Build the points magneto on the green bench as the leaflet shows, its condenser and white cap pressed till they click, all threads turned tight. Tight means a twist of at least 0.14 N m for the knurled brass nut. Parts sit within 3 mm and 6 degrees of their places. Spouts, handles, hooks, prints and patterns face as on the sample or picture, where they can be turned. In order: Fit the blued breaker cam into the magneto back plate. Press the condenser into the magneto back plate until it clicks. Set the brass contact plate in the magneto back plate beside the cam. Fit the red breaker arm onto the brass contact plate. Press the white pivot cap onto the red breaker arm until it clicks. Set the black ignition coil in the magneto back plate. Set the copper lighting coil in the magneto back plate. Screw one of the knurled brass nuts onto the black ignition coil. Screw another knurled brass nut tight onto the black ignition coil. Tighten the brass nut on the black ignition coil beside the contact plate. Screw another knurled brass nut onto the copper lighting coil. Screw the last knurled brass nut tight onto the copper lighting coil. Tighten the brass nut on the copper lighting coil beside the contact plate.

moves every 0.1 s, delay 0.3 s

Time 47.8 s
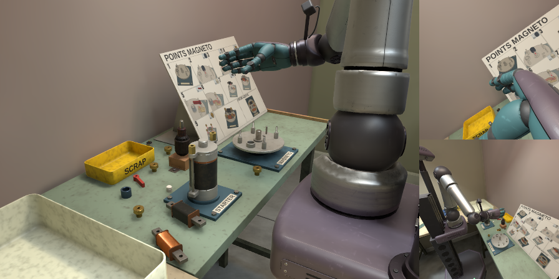C523 R515544471413531461458496591096t515488623i521606624m504606625r487607622l472604602e566471405

hold
R500498499
R500495499e500496500
R500491499e500491500
R500486500e500486501
R501482500e500481501
R501477500e500477500
R501472499e500474498
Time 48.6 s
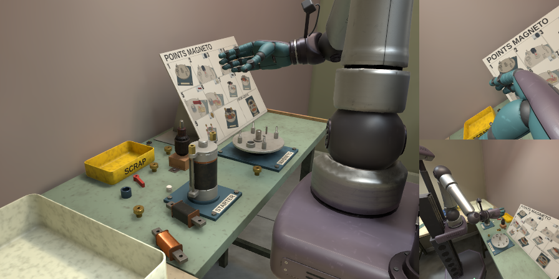C523 R515543471413531461458496591096t515488623i521606624m504606625r487607622l472604602e566469405

R500468499e499473496
R500468499e499473496
R500472500e500474499
R500474500e500475500
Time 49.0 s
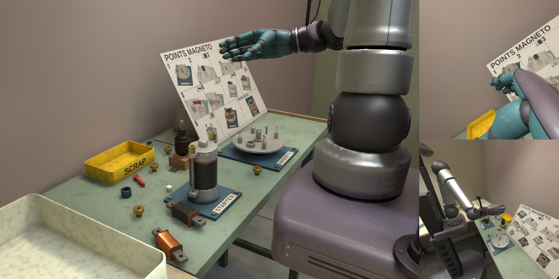C523 R515535471413531461458496591096t515488623i521606624m504606625r487607622l472604602e566462405

R500475500e500475500
R500476499e500475501
R501475499e500475501
R501476499e500475501
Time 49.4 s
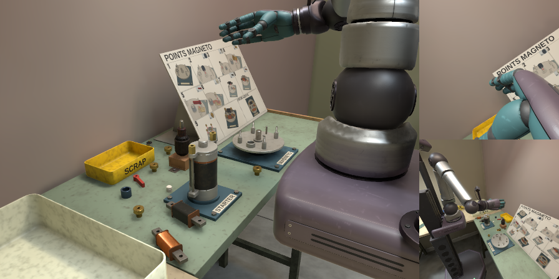C523 R515525471413531461458496591096t515488623i521606624m504606625r487607622l472604602e566452404

R500474500e500475500
R500475500e500475500
R500475500e500475500
R501476499e500475501
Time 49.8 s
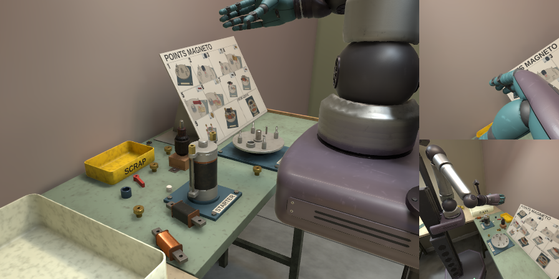C523 R515516471413531461458496591096t515488623i521606624m504606625r487607622l472604602e566444404

R500474499e500475500
R500474499e500475500
R500473500e500475499
R501475500e500475500
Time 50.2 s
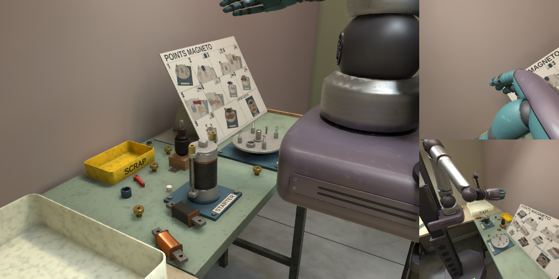C523 R515507471413531461458496591096t515488623i521606624m504606625r487607622l472604602e566435404

R501476499e501475501
R501476499e501475501
R500475499e500475501
R500475500e500475501
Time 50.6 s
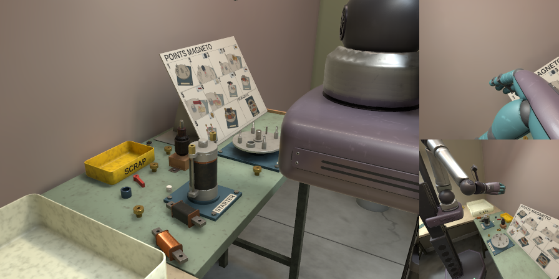C523 R515498471413531461458496591096t515488623i521606624m504606625r487607622l472604602e566426404

R500474499e500475500
R500474499e500475500
R500474499e500474500
R500474499e500474501
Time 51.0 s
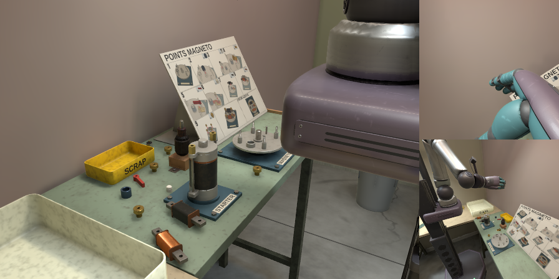C523 R515491471413531461458496591096t515488623i521606624m504606625r487607622l472604602e566417404

R501473500e500474500
R501474500e500475500
R501477500e500476502
R500481499e501477505
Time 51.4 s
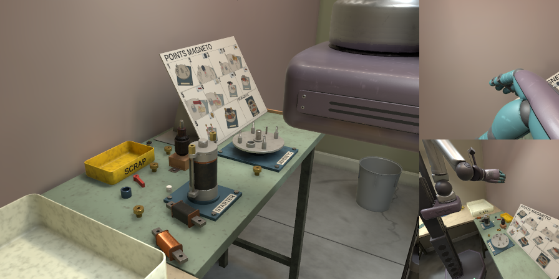C523 R515480471413531461458496591096t515488623i521606624m504606625r487607622l472604602e566408404

R500486499e501482505
Re501489503
hold
R500498499
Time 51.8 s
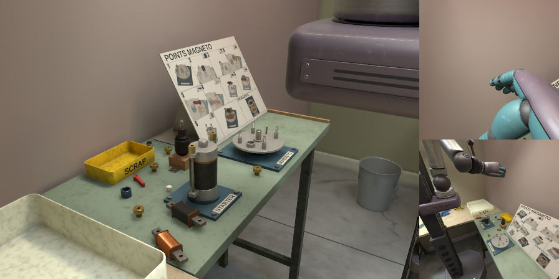C523 R515472471413531461458496591096t515488623i521606624m504606625r487607622l472604602e566399405

hold
hold
hold
hold
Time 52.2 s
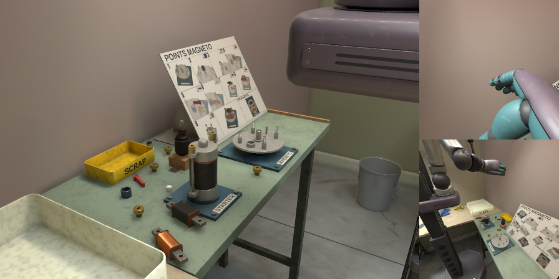C523 R515470471413531461458496591096t515488623i521606624m504606625r487607622l472604602e567396406

R500501500500500499500
R497507499498499497500
R492518497495498494500
R487530494492496490500
R482541491490495486500
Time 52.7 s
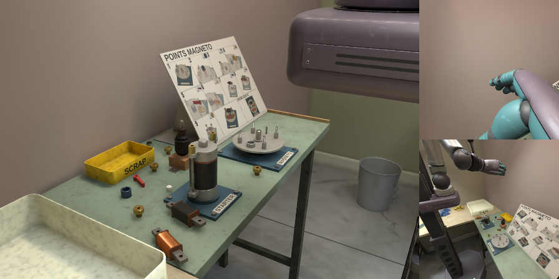C523 R514470471414531461458497591096t515488623i521606624m504606625r487607622l472604602e566396405

R480551489489493482500
R478561485488492477500
R479569482489491473500
R480575479492490470500e476511528
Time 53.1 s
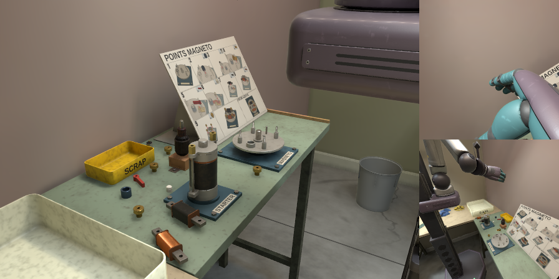C523 R510482469420538453454511588096t515488623i521606624m504606625r487607622l472604602e566397409

R483579477495489467500
R486580477500488466500
R489579479505487465500
R490575482511485467500e456519522
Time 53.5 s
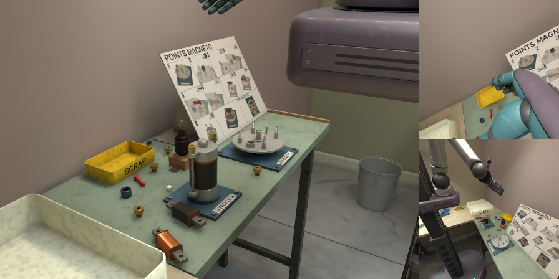C523 R503507462441554439452537579096t515488623i521606624m504606625r487607622l472604602e561401419

R488570486516484470500e452521518
R483563490521482475500e449523513
R476555493524480481500e445525506
R469548493526478487500e443526499
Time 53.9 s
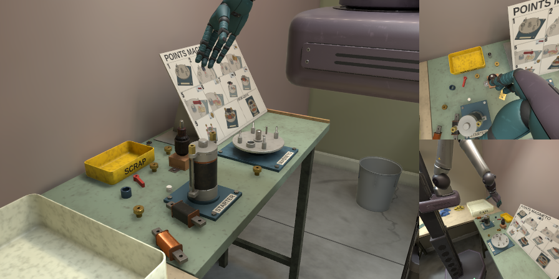C523 R501536455479574437458552575096t515488623i521606624m504606625r487607622l472604602e547407428

R461541491526477493500
R455534486524477499500e445526488
R450528480522477503500e448526484
R448523474518477507500e453525481
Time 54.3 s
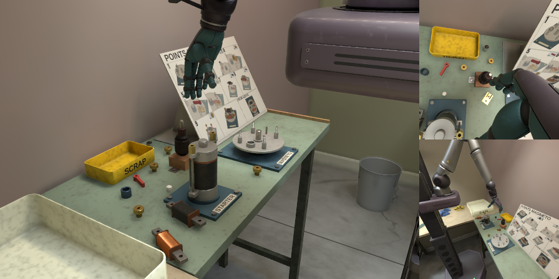C523 R493557453510591459450540577096t515488623i521606624m504606625r487607622l472604602e529416432

R450519468515478509500e458524479
R455516465511479510500e464522479
R461512465508481511500e470519481
R469509468505484510500e476516483
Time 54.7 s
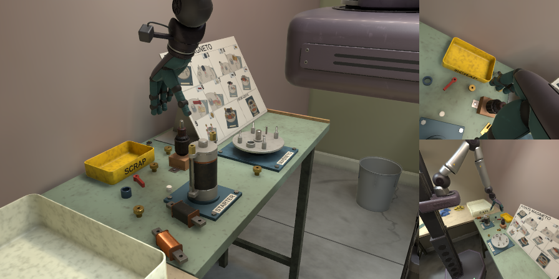C523 R475567447514598487428519567096t515488623i521606624m504606625r487607622l472604602e510425427

R477506473503488508500
R485504480502492505500
R492502488501496503500
hold
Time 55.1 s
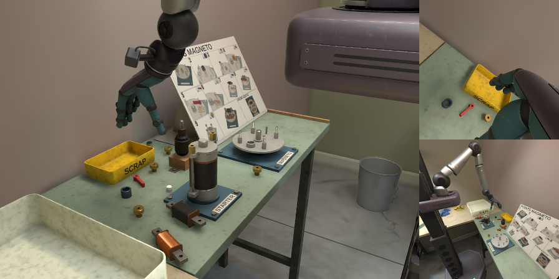C523 R461572436504600499413504550096t515488623i521606624m504606625r487607622l472604602e499432419

hold
hold
hold
hold
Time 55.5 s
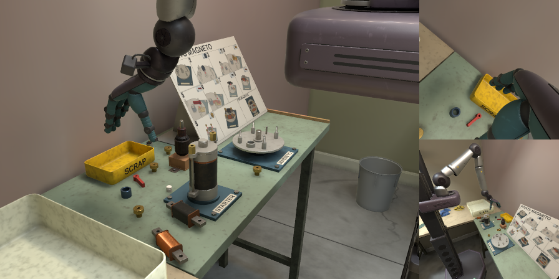C523 R458573431500600500411500545096t515488623i521606624m504606625r487607622l472604602e495434417

R502499501
R502498501
hold
R502499500
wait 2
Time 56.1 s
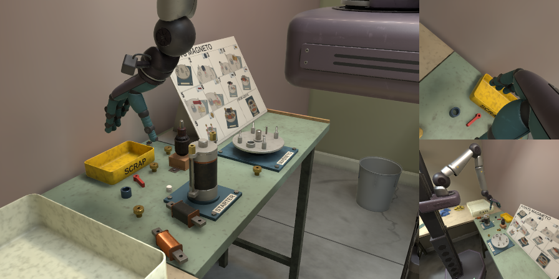C523 R458572432500600500411500545096t515488623i521606624m504606625r487607622l472604602e496434417

Rm500499500
Ri498500500m500488501r500494501l500499501
Ri496500500m500457488r500467498l502482507
Ri495500500m501442464r502438474l505451500
Rm502455454r502444453l507437474
Ri498500500m502479464r503467451l505455454
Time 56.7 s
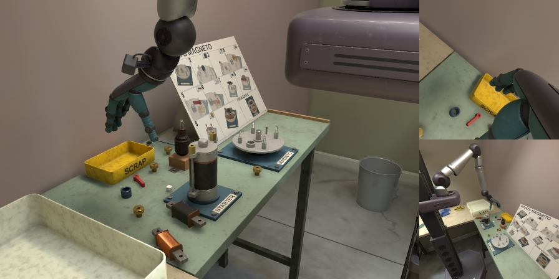C523 R458572432500600500411500545096t515488623i520606624m504599626r488603622l472603603e496434417

Rm501495484r502492471l503483458
Rm501498493l500499479
Rm500499495l501500496
R501503500500500501500t500510501i499490501r500501496l501500498
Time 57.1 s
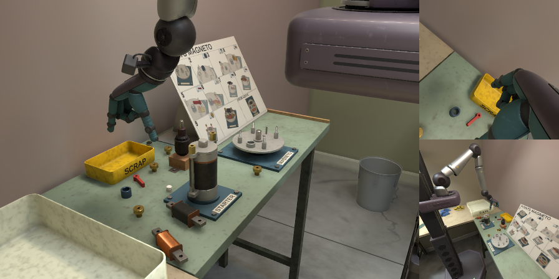C523 R458572432500600500411500545072t515488623i516604624m506545580r490540575l478538573e496434417

R501511499501500503500t500512501i499489501
R501520498502500505500t500513501i500487501l500501498
R502526498503499507500t500512500i500487500
R502528499503499508500t500513500i500487500
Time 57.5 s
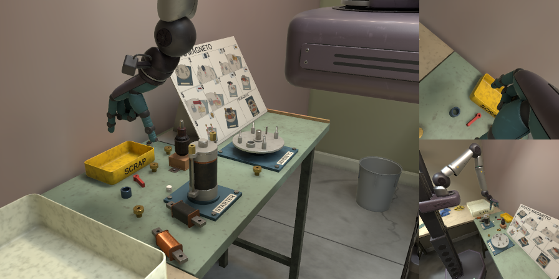C523 R458573432500600500411500545064t515493624i515600625m506543574r490540568l479539561e496434417

R503528499504500509500t500513500i500488500
R503528500503500508500t500512500i500488500
R503526499503500507500t500511500i500495500
R502521500502500505500t500503500i500495500
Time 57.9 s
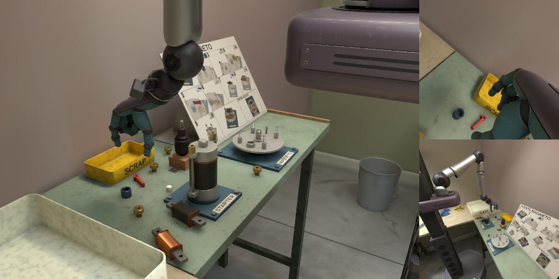C523 R458582431492600503411491544040t515509624i515583625m506543574r490540567l479539560e491444420

Rt500502500i500497500
R501504500t500498500i500499500
Rt501510498i501490498m500500499r500500498l500500499
Rt500503500i500499500m500500501r500500499l500499500
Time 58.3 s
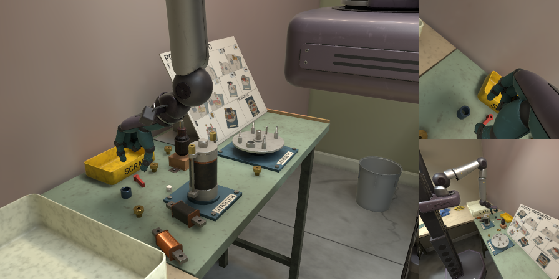C523 R458591431484599507412483544025t515519624i515575625m506543574r490540567l479539560e487457423

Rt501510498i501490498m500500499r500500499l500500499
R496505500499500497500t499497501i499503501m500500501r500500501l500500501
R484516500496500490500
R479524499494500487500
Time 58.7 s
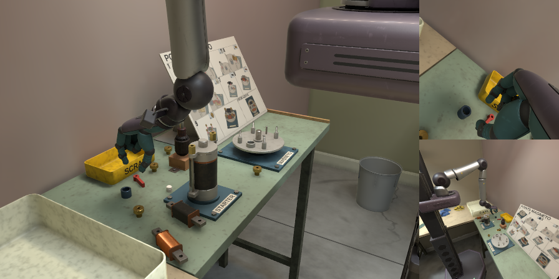C523 R458591431484598507412482544018t516524624i516570625m506543574r490540565l479539559e487458423

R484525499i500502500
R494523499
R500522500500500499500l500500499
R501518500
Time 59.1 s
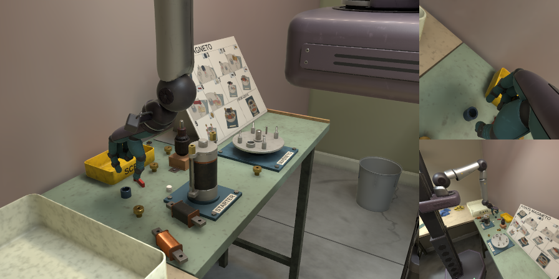C523 R453597431494600502411494545021t515521624i515572625m506543574r490540566l479539560e485459421

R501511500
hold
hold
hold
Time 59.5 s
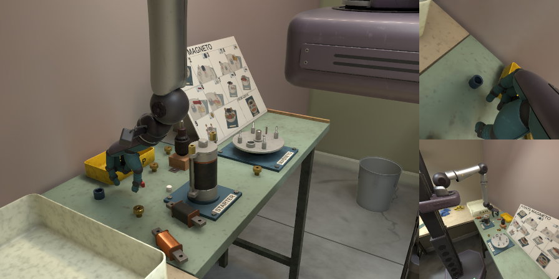C523 R452604431497600502411496545022t515521625i515572625m506543574r490540566l478539560e484466421

R501491500500500501500
R501482500501500502500
R500475500501500504500
R500474500502500505500
R498474500502500505500
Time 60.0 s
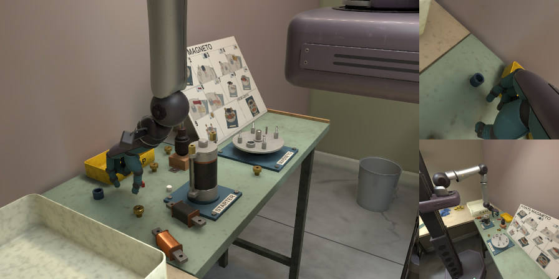C523 R452605431496600502411496545022t515521625i515572625m506543574r490540566l478539559e484467421

R494475499502500505500
R489480498502500505500
R484486497502500505500
R482495497501500505500
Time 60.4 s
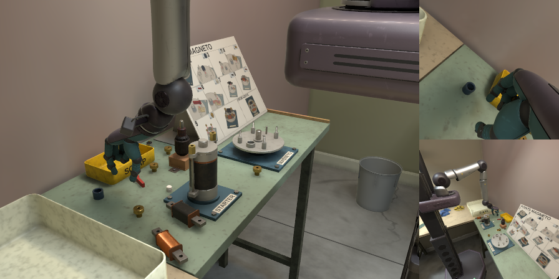C523 R451596431491600504411490545022t515521625i515572625m506543574r490540566l478539559e485460420

R482500498501500504500
R488502499
hold
hold
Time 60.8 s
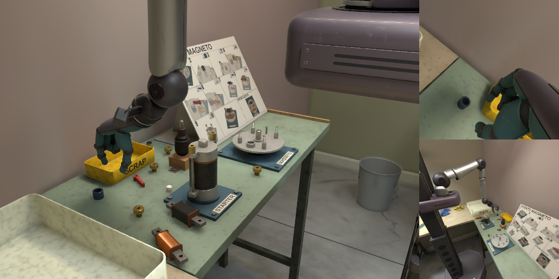C523 R446591430485599506412484544022t515521625i515572625m506543574r490540566l478539559e485457418

hold
R489511500497500493500
R478522500495500487500
R478526499495500487500
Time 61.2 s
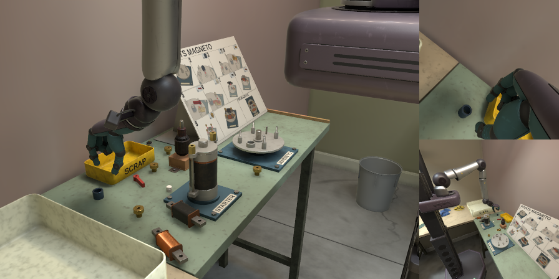C523 R443591429484598506412482544022t515521625i515572625m506543574r490540566l478539559e484458417

R488523498
R498522499
R502521500
R502515500
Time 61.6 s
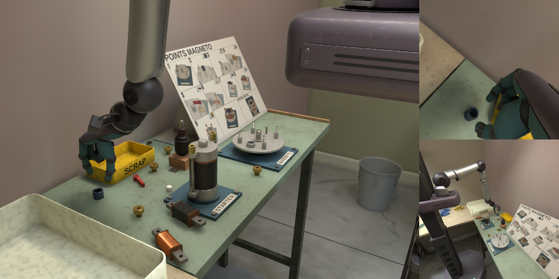C523 R437598429495600502411494545022t515521625i515572625m506543574r490540566l478539559e482461415

hold
hold
hold
hold
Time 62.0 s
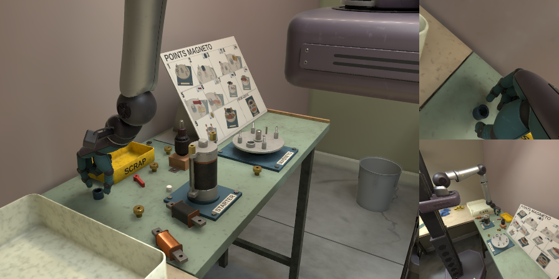C523 R437605429497600501411497545022t515521625i515572625m506543574r490540566l478539559e481468415

R501500501
R501503500
R501505500
R501506500
R501506500
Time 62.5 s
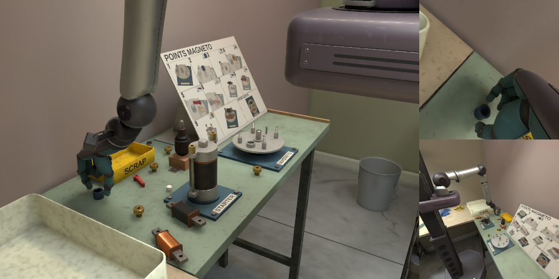C523 R437606429497600501411496545022t515521625i515572625m506543574r490540566l478539559e481469414

R501506500
R501506500
R501506500
R501506500
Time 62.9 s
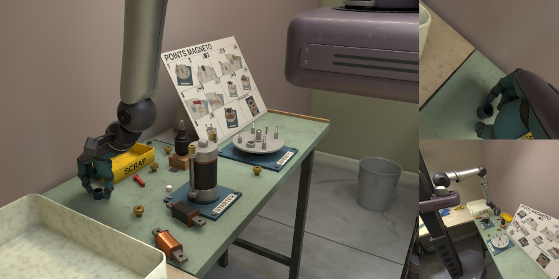C523 R436608429497600501411496545022t515521625i515572625m506543574r490540566l478539559e480471414

R502499500
Rt501501500
hold
hold
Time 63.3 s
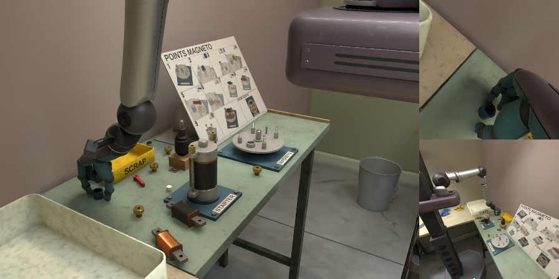C523 R436609429497600501411497545022t514520624i515572625m506543574r490540566l478539559e480472414

hold
hold
R500498502t500505500i500496500
R500497503
R500497504t500505500
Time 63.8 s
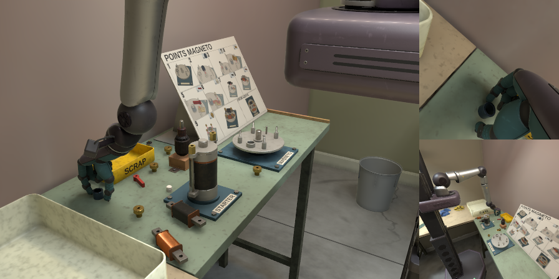C523 R437609429497600501411497545022t515521624i515572625m506543574r490540566l478539559e480472415

R501499502t500504500i500496500
Rt500504500i500496500
R501499500t500504500
Rt500504500i500496500
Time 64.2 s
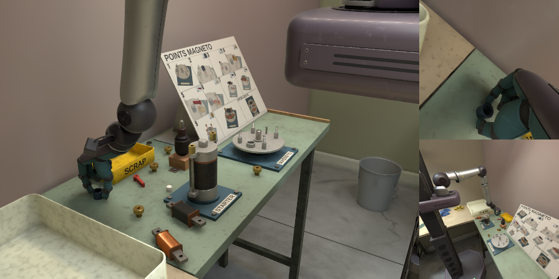C523 R436608429497600501411496545015t515526624i515569625m506543574r490540566l478539559e480471415

Rt499500500i500496500
Rt500504499i500496499r500500499
Rt501510497i501491497m500500497r500500497l501500498
Rt502515495i502488496
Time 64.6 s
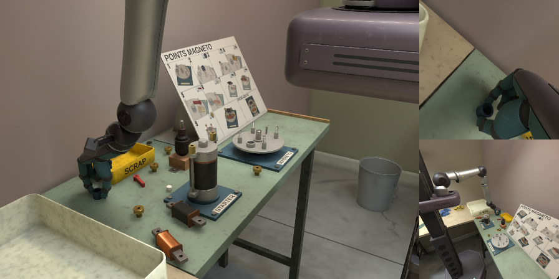C523 R436608430497600501411496545010t515529625i515566626m506543574r490540566l478539559e480471415

Rt501514496m500500497r500500497l501501497
Rt501514496i502487496m500500497r500500497
Rm500500497l500500498
Rm500500497r500500497l500500498
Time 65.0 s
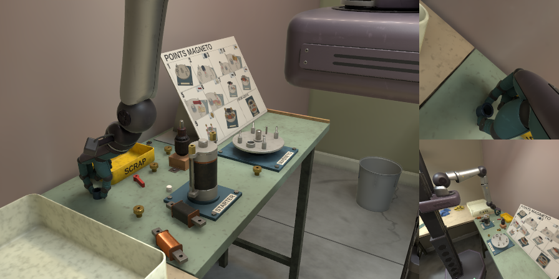C523 R436608430497600501411496545008t515531624i516564625m506543572r490540564l479539558e480471415

hold
Rm500500497r500500497l500501498
hold
Rm500500497r500501497l500501498
R501497500
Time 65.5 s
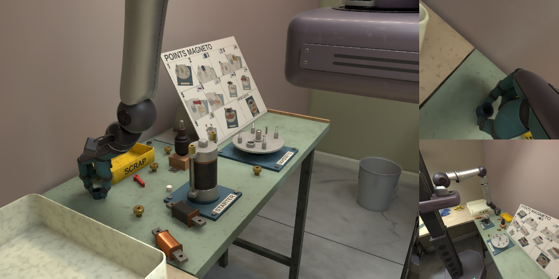C523 R436608430497600501411496545008t515531624i516564625m506543568r490540560l479540554e480471415

R502487500501500501500m500501498l500501498
R503475501501500503500m500501498r499501499
R507462503503500507500
R512454505505500512500
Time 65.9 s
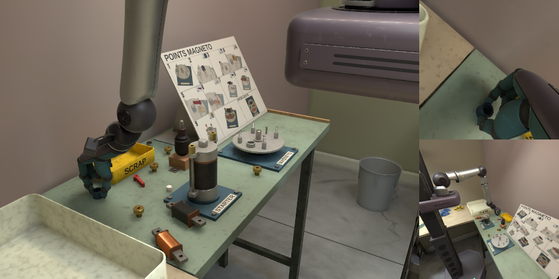C523 R436608429497600502411496545008t515531624i516564625m506543565r491541557l478541552e480471415

R519453508507500517500m500501499r500502499
R526455512508500519500
R535459517508500516500
R543462523507500512500
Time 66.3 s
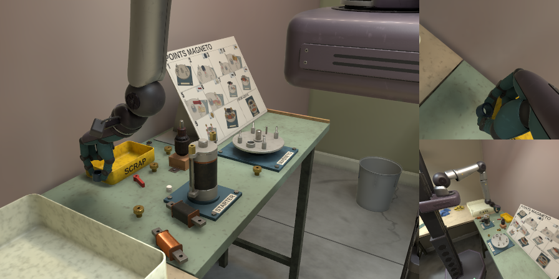C523 R438595431487599506412486544009t515531624i516564625m506544563r490542556l478542551e482462416

R550467528506500506500
R554473531505501501500
R556480533504501498500
R557485533503501497500
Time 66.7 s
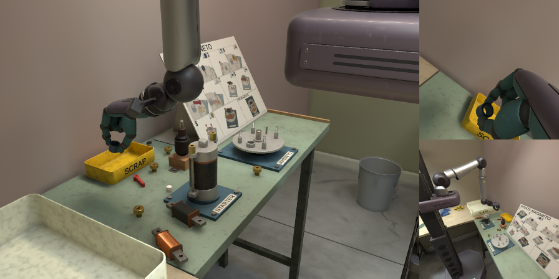C523 R449580437469594515416466542009t515531624i516564625m506545562r490543556l478542551e487455421

R557490533503501497500
R558493533504501496500
R558497533504501496500
R558498533504502496500
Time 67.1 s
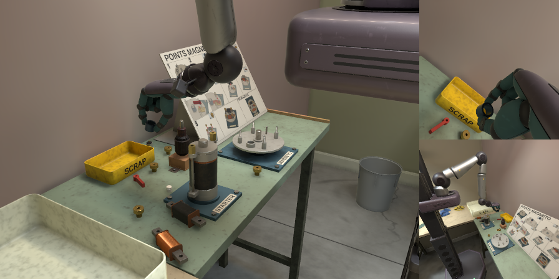C523 R469573449471594520416465541009t515531624i516564625m506545562r490543556l478542551e494449429

R558500533504502495500
R558500533504502495500
R558501533503501495500
R557502533502501494500
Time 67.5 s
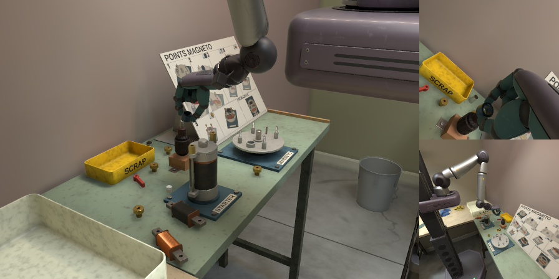C523 R489572461476594525415467541009t515531624i516564625m506545562r490543556l478542551e501449438

R556503534497501492500
R553504533491501491500
R550505532485500491500e522495514
R546507530482500491500
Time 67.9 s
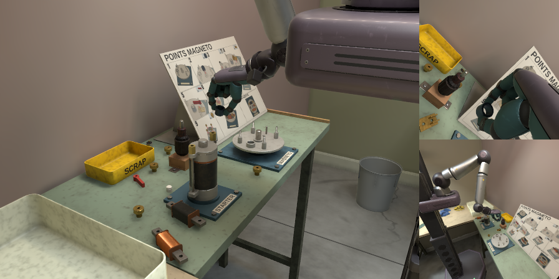C523 R509573473483594528414472541009t515531624i516564625m506545562r490543556l478542551e508451447

R541511526483500493500
R534516521487500495500
R523521513
R512522506497500499500
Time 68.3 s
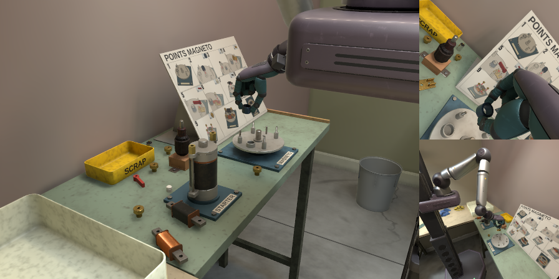C523 R526575484493599511411489545009t515531624i516564625m506545562r490543556l478542551e516450452

R504515501
hold
hold
hold
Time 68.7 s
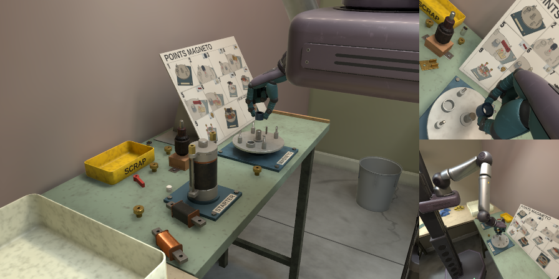C523 R534583489496600502411496546009t515531624i516564625m506545562r490543556l478542551e522456458

Rt502513496
hold
R499499498
hold
hold
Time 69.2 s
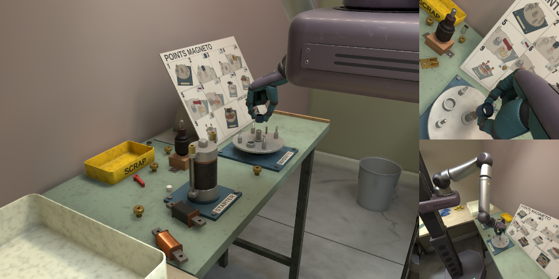C523 R534584489496600502411496546009t515531624i516564625m506545562r490543556l478542551e522458459

hold
hold
R501507500
R501514501499501499500
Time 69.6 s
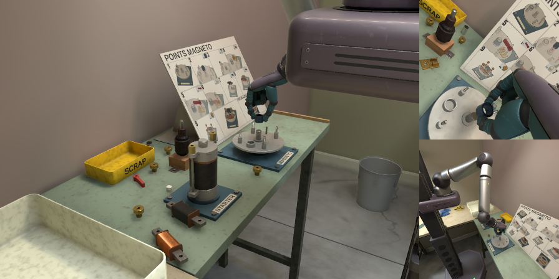C523 R534584488496600502411496546009t516531624i516564625m506545562r490543556l478542551e522458459

R501516501
R500510501
R501505499
R501501499501500500500
hold
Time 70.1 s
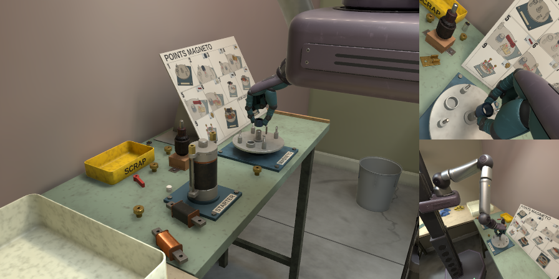C523 R534587489497600501411497546009t516531624i516564625m506545562r490543556l478542551e522461460

hold
hold
hold
R501500499
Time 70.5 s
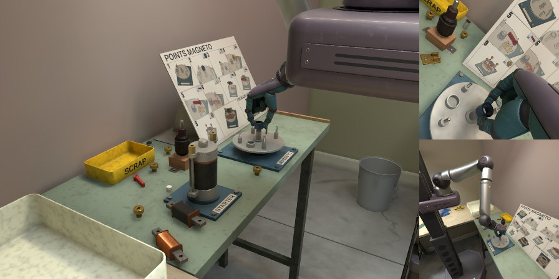C523 R534589489497600501412497546009t516531624i516564625m506545562r490543556l478542551e522462460

R501502499
R501504499
R500505499
R500506499
R500506499
R501506499
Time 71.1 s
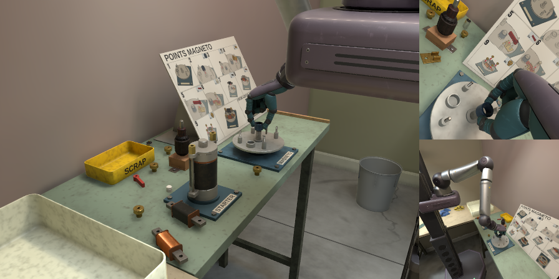C523 R534590489497600502412497547009t516531624i516564625m506545562r490543556l478542551e522463460

R501506499
R501506499
R500506499
R500506499
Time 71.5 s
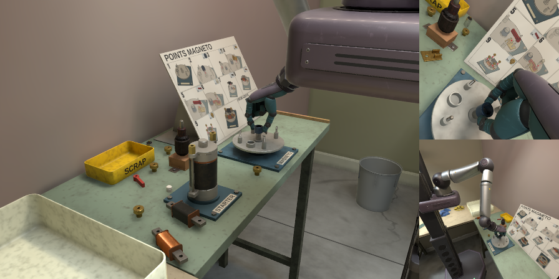C523 R534592489497600502412497547009t516531624i516564625m506545562r490543556l478542551e523465461

R500505499
R500505499
R500505499
R500506499
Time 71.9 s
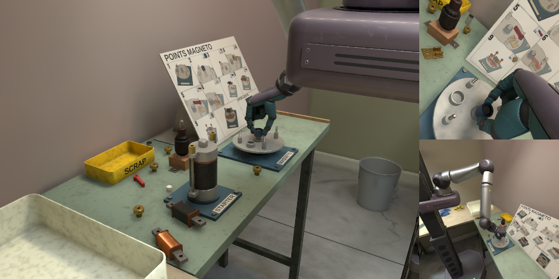C523 R534595489497600501412497546009t516531624i516564625m506545562r490543556l478542551e523467461

R501505499
hold
hold
hold
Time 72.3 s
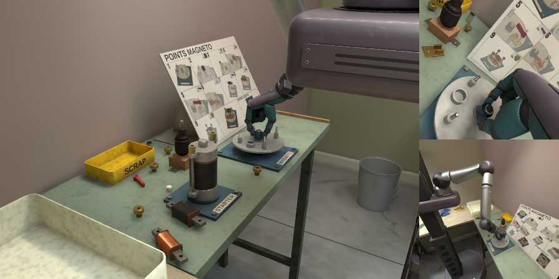C523 R534597489497600502412497547009t516531624i516564625m506545562r490543556l478542551e523469462

Rt500507498i500493498
R500499499t500501500i500499500
Rt500498500i500502500
Rt500496500i501504500
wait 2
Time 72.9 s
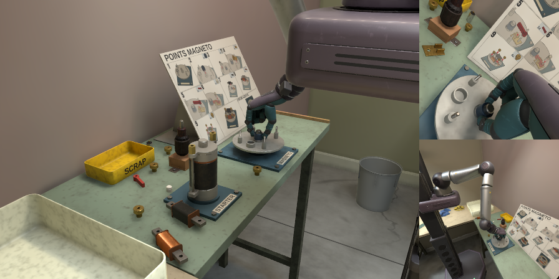C523 R534597489497600502412497547010t516530624i515565625m506545562r490543556l478542551e523470462

Rt500498500i500501500m500499505r500499502l500500502
R501497499i499501500m500499506r500498506l500499504
R501487499t499498500m500500506r500498504l501497504
R500474498501500501500m500500506r500498507l501498505
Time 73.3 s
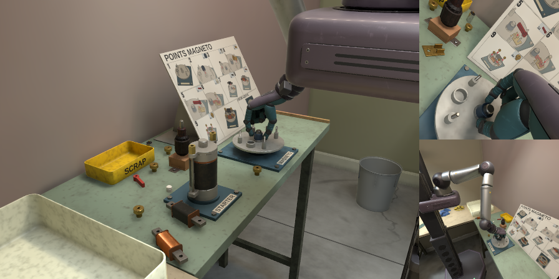C523 R534597489497600502412497547015t516526624i516568625m506545562r490543556l478542551e523470462

R496461494506500502500m500500502l500500503
R491454489512501503500m500500502r500499505l500500503e489464485
R484454482518501505500m500500502r500500502
R477459476520501506500r500500501l501499502
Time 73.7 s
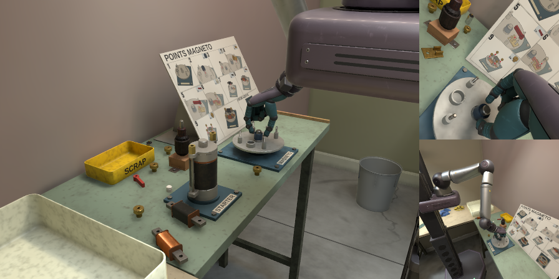C523 R534593489497600502412496546017t515525624i515569625m506544569r490541561l479539556e523466461

R468465470517501507500m500500502
R459470465512501508500m500500502
R450476465506501508500
R445482468501500507500
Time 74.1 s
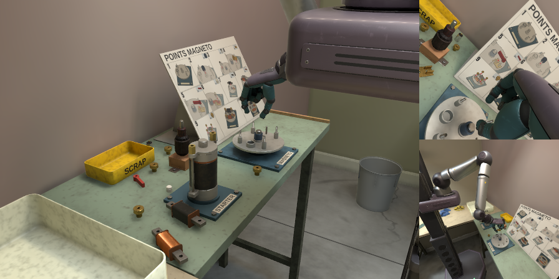C523 R529578484492598520413483546017t515524624i515569625m506544572r490540566l479539559e519454456

R440489476498500506500
R437494485497500506500
R435499498498500505500
R436503510498500505500
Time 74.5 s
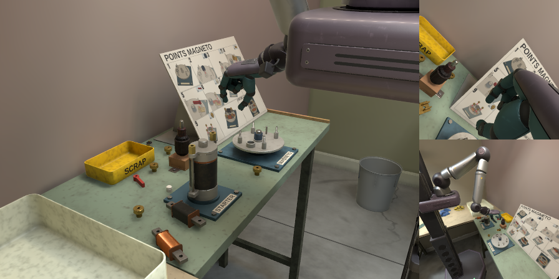C523 R512568473483594530415471544017t515524624i515569625m507544574r490540566l479539559e513447448

R439508522
R443513530499501503500
R448520535496501499500
R453528536493501496500e492523505
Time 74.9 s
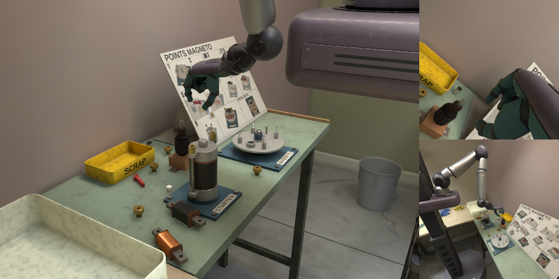C523 R489568471478594527417467545017t515524624i515569625m507544574r490540566l479539559e506443440

R462535532490501493500e494528509
R472541525490501492500
R483540517492500494500
R491536509495500496500
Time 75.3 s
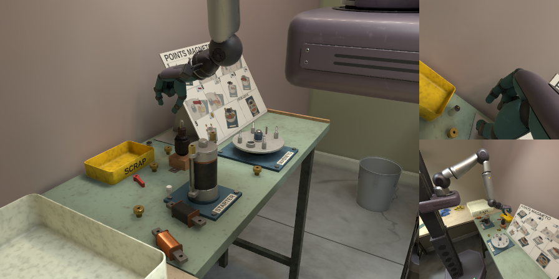C523 R470575482478595523417470547017t515524624i515569625m507544574r490540566l479539559e503449440

R498523504
R500511500
R501502499500500500500
hold
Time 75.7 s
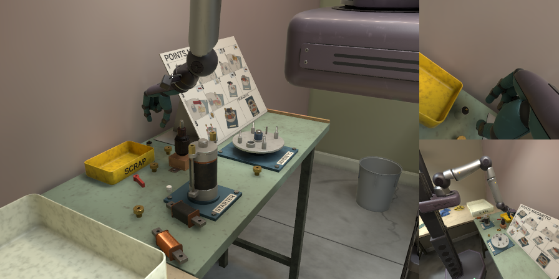C523 R462589489486598512416482550017t515524624i515569625m507544574r490540566l479539559e502460445

hold
R488506500494500495500
R478512501490500490500
R479517502491500491500
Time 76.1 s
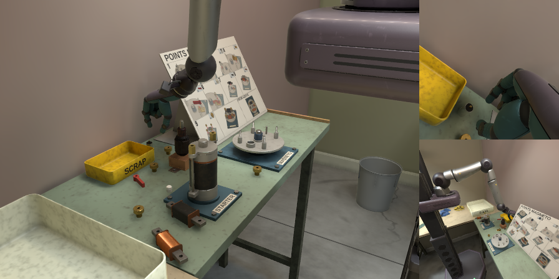C523 R462592489487598512416483551017t515524624i515569625m507544574r490540566l479539559e502462445

R491518502
R499519500
R501519500
R501516500500500500500
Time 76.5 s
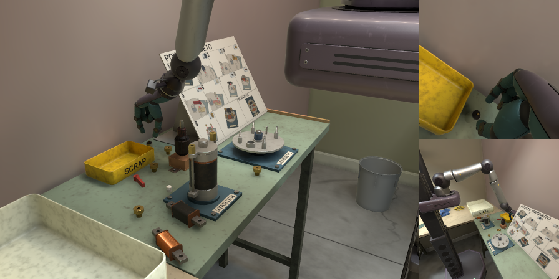C523 R456597489496600503414495552017t515524624i515569625m507544574r490540566l479539559e504465448

R501513500
R501507499
hold
hold
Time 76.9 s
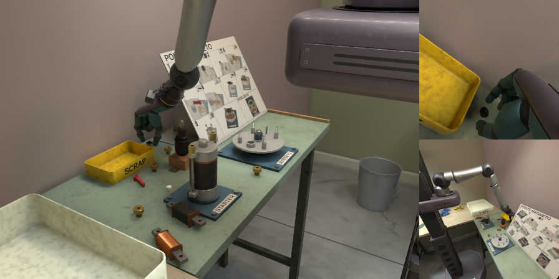C523 R456603489496600502414496552017t515524624i515569625m507544574r490540566l479539559e504471449

hold
R501500500t500504500i500496500
hold
R501501500
Rt500503500i500496500
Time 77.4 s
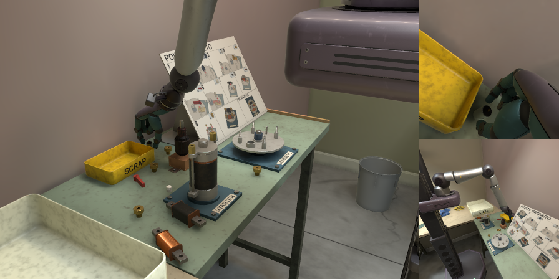C523 R456604489496600502414496552017t515524624i515569625m507544574r490540566l479539559e504473449

R501501499t500503500
R501501499t500503500i500496500
Rt500503500i500496500
Rt500503500i500496500
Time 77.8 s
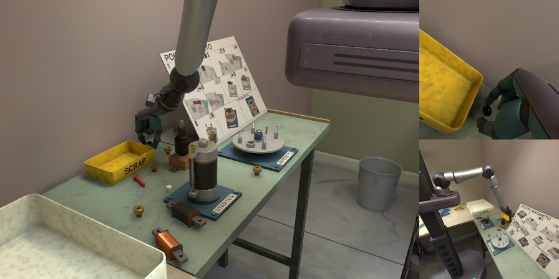C523 R456605489496600502414496552011t515528624i515565625m507544574r490540566l479539559e504473449

Rt500501500i500499500
Rt501506498i501494498m500499499r500500499l500500499
Rt501511497i502489496m500500497r500500497l500500497
Rt501513496i502487495l501500497
Rt501513496i502487496m500500497r500500497
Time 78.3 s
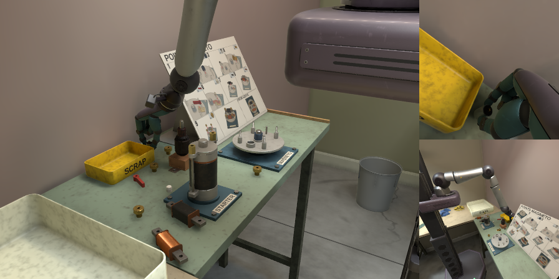C523 R456605489496600502414496552007t515531624i515562626m507544574r490540566l479539559e504474449

Rt501514496m500500497r500500497l501501498
R501499500m500500497l500500498
Rt501513496m500500497r500500497l500500498
Rm500500497r500500497l500500498
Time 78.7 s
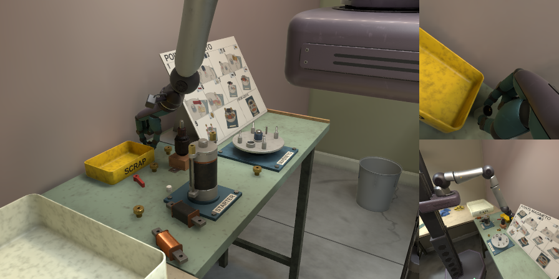C523 R456605489496600502414496552005t515532624i516560625m507544571r490540563l479539557e504474449

hold
Rm500500497r500501498l500501498
hold
R501493499m500500497r499501498
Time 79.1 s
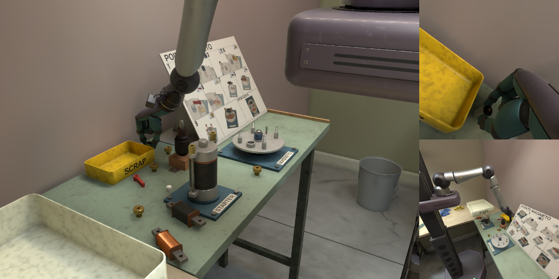C523 R456605489496600502414496552005t515532624i516560625m507544568r490540560l479539554e504474449

R501481499501501501500
R502467498504502503500m500501498r499501499l500501499
R504456496508504508500
R509452492511505512500
R513452491514506515500r500502499l500501499
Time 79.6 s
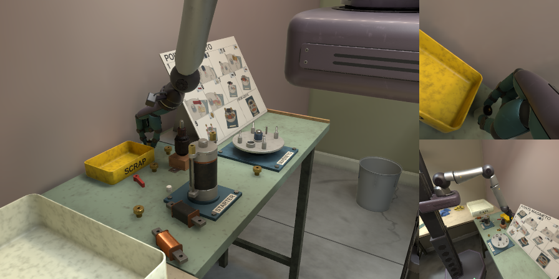C523 R456603489496600502415496552005t515532624i516561625m507544564r490541557l479540552e504472449

R520452488514507514500e487471474
R528451484511508512500
R538453479507510509500
R546459475502511505500
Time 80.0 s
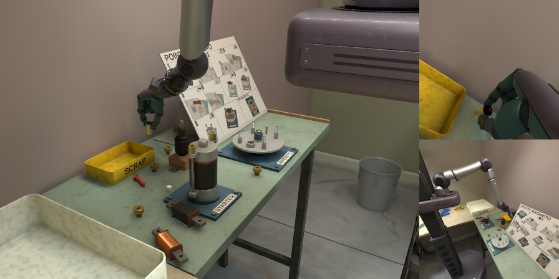C523 R458587488484598514419479555006t515532624i516561625m507545563r490542556l478541551e499460441

R553468474499512502500
R558478475498512501500
R563487479498512501500
R566495484498512500500
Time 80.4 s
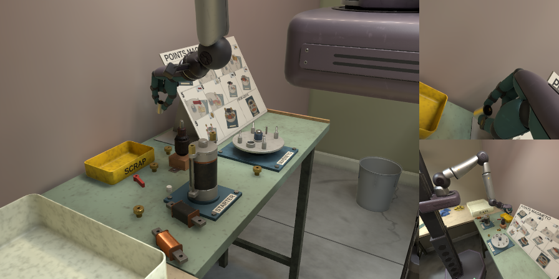C523 R469571482475593526429464561006t515532624i516561625m507545563r490543556l478542551e498448434

R568500492499512499500
R568505498499512498500
R565511504496511496500
R560516509490510494500
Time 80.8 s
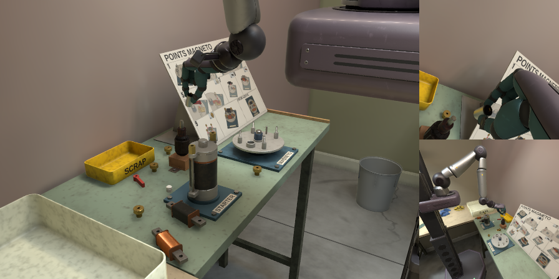C523 R490565474478594528439465571006t515532624i516561625m507545563r490543556l478542551e503442435

R553523512485509492500
R544530512482508491500
R533536510483506492500e513513517
R521540507487505494500
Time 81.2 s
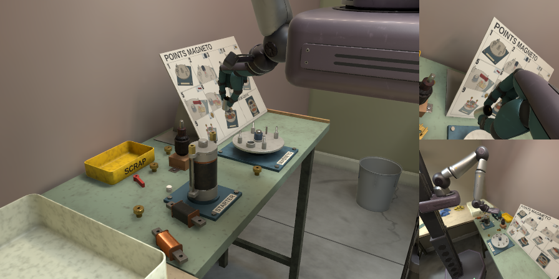C523 R513568475486596526448471580006t515532624i516561625m507545563r490543556l478542551e508445443

R512538503492503496500
R505533500496502498500
R502523499
hold
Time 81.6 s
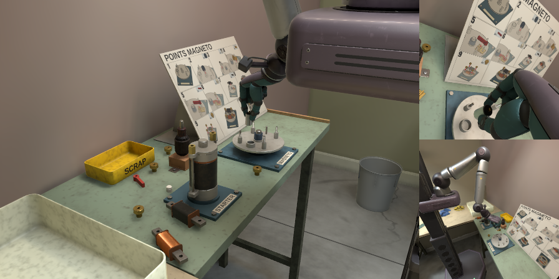C523 R527581478496600507453492588006t515532624i516561625m507545563r490543556l478542551e514449450

hold
hold
hold
R501500500
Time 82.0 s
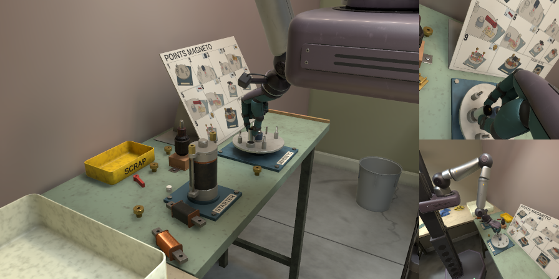C523 R528590478498600503455496589006t515532624i516561625m507545563r490543556l478542551e514458453

R501501500
R501503500
R501504499
R500505499
R500506499
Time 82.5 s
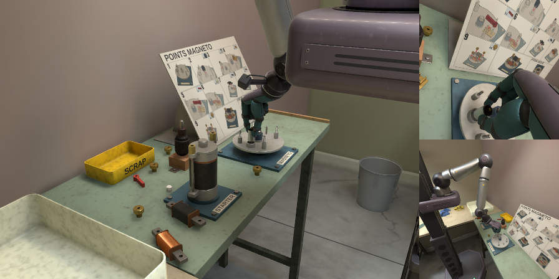C523 R528590479498600503455496589006t515532624i516561625m507545563r490543556l478542551e514458453

R500506499
R501506499
R501506499
R501506500
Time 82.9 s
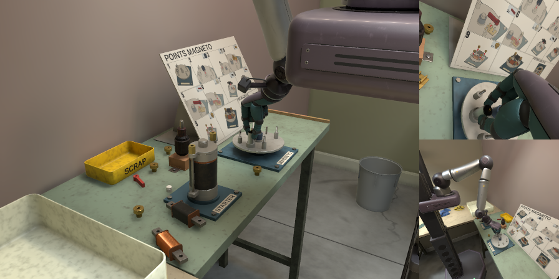C523 R528593479498600503455496589006t515532624i516561625m507545563r490543556l478542551e513460454

R501504500
hold
hold
Rt501516495i503484494m500500501l500500501
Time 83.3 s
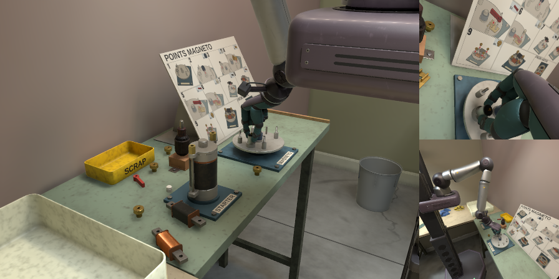C523 R528595478498600503455496589006t515532624i516560625m507545563r490543556l478542551e513462454

Rt502526489i505474488r500500501
R501503499t503531486i506470485
hold
R501503500i506470485r500500499
R501505500m500500499l501500499
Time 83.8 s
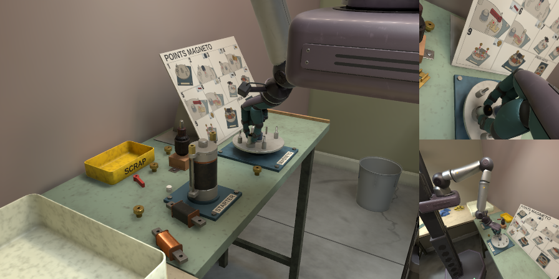C523 R528595479498600504455496589005t515532624i516560625m507545563r490543556l478542551e513463455

R501507500
R501509500
R501510500
R501510500
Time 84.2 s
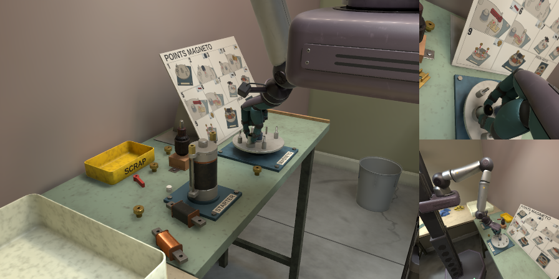C523 R528595479498600504455496589004t515533623i516560625m507545563r490543556l478542551e513463455

R501511500
hold
R501500500
hold
R501501500500500500500
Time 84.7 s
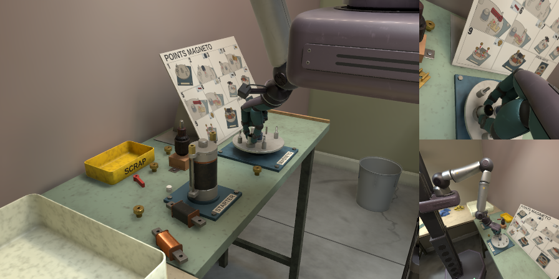C523 R528595478498600504455495589004t515533623i516559624m507545562r490543556l478542551e513464455

hold
hold
hold
R501499500
R501497500
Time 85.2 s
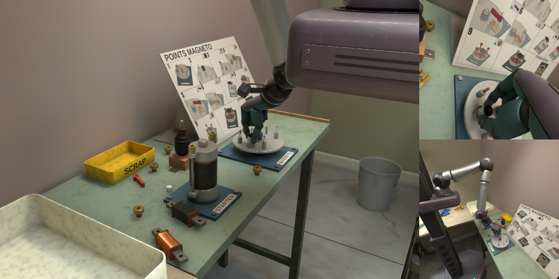C523 R528595479498600504455496589005t515532623i516559624m507545562r490543556l478542551e513463455

hold
R501497500
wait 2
R501497500t502517494i503484494
Rt500501500i500499500
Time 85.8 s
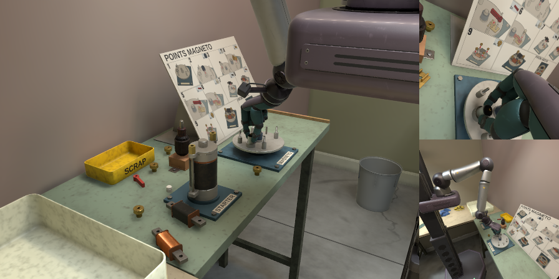C523 R528595479498600504455496589005t515532623i516559625m507545562r490543556l478542551e513463455

Rt500498500i500502500
R501497499t499496500i499504500
R501498499
hold
Rt500499500i500502500m500500502r500498502l500499501
Ri500502500m500499507r500498506l501498505
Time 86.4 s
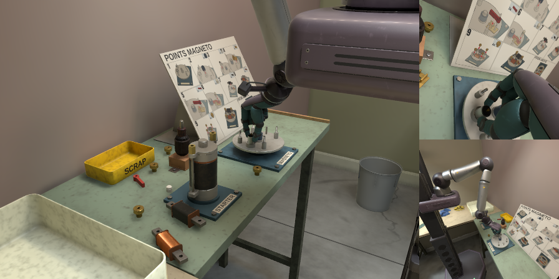C523 R528594479498600504455496589010t515529624i516562625m507545562r490543556l478542551e513462455

Rm500499505r500500505l500498504
Ri500501500m499499507r500499503l501498504
Ri500501500m499500505r500500502l500499504
R500500499t500499501m499500505r500500502l501499504
Rm500500502r500500502
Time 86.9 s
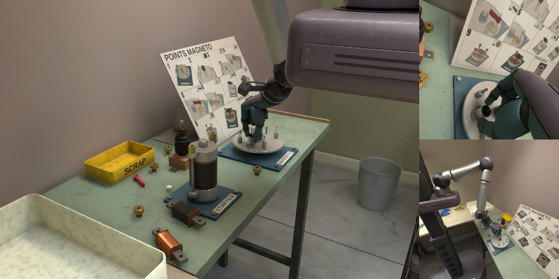C523 R528594479498600504455496589012t515528624i515566625m507544567r490541560l479540554e513462455

Rm500500502r500500502
Rr500500502l500500501
Rr500500502
R501493499m500500501
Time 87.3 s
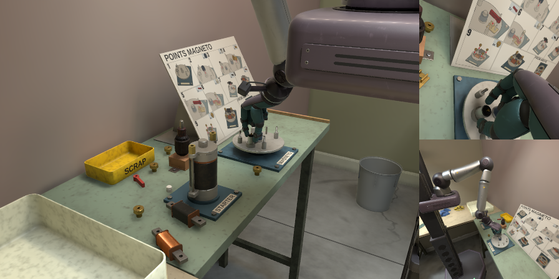C523 R528594479498600504455496589014t515526625i515567625m506544573r490541563l479539559e513462454

R501482499500501500500
R497475497500505500500r500499501
R490477493500513501500
R484484490501519503500
R482491489502522503500
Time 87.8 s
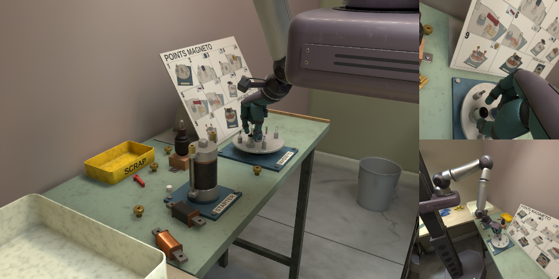C523 R528591479498600504456496589014t515526625i515567625m506543574r490541565l479539559e514460454

R482495489502522504500
R483497490502523504500
R485498490502523505500
R486498490501523505500
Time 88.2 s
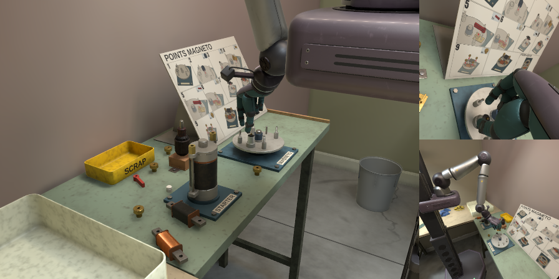C523 R522585476496600506476493597014t515526625i515567625m506543574r490540566l479539559e509453448

R486499491501522505500
R486499492500522505500
R486500492500523505500
R487500493499523504500
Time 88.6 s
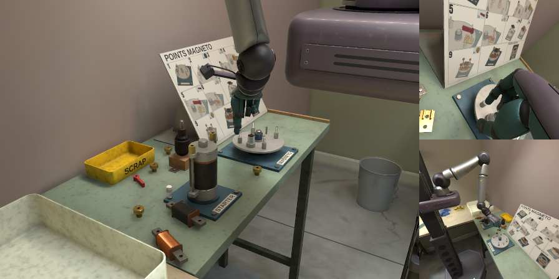C523 R516585473492599509505491600014t515526625i515567625m506543574r490540566l479539559e502452440

R487500492498523504500
R487500493497523504500
R486501492496523504500
R486502493495522503500
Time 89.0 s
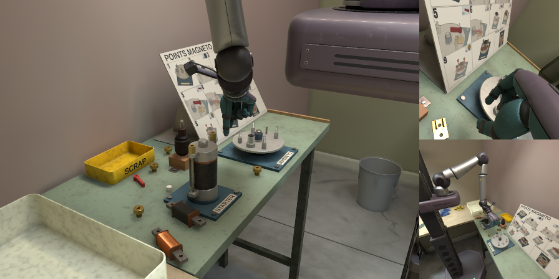C523 R511585470490599511532493594014t515526625i515567625m506543574r490540566l479539559e496450434

R485503493495522503500
R485504492495522503500
R485506492495523502500
R487509492495523501500
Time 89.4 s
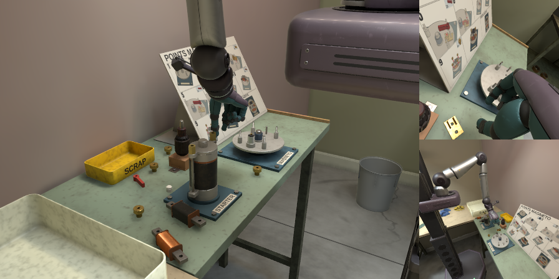C523 R506585467488599510557499582014t515526625i515567625m506543574r490540566l479539559e493449427

R488514492496523501500
R490519493497523502500
R493518495498518502500
R497512498499511501500
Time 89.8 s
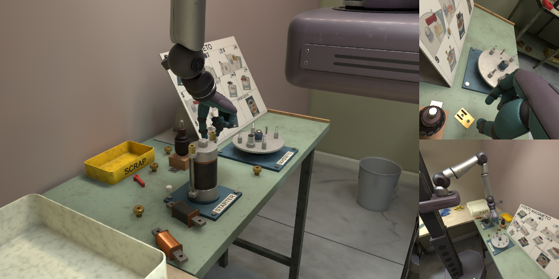C523 R501587465488599508575504566014t515526625i515567625m506543574r490540566l479539559e495449430

hold
hold
hold
hold
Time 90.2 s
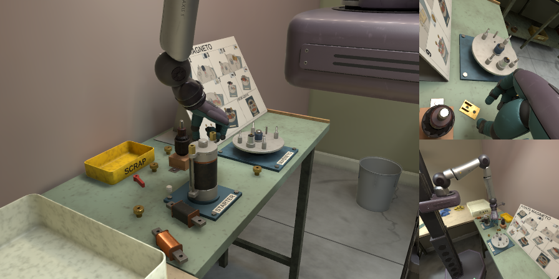C523 R498593463488599508588507547014t515526625i515567625m506543574r490540566l479539559e496454436

hold
hold
R502499500
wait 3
R501509515494500495500
R501518527488500492500
R501524526488500492500
R502523514
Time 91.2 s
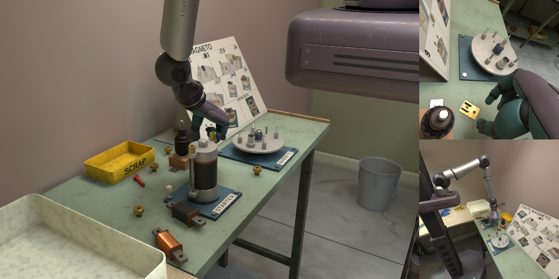C523 R498593463488599508588507547014t515526625i515567625m506543574r490540566l479539559e497455436

R501521503
R501519499
R500516499
R501513499
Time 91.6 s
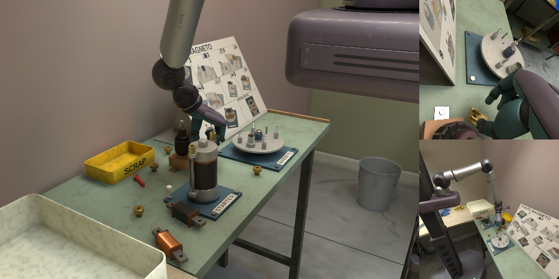C523 R498599470496600497589505546014t515526625i515567625m506543574r490540566l479539559e502464446

R501508500
hold
hold
hold
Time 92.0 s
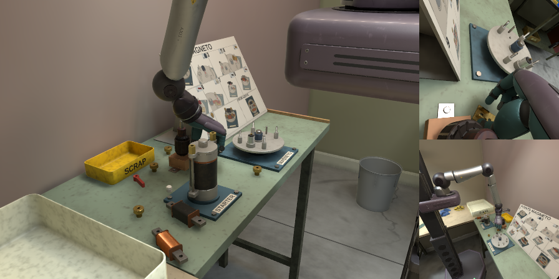C523 R498607470497600496589505546014t515526625i515567625m506543574r490540566l479539559e502470447

R500500499t501506500i500497501
hold
R500501499t500506500i500496500
R500501499t500506500i500493500
Rt500505500i501493500
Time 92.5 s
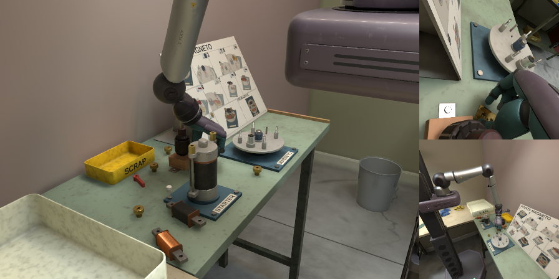C523 R498608471497600496589505546013t515527625i515567625m506543574r490540566l479539559e501471447

R500501499t500502499i500498499
Rt501514495i502487495m500500499r500501499l500501499
Rt503526489i504476489m500500497r500500497l501500497
Rt504534484i506468484
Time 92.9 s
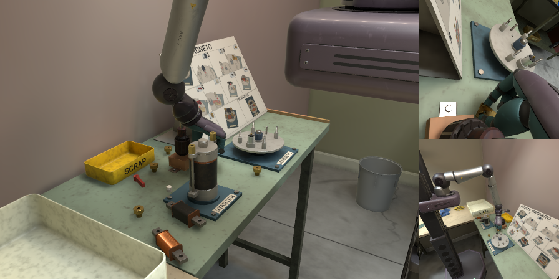C523 R498608470497600496589505546004t515533625i515562627m506543574r490540566l479539559e501471447

Rt504532484m500500497r500500497l501500497
Rt504532485m500500497r500500497l501500497
R501498500t504531485i506468484m500500497r500500497
R501489500501497501500m500500497r500500497l500500498
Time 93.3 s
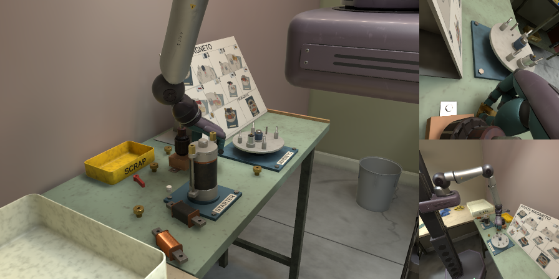C523 R498608470497600496589505546002t515535624i515561625m506544572r490540564l479539557e501472447

R501478500502494501500e496478492
R502469500504488502500m500500497r500501497l500501498e492467484
R504468500506483503500e488465477
R506471501508480503500e483468470
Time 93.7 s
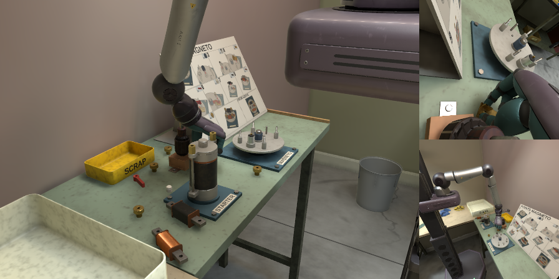C523 R498607470497600496588505547001t515536624i516561625m506544569r490540560l479539554e501471446

R507474501510480503500m500500497r499501498l500501499e479476465
R508477502511480503500e475483459
R509479503512481503500e475490458
R511481504512481502500t505531486m500501498r500502499l500501499
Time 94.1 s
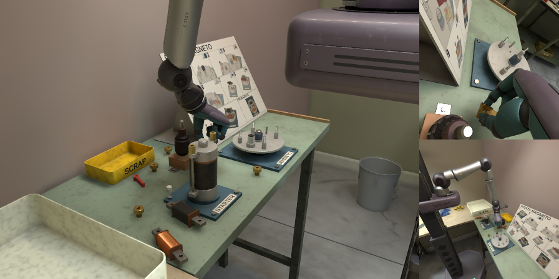C523 R499597471494600502578504562001t515536624i516561625m506544566r491541558l479540552e497459439

R512483504511481501500
R513485505511480499500
R513486506511480499500
R514488507510479498500
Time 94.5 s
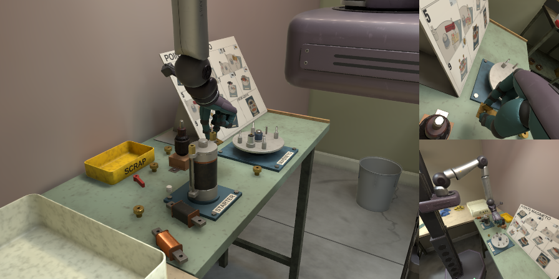C523 R501590472489598514561496579002t515536624i516561625m507544563r490542556l479541551e489454425

R514490508509479497500
R515492508508479496500
R515493508507479495500
R516494508506479494500
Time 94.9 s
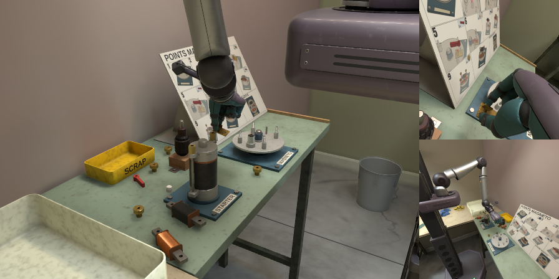C523 R506584475486596523540484590002t515536624i516561625m507545562r490543556l478542551e487455422

R516495509505479493500
R517496509504479492500
R517497510504479492500
R518498510502479491500
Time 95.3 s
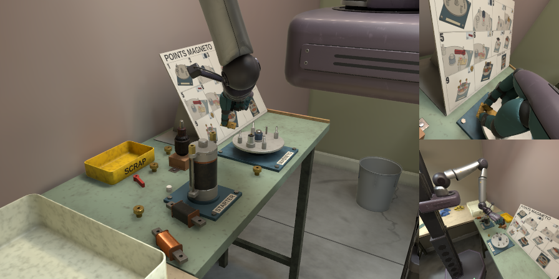C523 R510582478485595527518475595002t515536624i516561625m507545562r490543556l478542551e488459426

R517498510501479491500
R517499510499479491500
R517499510498479491500
R517499511496480491500
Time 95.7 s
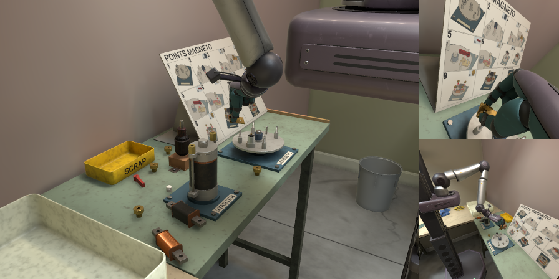C523 R516581482487595528487470595002t515536624i516561625m507545562r490543556l478542551e490464431

R517499511495480491500
R517500511493480491500
R517501512493480491500e512502515
R518501512492480492500e512502515
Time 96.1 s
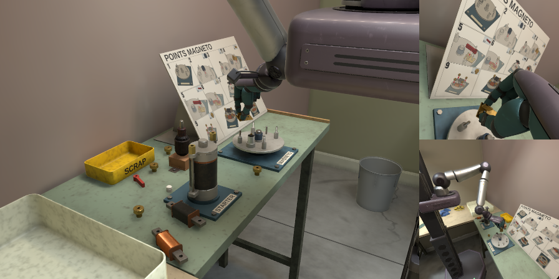C523 R522581485491597523460475588002t515536624i516561625m507545562r490543556l478542551e493466436

R518502512491481493500
R520503513490481494500
R521504514490480494500
R522509514492480495500
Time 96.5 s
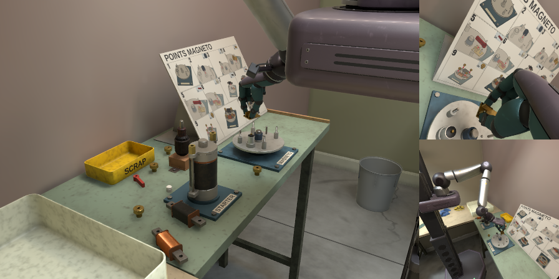C523 R528581489498599514438488577002t515536624i516561625m507545562r490543556l478542551e497467441

R521515512493481496500
R515520507496487498500
R507521503498493499500
R502514500
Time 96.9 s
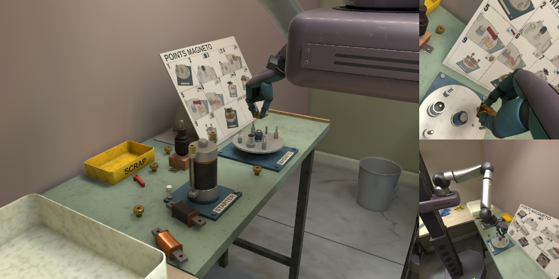C523 R535583494503600503420501561002t515536624i516561625m507545562r490543556l478542551e504469449

R500507499
hold
hold
hold
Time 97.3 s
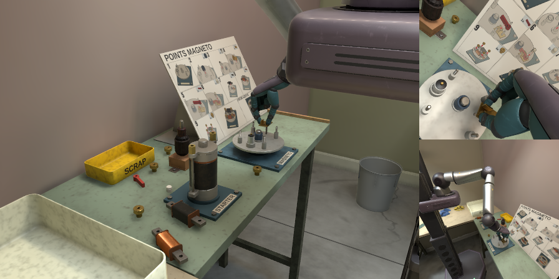C523 R539589496505600499414505551002t515536624i516561625m507545562r490543556l478542551e508476453

hold
Rt506531485
R500499498
hold
hold
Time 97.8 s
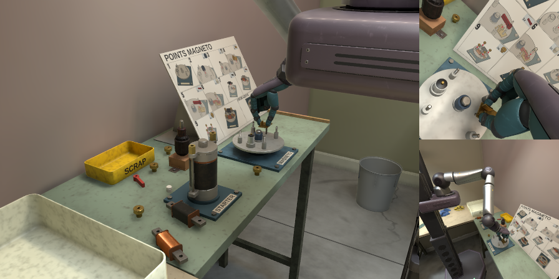C523 R539590496505600499414505551002t515536624i516561625m507545562r490543556l478542551e508477453

R500499499
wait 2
R501500499500499501500
R501500499500498501500
R502502500500497501500
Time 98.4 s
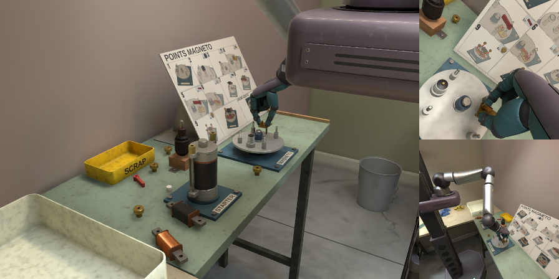C523 R538590496505600499414505551002t516536624i516561625m507545562r490543556l478542551e508476453

R501504500e501507501
R501506499e498508499
R500506499
R500505499
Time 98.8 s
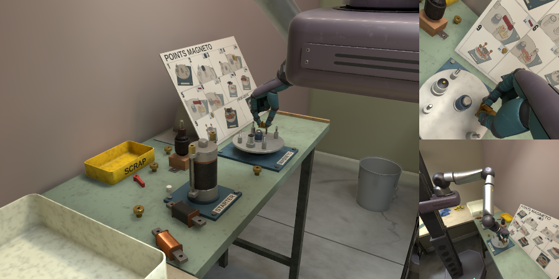C523 R539591496504600499413504549002t516536624i516561625m507545562r490543556l478542551e509477453

R501506499
R501506499
R501507499
R500506499t504530486i506467483
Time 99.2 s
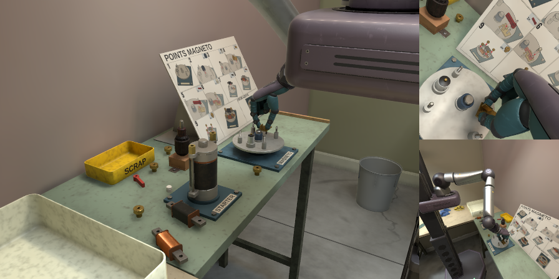C523 R539593496504600499412504548002t516536624i516561625m507545562r490543556l478542551e509480454

R500506499
R500506499
R501506499
R501505499
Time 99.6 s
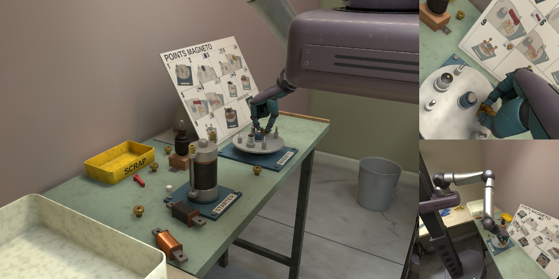C523 R539596496504600499412504548002t516536624i516561625m507545562r490543556l478542551e509482454

hold
hold
R500500499t503523490i504475489
Rt501508497i501491497
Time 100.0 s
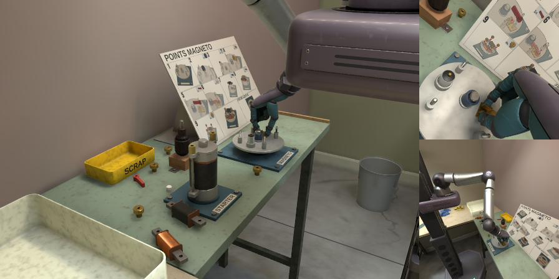C523 R539598496504600499412504548002t516536624i516561625m507545562r490543556l478542551e510483454

Rt500499500i500501500
Rt500497500i501503500
R501499499t500496500i500504500
Ri500503500
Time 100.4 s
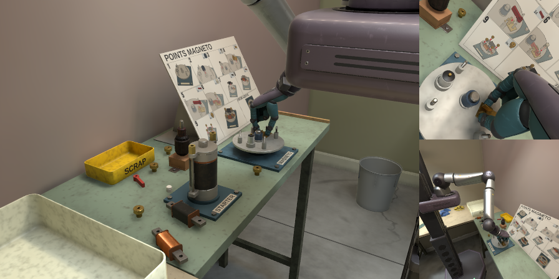C523 R539598496504600499412504548003t516535624i515561625m507545562r490543556l478542551e510483454

Rt500497500m500500501
R501497500i500499500m500499505r500499502l500499501
R500487499m500499506r500498506l501498505
R499476498501500500500i499499500m500500506r500498505l500498504
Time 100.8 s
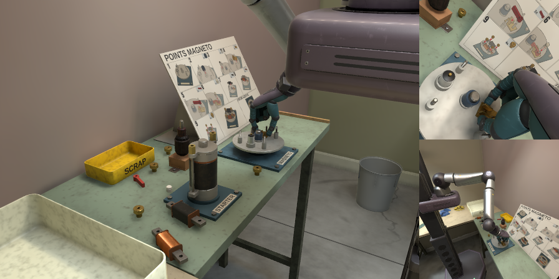C523 R539598496504600499412504548009t516531624i516566626m507545562r490543556l478542551e510483454

R492468489504497501500m500500503r500497505l501498504
R484468480508493502500m500500502r500498503l500499505
R477475472513490504500m500500502r500499503e480483482
R474484469516488506500t499499500m500501503e481493483
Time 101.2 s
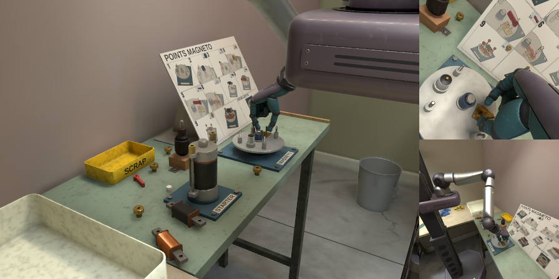C523 R538593496504600500412504548010t516530624i515565626m507544568r490541561l478540555e509480454

R473491468518487507500m500500502r500501502e482503484
R472495468517486507500m500500502
R468496466513483506500m499500502
R464497464509481504500
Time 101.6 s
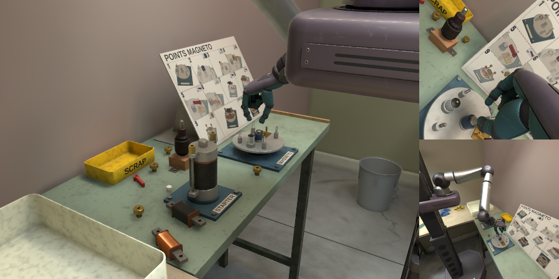C523 R531585488499599513408494539010t515529624i515565626m507544571r490539564l478539559e503473448

R459497465506478502500m500500502r500500501
R456498466503477500500
R454499469502477499500e474497465
R453499471501477498500
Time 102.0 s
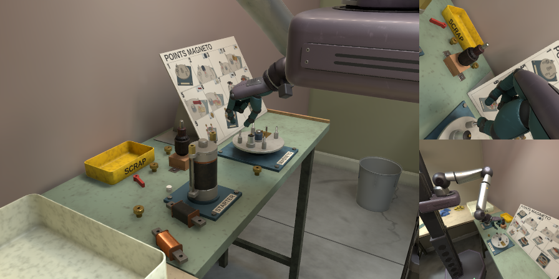C523 R518583476487595529403482515011t515529624i515565626m506544573r490540565l478539559e496475442

R452500474501477498500
R450500477502477498500
R448501480502477498500
R446502482502477498500
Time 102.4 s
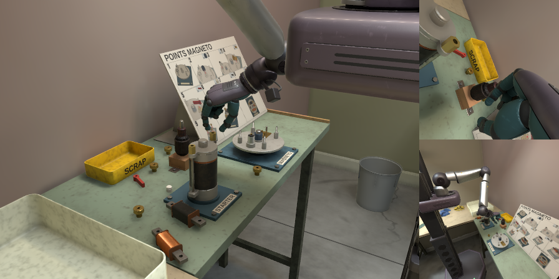C523 R501583465480594527402484487011t515529624i515565626m507544574r490540566l478539559e488474430

R443504484500477496500e486500466
R441507486498478494500
R442510488496481493500
R447513491496484493500
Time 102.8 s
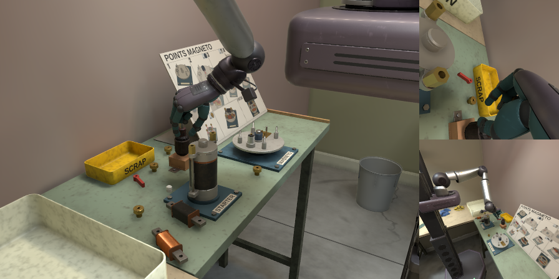C523 R482584457476594523410487459011t515529624i515565626m507544574r490540566l478539559e482472418

R458518494497487495500
R471521496498490497500
R485517497
hold
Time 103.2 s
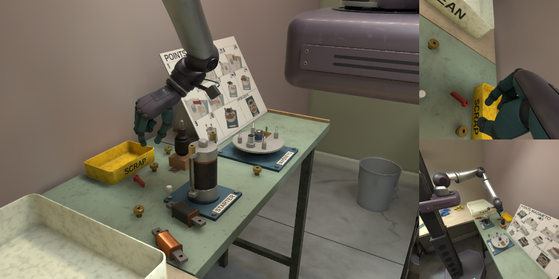C523 R464587453479597515419492442011t515529624i515565626m507544574r490540566l478539559e478473409

hold
hold
hold
hold
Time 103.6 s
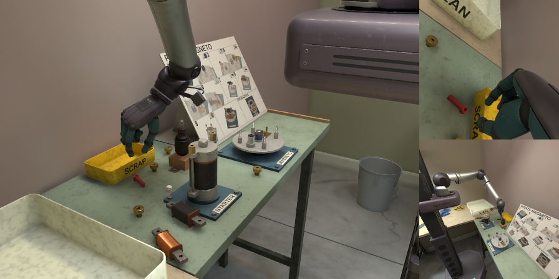C523 R456593452481597512425493435011t515529624i515565626m507544574r490540566l478539559e478479409

R501499501
R502499502
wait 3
R496509495496500494500t500498500i500502500
R491519491493500488500
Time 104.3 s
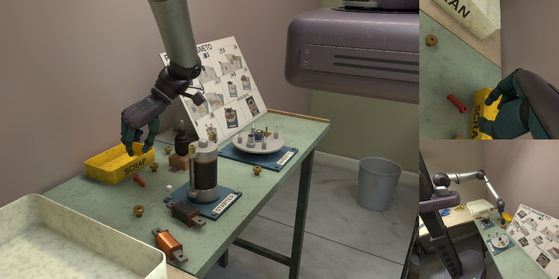C523 R457593452481597512424493435011t515529624i515565626m507544574r490540566l478539559e478479409

R491525491493499489500
R496524496
R500522499
R502520500
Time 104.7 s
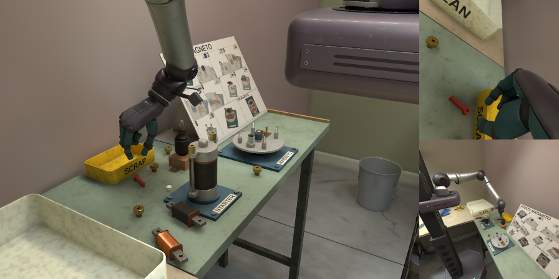C523 R455596451487599508424495435013t515527624i515566626m507544574r490540566l478539559e478481409

R502517499
R501512500
R501507500
hold
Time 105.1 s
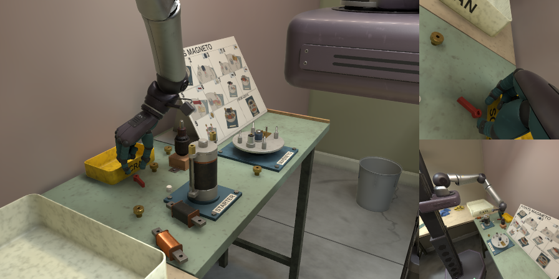C523 R454604449492600504424497435014t515527624i515567626m507544574r490540566l478539559e478488411

hold
hold
R501500500t500505500i500494500
hold
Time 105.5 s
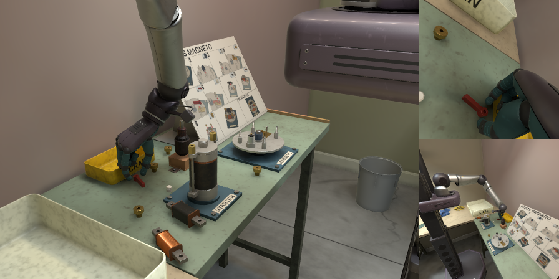C523 R454608449492600504424497435014t515527624i515567626m507544574r490540566l478539559e479490411

R501501500i500494500
Rt500504500i501494500
R501501500t500503500i501494500
R501501500t500504500i501494500
Rt501502499i501496498
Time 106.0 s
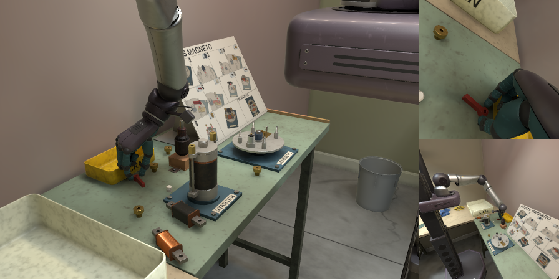C523 R454608449492600505424497435006t515531624i515561626m507544574r490540566l478539559e479490411

Rt501507498i501492497m500499498r500501498l501501498
Rt502511496i502489495m500500497r500500497
Rl501500497
Rt501511497i502489496m500500497r500500497l500500497
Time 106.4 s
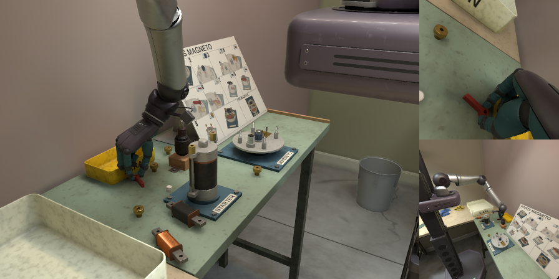C523 R454608449492600505424497435004t515532625i516558626m507544574r490540566l478539559e479491412

R502498500m500500497r500500497e499503496
R502488500500501500500m500500497r500500497l500500498e498492495
R503476500501502501500t501511497m500500497r500500497l501501498e496482493
R508463501503505505500e495469491
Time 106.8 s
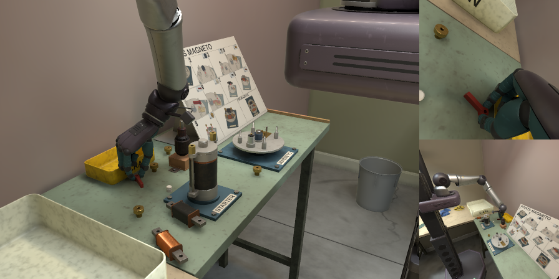C523 R454609449492600505424497435002t515533624i516557625m507544571r490540563l479539556e479491412

R516457502505507509500m500500497r500501497l500501498
R525456504507509513500
R534459507508511514500m500500497l500500498
R545466510507513512500m500500497r499501498l500501498
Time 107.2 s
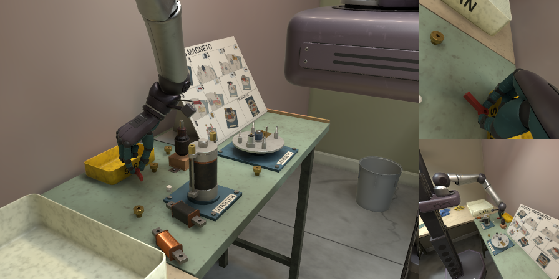C523 R455602450490599506423496436002t515533624i516557625m507544568r491540560l479540554e478486409

R553471512505515509500
R558478515503517506500
R560483518500518503500m500501499r500502499e510494525
R560488521499519501500
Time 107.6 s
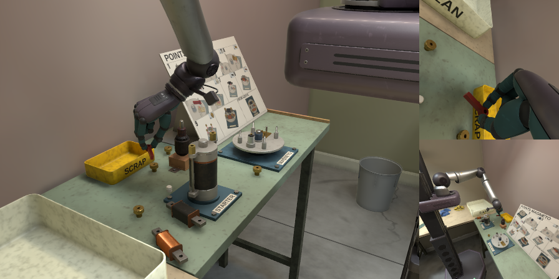C523 R465587452476596517416489446002t515533624i516557625m507544564r490541557l479541552e478473410

R560491523498520500500
R559494526499520500500
R558497529499520501500
R556499533500520501500e522509538
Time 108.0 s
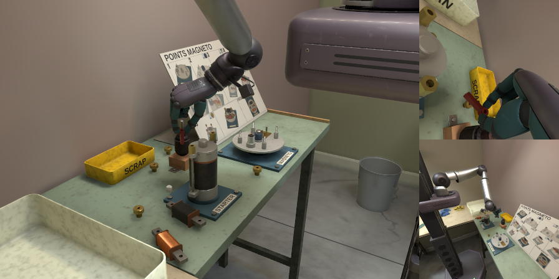C523 R483581457475594524409485462003t515533624i516557625m507545563r490542556l478542551e482470418

R555500535500520501500e524511537
R553501537500520500500
R550502540499519500500
R547503542495517498500
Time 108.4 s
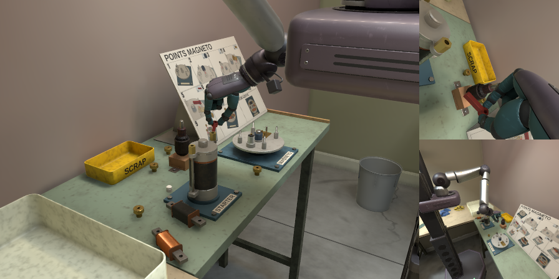C523 R506579469481594528402484489003t515533624i516557625m507545562r490543556l478542551e489471432

R544504542490515496500
R540506542486514494500e523505522
R537508540484512494500
R531512535487510496500
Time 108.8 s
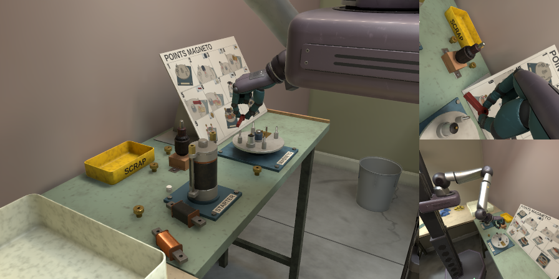C523 R524580483488595530402484512003t515533624i516557625m507545562r490543556l478542551e499474445

R525516528491508497500
R516521516495505498500
R507521507
R502515501
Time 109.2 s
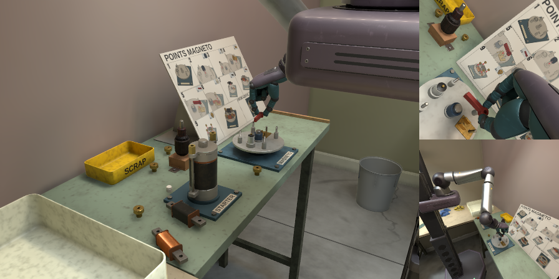C523 R537583497498599513404494529003t515533624i516557625m507545562r490543556l478542551e508477453

hold
hold
hold
hold
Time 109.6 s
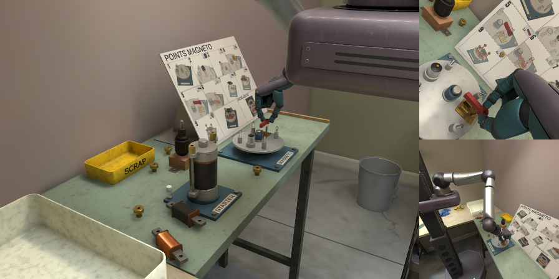C523 R541590501500600509406497533003t515533624i516557625m507545562r490543556l478542551e512482456

hold
R500499498
hold
R500499498
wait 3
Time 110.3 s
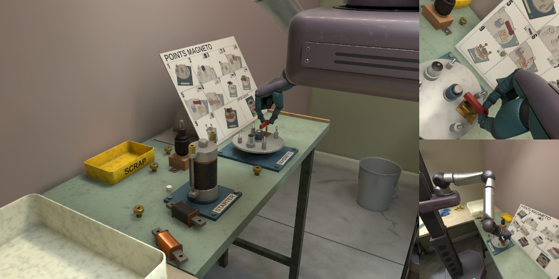C523 R541591501500600509406497533003t515533624i516557625m507545562r490543556l478542551e512482456

R501501499500499501500
R501502499
R501504499
R500505499
R500506499
R500506500
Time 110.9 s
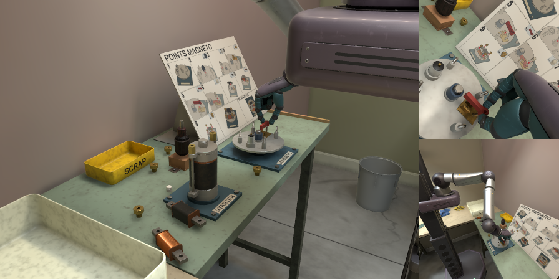C523 R541591501499600509406497533003t515533624i516557625m507545562r490543556l478542551e513483457

R501505500
R501505499
R500505499
R500506499
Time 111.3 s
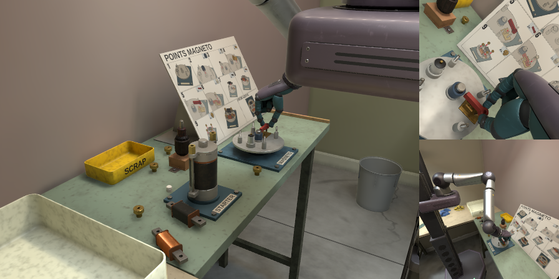C523 R541594501499600509405496532003t515533624i516557625m507545562r490543556l478542551e513484457

R500506499
R500505499
R500505499
R501504499
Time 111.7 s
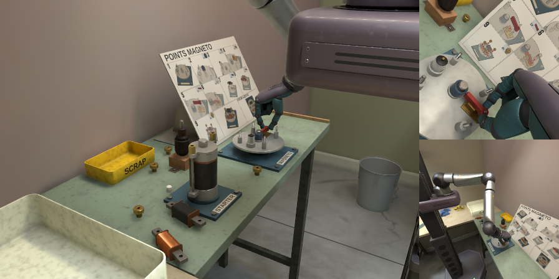C523 R541596501499600509406496533003t515533624i516557625m507545562r490543556l478542551e514486457

Rt502512497i501490497
hold
hold
hold
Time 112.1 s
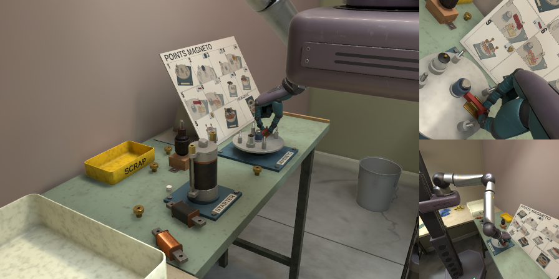C523 R541597501499600509405496532003t515533624i516557625m507545562r490543556l478542551e514487457

R500500499t501508497i501492497
R500499499t500503499i500497499
Rt500499500i500501500
Rt500497500i500503500
Rt500496500i499505500
hold
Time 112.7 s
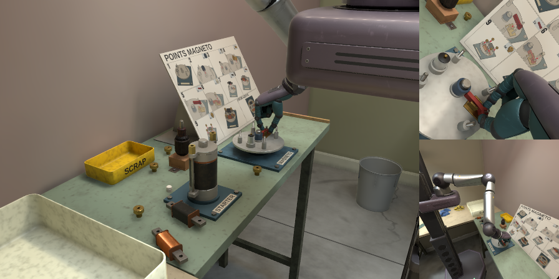C523 R541597501499600509405496533004t516533624i516558626m507545562r490543556l478542551e514487457

Rt500499500i499504500m500500502r500499501l500499501
R501498499i500502500r500499502e497502498
R501488499m500499507r500498506l500499504
R499478497501499500500m500497506r500499504l500499504
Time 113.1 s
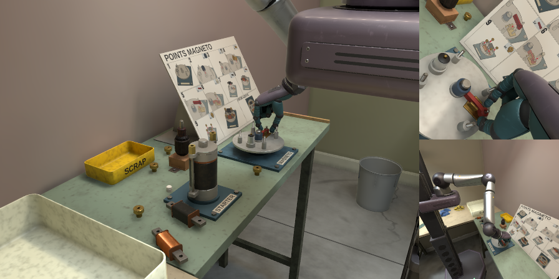C523 R541597501499600509405496532010t515529624i515563626m507545562r490543556l478542551e514487457

R490472489504495501500m499499507r500497505l501499506
R481473479507491501500m499501504r500498504
R473479472511487502500m499501504l500500503
R471486468513485502500m500500502r500500502l500500502
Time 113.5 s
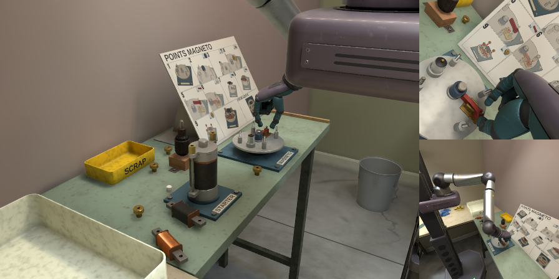C523 R541593501499600510405496532009t516529624i515564626m507543569r490541561l478540555e513485457

R470492467513484503500m500500502e476497480
R470495467512483502500r500501501e477502479
R470497468510481501500m500500501r500501501e476504477
R469498468507480500500r500501501
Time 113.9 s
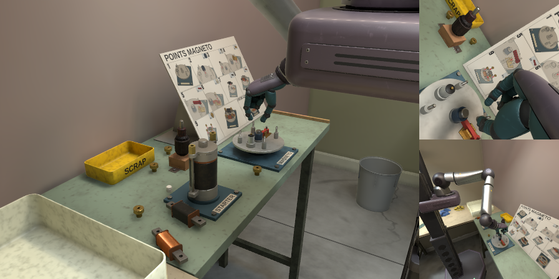C523 R531586492495597522402491516009t516529624i515564626m506543573r490539564l478540559e506479451

R469498468504479499500
R469498469502479498500
R469499470501478497500
R470499470501478497500
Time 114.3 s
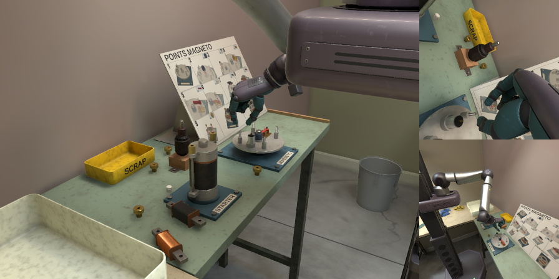C523 R520585481487594531401489492009t516529624i515564626m506543574r490540566l478539559e497480443

R470499470501478497500e478501467
R470500470501479497500e479500466
R470501469501479497500e481500466
R469501470501479497500e483499466
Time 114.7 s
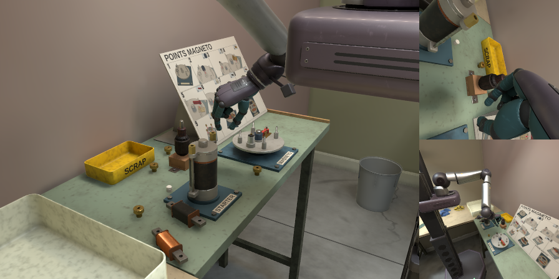C523 R509584470483594529406493466009t516529624i515564626m506543574r490540566l478539559e489479433

R469501470500478497500
R468502470498479496500
R468503470495480495500
R468504471493481493500
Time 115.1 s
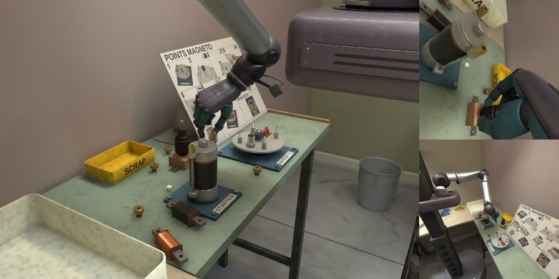C523 R498585459479594525418497443009t516529624i515564626m506543574r490540566l478539559e482479421

R468507471492482492500
R469510472492484492500e493508475
R474515476493487494500
R481518482496490496500
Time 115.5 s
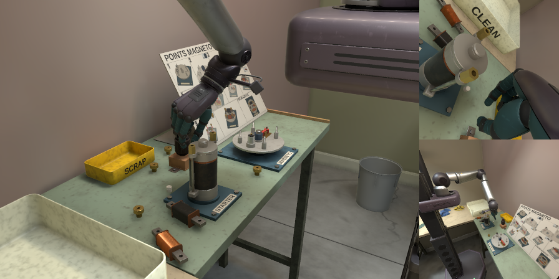C523 R488586450480597517432499426009t516529624i515564626m506543574r490540566l478539559e478478410

R490514489498494498500
hold
hold
R501500500
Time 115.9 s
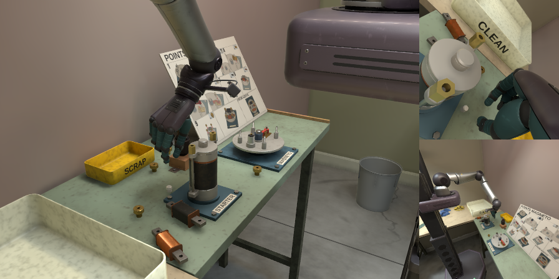C523 R478591440486599506446497416009t516529624i515564626m506543574r490540566l478539559e476481402

hold
R501501500499500499500t500498500i500502500
R499510496496500494500
R497520492493500489500
R496525492493500489500
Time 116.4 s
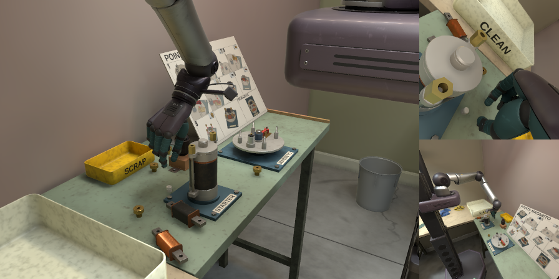C523 R477593439487599505448497415009t516529624i515564626m506543574r490540566l478539559e476482402

R498524496
R501521499
R502520500
R501516500
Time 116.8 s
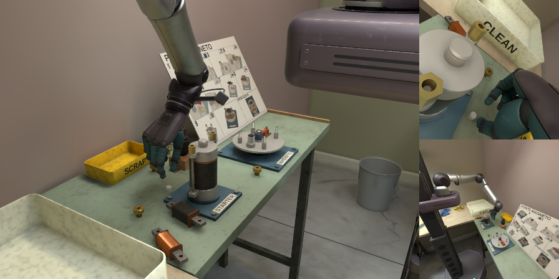C523 R476600437498600498448497415012t515527624i516566626m506544574r490540566l478539559e476487402

R501513500
R501507500
hold
hold
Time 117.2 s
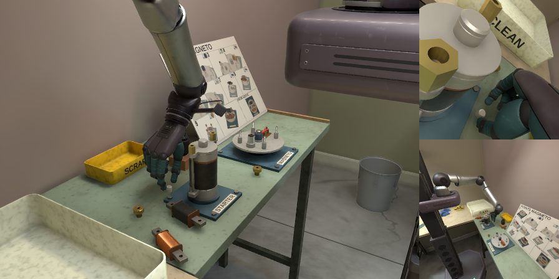C523 R476607436499600497448497415012t515527624i516566626m506544574r490540566l478539559e477492404

hold
hold
hold
R501500501
hold
R502500501
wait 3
Rt500505500i500494500
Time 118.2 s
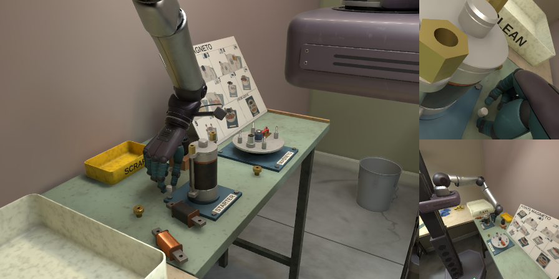C523 R476608437499600497448497415012t515527624i516566626m506544574r490540566l478539559e477494405

R501500500
R501501500i500494500
Rt500504500i501494500
R501501500t500503500i501494500
R501501500t499501500i500497500
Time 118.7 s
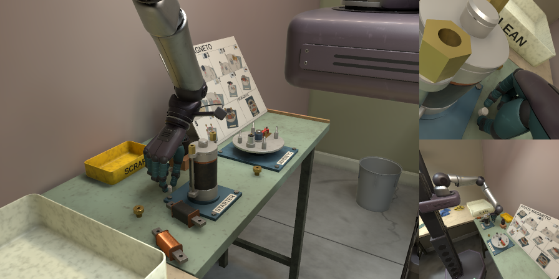C523 R476608437499600497448497415006t515531624i516561626m506544574r490540566l478539559e478494405

Rt500503499i501495498
Rt500508497i501491496m500500497r500500498l501500498
Rt501512496i502489495r500500497
Rm500500497l501500497
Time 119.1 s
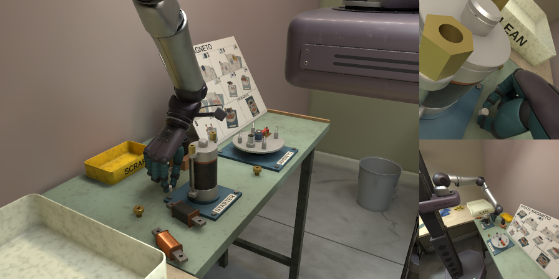C523 R476609437499600497448497415003t515532625i516558626m506544574r490540566l478539559e478494405

Ri502490497m500500497r500500497
R501498500t502511497m500500497r500500497l500500498
R501488500500501501500m500500497l500500498
R502476501501502502500i501489496m500500497r500500497l500500498e496483492
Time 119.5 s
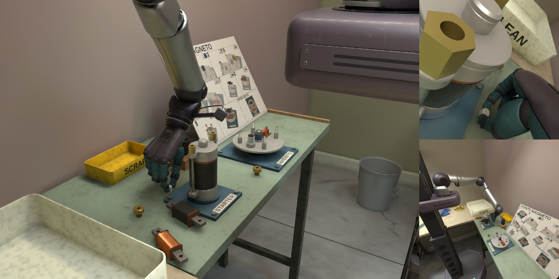C523 R476609437499600497448497415002t515533624i516557625m506544572r490540563l479540557e478494405

R506464504504505506500
R510458506507508510500m500500497r500501497l500501498
R516459510510511513500
R520463514511512514500m500500497l500501498
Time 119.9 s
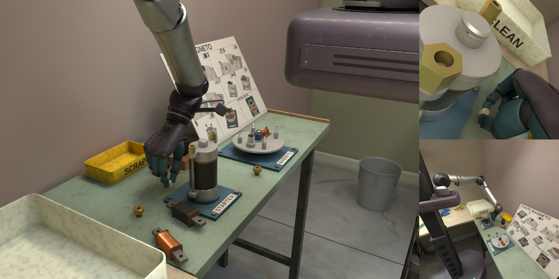C523 R476605437498600498447497415002t515534624i517557626m506544568r491540560l479540555e477492404

R526469520512513513500r499501499l500501498
R530473526511515512500e506484520
R536476533507518508500m500501498r499501499l500501499e509491528
R541480538503520505500e513495537
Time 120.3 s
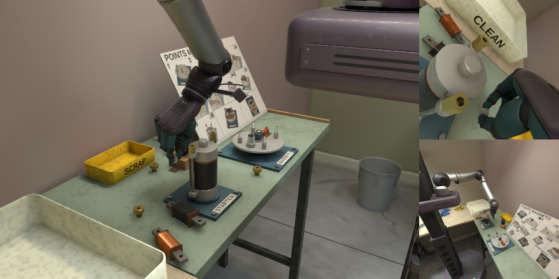C523 R481590441482598511436497423002t515533624i516557625m506544565r491541557l479541552e476480403

R544485541500522503500e516498542
R544489542499523502500r500502499e518501542
R544493541499523502500
R543496541499523501500
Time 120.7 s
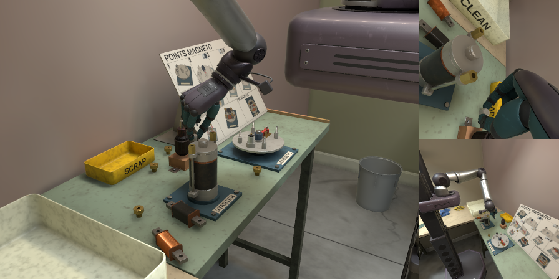C523 R493582453477594524421496439002t515533624i516557625m506545563r490542556l478542551e479475412

R544499541499522502500
R544500542499522502500
R545501543498522501500e528505538
R544501543496521500500e529505535
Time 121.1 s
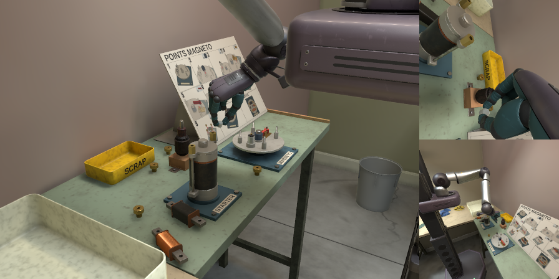C523 R508579468483594528407494463002t515533624i516557625m506545562r490543556l478542551e486475428

R540502541491519499500e528506531
R536504537486516498500
R533505534482513497500
R532507532481511497500
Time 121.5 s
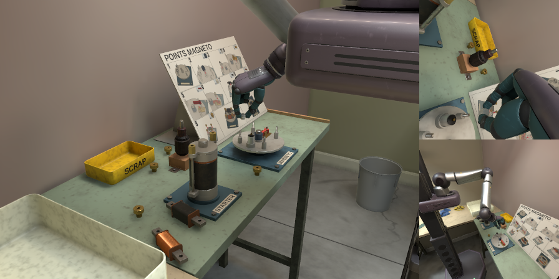C523 R524580484489595528401492489002t515533624i516557625m506545562r490543556l478542551e496477442

R530512530484509497500
R526518525488508498500
R516521516
R508521507497503499500
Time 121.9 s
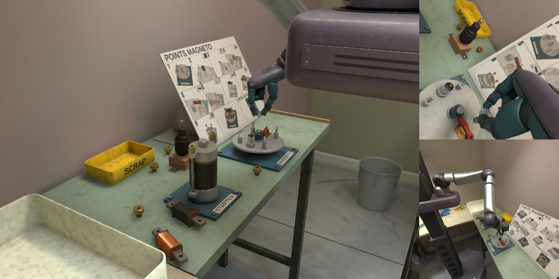C523 R536582496495600508400495506002t515533624i516557625m506545562r490543556l478542551e507480452

R502515501500501500500
hold
hold
hold
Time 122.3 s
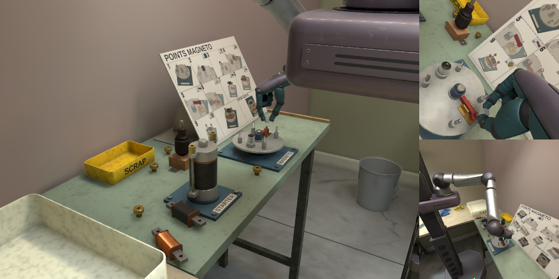C523 R541590501497600500401497513002t515533624i516557625m506545562r490543556l478542551e516486458

hold
hold
R500499498
R499499498
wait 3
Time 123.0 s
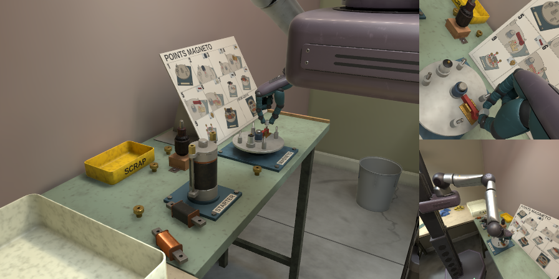C523 R541591501497600500401497513002t515533624i516557625m506545562r490543556l478542551e516487459

hold
R501500499
R501501499
R501503499t503511497i502490497
R501505499
R500506499
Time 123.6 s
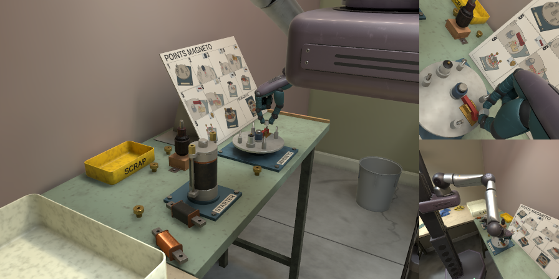C523 R541591501497600500401497513002t515533624i516557625m506545562r490543556l478542551e516487458

R500506499
R500506499
R500505499t501509498i501491497
R500503499t500506498i500495498m500500501
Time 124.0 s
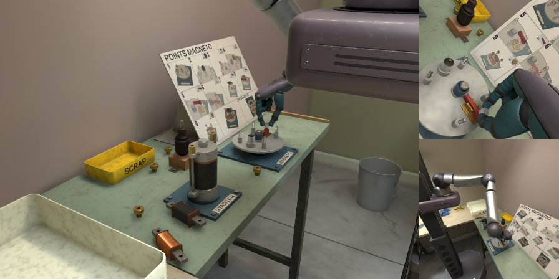C523 R541593501497600500401497513002t517534624i517557626m506545562r490543556l478542551e516488459

Rt500507498i500494498r500499501l500500501
Rt501509497i501493497
Rt501510497i501492497
Rt501511497i502491497r500501499l501500500
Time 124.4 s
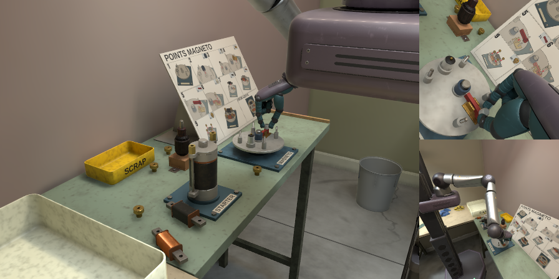C523 R541594501497600500401497513003t517533624i516557626m506545563r490543556l478542551e517489459

Rt501515495i502487495
Rt502525490i504477490m500500501r500500501l501499500
R500502499t503532485i506470484r500499500
Rm500500499
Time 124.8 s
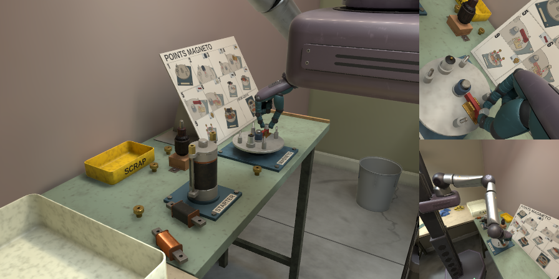C523 R541594501497600500401497513003t517533624i516557625m506545563r490543556l478542552e517489459

R500503499m500500499r500500499l500500499
R500504499l500501499
R500505499
R500507499
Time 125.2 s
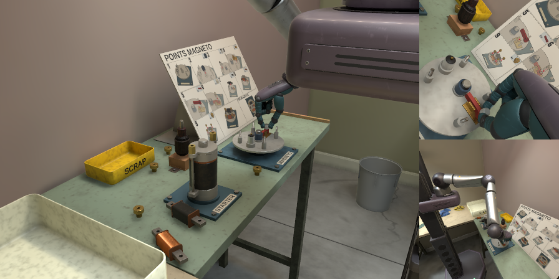C523 R541595501497600500401497513001t517535623i516556625m506545563r490542557l479541552e517489459

R500508499
R500508499
R500508499e500507499
Rt502530486i506470483e500507499
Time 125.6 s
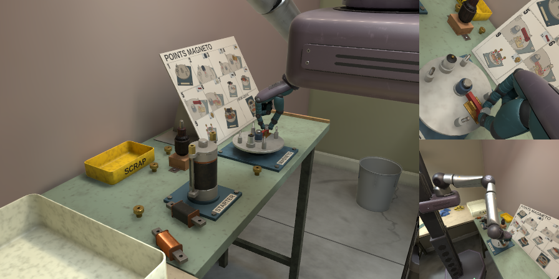C523 R541595501497600501401497513000t517535623i516556625m506545563r490542556l478542551e517490459

hold
hold
hold
R500501499
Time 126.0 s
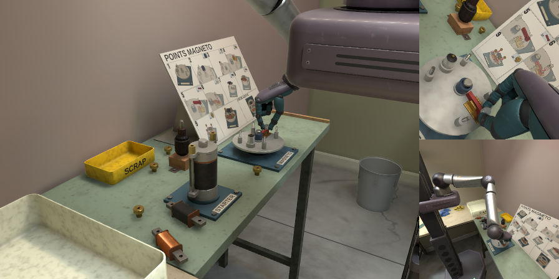C523 R541596501497600501401497513000t517535623i516556625m506545563r490542556l478542551e517491459

R500495499
R500495499
hold
hold
R500496499t501524490i504477489
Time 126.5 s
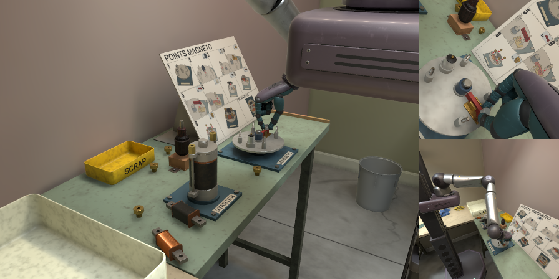C523 R541595501497600500401497513001t517534623i517555625m506545563r490543556l478542551e517490459

Rt500508497i501492497
Rt500499500i500501500
Rt500497500i500503500
Rt500496500i500505500
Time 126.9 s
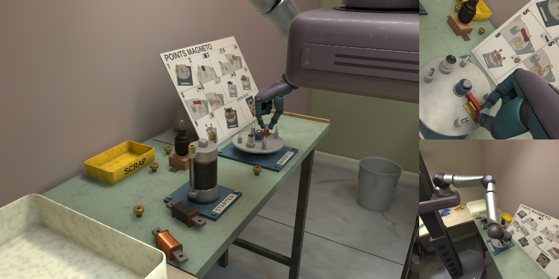C523 R541595501497600500401497513001t517534624i517555625m506545563r490543556l478542551e517490459

R501498499
hold
Rt499500500i499503500m500498503r500500503l500499503
Rm500499504r500499504
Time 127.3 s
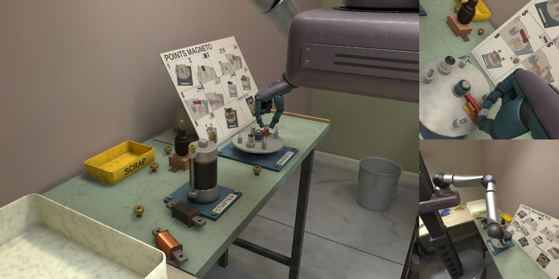C523 R541594501497600501401497513007t517530624i517559625m506545563r490543556l478542551e517489459

Ri499503500m500499508r500497504l501498506
R501500499r500498505l500499503
Rm500500503r500500504l500500503
Rm500500502r500500504l500500502
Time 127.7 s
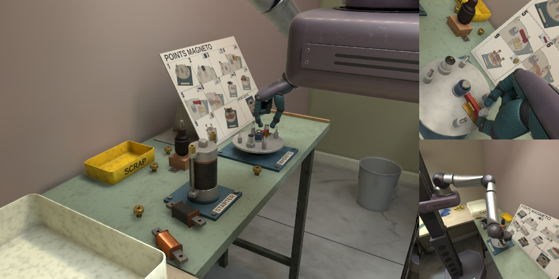C523 R541594501497600500401497513009t516529624i516563625m507544566r490542559l478541553e517489459

Rm500500502
Rr500500502
Rm500500502l500500501
R500493498500501500500m500500502r500500501
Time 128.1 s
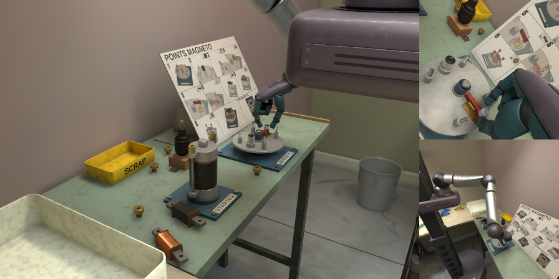C523 R541594501497600500401497513010t516529624i515565625m507543571r490540564l478540557e517489459

R500481498
R498468495503505500500l501499501
R496460489507509501500
R493459480512513502500e476463483
R490464473514515504500e475465480
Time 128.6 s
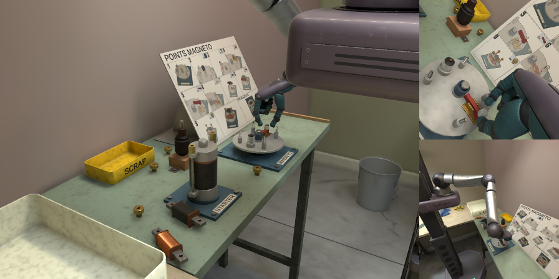C523 R541593501497600500401497513010t516529624i515565625m507543574r490540566l478540558e516488458

R487471467514517505500e475468478
R485476463511519506500e478470478
R484481461505520505500
R483485460498521504500
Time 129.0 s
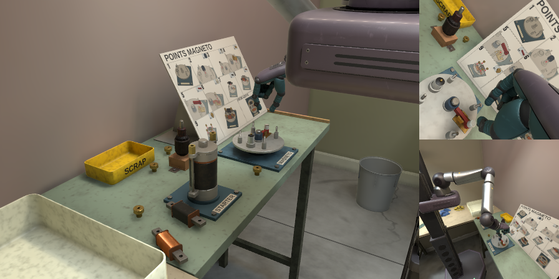C523 R539578496495599513404492526010t516529624i515565625m507543574r490540566l479539559e508475453

R483488462493521504500
R483490463490521503500
R483492464490521503500
R483494464491522502500e486472469
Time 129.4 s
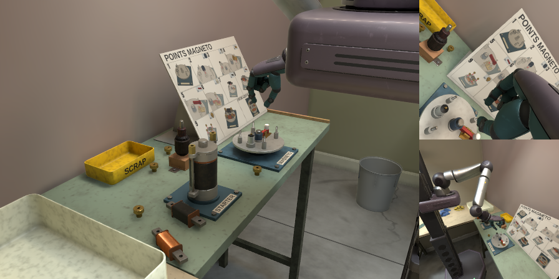C523 R533571483494597523413484547010t516529624i515565625m507543574r490540566l479539559e501464445

R483495464493522502500e484475466
R483496465494523502500e485476464
R484497465495523502500e486479463
R484498464495523501500e486479459
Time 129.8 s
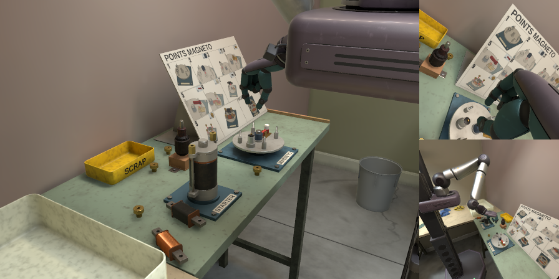C523 R527568470495599513430487570010t516529624i515565625m507543574r490540566l479539559e497453436

R484498464496523501500e486481455
R484499464497523501500e487482451
R485500464498523502500e487485449
R485500464498523502500e490486445
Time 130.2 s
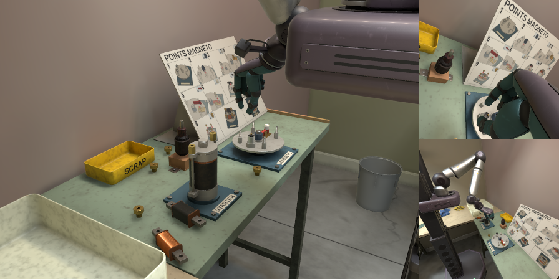C523 R521567457496600507452491587010t516529624i515565625m507543574r490540566l479539559e492446423

R484500464498523502500e492487442
R484501464498524502500
R484502464499524503500
R485503463500523505500
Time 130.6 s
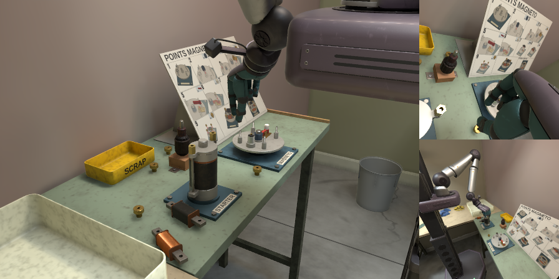C523 R515567445496600505478494597010t516529624i515565625m507543574r490540566l479539559e487440405

R485504463500523506500
R485504463500522507500
R484506463499522509500
R484508462498522510500
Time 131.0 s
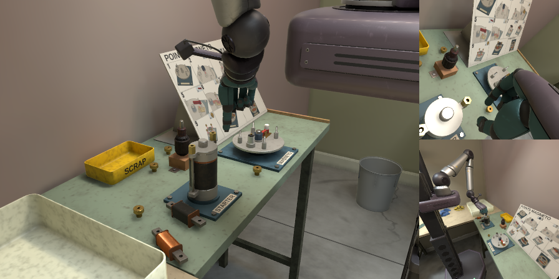C523 R509568432493600506507495600010t516529624i515565625m507543574r490540566l479539559e486437384

R484511461497522510500
R484514459496521510500
R484520459497521508500
R484527460498521505500
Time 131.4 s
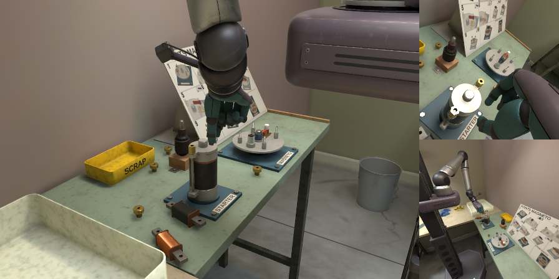C523 R503570418485599508534497594010t516529624i515565625m507543574r490540566l479539559e488436368

R486533466499519502500
R491535477500515500500
R496529487501510500500
hold
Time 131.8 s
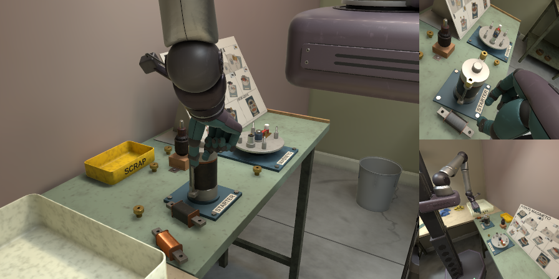C523 R497575406478597509554505584010t516529624i515565625m507543574r490540566l479539559e487439368

R501506499500502500500
hold
hold
hold
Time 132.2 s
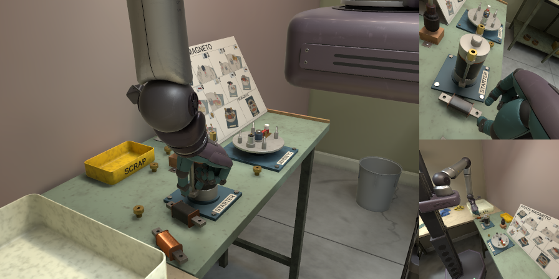C523 R493586398479597514568504574010t516529624i515565625m507543574r490540566l479539559e482449369

hold
hold
R501499501
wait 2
Rt499499501i500502501
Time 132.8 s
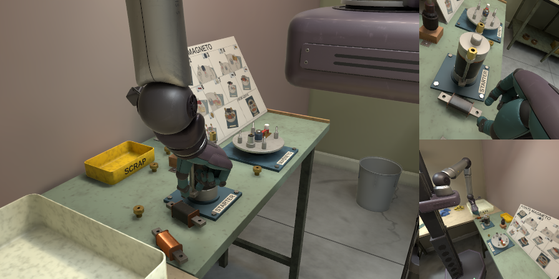C523 R493587398479597514568504573010t516529624i515565625m507543574r490540566l479539559e481449370

Rt499490503i500512503m499501512
Rt499476502i501525502m498513533
Rt500466499i504533499m498539547
Rt500468496i506527497m498557538
Ri506518497m502550519
Ri505508498m502529503
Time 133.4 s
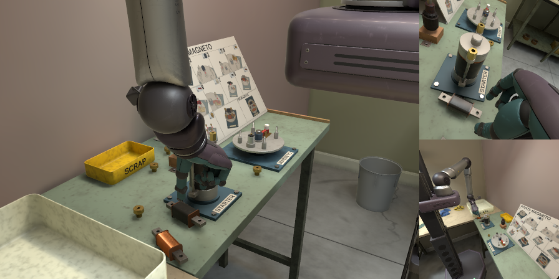C523 R493587398479597514568504573036t515514627i516582628m505547597r490540566l479539559e481449370

Rm502512499
hold
Rm500502500
hold
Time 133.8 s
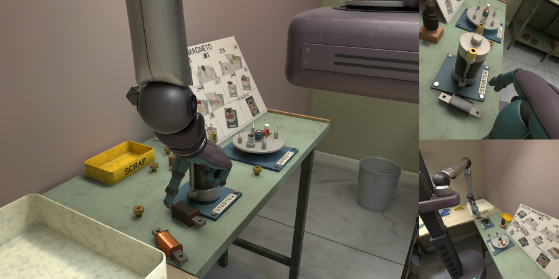C523 R493587398479597514568504573096t515488623i523605625m506604626r490540566l479539559e481449370

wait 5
R501503504499500499500t500516502i500490501m500490500
R500507508499500497500t500519502i500488501m500488500
R498510511498500495500i500488500m500488500
R498510511498500494500t500512500i500491499m500488500
R498510510498500495500t500512500i500490500m500488500
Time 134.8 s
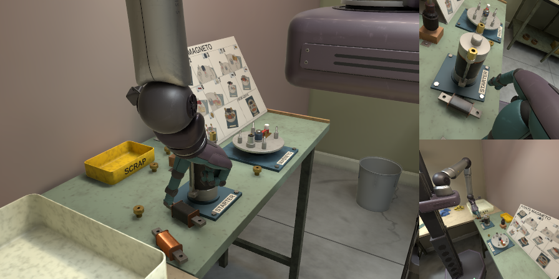C523 R493587398480597513568504573096t515490623i524603625m506605625r490540566l479539559e481449370

R498510510498500495500t500512500i500488500m500488500
R499511510499500495500t500504500i500488500m500488500
R499510510499500495500t500502500i500495500m500495500
R499511508t500502500i500495500m500495500e496512509
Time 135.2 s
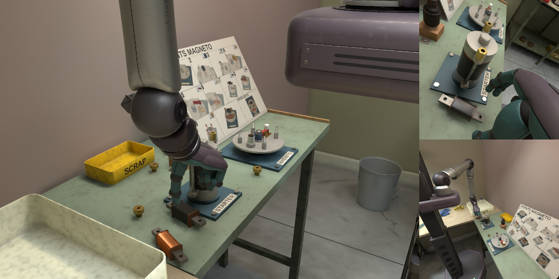C523 R492591402486598511568502573062t515510624i523587625m506588625r490540566l479539559e479453377

R499511506499500498500i500498500m500497500e497512504
R498512504m500498500
R499513503t501512498i500493499m500493498r500500498l500500499
R498514504t501505499i500497499m500497499r499500500l500500499
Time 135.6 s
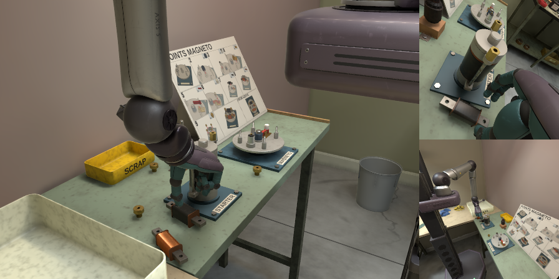C523 R492595405492599510568498573046t515516624i523577626m506578625r490540566l479539559e477457383

R499515504t500499500i500501500m501500500l500500501
R499514504m500503501r500500501l500500501
R500511503
R500507502
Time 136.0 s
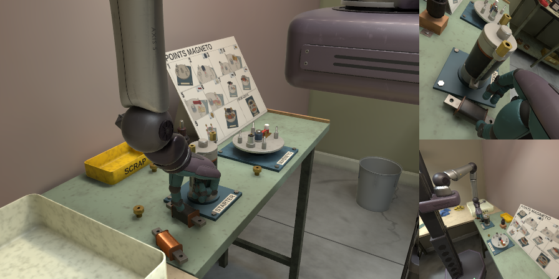C523 R491599406493599509568498573032t515525623i523571625m506572624r490540565l479539559e476462383

hold
hold
hold
R502500500t500506500i500495500m500495500
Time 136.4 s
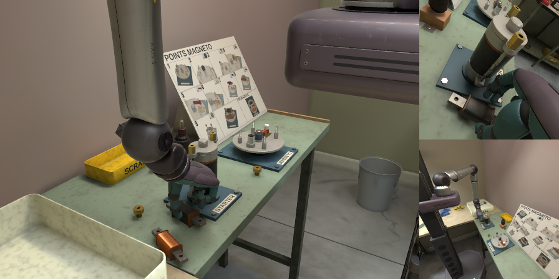C523 R490604407493599509568498573040t515519624i523575625m506575625r490540566l479539560e475466383

hold
R502501500i500495500m500495500
R501501500t500504500i500495500m500495500
R501501500t500504500i500495500m500495500
R501501500t501500500i500499500m501500500
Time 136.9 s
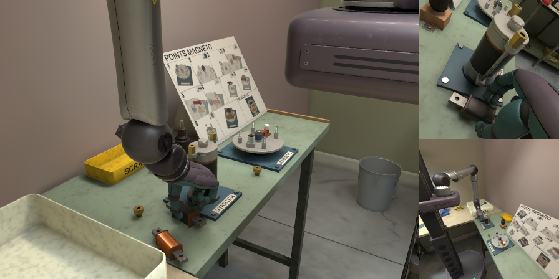C523 R490604407492599509568498573033t515523624i523571625m506571625r490540566l479539560e475466383

Rt501506498i500498499m500499499r500500499l500500499
Rt501513497i499496499m500496498r500500497l501500497
Rt501516496i499493498m499493498
Rr500500497
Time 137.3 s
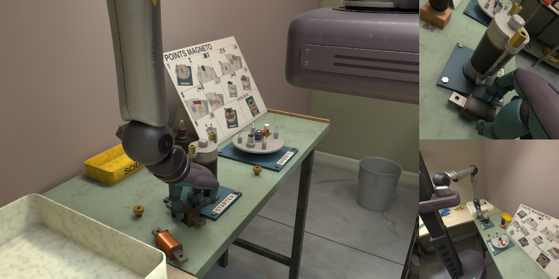C523 R490605407492599509568498573029t515524625i524568626m506568626r490540566l479539560e475467383

Rt501515496i499492498m500492498r500500497l501500498
R501498500l500500498
R503488498500499501500r500500497l500500498
R505476496500497502500r500500497l500500498
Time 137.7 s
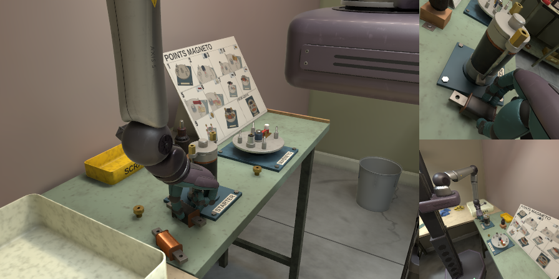C523 R490605407492599509568498573027t515526624i523568625m506568625r490540563l479539557e475467383

R510462493500493504500
R513452490500488506500r500501497l500501498e516452464
R516444489500484507500
R517440491500481505500
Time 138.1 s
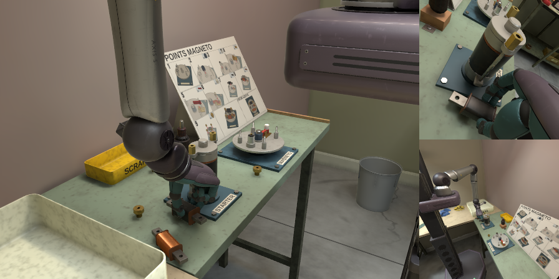C523 R490602406491599509568499574027t515526624i523568625m507568625r490540560l479539554e476464382

R516439496500479501500r499501499l500501499
R514442503501479497500
R511447513502479495500
R508454524503479494500r500502499l500501499e530459505
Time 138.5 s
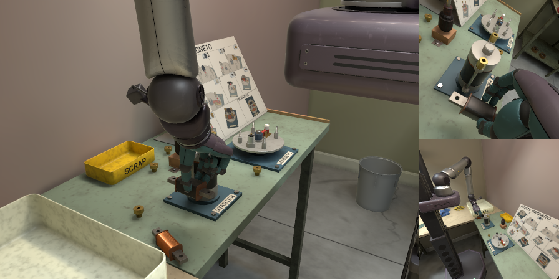C523 R495583403483598507553504584027t515526624i523568625m507568625r491541557l479540552e483445369

R505465535503478493500
R503475542503478494500
R502484547502479494500
R503490550502479495500
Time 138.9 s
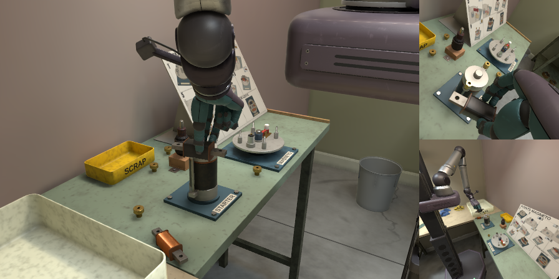C523 R499564406486599504530500595027t515526624i523568625m507568625r490542556l478541552e495427368

R505495551502478496500
R508499550502478497500
R513501549502478498500
R517502548502477499500
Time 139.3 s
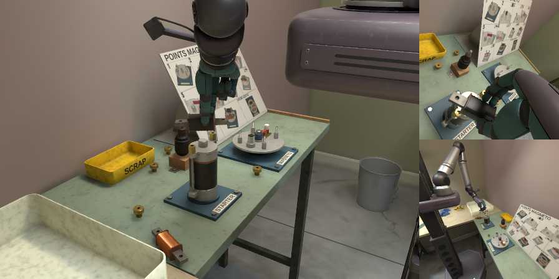C523 R499558422493600504504496600027t515526624i523568625m507568625r490543556l478542551e498422375

R523504546502477499500
R528505544502477499500
R532507542503477499500
R533509542504477500500
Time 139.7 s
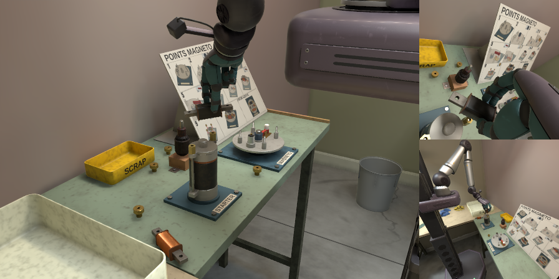C523 R503558439496600505477494597027t515526624i523568625m507568625r490543556l478542551e497424396

R533512543506478500500
R531514545508479500500
R528516547509480501500
R524519549508481501500e516540546
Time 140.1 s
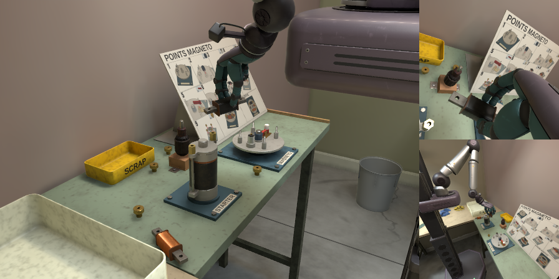C523 R512560455496600507451492587027t515526624i523568625m507568625r490543556l478542551e502429422

R519521550501482501500e521533540
R515521549493483500500e523526533
R512521546486485500500e525520529
R511522542483487499500
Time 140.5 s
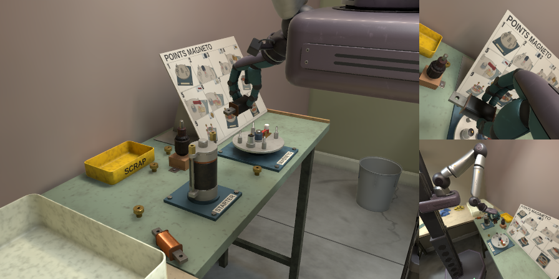C523 R522566472493599515431484571027t515526624i523568625m507568625r490543556l478542551e508442441

R509525534485490498500
R506528527490492498500
R504528516495495499500
R502524507498498500500
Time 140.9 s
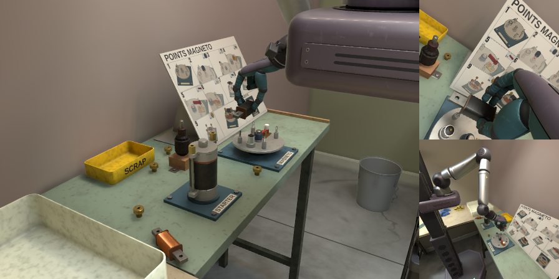C523 R526574487490599503420490559027t515526624i523568625m507568625r490543556l478542551e516451453

R501515501
hold
hold
hold
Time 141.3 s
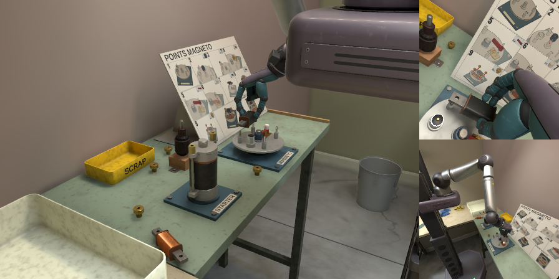C523 R528585496493599490415499552027t515526624i523568625m507568625r490543556l478542551e520461459

Rt500515496i500493498m499492497
hold
hold
R499498498
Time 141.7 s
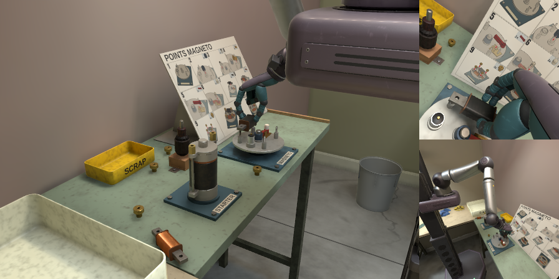C523 R528587496492599490415499552027t515526624i523568625m507568625r490543556l478542551e520463459

hold
hold
hold
hold
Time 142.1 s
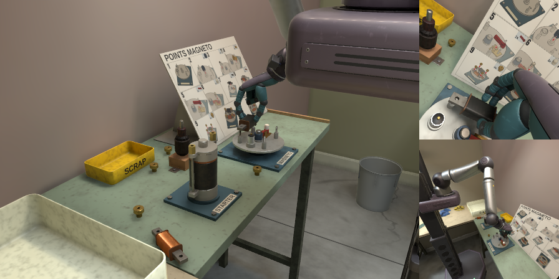C523 R528587496492599490415499552027t515526624i524568625m506568625r490543556l478542551e520463459

R501499499500500502500
R502500498501501506500
R502501498501502508500
R502501498
R501501499
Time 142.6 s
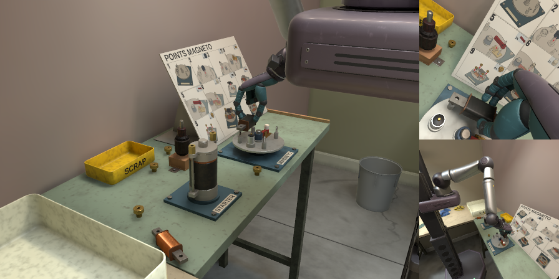C523 R527587496491599490415498552027t515526624i524568625m506568625r490543556l478542551e520463459

R500502499
R500503499
R500504499
R501505499
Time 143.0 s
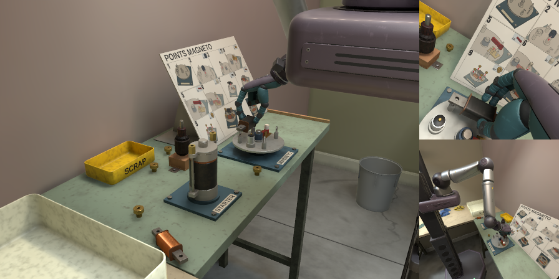C523 R528587495485598491416492554027t514526624i524568625m506568625r490543556l478542551e524465461

R501506499
R501506499
R500505499
R500505499
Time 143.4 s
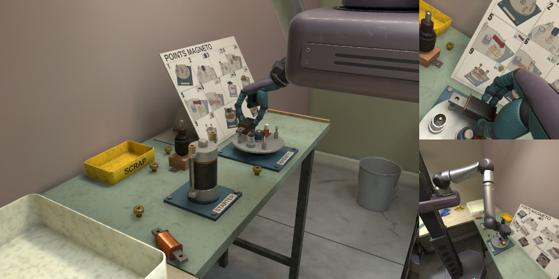C523 R528589496485598491416492554027t514526624i524568625m506568625r490543556l478542551e524466462

R501505499
R501504499t502515496
hold
hold
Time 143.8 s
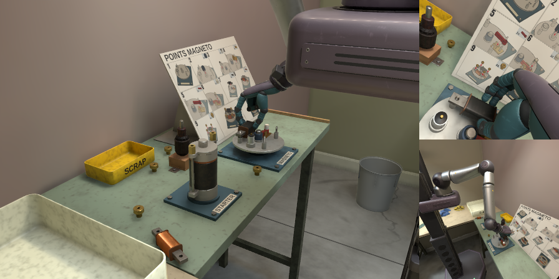C523 R528592496485598491416492554027t514526624i524568625m506568625r490543556l478542551e524468462

hold
R500500499t501508499i500497500m500496499
R499499499t499500500i500499500m500500501
Rt500498500i500502500m500502500
Rt500498500i500503500m500503500
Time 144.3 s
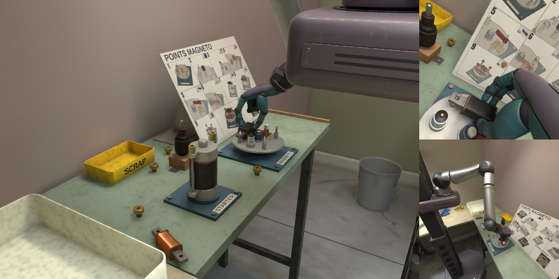C523 R528593496485598491416492554027t515526624i524568625m506568625r490543556l478542551e525469462

hold
Rt500499500i500501500
hold
R501497499
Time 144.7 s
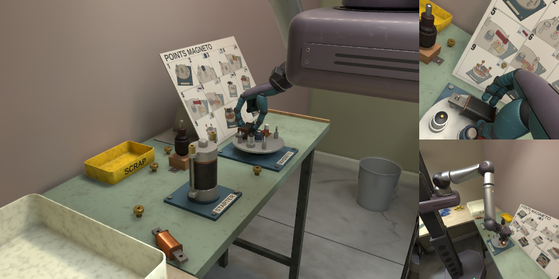C523 R527593496485598491416492554031t515524624i524570625m506570625r490543556l478542551e524469462

R501488499501499500500
R500476498502499500500t500499500
R498464493507497499500t500499500r500499502l500499501
R496458488513496499500r500498506l501498505
R493459481518495498500i500501500r500499505l500499504e482465480
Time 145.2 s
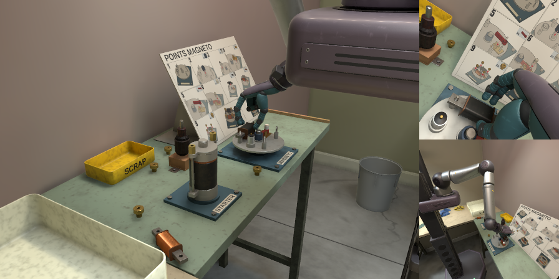C523 R527591496485599492416492553033t515523624i524571625m506571625r490543556l478542551e524468462

R492465475520495498500r500499503l501498504
R489471469521494498500r500500502l501498503
R487475464521493498500r500500502l501499503
R483477455516490499500r500500502
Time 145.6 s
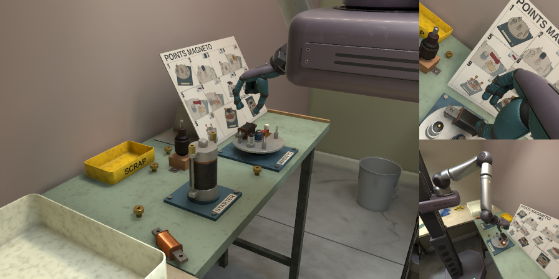C523 R526577492487599507413485547033t515523624i524571625m506571625r490541561l478540555e521456457

R480479448510486499500r500500502l500500502
R477482442505483499500r500500502
R476486440501481498500r500500502e478488473
R475490440499480498500
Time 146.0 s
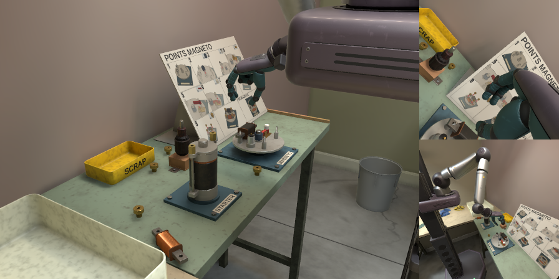C523 R521568479487595528409477534034t515523624i524572625m506571625r490541563l479539558e514449450

R476494440498479498500r500499501l500501501
R475496440497479497500r500499501
R476498439496479497500
R475500440496479496500
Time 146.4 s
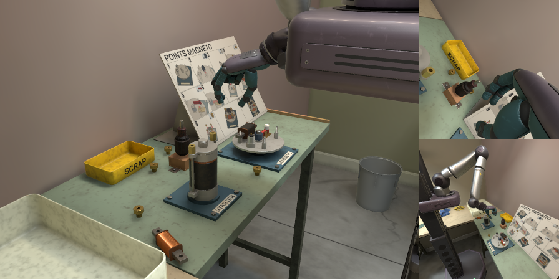C523 R513563461483595527403479515034t515523624i524572625m506571625r490541565l479538559e506444441

R475502440495478496500e479493465
R475504440496479497500e478496463
R476507440497479498500
R477511440498480499500
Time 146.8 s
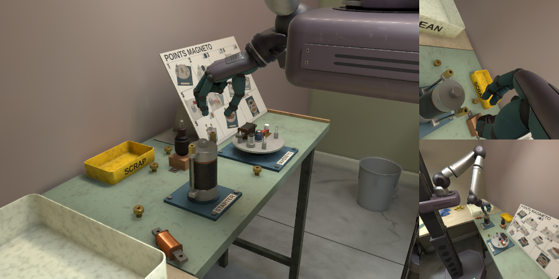C523 R503563437481597518402483487034t515523624i524572625m506571625r490540566l478539560e500441431

R477515441498481500500
R478521444497482501500
R479527448495483500500
R482535457495486499500e478533482
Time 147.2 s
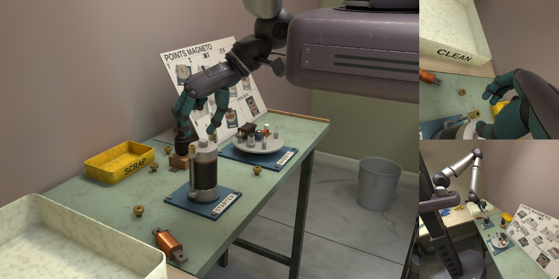C523 R495565418480597511407485466034t515523624i524572625m506571625r490540566l478539560e492440418

R486539467495488498500e480537486
R492539478497491498500
R496535488498493498500
R499523495
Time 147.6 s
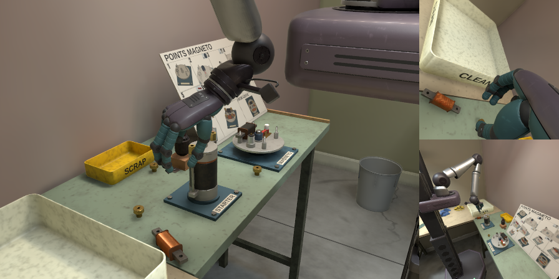C523 R487574399480598502416484449034t515523624i524572625m506571625r490540566l478539560e485448410

hold
hold
hold
hold
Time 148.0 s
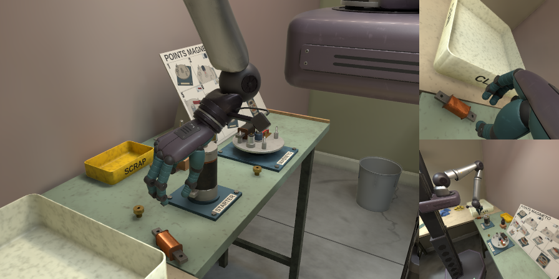C523 R485587393482598497421484441034t515523624i524572625m506571625r490540566l478539560e480460407

hold
R502499501
R502500502
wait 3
R498507492500500496500t500497500i499502500m500503500
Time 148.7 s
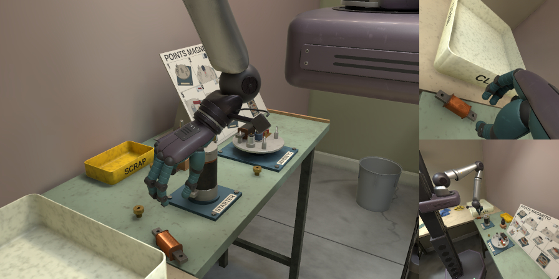C523 R485588393482598497421484441034t515523624i524572625m506571625r490540566l478539560e480461408

R495515484500499492500
R492521478500499489500m500502500
R491522478500500490500
R494522485500500493500
R498521492
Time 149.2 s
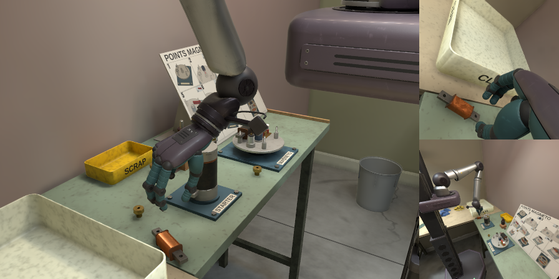C523 R485589392485599497420486441036t515521624i524573625m506572625r490540566l478539560e479461406

R501521498
R501519500
R502516501
R501513501
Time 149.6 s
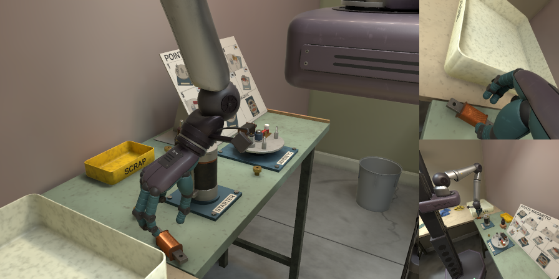C523 R482598385496600497420495441039t515520624i523574625m506574625r490540566l478539560e477465401

hold
R501503500
hold
hold
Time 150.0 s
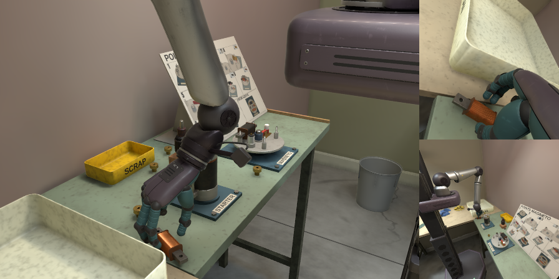C523 R482604385496600497420495441039t515520624i523574625m506574625r490540566l478539560e476472401

R502500500t500505500i500495500m500495500
hold
R501501500t500505500m500495500
R501501500t500504500i500495500m500495500
R501501500t500504500i500495500m500495500
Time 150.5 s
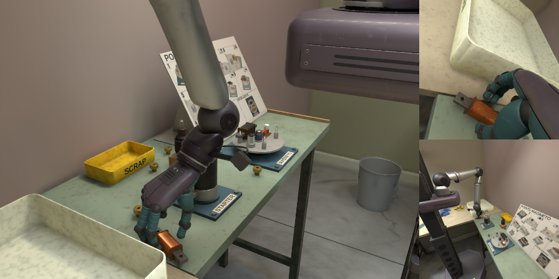C523 R482605385496600497420495441037t515520624i523573625m506573625r490540566l478539560e476473401

R501501500i500495500m500495500
Rt501500500i500499500m500499500
Rt501506498i500498499m500497498r500500499l501500499
Rt501513497i500495499m500495498r500500497l501500497
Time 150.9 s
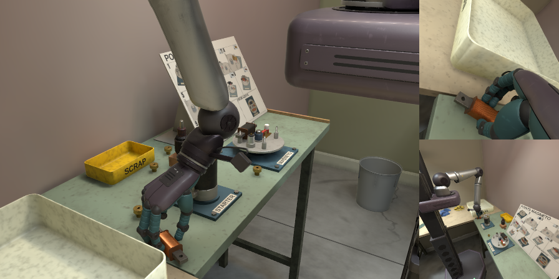C523 R482606385496600497420495441026t515526624i523566625m506566626r490540566l478539560e476473401

Rt501517496i499493498m500493497
Rt501515496r500500497
R501498501t501515496i499492498m499492497r500500497l501500497
R502488501500501500500
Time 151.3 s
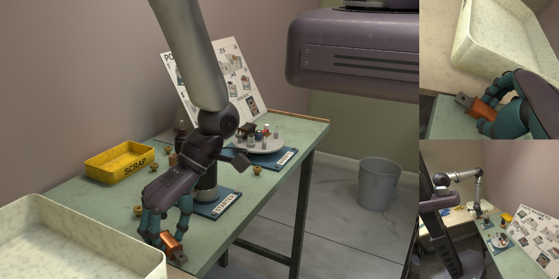C523 R482606385496600497420495441023t515527624i524565625m506565625r490540564l479539558e476473401

R502476501500502501500r500500497
R503461502501504502500r500500497l500500498e505464496
R504451505501506503500e508455495
R507444509501508500500r500501497l500500498
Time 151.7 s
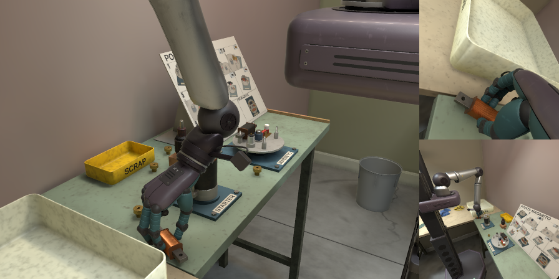C523 R482604385496600497419495441022t515527624i524565625m506565625r490540561l479539555e476473401

R510441515501510496500
R514442522501512493500
R517445529500513492500r499501499l500501499
R522452535500514493500
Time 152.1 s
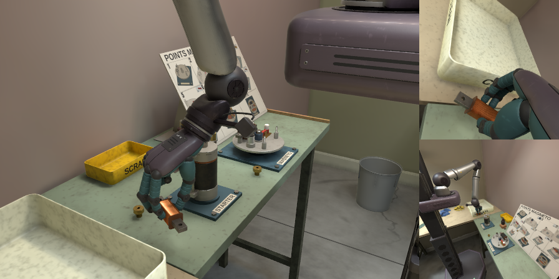C523 R483587387495600499415495447022t515527624i524565625m506565625r491540558l479540553e479458400

R526458542499515495500
R529466546499515497500r500502499l500501499
R531472550499516499500e533474526
R533479552500516500500
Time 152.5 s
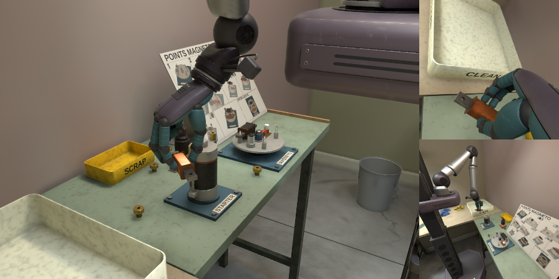C523 R490569397503600500408503462022t515527624i524565625m506565625r490541557l479540552e490434403

R534483553500517501500
R534488554501517501500
R535492554501517502500
R535496554503517503500
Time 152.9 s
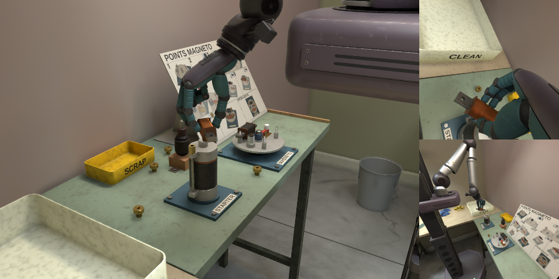C523 R500559415504600498402504480022t515527624i524565625m506565625r490543556l478541551e503423413

R536498554504518503500
R536501554506517504500
R535502553507517505500e516517535
R535505553508516505500
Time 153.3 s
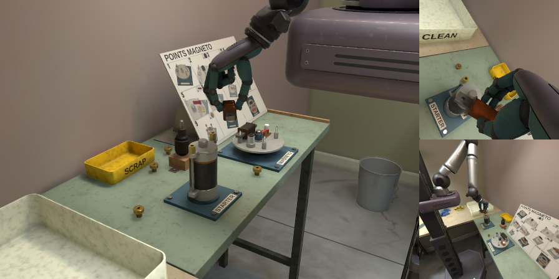C523 R510557432501600498400501499022t515527624i524565625m506565625r490543556l478541551e511422425

R535507552509516504500
R534510552509516504500
R534514550509515503500
R532520549505514502500
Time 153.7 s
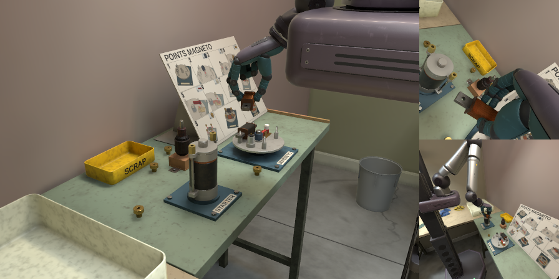C523 R523558454496600507403494522022t515527624i524565625m506565625r490543556l478541551e517428437

R530526547500512501500
R526534542493511501500
R521539535488509500500
R514542523489507500500e508539521
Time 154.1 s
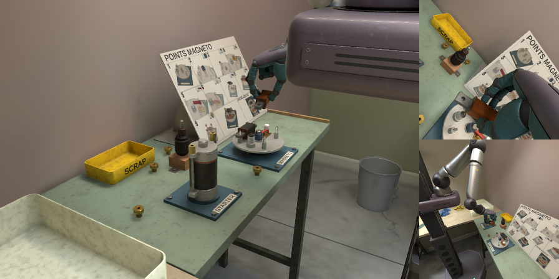C523 R535564472494598516408488538022t515527624i524565625m506565625r490543556l478541551e524437450

R508540513492505499500
R504534504
R502526500
R501516499500501500500
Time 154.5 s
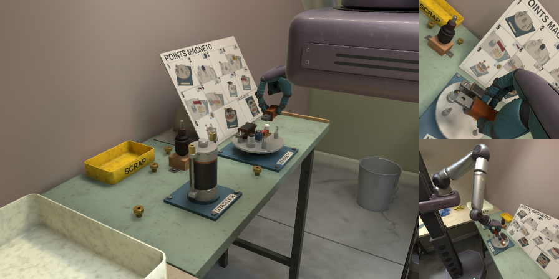C523 R542578484495600505413494549022t515527624i524565625m506565625r490543556l478541551e530450459

Rt500515496i499491497m500493498
hold
hold
hold
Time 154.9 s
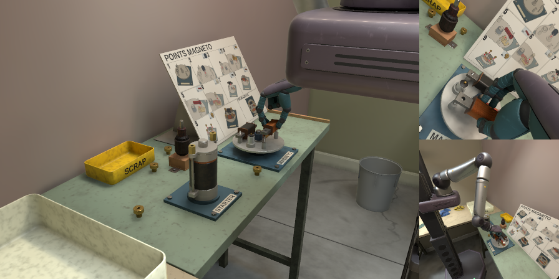C523 R542587485496600502414495551022t515527624i524565625m506565625r490543556l478541551e531459463

hold
R500498498
R500498497
hold
hold
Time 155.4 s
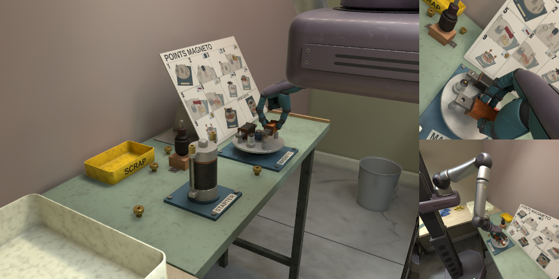C523 R542587485496600502414495551022t514527624i524564625m506565626r490543556l478541551e531460463

R500499499
Rt502516496i498492498
hold
R500499499500501500500
R500500499501503500500
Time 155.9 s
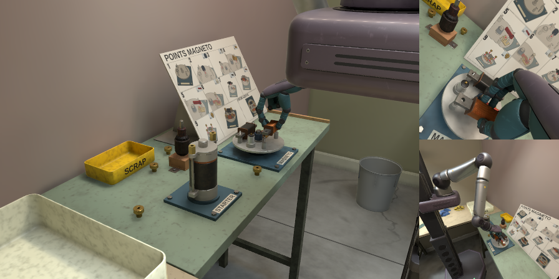C523 R542587484496600502414495551022t514527624i524564625m506565626r490543556l478541551e530460463

R500500498501504500500
R500501498
R500501499
R500502499
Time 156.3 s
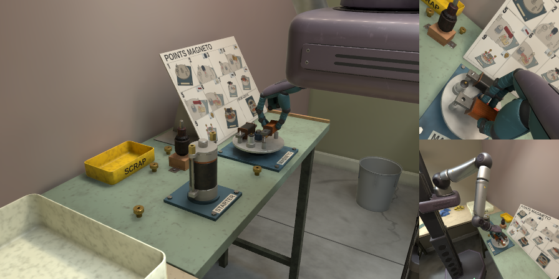C523 R542587484496600503415495553022t514527624i523565625m506565626r490543556l478541551e530460463

R500503499
R500505499
R500506499
R501506499
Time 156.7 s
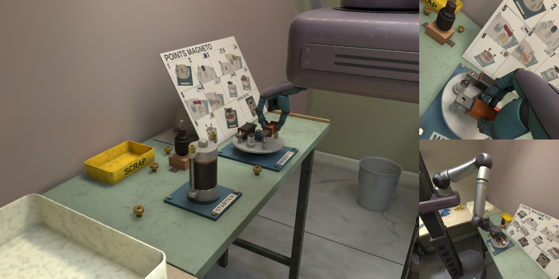C523 R542588484496600503416495554022t514527624i523565625m506565626r490543556l478541551e530460463

R501505499
R501505499
R500505499
R500506499t503516495
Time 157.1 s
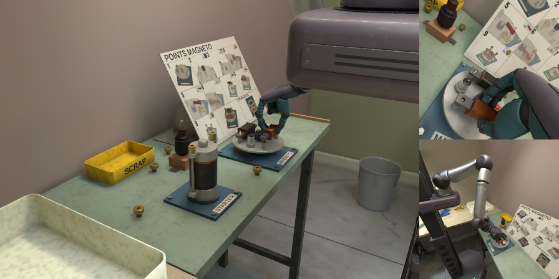C523 R542591484496600503416495554022t514527624i523565625m506565626r490543556l478541551e530462464

R500505499
hold
hold
hold
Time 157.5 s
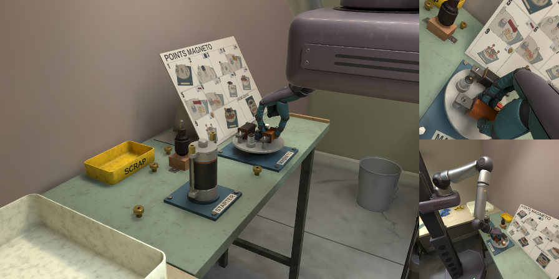C523 R542593484496600503416495554022t514527624i523565625m506565626r490543556l478541551e531464464

Rt501508499i500496499m500496499
Rt500501500i500501500m500499500
Rt500498500i500502500m500502500
R501499498t500497500i500504500m500504500
hold
R501499499
Ri500502500m500502500r500499502l500499501
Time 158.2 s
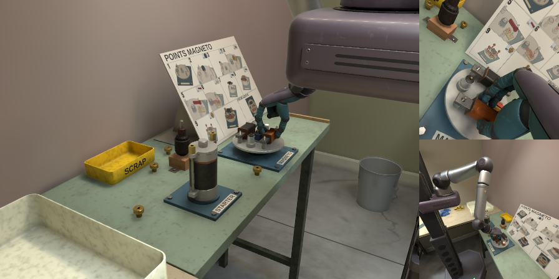C523 R542593484496600503416495554026t514525624i523566625m506566626r490543556l478541551e531465464

R500497499m500502500
R497488498
R492477496501501501500i500502500r500500501l500500501
R483467492505504502500i500501500r500500502l501500502
R475463487510508503500t501500500r500498503l501499502
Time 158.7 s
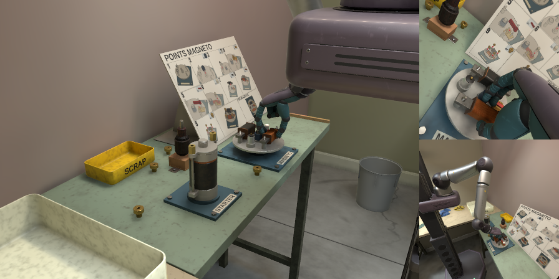C523 R542593484496600503416495554031t514523624i523569625m506570626r490542558l478540552e531465464

R468464484514510504500r500498503l501498503
R466467483516512506500r500498503l501498503
R464470482515514508500r500500502
R461471482511515511500r500500502l500500502
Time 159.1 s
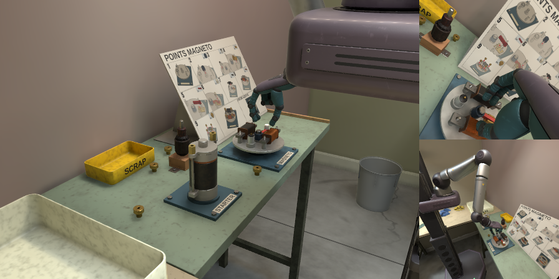C523 R535582482494599511420489558032t514523624i523570625m506570626r490541560l479540554e528455460

R455475484505517511500r500500502
R451480487500519511500r500500502l500500502
R449487489496520511500r500500502
R450492491495520511500
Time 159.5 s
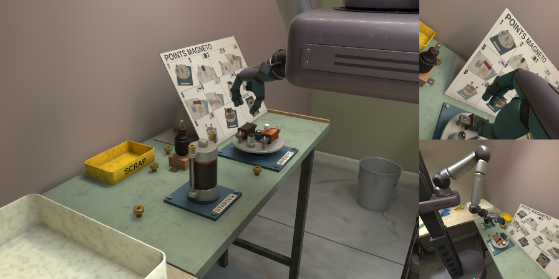C523 R521571476487595528433471568032t515523624i523570625m506570626r490540563l479538557e521449454

R451495493495520511500r500500502l500501501
R453498495494520510500
R453501497494520509500
R454504499493520509500
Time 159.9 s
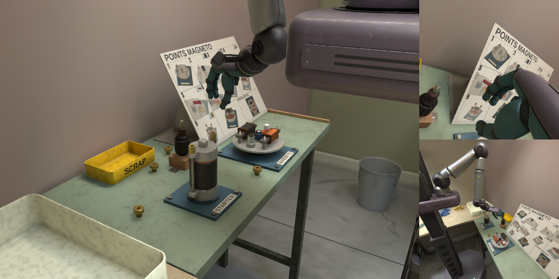C523 R503567473482594528455467583032t515523624i523570625m506570626r490540565l479538559e515442447

R455508501493520508500
R458512504493521507500
R463517509491520502500
R468522513489519498500
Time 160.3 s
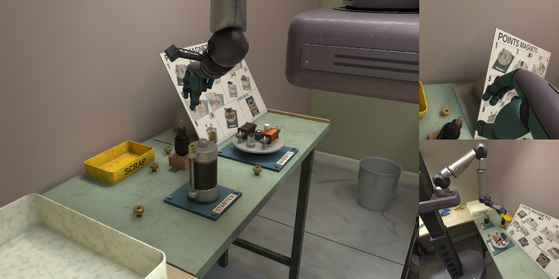C523 R486567472477594526480470593032t515523624i523570625m506570626r490540566l479539559e509441441

R475525516488517494500
R482527519487516491500
R487529520487516489500
R491531522488515489500
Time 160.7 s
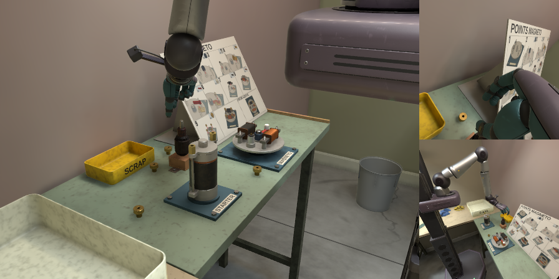C523 R473574475482596520504480598032t515523624i523570625m506570626r490540566l479539559e504444438

R494532519490513492500
R497530517493510494500
R499521510496506497500
hold
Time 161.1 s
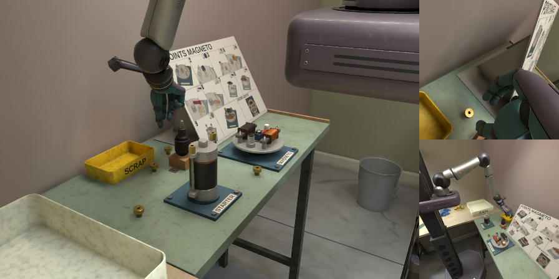C523 R468585482497600508521493597032t515523624i523570625m506570626r490540566l479539559e500453439

hold
hold
R503509501t500499500
R504519503
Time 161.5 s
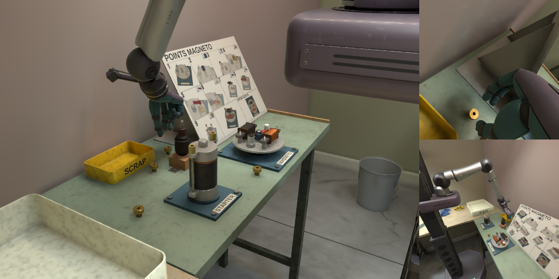C523 R467592485501600503528497596032t515523624i523570625m506570626r490540566l479539559e500462443

R505525504
R505524504
R505521504
R505519503
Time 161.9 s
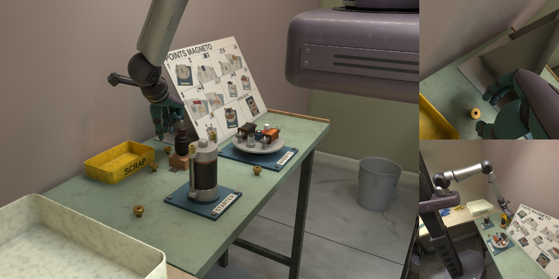C523 R468596486501600503528497596033t515523624i523570625m506570626r490540566l479539559e500465444

R503516502
R502513500
R501507500
hold
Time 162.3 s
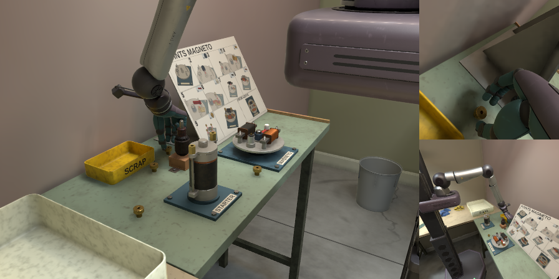C523 R469604487501600503528497596033t515522624i523570625m506570626r490540566l479539559e499472445

R501500500
hold
hold
hold
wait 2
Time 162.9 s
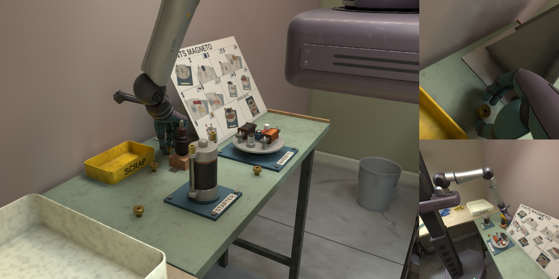C523 R470607488501600503528497596033t515522624i523570625m506570626r490540566l479539559e499476445

R501499500
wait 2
R501500500t500505500i501495500m500494500
R500501500
Rt500505500i500495500m500494500
R501501500t500505500i500495500m500494499
R501501499t500504500i500495500m500494500
Rt500504500i500495500m500494500
Rt500499500i500495500m501500500
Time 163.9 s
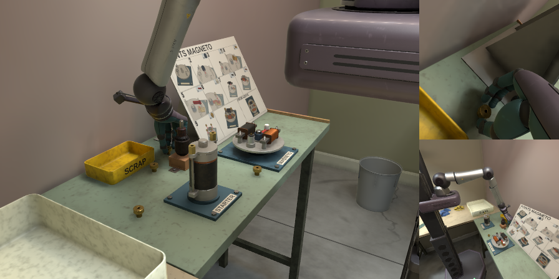C523 R469607488501600503528497596023t515527624i524566625m506565626r490540566l479539559e499476445

Ri500494500m500501499
Rt500505498i499498499m500497498r500501499
Rt501512497i499498498m499493498r500500498l500500498
R501500500i499499499m500494499r500500497l501500497
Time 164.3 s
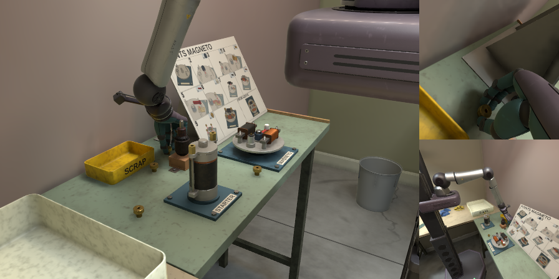C523 R469607488501600503528497596016t515529625i524560626m506560626r490540566l479539559e499476445

Rt501509498r500500497
Rt501509498i499496499m500495498r500500497l501501497
Rt501510497i499495498m500494497r500500497
Rr500500497l500500498
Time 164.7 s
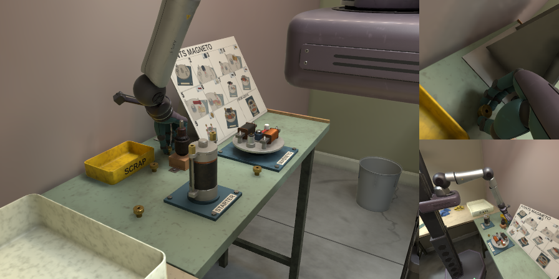C523 R469607488501600503528497596014t515531624i524560625m506560626r490540565l479539558e499476445

Rt501511497r500500497l500500498
Rr500500497l500500498
Rm499494498l500501498
Rt501512497r499501498l500501498
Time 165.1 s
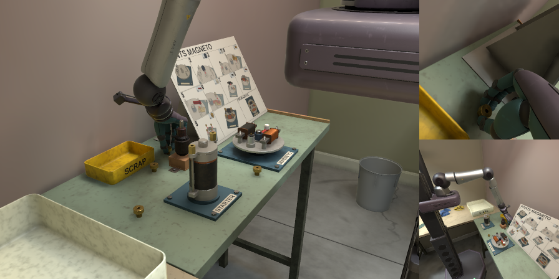C523 R470607488501600503528497596014t515531624i524560625m507559625r491540561l479540555e499477445

R501497499
R499488498501499501500i499495499m500493497l500501499
R496476496502497502500r500501499
R494464494505494505500i499494498
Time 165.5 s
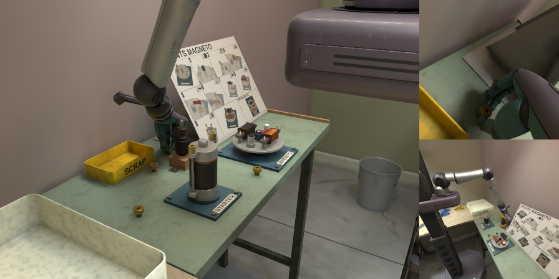C523 R470607488501600503528497596014t515531624i524560625m506559625r490540558l479540552e499477445

R494457491509491508500t500512497r500501499
R496456490512488511500
R499458490514487512500
R504459491514486511500r500502499e502470490
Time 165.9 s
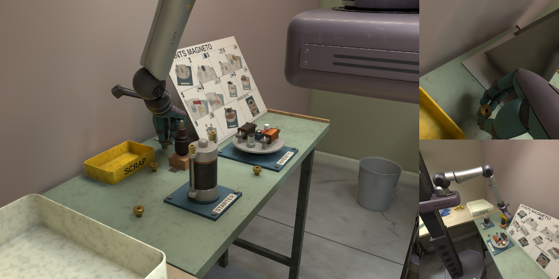C523 R468601487498600505525495597013t515531624i524560625m506559625r490541557l478541551e498470443

R509458492514485509500
R518456494511482504500t501513496m500492497
R528457496509480499500t502514495
R538462500507479495500
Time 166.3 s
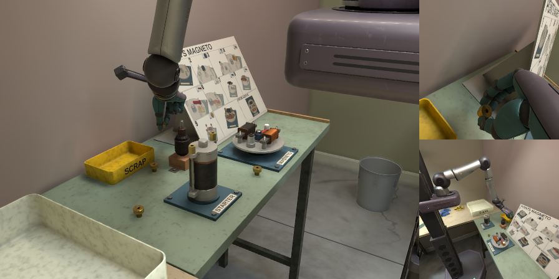C523 R467586484484597520511482598013t515531624i524559625m506559625r490542556l478541551e496456437

R544469503507479493500t501514496m499492496
R548475506507480491500
R549481507506480491500
R550485508506480490500
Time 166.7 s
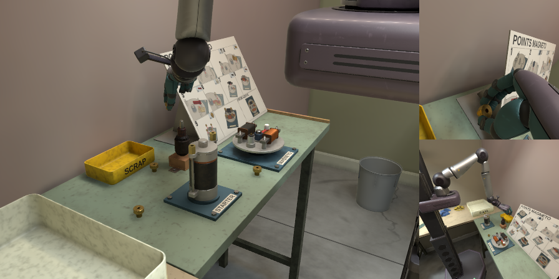C523 R475571483477594526489470595013t515531624i524559625m507559626r490543556l478541551e502444437

R551489510506480490500
R553494512506480490500
R553498515505480489500
R554504518503480489500
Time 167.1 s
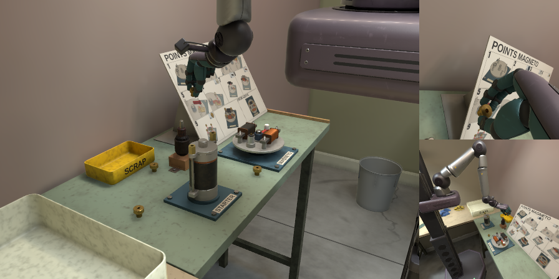C523 R492563485480594529463466586013t515531624i524559625m506559625r490543556l478541551e512437441

R552510521501480488500
R546516522495482489500
R539521521489484490500
R532525520484486491500
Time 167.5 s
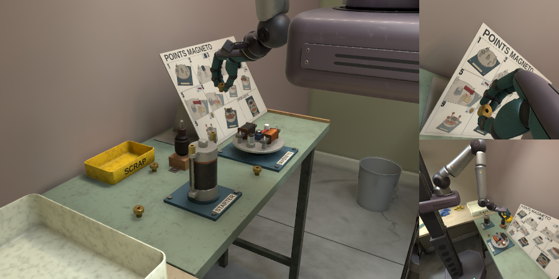C523 R508562490485594531442466574013t515531624i524559625m506559625r490543556l478541551e522437448

R527530518483488492500
R522535515485489494500
R517537511488491496500
R510533506493494498500
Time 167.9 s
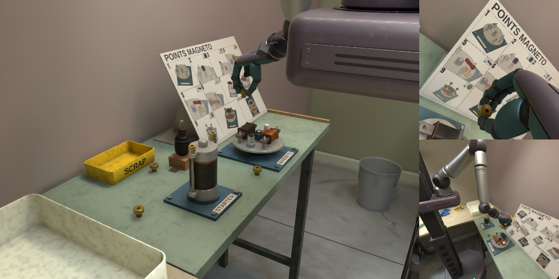C523 R525569498492598519422482560013t515531624i524559625m506559625r490543556l478541551e531441455

R505527502497497499500
R501516500
R500507499
hold
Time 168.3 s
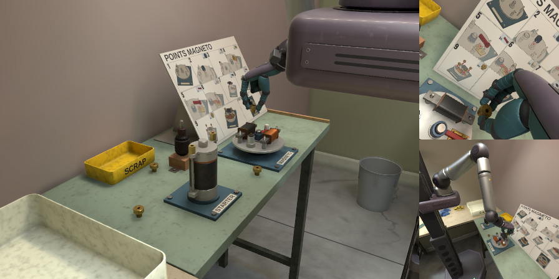C523 R531582503497600502415496553013t515531624i524559625m506559625r490543556l478541551e537451462

hold
hold
hold
R500499498
R500499497
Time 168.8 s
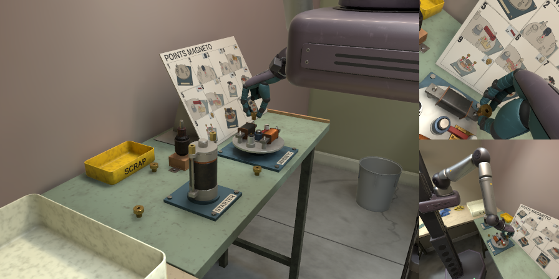C523 R532586503497600502415497552013t515531624i524559625m506559625r490543556l478541551e537455464

hold
hold
R500499499
hold
hold
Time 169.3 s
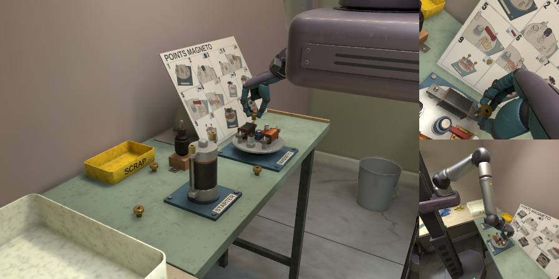C523 R532586503497600502415497552013t515531624i524559625m506559625r490543556l478541551e537455464

hold
R500500499
R500502499
R500504499t499513496m500492496
R500505499
R501506499
R501506499
R500506499
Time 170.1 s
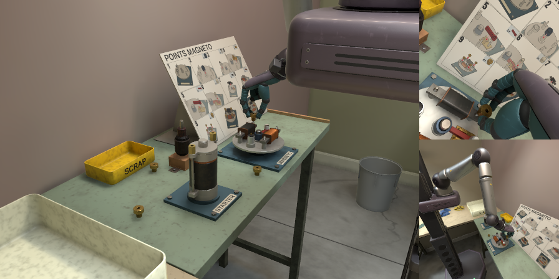C523 R531587503497600502415497552013t515531624i524559625m506559625r490543556l478541551e537456464

R500504499
R500502499
hold
hold
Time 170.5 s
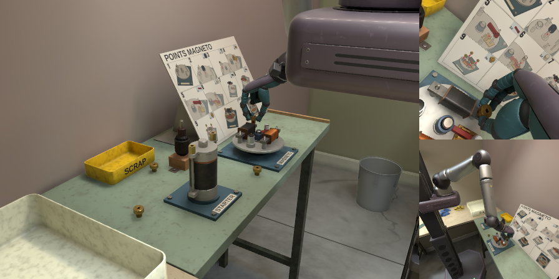C523 R532589503497600501415497552013t514531624i524559625m506559625r490543556l478541551e537458465

R501499499499500499500t501507498i499497499m500496498
R501497497499500498500t500501500i500501500m500500501
R499496488t500498500i500502500m500502500
R499497480t500496500i500504500m500504500
R505498486t500493500i500507500m500507499r500499502l500499501
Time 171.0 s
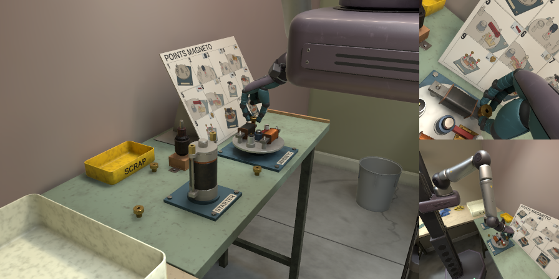C523 R531590503498600501415497552013t514531624i524559625m506559624r490543556l478541551e537458465

R513499500t501496500m501504498r500496504l500499504
R518499516t501498500r500499505l500499503
R515499524i500502500r500499503l501499506
R504499524i499499500r500501505
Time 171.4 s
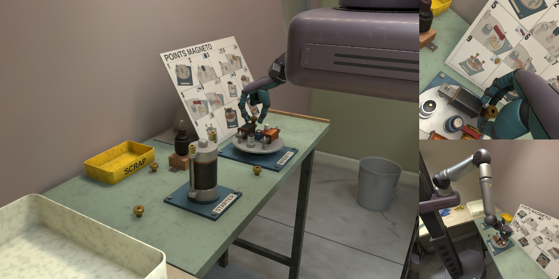C523 R531589499499600501415498552024t514527624i524564625m506568626r490543556l478541551e536456464

R492500517m500499500
R482499502i499498500m500499501l500500502
R478499488r500500502
R482498477
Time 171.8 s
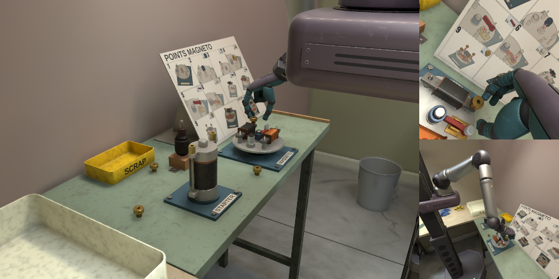C523 R535589507499600501415499552029t515525624i524569625m507570625r490541562l479540558e538458465

R488499472r500499501
R498499474t505504500i500501500r500499501
R510500482t503505500
R520500496t501501500
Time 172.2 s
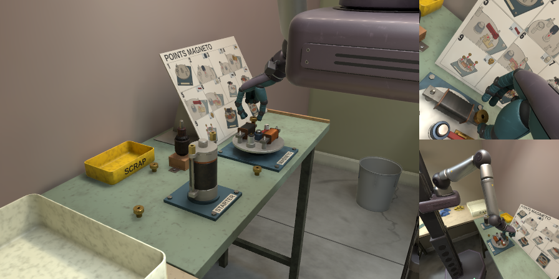C523 R529589503499600501415499552032t512521624i523568625m507569625r490541565l478540559e535457464

R523500510
R519499521
R515499526m499496499
R503499523m499495499
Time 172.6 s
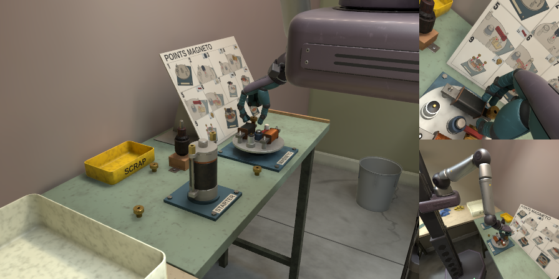C523 R532589498499600501415498552029t516526624i523569625m507570626r490540566l479540559e535456464

R491499516i500496499m500499499
R481499502
R478499488i500499500m500501500
R482499477
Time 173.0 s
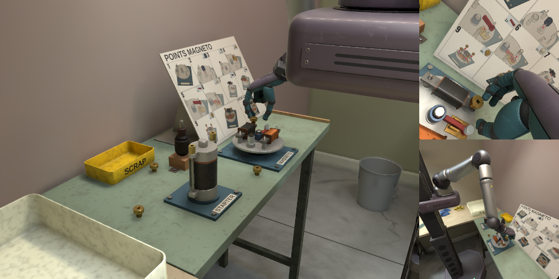C523 R535589506499600501415499552029t516525624i524570626m506568625r490540566l479540559e539458465

R488499472
R498500474
R510499482t502505500
R520500496t500501500
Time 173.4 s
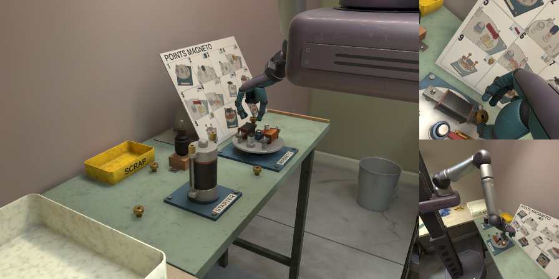C523 R529589503499600501415499552033t512521625i524568625m506569625r490540566l479540559e535457464

R522499510
R519500521
R515500526m500496499
R503500523m500495499
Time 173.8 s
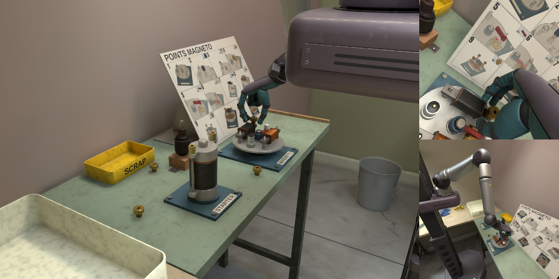C523 R532589498499600501415498552029t515526624i524568625m506570626r490540566l479540559e535456463

R492499516m500499500
R481499502
R478499489
R482499477
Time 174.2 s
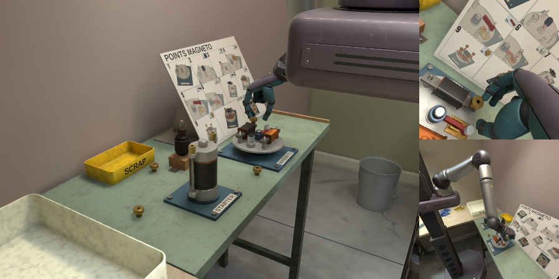C523 R535589506499600501415499552028t515525624i524569625m506568625r490540566l479540559e539458465

R488499472
R498499474t505504500
R510499482t503505499
R520500496t501501500
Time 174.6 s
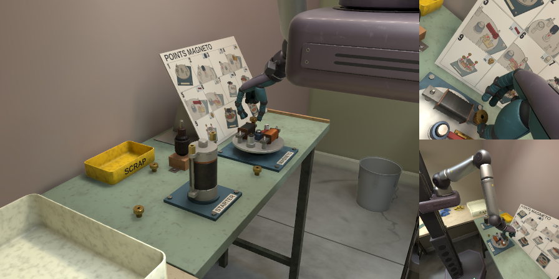C523 R529589503499600501415499552032t512521625i524568625m506568625r490540566l479540559e535457464

R523500509
R519500521
R515499526
R503499523m500495499
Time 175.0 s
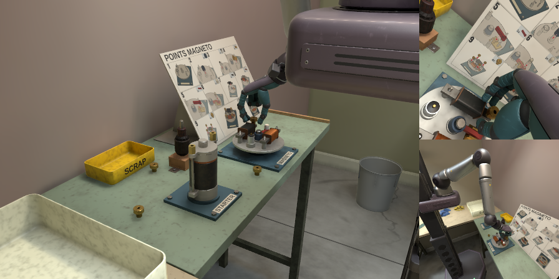C523 R531589498499600501415499552028t516526624i524568625m506569625r490540566l479540559e535456464

R492499516m500499500
R481499502
R479499490
R485499488
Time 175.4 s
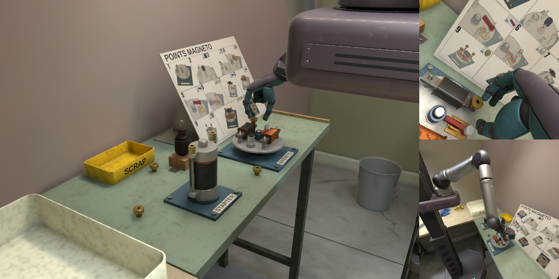C523 R535589506499600501415499552029t515525625i524569625m506568625r490540566l479540559e539458465

R492499491t500501500
Rt504504500
Rt504506499
Rt505507499
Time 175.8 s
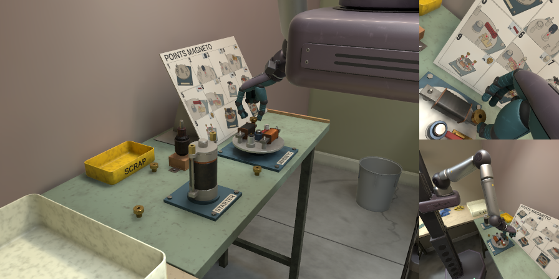C523 R530589505499600501415499552032t512521625i524568625m506568626r490540566l479540559e535457464

R497499497t506508499
R495499489t506509499
R493499480t506510499
R499499477t505511498
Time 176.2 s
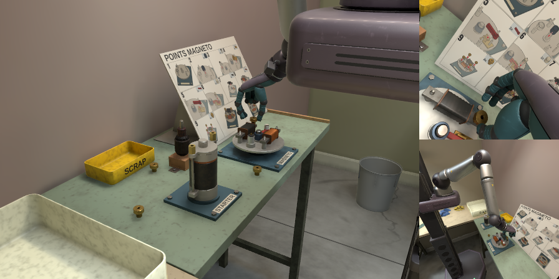C523 R529589504499600501415499552033t512520625i524568625m506568626r490540566l479540559e535457464

R510499482t503508498
R521500496t499499500
R523500509t497495501
R519500521
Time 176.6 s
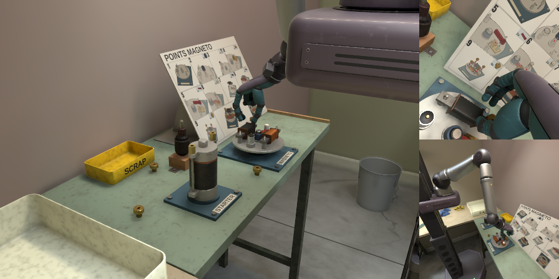C523 R528589499499600501415499552024t518530624i524568625m506568626r490540566l479540559e534456463

R515499526
R503499523m500495498
R492499516m500499499
R481499502
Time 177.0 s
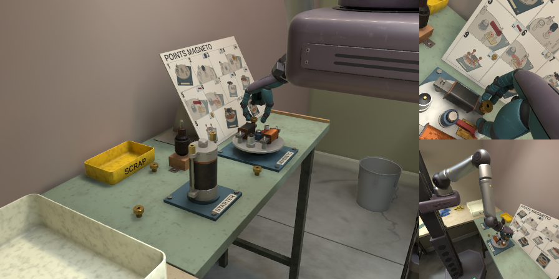C523 R534589502498600501414498552030t516526624i524571626m506570626r490540566l479540559e537457465

R478499489
R482499477
R488499472
R498499474
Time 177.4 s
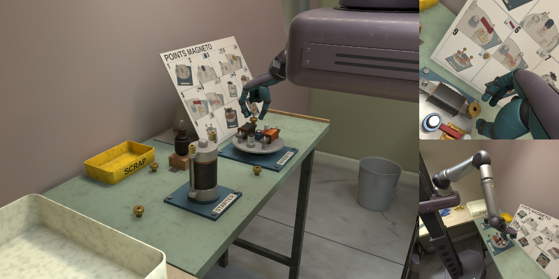C523 R532589507499600500415499552028t515525624i524568625m506568625r490540566l479540559e537458465

R509499482t503504500
R520500496t501501500
R523500509
R519500521t499500500
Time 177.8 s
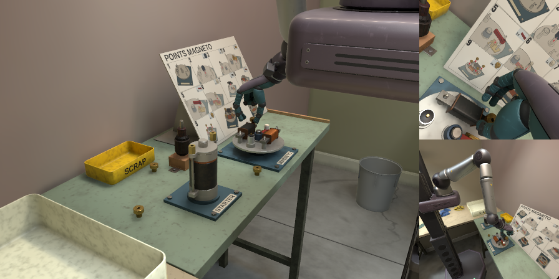C523 R528589499499600501415499552029t515525624i524568625m506568625r490540566l479540559e534456463

R515500526
R503499523m499495500
R492499516m500499500
R481499502
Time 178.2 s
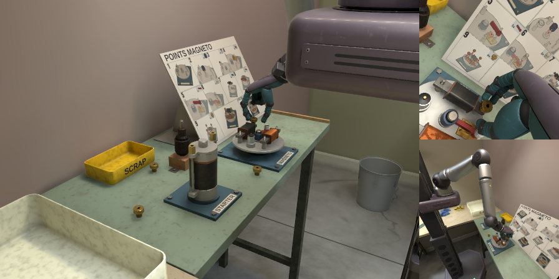C523 R534589502498600501414498552030t515525624i524571626m507570625r490540566l479540559e538457465

R478499488
R482499477
R488499472t501500500
R498499474t505504500
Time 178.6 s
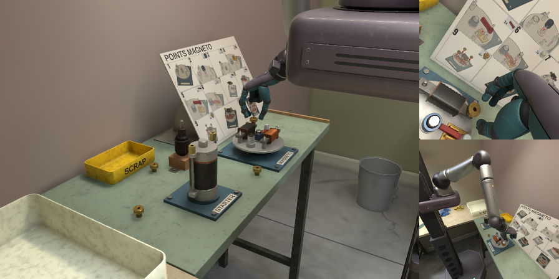C523 R531589507499600500415499552028t515525624i524568625m506568625r490540566l479540559e537458465

R509499482t504504499
R520500496t501501500
R523500510
R520500521
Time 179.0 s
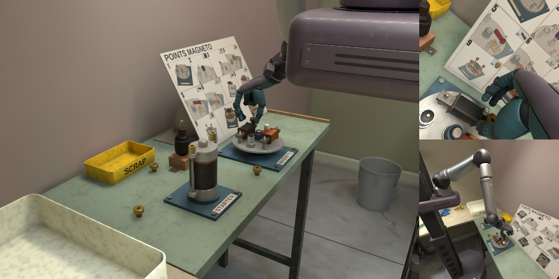C523 R528589499499600501415499552029t515524625i524568625m506568625r490540566l479540559e534456463

R515500526
R503499523m499495499
R491499516m500499500
R481499502
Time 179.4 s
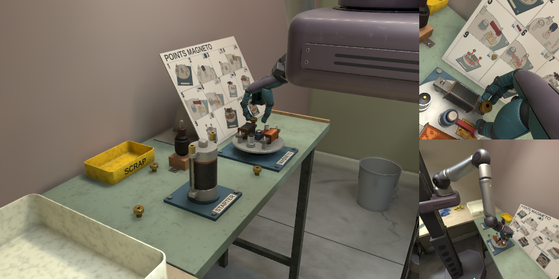C523 R534589501498600501414498552031t516525625i524570626m507572626r490540566l479540559e538457465

R478499488
R482499477
R488499472
R498499474t504505499
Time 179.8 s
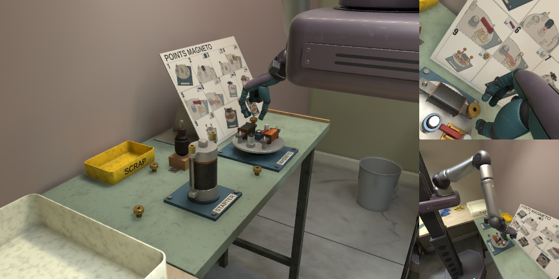C523 R531589507499600500415499552028t515525625i524568625m506568625r490540566l479540559e537458465

R510499482
R520500496t500501500
R523500510
R520500521
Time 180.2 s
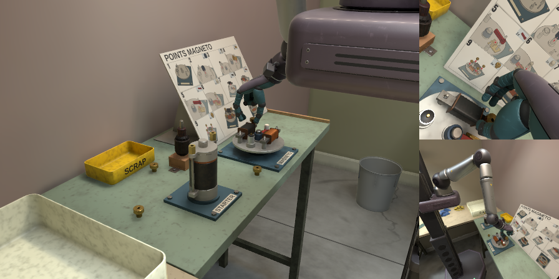C523 R528589498499600501415499552028t515525624i524568625m506568625r490540566l479540559e534456463

R515500526
R503499523m499495499
R491499518
R480499503m499500500
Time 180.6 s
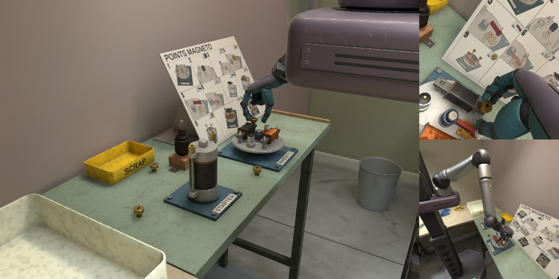C523 R534589502498600501414498552031t515525625i524572626m507571626r490540566l479540559e538457465

R477499491m500501500
R484498487
hold
Rt506504500
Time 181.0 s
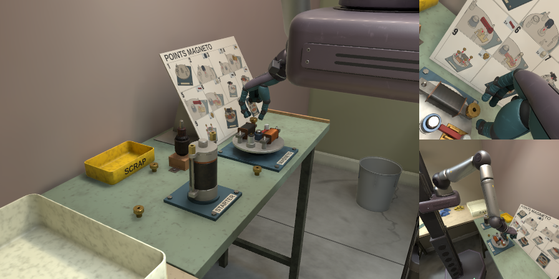C523 R531589507499600500415499552028t515525625i524568625m506568625r490540566l479540559e537459465

Rt507506499
Rt508507499
R497499496t509508499
R494499488t510509499
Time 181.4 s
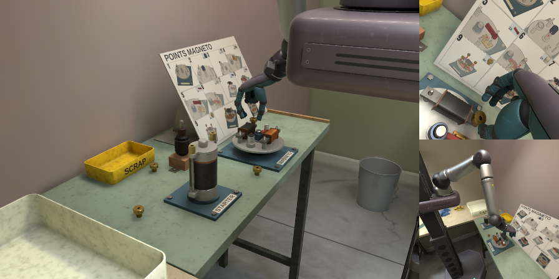C523 R529589505499600501415499552033t510521625i524568625m506569625r490540566l479540559e535457464

R493499478
R499499475t510511498
R511499480
R523500495t497499500
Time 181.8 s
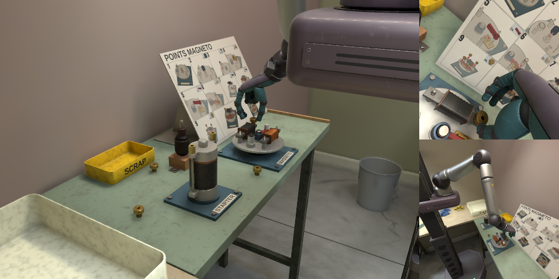C523 R529589503499600501415499552033t513520625i524568625m506569625r490540566l479540559e535457464

R526500508t495495501
R521500520t495495501
R515500526t497497501m500495499
R502499525m500492498
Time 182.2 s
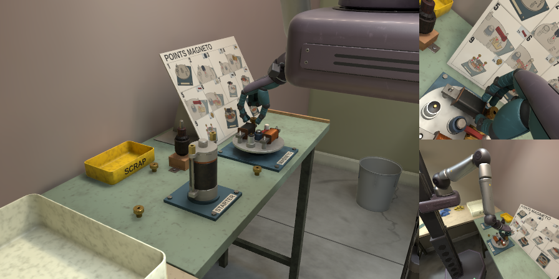C523 R531589497499600501415499552023t520530623i524568625m506569625r490540566l479540559e535456463

R490499520m500497499
R479499504m500499500
R476499490m500501500
R481499478
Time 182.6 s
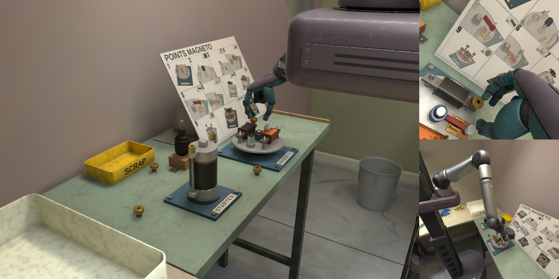C523 R535589506499600501415499552029t515525624i524569626m507568625r490540566l479540559e539458465

R488499472
R499500471t508503500
R510499478t509506499
R522500494t503502500
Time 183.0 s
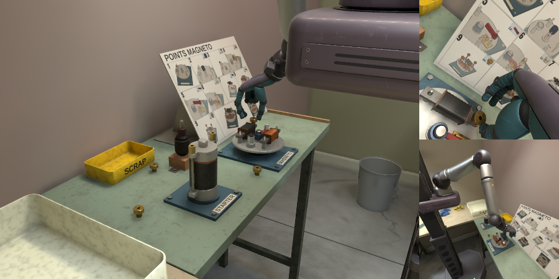C523 R529589504499600501415499552032t506521624i524568625m507569625r490540566l479540559e535457464

R525500509t500501500
R521500520t498499500
R515499527m499495499
R502499525m499492499
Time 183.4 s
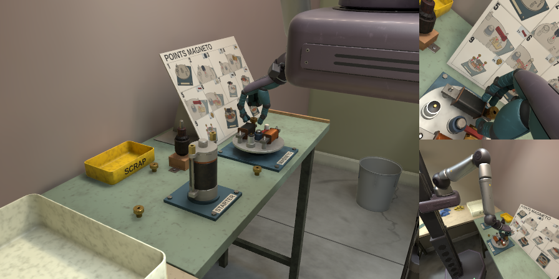C523 R532589498499600501415498552029t517526624i524568625m507571625r490540566l479540559e535456464

R490499520m499497500
R479499504m499500500
R476499490m500501500
R481498477
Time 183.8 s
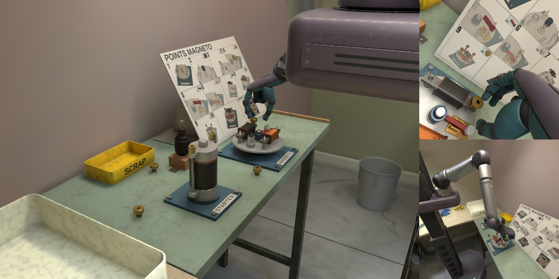C523 R535589506499600501415499552029t515525624i524569626m506568625r490540566l479540559e539458465

R488499472
R499500471t507504500
R511500478t509506500
R522500494t503503500
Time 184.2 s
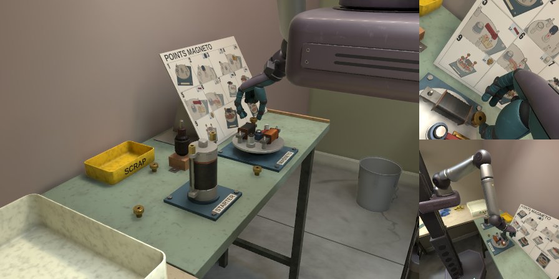C523 R529589504499600501415499552033t507521624i524568625m506568625r490540566l479540559e535457464

R525500509t500501500
R520500520t499500500
R516499527
R502499525t499499500m499493498
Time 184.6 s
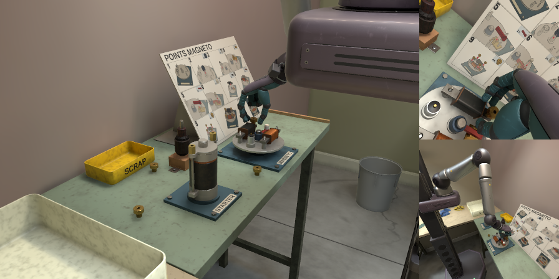C523 R531589497499600501415499552028t517526624i524568625m506569625r490540566l479540559e536456464

R491499520m500498499
R479499504
R476499490
R481499478
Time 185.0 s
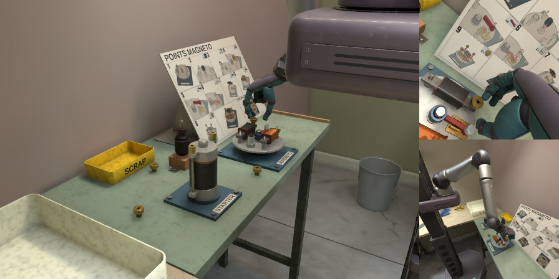C523 R536589505499600501415499552029t516526624i524570626m506569625r490540566l479540559e539458465

R488499472
R499500471t507504501
R510500478t509506500
R522500494t503502500
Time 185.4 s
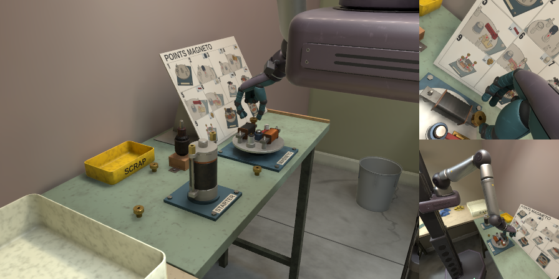C523 R529589504499600501415499552032t507521624i524568625m506568625r490540566l479540559e535457464

R525499508t500500499
R521499520t499499500
R516499528m499496500
R503500525t499500500m499493499
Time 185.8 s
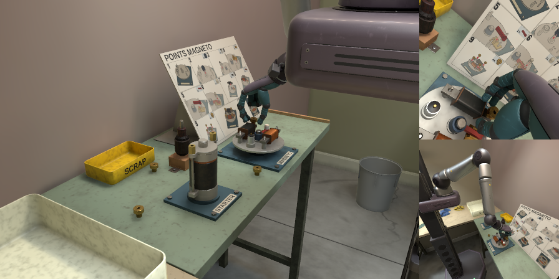C523 R532589498499600501415498552028t516526624i524568625m507570625r490540566l479540559e536456464

R490499520
R479499504m499500500
R476499491m500501500
R484499488
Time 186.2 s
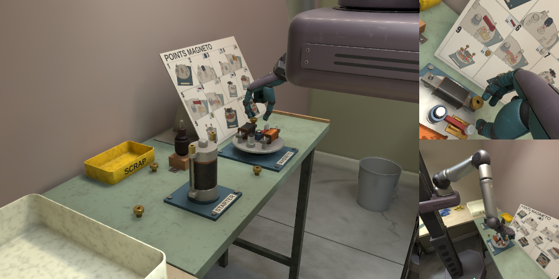C523 R535589506499600501415499552029t515525624i524569626m506568625r490540566l479540559e539458465

hold
Rt506503500
Rt509504501
Rt510504501
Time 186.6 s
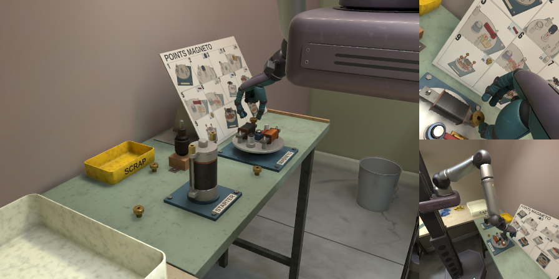C523 R529589506499600501415499552031t509522624i524568625m506569625r490540566l479540559e535457464

R497500495t511505500
R494500486t513506500
R493500476t514507499e491497496
R500500472t515508499
R510500478t512509499
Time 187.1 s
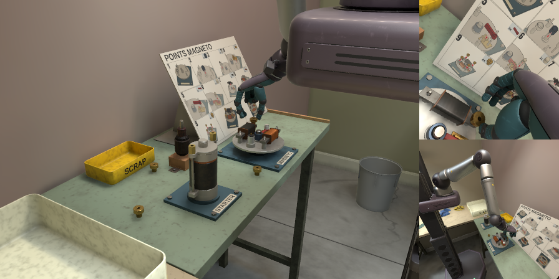C523 R529589505500600501415499552032t509522624i524568625m506569625r490540566l479540559e535457464

R523500495t498501500
R525500509t493497501
R520500520
R515499525t496497500m499496499
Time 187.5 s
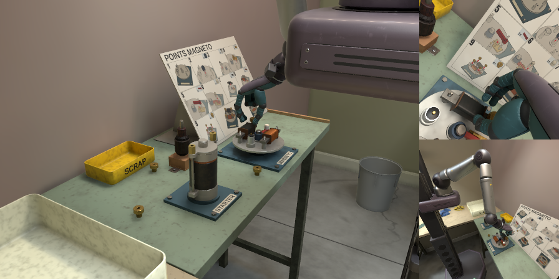C523 R530589497499600501414499552025t523529624i524568625m506569625r490540566l479540559e533456463

R501499513t498499500m499493499
R490498500m500497499
R486498492i499495499m500499500
R490498493m500501500
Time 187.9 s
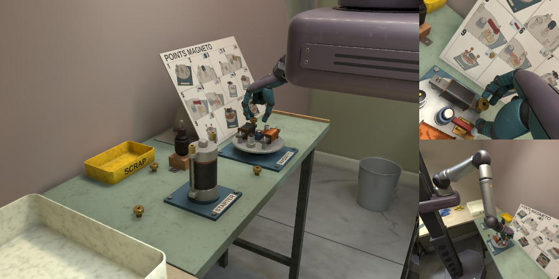C523 R535589504499600501414498552030t516525625i524572626m506570625r490540566l479540559e537458465

Ri500499500
R500499499i500501500
hold
hold
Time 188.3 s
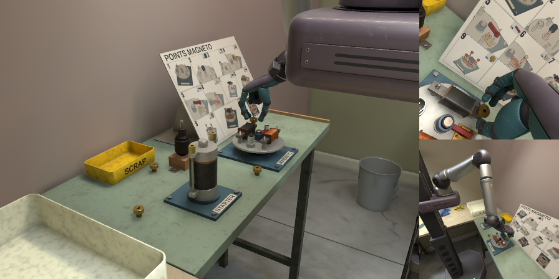C523 R532589502499600501415499552027t515525625i523567625m506568625r490540566l479540559e536457464

hold
R500489498
R501480495501500500500
R502475483505499501500
R503478467509498503500
R503485453514498504500
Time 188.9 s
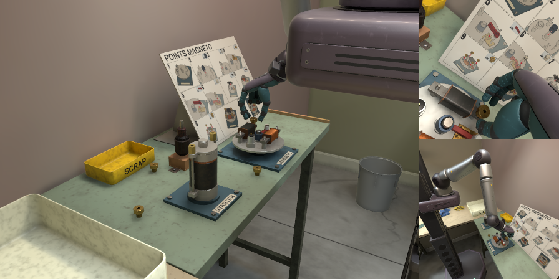C523 R532588502499600501415499552028t515525625i523568625m506569625r490540566l479540559e535456464

R504491445517498504500
R505496441515498503500
R506499440510497502500
R505504440502496501500
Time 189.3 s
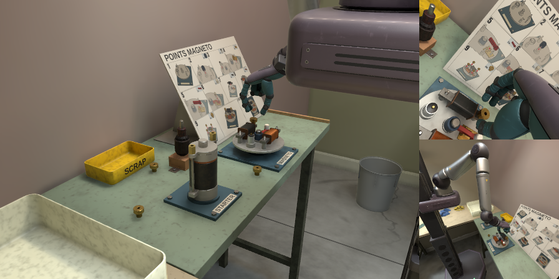C523 R532580494496599510414491550028t515525625i523568625m506569625r490540566l479540559e536449461

R505509442496496500500
R504517450493497500500
R503524459493497500500
R502528473495498500500
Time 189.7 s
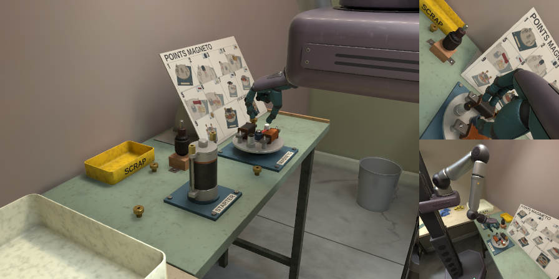C523 R534580474493597523413482546028t515525625i523568625m506569625r490540566l479540559e535452462

R502528484497498500500
R501519492
hold
hold
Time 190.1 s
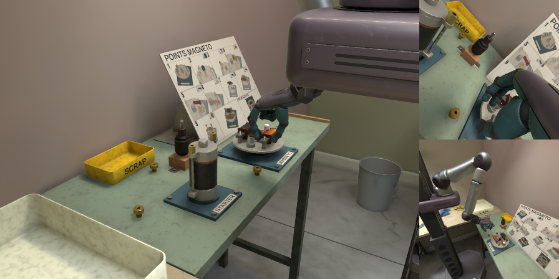C523 R535587458492598516411486544028t515525625i523568625m506569625r490540566l479540559e535461465

R501500499
hold
R499501500499500500500t500497500i500503500m500502500
R491509502493500497500
R483518504487500495500t500498500
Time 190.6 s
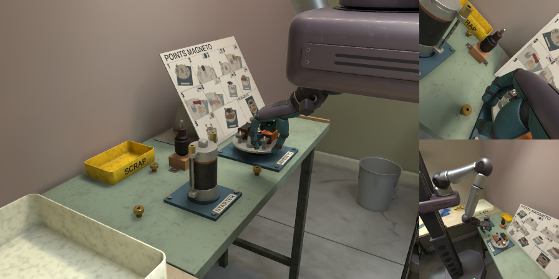C523 R535592456492599514411487543028t515525625i523568625m506569625r490540566l479540559e535467466

R484523504488500495500
R491523502
R498521499
R501519499
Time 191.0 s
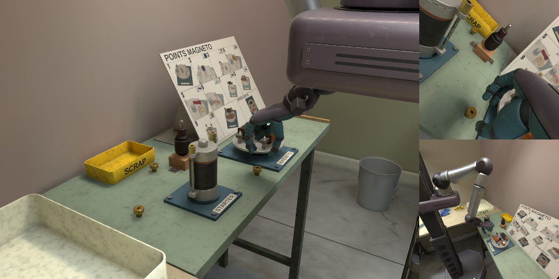C523 R532596457496600505410494544033t515523625i523571625m506571625r490540566l479540559e533466465

R501516499
R500513500
R500508499
hold
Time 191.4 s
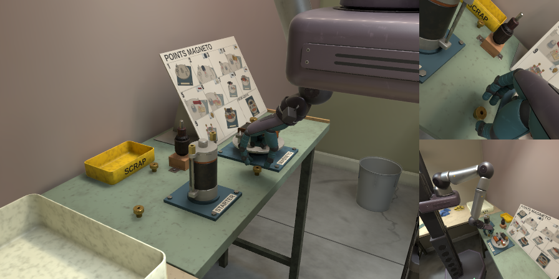C523 R530604457497600501410497544033t515523625i523571625m506571625r490540566l479540559e531471465

hold
hold
R501500499t500506500i500496500m500495500
hold
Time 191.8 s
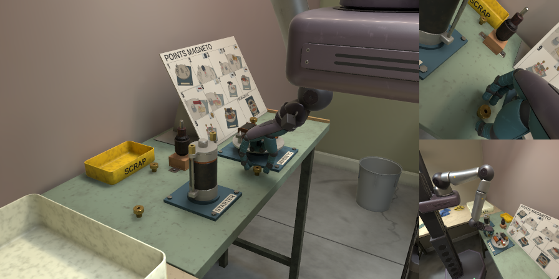C523 R530607457497600501410497544033t515523625i523571625m506571625r490540566l479540559e531475466

R501501499t500506500i500496500m500495500
Rt500505500i500496500m500495500
R500501499t500505500i500496500m500495500
R500501499t500505500i500496500m500495500
Rt500500499i500496500m500499500
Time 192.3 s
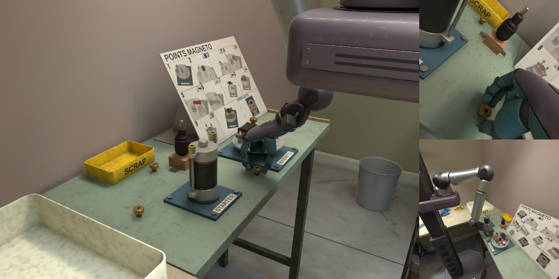C523 R530607457497600501410497544022t515529625i523567625m506565625r490540566l479540559e531475466

Ri500496500
Rt500505499i500499500m500497499
Rt501511497i500499499m500495498r500500498l500500499
Rr500500497l501500497
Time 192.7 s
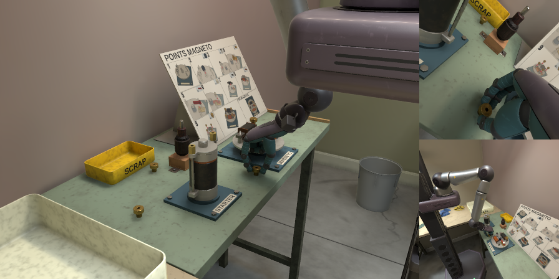C523 R530607457497600501410497544016t515531625i523563625m506562626r490540566l479540559e531475466

Rt501511497i499497499m500495498
Ri499495499m500494498r500500497
R501494500r500500497l500500498
R501484500t500510497l500500498
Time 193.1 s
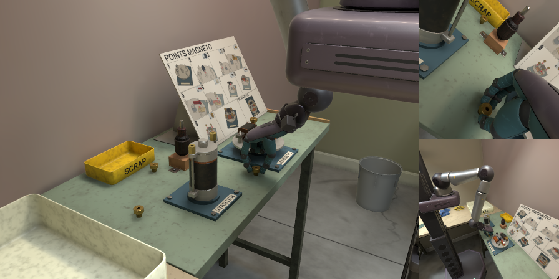C523 R530607457497600501410497544014t516533624i524563625m506562626r490540564l479540557e531476466

R501471500503498501500r500500497l500500498
R500460500506496502500t501511497m499493497r500500497l500501498
R499452504510494503500i499495498l500501498
R497447510513492503500r499501498l500501498
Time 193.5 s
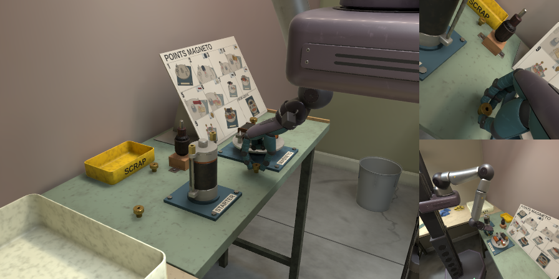C523 R530606457497600501410497544014t515533624i524563625m507562626r491540561l479540555e531474466

R493451521510490502500t501513496i499494498m500493497l500501498
R489460535504489500500t501514496m500493497r500501499e493455482
R485474546496489498500r500501499e493464483
R484487552490490496500e493479488
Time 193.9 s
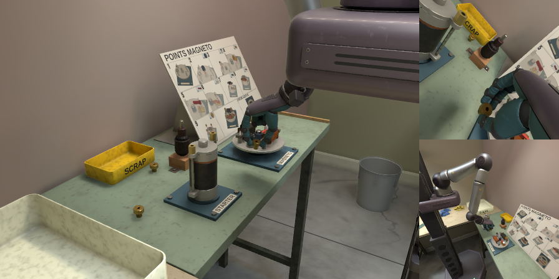C523 R529588460493599513407489536013t515533624i524562625m506561625r490540558l479541552e531461463

R486499548489492496500r500501499
R489509540491494496500
R492515526494496498500
R496518513r499501499
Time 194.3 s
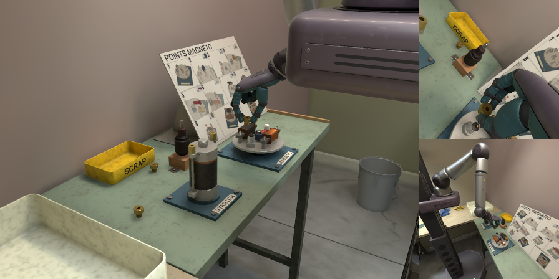C523 R524579476494600507403493524013t515534624i524563625m506561625r490541557l478541551e529447458

R499516504
hold
hold
hold
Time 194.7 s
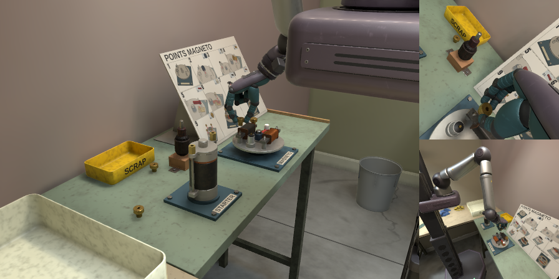C523 R521585485497600500402497520013t515534624i524563625m506561625r490542556l478542551e528452459

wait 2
R500500499
R500502499
R501504499
R501505498
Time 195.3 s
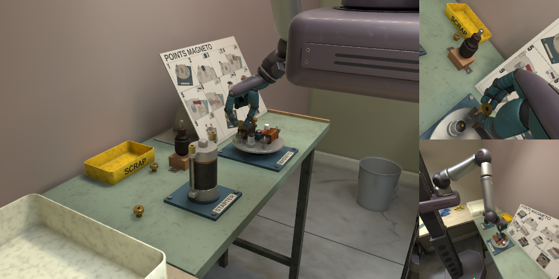C523 R521586485497600500402497520013t515534624i524563625m506561625r490543556l478542551e528454460

R501506498
R500506499
R500506499
R501505500
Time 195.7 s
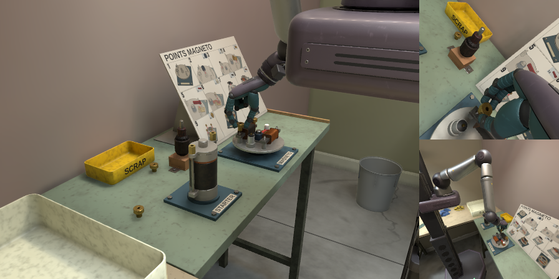C523 R521588485497600500402497520013t515534624i524563625m506561625r490543556l478542551e528455461

hold
hold
R500501499
hold
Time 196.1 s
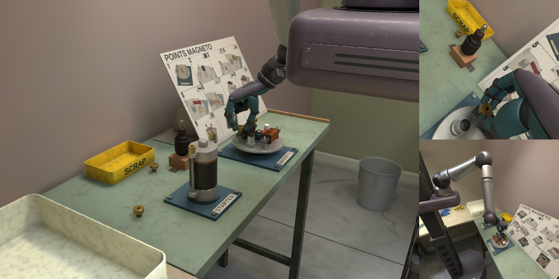C523 R521590485497600500402497520013t515534624i524563625m506561625r490543556l478542551e528457461

R501499499
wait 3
R500500499
Rt500513496i499493498
Rt500510497i499494498m500495498
R499498499500500497500t500504499i499498499m500498499
R498497498500500495500t500499500i500501500m500501500
R499497489500500495500t500497500i500503500m500503500
R502497481t500496500i500505500m500505500
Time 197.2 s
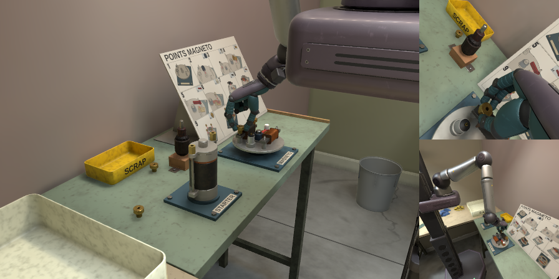C523 R521590485497600500402497520013t515534624i524562625m506561625r490543556l478542551e528457461

R508498488t500493500i500506501m500507500r500498503l500499503
R512499505t500494500i500503500r500498506
R510499521i500501500m501501499r500499505l501498506
R505500528t500499500r500500503
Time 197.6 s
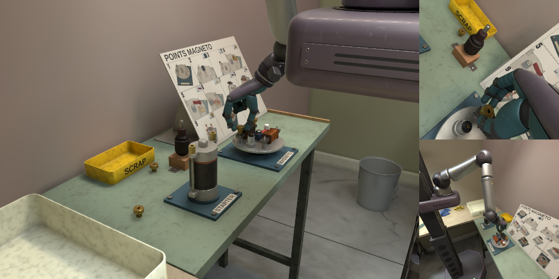C523 R521589483501600500402501520018t515531624i524564625m506565626r490543556l478542551e525455459

R495500524m500496498r500500502l500500503
R487500515i499496500m500498500r500500502l500500502
R482499498r500500502
R483499483500500500500r500500502
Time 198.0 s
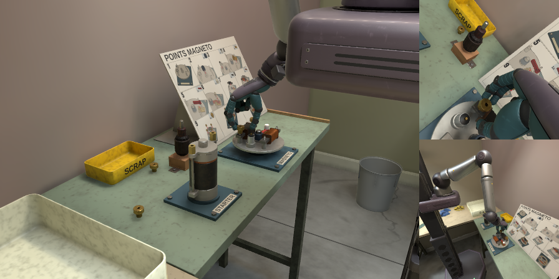C523 R523589486502600500402502519031t515525624i525572626m507571625r490541561l478539556e527456460

R490499473r500500502l501500501
R497499469i500501500r500500502
R506499474
R515499484t504505499
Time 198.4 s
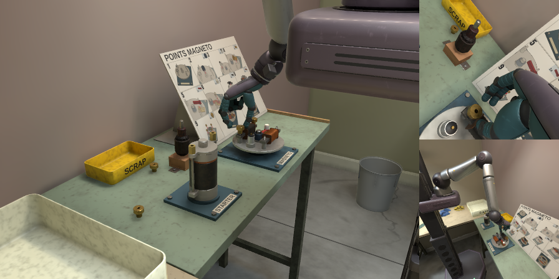C523 R518589488502600500402502520029t515525625i524568626m506569625r490541564l478539558e524456459

R520499501t501502500
R518500516
R511500526
R505500529m499496499
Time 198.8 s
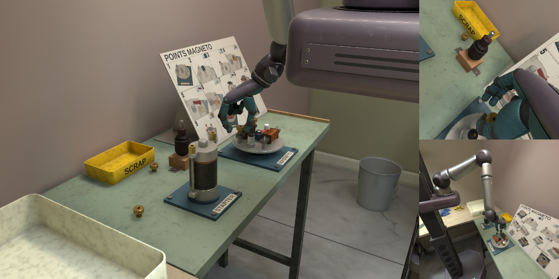C523 R519589479502600500402502520029t515525624i524569626m507569625r490541565l479539559e524454458

R496500523m499495499
R487499514i499496499m500498500
R481499497m501500500
R482499483m500501500
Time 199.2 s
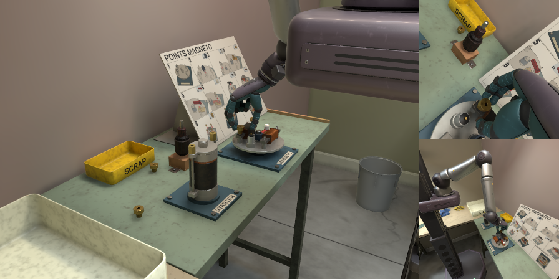C523 R523589486502600500402502519030t515525625i524572626m507570626r490541566l479539559e527456460

R490499473
R497499469
R506500473
R514499484t504505499
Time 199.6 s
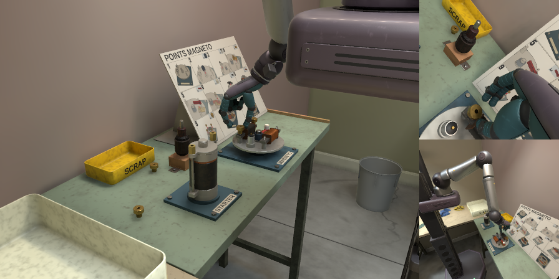C523 R518589488502600500402502520028t515525625i523568625m507568625r490541566l479539559e524456459

R519499502t501501499
R518499516
R512500525t499499500
R506500529
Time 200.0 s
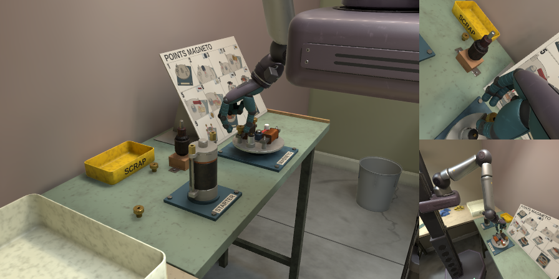C523 R519589479502600500402502520028t515525625i523568625m506569625r490541566l479539559e524454458

R496500523m500496499
R487500514
R481500497
R482499483
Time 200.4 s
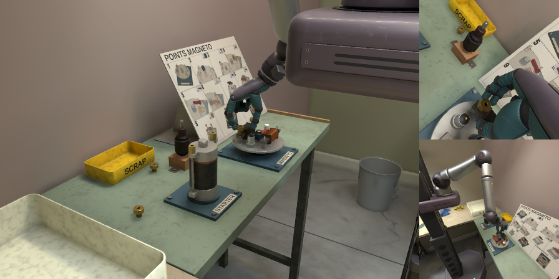C523 R523589485502600500402502519031t515525624i524571626m506571626r490541566l479539559e527456460

R490499473
R497499470m500501500
R506499474t505504500
R514499484t504506499
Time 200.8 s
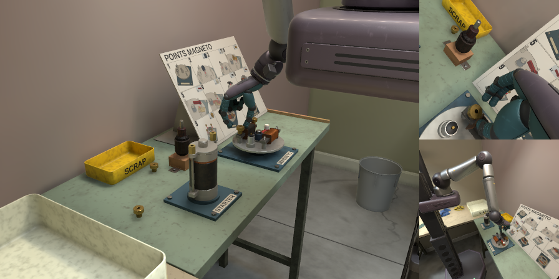C523 R518589488502600500402502520029t515524624i523568625m506568625r490541566l479539559e524456459

R520499501t501502500
R519500515
R512500525
R505500529m500496499
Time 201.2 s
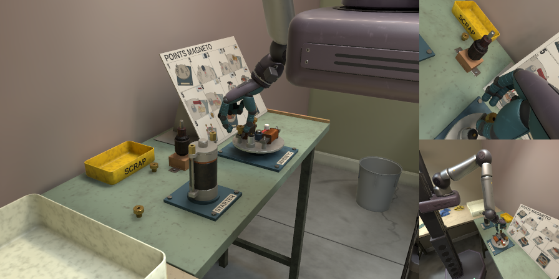C523 R519589479502600500402502520029t515525624i523568625m506569625r490541566l479539559e524454458

R495500524m500495499
R487500515m500498500
R482499497
R483499484m500501500
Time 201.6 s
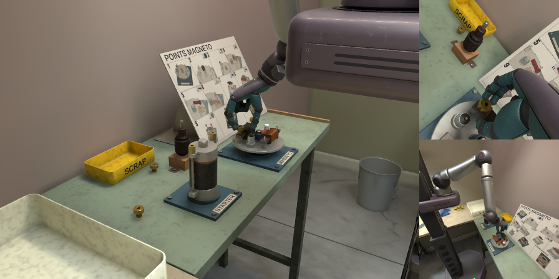C523 R523589486502600500402502519030t515525624i524572626m506570625r490541566l479539559e527456460

R489499483
R495499489
hold
R498500496t505505499
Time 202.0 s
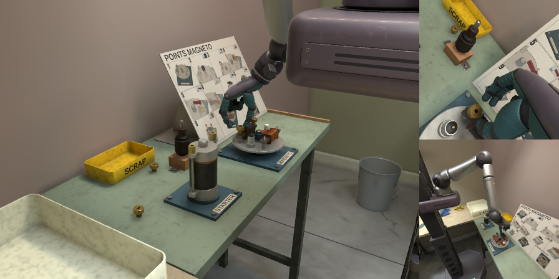C523 R519589488502600500402502520028t515525624i523568625m506568625r490541566l479539559e525456459

Rt506506499
R498500495t507507499
R499499487t507508499
R500499478t508509499
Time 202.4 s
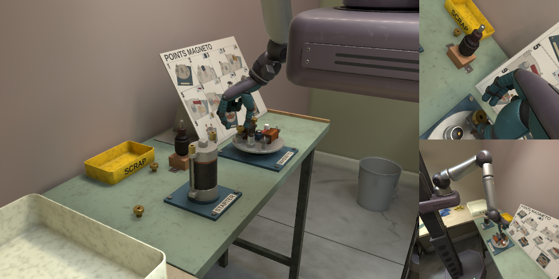C523 R518589486502600500402502520033t511521625i523568625m507569625r490541566l479539559e524455459

R506499478t507511499
R515499485
R520499501t498500500
R519499516t496496500
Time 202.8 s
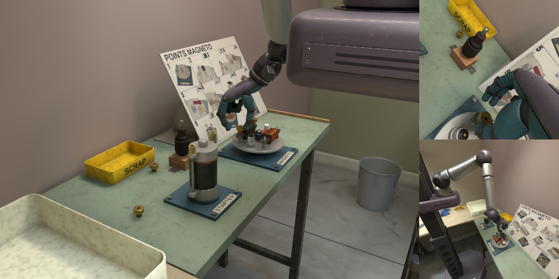C523 R518589483502600500402502520031t516523624i523568625m507569625r490541566l479539559e523455458

R512500526
R505500529t498497501m499497500
R495500523m499495499
R487500514m500498500
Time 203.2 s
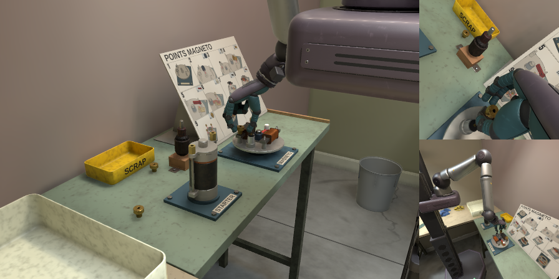C523 R522589481502600500402502520027t517528624i523568625m507572626r490541566l479539559e526455459

R482499497
R483499483m500501500
R489499473
R496499469
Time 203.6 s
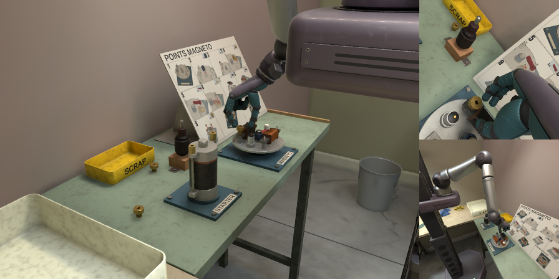C523 R522589490502600500402502520028t516525625i523569625m506568625r490541566l479539559e526457460

R505500473
R515499484t503505499
R520499502
R519499516
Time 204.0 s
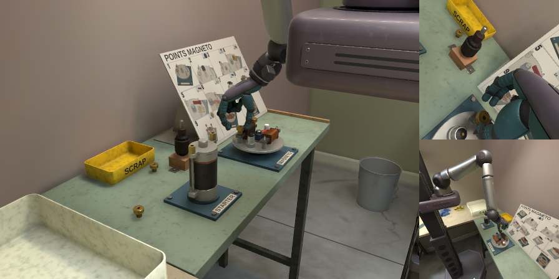C523 R518589483502600500402502520033t513521625i523568625m506569625r490541566l479539559e524455458

R511500525t500499500
R505500529m500496499
R496500523
R487500514
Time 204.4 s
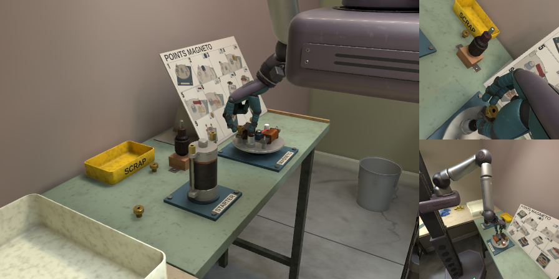C523 R522589481502600500402502520029t516526624i523568625m506572626r490541566l479539559e526455459

R482500497
R482499483
R489499473m500501500
R497499470
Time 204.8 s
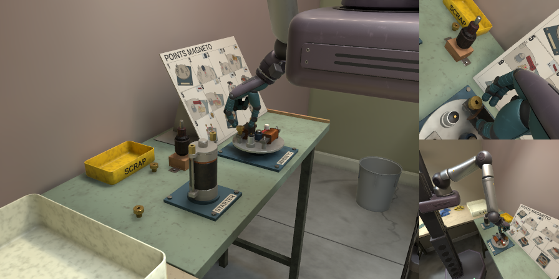C523 R522589490502600500402502520028t515525624i523569625m506568625r490541566l479539559e526457460

R506499474t504504499
R515499484t503506499
R520499501t500502500
R518499516
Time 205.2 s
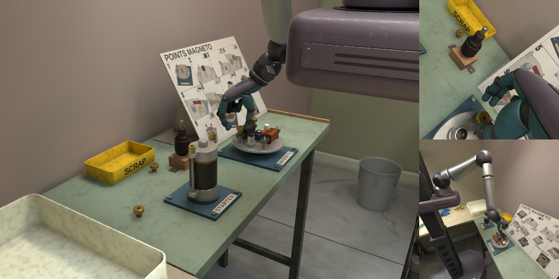C523 R518589484502600500402502520033t512520625i523568625m506568625r490541566l479539559e524455458

R511500526
R505500529m499496500
R496500523
R487500514
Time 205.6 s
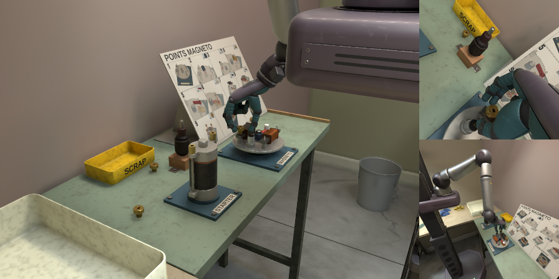C523 R522589481502600500402502520030t515525624i523568625m507572626r490541566l479539559e526455459

R481499497
R482499483
R489499473
R497499469m500501500
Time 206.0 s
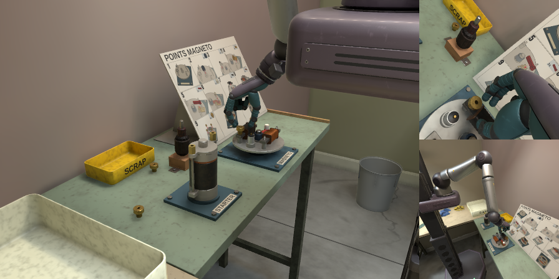C523 R522589490502600500402502520028t515525624i523569625m506568626r490541566l479539559e526457460

R506500473t505504500
R515499484t505506499
R521499501t502502500
R520499515t500500499
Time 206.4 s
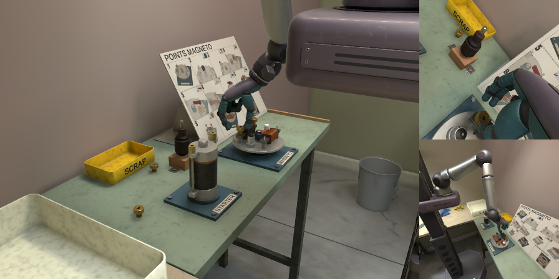C523 R518589485502600500402502520033t510520625i523568625m506568626r490541566l479539559e524455458

R513500525t499499500
R506500529m500496499
R495500524m500494498
R484500515m500498499
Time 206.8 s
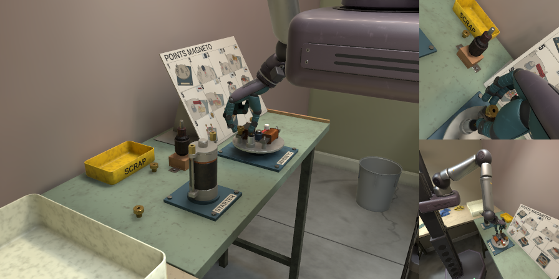C523 R523589481502600500402502519030t516526624i523568625m506573626r490541566l479539559e526455460

R479500498i500497500
R480499485
R488499483i500500501
Ri500501500
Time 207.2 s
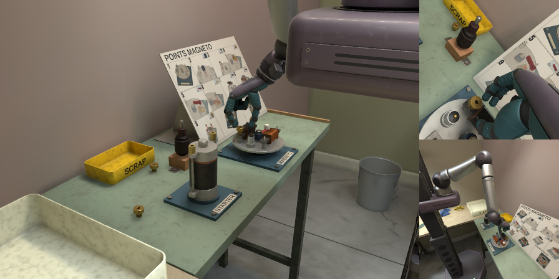C523 R522589490502600500402502520028t515525624i523569625m506568625r490541566l479539559e527457460

Rt505504500
Rt508506500
Rt509507500
R499500495t510508500
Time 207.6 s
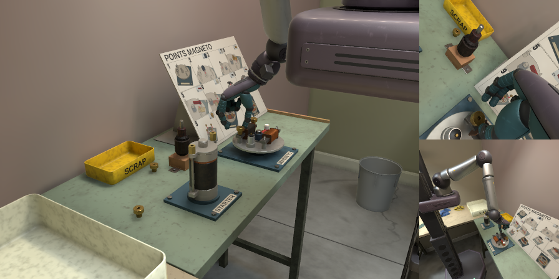C523 R517589486502600500402502520033t509520624i524568626m506568625r490541566l479539559e524455459

R499500486t511510499
R501500476t512511499
R508500475t511512498
R518499484t506511498
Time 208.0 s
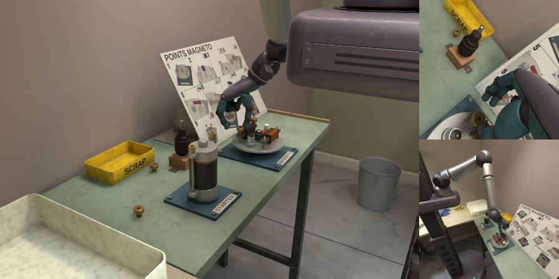C523 R517589486502600500402502520034t510520625i524569625m506568625r490541566l479539559e524455459

R523499501t497499500
R521499515t494495501
R512499525
R506500530
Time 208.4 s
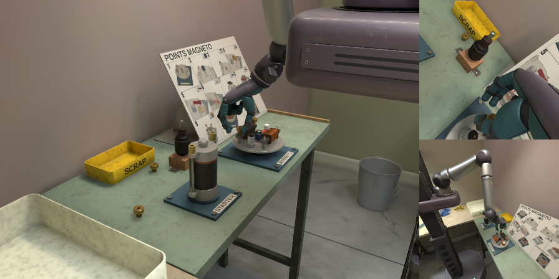C523 R519589479502600500402502519023t521530623i524569625m506568625r490541566l479539559e524454458

R494500524m500494499
R484500515t499499500i499495499m500498500
R478500498m500500501
R480499483i500499500m500501500
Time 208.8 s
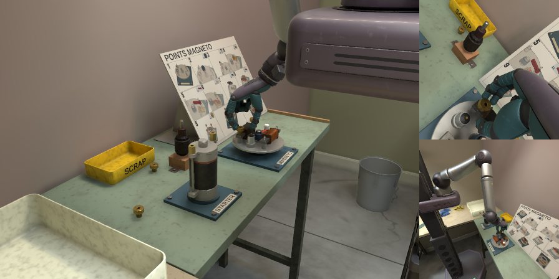C523 R524589486501600500402502519030t516526624i525573626m506570625r490541566l479539559e527456460

R489499473
R497499469
R508500473t506504500
R517499483t506507500
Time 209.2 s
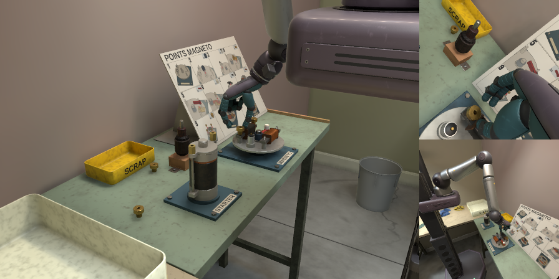C523 R518589488502600500402502520029t514524624i524568625m506568626r490541566l479539559e524456459

R523499500t502503500
R521499515t500501500
R513500525t499499500
R506500530
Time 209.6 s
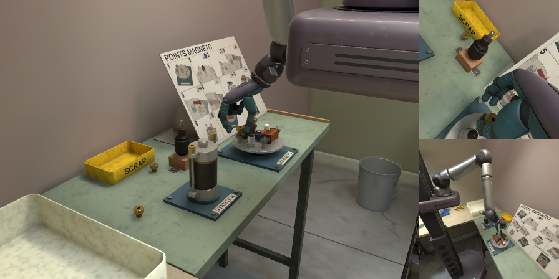C523 R518589480502600500402502520030t514524624i524568625m506569625r490541566l479539559e524454458

R494500525m499493499
R484500516m500497500
R478500498i499497499m500499500
R480500483i500499500m500501500
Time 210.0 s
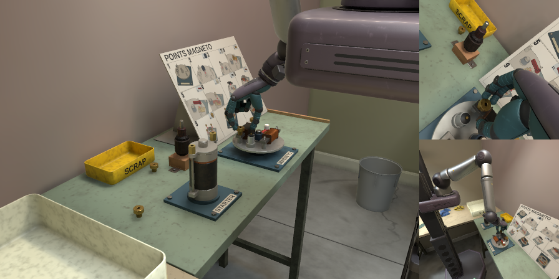C523 R524589486501600500402501519032t515525624i525573626m506570625r490541566l479539559e527456460

R489499473m500501500
R497499470500499500500i500501500
R505500482500494501500t507503500
R511500499500489501500t512506500
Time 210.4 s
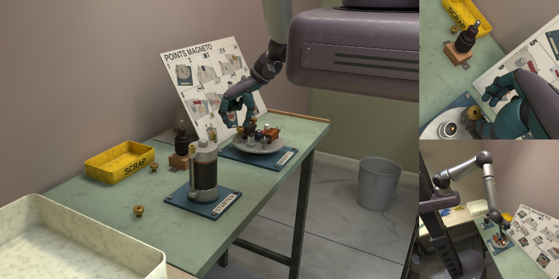C523 R518589488502600500402502520028t514524625i524568625m506568625r490541566l479539559e524456459

R513500511500484501500t505504499
R510501508499483501500t501501500
R504501502499482501500t498500500
R501501500500483501500
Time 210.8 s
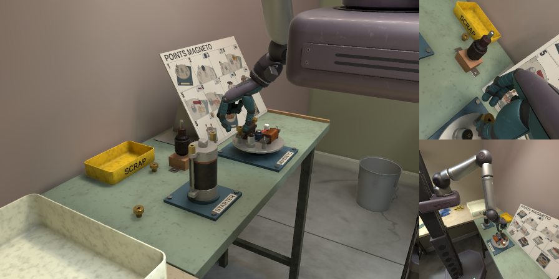C523 R518589482502600501401501514029t515524624i524569625m506568625r490541566l479539559e524455459

R500500499500487501500
hold
hold
hold
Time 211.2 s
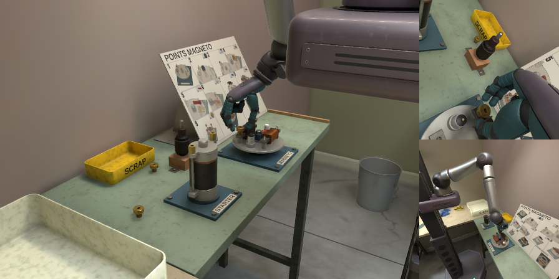C523 R521590485500600500400500492028t516525624i524569625m506568625r490541566l479539559e525459460

hold
Rt498501500
hold
R500499500
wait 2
R500500499501497500500t499501500i500496500m500495500
R500501498501494500500
R500501498500493500500i500496500m500495500
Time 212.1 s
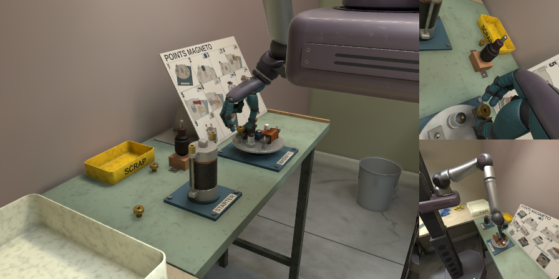C523 R521590485500600500401500487030t516524625i524569625m506568625r490541566l479539559e525460460

R500501498500494500500i500496500m500495500
R500501499500496500500i500496500m500495500
R500501499500496500500i500496500m500495500
R500500499500496500500i500496500m500497500
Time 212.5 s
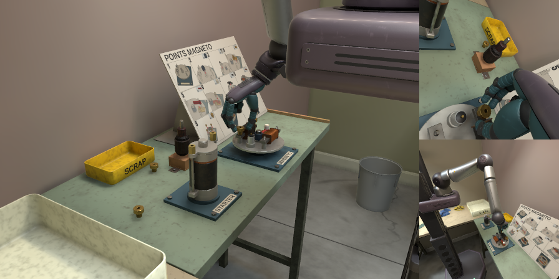C523 R521590484500600500402500481026t516523625i524565625m506563625r490541566l479539559e524460460

R500500499500495500500i500496500m500500499
R500501499500495500500t498504499i500499500m500499499
R500501499500498500500t499511498i499498499m500496498
R500500500500513501500t499520495i499493497m500491497r500500497l500500498
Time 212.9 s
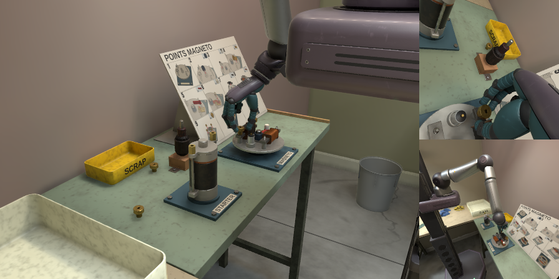C523 R520590484500600500403500476023t517522625i524561625m506560626r490541566l479539559e524461460

R500500500500530501500t500530491i498489496m499487495
R500500500500543501500t500530490i498488496m499487494r500500497l501500497
R502499500500547500500t500525491i498489496m499487494r500500497
R501499500501548500500t502525491m499486493l501501498
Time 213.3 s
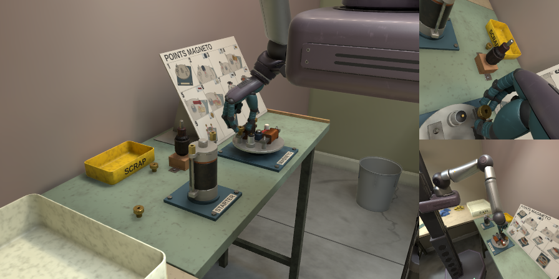C523 R520590484500600500402500481018t518525625i524559625m506559625r490541564l479540558e523461460

R502499500500546500500r500500497l500500498e497489495
R502499500500536500500t505525491i498492497l500500498
R502499500500523500500i498491497r500501497l500500498
R502499500501512499500
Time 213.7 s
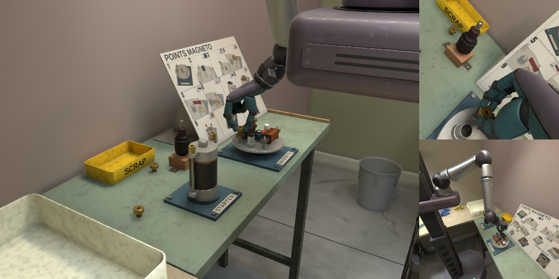C523 R520590484500600500407500536012t514530624i524556624m505558625r490541561l479540555e527456460

R501499500501507500500t508524491i498491496m501486493r500501498l500501498
hold
R501500500500502500500t509524491i497490496r500501498l500501498
hold
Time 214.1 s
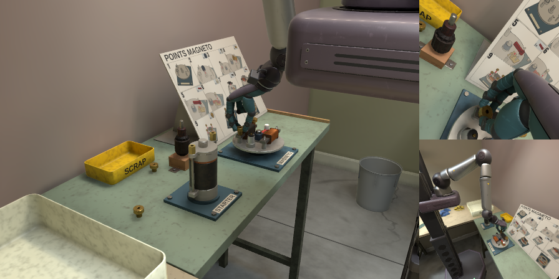C523 R520590484500600500420500560011t513531624i524556625m504558625r490541558l478540553e525454459

hold
R501498499t507519494i498492497m500489495
Rt502506499i499497499m500496499
R501498499t500499500i500501500m500501500
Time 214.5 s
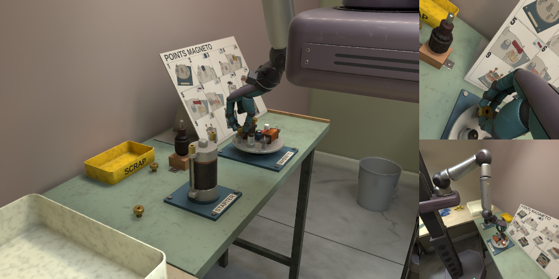C523 R520590484500600500421500562011t514531624i524556625m505558625r490542556l478541551e524454458

Rt500497500i500503500m500503500
Rt500495500i500505500m500505500
Rt501491500i501512500m500511499r500498503l501498502
Rt501495500i500513500m500510499r500498506l501498505
Rt502498500i499509500m501506499r500499505l500499504
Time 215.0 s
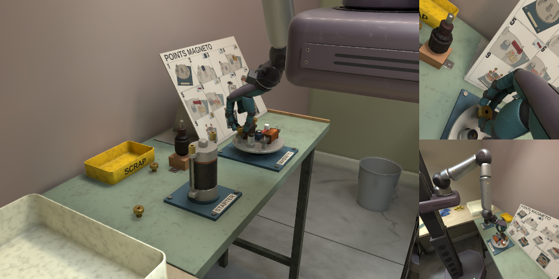C523 R520590484500600500421500562016t513528624i524559625m506561626r490542556l478541551e524454458

R500499500500497500500i499502500m501501500r500500503l500500503
R500499500500479500500r500500502l500500502
R500499500500459500500r500500502
R501500499500443500500t500501500r500500502l500500502e506512507
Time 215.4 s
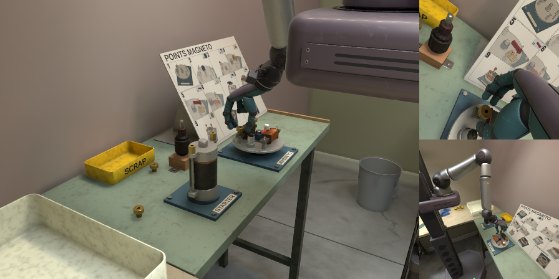C523 R520590484500600500421500562033t514523624i524571625m506570625r490540561l478539555e524454458

R502500498500440500500r500500502
R503500497499455500500r500500502l501500502
R502499498499476500500r500500502
hold
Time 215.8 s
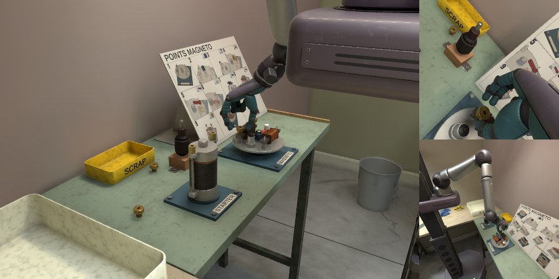C523 R520590485500600501402500518031t515523624i524570625m507570625r490540563l478539557e527455460

Rl500500501
hold
R500500499500500500500t500504500i500497500m500496500
R500500499500497500500
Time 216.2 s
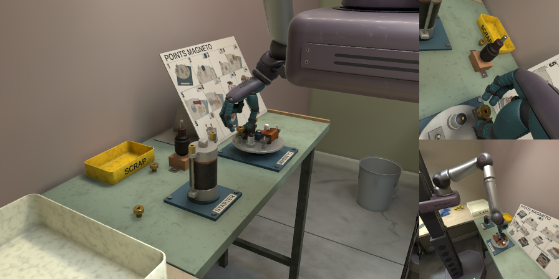C523 R521590484500600500401500487031t515523624i524570625m507570625r490540565l479539559e525459461

R500501499500494500500t500499500i500496500m500495500
R500501499500493500500i500497500m500495500
R500501499500494500500i500496500m500495500
R500500499500495500500m500495500
R500500499500495500500i500496500m500495500
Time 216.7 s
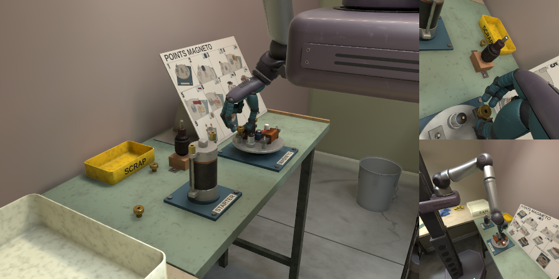C523 R521590484500600500401500484027t516524624i524567625m507566625r490540566l479539560e525460461

R500500500500496500500i500496500m500495500
R501500500500496500500m499500500
R501500500500496500500i500496500
Ri500496500m500501499
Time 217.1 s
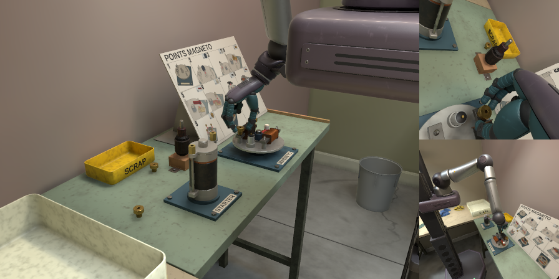C523 R520590484500600500403500478024t517522624i524563625m507560625r490540566l479539560e524461460

R501500499501511500500t498503500i499500500m500498499
R500500499501528500500t498512498i499497498m500494498r500500499l500500499
R501500499500542501500t500522495i498492497m500490496r500500497l500500497
R501500500500546501500t501529491i498487495m499487494l501500497
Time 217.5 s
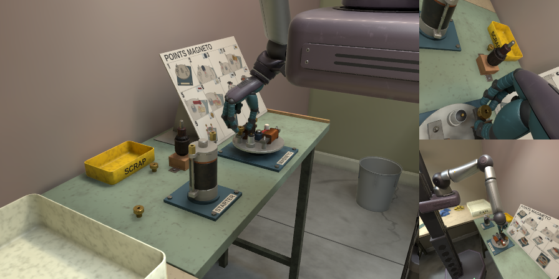C523 R520590484500600500404500474023t518522624i524560625m506560625r490540566l479539560e524461460

R502499500500547500500t502522493i498490497m499489495r500500497
R501499500500546499500i498489497m499487495r500500497l501501498
R502499500500536500500t505524491i498489496m500485493l501501498
R502499500501524500500t506525491m500484492r500500497l500500498
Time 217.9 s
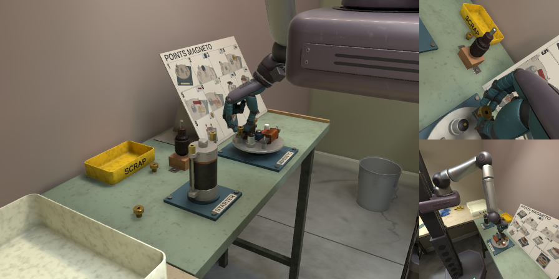C523 R520590484500600500401500514014t515529624i524557624m506558624r490540563l479539557e527457461

R502499500501513500500m499483492r500500497l500500498
R502499499500507499500m498482491l500500498
R502499499500504500500
Rt509524491r499501498l500501498
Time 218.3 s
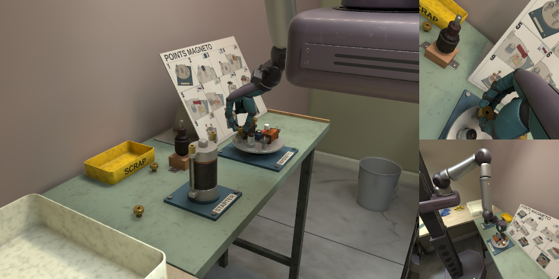C523 R520590484500600500416500554012t512530623i524555624m507559626r490540561l479540555e527454460

hold
hold
Rt505514496i498494498m498490496
R501498498t500501500i500499500m500499500r501500501l500499501
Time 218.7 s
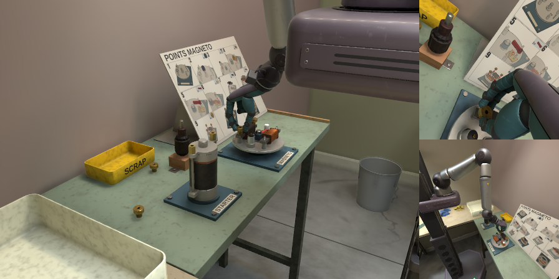C523 R520590485500600500422500562012t512530623i525555624m508559625r490540558l479540553e526453459

Rt500498500i500502500m500502500
R501498499t500496500i500504500m500503499
Rt501491500i501511500m500510499r500499502l501500502
Rt502492501i501513500m500511499r499499504l501499504
Rt502497501i498511500m498508499l500499503
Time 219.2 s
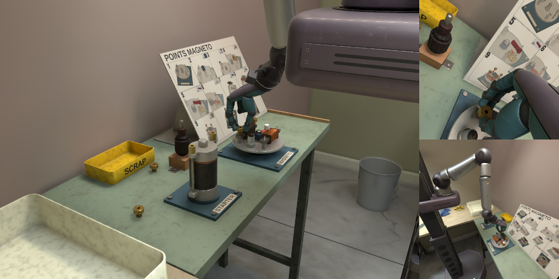C523 R520590484500600500422500562015t512529624i525557625m509561627r491541558l478540552e526453459

R500499499500496500500i498504501m498502500r500499503
R499499499500479500500t501502500i498500500m498499500r500500502l500500502
R500499500501459500500r500500502e508507506
R501500500500444500500m500499500r500500502
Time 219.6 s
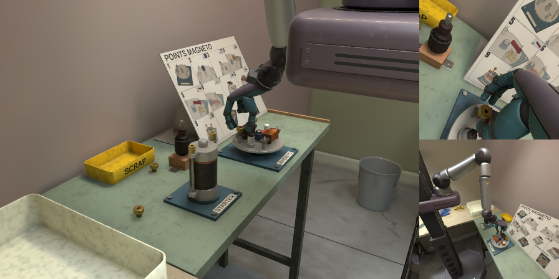C523 R520590484500600500422500562034t514521624i526570625m508572625r490540561l479539556e526453459

R502500498500439500500m500499500r500500502l501500502
R502500498499455499500r500500502
R502500497499476499500l500500502
Rr500501501l500500501
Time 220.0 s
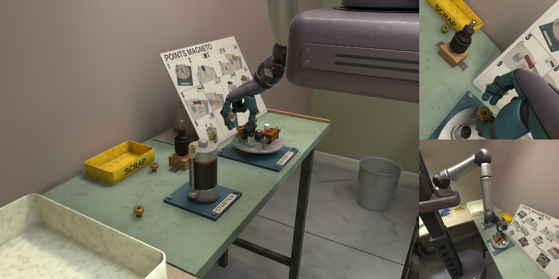C523 R520589485500600501404500527032t515523624i524570625m506571625r490540564l478539557e528455460

R501499498t500501500
hold
Rt500504500i500497500m500496500
R500500500500497501500t500505500i500496500m500495500
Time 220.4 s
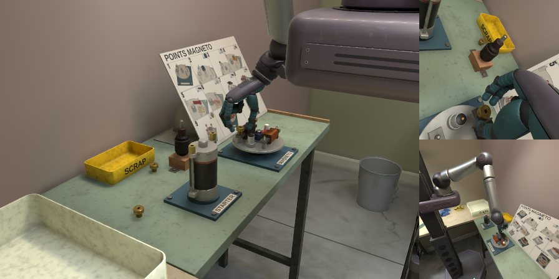C523 R520590484501600500401501488032t515523624i524570625m506570625r490540566l479539559e527458461

R500500499500494501500t500501500m500495500
R500501499500493500500t499499500i500496500m500495500
R499501499500494500500i500496500m500495500
R500501500500495500500m500495500
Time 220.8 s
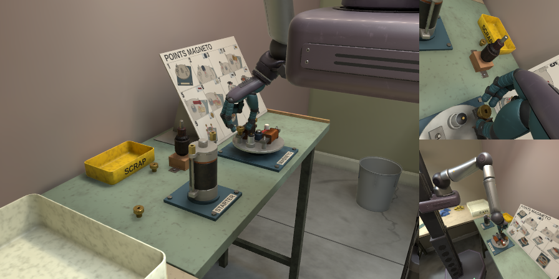C523 R521590484500600500401500486026t516525625i524567625m506566625r490540566l479539560e527459461

R500500500501495500500i500496500m500495500
R501500500501495500500i500496500m500498500
R500500500500496500500m500500499
R501500500500496500500i500496500m500501499
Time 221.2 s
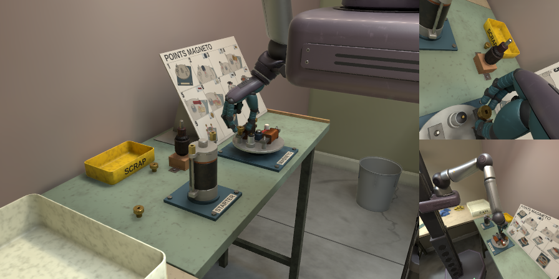C523 R520590484500600500402500478023t517523625i524563625m506561625r490540566l479539560e526460461

Ri500496501
R501500500500511501500t497505499i499500500m500499500
R501500500500529501500t498513497i499496498m500494498r500500499l500500499
R501500500500542501500t499523494i498492496m499490496r500500497l501500497
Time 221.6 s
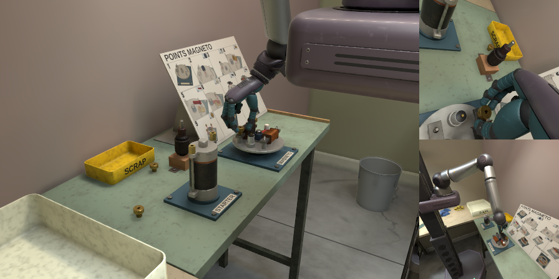C523 R520590484501600500404501473022t518523625i524559625m506561625r490540566l479539560e525460461

R501500500501547500500t502530490i497486494m499487494
R501499500501547500500i497488495r500500497
R501499501500546500500t504526490i497487495m499486494r500500497l501500497
R502499501500536500500
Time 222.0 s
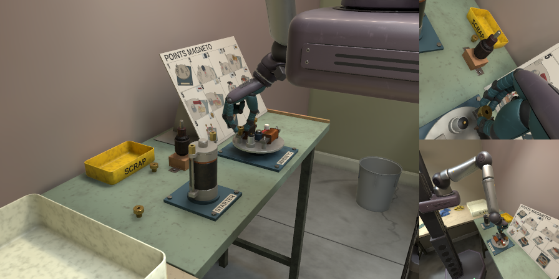C523 R520590484500600500400500507014t515529624i524558625m506559624r490540564l479539558e528458461

R503499502500524500500m499485493r500500497
R503499502501514499500t507525490i499491496m499484492r500500497l500500498
R503499502501508499500
hold
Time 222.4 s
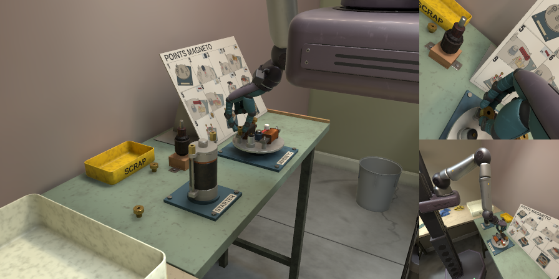C523 R520590484500600500416500554011t512531623i523555624m506560625r491540561l480539555e529454460

R503499502500502500500m500483492r499501498l500501499
hold
R502499501
Rt507525490i497490496r500501499l500501499
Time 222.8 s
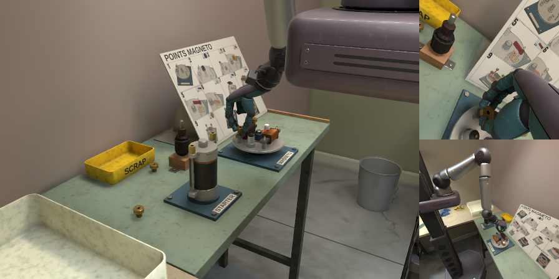C523 R520590484500600500421500561011t513531623i524555624m505560625r491540558l479539553e527453460

Rt506520493i498492497m497486493
Rt502508498i499497499m498494498
R502498501t500499500i500501500m500501500r500499500l500499501
Rt500497500i500503500m501503500
R502498500t500496500i500505500m501505500
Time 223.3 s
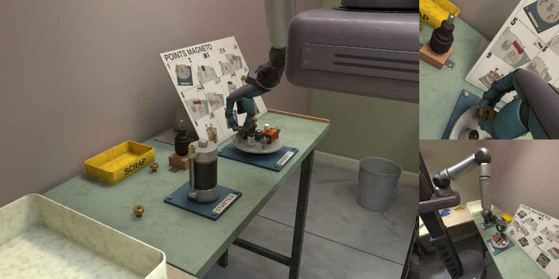C523 R520590484500600500421500562012t514531623i524555624m508560626r490541557l478541552e528453460

Rt501492500i501512500m500510499r500500503l500500502
Rt501494500i499514500m499507499r500499504l501500503
Rt501497501m499504500r500501505
Ri499503500m499500500r500500505l501498503
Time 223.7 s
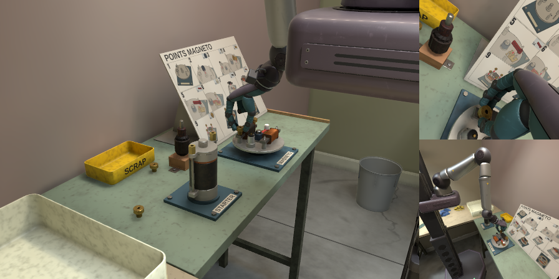C523 R520590484500600500421500562018t514528623i525559625m508564626r490540557l478540552e528453460

Rt500501501i500499501r500500504l501498503
Rr500500502
Rr500500502
Rl500501501
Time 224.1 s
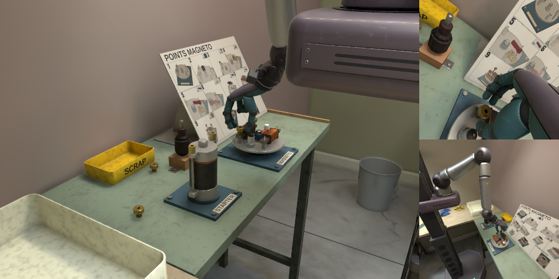C523 R520590484500600500421500562034t515523624i524572625m507570625r490540562l479539556e528453460

hold
hold
R500499499501480500500l500501501e498505501
R499499499501460500500l500500501
R500500499500444500500l500500501e498514504
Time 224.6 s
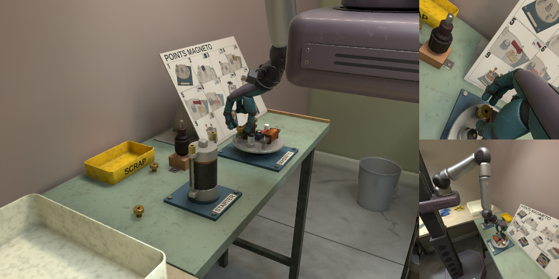C523 R520590484500600500421500562032t515523625i524570626m507570625r490540566l479539559e528453460

R502500499499440500500
R503500498499454499500
R503499498499474499500
hold
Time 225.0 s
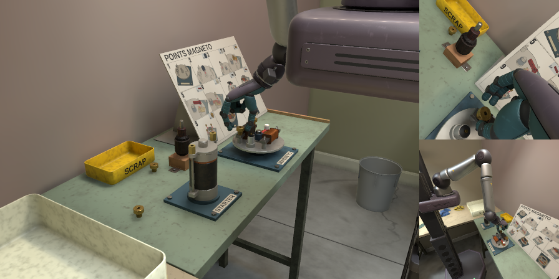C523 R520590485500600501402500519032t515523625i524570626m507570625r490540566l479539560e528455460

hold
hold
R500500499500497501500t500505500i500495500m499497500
R500501499500494501500t500506500i500494500m499495500
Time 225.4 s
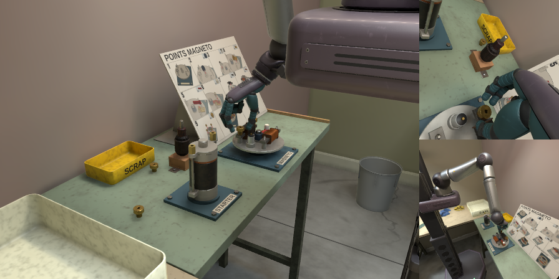C523 R521590484501600500401501487032t515523625i524570626m507570625r490540566l479539560e526459461

R500501499500493500500t500503500i500493500m500495500
R499501500500494500500t500501499i500493499m500495500
R499501499500495500500i500494499m500495500
R499501499500495501500i500494500m500495500
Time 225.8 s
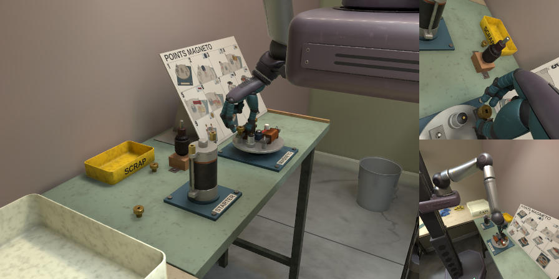C523 R521590484500600500401500483026t516525625i524566626m506567625r490540566l479539560e526459461

R500500499500496501500m500495500
R500500500500496500500t498501500i499495500m501500500
R500501500501496500500t498505499i499498499m500498499
R501501500501498500500t499515497i498494497m500494497r500500498l500500498
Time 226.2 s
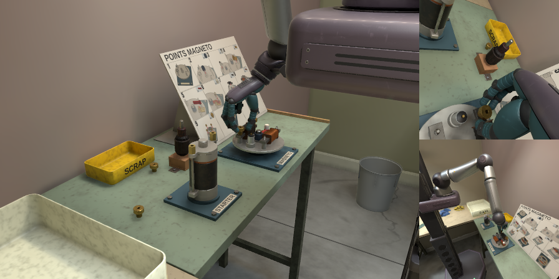C523 R520590484500600500403500477022t517523624i524559626m506561625r490540566l479539560e525460461

R501501500501513500500t500526492i498489495m499489495r500500497l501500497
R500500500500530500500t501533488i497485493m499486493
R501500500500542500500t500527489i497487494r500500497l501501497
R501499500500547501500t502527490i497486495m499486494r500500497
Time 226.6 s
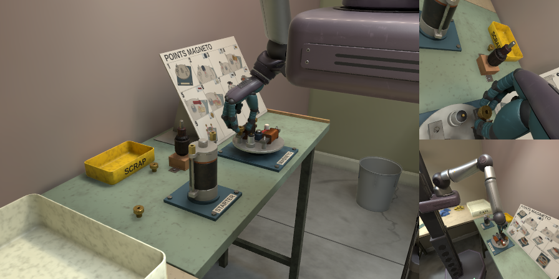C523 R520590484500600500403500474019t518524624i524558625m507560625r490540565l479539559e524461461

R501499501501548501500l500500498
R501499502501546500500t506527489m499484493r500500497l500500498
R502499502500536499500t503528489i497489496m499482492l500500498
R503499502500523499500
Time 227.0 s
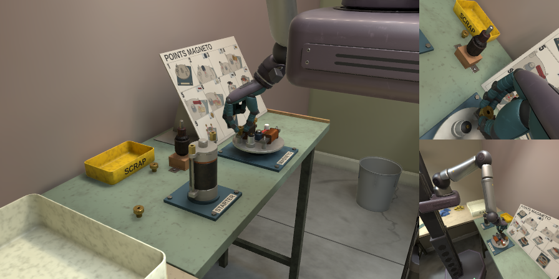C523 R520590483500600500402500522010t515531623i523553624m506560625r491540561l479540555e528457461

R503499502500513500500t506528488m497480490r499501498l500501498
R503499503501508500500
hold
R504499503t506529489m495477489r500501499l500501499
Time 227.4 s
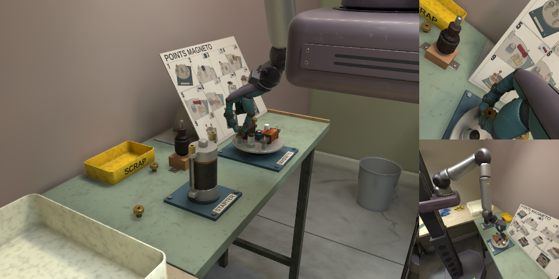C523 R520590483500600500418500558009t514532623i523550624m510561626r491540559l479540553e527454460

Rt500522491i498491496m495477489
hold
Rt497521491i498487495m498482492r500502499
Rm498484492r500501499
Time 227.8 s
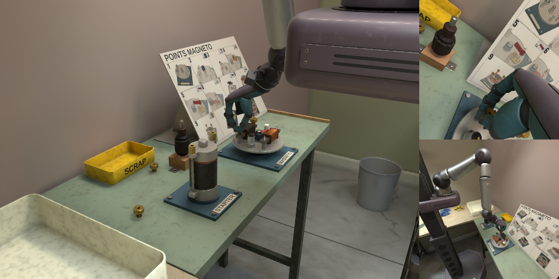C523 R519590483500600500421500561001t522538622i522549623m508559625r490541557l478541552e526454459

R508499500t494507497i499493497m498491495r500500501l500500501
R508498500t492491502i497507499m497502498r500499504l501498505
Rt491480504i498515500m497513500r500500506
Rt490477505i501515500m498514500r500499505l501498507
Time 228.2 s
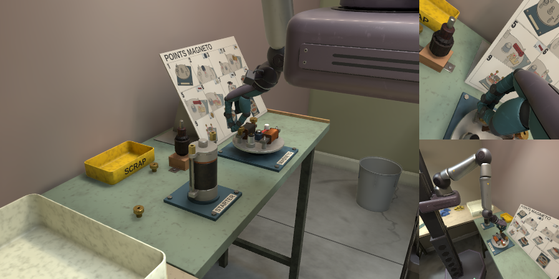C523 R518590484499600500421499561000t524546620i527552626m510556625r490542556l478541551e526453459

Rt488474505i500512500m499513500
Rt486474504m500505500r500500502l500500503
Rt491486501r500500502
Rt499500500m500498500
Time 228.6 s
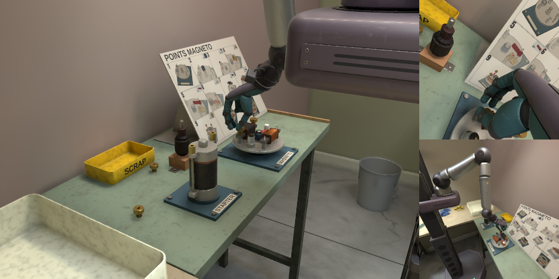C523 R519589484500600500421499562015t523537622i525567626m506568625r490541562l479539558e527452459

Rt503506500r500500502
R499499498t504507500r500500502
Rr500499501
Rr500499501
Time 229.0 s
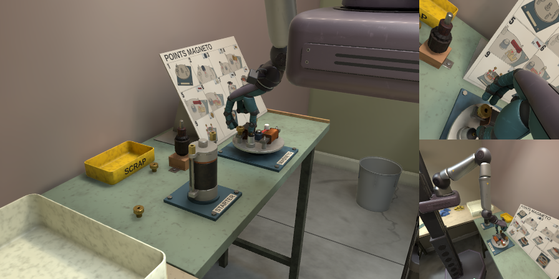C523 R521590484500600500422500562037t511518625i524570625m506571625r490541564l479539560e527453459

R500499499
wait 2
R500499499500479500500
R500499500500458500500e510506507
R501500500500442500500
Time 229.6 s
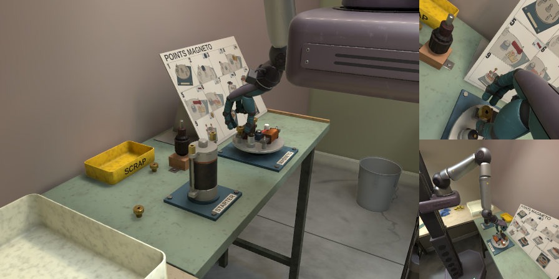C523 R520590484500600500421500562032t515523625i524570625m506570625r490540566l479539560e527453459

R502500499500439499500
R503500498499455499500
R503500497499476499500
R502499498499492500500
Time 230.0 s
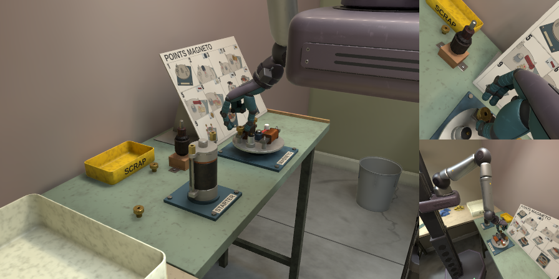C523 R519589484500600501404500527032t515523625i524570625m506570625r490540566l479539560e529454461

hold
hold
R500500499500497500500t500506499i500496500m500496500
R500501499500494500500m500495500
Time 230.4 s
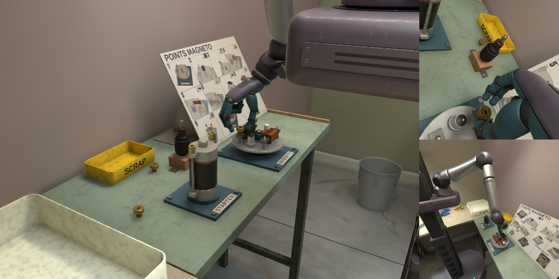C523 R520590484501600500401501488032t515523625i524570625m506570625r490540566l479539560e527458461

R500501499500493500500t500501500i500496500
R499501500501494501500i500496500m500495500
R499500500501495501500i500496500m500495500
R500500500500495500500i500496500m500495500
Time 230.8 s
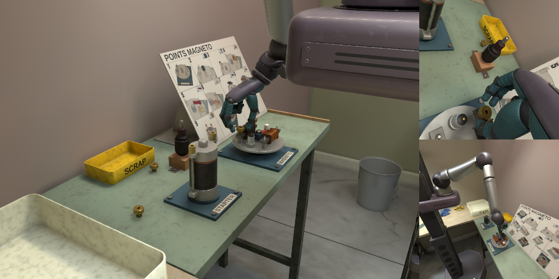C523 R520590484501600500401501484028t516525625i524567625m506567625r490540566l479539560e527459461

R500500500500495500500i500496500m500495500
R500500500500496500500i500496500m500495500
R500500500500496500500i500496500m500501500
R501500500500499500500i500496500m500501499
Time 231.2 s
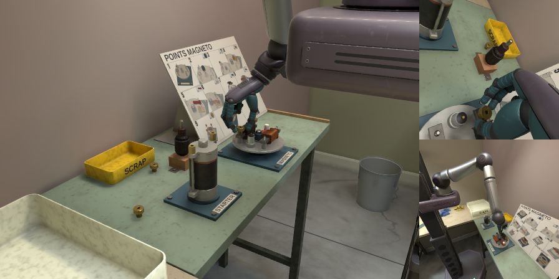C523 R520590484500600500403500478023t517524625i524563625m506561625r490540566l479539560e526459461

R501500500500513501500i500495500
R500500500501530501500i500495500
R501500500501542501500t497506499i499499500m500499500
R501500499500546500500t500515497i498496498m500495499r500501498l500500499
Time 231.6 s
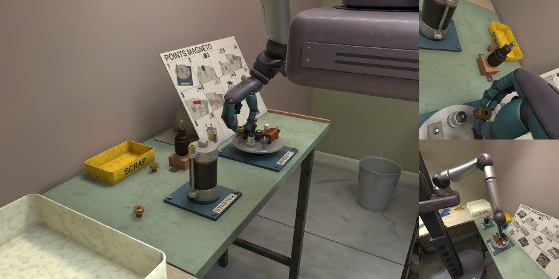C523 R520590484501600500404501473021t518523625i524558625m506560625r490540566l479539560e526460461

R502500499500547500500t502525493i497491496m499490496r500500497l500500497
R501499499500546500500t503523493i498489495l501500497
R502499500500535500500m499490495r500500497
R502499501500523500500t504522492i498489495m500488494r500500497l501501498
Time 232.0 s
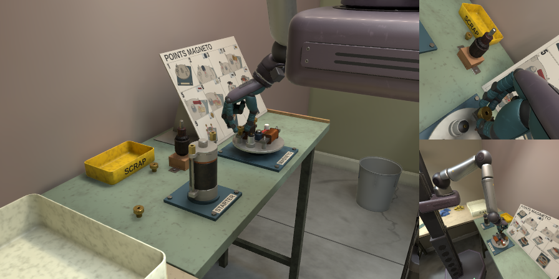C523 R520590484500600500401500516016t515527624i524556626m506559625r490540566l479539559e530456461

R502499501501512500500t506525490m500485492l500500498
R502499501501507499500t507526490i497489495m499484492r500500497l500500498
Rl500500498
Rr500500497l500501498
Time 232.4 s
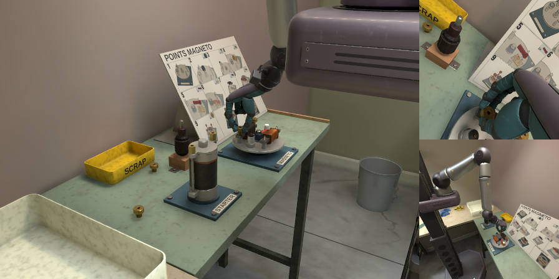C523 R520590484500600499418500557011t512531624i524553624m506560625r490540562l479540556e530453460

hold
Rt508526489m500483491r499501498l500501498
hold
Rt507520493i498492497m501487494r500501499
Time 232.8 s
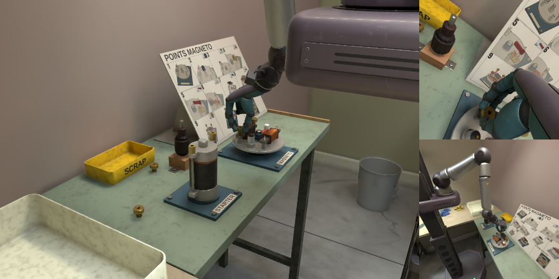C523 R520590483501600500421501562011t512531624i523553624m505561625r491540559l479540553e528453460

R502498502t502507498i499497499m501495498r501500500l500500501
R502497501t500499500i500501500m500501500r501499501
R502497501t499497500i500503500m499503500r500499501
Rt500495500i500504500m499505500
Rt501492500i501514500m501509500r500500502l500500502
Rt502495501i501515500m501506500r499501505
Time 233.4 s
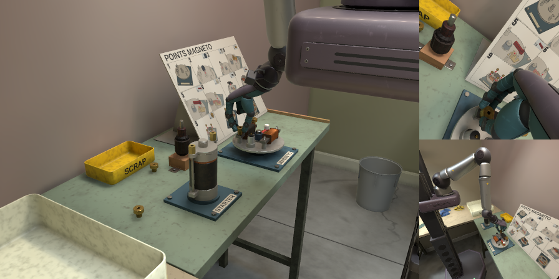C523 R520590484501600500421501562013t512530623i523554625m505562625r491541557l478541552e528453460

Rt503498501i500513500m502503500l501498503
Ri499504500r500499503l501498503
Ri499499500m501500500r500499503l500499504
R501500499r500500502l500500503
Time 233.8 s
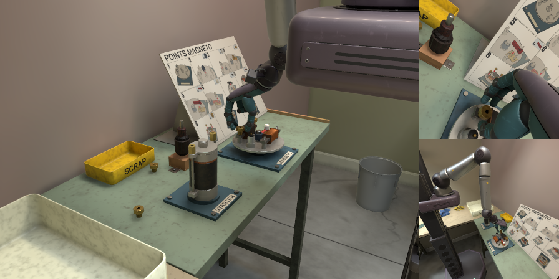C523 R520590484501600500422501562030t513523624i524567625m505570625r491540560l478541554e528452460

Rr500500502l500500502
Rr500501502
R501499500
hold
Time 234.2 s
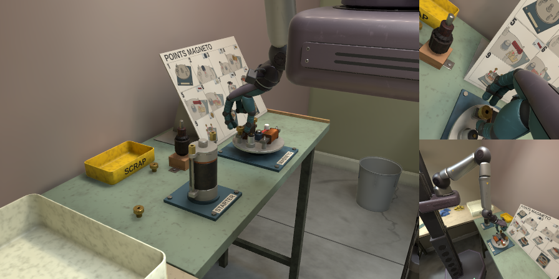C523 R520590484501600500421501562031t515523624i523570625m506570625r490540564l478539558e528452460

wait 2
R500499499500480501500e501505502
R500499499500460501500
R501500499500444500500e499514504
R502500499500440499500
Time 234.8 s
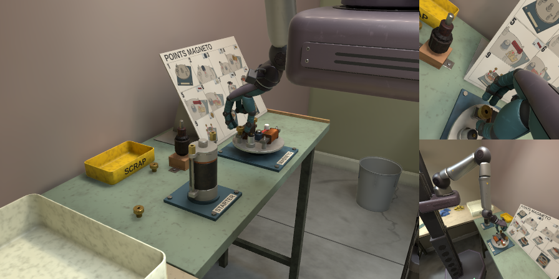C523 R520590484501600500421501562031t515524624i523570625m506570625r490540566l479539559e528452460

R502500498499454499500
R502500497499474499500
R502499498
hold
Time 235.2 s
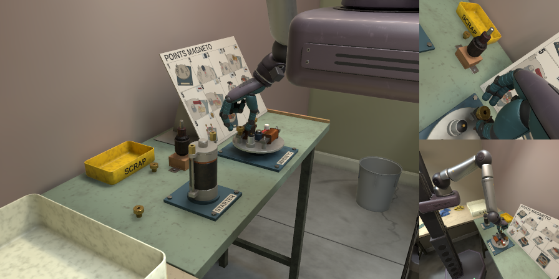C523 R520590485500600501400500501031t515524624i523570625m506570625r490540566l479539559e528456461

hold
R500500499500497501500t500504500i500498501m500497500
R500501499500494501500t500505500i500497501m500495500
R500501499500493500500t500501500i500496500
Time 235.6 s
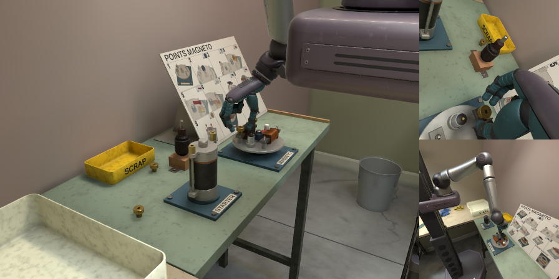C523 R520590484501600500401501487031t515523625i523570625m506570625r490540566l479539559e527458461

R500501499500494500500i500494500m500495500
R499501499500495500500i500494500m500495500
R500501500500495500500i500495500m500495500
R500500500500496500500i500494500m500495500
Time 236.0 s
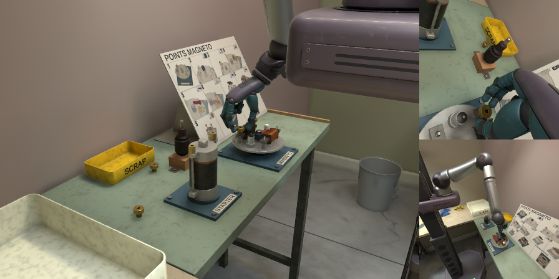C523 R521590484500600500402500481026t516525625i523567626m506565625r490540566l479539559e526459461

R500500500500496501500i500494500m500499500
R500500500500496501500i500494500
R501501500500498501500i500493499m500501499
R501501500501513500500t498510498i499496498m500495498r500500499
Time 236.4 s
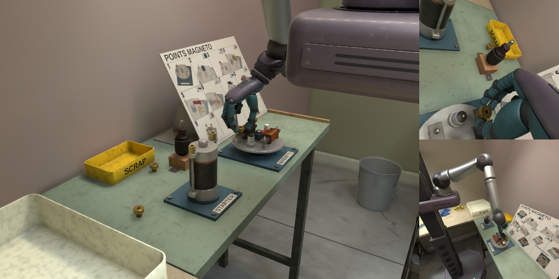C523 R520590484501600500403501476022t518524625i524560626m506561626r490540566l479539559e525460461

R501501500501530500500t499520495i498491496m499490496r500500497l500501498
R501501500500543500500t500531490i497487494m499486494l501500497
R502499500500547500500t502529489i497486494m499486494r500500497l501501497
R501499500500548500500t504529489i497485494m499485494r500500497l501501498
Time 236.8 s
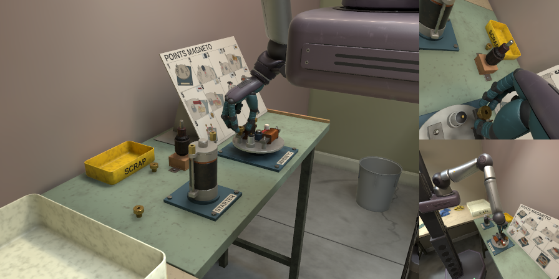C523 R520590484500600500403500477020t518523625i524557626m506561625r490541566l479539559e526460461

R501499501501546500500m499484493r500500497l500500498
R502499502501536500500t505528489m500482492r500500497l500500498
R503499502501523500500i496490496m501481491r500500497l500500498
R503499502500513500500
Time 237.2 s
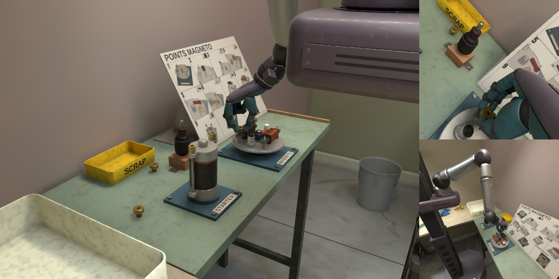C523 R520590483500600500407500536009t516531623i524551624m505559625r490541562l479540556e529455461

R503499501500507500500t507528489i497491496m494479489r500501497l500501498
R503499502500504499500
Rt510529488i498492496m494478488l500501498
Rr499501499
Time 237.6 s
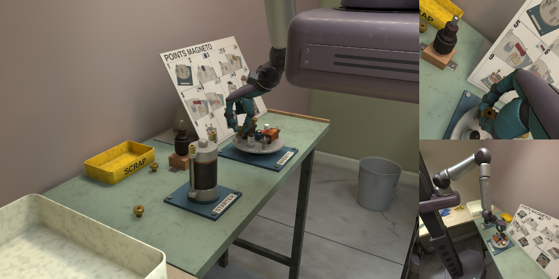C523 R519590483500600500420500560009t512531624i523550624m511560626r490540559l479540553e528453460

hold
hold
R504498502t505515496i498496499m497488495
Rt500499500i500499500m500499500r501500500
R503497502t500498500i500502500m500502500
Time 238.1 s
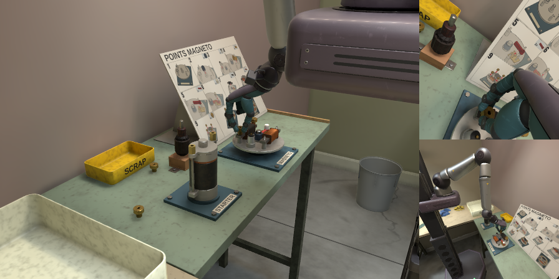C523 R520590483500600500421500561009t514531624i524550624m510560626r490542557l478541551e527453459

R503498502t500496500i500503499m500503499
Rt501490500i501515500m500510498r500499502l500499501
Rt501491500i501518500m499510498r499499504l501497503
Rt501496501i501519500m497507499l500498505
Rt501501501i498509501m497501500r500499506
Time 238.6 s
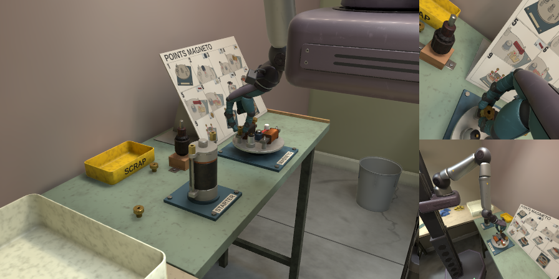C523 R520590483501600500421501562016t513528624i525554624m510564627r491542557l478541551e527453459

Ri498501500m497498500
R500494499i498497501r500500504l501500502
R501486500i500497500r500500502
R506481507500499500500m500499500r500500502l501500502
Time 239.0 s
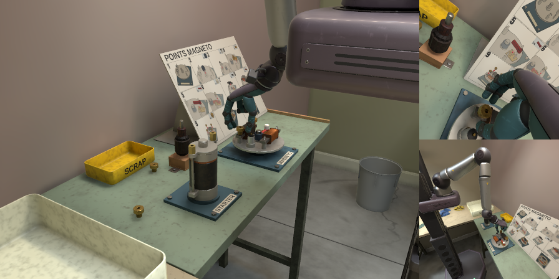C523 R521590484501600500422501562035t514522625i525573625m507572625r490540563l478539556e528453459

R513483518500497500500l500500502
R519489529500495500500
R524495537500494500500
R524501536500494500500l500500501
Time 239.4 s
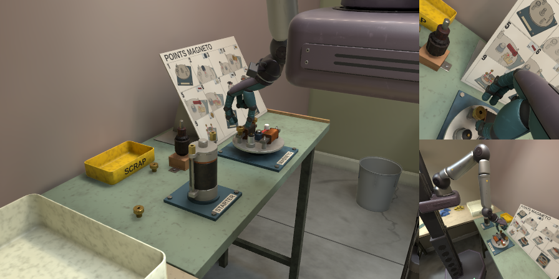C523 R521585486501600500421501561032t515523625i524570625m506570625r490540566l479539558e529449458

R522506532500495500500
R515511522500496501500
R508516512
R503515503
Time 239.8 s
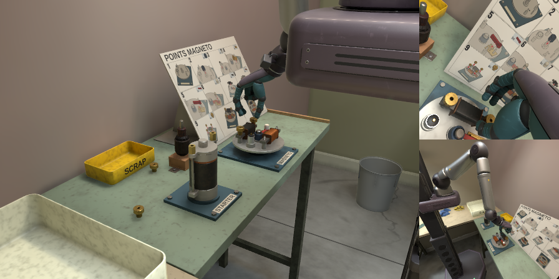C523 R529584498501600500417501556031t515523625i524570625m506570625r490540566l479539559e537449461

R501509499501500500500
hold
hold
hold
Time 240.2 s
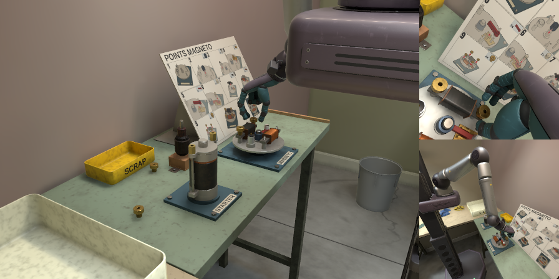C523 R531589503500600499415500553031t515523625i524570625m506570625r490540566l479539560e541455465

R500500499500497500500t500506499i500496500m500495500
R500500499500494500500
R500501499500493500500t500506500i500496500m500495500
R500501498500494500500t500504500i500495500m500495500
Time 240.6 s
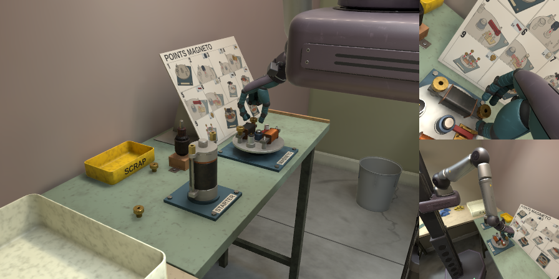C523 R532590503500600500415500553031t515523625i524570625m506570625r490540566l479539560e541456465

R500500498500496500500t500503500m500495500
R500499499500496500500t500499500i500495500m500495500
R500499499500496500500i500495500m500498500
R500499499500496500500i500495500m500500499
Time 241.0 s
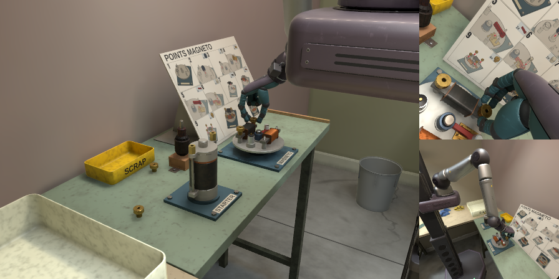C523 R531590502500600500412500547019t515530624i524564625m506563625r490540566l479539560e541457465

R500499499500496500500i500495500m500501500
R501499499500499500500t500507499i499498499m500496499
R501500499500513500500t501515496i498495498m500492498r500500497l500500498
R501500499500531500500t501514496l501500497e494492496
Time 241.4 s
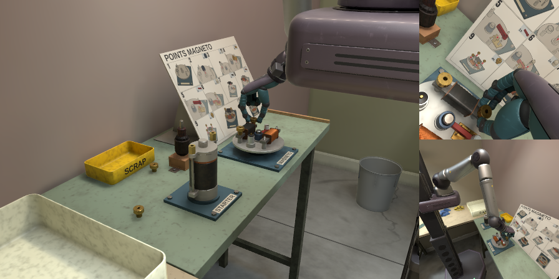C523 R531590502500600500409500543017t515528625i524559626m506561625r490540566l479539560e541457465

R500499499501543500500t501513496i499494497r500500497
R500499499501547500500t502515495i499493497m499492496r500500497l501501497
R500499499500548500500t504518494i498492497m499491496r500500497e462496486
R501499499500547500500t507521493i498492497m499490495r500500497l500500498
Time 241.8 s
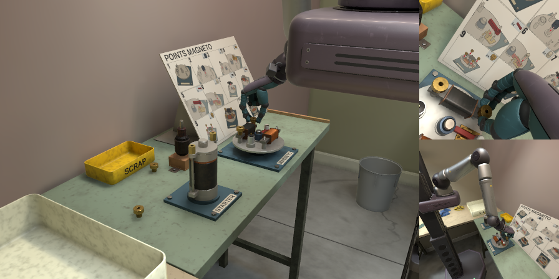C523 R531590503500600500420500560014t514530624i524558625m507560625r490540564l479539558e540456465

R501498499500536500500t509523492i498491497m499488494r500500497l500500498
R502498499501523499500t511525491i498490496m499487493l500500498
R502499499500513499500m499486493r500501497l500501498
R502499499500508499500t512524491l500501498
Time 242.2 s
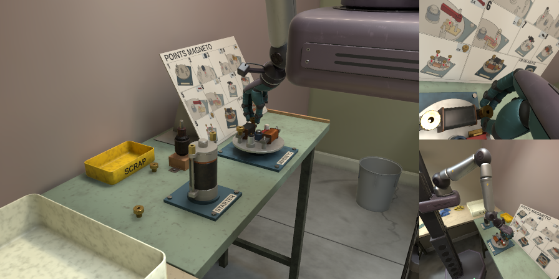C523 R531590502500600500465500594012t509532623i524557624m506560625r491540561l479540555e529454461

R501498499500504500500
Rt513524491r499501499
Rm499485493l500501499
hold
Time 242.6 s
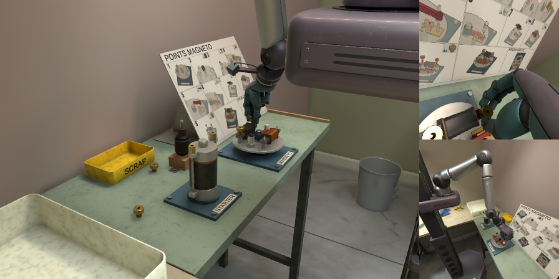C523 R531590502500600500480500598011t509533623i524557624m506560625r491541558l479541552e522455457

Rt514524491r500501499
Rt511519494i497492497m499489495
R501498499t504506498i499497499m500496498
R501497499t499499500i500501500m500501500r500499501
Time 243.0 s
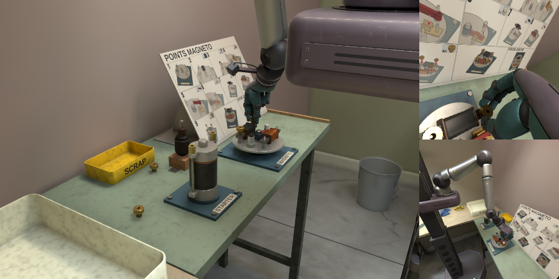C523 R531590502500600500481500598011t510532623i524557624m506560625r490541557l478542551e522455457

Rt499497500i500503500m500503500
Rt500495500i500505500m500504500
Rt503491500i500511500m500509499r500499504l500500503
Rt504494501i500512500m500507500l500499504
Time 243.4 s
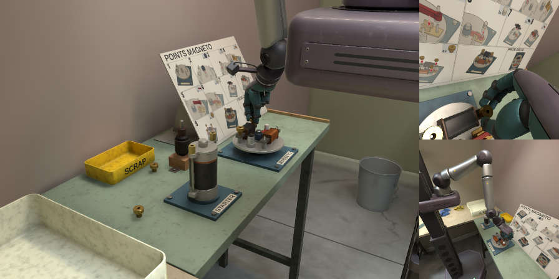C523 R531590502500600500481500598014t510531623i525558625m506562626r490541557l478542551e522455457

Rt504497501i499508500m500504500r500500507l501497504
R500499500500497500500i499502500r500500505l501498504
R500499499500481500500r500501503l500500503
R501499500500464500500t501500500r500500502l500500503e550496520
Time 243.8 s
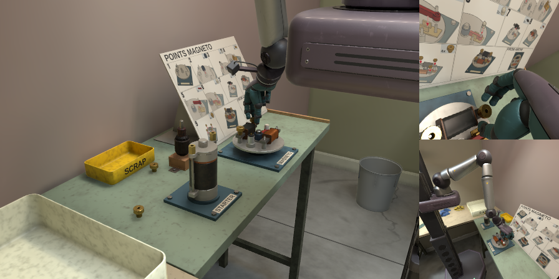C523 R531590502500600500481500598032t513523624i525570625m506570625r490540560l478541554e522454457

R501499500500451500500
R501499501501447501500t501500500e551502518
R501499499500450501500r500500501l500500501e527509511
R501500497499466500500
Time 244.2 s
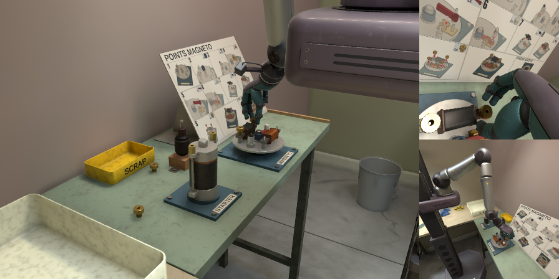C523 R531590502501600500456501590031t514524624i524570625m506570625r490540565l478539558e528454460

R501500497499483500500
hold
hold
hold
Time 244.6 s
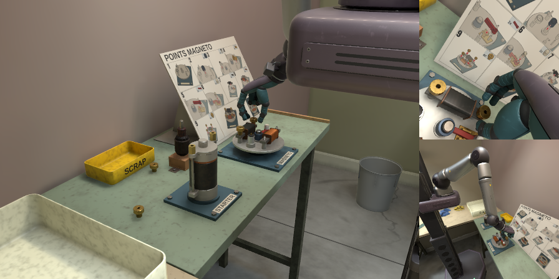C523 R531590503501600500417501556032t515523624i524570625m506570625r490540566l478539559e541455465

hold
R500499499500499500500t500501500m500499500
R500499499500496500500t500505500i500496500m500495500
R500500499500494500500
R500501499500493500500t500505500m500495500
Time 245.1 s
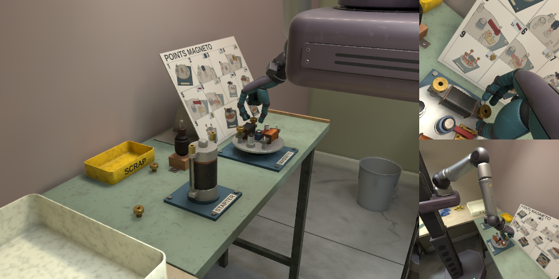C523 R531590503500600500416500554032t515523624i524570625m506570625r490540566l478539559e541455465

R501501498500494500500t500505500i500496500m500495500
R501500498500495500500m500495500
R500499499501496500500t500499500i500496500m500495500
R500499499501496500500i500496500m500495500
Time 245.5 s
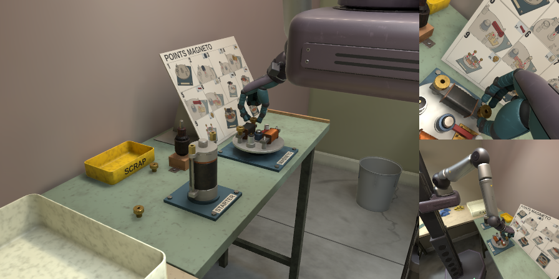C523 R531590502501600500412501548022t515528624i524566625m506565625r490540566l478539559e541456465

R500499499500496500500m500500499
R500499499500496500500i500496501
R501499499500499500500i500496501
R500499499500514501500t501511497i499496498m500494498r500500499l501500499
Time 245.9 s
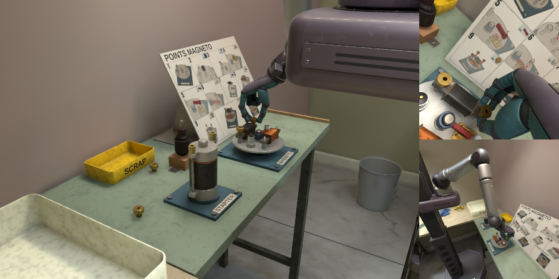C523 R531590503501600500410500544018t515528625i524562625m506560626r490540566l478539559e541457466

R500500499500530501500t502520494i498493496m499490497r500500497l501500497
R501500498500543500500t501514496i499496497m500493498
R500499498500547500500t503516496i499494498m500493498r500500497e473492490
R500499498500549499500t505518495i499494498m500491497r500500497l501500498
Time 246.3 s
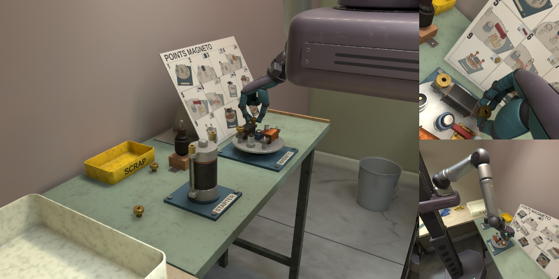C523 R531590503500600500413500550015t514529624i524560626m506559624r490540566l479539559e541457466

R500499498500547499500t507521493i498493497m499489495r500500497l501500498
R500499498501536500500t509524492i498491497m499487494r500500497l500500498
R501499498501523500500t509526490i498491496m499485492r500500497l500500498
R501499499500512500500t510526490i498491497m499484492l500500498
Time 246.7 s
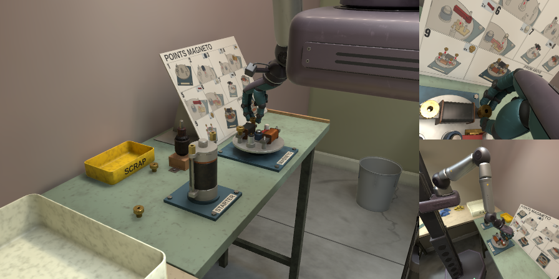C523 R531590503500600500453500588013t511531624i524558624m507559625r490540562l479539556e535454463

R501499499500507499500t511526490r500501497l500501498
Rt512525490m498483491l500501498
hold
R501499499500501500500t513526490m499482491r499501499l500501499
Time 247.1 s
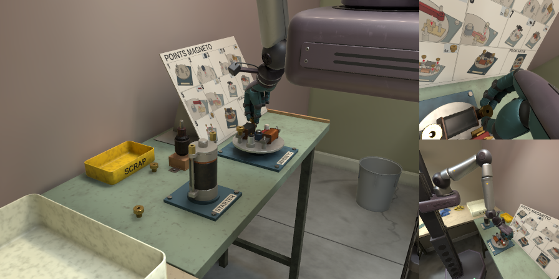C523 R531590502500600500479500598011t509533623i524557624m507560626r491540559l479539553e524454458

hold
hold
R501498499t507513496i499495498m499491496
R501497499t499500500i500499500m498500500r501500500
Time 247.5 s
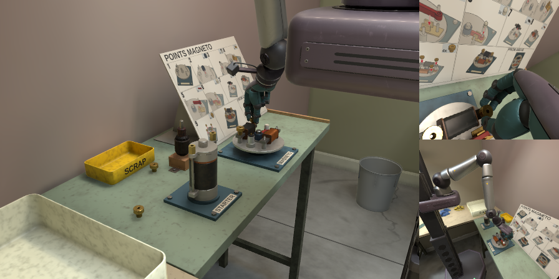C523 R531590502501600500481500598011t510533623i524558624m506560625r490541557l479541551e522455458

Rt499498500i500502500m499502500
Rt500496500i500504500m499504500
Rt502492500i500510500m500509499r500499502l500499502
Rt504492500i500510500l500499504
Rt504495501i499508501m500505500r499499506l500499503
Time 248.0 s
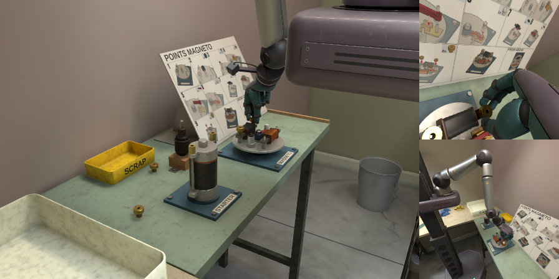C523 R531590502500600500481500598014t509531624i525559625m506562626r491541557l478541551e522454458

R499497499i499503500r499499504l501499505
R499487499t502500500i499500500
R499475498502501501500t502501500r500500502l500499504
R494463494507502502500r500500502l500500502
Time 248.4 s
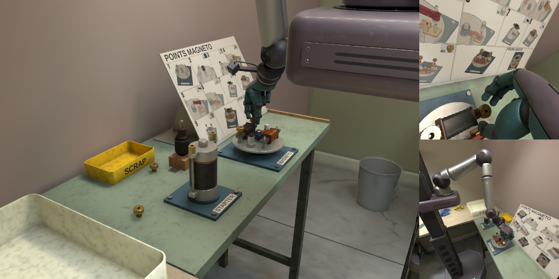C523 R532590502501600500481500598030t512524624i525569625m506570625r491540559l478540554e522454457

R487458489513504504500r500500502l500500502
R479461483517505506500r500500502
R473468478519505508500
R465475473517506510500
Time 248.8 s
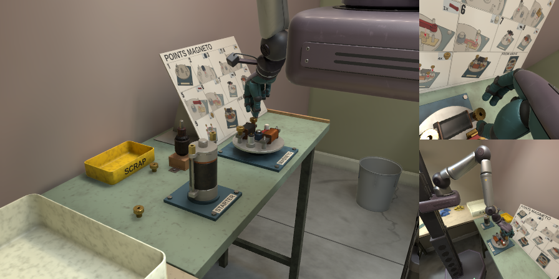C523 R531583502499600503482497598031t515524624i523570625m506570625r490540564l478539559e522448455

R457479469514507511500
R450484467508508510500
R446489465502509509500
R444495464497509509500
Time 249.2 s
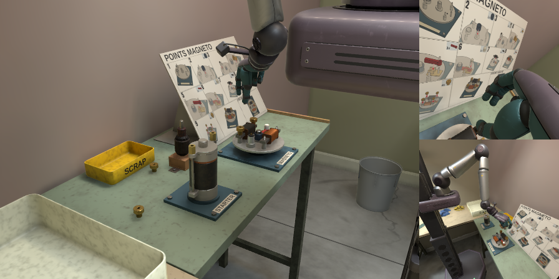C523 R521570496491597523489476596031t515524624i523570625m506570625r490540565l479539560e511443445

R443499464495509509500
R443502465494509508500
R444506465494509507500
R445512465493509506500
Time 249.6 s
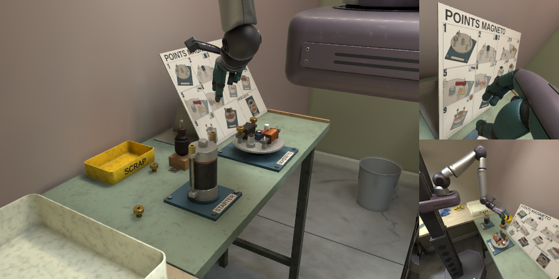C523 R503566484483594530503470595031t515524624i523570625m506570625r490540565l479539560e501440432

R447519467492509503500
R453526472489508497500
R460531478487507491500
R468535484485507486500
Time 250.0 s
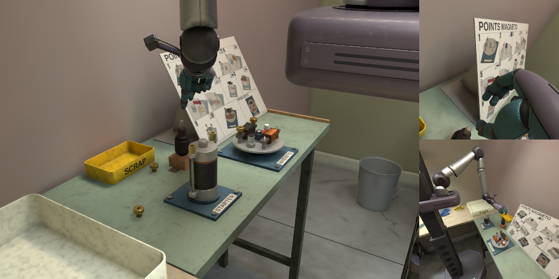C523 R482568472478594525516478596031t515524624i523570625m506570625r490540565l479539560e494439421

R476539489486506485500
R486540493489505487500
R494536496492503491500
R499524498496502495500
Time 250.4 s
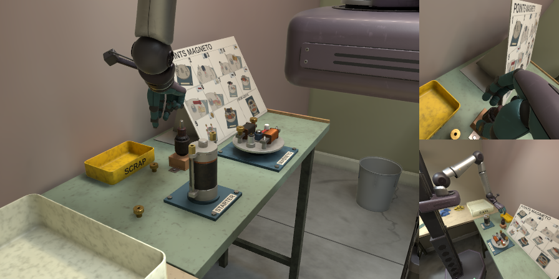C523 R467578463488598514524489597031t515524624i523570625m506570625r490540565l479539560e488446416

hold
hold
hold
hold
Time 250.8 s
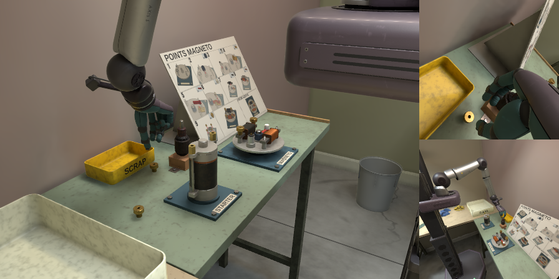C523 R463591460501600503528497596031t515524624i523570625m506570625r490540565l479539560e486458422

hold
hold
R502499502
hold
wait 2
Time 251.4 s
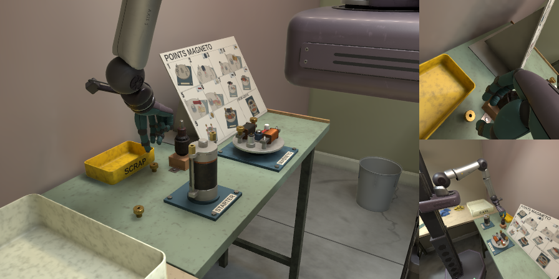C523 R463592460501600503528497596031t515524624i523570625m506570625r490540565l479539560e486458423

hold
R502509500t500499500i500501500m501501500
R502519501
R501525501
R501524501
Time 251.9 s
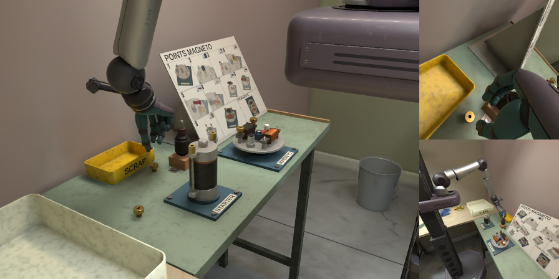C523 R463592461501600503528497596031t515524624i523570625m506570625r490540565l479539560e486458423

R501522501
R502520501
R501517501
R501513501
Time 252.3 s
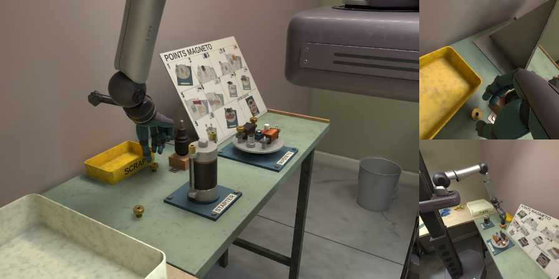C523 R464600461502600503528497596033t515523624i524571625m507571625r490540565l479539560e485465423

hold
hold
R501500500
hold
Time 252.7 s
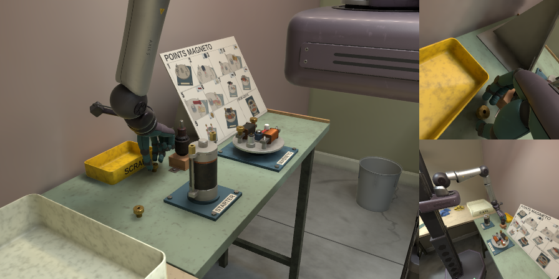C523 R464606462501600503528497596033t515523624i524571625m507571625r490540565l479539560e484471424

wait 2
Rt500505500i500496500m500494500
R501500500
R501501500
Rt500504500i500496500m500494499
R501501500t500503500i500496500m500494500
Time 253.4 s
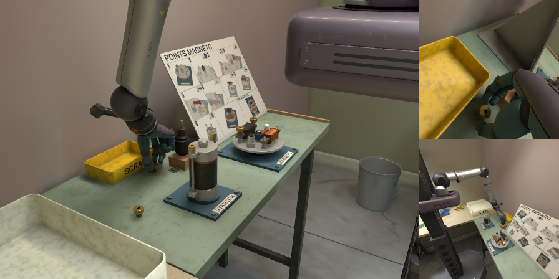C523 R464607462501600503528497596028t515525624i524569625m507568626r490540565l479539560e484472424

Rt500504500i500496500
Rt500501500i500496500m499500500
Rt500499500i500496500
Ri500496500
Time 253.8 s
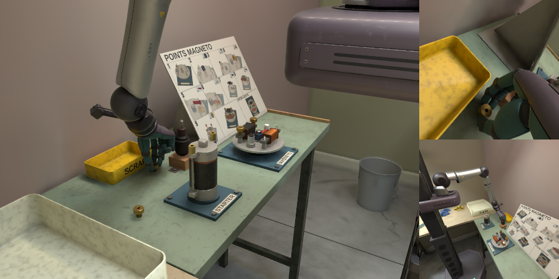C523 R463607462501600503528497596018t515529624i524564625m507561625r490540565l479539560e484473424

Rt500503500i500500499m500498500
R501500500t501510498i500499499m500495499r500501499l500500498
Rr500500497l501500497
Rt501507498i499498500
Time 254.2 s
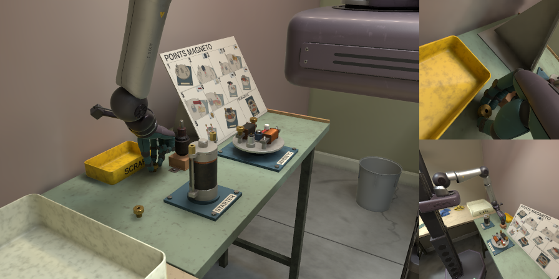C523 R463607462501600503528497596018t515528624i524560625m506562625r490540565l479539560e484473424

Rt500508498i499496499m500495498r500500497l501501497
Rt500509498i499495499r500500497
Rm500494498l500500498
Rt500510497r500500497l500500498
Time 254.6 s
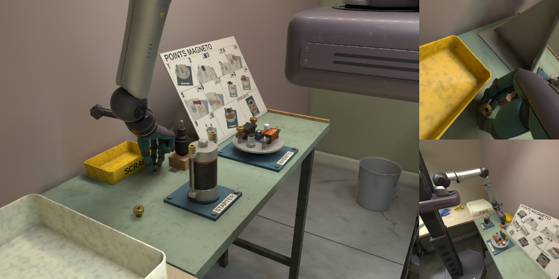C523 R463607462501600503528497596015t516531624i524562625m506561626r490540563l479539557e484473424

Rl500500498
hold
Rr500501498l500501498
hold
R501494500
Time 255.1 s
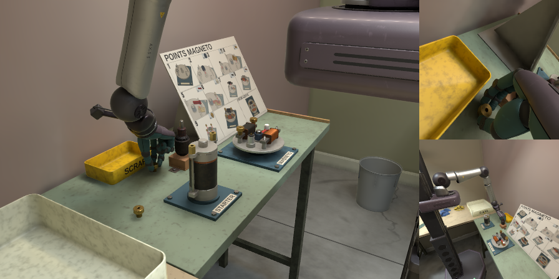C523 R463607462501600503528497596015t516531624i524561625m506560626r490540559l479540554e484473424

R502483500500499501500r500501499l500501499
R502470500503496503500e499471489
R504459500506493508500e496462477
R505455499509491511500r499501499
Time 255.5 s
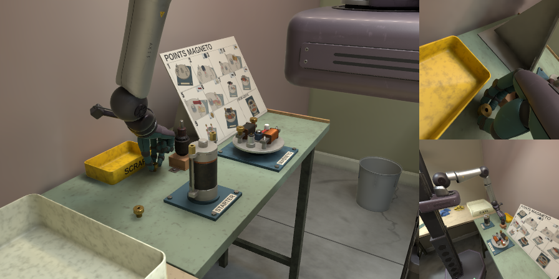C523 R463606461501600503528497596015t516531624i524561625m506560626r490541557l478541552e484473424

R508456499511490513500
R510457501512489513500
R513456502512488513500
R519454505511486509500
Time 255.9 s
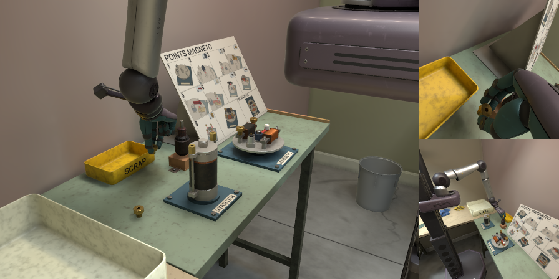C523 R464593462491599510520491598015t516531624i524561625m506560626r490542556l478542551e483461417

R527453508510483503500i499495498m500494497r500501500
R536459513509482497500t500512497i499494498
R545471517508481494500t500513496m500493496
R551484518508481492500t500514496
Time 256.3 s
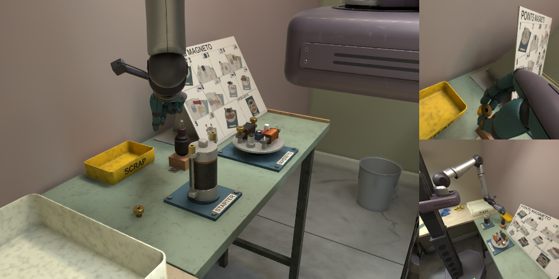C523 R468577463476595522507479598015t516531624i524561625m506560626r490542556l478542551e484450410

R553494519507481492500m499493497
R553499518507481491500m499494498
R553500518506481491500
R552500518506481490500
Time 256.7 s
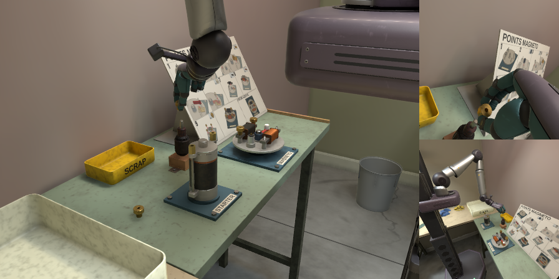C523 R484567469478594526483470594014t515531624i523561625m507560625r490543556l478542551e489442415

R553501518506481490500
R554502519506481490500
R555503519505481489500
R555504520504482489500
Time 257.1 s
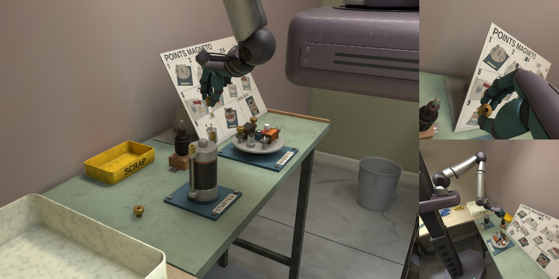C523 R502567476482594529458466584014t515531624i524561625m506560625r490543556l478542551e493447426

R555506520501482489500
R553508520497483489500
R548509519491485490500e519517525
R543512518486487491500
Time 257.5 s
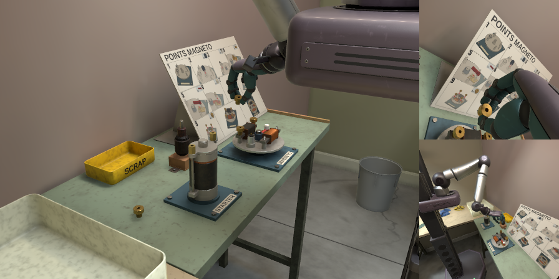C523 R521568483488594531436469570014t515531624i524561625m506560625r490543556l478542551e497456438

R539515517483489493500
R535521514483490495500
R528527511487491497500
R519530506491493498500
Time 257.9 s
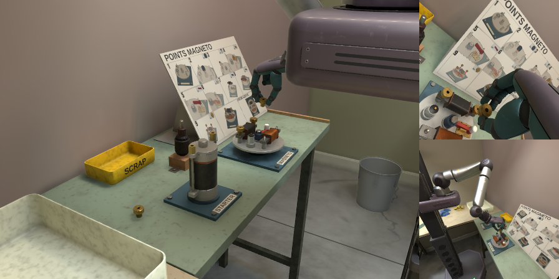C523 R538572490495598518421484560014t515531624i524561625m506560625r490543556l478542551e505463448

R510528503
R503520500
R501511499t500509498i499496499m500495498
hold
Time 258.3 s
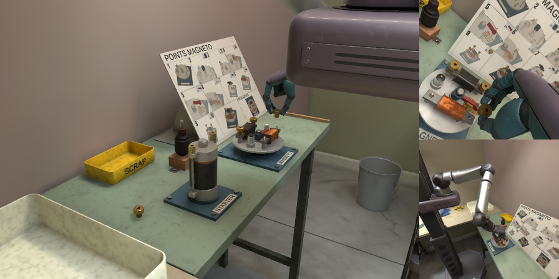C523 R547582493497600503415496553014t515531624i524561625m506560625r490543556l478542551e513472456

hold
R500499499
hold
hold
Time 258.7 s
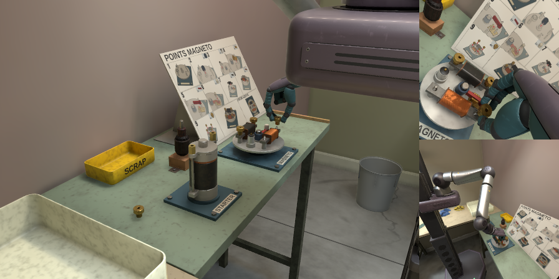C523 R548586494498600502415497552015t515531624i523561625m506560625r490543556l478542551e515476458

hold
R500499498
Re497504498
hold
R500499498
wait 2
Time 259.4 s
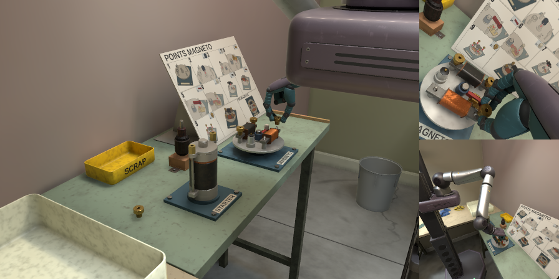C523 R548586493498600502415497552015t515531625i523561625m506560625r490543556l478542551e515476458

hold
R501501499498499501500
R501502499497499502500
R501503500
R500504500
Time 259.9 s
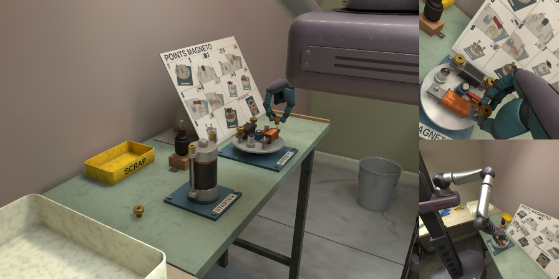C523 R548586493498600502415497552015t515531625i523561625m506560625r490543556l478542551e514477457

R500506499
R500506498
R501506499
R501505499
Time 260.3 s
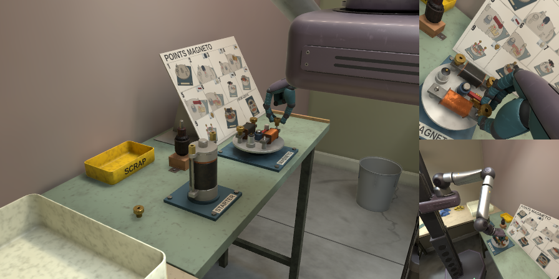C523 R548587493496600499414497552015t515531625i523561625m506560625r490543556l478542551e516478458

R501504500
Rt500511497i500495499
Rt500512497m500494498
R500501499t501514496i499494499
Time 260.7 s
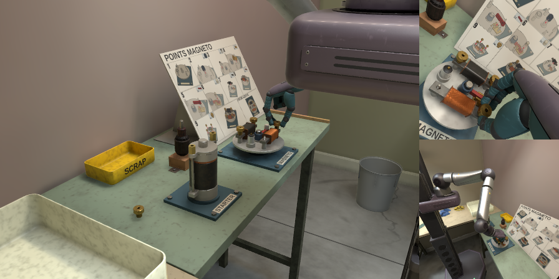C523 R548590493496600499414497552015t515531625i523561625m506560625r490543556l478542551e516479459

R501499499i499494498
hold
Rm500494497
hold
R500500499
hold
Rt501510497i499496498m500496498
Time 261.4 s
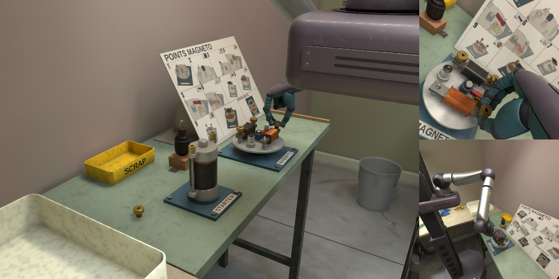C523 R548590493496600499414497552014t515531624i524561625m506560625r490543556l478542551e516479459

R499498499501501499500t500503500i500499500m500499500
R498497496501501498500t500499500i500501500m500501500
R497497486t500497500i500503500m500503500
R498498480t500495500i500506500m500506500
R506499488t500495499i500507500m500507499r500498504l500500503
R515500504t500496500m500504499r500499503l501498505
R518500519t500499500i500502500r500498507l500499503
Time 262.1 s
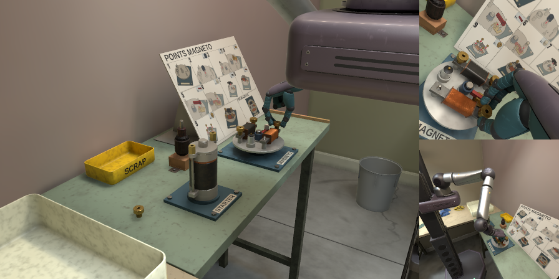C523 R547589492498600500415498552018t515529625i524562625m506562626r490543556l478542551e514478458

R513500526l501498505
R501499523m499497499r500499505
R490499516i499496500m500498500r500500502
R481499501r500500502l500500502
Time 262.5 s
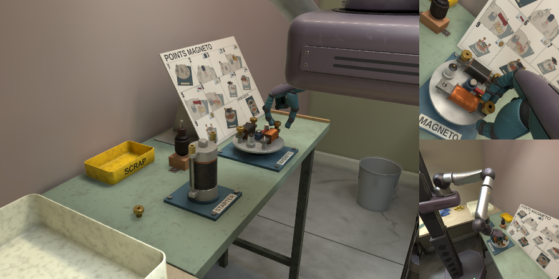C523 R550589492498600500415498552032t515524624i524570625m507573626r490541560l478540555e516479459

R478499487e482496489
R483499476501500499500e480497487
R489499472i500501500
R499500475t506505499
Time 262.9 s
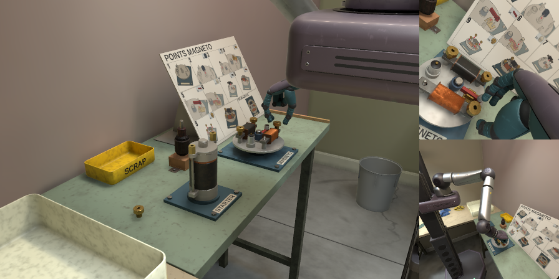C523 R548589498498600500415498552029t515525625i524568626m506569625r490540565l479539559e517478459

R511499483t504505499
R520500497t501501500
R523500511
R519500522
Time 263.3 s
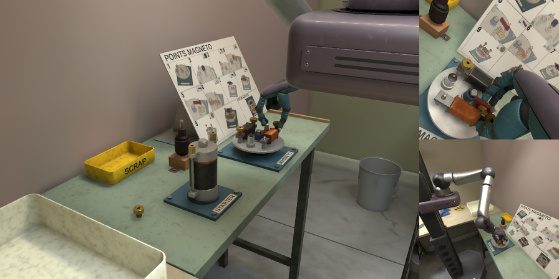C523 R543589491499600501415498552031t514523625i524568626m506569625r490540566l478539560e511477455

R513500526t499500500m499496499
R501499523
R490499515i499496499m500499500
R481498500e487498492
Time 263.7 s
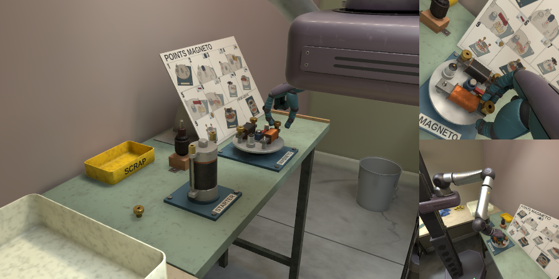C523 R550589492498600501415498552031t516525625i524570626m507572626r490540566l478539560e516479459

R478499487i500499500
R482499476
R489499472
R499500475500500501500t505505500
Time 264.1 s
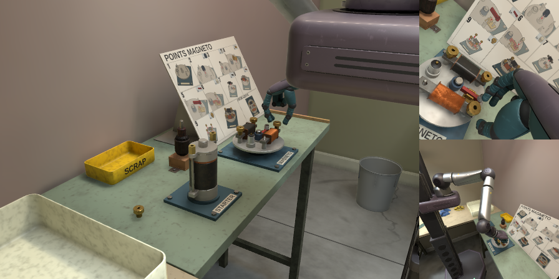C523 R548589498498600501415498552028t515525625i523568625m506569625r490540566l478539560e516479459

R511500483t504505499
R521500498t501502500
R523500511t500500499
R519500522t499499500
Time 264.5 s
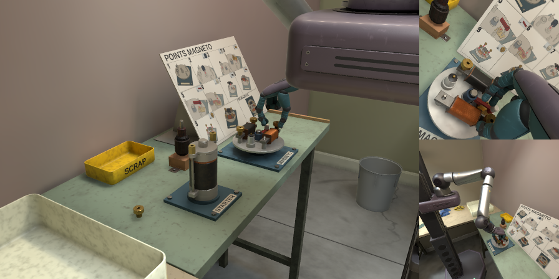C523 R543589490499600501415498552029t514524625i524568626m506569625r490540566l478539560e511477455

R513500525e511506507
R502499523m499496499e503503502
R490499515m500499500e495501497
R481499501
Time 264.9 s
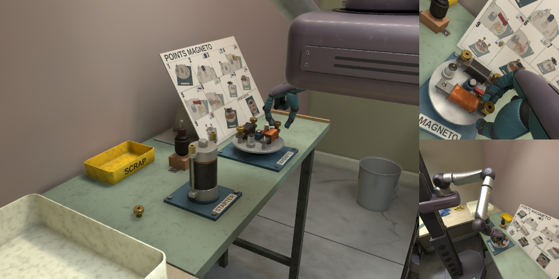C523 R550589492498600501415498552030t515525624i524570626m507571626r490540566l478539560e516479459

R478499487
R482498476
R489499472
R499500475t505506500
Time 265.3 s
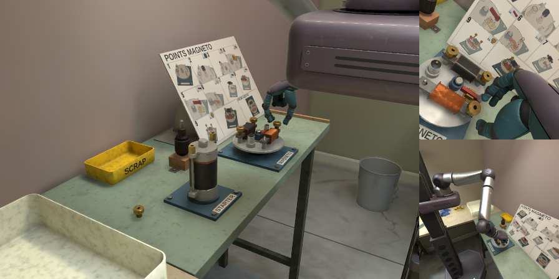C523 R548589498498600500415498552029t515525624i524568626m506568625r490540566l478539560e516479459

R511500483
R520500498t501502500
R523500511
R520500522t500499500e515507510
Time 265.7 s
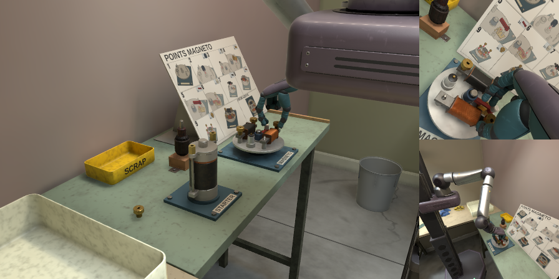C523 R543589490498600501415498552029t515524624i524568626m507568625r490540566l478539560e511477456

R514500525m499497499e511507507
R502499523
R490499515i499496499
R481498501
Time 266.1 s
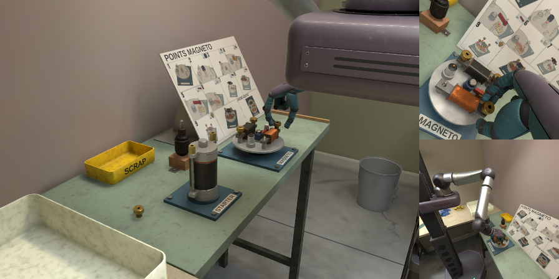C523 R550589492498600501415498552030t515526624i524570626m507571626r490540566l478539560e516479459

R479499489i500500499
R485499488i500501500
Rt501501500
Rt504505500
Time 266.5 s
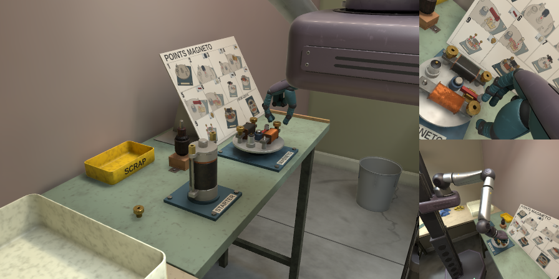C523 R548589498498600501415498552028t515525625i524568625m506569625r490540566l478539560e516479459

R498500498t505507499
Rt506509499
R497500496t507510499
R494499487t507511499
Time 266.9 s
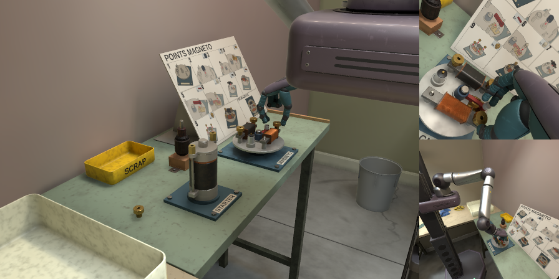C523 R545589495498600501415498552034t511519625i524569625m506569625r490540566l478539560e513478457

R493499479t507512498
R501499477t506513498
R512500483
R521500497t498498500e510509507
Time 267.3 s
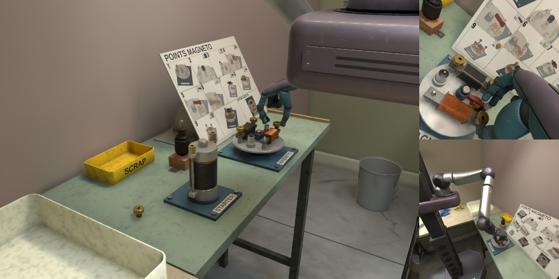C523 R545589494499600501415498552034t514520625i524569625m506569625r490540566l478539560e513478456

R523500511t496494501
R519500522
R513499526
R502499523m500496499
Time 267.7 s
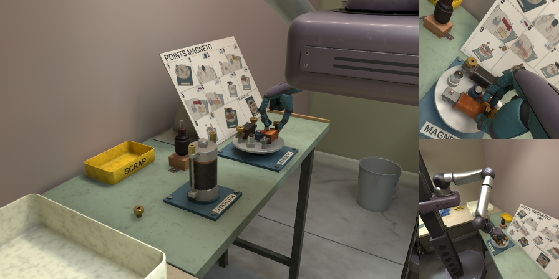C523 R546589488498600501415498552022t519531623i524569625m506569625r490540566l478539560e513478457

R490499515i499496500m500499500
R481499501
R478499487
R482499476i501500500
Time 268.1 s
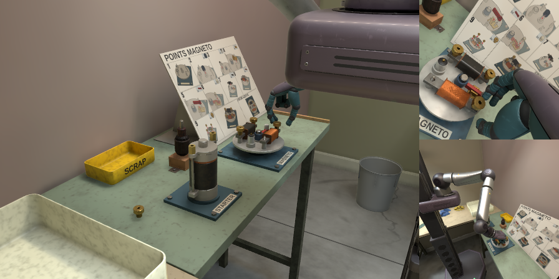C523 R551589496498600501415498552028t515526624i524570625m506569625r490540566l478539560e517480459

R488499472t502501500i500501500
R499500475t505505500
R511500483t503505500e501505501
R521500497t501501500
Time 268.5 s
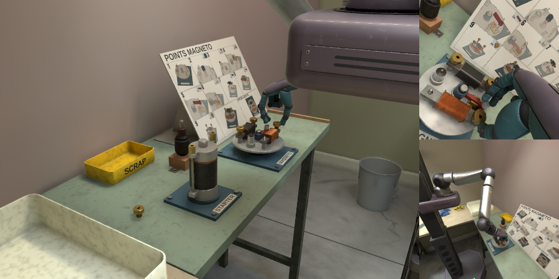C523 R545589494498600501415498552032t511521625i523568626m506568625r490540566l478539560e513478457

R523500511
R519499522t499499500
R514499526
R502499523i500498499m500496499
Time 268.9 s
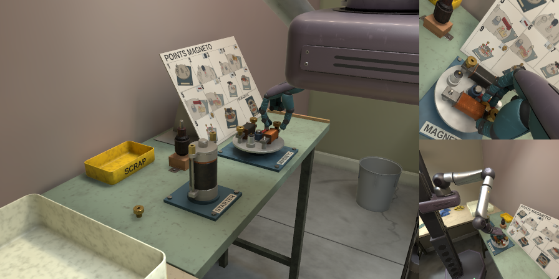C523 R547589488498600501415498552028t516526625i523569626m506568625r490540566l478539560e512479456

R490499515i500496499m500499500
R480499501
R478499487m500501500
R482499476e480496487
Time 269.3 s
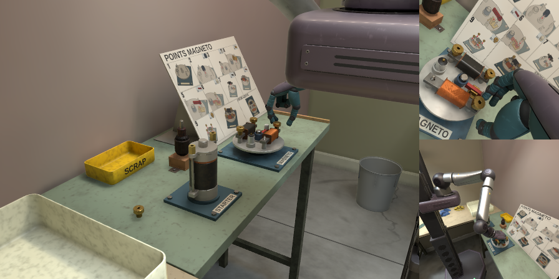C523 R551589496498600501415498552029t515525624i523570626m506568625r490540566l478539560e517480460

R489499472e484498489
R499500475t505505500
R511500483t503505499
R520500498t501502500
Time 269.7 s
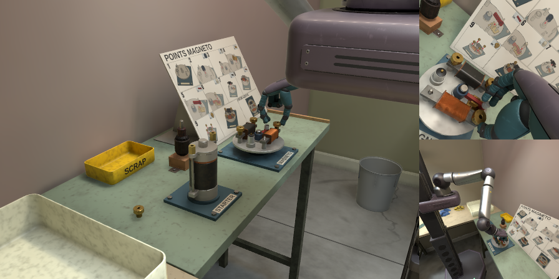C523 R545589496498600501415498552031t511522625i524568625m506568626r490540566l478539560e513478457

R523500511
R519499522t500499500
R514499526
R502499523m500496499
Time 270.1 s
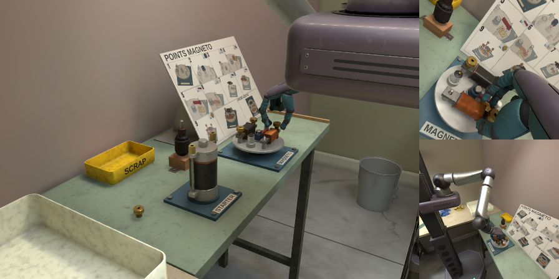C523 R546589488498600501415498552028t515526624i524568625m506569625r490540566l478539560e512479456

R490499515m500499500
R481499501
R478499487
R482499476e480496487
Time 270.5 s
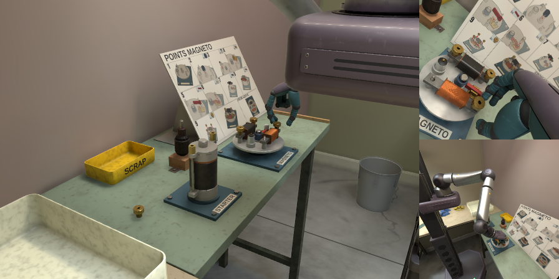C523 R551589496498600501415498552029t515525624i524569625m506569625r490540566l478539560e517480459

R489499472
R499500475t505506500
R511500483
R521500497t500501500
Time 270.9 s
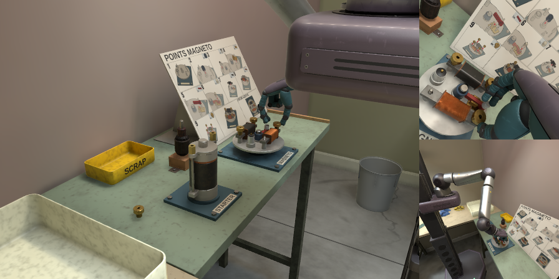C523 R545589494498600501415498552033t511520625i524568625m506569626r490540566l478539560e513478457

R523500511
R519499522
R513499526
R502499523m500496499
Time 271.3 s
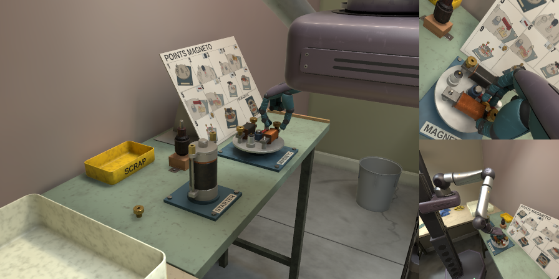C523 R547589488498600501415498552028t516526625i524568625m506569626r490540566l478539560e512479456

R490499516m500499499
R481499501
R479499490e482495489
R485499487
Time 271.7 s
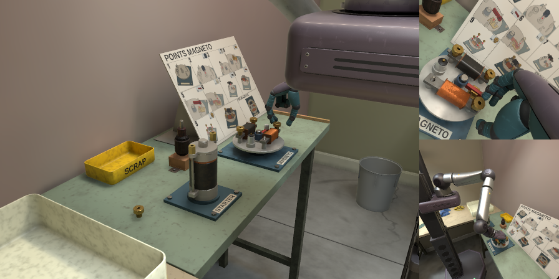C523 R551589496498600501415498552029t515525624i524569625m506569626r490540566l478539560e517480459

hold
Rt505505500
Rt507507499
Rt507508499
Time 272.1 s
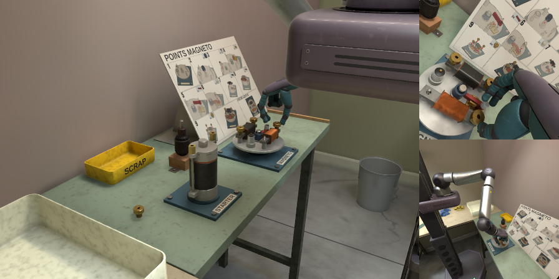C523 R545589496499600501415498552032t510521625i524568625m506568625r490540566l478539560e513479457

Rt508510499
Rt507511499
Rt507513498
R497500498t506514498
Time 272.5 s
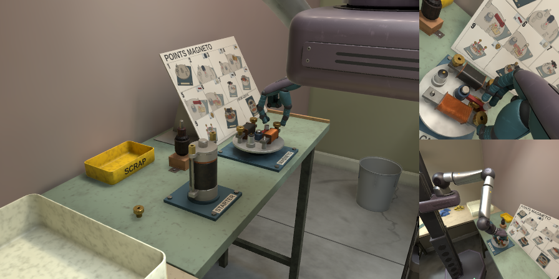C523 R545589495499600501415498552034t512519625i524568625m506568625r490540566l478539560e512479456

R494500490t506515498
R493499481t505516497
R500499478t503515497
R512499482t499508498
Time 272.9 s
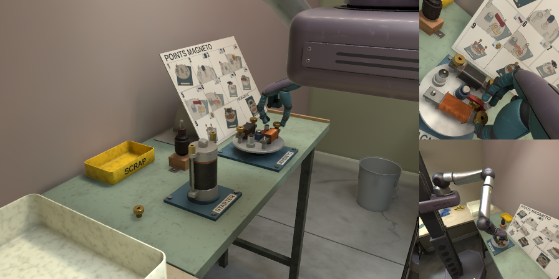C523 R545589495499600501415499552034t515519625i524568625m506568625r490540566l478539560e512479456

R521500495t496495501
R524500509t495491502
R520500521t496491502e514508511
R515500526
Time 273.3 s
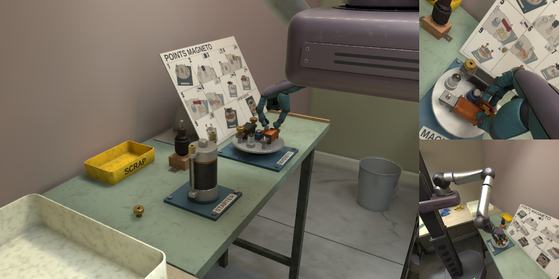C523 R544589488498600501415498552018t520535622i524568625m506568625r490540566l478539560e511478455

R502499524i499499500m499495500
R489498518i499496499m500499500
R479499504
R477499489
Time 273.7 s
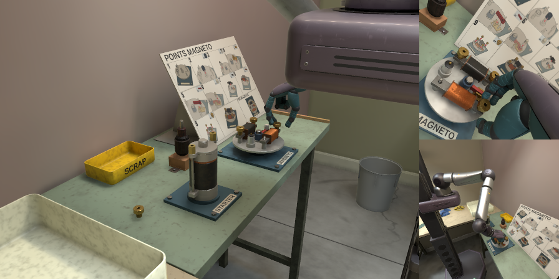C523 R551589494498600501415498552030t515526624i525572626m506569625r490540566l478539560e516481459

R481499477
R488499472t502501500
R499500472t509503500
R511501477t512506500e501506501
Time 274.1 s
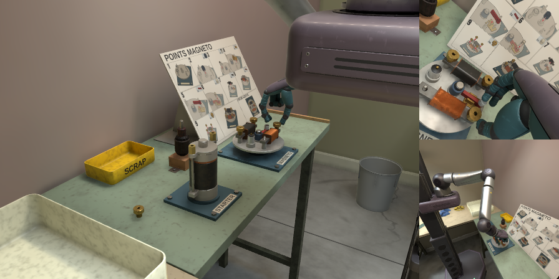C523 R546589497498600501415498552029t513524624i524568625m506568625r490540566l478539560e514479457

R522500493t504503499
R525500508t500501500
R520500521
R515500527
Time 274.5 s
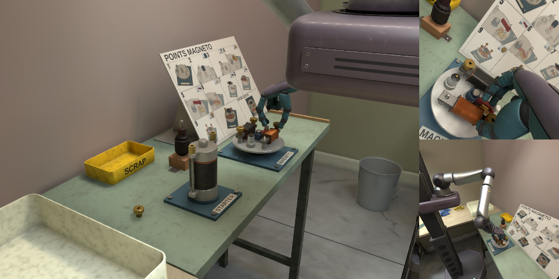C523 R544589489498600501415498552029t515524624i524568625m506568625r490540566l478539560e511478455

R502500525m499494498
R490499519m500498500
R480499505i499498500
R476499490
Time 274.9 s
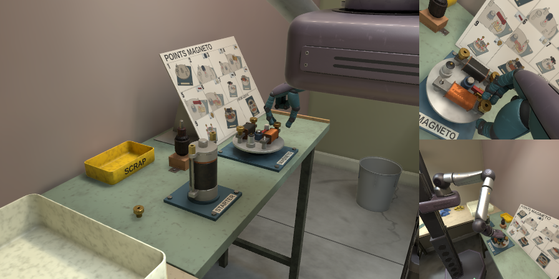C523 R550589493498600501414498552031t516525624i525572626m507570625r490540566l478539560e516480459

R480499478m500501500e480494487
R487499472e484497489
R499500471e493501495
R511501476t513506500e503504502
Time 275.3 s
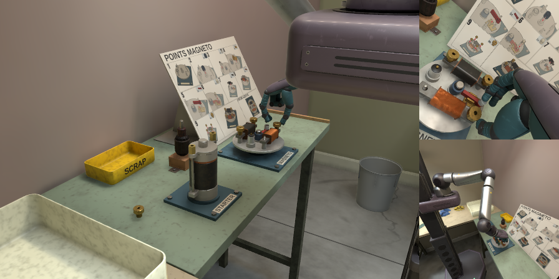C523 R546589497498600501415498552029t513524624i524568625m507568625r490540566l478539560e514479457

R522500494t504503500e511506508
R526500509t500501500
R520499521t499499500
R515500526t499499500m499496499
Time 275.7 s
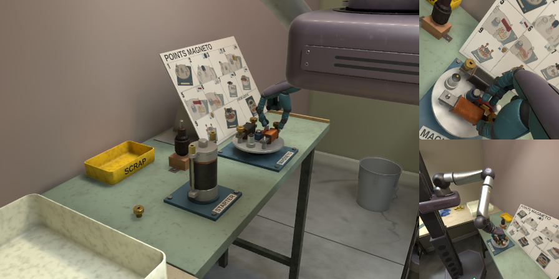C523 R544589488498600501415498552029t515525624i523568625m507569625r490540566l478539560e511479455

R502499525m499493499
R489499519m500497499
R479499504m500499500
R476499489m500501500
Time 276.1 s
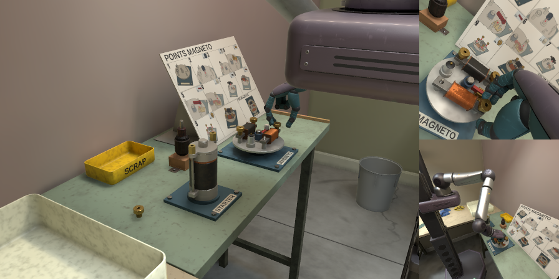C523 R551589493498600501415498552031t516525624i525573626m507570625r490540566l478539560e516481459

R481499477e482495488
R488499472e484497489
R499500471t509504500
R511501478t511506500
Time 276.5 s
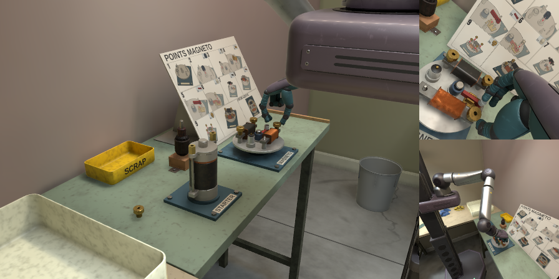C523 R546589497498600501415498552029t513524624i523569625m506568625r490540566l478539560e514479457

R522500494t503503500
R525500509t499500500
R520499521
R515499526
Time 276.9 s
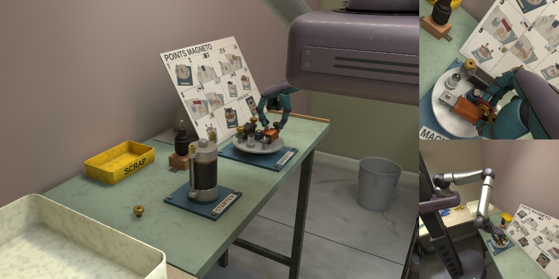C523 R544589489498600501415498552029t515524624i523568625m506568625r490540566l478539560e511479455

R502499524i500499500m500494499
R489500519i499495499
R479499504m500499500e484498492
R477499492m500501500
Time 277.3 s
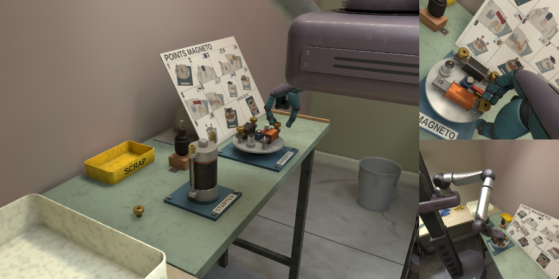C523 R551589493498600501415498552031t515525624i525573626m506570625r490540566l478539560e516480459

R484499488m500501500
hold
R496500495t507504500
Rt510506500
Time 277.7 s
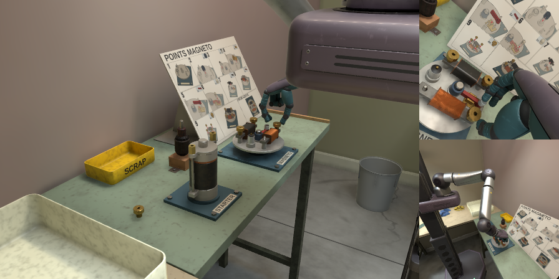C523 R546589497498600501415498552029t513524624i524568625m506568625r490540566l478539560e513480457

Rt512506500
R497500495t513507500
R494500486t514508500
R493500477t515510500
R500501474t514511499
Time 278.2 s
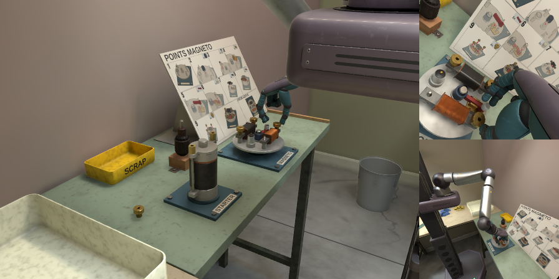C523 R545589496499600501415498552033t508521624i524568625m506569625r490540566l478539560e512479456

R512500480t509511498
R523500494t496499500
R526500508t492496500
R520500521t492495501
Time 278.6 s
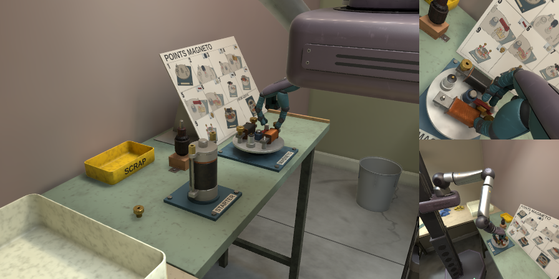C523 R543589491498600501415498552028t520525625i524568625m506569625r490540566l478539560e510479454

R515500527t496497500m499496499
R502499526t498498500m499493498e503504502
R489499519m500497499e495500497
R478499504m500499500e484497492
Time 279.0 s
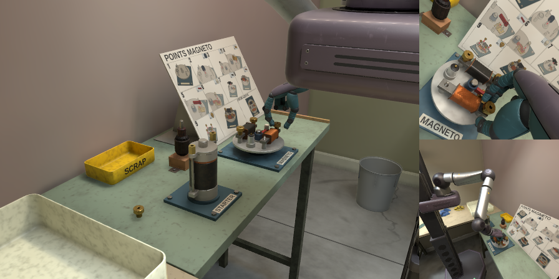C523 R550589491498600501414498552030t517527624i524569625m507574627r490540566l478539560e515480458

R476498490m500501500
R481499477
R488499473m500501500
R501500482t509504500
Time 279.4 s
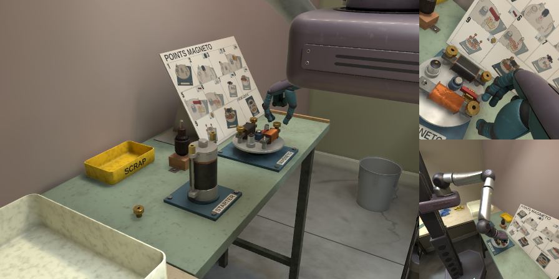C523 R548589498498600501415498552028t515525624i524568625m506568625r490540566l478539560e515481458

R512499498t511507500
R516499506t504503500
R511499505t500500501
Rt498499500
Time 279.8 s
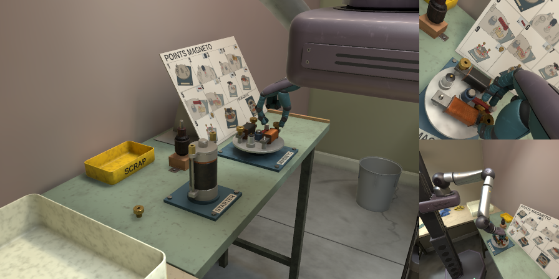C523 R543589491498600501415498552031t513523624i524568625m506569625r490540566l478539560e510479455

hold
Rt499500500
R500497498
R500488498
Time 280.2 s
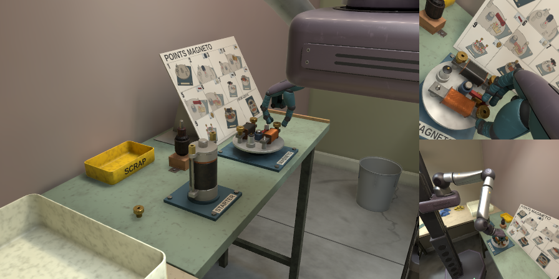C523 R547589493498600501415498552028t516525625i524568625m506569625r490540566l478539560e513480457

R499476497501500500500
R495466489506500501500e487477489
R491461479511500502500
R484463465515500503500
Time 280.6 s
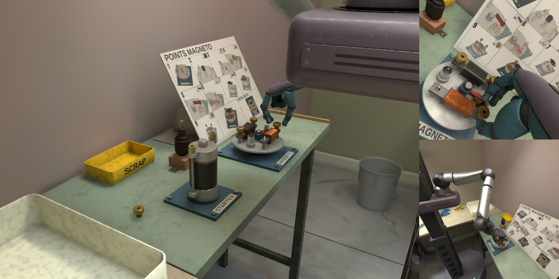C523 R547588493498600501415498552028t515525625i524568625m506569625r490540566l478539560e513479457

R478468456516499503500
R473476449508499502500
R470481448499499500500e472475467
R467485448491498499500e470473461
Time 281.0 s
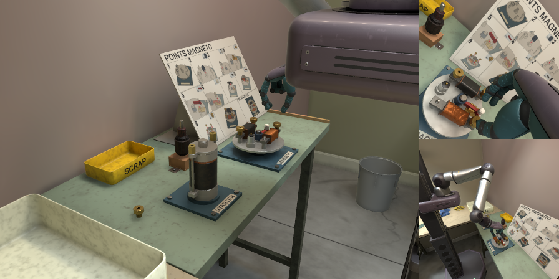C523 R545577489497600509415492552028t515525625i524568625m506569625r490540566l478539560e508470452

R465489448487498498500
R463492449488498497500
R461493450490499497500
R459495451493499498500e479473446
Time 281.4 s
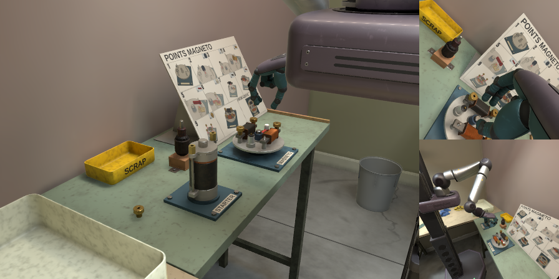C523 R534568470495599515414488550028t515525625i524568625m506569625r490540566l478539560e499461441

R458496452496499499500e481476443
R456498453498498500500e483478441
R454498455499498500500e489478440
R452499457e494479440
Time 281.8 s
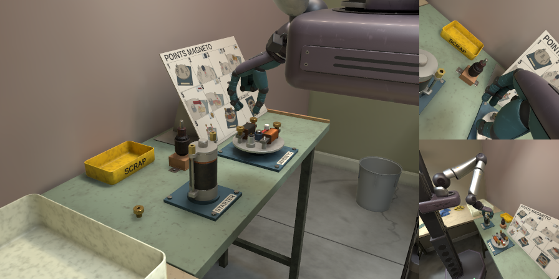C523 R520565452498600503413497550028t515525625i524568625m506569625r490540566l478539560e491450424

R451499460500499502500e497480441
R450500461501499504500
R449501463502498506500
R449507465504498510500
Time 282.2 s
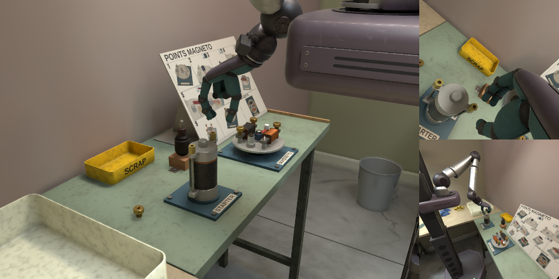C523 R504565435499600501412499548028t515525625i524568625m506569625r490540566l478539560e486442403

R452516467504499513500
R458530472504499513500e479544467
R466541478503499510500e478553475
R476548485501499505500e481554485
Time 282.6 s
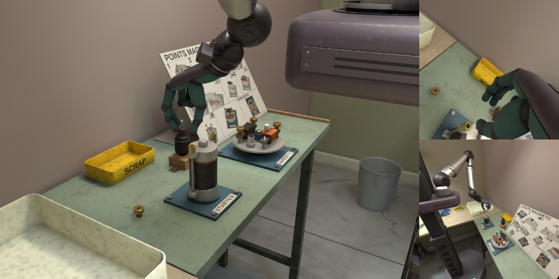C523 R485565422492600503412492546028t515525625i524568625m506569625r490540566l478539560e485439384

R485549491499499500500e486547494
R492544495499499498500
R497536498499499497500
R500522499
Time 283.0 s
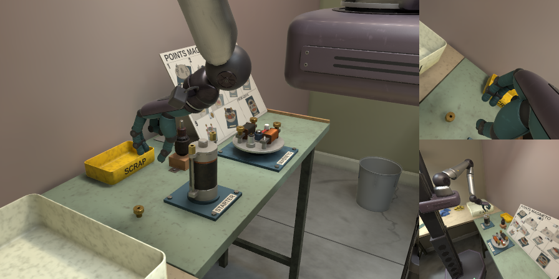C523 R471578413480598507413480545028t515525625i524568625m506569625r490540566l478539560e479455375

R501510500
hold
hold
hold
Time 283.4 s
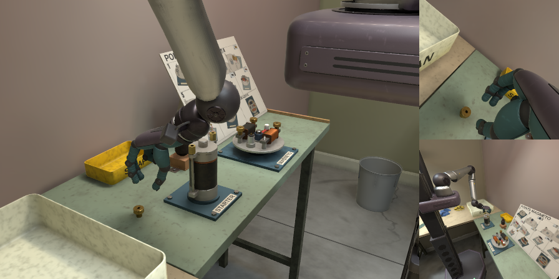C523 R469591412483598505412482544028t515525625i524568625m506569625r490540566l478539560e476467375

hold
hold
R501499502
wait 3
R490509499498500493500t500498500i500503500m500502500
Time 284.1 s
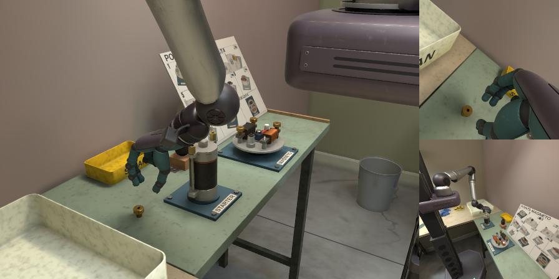C523 R469592412483598505412483544028t515525625i524568625m506569625r490540566l478539560e476468375

R480517498496500487500
R480522498496500487500t500498500
R490522499
R499521500
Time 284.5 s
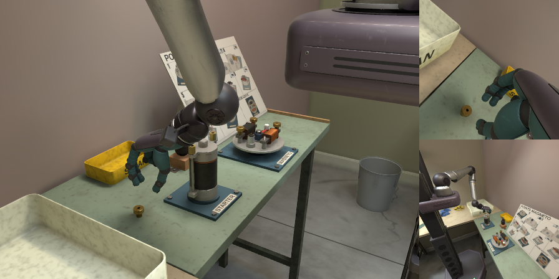C523 R468593412485599505412485544029t515525625i524569625m506569625r490540566l478539560e476467375

R501519500
R501516500
R501513500
hold
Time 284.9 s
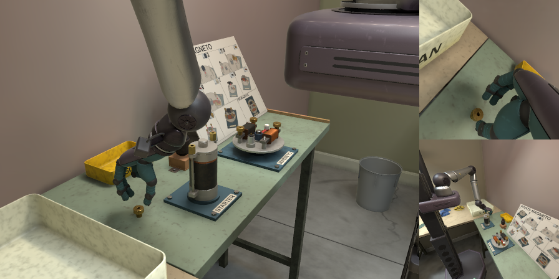C523 R463601411497600501410497544033t515523625i524571625m506571625r490540566l478539560e475468377

R502503500
hold
hold
hold
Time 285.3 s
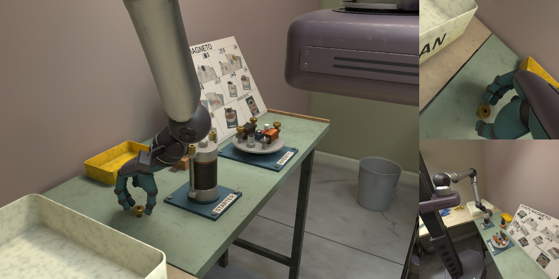C523 R463606411497600501410497544033t515523625i524571625m506571625r490540566l478539560e475473377

R501500501t500506500i500496500m500496500
hold
R501501501t500506500i500496500m500496500
Rt500505500i500496500m500495500
R501501500t500505500i500496500
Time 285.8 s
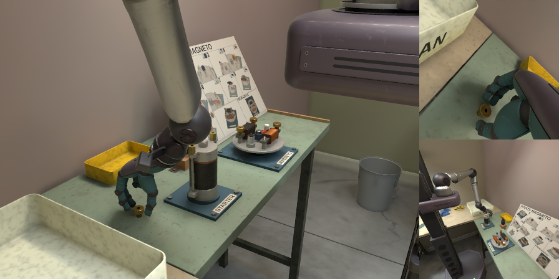C523 R463607411497600501410497544029t515525625i524569625m506569625r490540566l478539560e475474377

Ri500496500m500495500
Rt500505500i500496500m500495500
Rt500500499i500501500m500495500
Rt500504499i500499500m500499500
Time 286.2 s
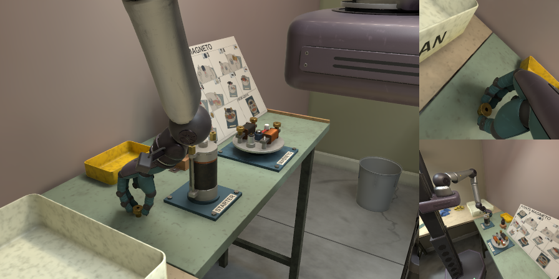C523 R463607412497600501410497544017t515532625i524565625m506564625r490540566l478539560e475474378

Rt501510497i499497499m500498498r500500498l501500498
Rt501513497i499495499m500497498r500500497
Rt501510497l501500497
Rr500500497l501500497
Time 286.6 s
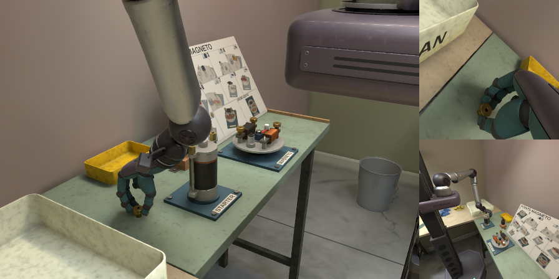C523 R463607411497600501410497544016t515532625i524564625m506561626r490540566l478539560e475474378

Rr500500497
Rl501500498
Rr500500497l500500498
hold
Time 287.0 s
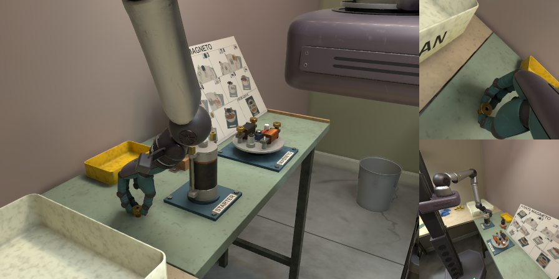C523 R463607411497600501410497544014t515534624i524564626m506562625r490540562l479539556e475474378

Rt500509497i499494498m500495498r500501497l500500498
hold
R502498500t500510497r500501498l500501498
R502488500500500501500r500501498
R502476501501500502500e503481495
R504462502502500507500r500501499l500501499e504475493
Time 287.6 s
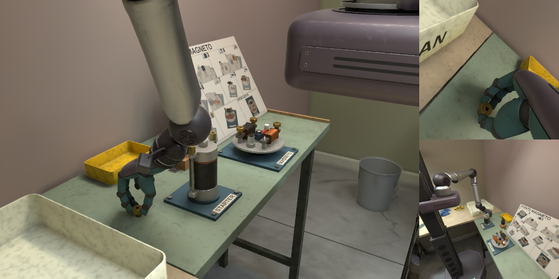C523 R463607411497600501410497544014t515534624i524563625m507562625r490541558l479539553e475474378

R507454503503499512500e504475492
R511449506505499516500
R516449509506498518500t502512497m499495498r499502499l500501500
R522448515507498516500t502513496i499494498m499494497
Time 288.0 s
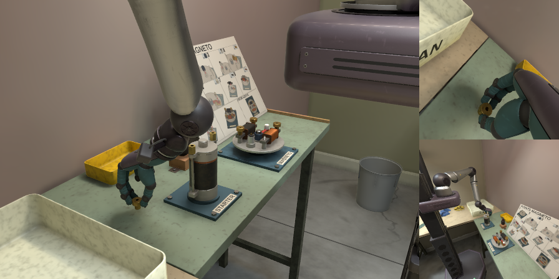C523 R464601412494600502411494544014t515534624i524563625m507562625r490541556l478541552e475469376

R528449521507498512500
R534453527506498505500i499493498e503485510
R538459532505498500500t501513496e503487514
R543467536505498497500
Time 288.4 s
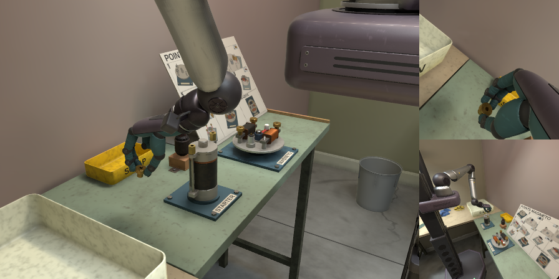C523 R467585414477597507412476542014t515534624i524564625m506562625r490543556l478542551e477463375

R546474539504498495500
R548482541504498494500
R549488541504498494500e497518538
R550493541504498494500e498527542
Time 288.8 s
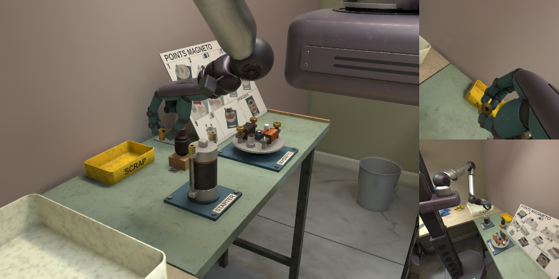C523 R480567425471595514413468537013t515534624i524564625m506561624r490543556l478542551e477458380

R550497542504498494500e500534545
R551500542504499494500e504537549
R550503542504499494500e508538550
R550506542504499495500e512540552
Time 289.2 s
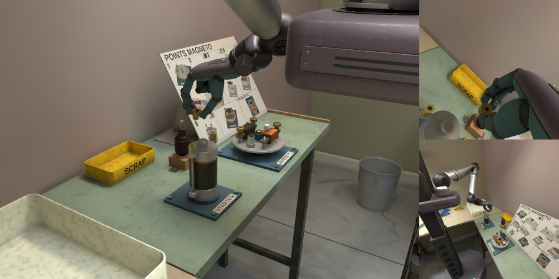C523 R496562440478596519410473533013t515534624i524563625m506561624r490543556l478542551e476463393

R550509541504498495500
R549513541499498494500
R546517540494498493500
R541524537487498492500e526530542
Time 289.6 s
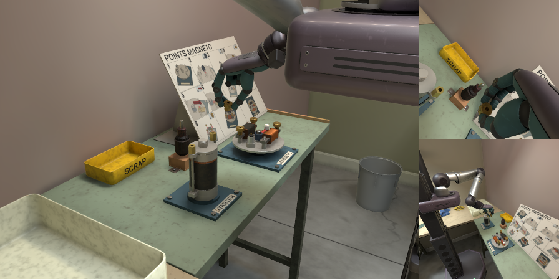C523 R514563455484596523407478531013t515534624i524564625m506561624r490543556l478542551e478477411

R535530532484498493500e526531536
R525535523485498495500
R516537514489499497500
R508533507494499498500t500513496m500495498
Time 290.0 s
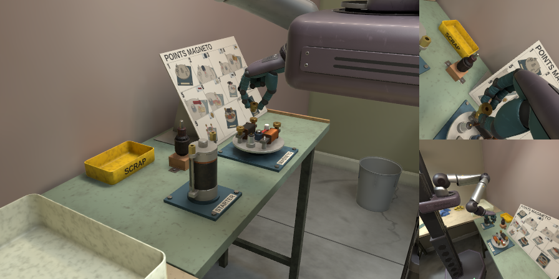C523 R528568468490598519406485529013t515534624i524563625m506561624r490543556l478542551e487489428

R503527502
R501516500
hold
hold
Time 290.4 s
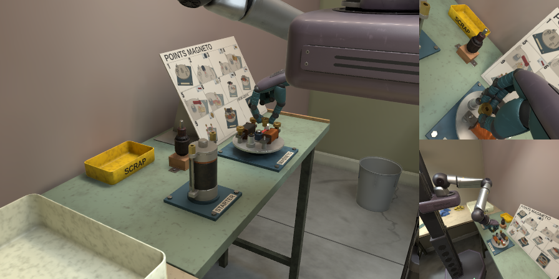C523 R537581475496600502404495528013t515534624i524563625m506561624r490543556l478542551e494498437

hold
hold
hold
hold
R500500498
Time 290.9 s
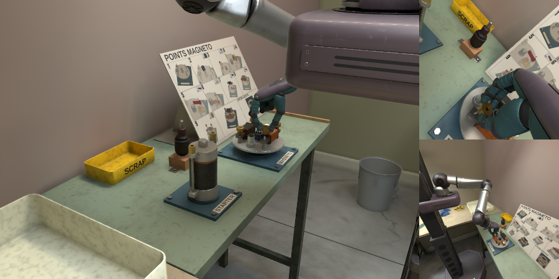C523 R537586475497600501404496528013t515534624i524563625m506561624r490543556l478542551e495500437

hold
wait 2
R501499499499500500500
R501500499498500500500
R501501500497500500500
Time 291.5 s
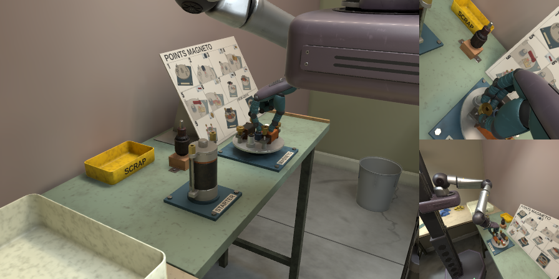C523 R537586475497600501404496528013t515534624i524563625m506561624r490543556l478542551e494500437

R501503500
R501505500
R501506499
R501506499
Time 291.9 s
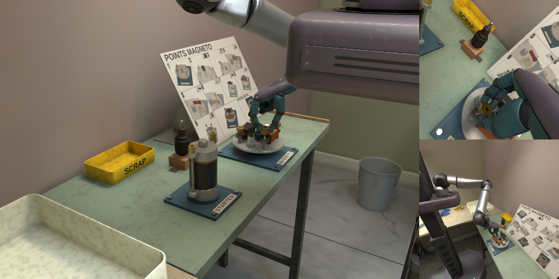C523 R537587475497600499404497528013t515534624i524563625m506561624r490543556l478542551e495500437

R501506499
R501506500
hold
hold
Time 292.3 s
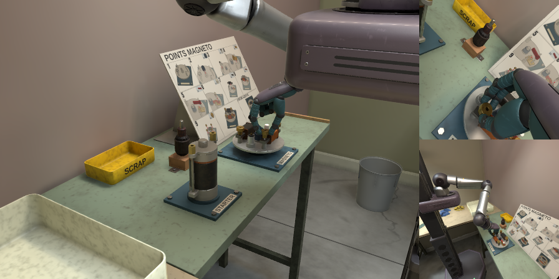C523 R537589475497600498404497528013t515534624i524563625m506561624r490543556l478542551e495501438

hold
R500499499502500501500t500506498i499496499m500498499e499503498
R499497497503500502500t500501500i500500501m500499500
R500497488t500498500i500502500m500502500
R502498480t500496500i500505500m500504500
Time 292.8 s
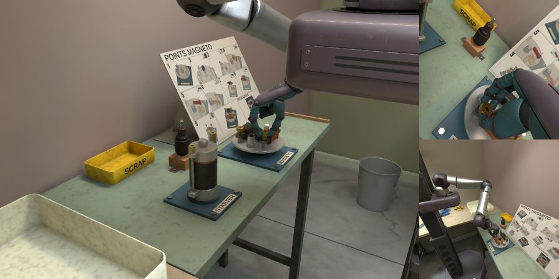C523 R537590475497600498404497528013t515534624i524563625m506561624r490543556l478542551e496501438

R507499488t501493500i500506500m500506500r500499502l500499501
R512500505t501493500i500503500m501504499r501496504l501498505
R512499522r500499505l500499503
R507499528t500498500r500499503l501498505e511503511
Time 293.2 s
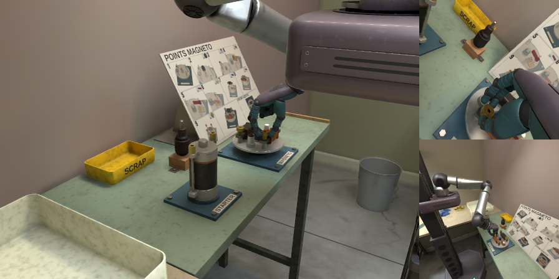C523 R537589473495600501404495528019t514531624i524565625m506567626r490543556l478542551e495502437

R497499523r500501505l501499504
R487499513m500498500
R482498498
R482498484r500500502l500500502
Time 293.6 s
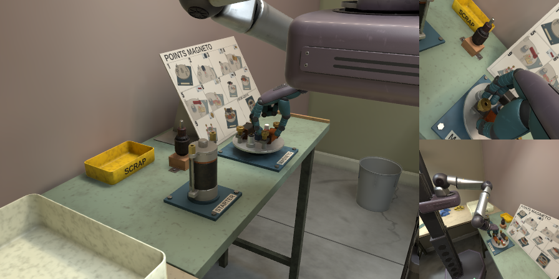C523 R539589477495600501404495528031t515525624i524572626m507571625r490541560l478540555e498502440

R488499474l500500501
R495500470t501501500r500499501
R505500475t505505499r500499501
R515501485t504506499e504509502
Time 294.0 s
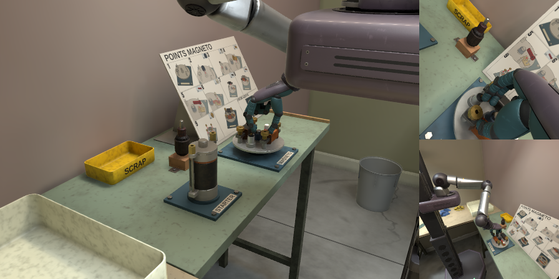C523 R535589478495600501404495528030t514524624i524568625m507569625r490541564l479539559e495501438

R521501502t501502500e511512510
R519500516
R513500525t499499500
R507499528m499496500
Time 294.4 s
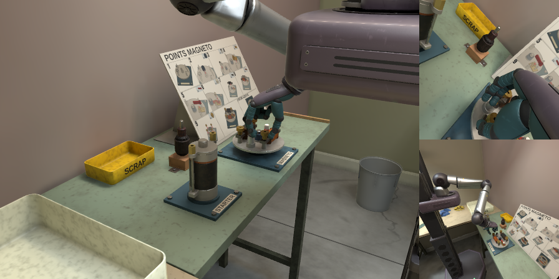C523 R534589470495600501404495528029t515525624i524568625m507569625r490540566l479539559e493501435

R497499523m499495500
R487499514m500499500
R482499498
R482499483e484494483
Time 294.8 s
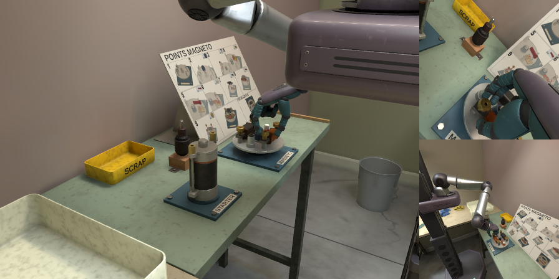C523 R539589477495600501404495528031t515525624i525572626m507570625r490540566l479539559e498503440

R488499473e484498481
R495499470
R505500475t505505500
R515500486t503505500
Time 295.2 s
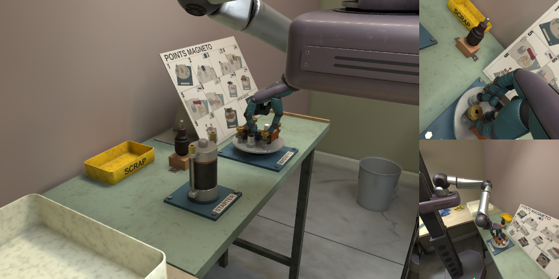C523 R535589478495600501404495528029t514524624i524568625m506569625r490540566l479539559e495501438

R521500502t501502500
R520500516
R513500525t500499500e513505514
R507500528m499496499
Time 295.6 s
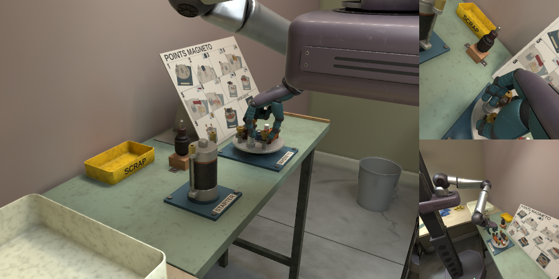C523 R535589470495600501404495528028t515525624i524568625m507569625r490540566l479539559e493502435

R496499523m499495499
R487499514m500499500
R482499498
R482499484
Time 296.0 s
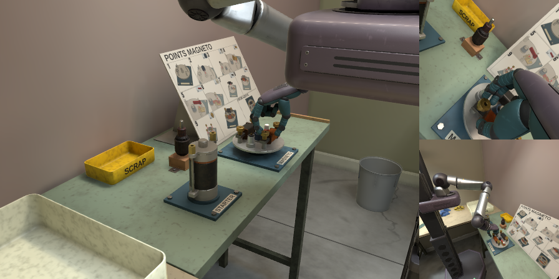C523 R540589477495600501404495528031t515525624i525572626m507570625r490540566l479539559e498503440

R488499473e485497482
R495499470e487499484
R505500475t504506500e495505492
R515501485t502506500
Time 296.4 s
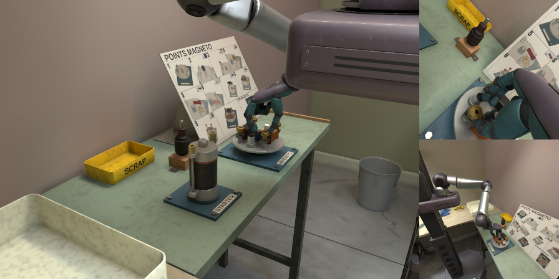C523 R535589478495600501404495528029t514524624i524568625m506568625r490540566l479539559e495501438

R521501502t500502500
R520501516
R513500526t500499500
R507499528m499496499
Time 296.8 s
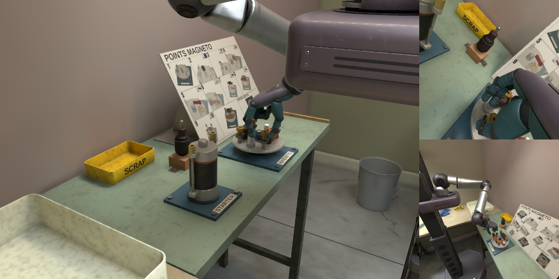C523 R535589470495600501404495528028t515525624i524568625m507568625r490540566l479539559e493502434

R497499523m499495499
R487499514m500499500e494496495
R481498498
R482498485
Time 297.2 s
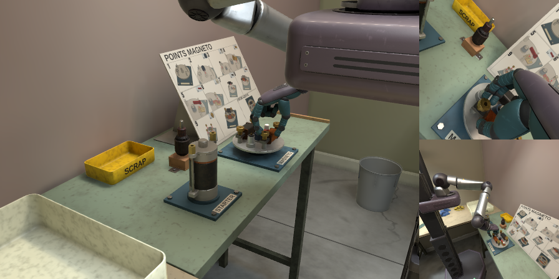C523 R540589477495600501404495528030t515526624i525572626m507569626r490540566l479539559e498503440

R489499484
R495500490
hold
Rt506506499
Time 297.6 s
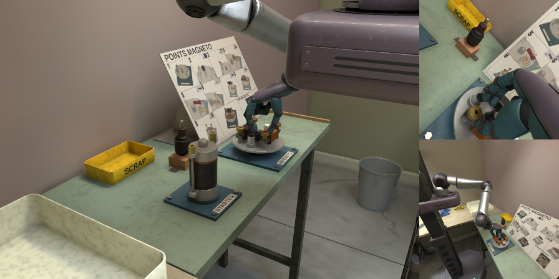C523 R535589478495600501404495528029t514524625i524568625m506568625r490540566l479539559e495501437

Rt507508499
Rt507509499
Rt507510499
Rt507512499
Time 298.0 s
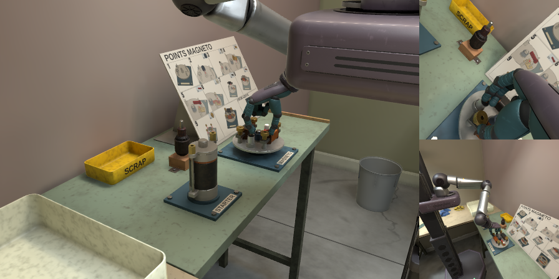C523 R534589476495600501404495528034t511520625i524568625m506568625r490540566l479539559e494501436

R498499496t507513498
R498500487t506514498
R499500479t505514497
R506500479t502513497
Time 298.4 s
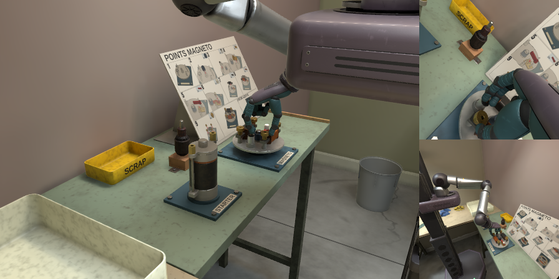C523 R534589476495600501404495528034t514519625i524568625m506568625r490540566l479539559e494501436

R515500487t499505499e505508503
R521500503t496495501e512511511
R520500517t495492502
R513500526
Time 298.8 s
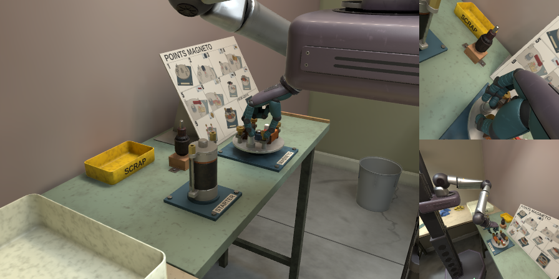C523 R534589471495600501404495528021t520532623i524568625m506568625r490540566l479539559e492501434

R506500529t498496501m499496499
R496500523
R486499512
R481498496
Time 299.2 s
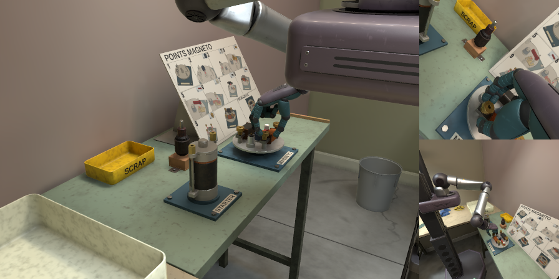C523 R539589474494600501404494528029t516527624i524571626m507572626r490540566l479539559e497504438

R482498482e484495482
R489499473e485499481
R497500470
R506501475t506505500
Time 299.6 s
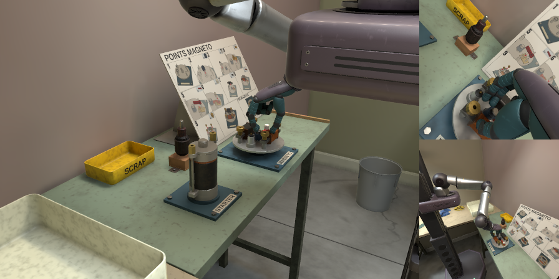C523 R536589480495600501404495528028t515525624i524568625m506568625r490540566l479539559e496502439

R515501487t504505499
R520501503t501502500
R519500517t499500500
R513499526
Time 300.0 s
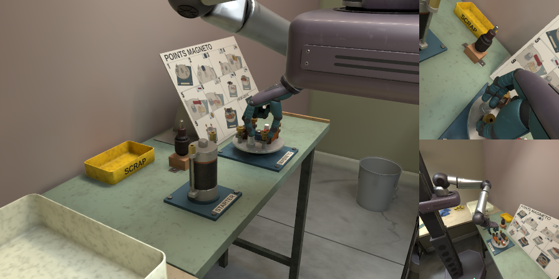C523 R534589471495600501404495528029t514524625i524568625m506568625r490540566l479539559e492502434

R507499528e510501512
R496499523m500496499e502499503
R486499512m500499500
R481498496
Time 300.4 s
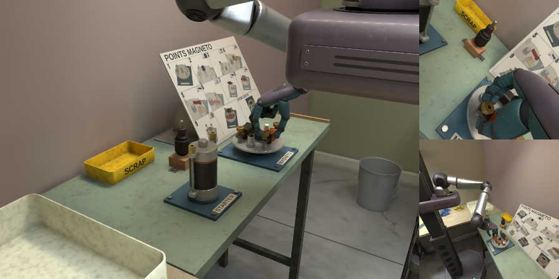C523 R539589474494600501404495528030t515525625i524570626m506571626r490540566l479539559e497504439

R482499482m500501500
R489499473
R496500471
R506500476t505506499e496505493
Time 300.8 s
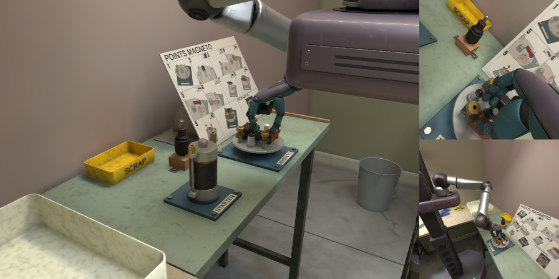C523 R536589480495600501404495528028t515525625i524568625m506568626r490540566l479539559e496503438

R515501487t504505499
R521501502t501501500
R519501516
R512500526
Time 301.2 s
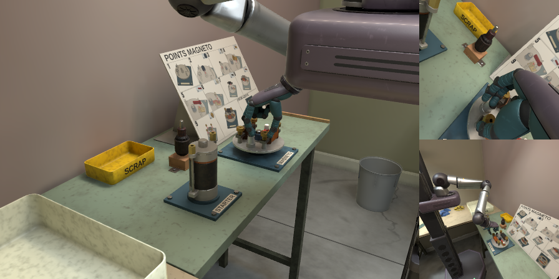C523 R534589471495600501404495528029t514524625i524568625m506569625r490540566l479539559e492502434

R506499529m500496499
R496499523m500496499
R487498512m500499500e494496495
R481498496
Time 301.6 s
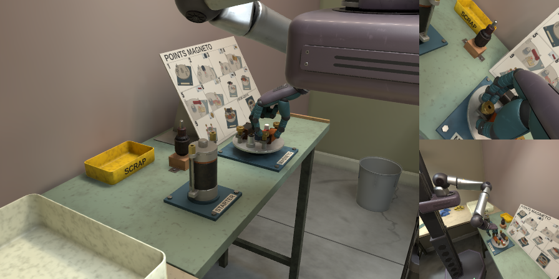C523 R539589474494600501404494528031t515525625i524570626m506572626r490540566l479539559e497504438

R482499483
R488499473
R496500470
R507501475t505506499
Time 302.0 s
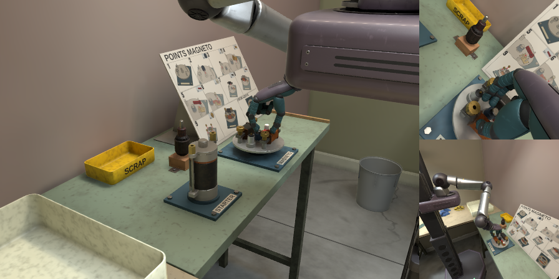C523 R537589480495600500404495528028t515525625i524568625m506568625r490540566l479539559e496503438

R517501486t503506499e505510503
R522501503t501501500
R520500516
R513500526t499499500
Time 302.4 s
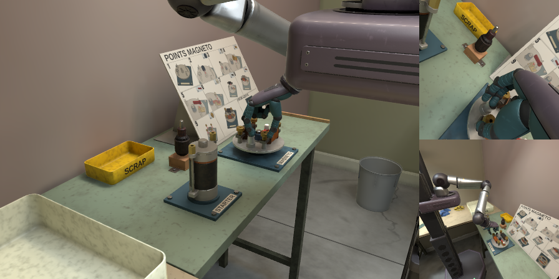C523 R533589472495600501404495528030t514523625i524568625m506569625r490540566l479539559e492502434

R507500529
R495499523m500495498
R484498514m500499499e493494494
R478498497e485495484
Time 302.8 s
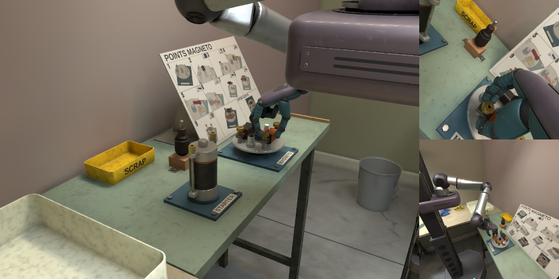C523 R539589474494600501404494528031t515525624i524570626m507573627r490540566l479539559e497505438

R480499486e484495482
R488499485
Rt503501500
Rt508504500
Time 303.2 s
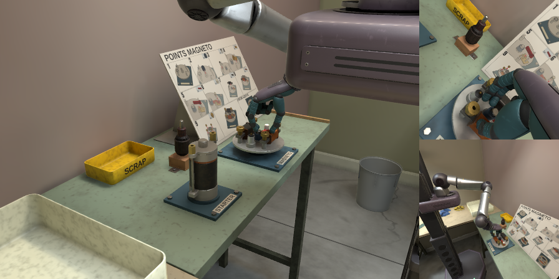C523 R536589480495600501404495528028t515525624i524568625m506568625r490540566l479539559e496503438

R499500496t511505500
Rt512506500
R499500493t514507500
R499500484t515508500
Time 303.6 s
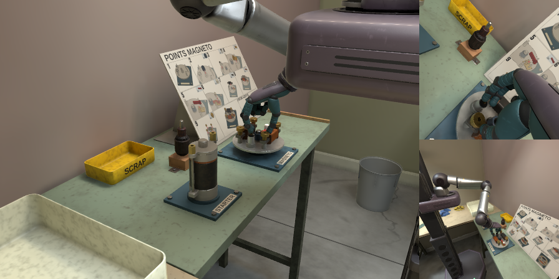C523 R533589477495600501404495528032t507521624i524568625m506568625r490540566l479539559e493502435

R501501475t517508500
R509502474t518510499
R517502483t515511498
R523501502t497500500e513511513
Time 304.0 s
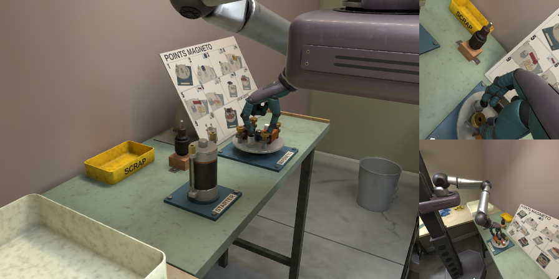C523 R533588476495600501404495528033t507521624i524568625m506568625r490540566l479539559e493502434

R521500517t492496501
R513500526t491495501
R507499530t495497500
R494499524m499494499
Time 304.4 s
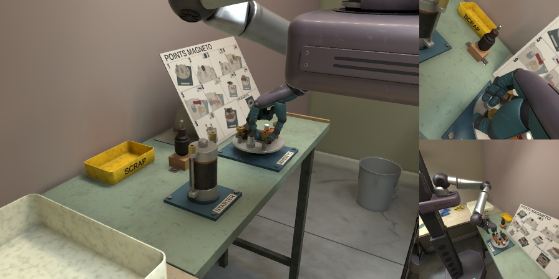C523 R536589469495600501404495528023t525530623i524568625m506568625r490540566l479539559e494504435

R484498514m500498500
R478498497t499500500e485493485
R480499483m500501500e482495480
R488499473e485498481
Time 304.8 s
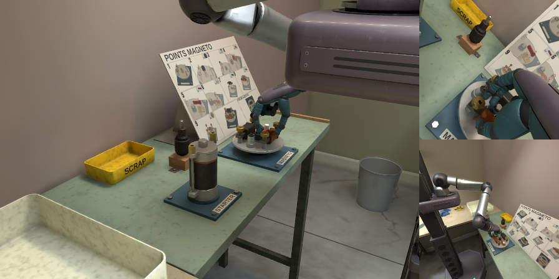C523 R539589479495600501404495528029t516525624i524570626m506569625r490540566l479539559e498504440

R497500470
R509501474t508506500
R518502484t508508500
R523501501t502503500
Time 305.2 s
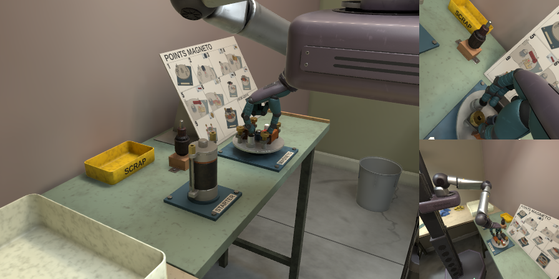C523 R533589476495600501404495528033t508520624i524568625m506569625r490540566l479539559e493502434

R521500516t499500500
R514500526t499499500e514505515
R507499530m499495499e510502511
R494499524m500493499e502498503
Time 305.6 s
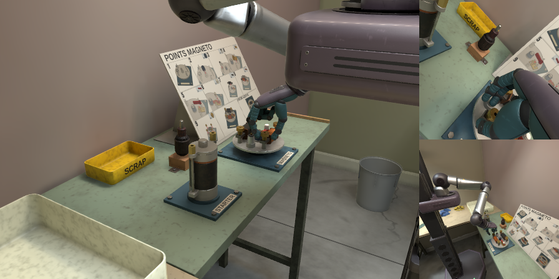C523 R537589470495600501404495528027t516526624i524568625m506569625r490540566l479539559e494504435

R484498515i498494499m500498500
R478498497
R480499483m500501500
R488499473i500501500
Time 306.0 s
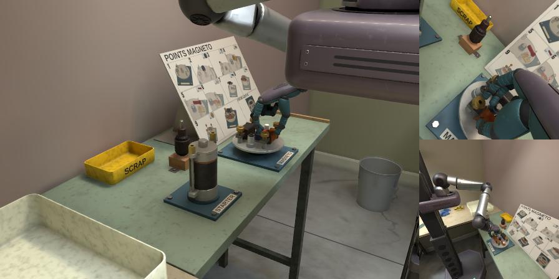C523 R539589479495600501404495528029t515526624i524570626m506569625r490540566l479539559e498505439

R496500473500499500500
R506501487500494500500t508506500e500510496
R513501504500489499500t507508499
R513501510500485498500t502503500
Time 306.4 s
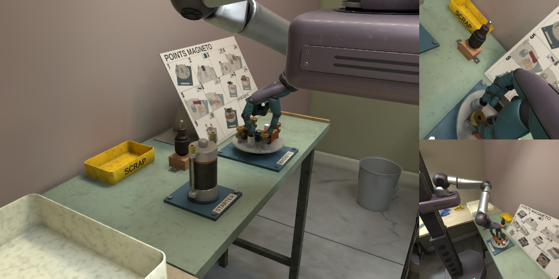C523 R534589477495600501404495528032t510521624i523568625m506568625r490540566l479539559e493502435

R508501507499484497500t499500500
R502501501499484497500e503502503
R501501499500486497500e502495505
R500500500500490498500
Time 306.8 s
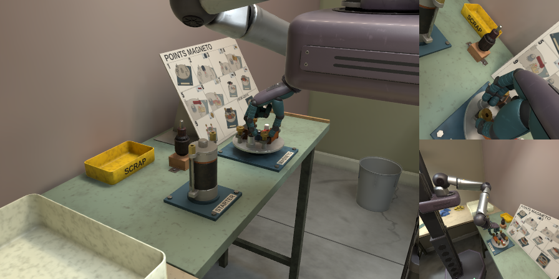C523 R536589474496600501402496518028t517526624i523569625m506569625r490540566l479539559e495506435

hold
hold
hold
R500500498500497500500t500505500i500496500m500495500e501496503
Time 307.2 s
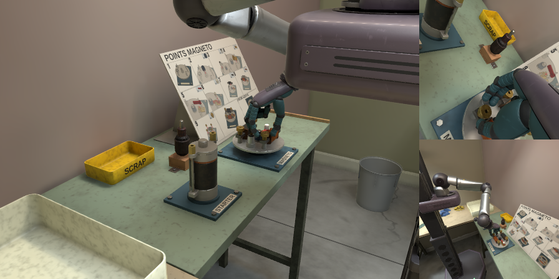C523 R536590475500600500400500500028t515525624i523569625m506569625r490540566l479539559e496506436

R500500498500495501500e502494505
R500501498500494501500i500496500m500495500e502493506
R501501499500495500500t500499500i500496500m500495500e502494505
R501501499500495500500t500499500i500496500m500495500e502496504
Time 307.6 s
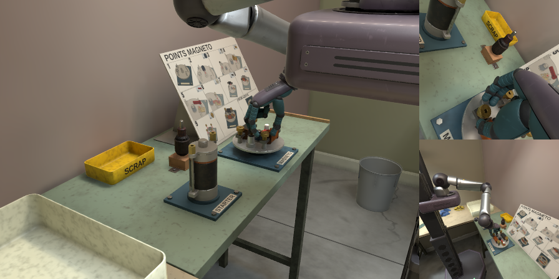C523 R536590475500600499400500498027t515526624i523568625m506568625r490540566l479539559e496506436

R500500500500495500500i500496500m500495500e501498502
R500499499500496500500i500495500m500495500e502497503
R501499499500496500500i500495500m500500499e501493504
R501499499500496500500i500495500m500501500e502491506
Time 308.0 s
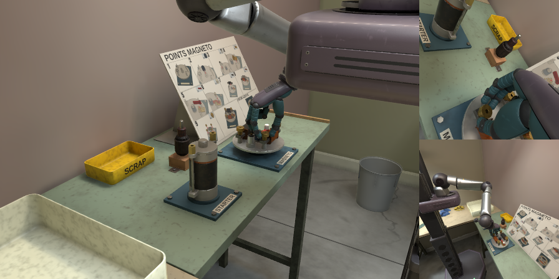C523 R536590475500600499400500491019t515528625i523563625m506561625r490540566l479539559e496504438

R501500500500499500500t500507498i500498499m500496498e502490506
R501500500500514500500t501517495i499494497m499491497r500500498l500500498
R501499500501531500500t501521494i498492496m499489496r500500497l501500497
R501499499500543500500
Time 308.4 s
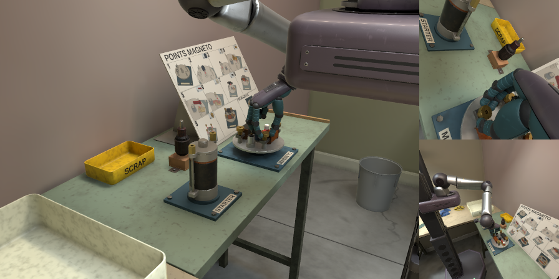C523 R536590475500600499401500486017t516527625i524559626m506560625r490540566l479539559e497502440

R501499499500547500500t503519495i498491497r500500497l501501497e494472499
R501499500500548500500t505518494i498492497m500489495r500500497
R501499500500547500500t507521493m500487494l500500498e490472492
R502499500500536500500t507523492i498492497m499485493r500500497l500500498
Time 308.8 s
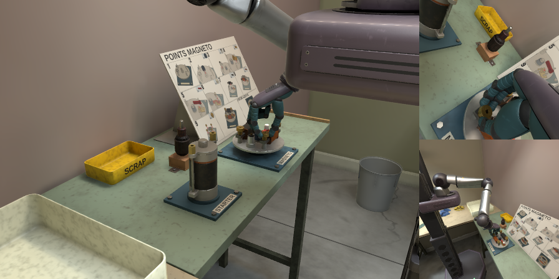C523 R536590475500600500401500514014t513530624i524558625m506559626r490540563l479539557e497495441

R502499499500523500500t509525491i498490496m498484492l500500498
R502499499500512500500r500501497l500501498
R501499500500506500500l500501498
R501499500500503500500t510524491
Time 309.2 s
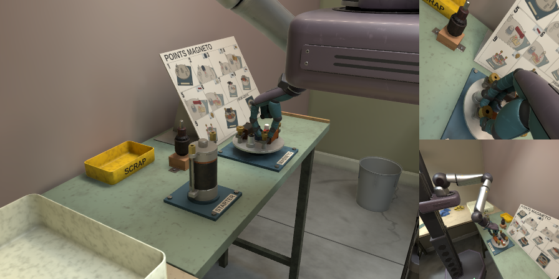C523 R536590475499600499423500564012t511531624i523557624m507560626r490540560l479540554e494486439

Rr499501499
hold
Rt511524491r499501499l500501499
hold
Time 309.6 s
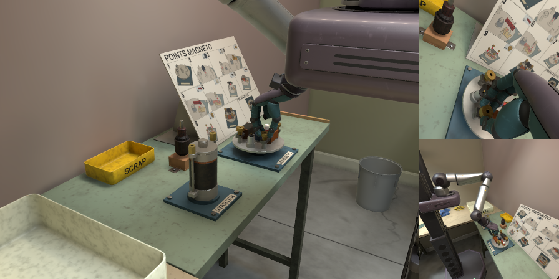C523 R536590475499600499431500572010t511532624i524557624m504558625r491541557l479541552e494484439

Rt509518494i498492497m501488494r500501499
R501498500t503506498i499497499m501496498r501500500
R501497500t499499500i500501500m500501500r500500501l500499501
Rt500497500i500503500m499503500
Rt500496500i500505500m499505500
Rt502491500i500511500m500511499r500500503l500500501
Rt503494500i500512500m502509499r500499504l501497503
Rt503497501i500508501m503506500l501498505
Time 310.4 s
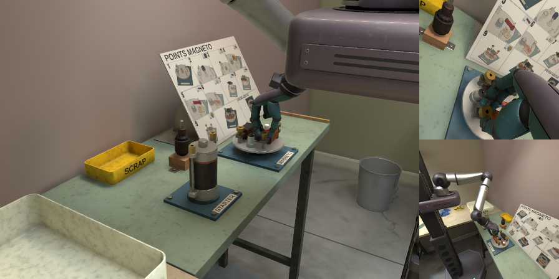C523 R536590475499600499431500572015t511530624i524559625m504560626r490542557l478541552e493483439

R501500499500497500500i499502500m502501500r500497504l501499503
R500500499501478500500i499499500r500498503l501500502
R501500500501456500500t501501500r500499503l501500502e506528506
R501499500500440500500l500500502
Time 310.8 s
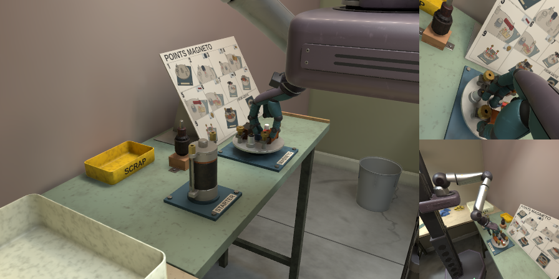C523 R536590475499600499431500572033t513523624i524571625m505570625r490541561l478539555e493483439

R502500499499439500500l500500502e509538504
R501499498499456500500r500501501
Rr500501501l500500502
R501499499r500501501
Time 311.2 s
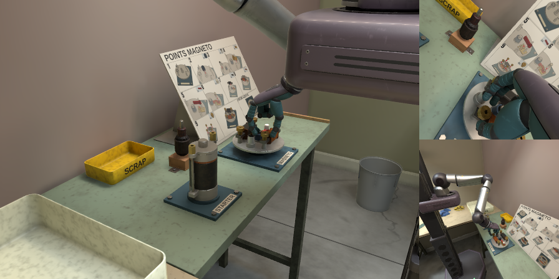C523 R536590475500600500407500538031t515524625i523570625m506570625r490539564l479539558e495491441

hold
hold
hold
hold
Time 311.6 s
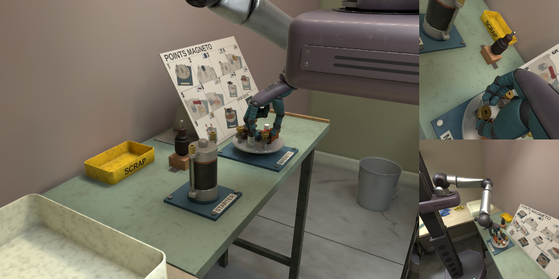C523 R536589475500600499400500500031t515524624i523570625m506570625r490540565l478539559e497497441

R500500499500496500500t500505500i500497500m501496500
R500501499500493500500
R501501500500493500500t500505500i500497500m500496500
R501501500500494500500t500505500i500497500m500495500
R501500500500495500500t500499500i500497500m500495500
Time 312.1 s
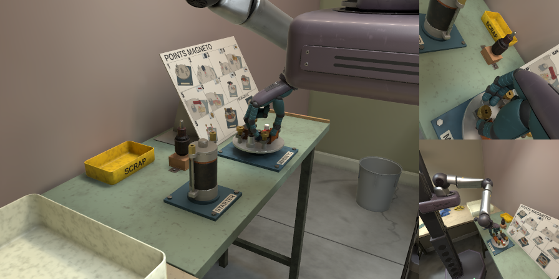C523 R536590475500600499400500498027t515526624i523568625m506568625r490540566l478539560e497497441

R500500499500495500500i500497500m500495500
R500500499500496500500i500496500m500495500
R501500499500496500500m500495500
R501500499500496500500i500496500m499500500
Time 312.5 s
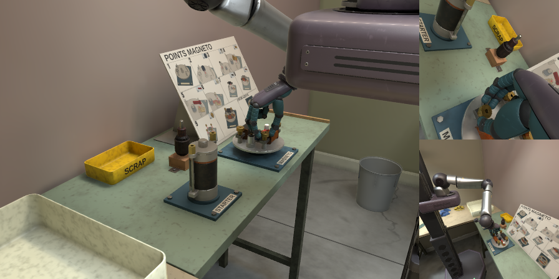C523 R536590475500600499400500490020t515529625i523565625m506562625r490540566l478539560e497499441

R501500499500499500500i500496501m500501500
R501500499501514500500e499495500
R501500500501531501500i500495500
R501499500501543501500t500506499i500497499m500497499l501500499e495478500
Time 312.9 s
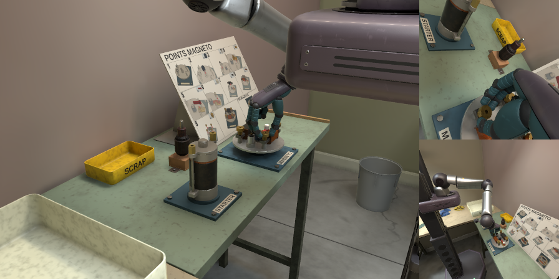C523 R536590475500600499401500485018t516528624i523561625m506560626r490540566l478539560e497499441

R501499500500547500500t501513496i499495497m500494497r500500497l501500497
R501499500500548500500t501514496i499494497m500494497
R501499499500546500500t502515496i498493497m499493497r500500497e491472493
R501498499500536500500t504517495i498493497m499491496r500500497l501501497
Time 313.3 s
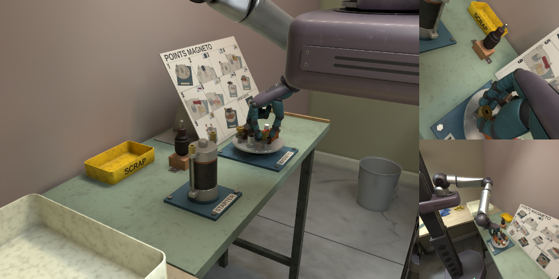C523 R536590475500600500402500522016t514528624i524559626m506560625r490540566l479539559e497495441

R501499499500523500500t505517495i498492497m499490496
R501499500500512500500t507516495r500500497
R501499500500506500500t508519494i498491497m499488495r500500497l500500498
R501498500500503500500t509521493m499487494l500500498
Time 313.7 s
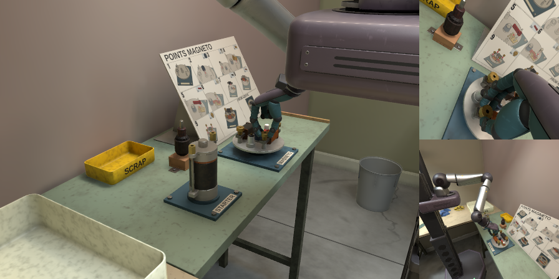C523 R536590475500600500425500566012t512531623i524557625m506560625r490540562l479539556e494486439

Rt509524491i497489495m499486493r500501497l500500498
Rl500501498
Rt510524491
Ri498489496r499501499
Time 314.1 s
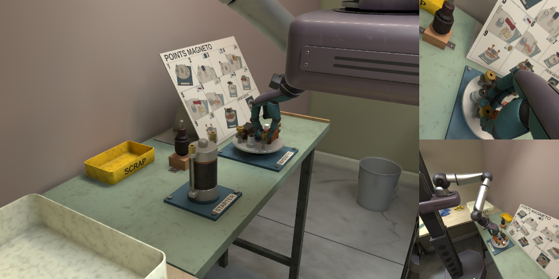C523 R536590475499600500431500572011t511532623i524557625m505560625r490540559l479540553e493484439

Rt508518494i499492497m501490495r500501499
Rt503506499i499497499m500496499r500501500
R501497500t500499500i499501500m500501500r500499500
Rt500497500i499503500m499503500
Rt500495500i500505500m499505500
Rt502492500i500511500m500510500r500500503l500499504
Rt503494500i500512500m501508500r500499504l500499503
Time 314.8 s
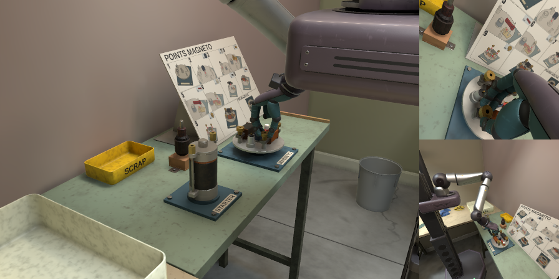C523 R536590475499600500431500572013t511531624i524558625m505560625r490542557l479541552e493483439

Rt503497500i500508500m502505500r500502505l500499506
R501498499i500502500r500500505
R501491500r500500504l501499504
R503483502500499500500r500499503l500500502
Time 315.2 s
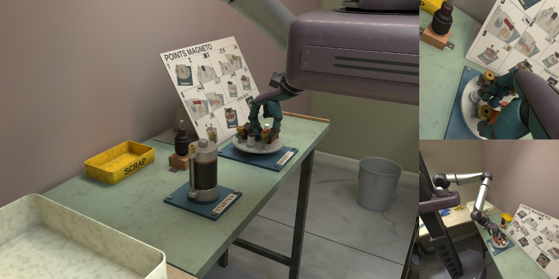C523 R536590475500600500431500572032t513523624i524570625m505570625r490540560l478540554e493483439

R509481512500495500500
R516485524500491500500r500500502l500500501e513501515
R522492534500487500500r500500501e521512523
R524498538500485500500e525517526
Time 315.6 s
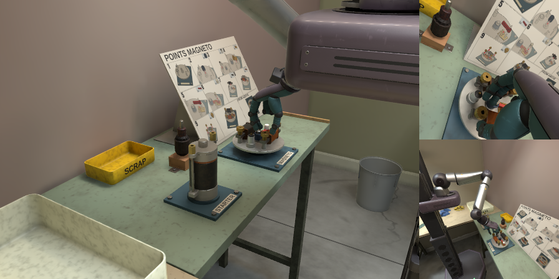C523 R537586475500600500430500572032t514523624i524570625m506570625r490540565l478539559e493481439

R523504534500486500500e526518525
R519509527500489500500e523519520
R512514516
R506517507
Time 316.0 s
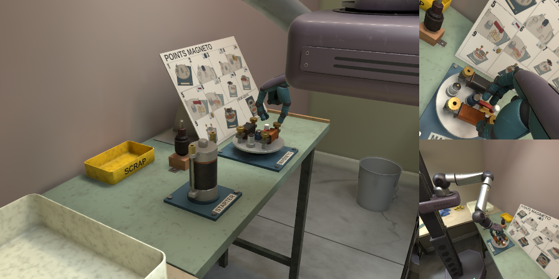C523 R543584487500600500420500560032t514523624i524570625m506570625r490540566l478539560e499483445

R502513502501499500500
hold
R500501499
hold
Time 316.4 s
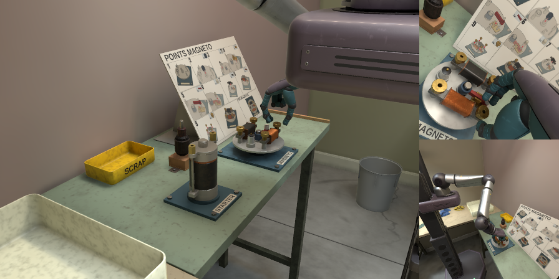C523 R547589493500600499416500554032t514523624i524570625m506570625r490540566l478539560e506489451

hold
R500500499500497500500t501503500i500496500m500495500
R499500499500495500500
R500501499500494500500t501503501m500495500
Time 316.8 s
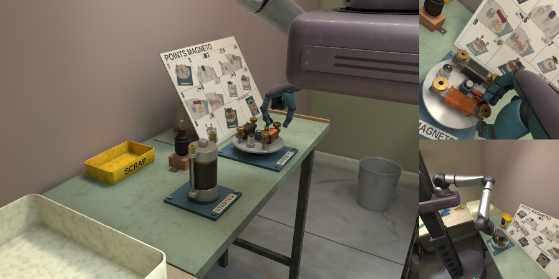C523 R547590493500600500416500554032t514523624i524570625m506570625r490540566l478539560e506490451

R500501499500494500500t500503501i500496500m500495500
R500500499500495500500t500503500i500496500m500495500
R500500499500496500500t500505500m500495500
R501499499500496500500t500505500i500496500m500495500
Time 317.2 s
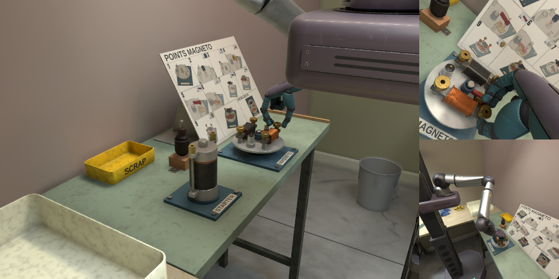C523 R547590493500600500413500549025t515526624i524566625m506565625r490540566l478539560e507491451

R501499499500496500500t500499500i500496500m500495500
R501499499500495500500t500499500m500500499
R500500499500499500500i500496500m500500499
R501500499500514500500i500498500
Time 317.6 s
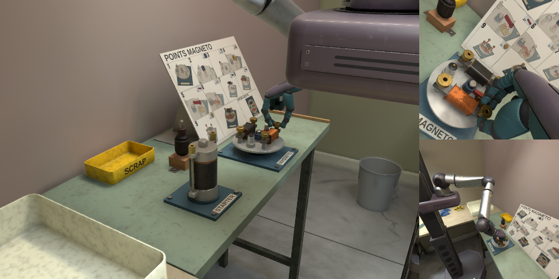C523 R547590493500600500410500544017t515529625i524562625m506560626r490540566l478539560e507492452

R501499499500531501500t501512497i499496499m500493498r500500499l501500499e490485494
R501499499500543501500t502521494i498492497m499489496r500500497l501500497
R501499499500547500500t502521494m499489496
R500499499500548500500i499492497m499487495r500500497
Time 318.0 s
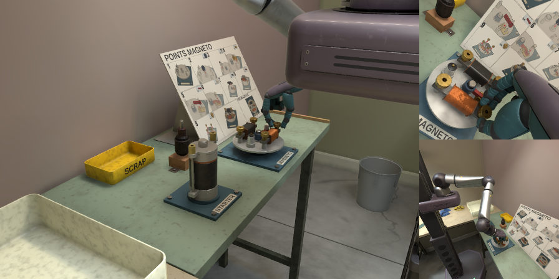C523 R547590493500600500413500550017t515527625i524559626m506561625r490540566l478539560e507492452

R500499499500546499500t504518494m500488495r500500497l501500497e481474482
R501499499500536500500t506519493
R501499499500523500500t508522492i498492497m499486493r500500497
R501499499501512500500t509524491i497491496m498484492r500500497l500500498
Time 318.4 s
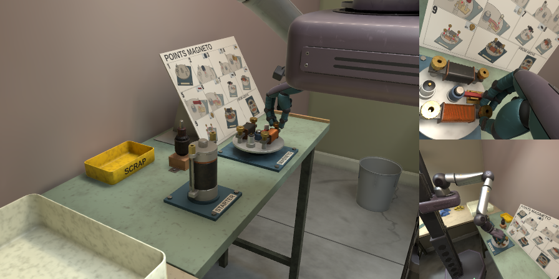C523 R547590493499600500453500588012t512531624i524557625m506559626r490540563l479539557e502483448

R501499499500507499500t510525491i497490496m498483492l500500498
Rr500501497
Rl500501499
hold
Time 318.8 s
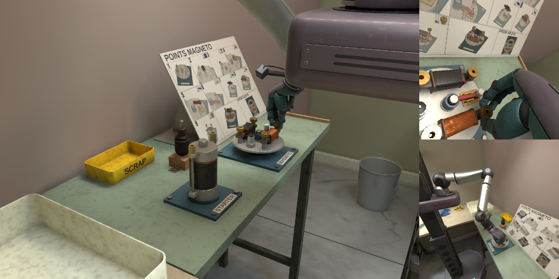C523 R547590493499600500479500598011t511532624i524557625m505559626r491540559l479539554e498478445

hold
R501498499t506513496i499495498m501492496
R501497499t499500500i500499500m500499500l500499500
Rt500498500i500502500m500502500
Rt500496500i500504500m499504500
Rt502491500i500511500m500510499r500499502l500500502
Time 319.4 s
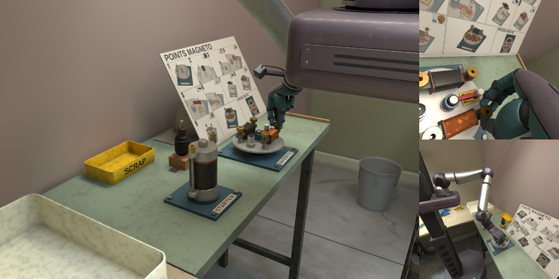C523 R547590493500600500481500598011t511532624i524557625m504559626r491541557l479540552e498477444

Rt503492500i500512500m501511499r500498503
Rt503496500i499510500m502507499r500499506l500500504
Rt503500500i499503500m502502500
R500499500501496500500l501499503
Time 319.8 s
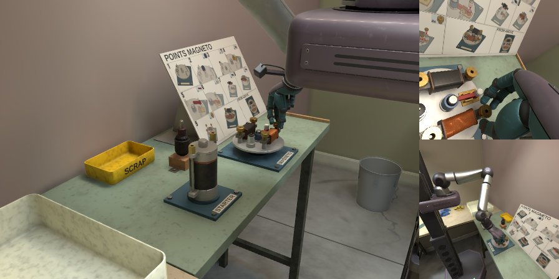C523 R547590493500600500482500598025t511526624i524565625m504566626r491540558l478539553e498476444

R500499500501477500500r500500502l501500502
R501499500500456500500r500500502e516527516
R502500499500441500500l500500502
R502500498499439500500r499500502
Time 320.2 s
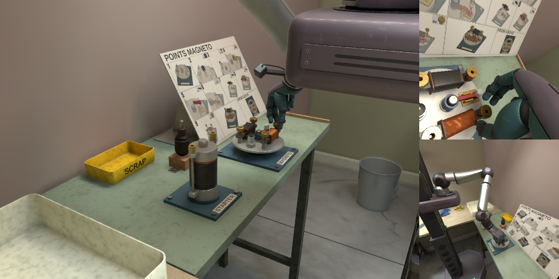C523 R547590493500600500479500598032t515524624i524570625m506571625r491540563l479539557e498476444

R501500497499456501500r499501501e517525513
R501500498499477501500
Rl500501501
R501499499
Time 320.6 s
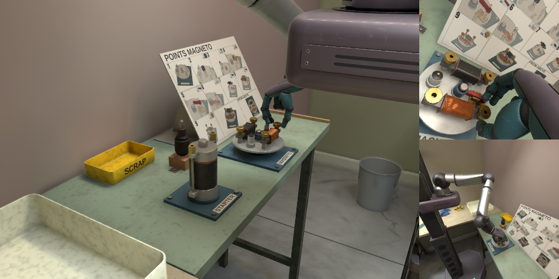C523 R547590493501600500423500564031t515524624i524570625m506570625r490540565l479538559e504486450

hold
R501499499500499500500t500504500i500496500m500495500
R500500499500496500500
R500500499500494500500m500495500
R500501499500493500500t500503501i500496501m500495500
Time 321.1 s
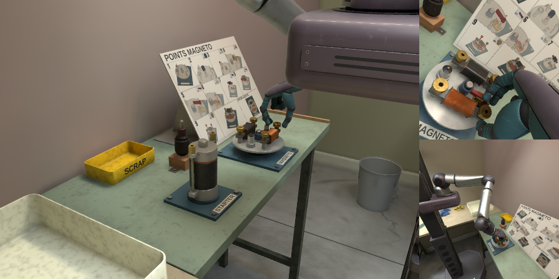C523 R547590493500600499416500555031t515524624i524570625m506570625r490540566l479539560e506490451

R501501499500494500500t500503501m500495500
R501501499500495500500t500503500i500495500m500495500
R500500499500496500500t500505500i500493500m500495500
R500499499501496500500t500501500i500493500m500499500
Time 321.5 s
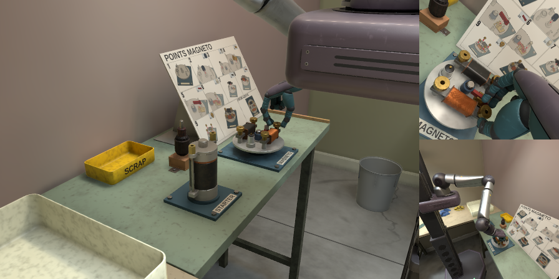C523 R547590493500600499413500550022t515528624i524566625m506565625r490540566l478539560e507491452

R500499499501496500500i500494500
R501500499500496500500t500508498i499497498m500496498l500500499
R501500499500499500500t501519494i499492496m500491496r500500498l500500498
R501500499500513500500t503529489i498488495m499486494r500500497l501500497e495494497
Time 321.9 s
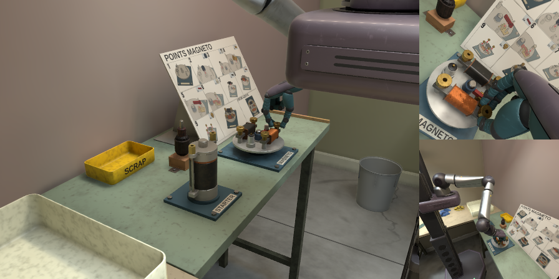C523 R547590493500600500411500545016t515529625i524560626m506560626r490540566l478539560e507491452

R500499500500530501500t502523492i498489496m499489495
R500499500500543501500t502521493i498490497r500500497l501501497e485478490
R500499500500548500500t504522492i497490496r500500497
R501499500500549500500t507526491i497490496m500488495l500500498
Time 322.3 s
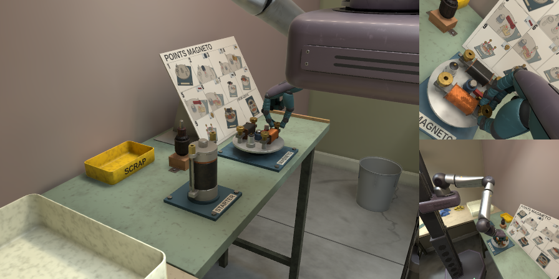C523 R547590493500600500411500545012t515532624i524558625m506559625r490540564l478539558e507491452

R501498500501547500500t510528489i497489496m500486494r500500497l500500498e480472482
R502499499501536500500t512530488i497488495m500485493l500500498
R501499499500524500500t514530488r500501497l500501498
R500499499500513500500i497487494l500501498
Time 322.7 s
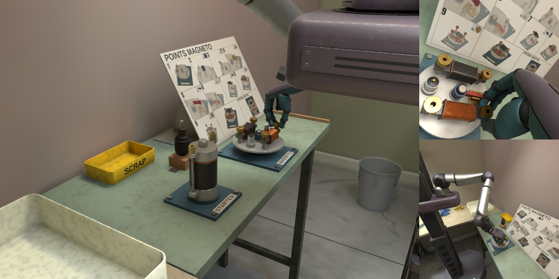C523 R547590493500600499440500580012t510532624i524557625m505560625r490540561l479540555e502483448

R500499499500507499500t516528488i497486494r500501498l500501498
hold
R500499499500502500500
Rt517528488m499485492r500501499
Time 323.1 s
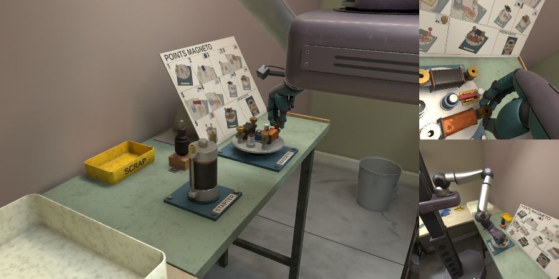C523 R547590493499600500479500598010t507533623i524557625m507559625r490541558l478541553e499477445

hold
hold
R500498499t509522492i497490496m498488494r500501500
R500497499t503508498i499496499m499496498r499500500
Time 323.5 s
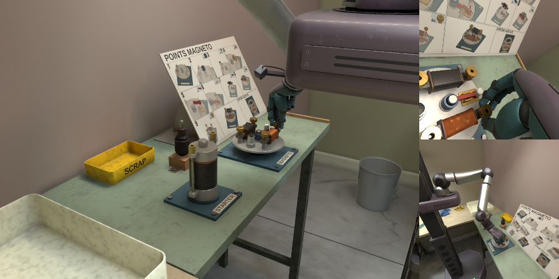C523 R547590493499600500482500598011t511533624i525557625m507560626r490541557l478541551e498477444

Rt500499500i500501500m500501500r500499500
R500497500500500500500t500497500i500503500m501503500r500499500
Rt501495500i500505500m501504500
Rt502490500i500512500m500510499r500500503l500499501
Ri499510500r500499503l501498505
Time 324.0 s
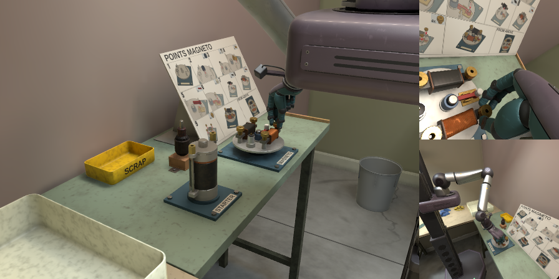C523 R547590493500600500482500598014t513531624i526558625m507562626r490542556l478541551e498477444

R501500499t501496500i498507500m499505499r500499507l500499504
R501500499500496500500m499500500
R501500499500478500500t500502500i499500500l500500502e506515507
R501500500500456500500r500500502
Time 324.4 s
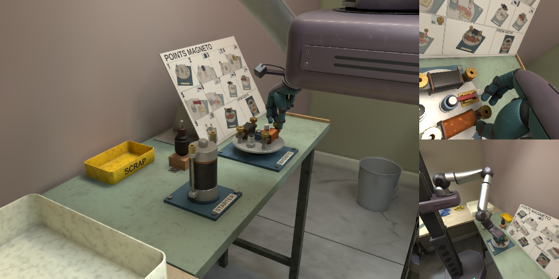C523 R547589493500600500482500598033t515522624i525569625m507571625r490541559l478540554e498476444

R501500499500440500500r500500502e520536519
R501499499500438500500r500500502l500500502
R502500498499456500500
hold
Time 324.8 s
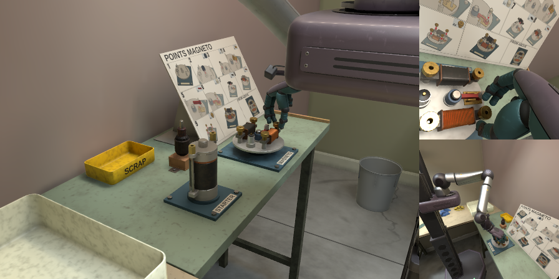C523 R547590493500600500451500587031t515523624i524570625m506570625r490540564l478540557e500480446

R501500498500493501500l501500501
hold
hold
R500500499500497500500t500505500i500495500m500495500l500499501
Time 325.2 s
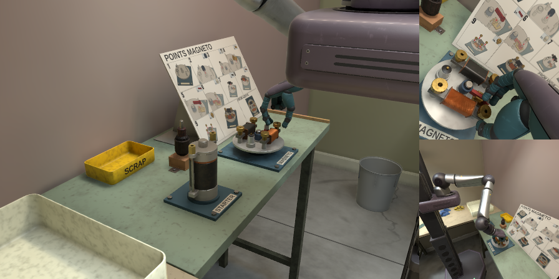C523 R547590493500600499417501556031t515524624i524570625m506570625r490540566l478540558e506489451

R500500499500494500500
R501500499500493500500m500495500
R501501499500494500500t500504500i500495500m500495500
R500501499500495500500t500504500i500495500m500495500
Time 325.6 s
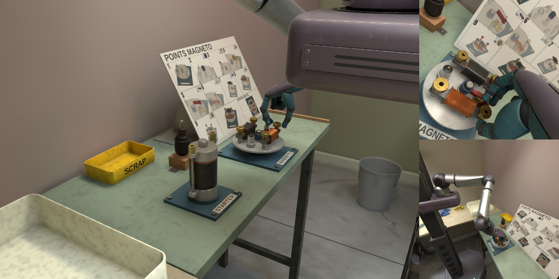C523 R547590493500600500415500553027t515526624i524568625m506568625r490540566l479539559e506490451

R500500499500495500500i500495500m500495500
R500499499500496500500t500499500i500495500m500495500
R501499499500496500500i500495500m500500499
R501500499500496500500i500495500
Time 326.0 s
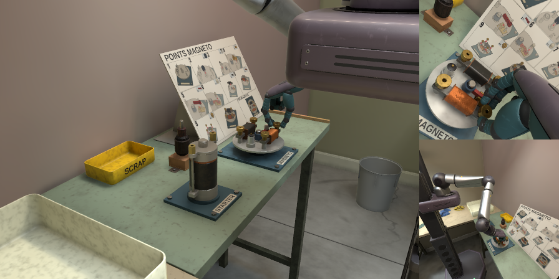C523 R547590493500600500411500546017t515530624i524562625m506562625r490540566l478539560e507491452

R501500499500499500500t500507499i499498499m500496499
R501500499500514500500t501518495i498493497m500491497r500500498l501501498e496497497
R501500499500531500500t503527490i497488495m499486495r500500497
R501499499500543500500t502522492i498489496m499489495l501501497
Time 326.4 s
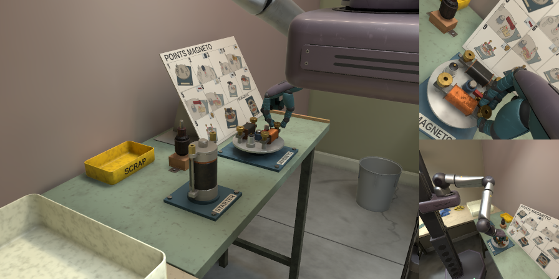C523 R547590493500600500409500542017t515528624i524558626m506561625r490540566l478539560e508492452

R500499499500547500500t504520493i498490496r500500497l501500497e483474487
R501499500501548500500t506520493i498490496m500489495r500500497
R501499500501547500500t510524492i498490496m500487494l500500498
R502499499500536500500t512527490i497489495m499485493r500500497l500500498e486480486
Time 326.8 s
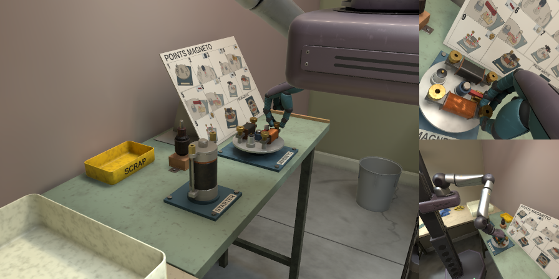C523 R547590493500600499430500571012t511532624i524557625m506560625r490540563l479540557e505488450

R501499498500523500500t514528489i497488495l500500498
R501499498500512500500t516527489m498484492r500501497l500501498
R500499499500507499500i497486494m500486493l500501498
hold
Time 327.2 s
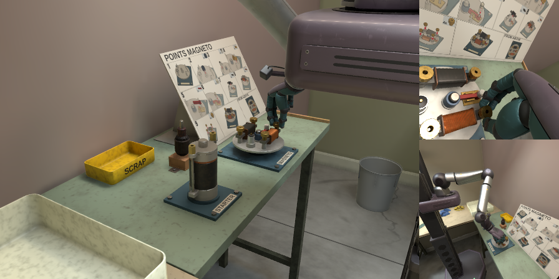C523 R547590493499600500473500596010t507533623i524557625m506559625r490540560l479540554e499479446

Rt517525490i496485493r499501498l500501498
hold
Rt518525490r499501499
hold
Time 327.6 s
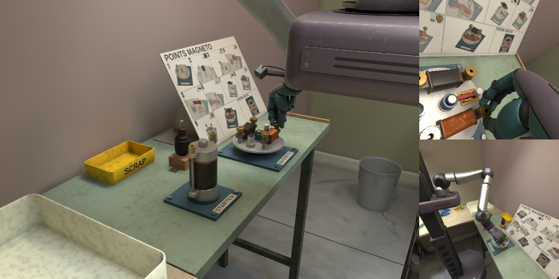C523 R548590493500600500482500598009t508534623i525558625m507558625r490541557l479541552e498477444

Rt514520493i497488495m499489495r500501500
R498498498t505507499i499495499m499496499
R498497498t499499500i500501500m500501500r500499500
Rt500497500i500503500m500503500r500499500
Rt500495499i500505499m501504499
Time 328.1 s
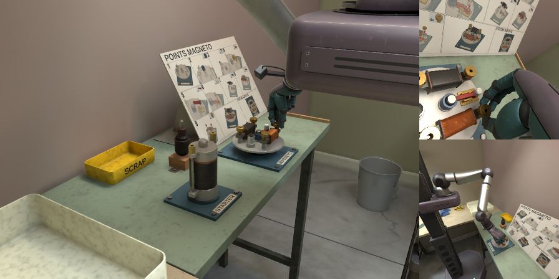C523 R548590493500600500482500598010t509533623i524559625m507558625r490542556l478541551e498477444

Rt505490500i500510499m500511499r500500503l501498502
Rt506492501i499509500m500511499r500499503l500498505
Rt506496502i499506501m499509500r500499507l500499504
R501497500m499502500l500499503
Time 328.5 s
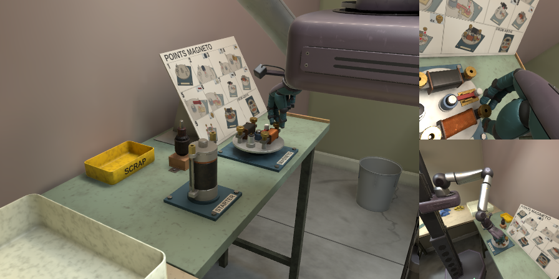C523 R547590493500600500482500598017t507530623i525562625m507562626r490541556l478541551e498477443

R501487500m500498500l500501503
R501475500500498500500r500500502
R501463500500492500500t501500500r500500502l500500503e503471498
R500456500500485500500r500500502e506469499
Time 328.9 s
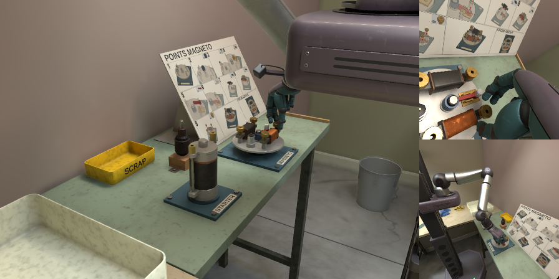C523 R547589493500600500482500598033t514523625i524570625m506573625r490540562l478540555e498476443

R499454501500480501500m500500501e507469500
R498457502500479501500r500500501l501500501e509471501
R495468506500482500500l501500501e507480500
R492481510500487500500e504488500
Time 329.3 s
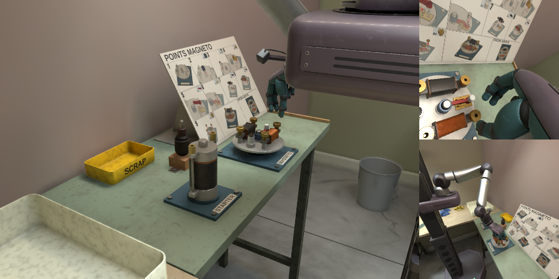C523 R547579493500600500474500596032t515524625i524570626m507570625r490540565l478539559e498467443

R492492509499492500500e502495500
hold
hold
R501499499
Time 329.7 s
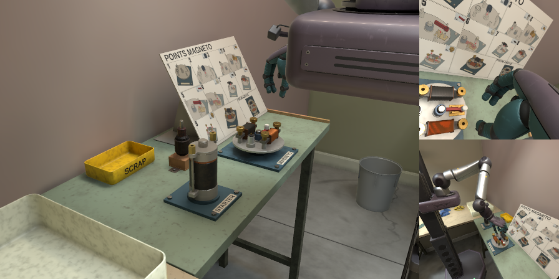C523 R545566495500600500453500588032t515523625i524570626m507570626r490540566l479539560e501459443

hold
hold
hold
hold
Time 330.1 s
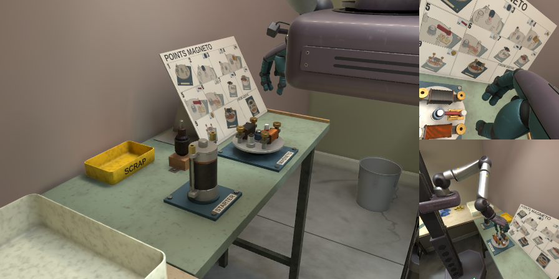C523 R544566496500600500450500587032t515523625i524570626m507570626r490540566l479539560e501459443

hold
hold
hold
hold
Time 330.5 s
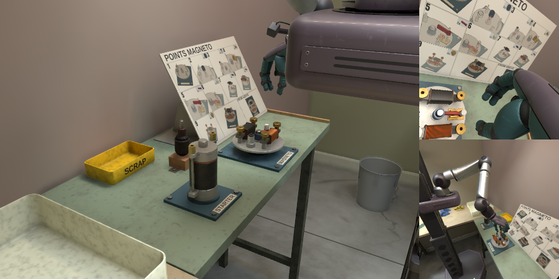C523 R544566496500600500450500587032t515523625i524570626m507570626r490540566l479539560e501459443

hold
hold
hold
hold
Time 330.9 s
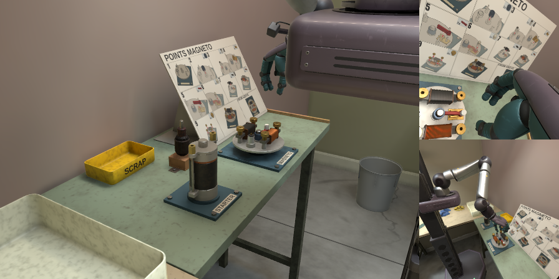C523 R544566496500600500450500587032t515523625i524570626m507570626r490540566l479539560e501459443

done
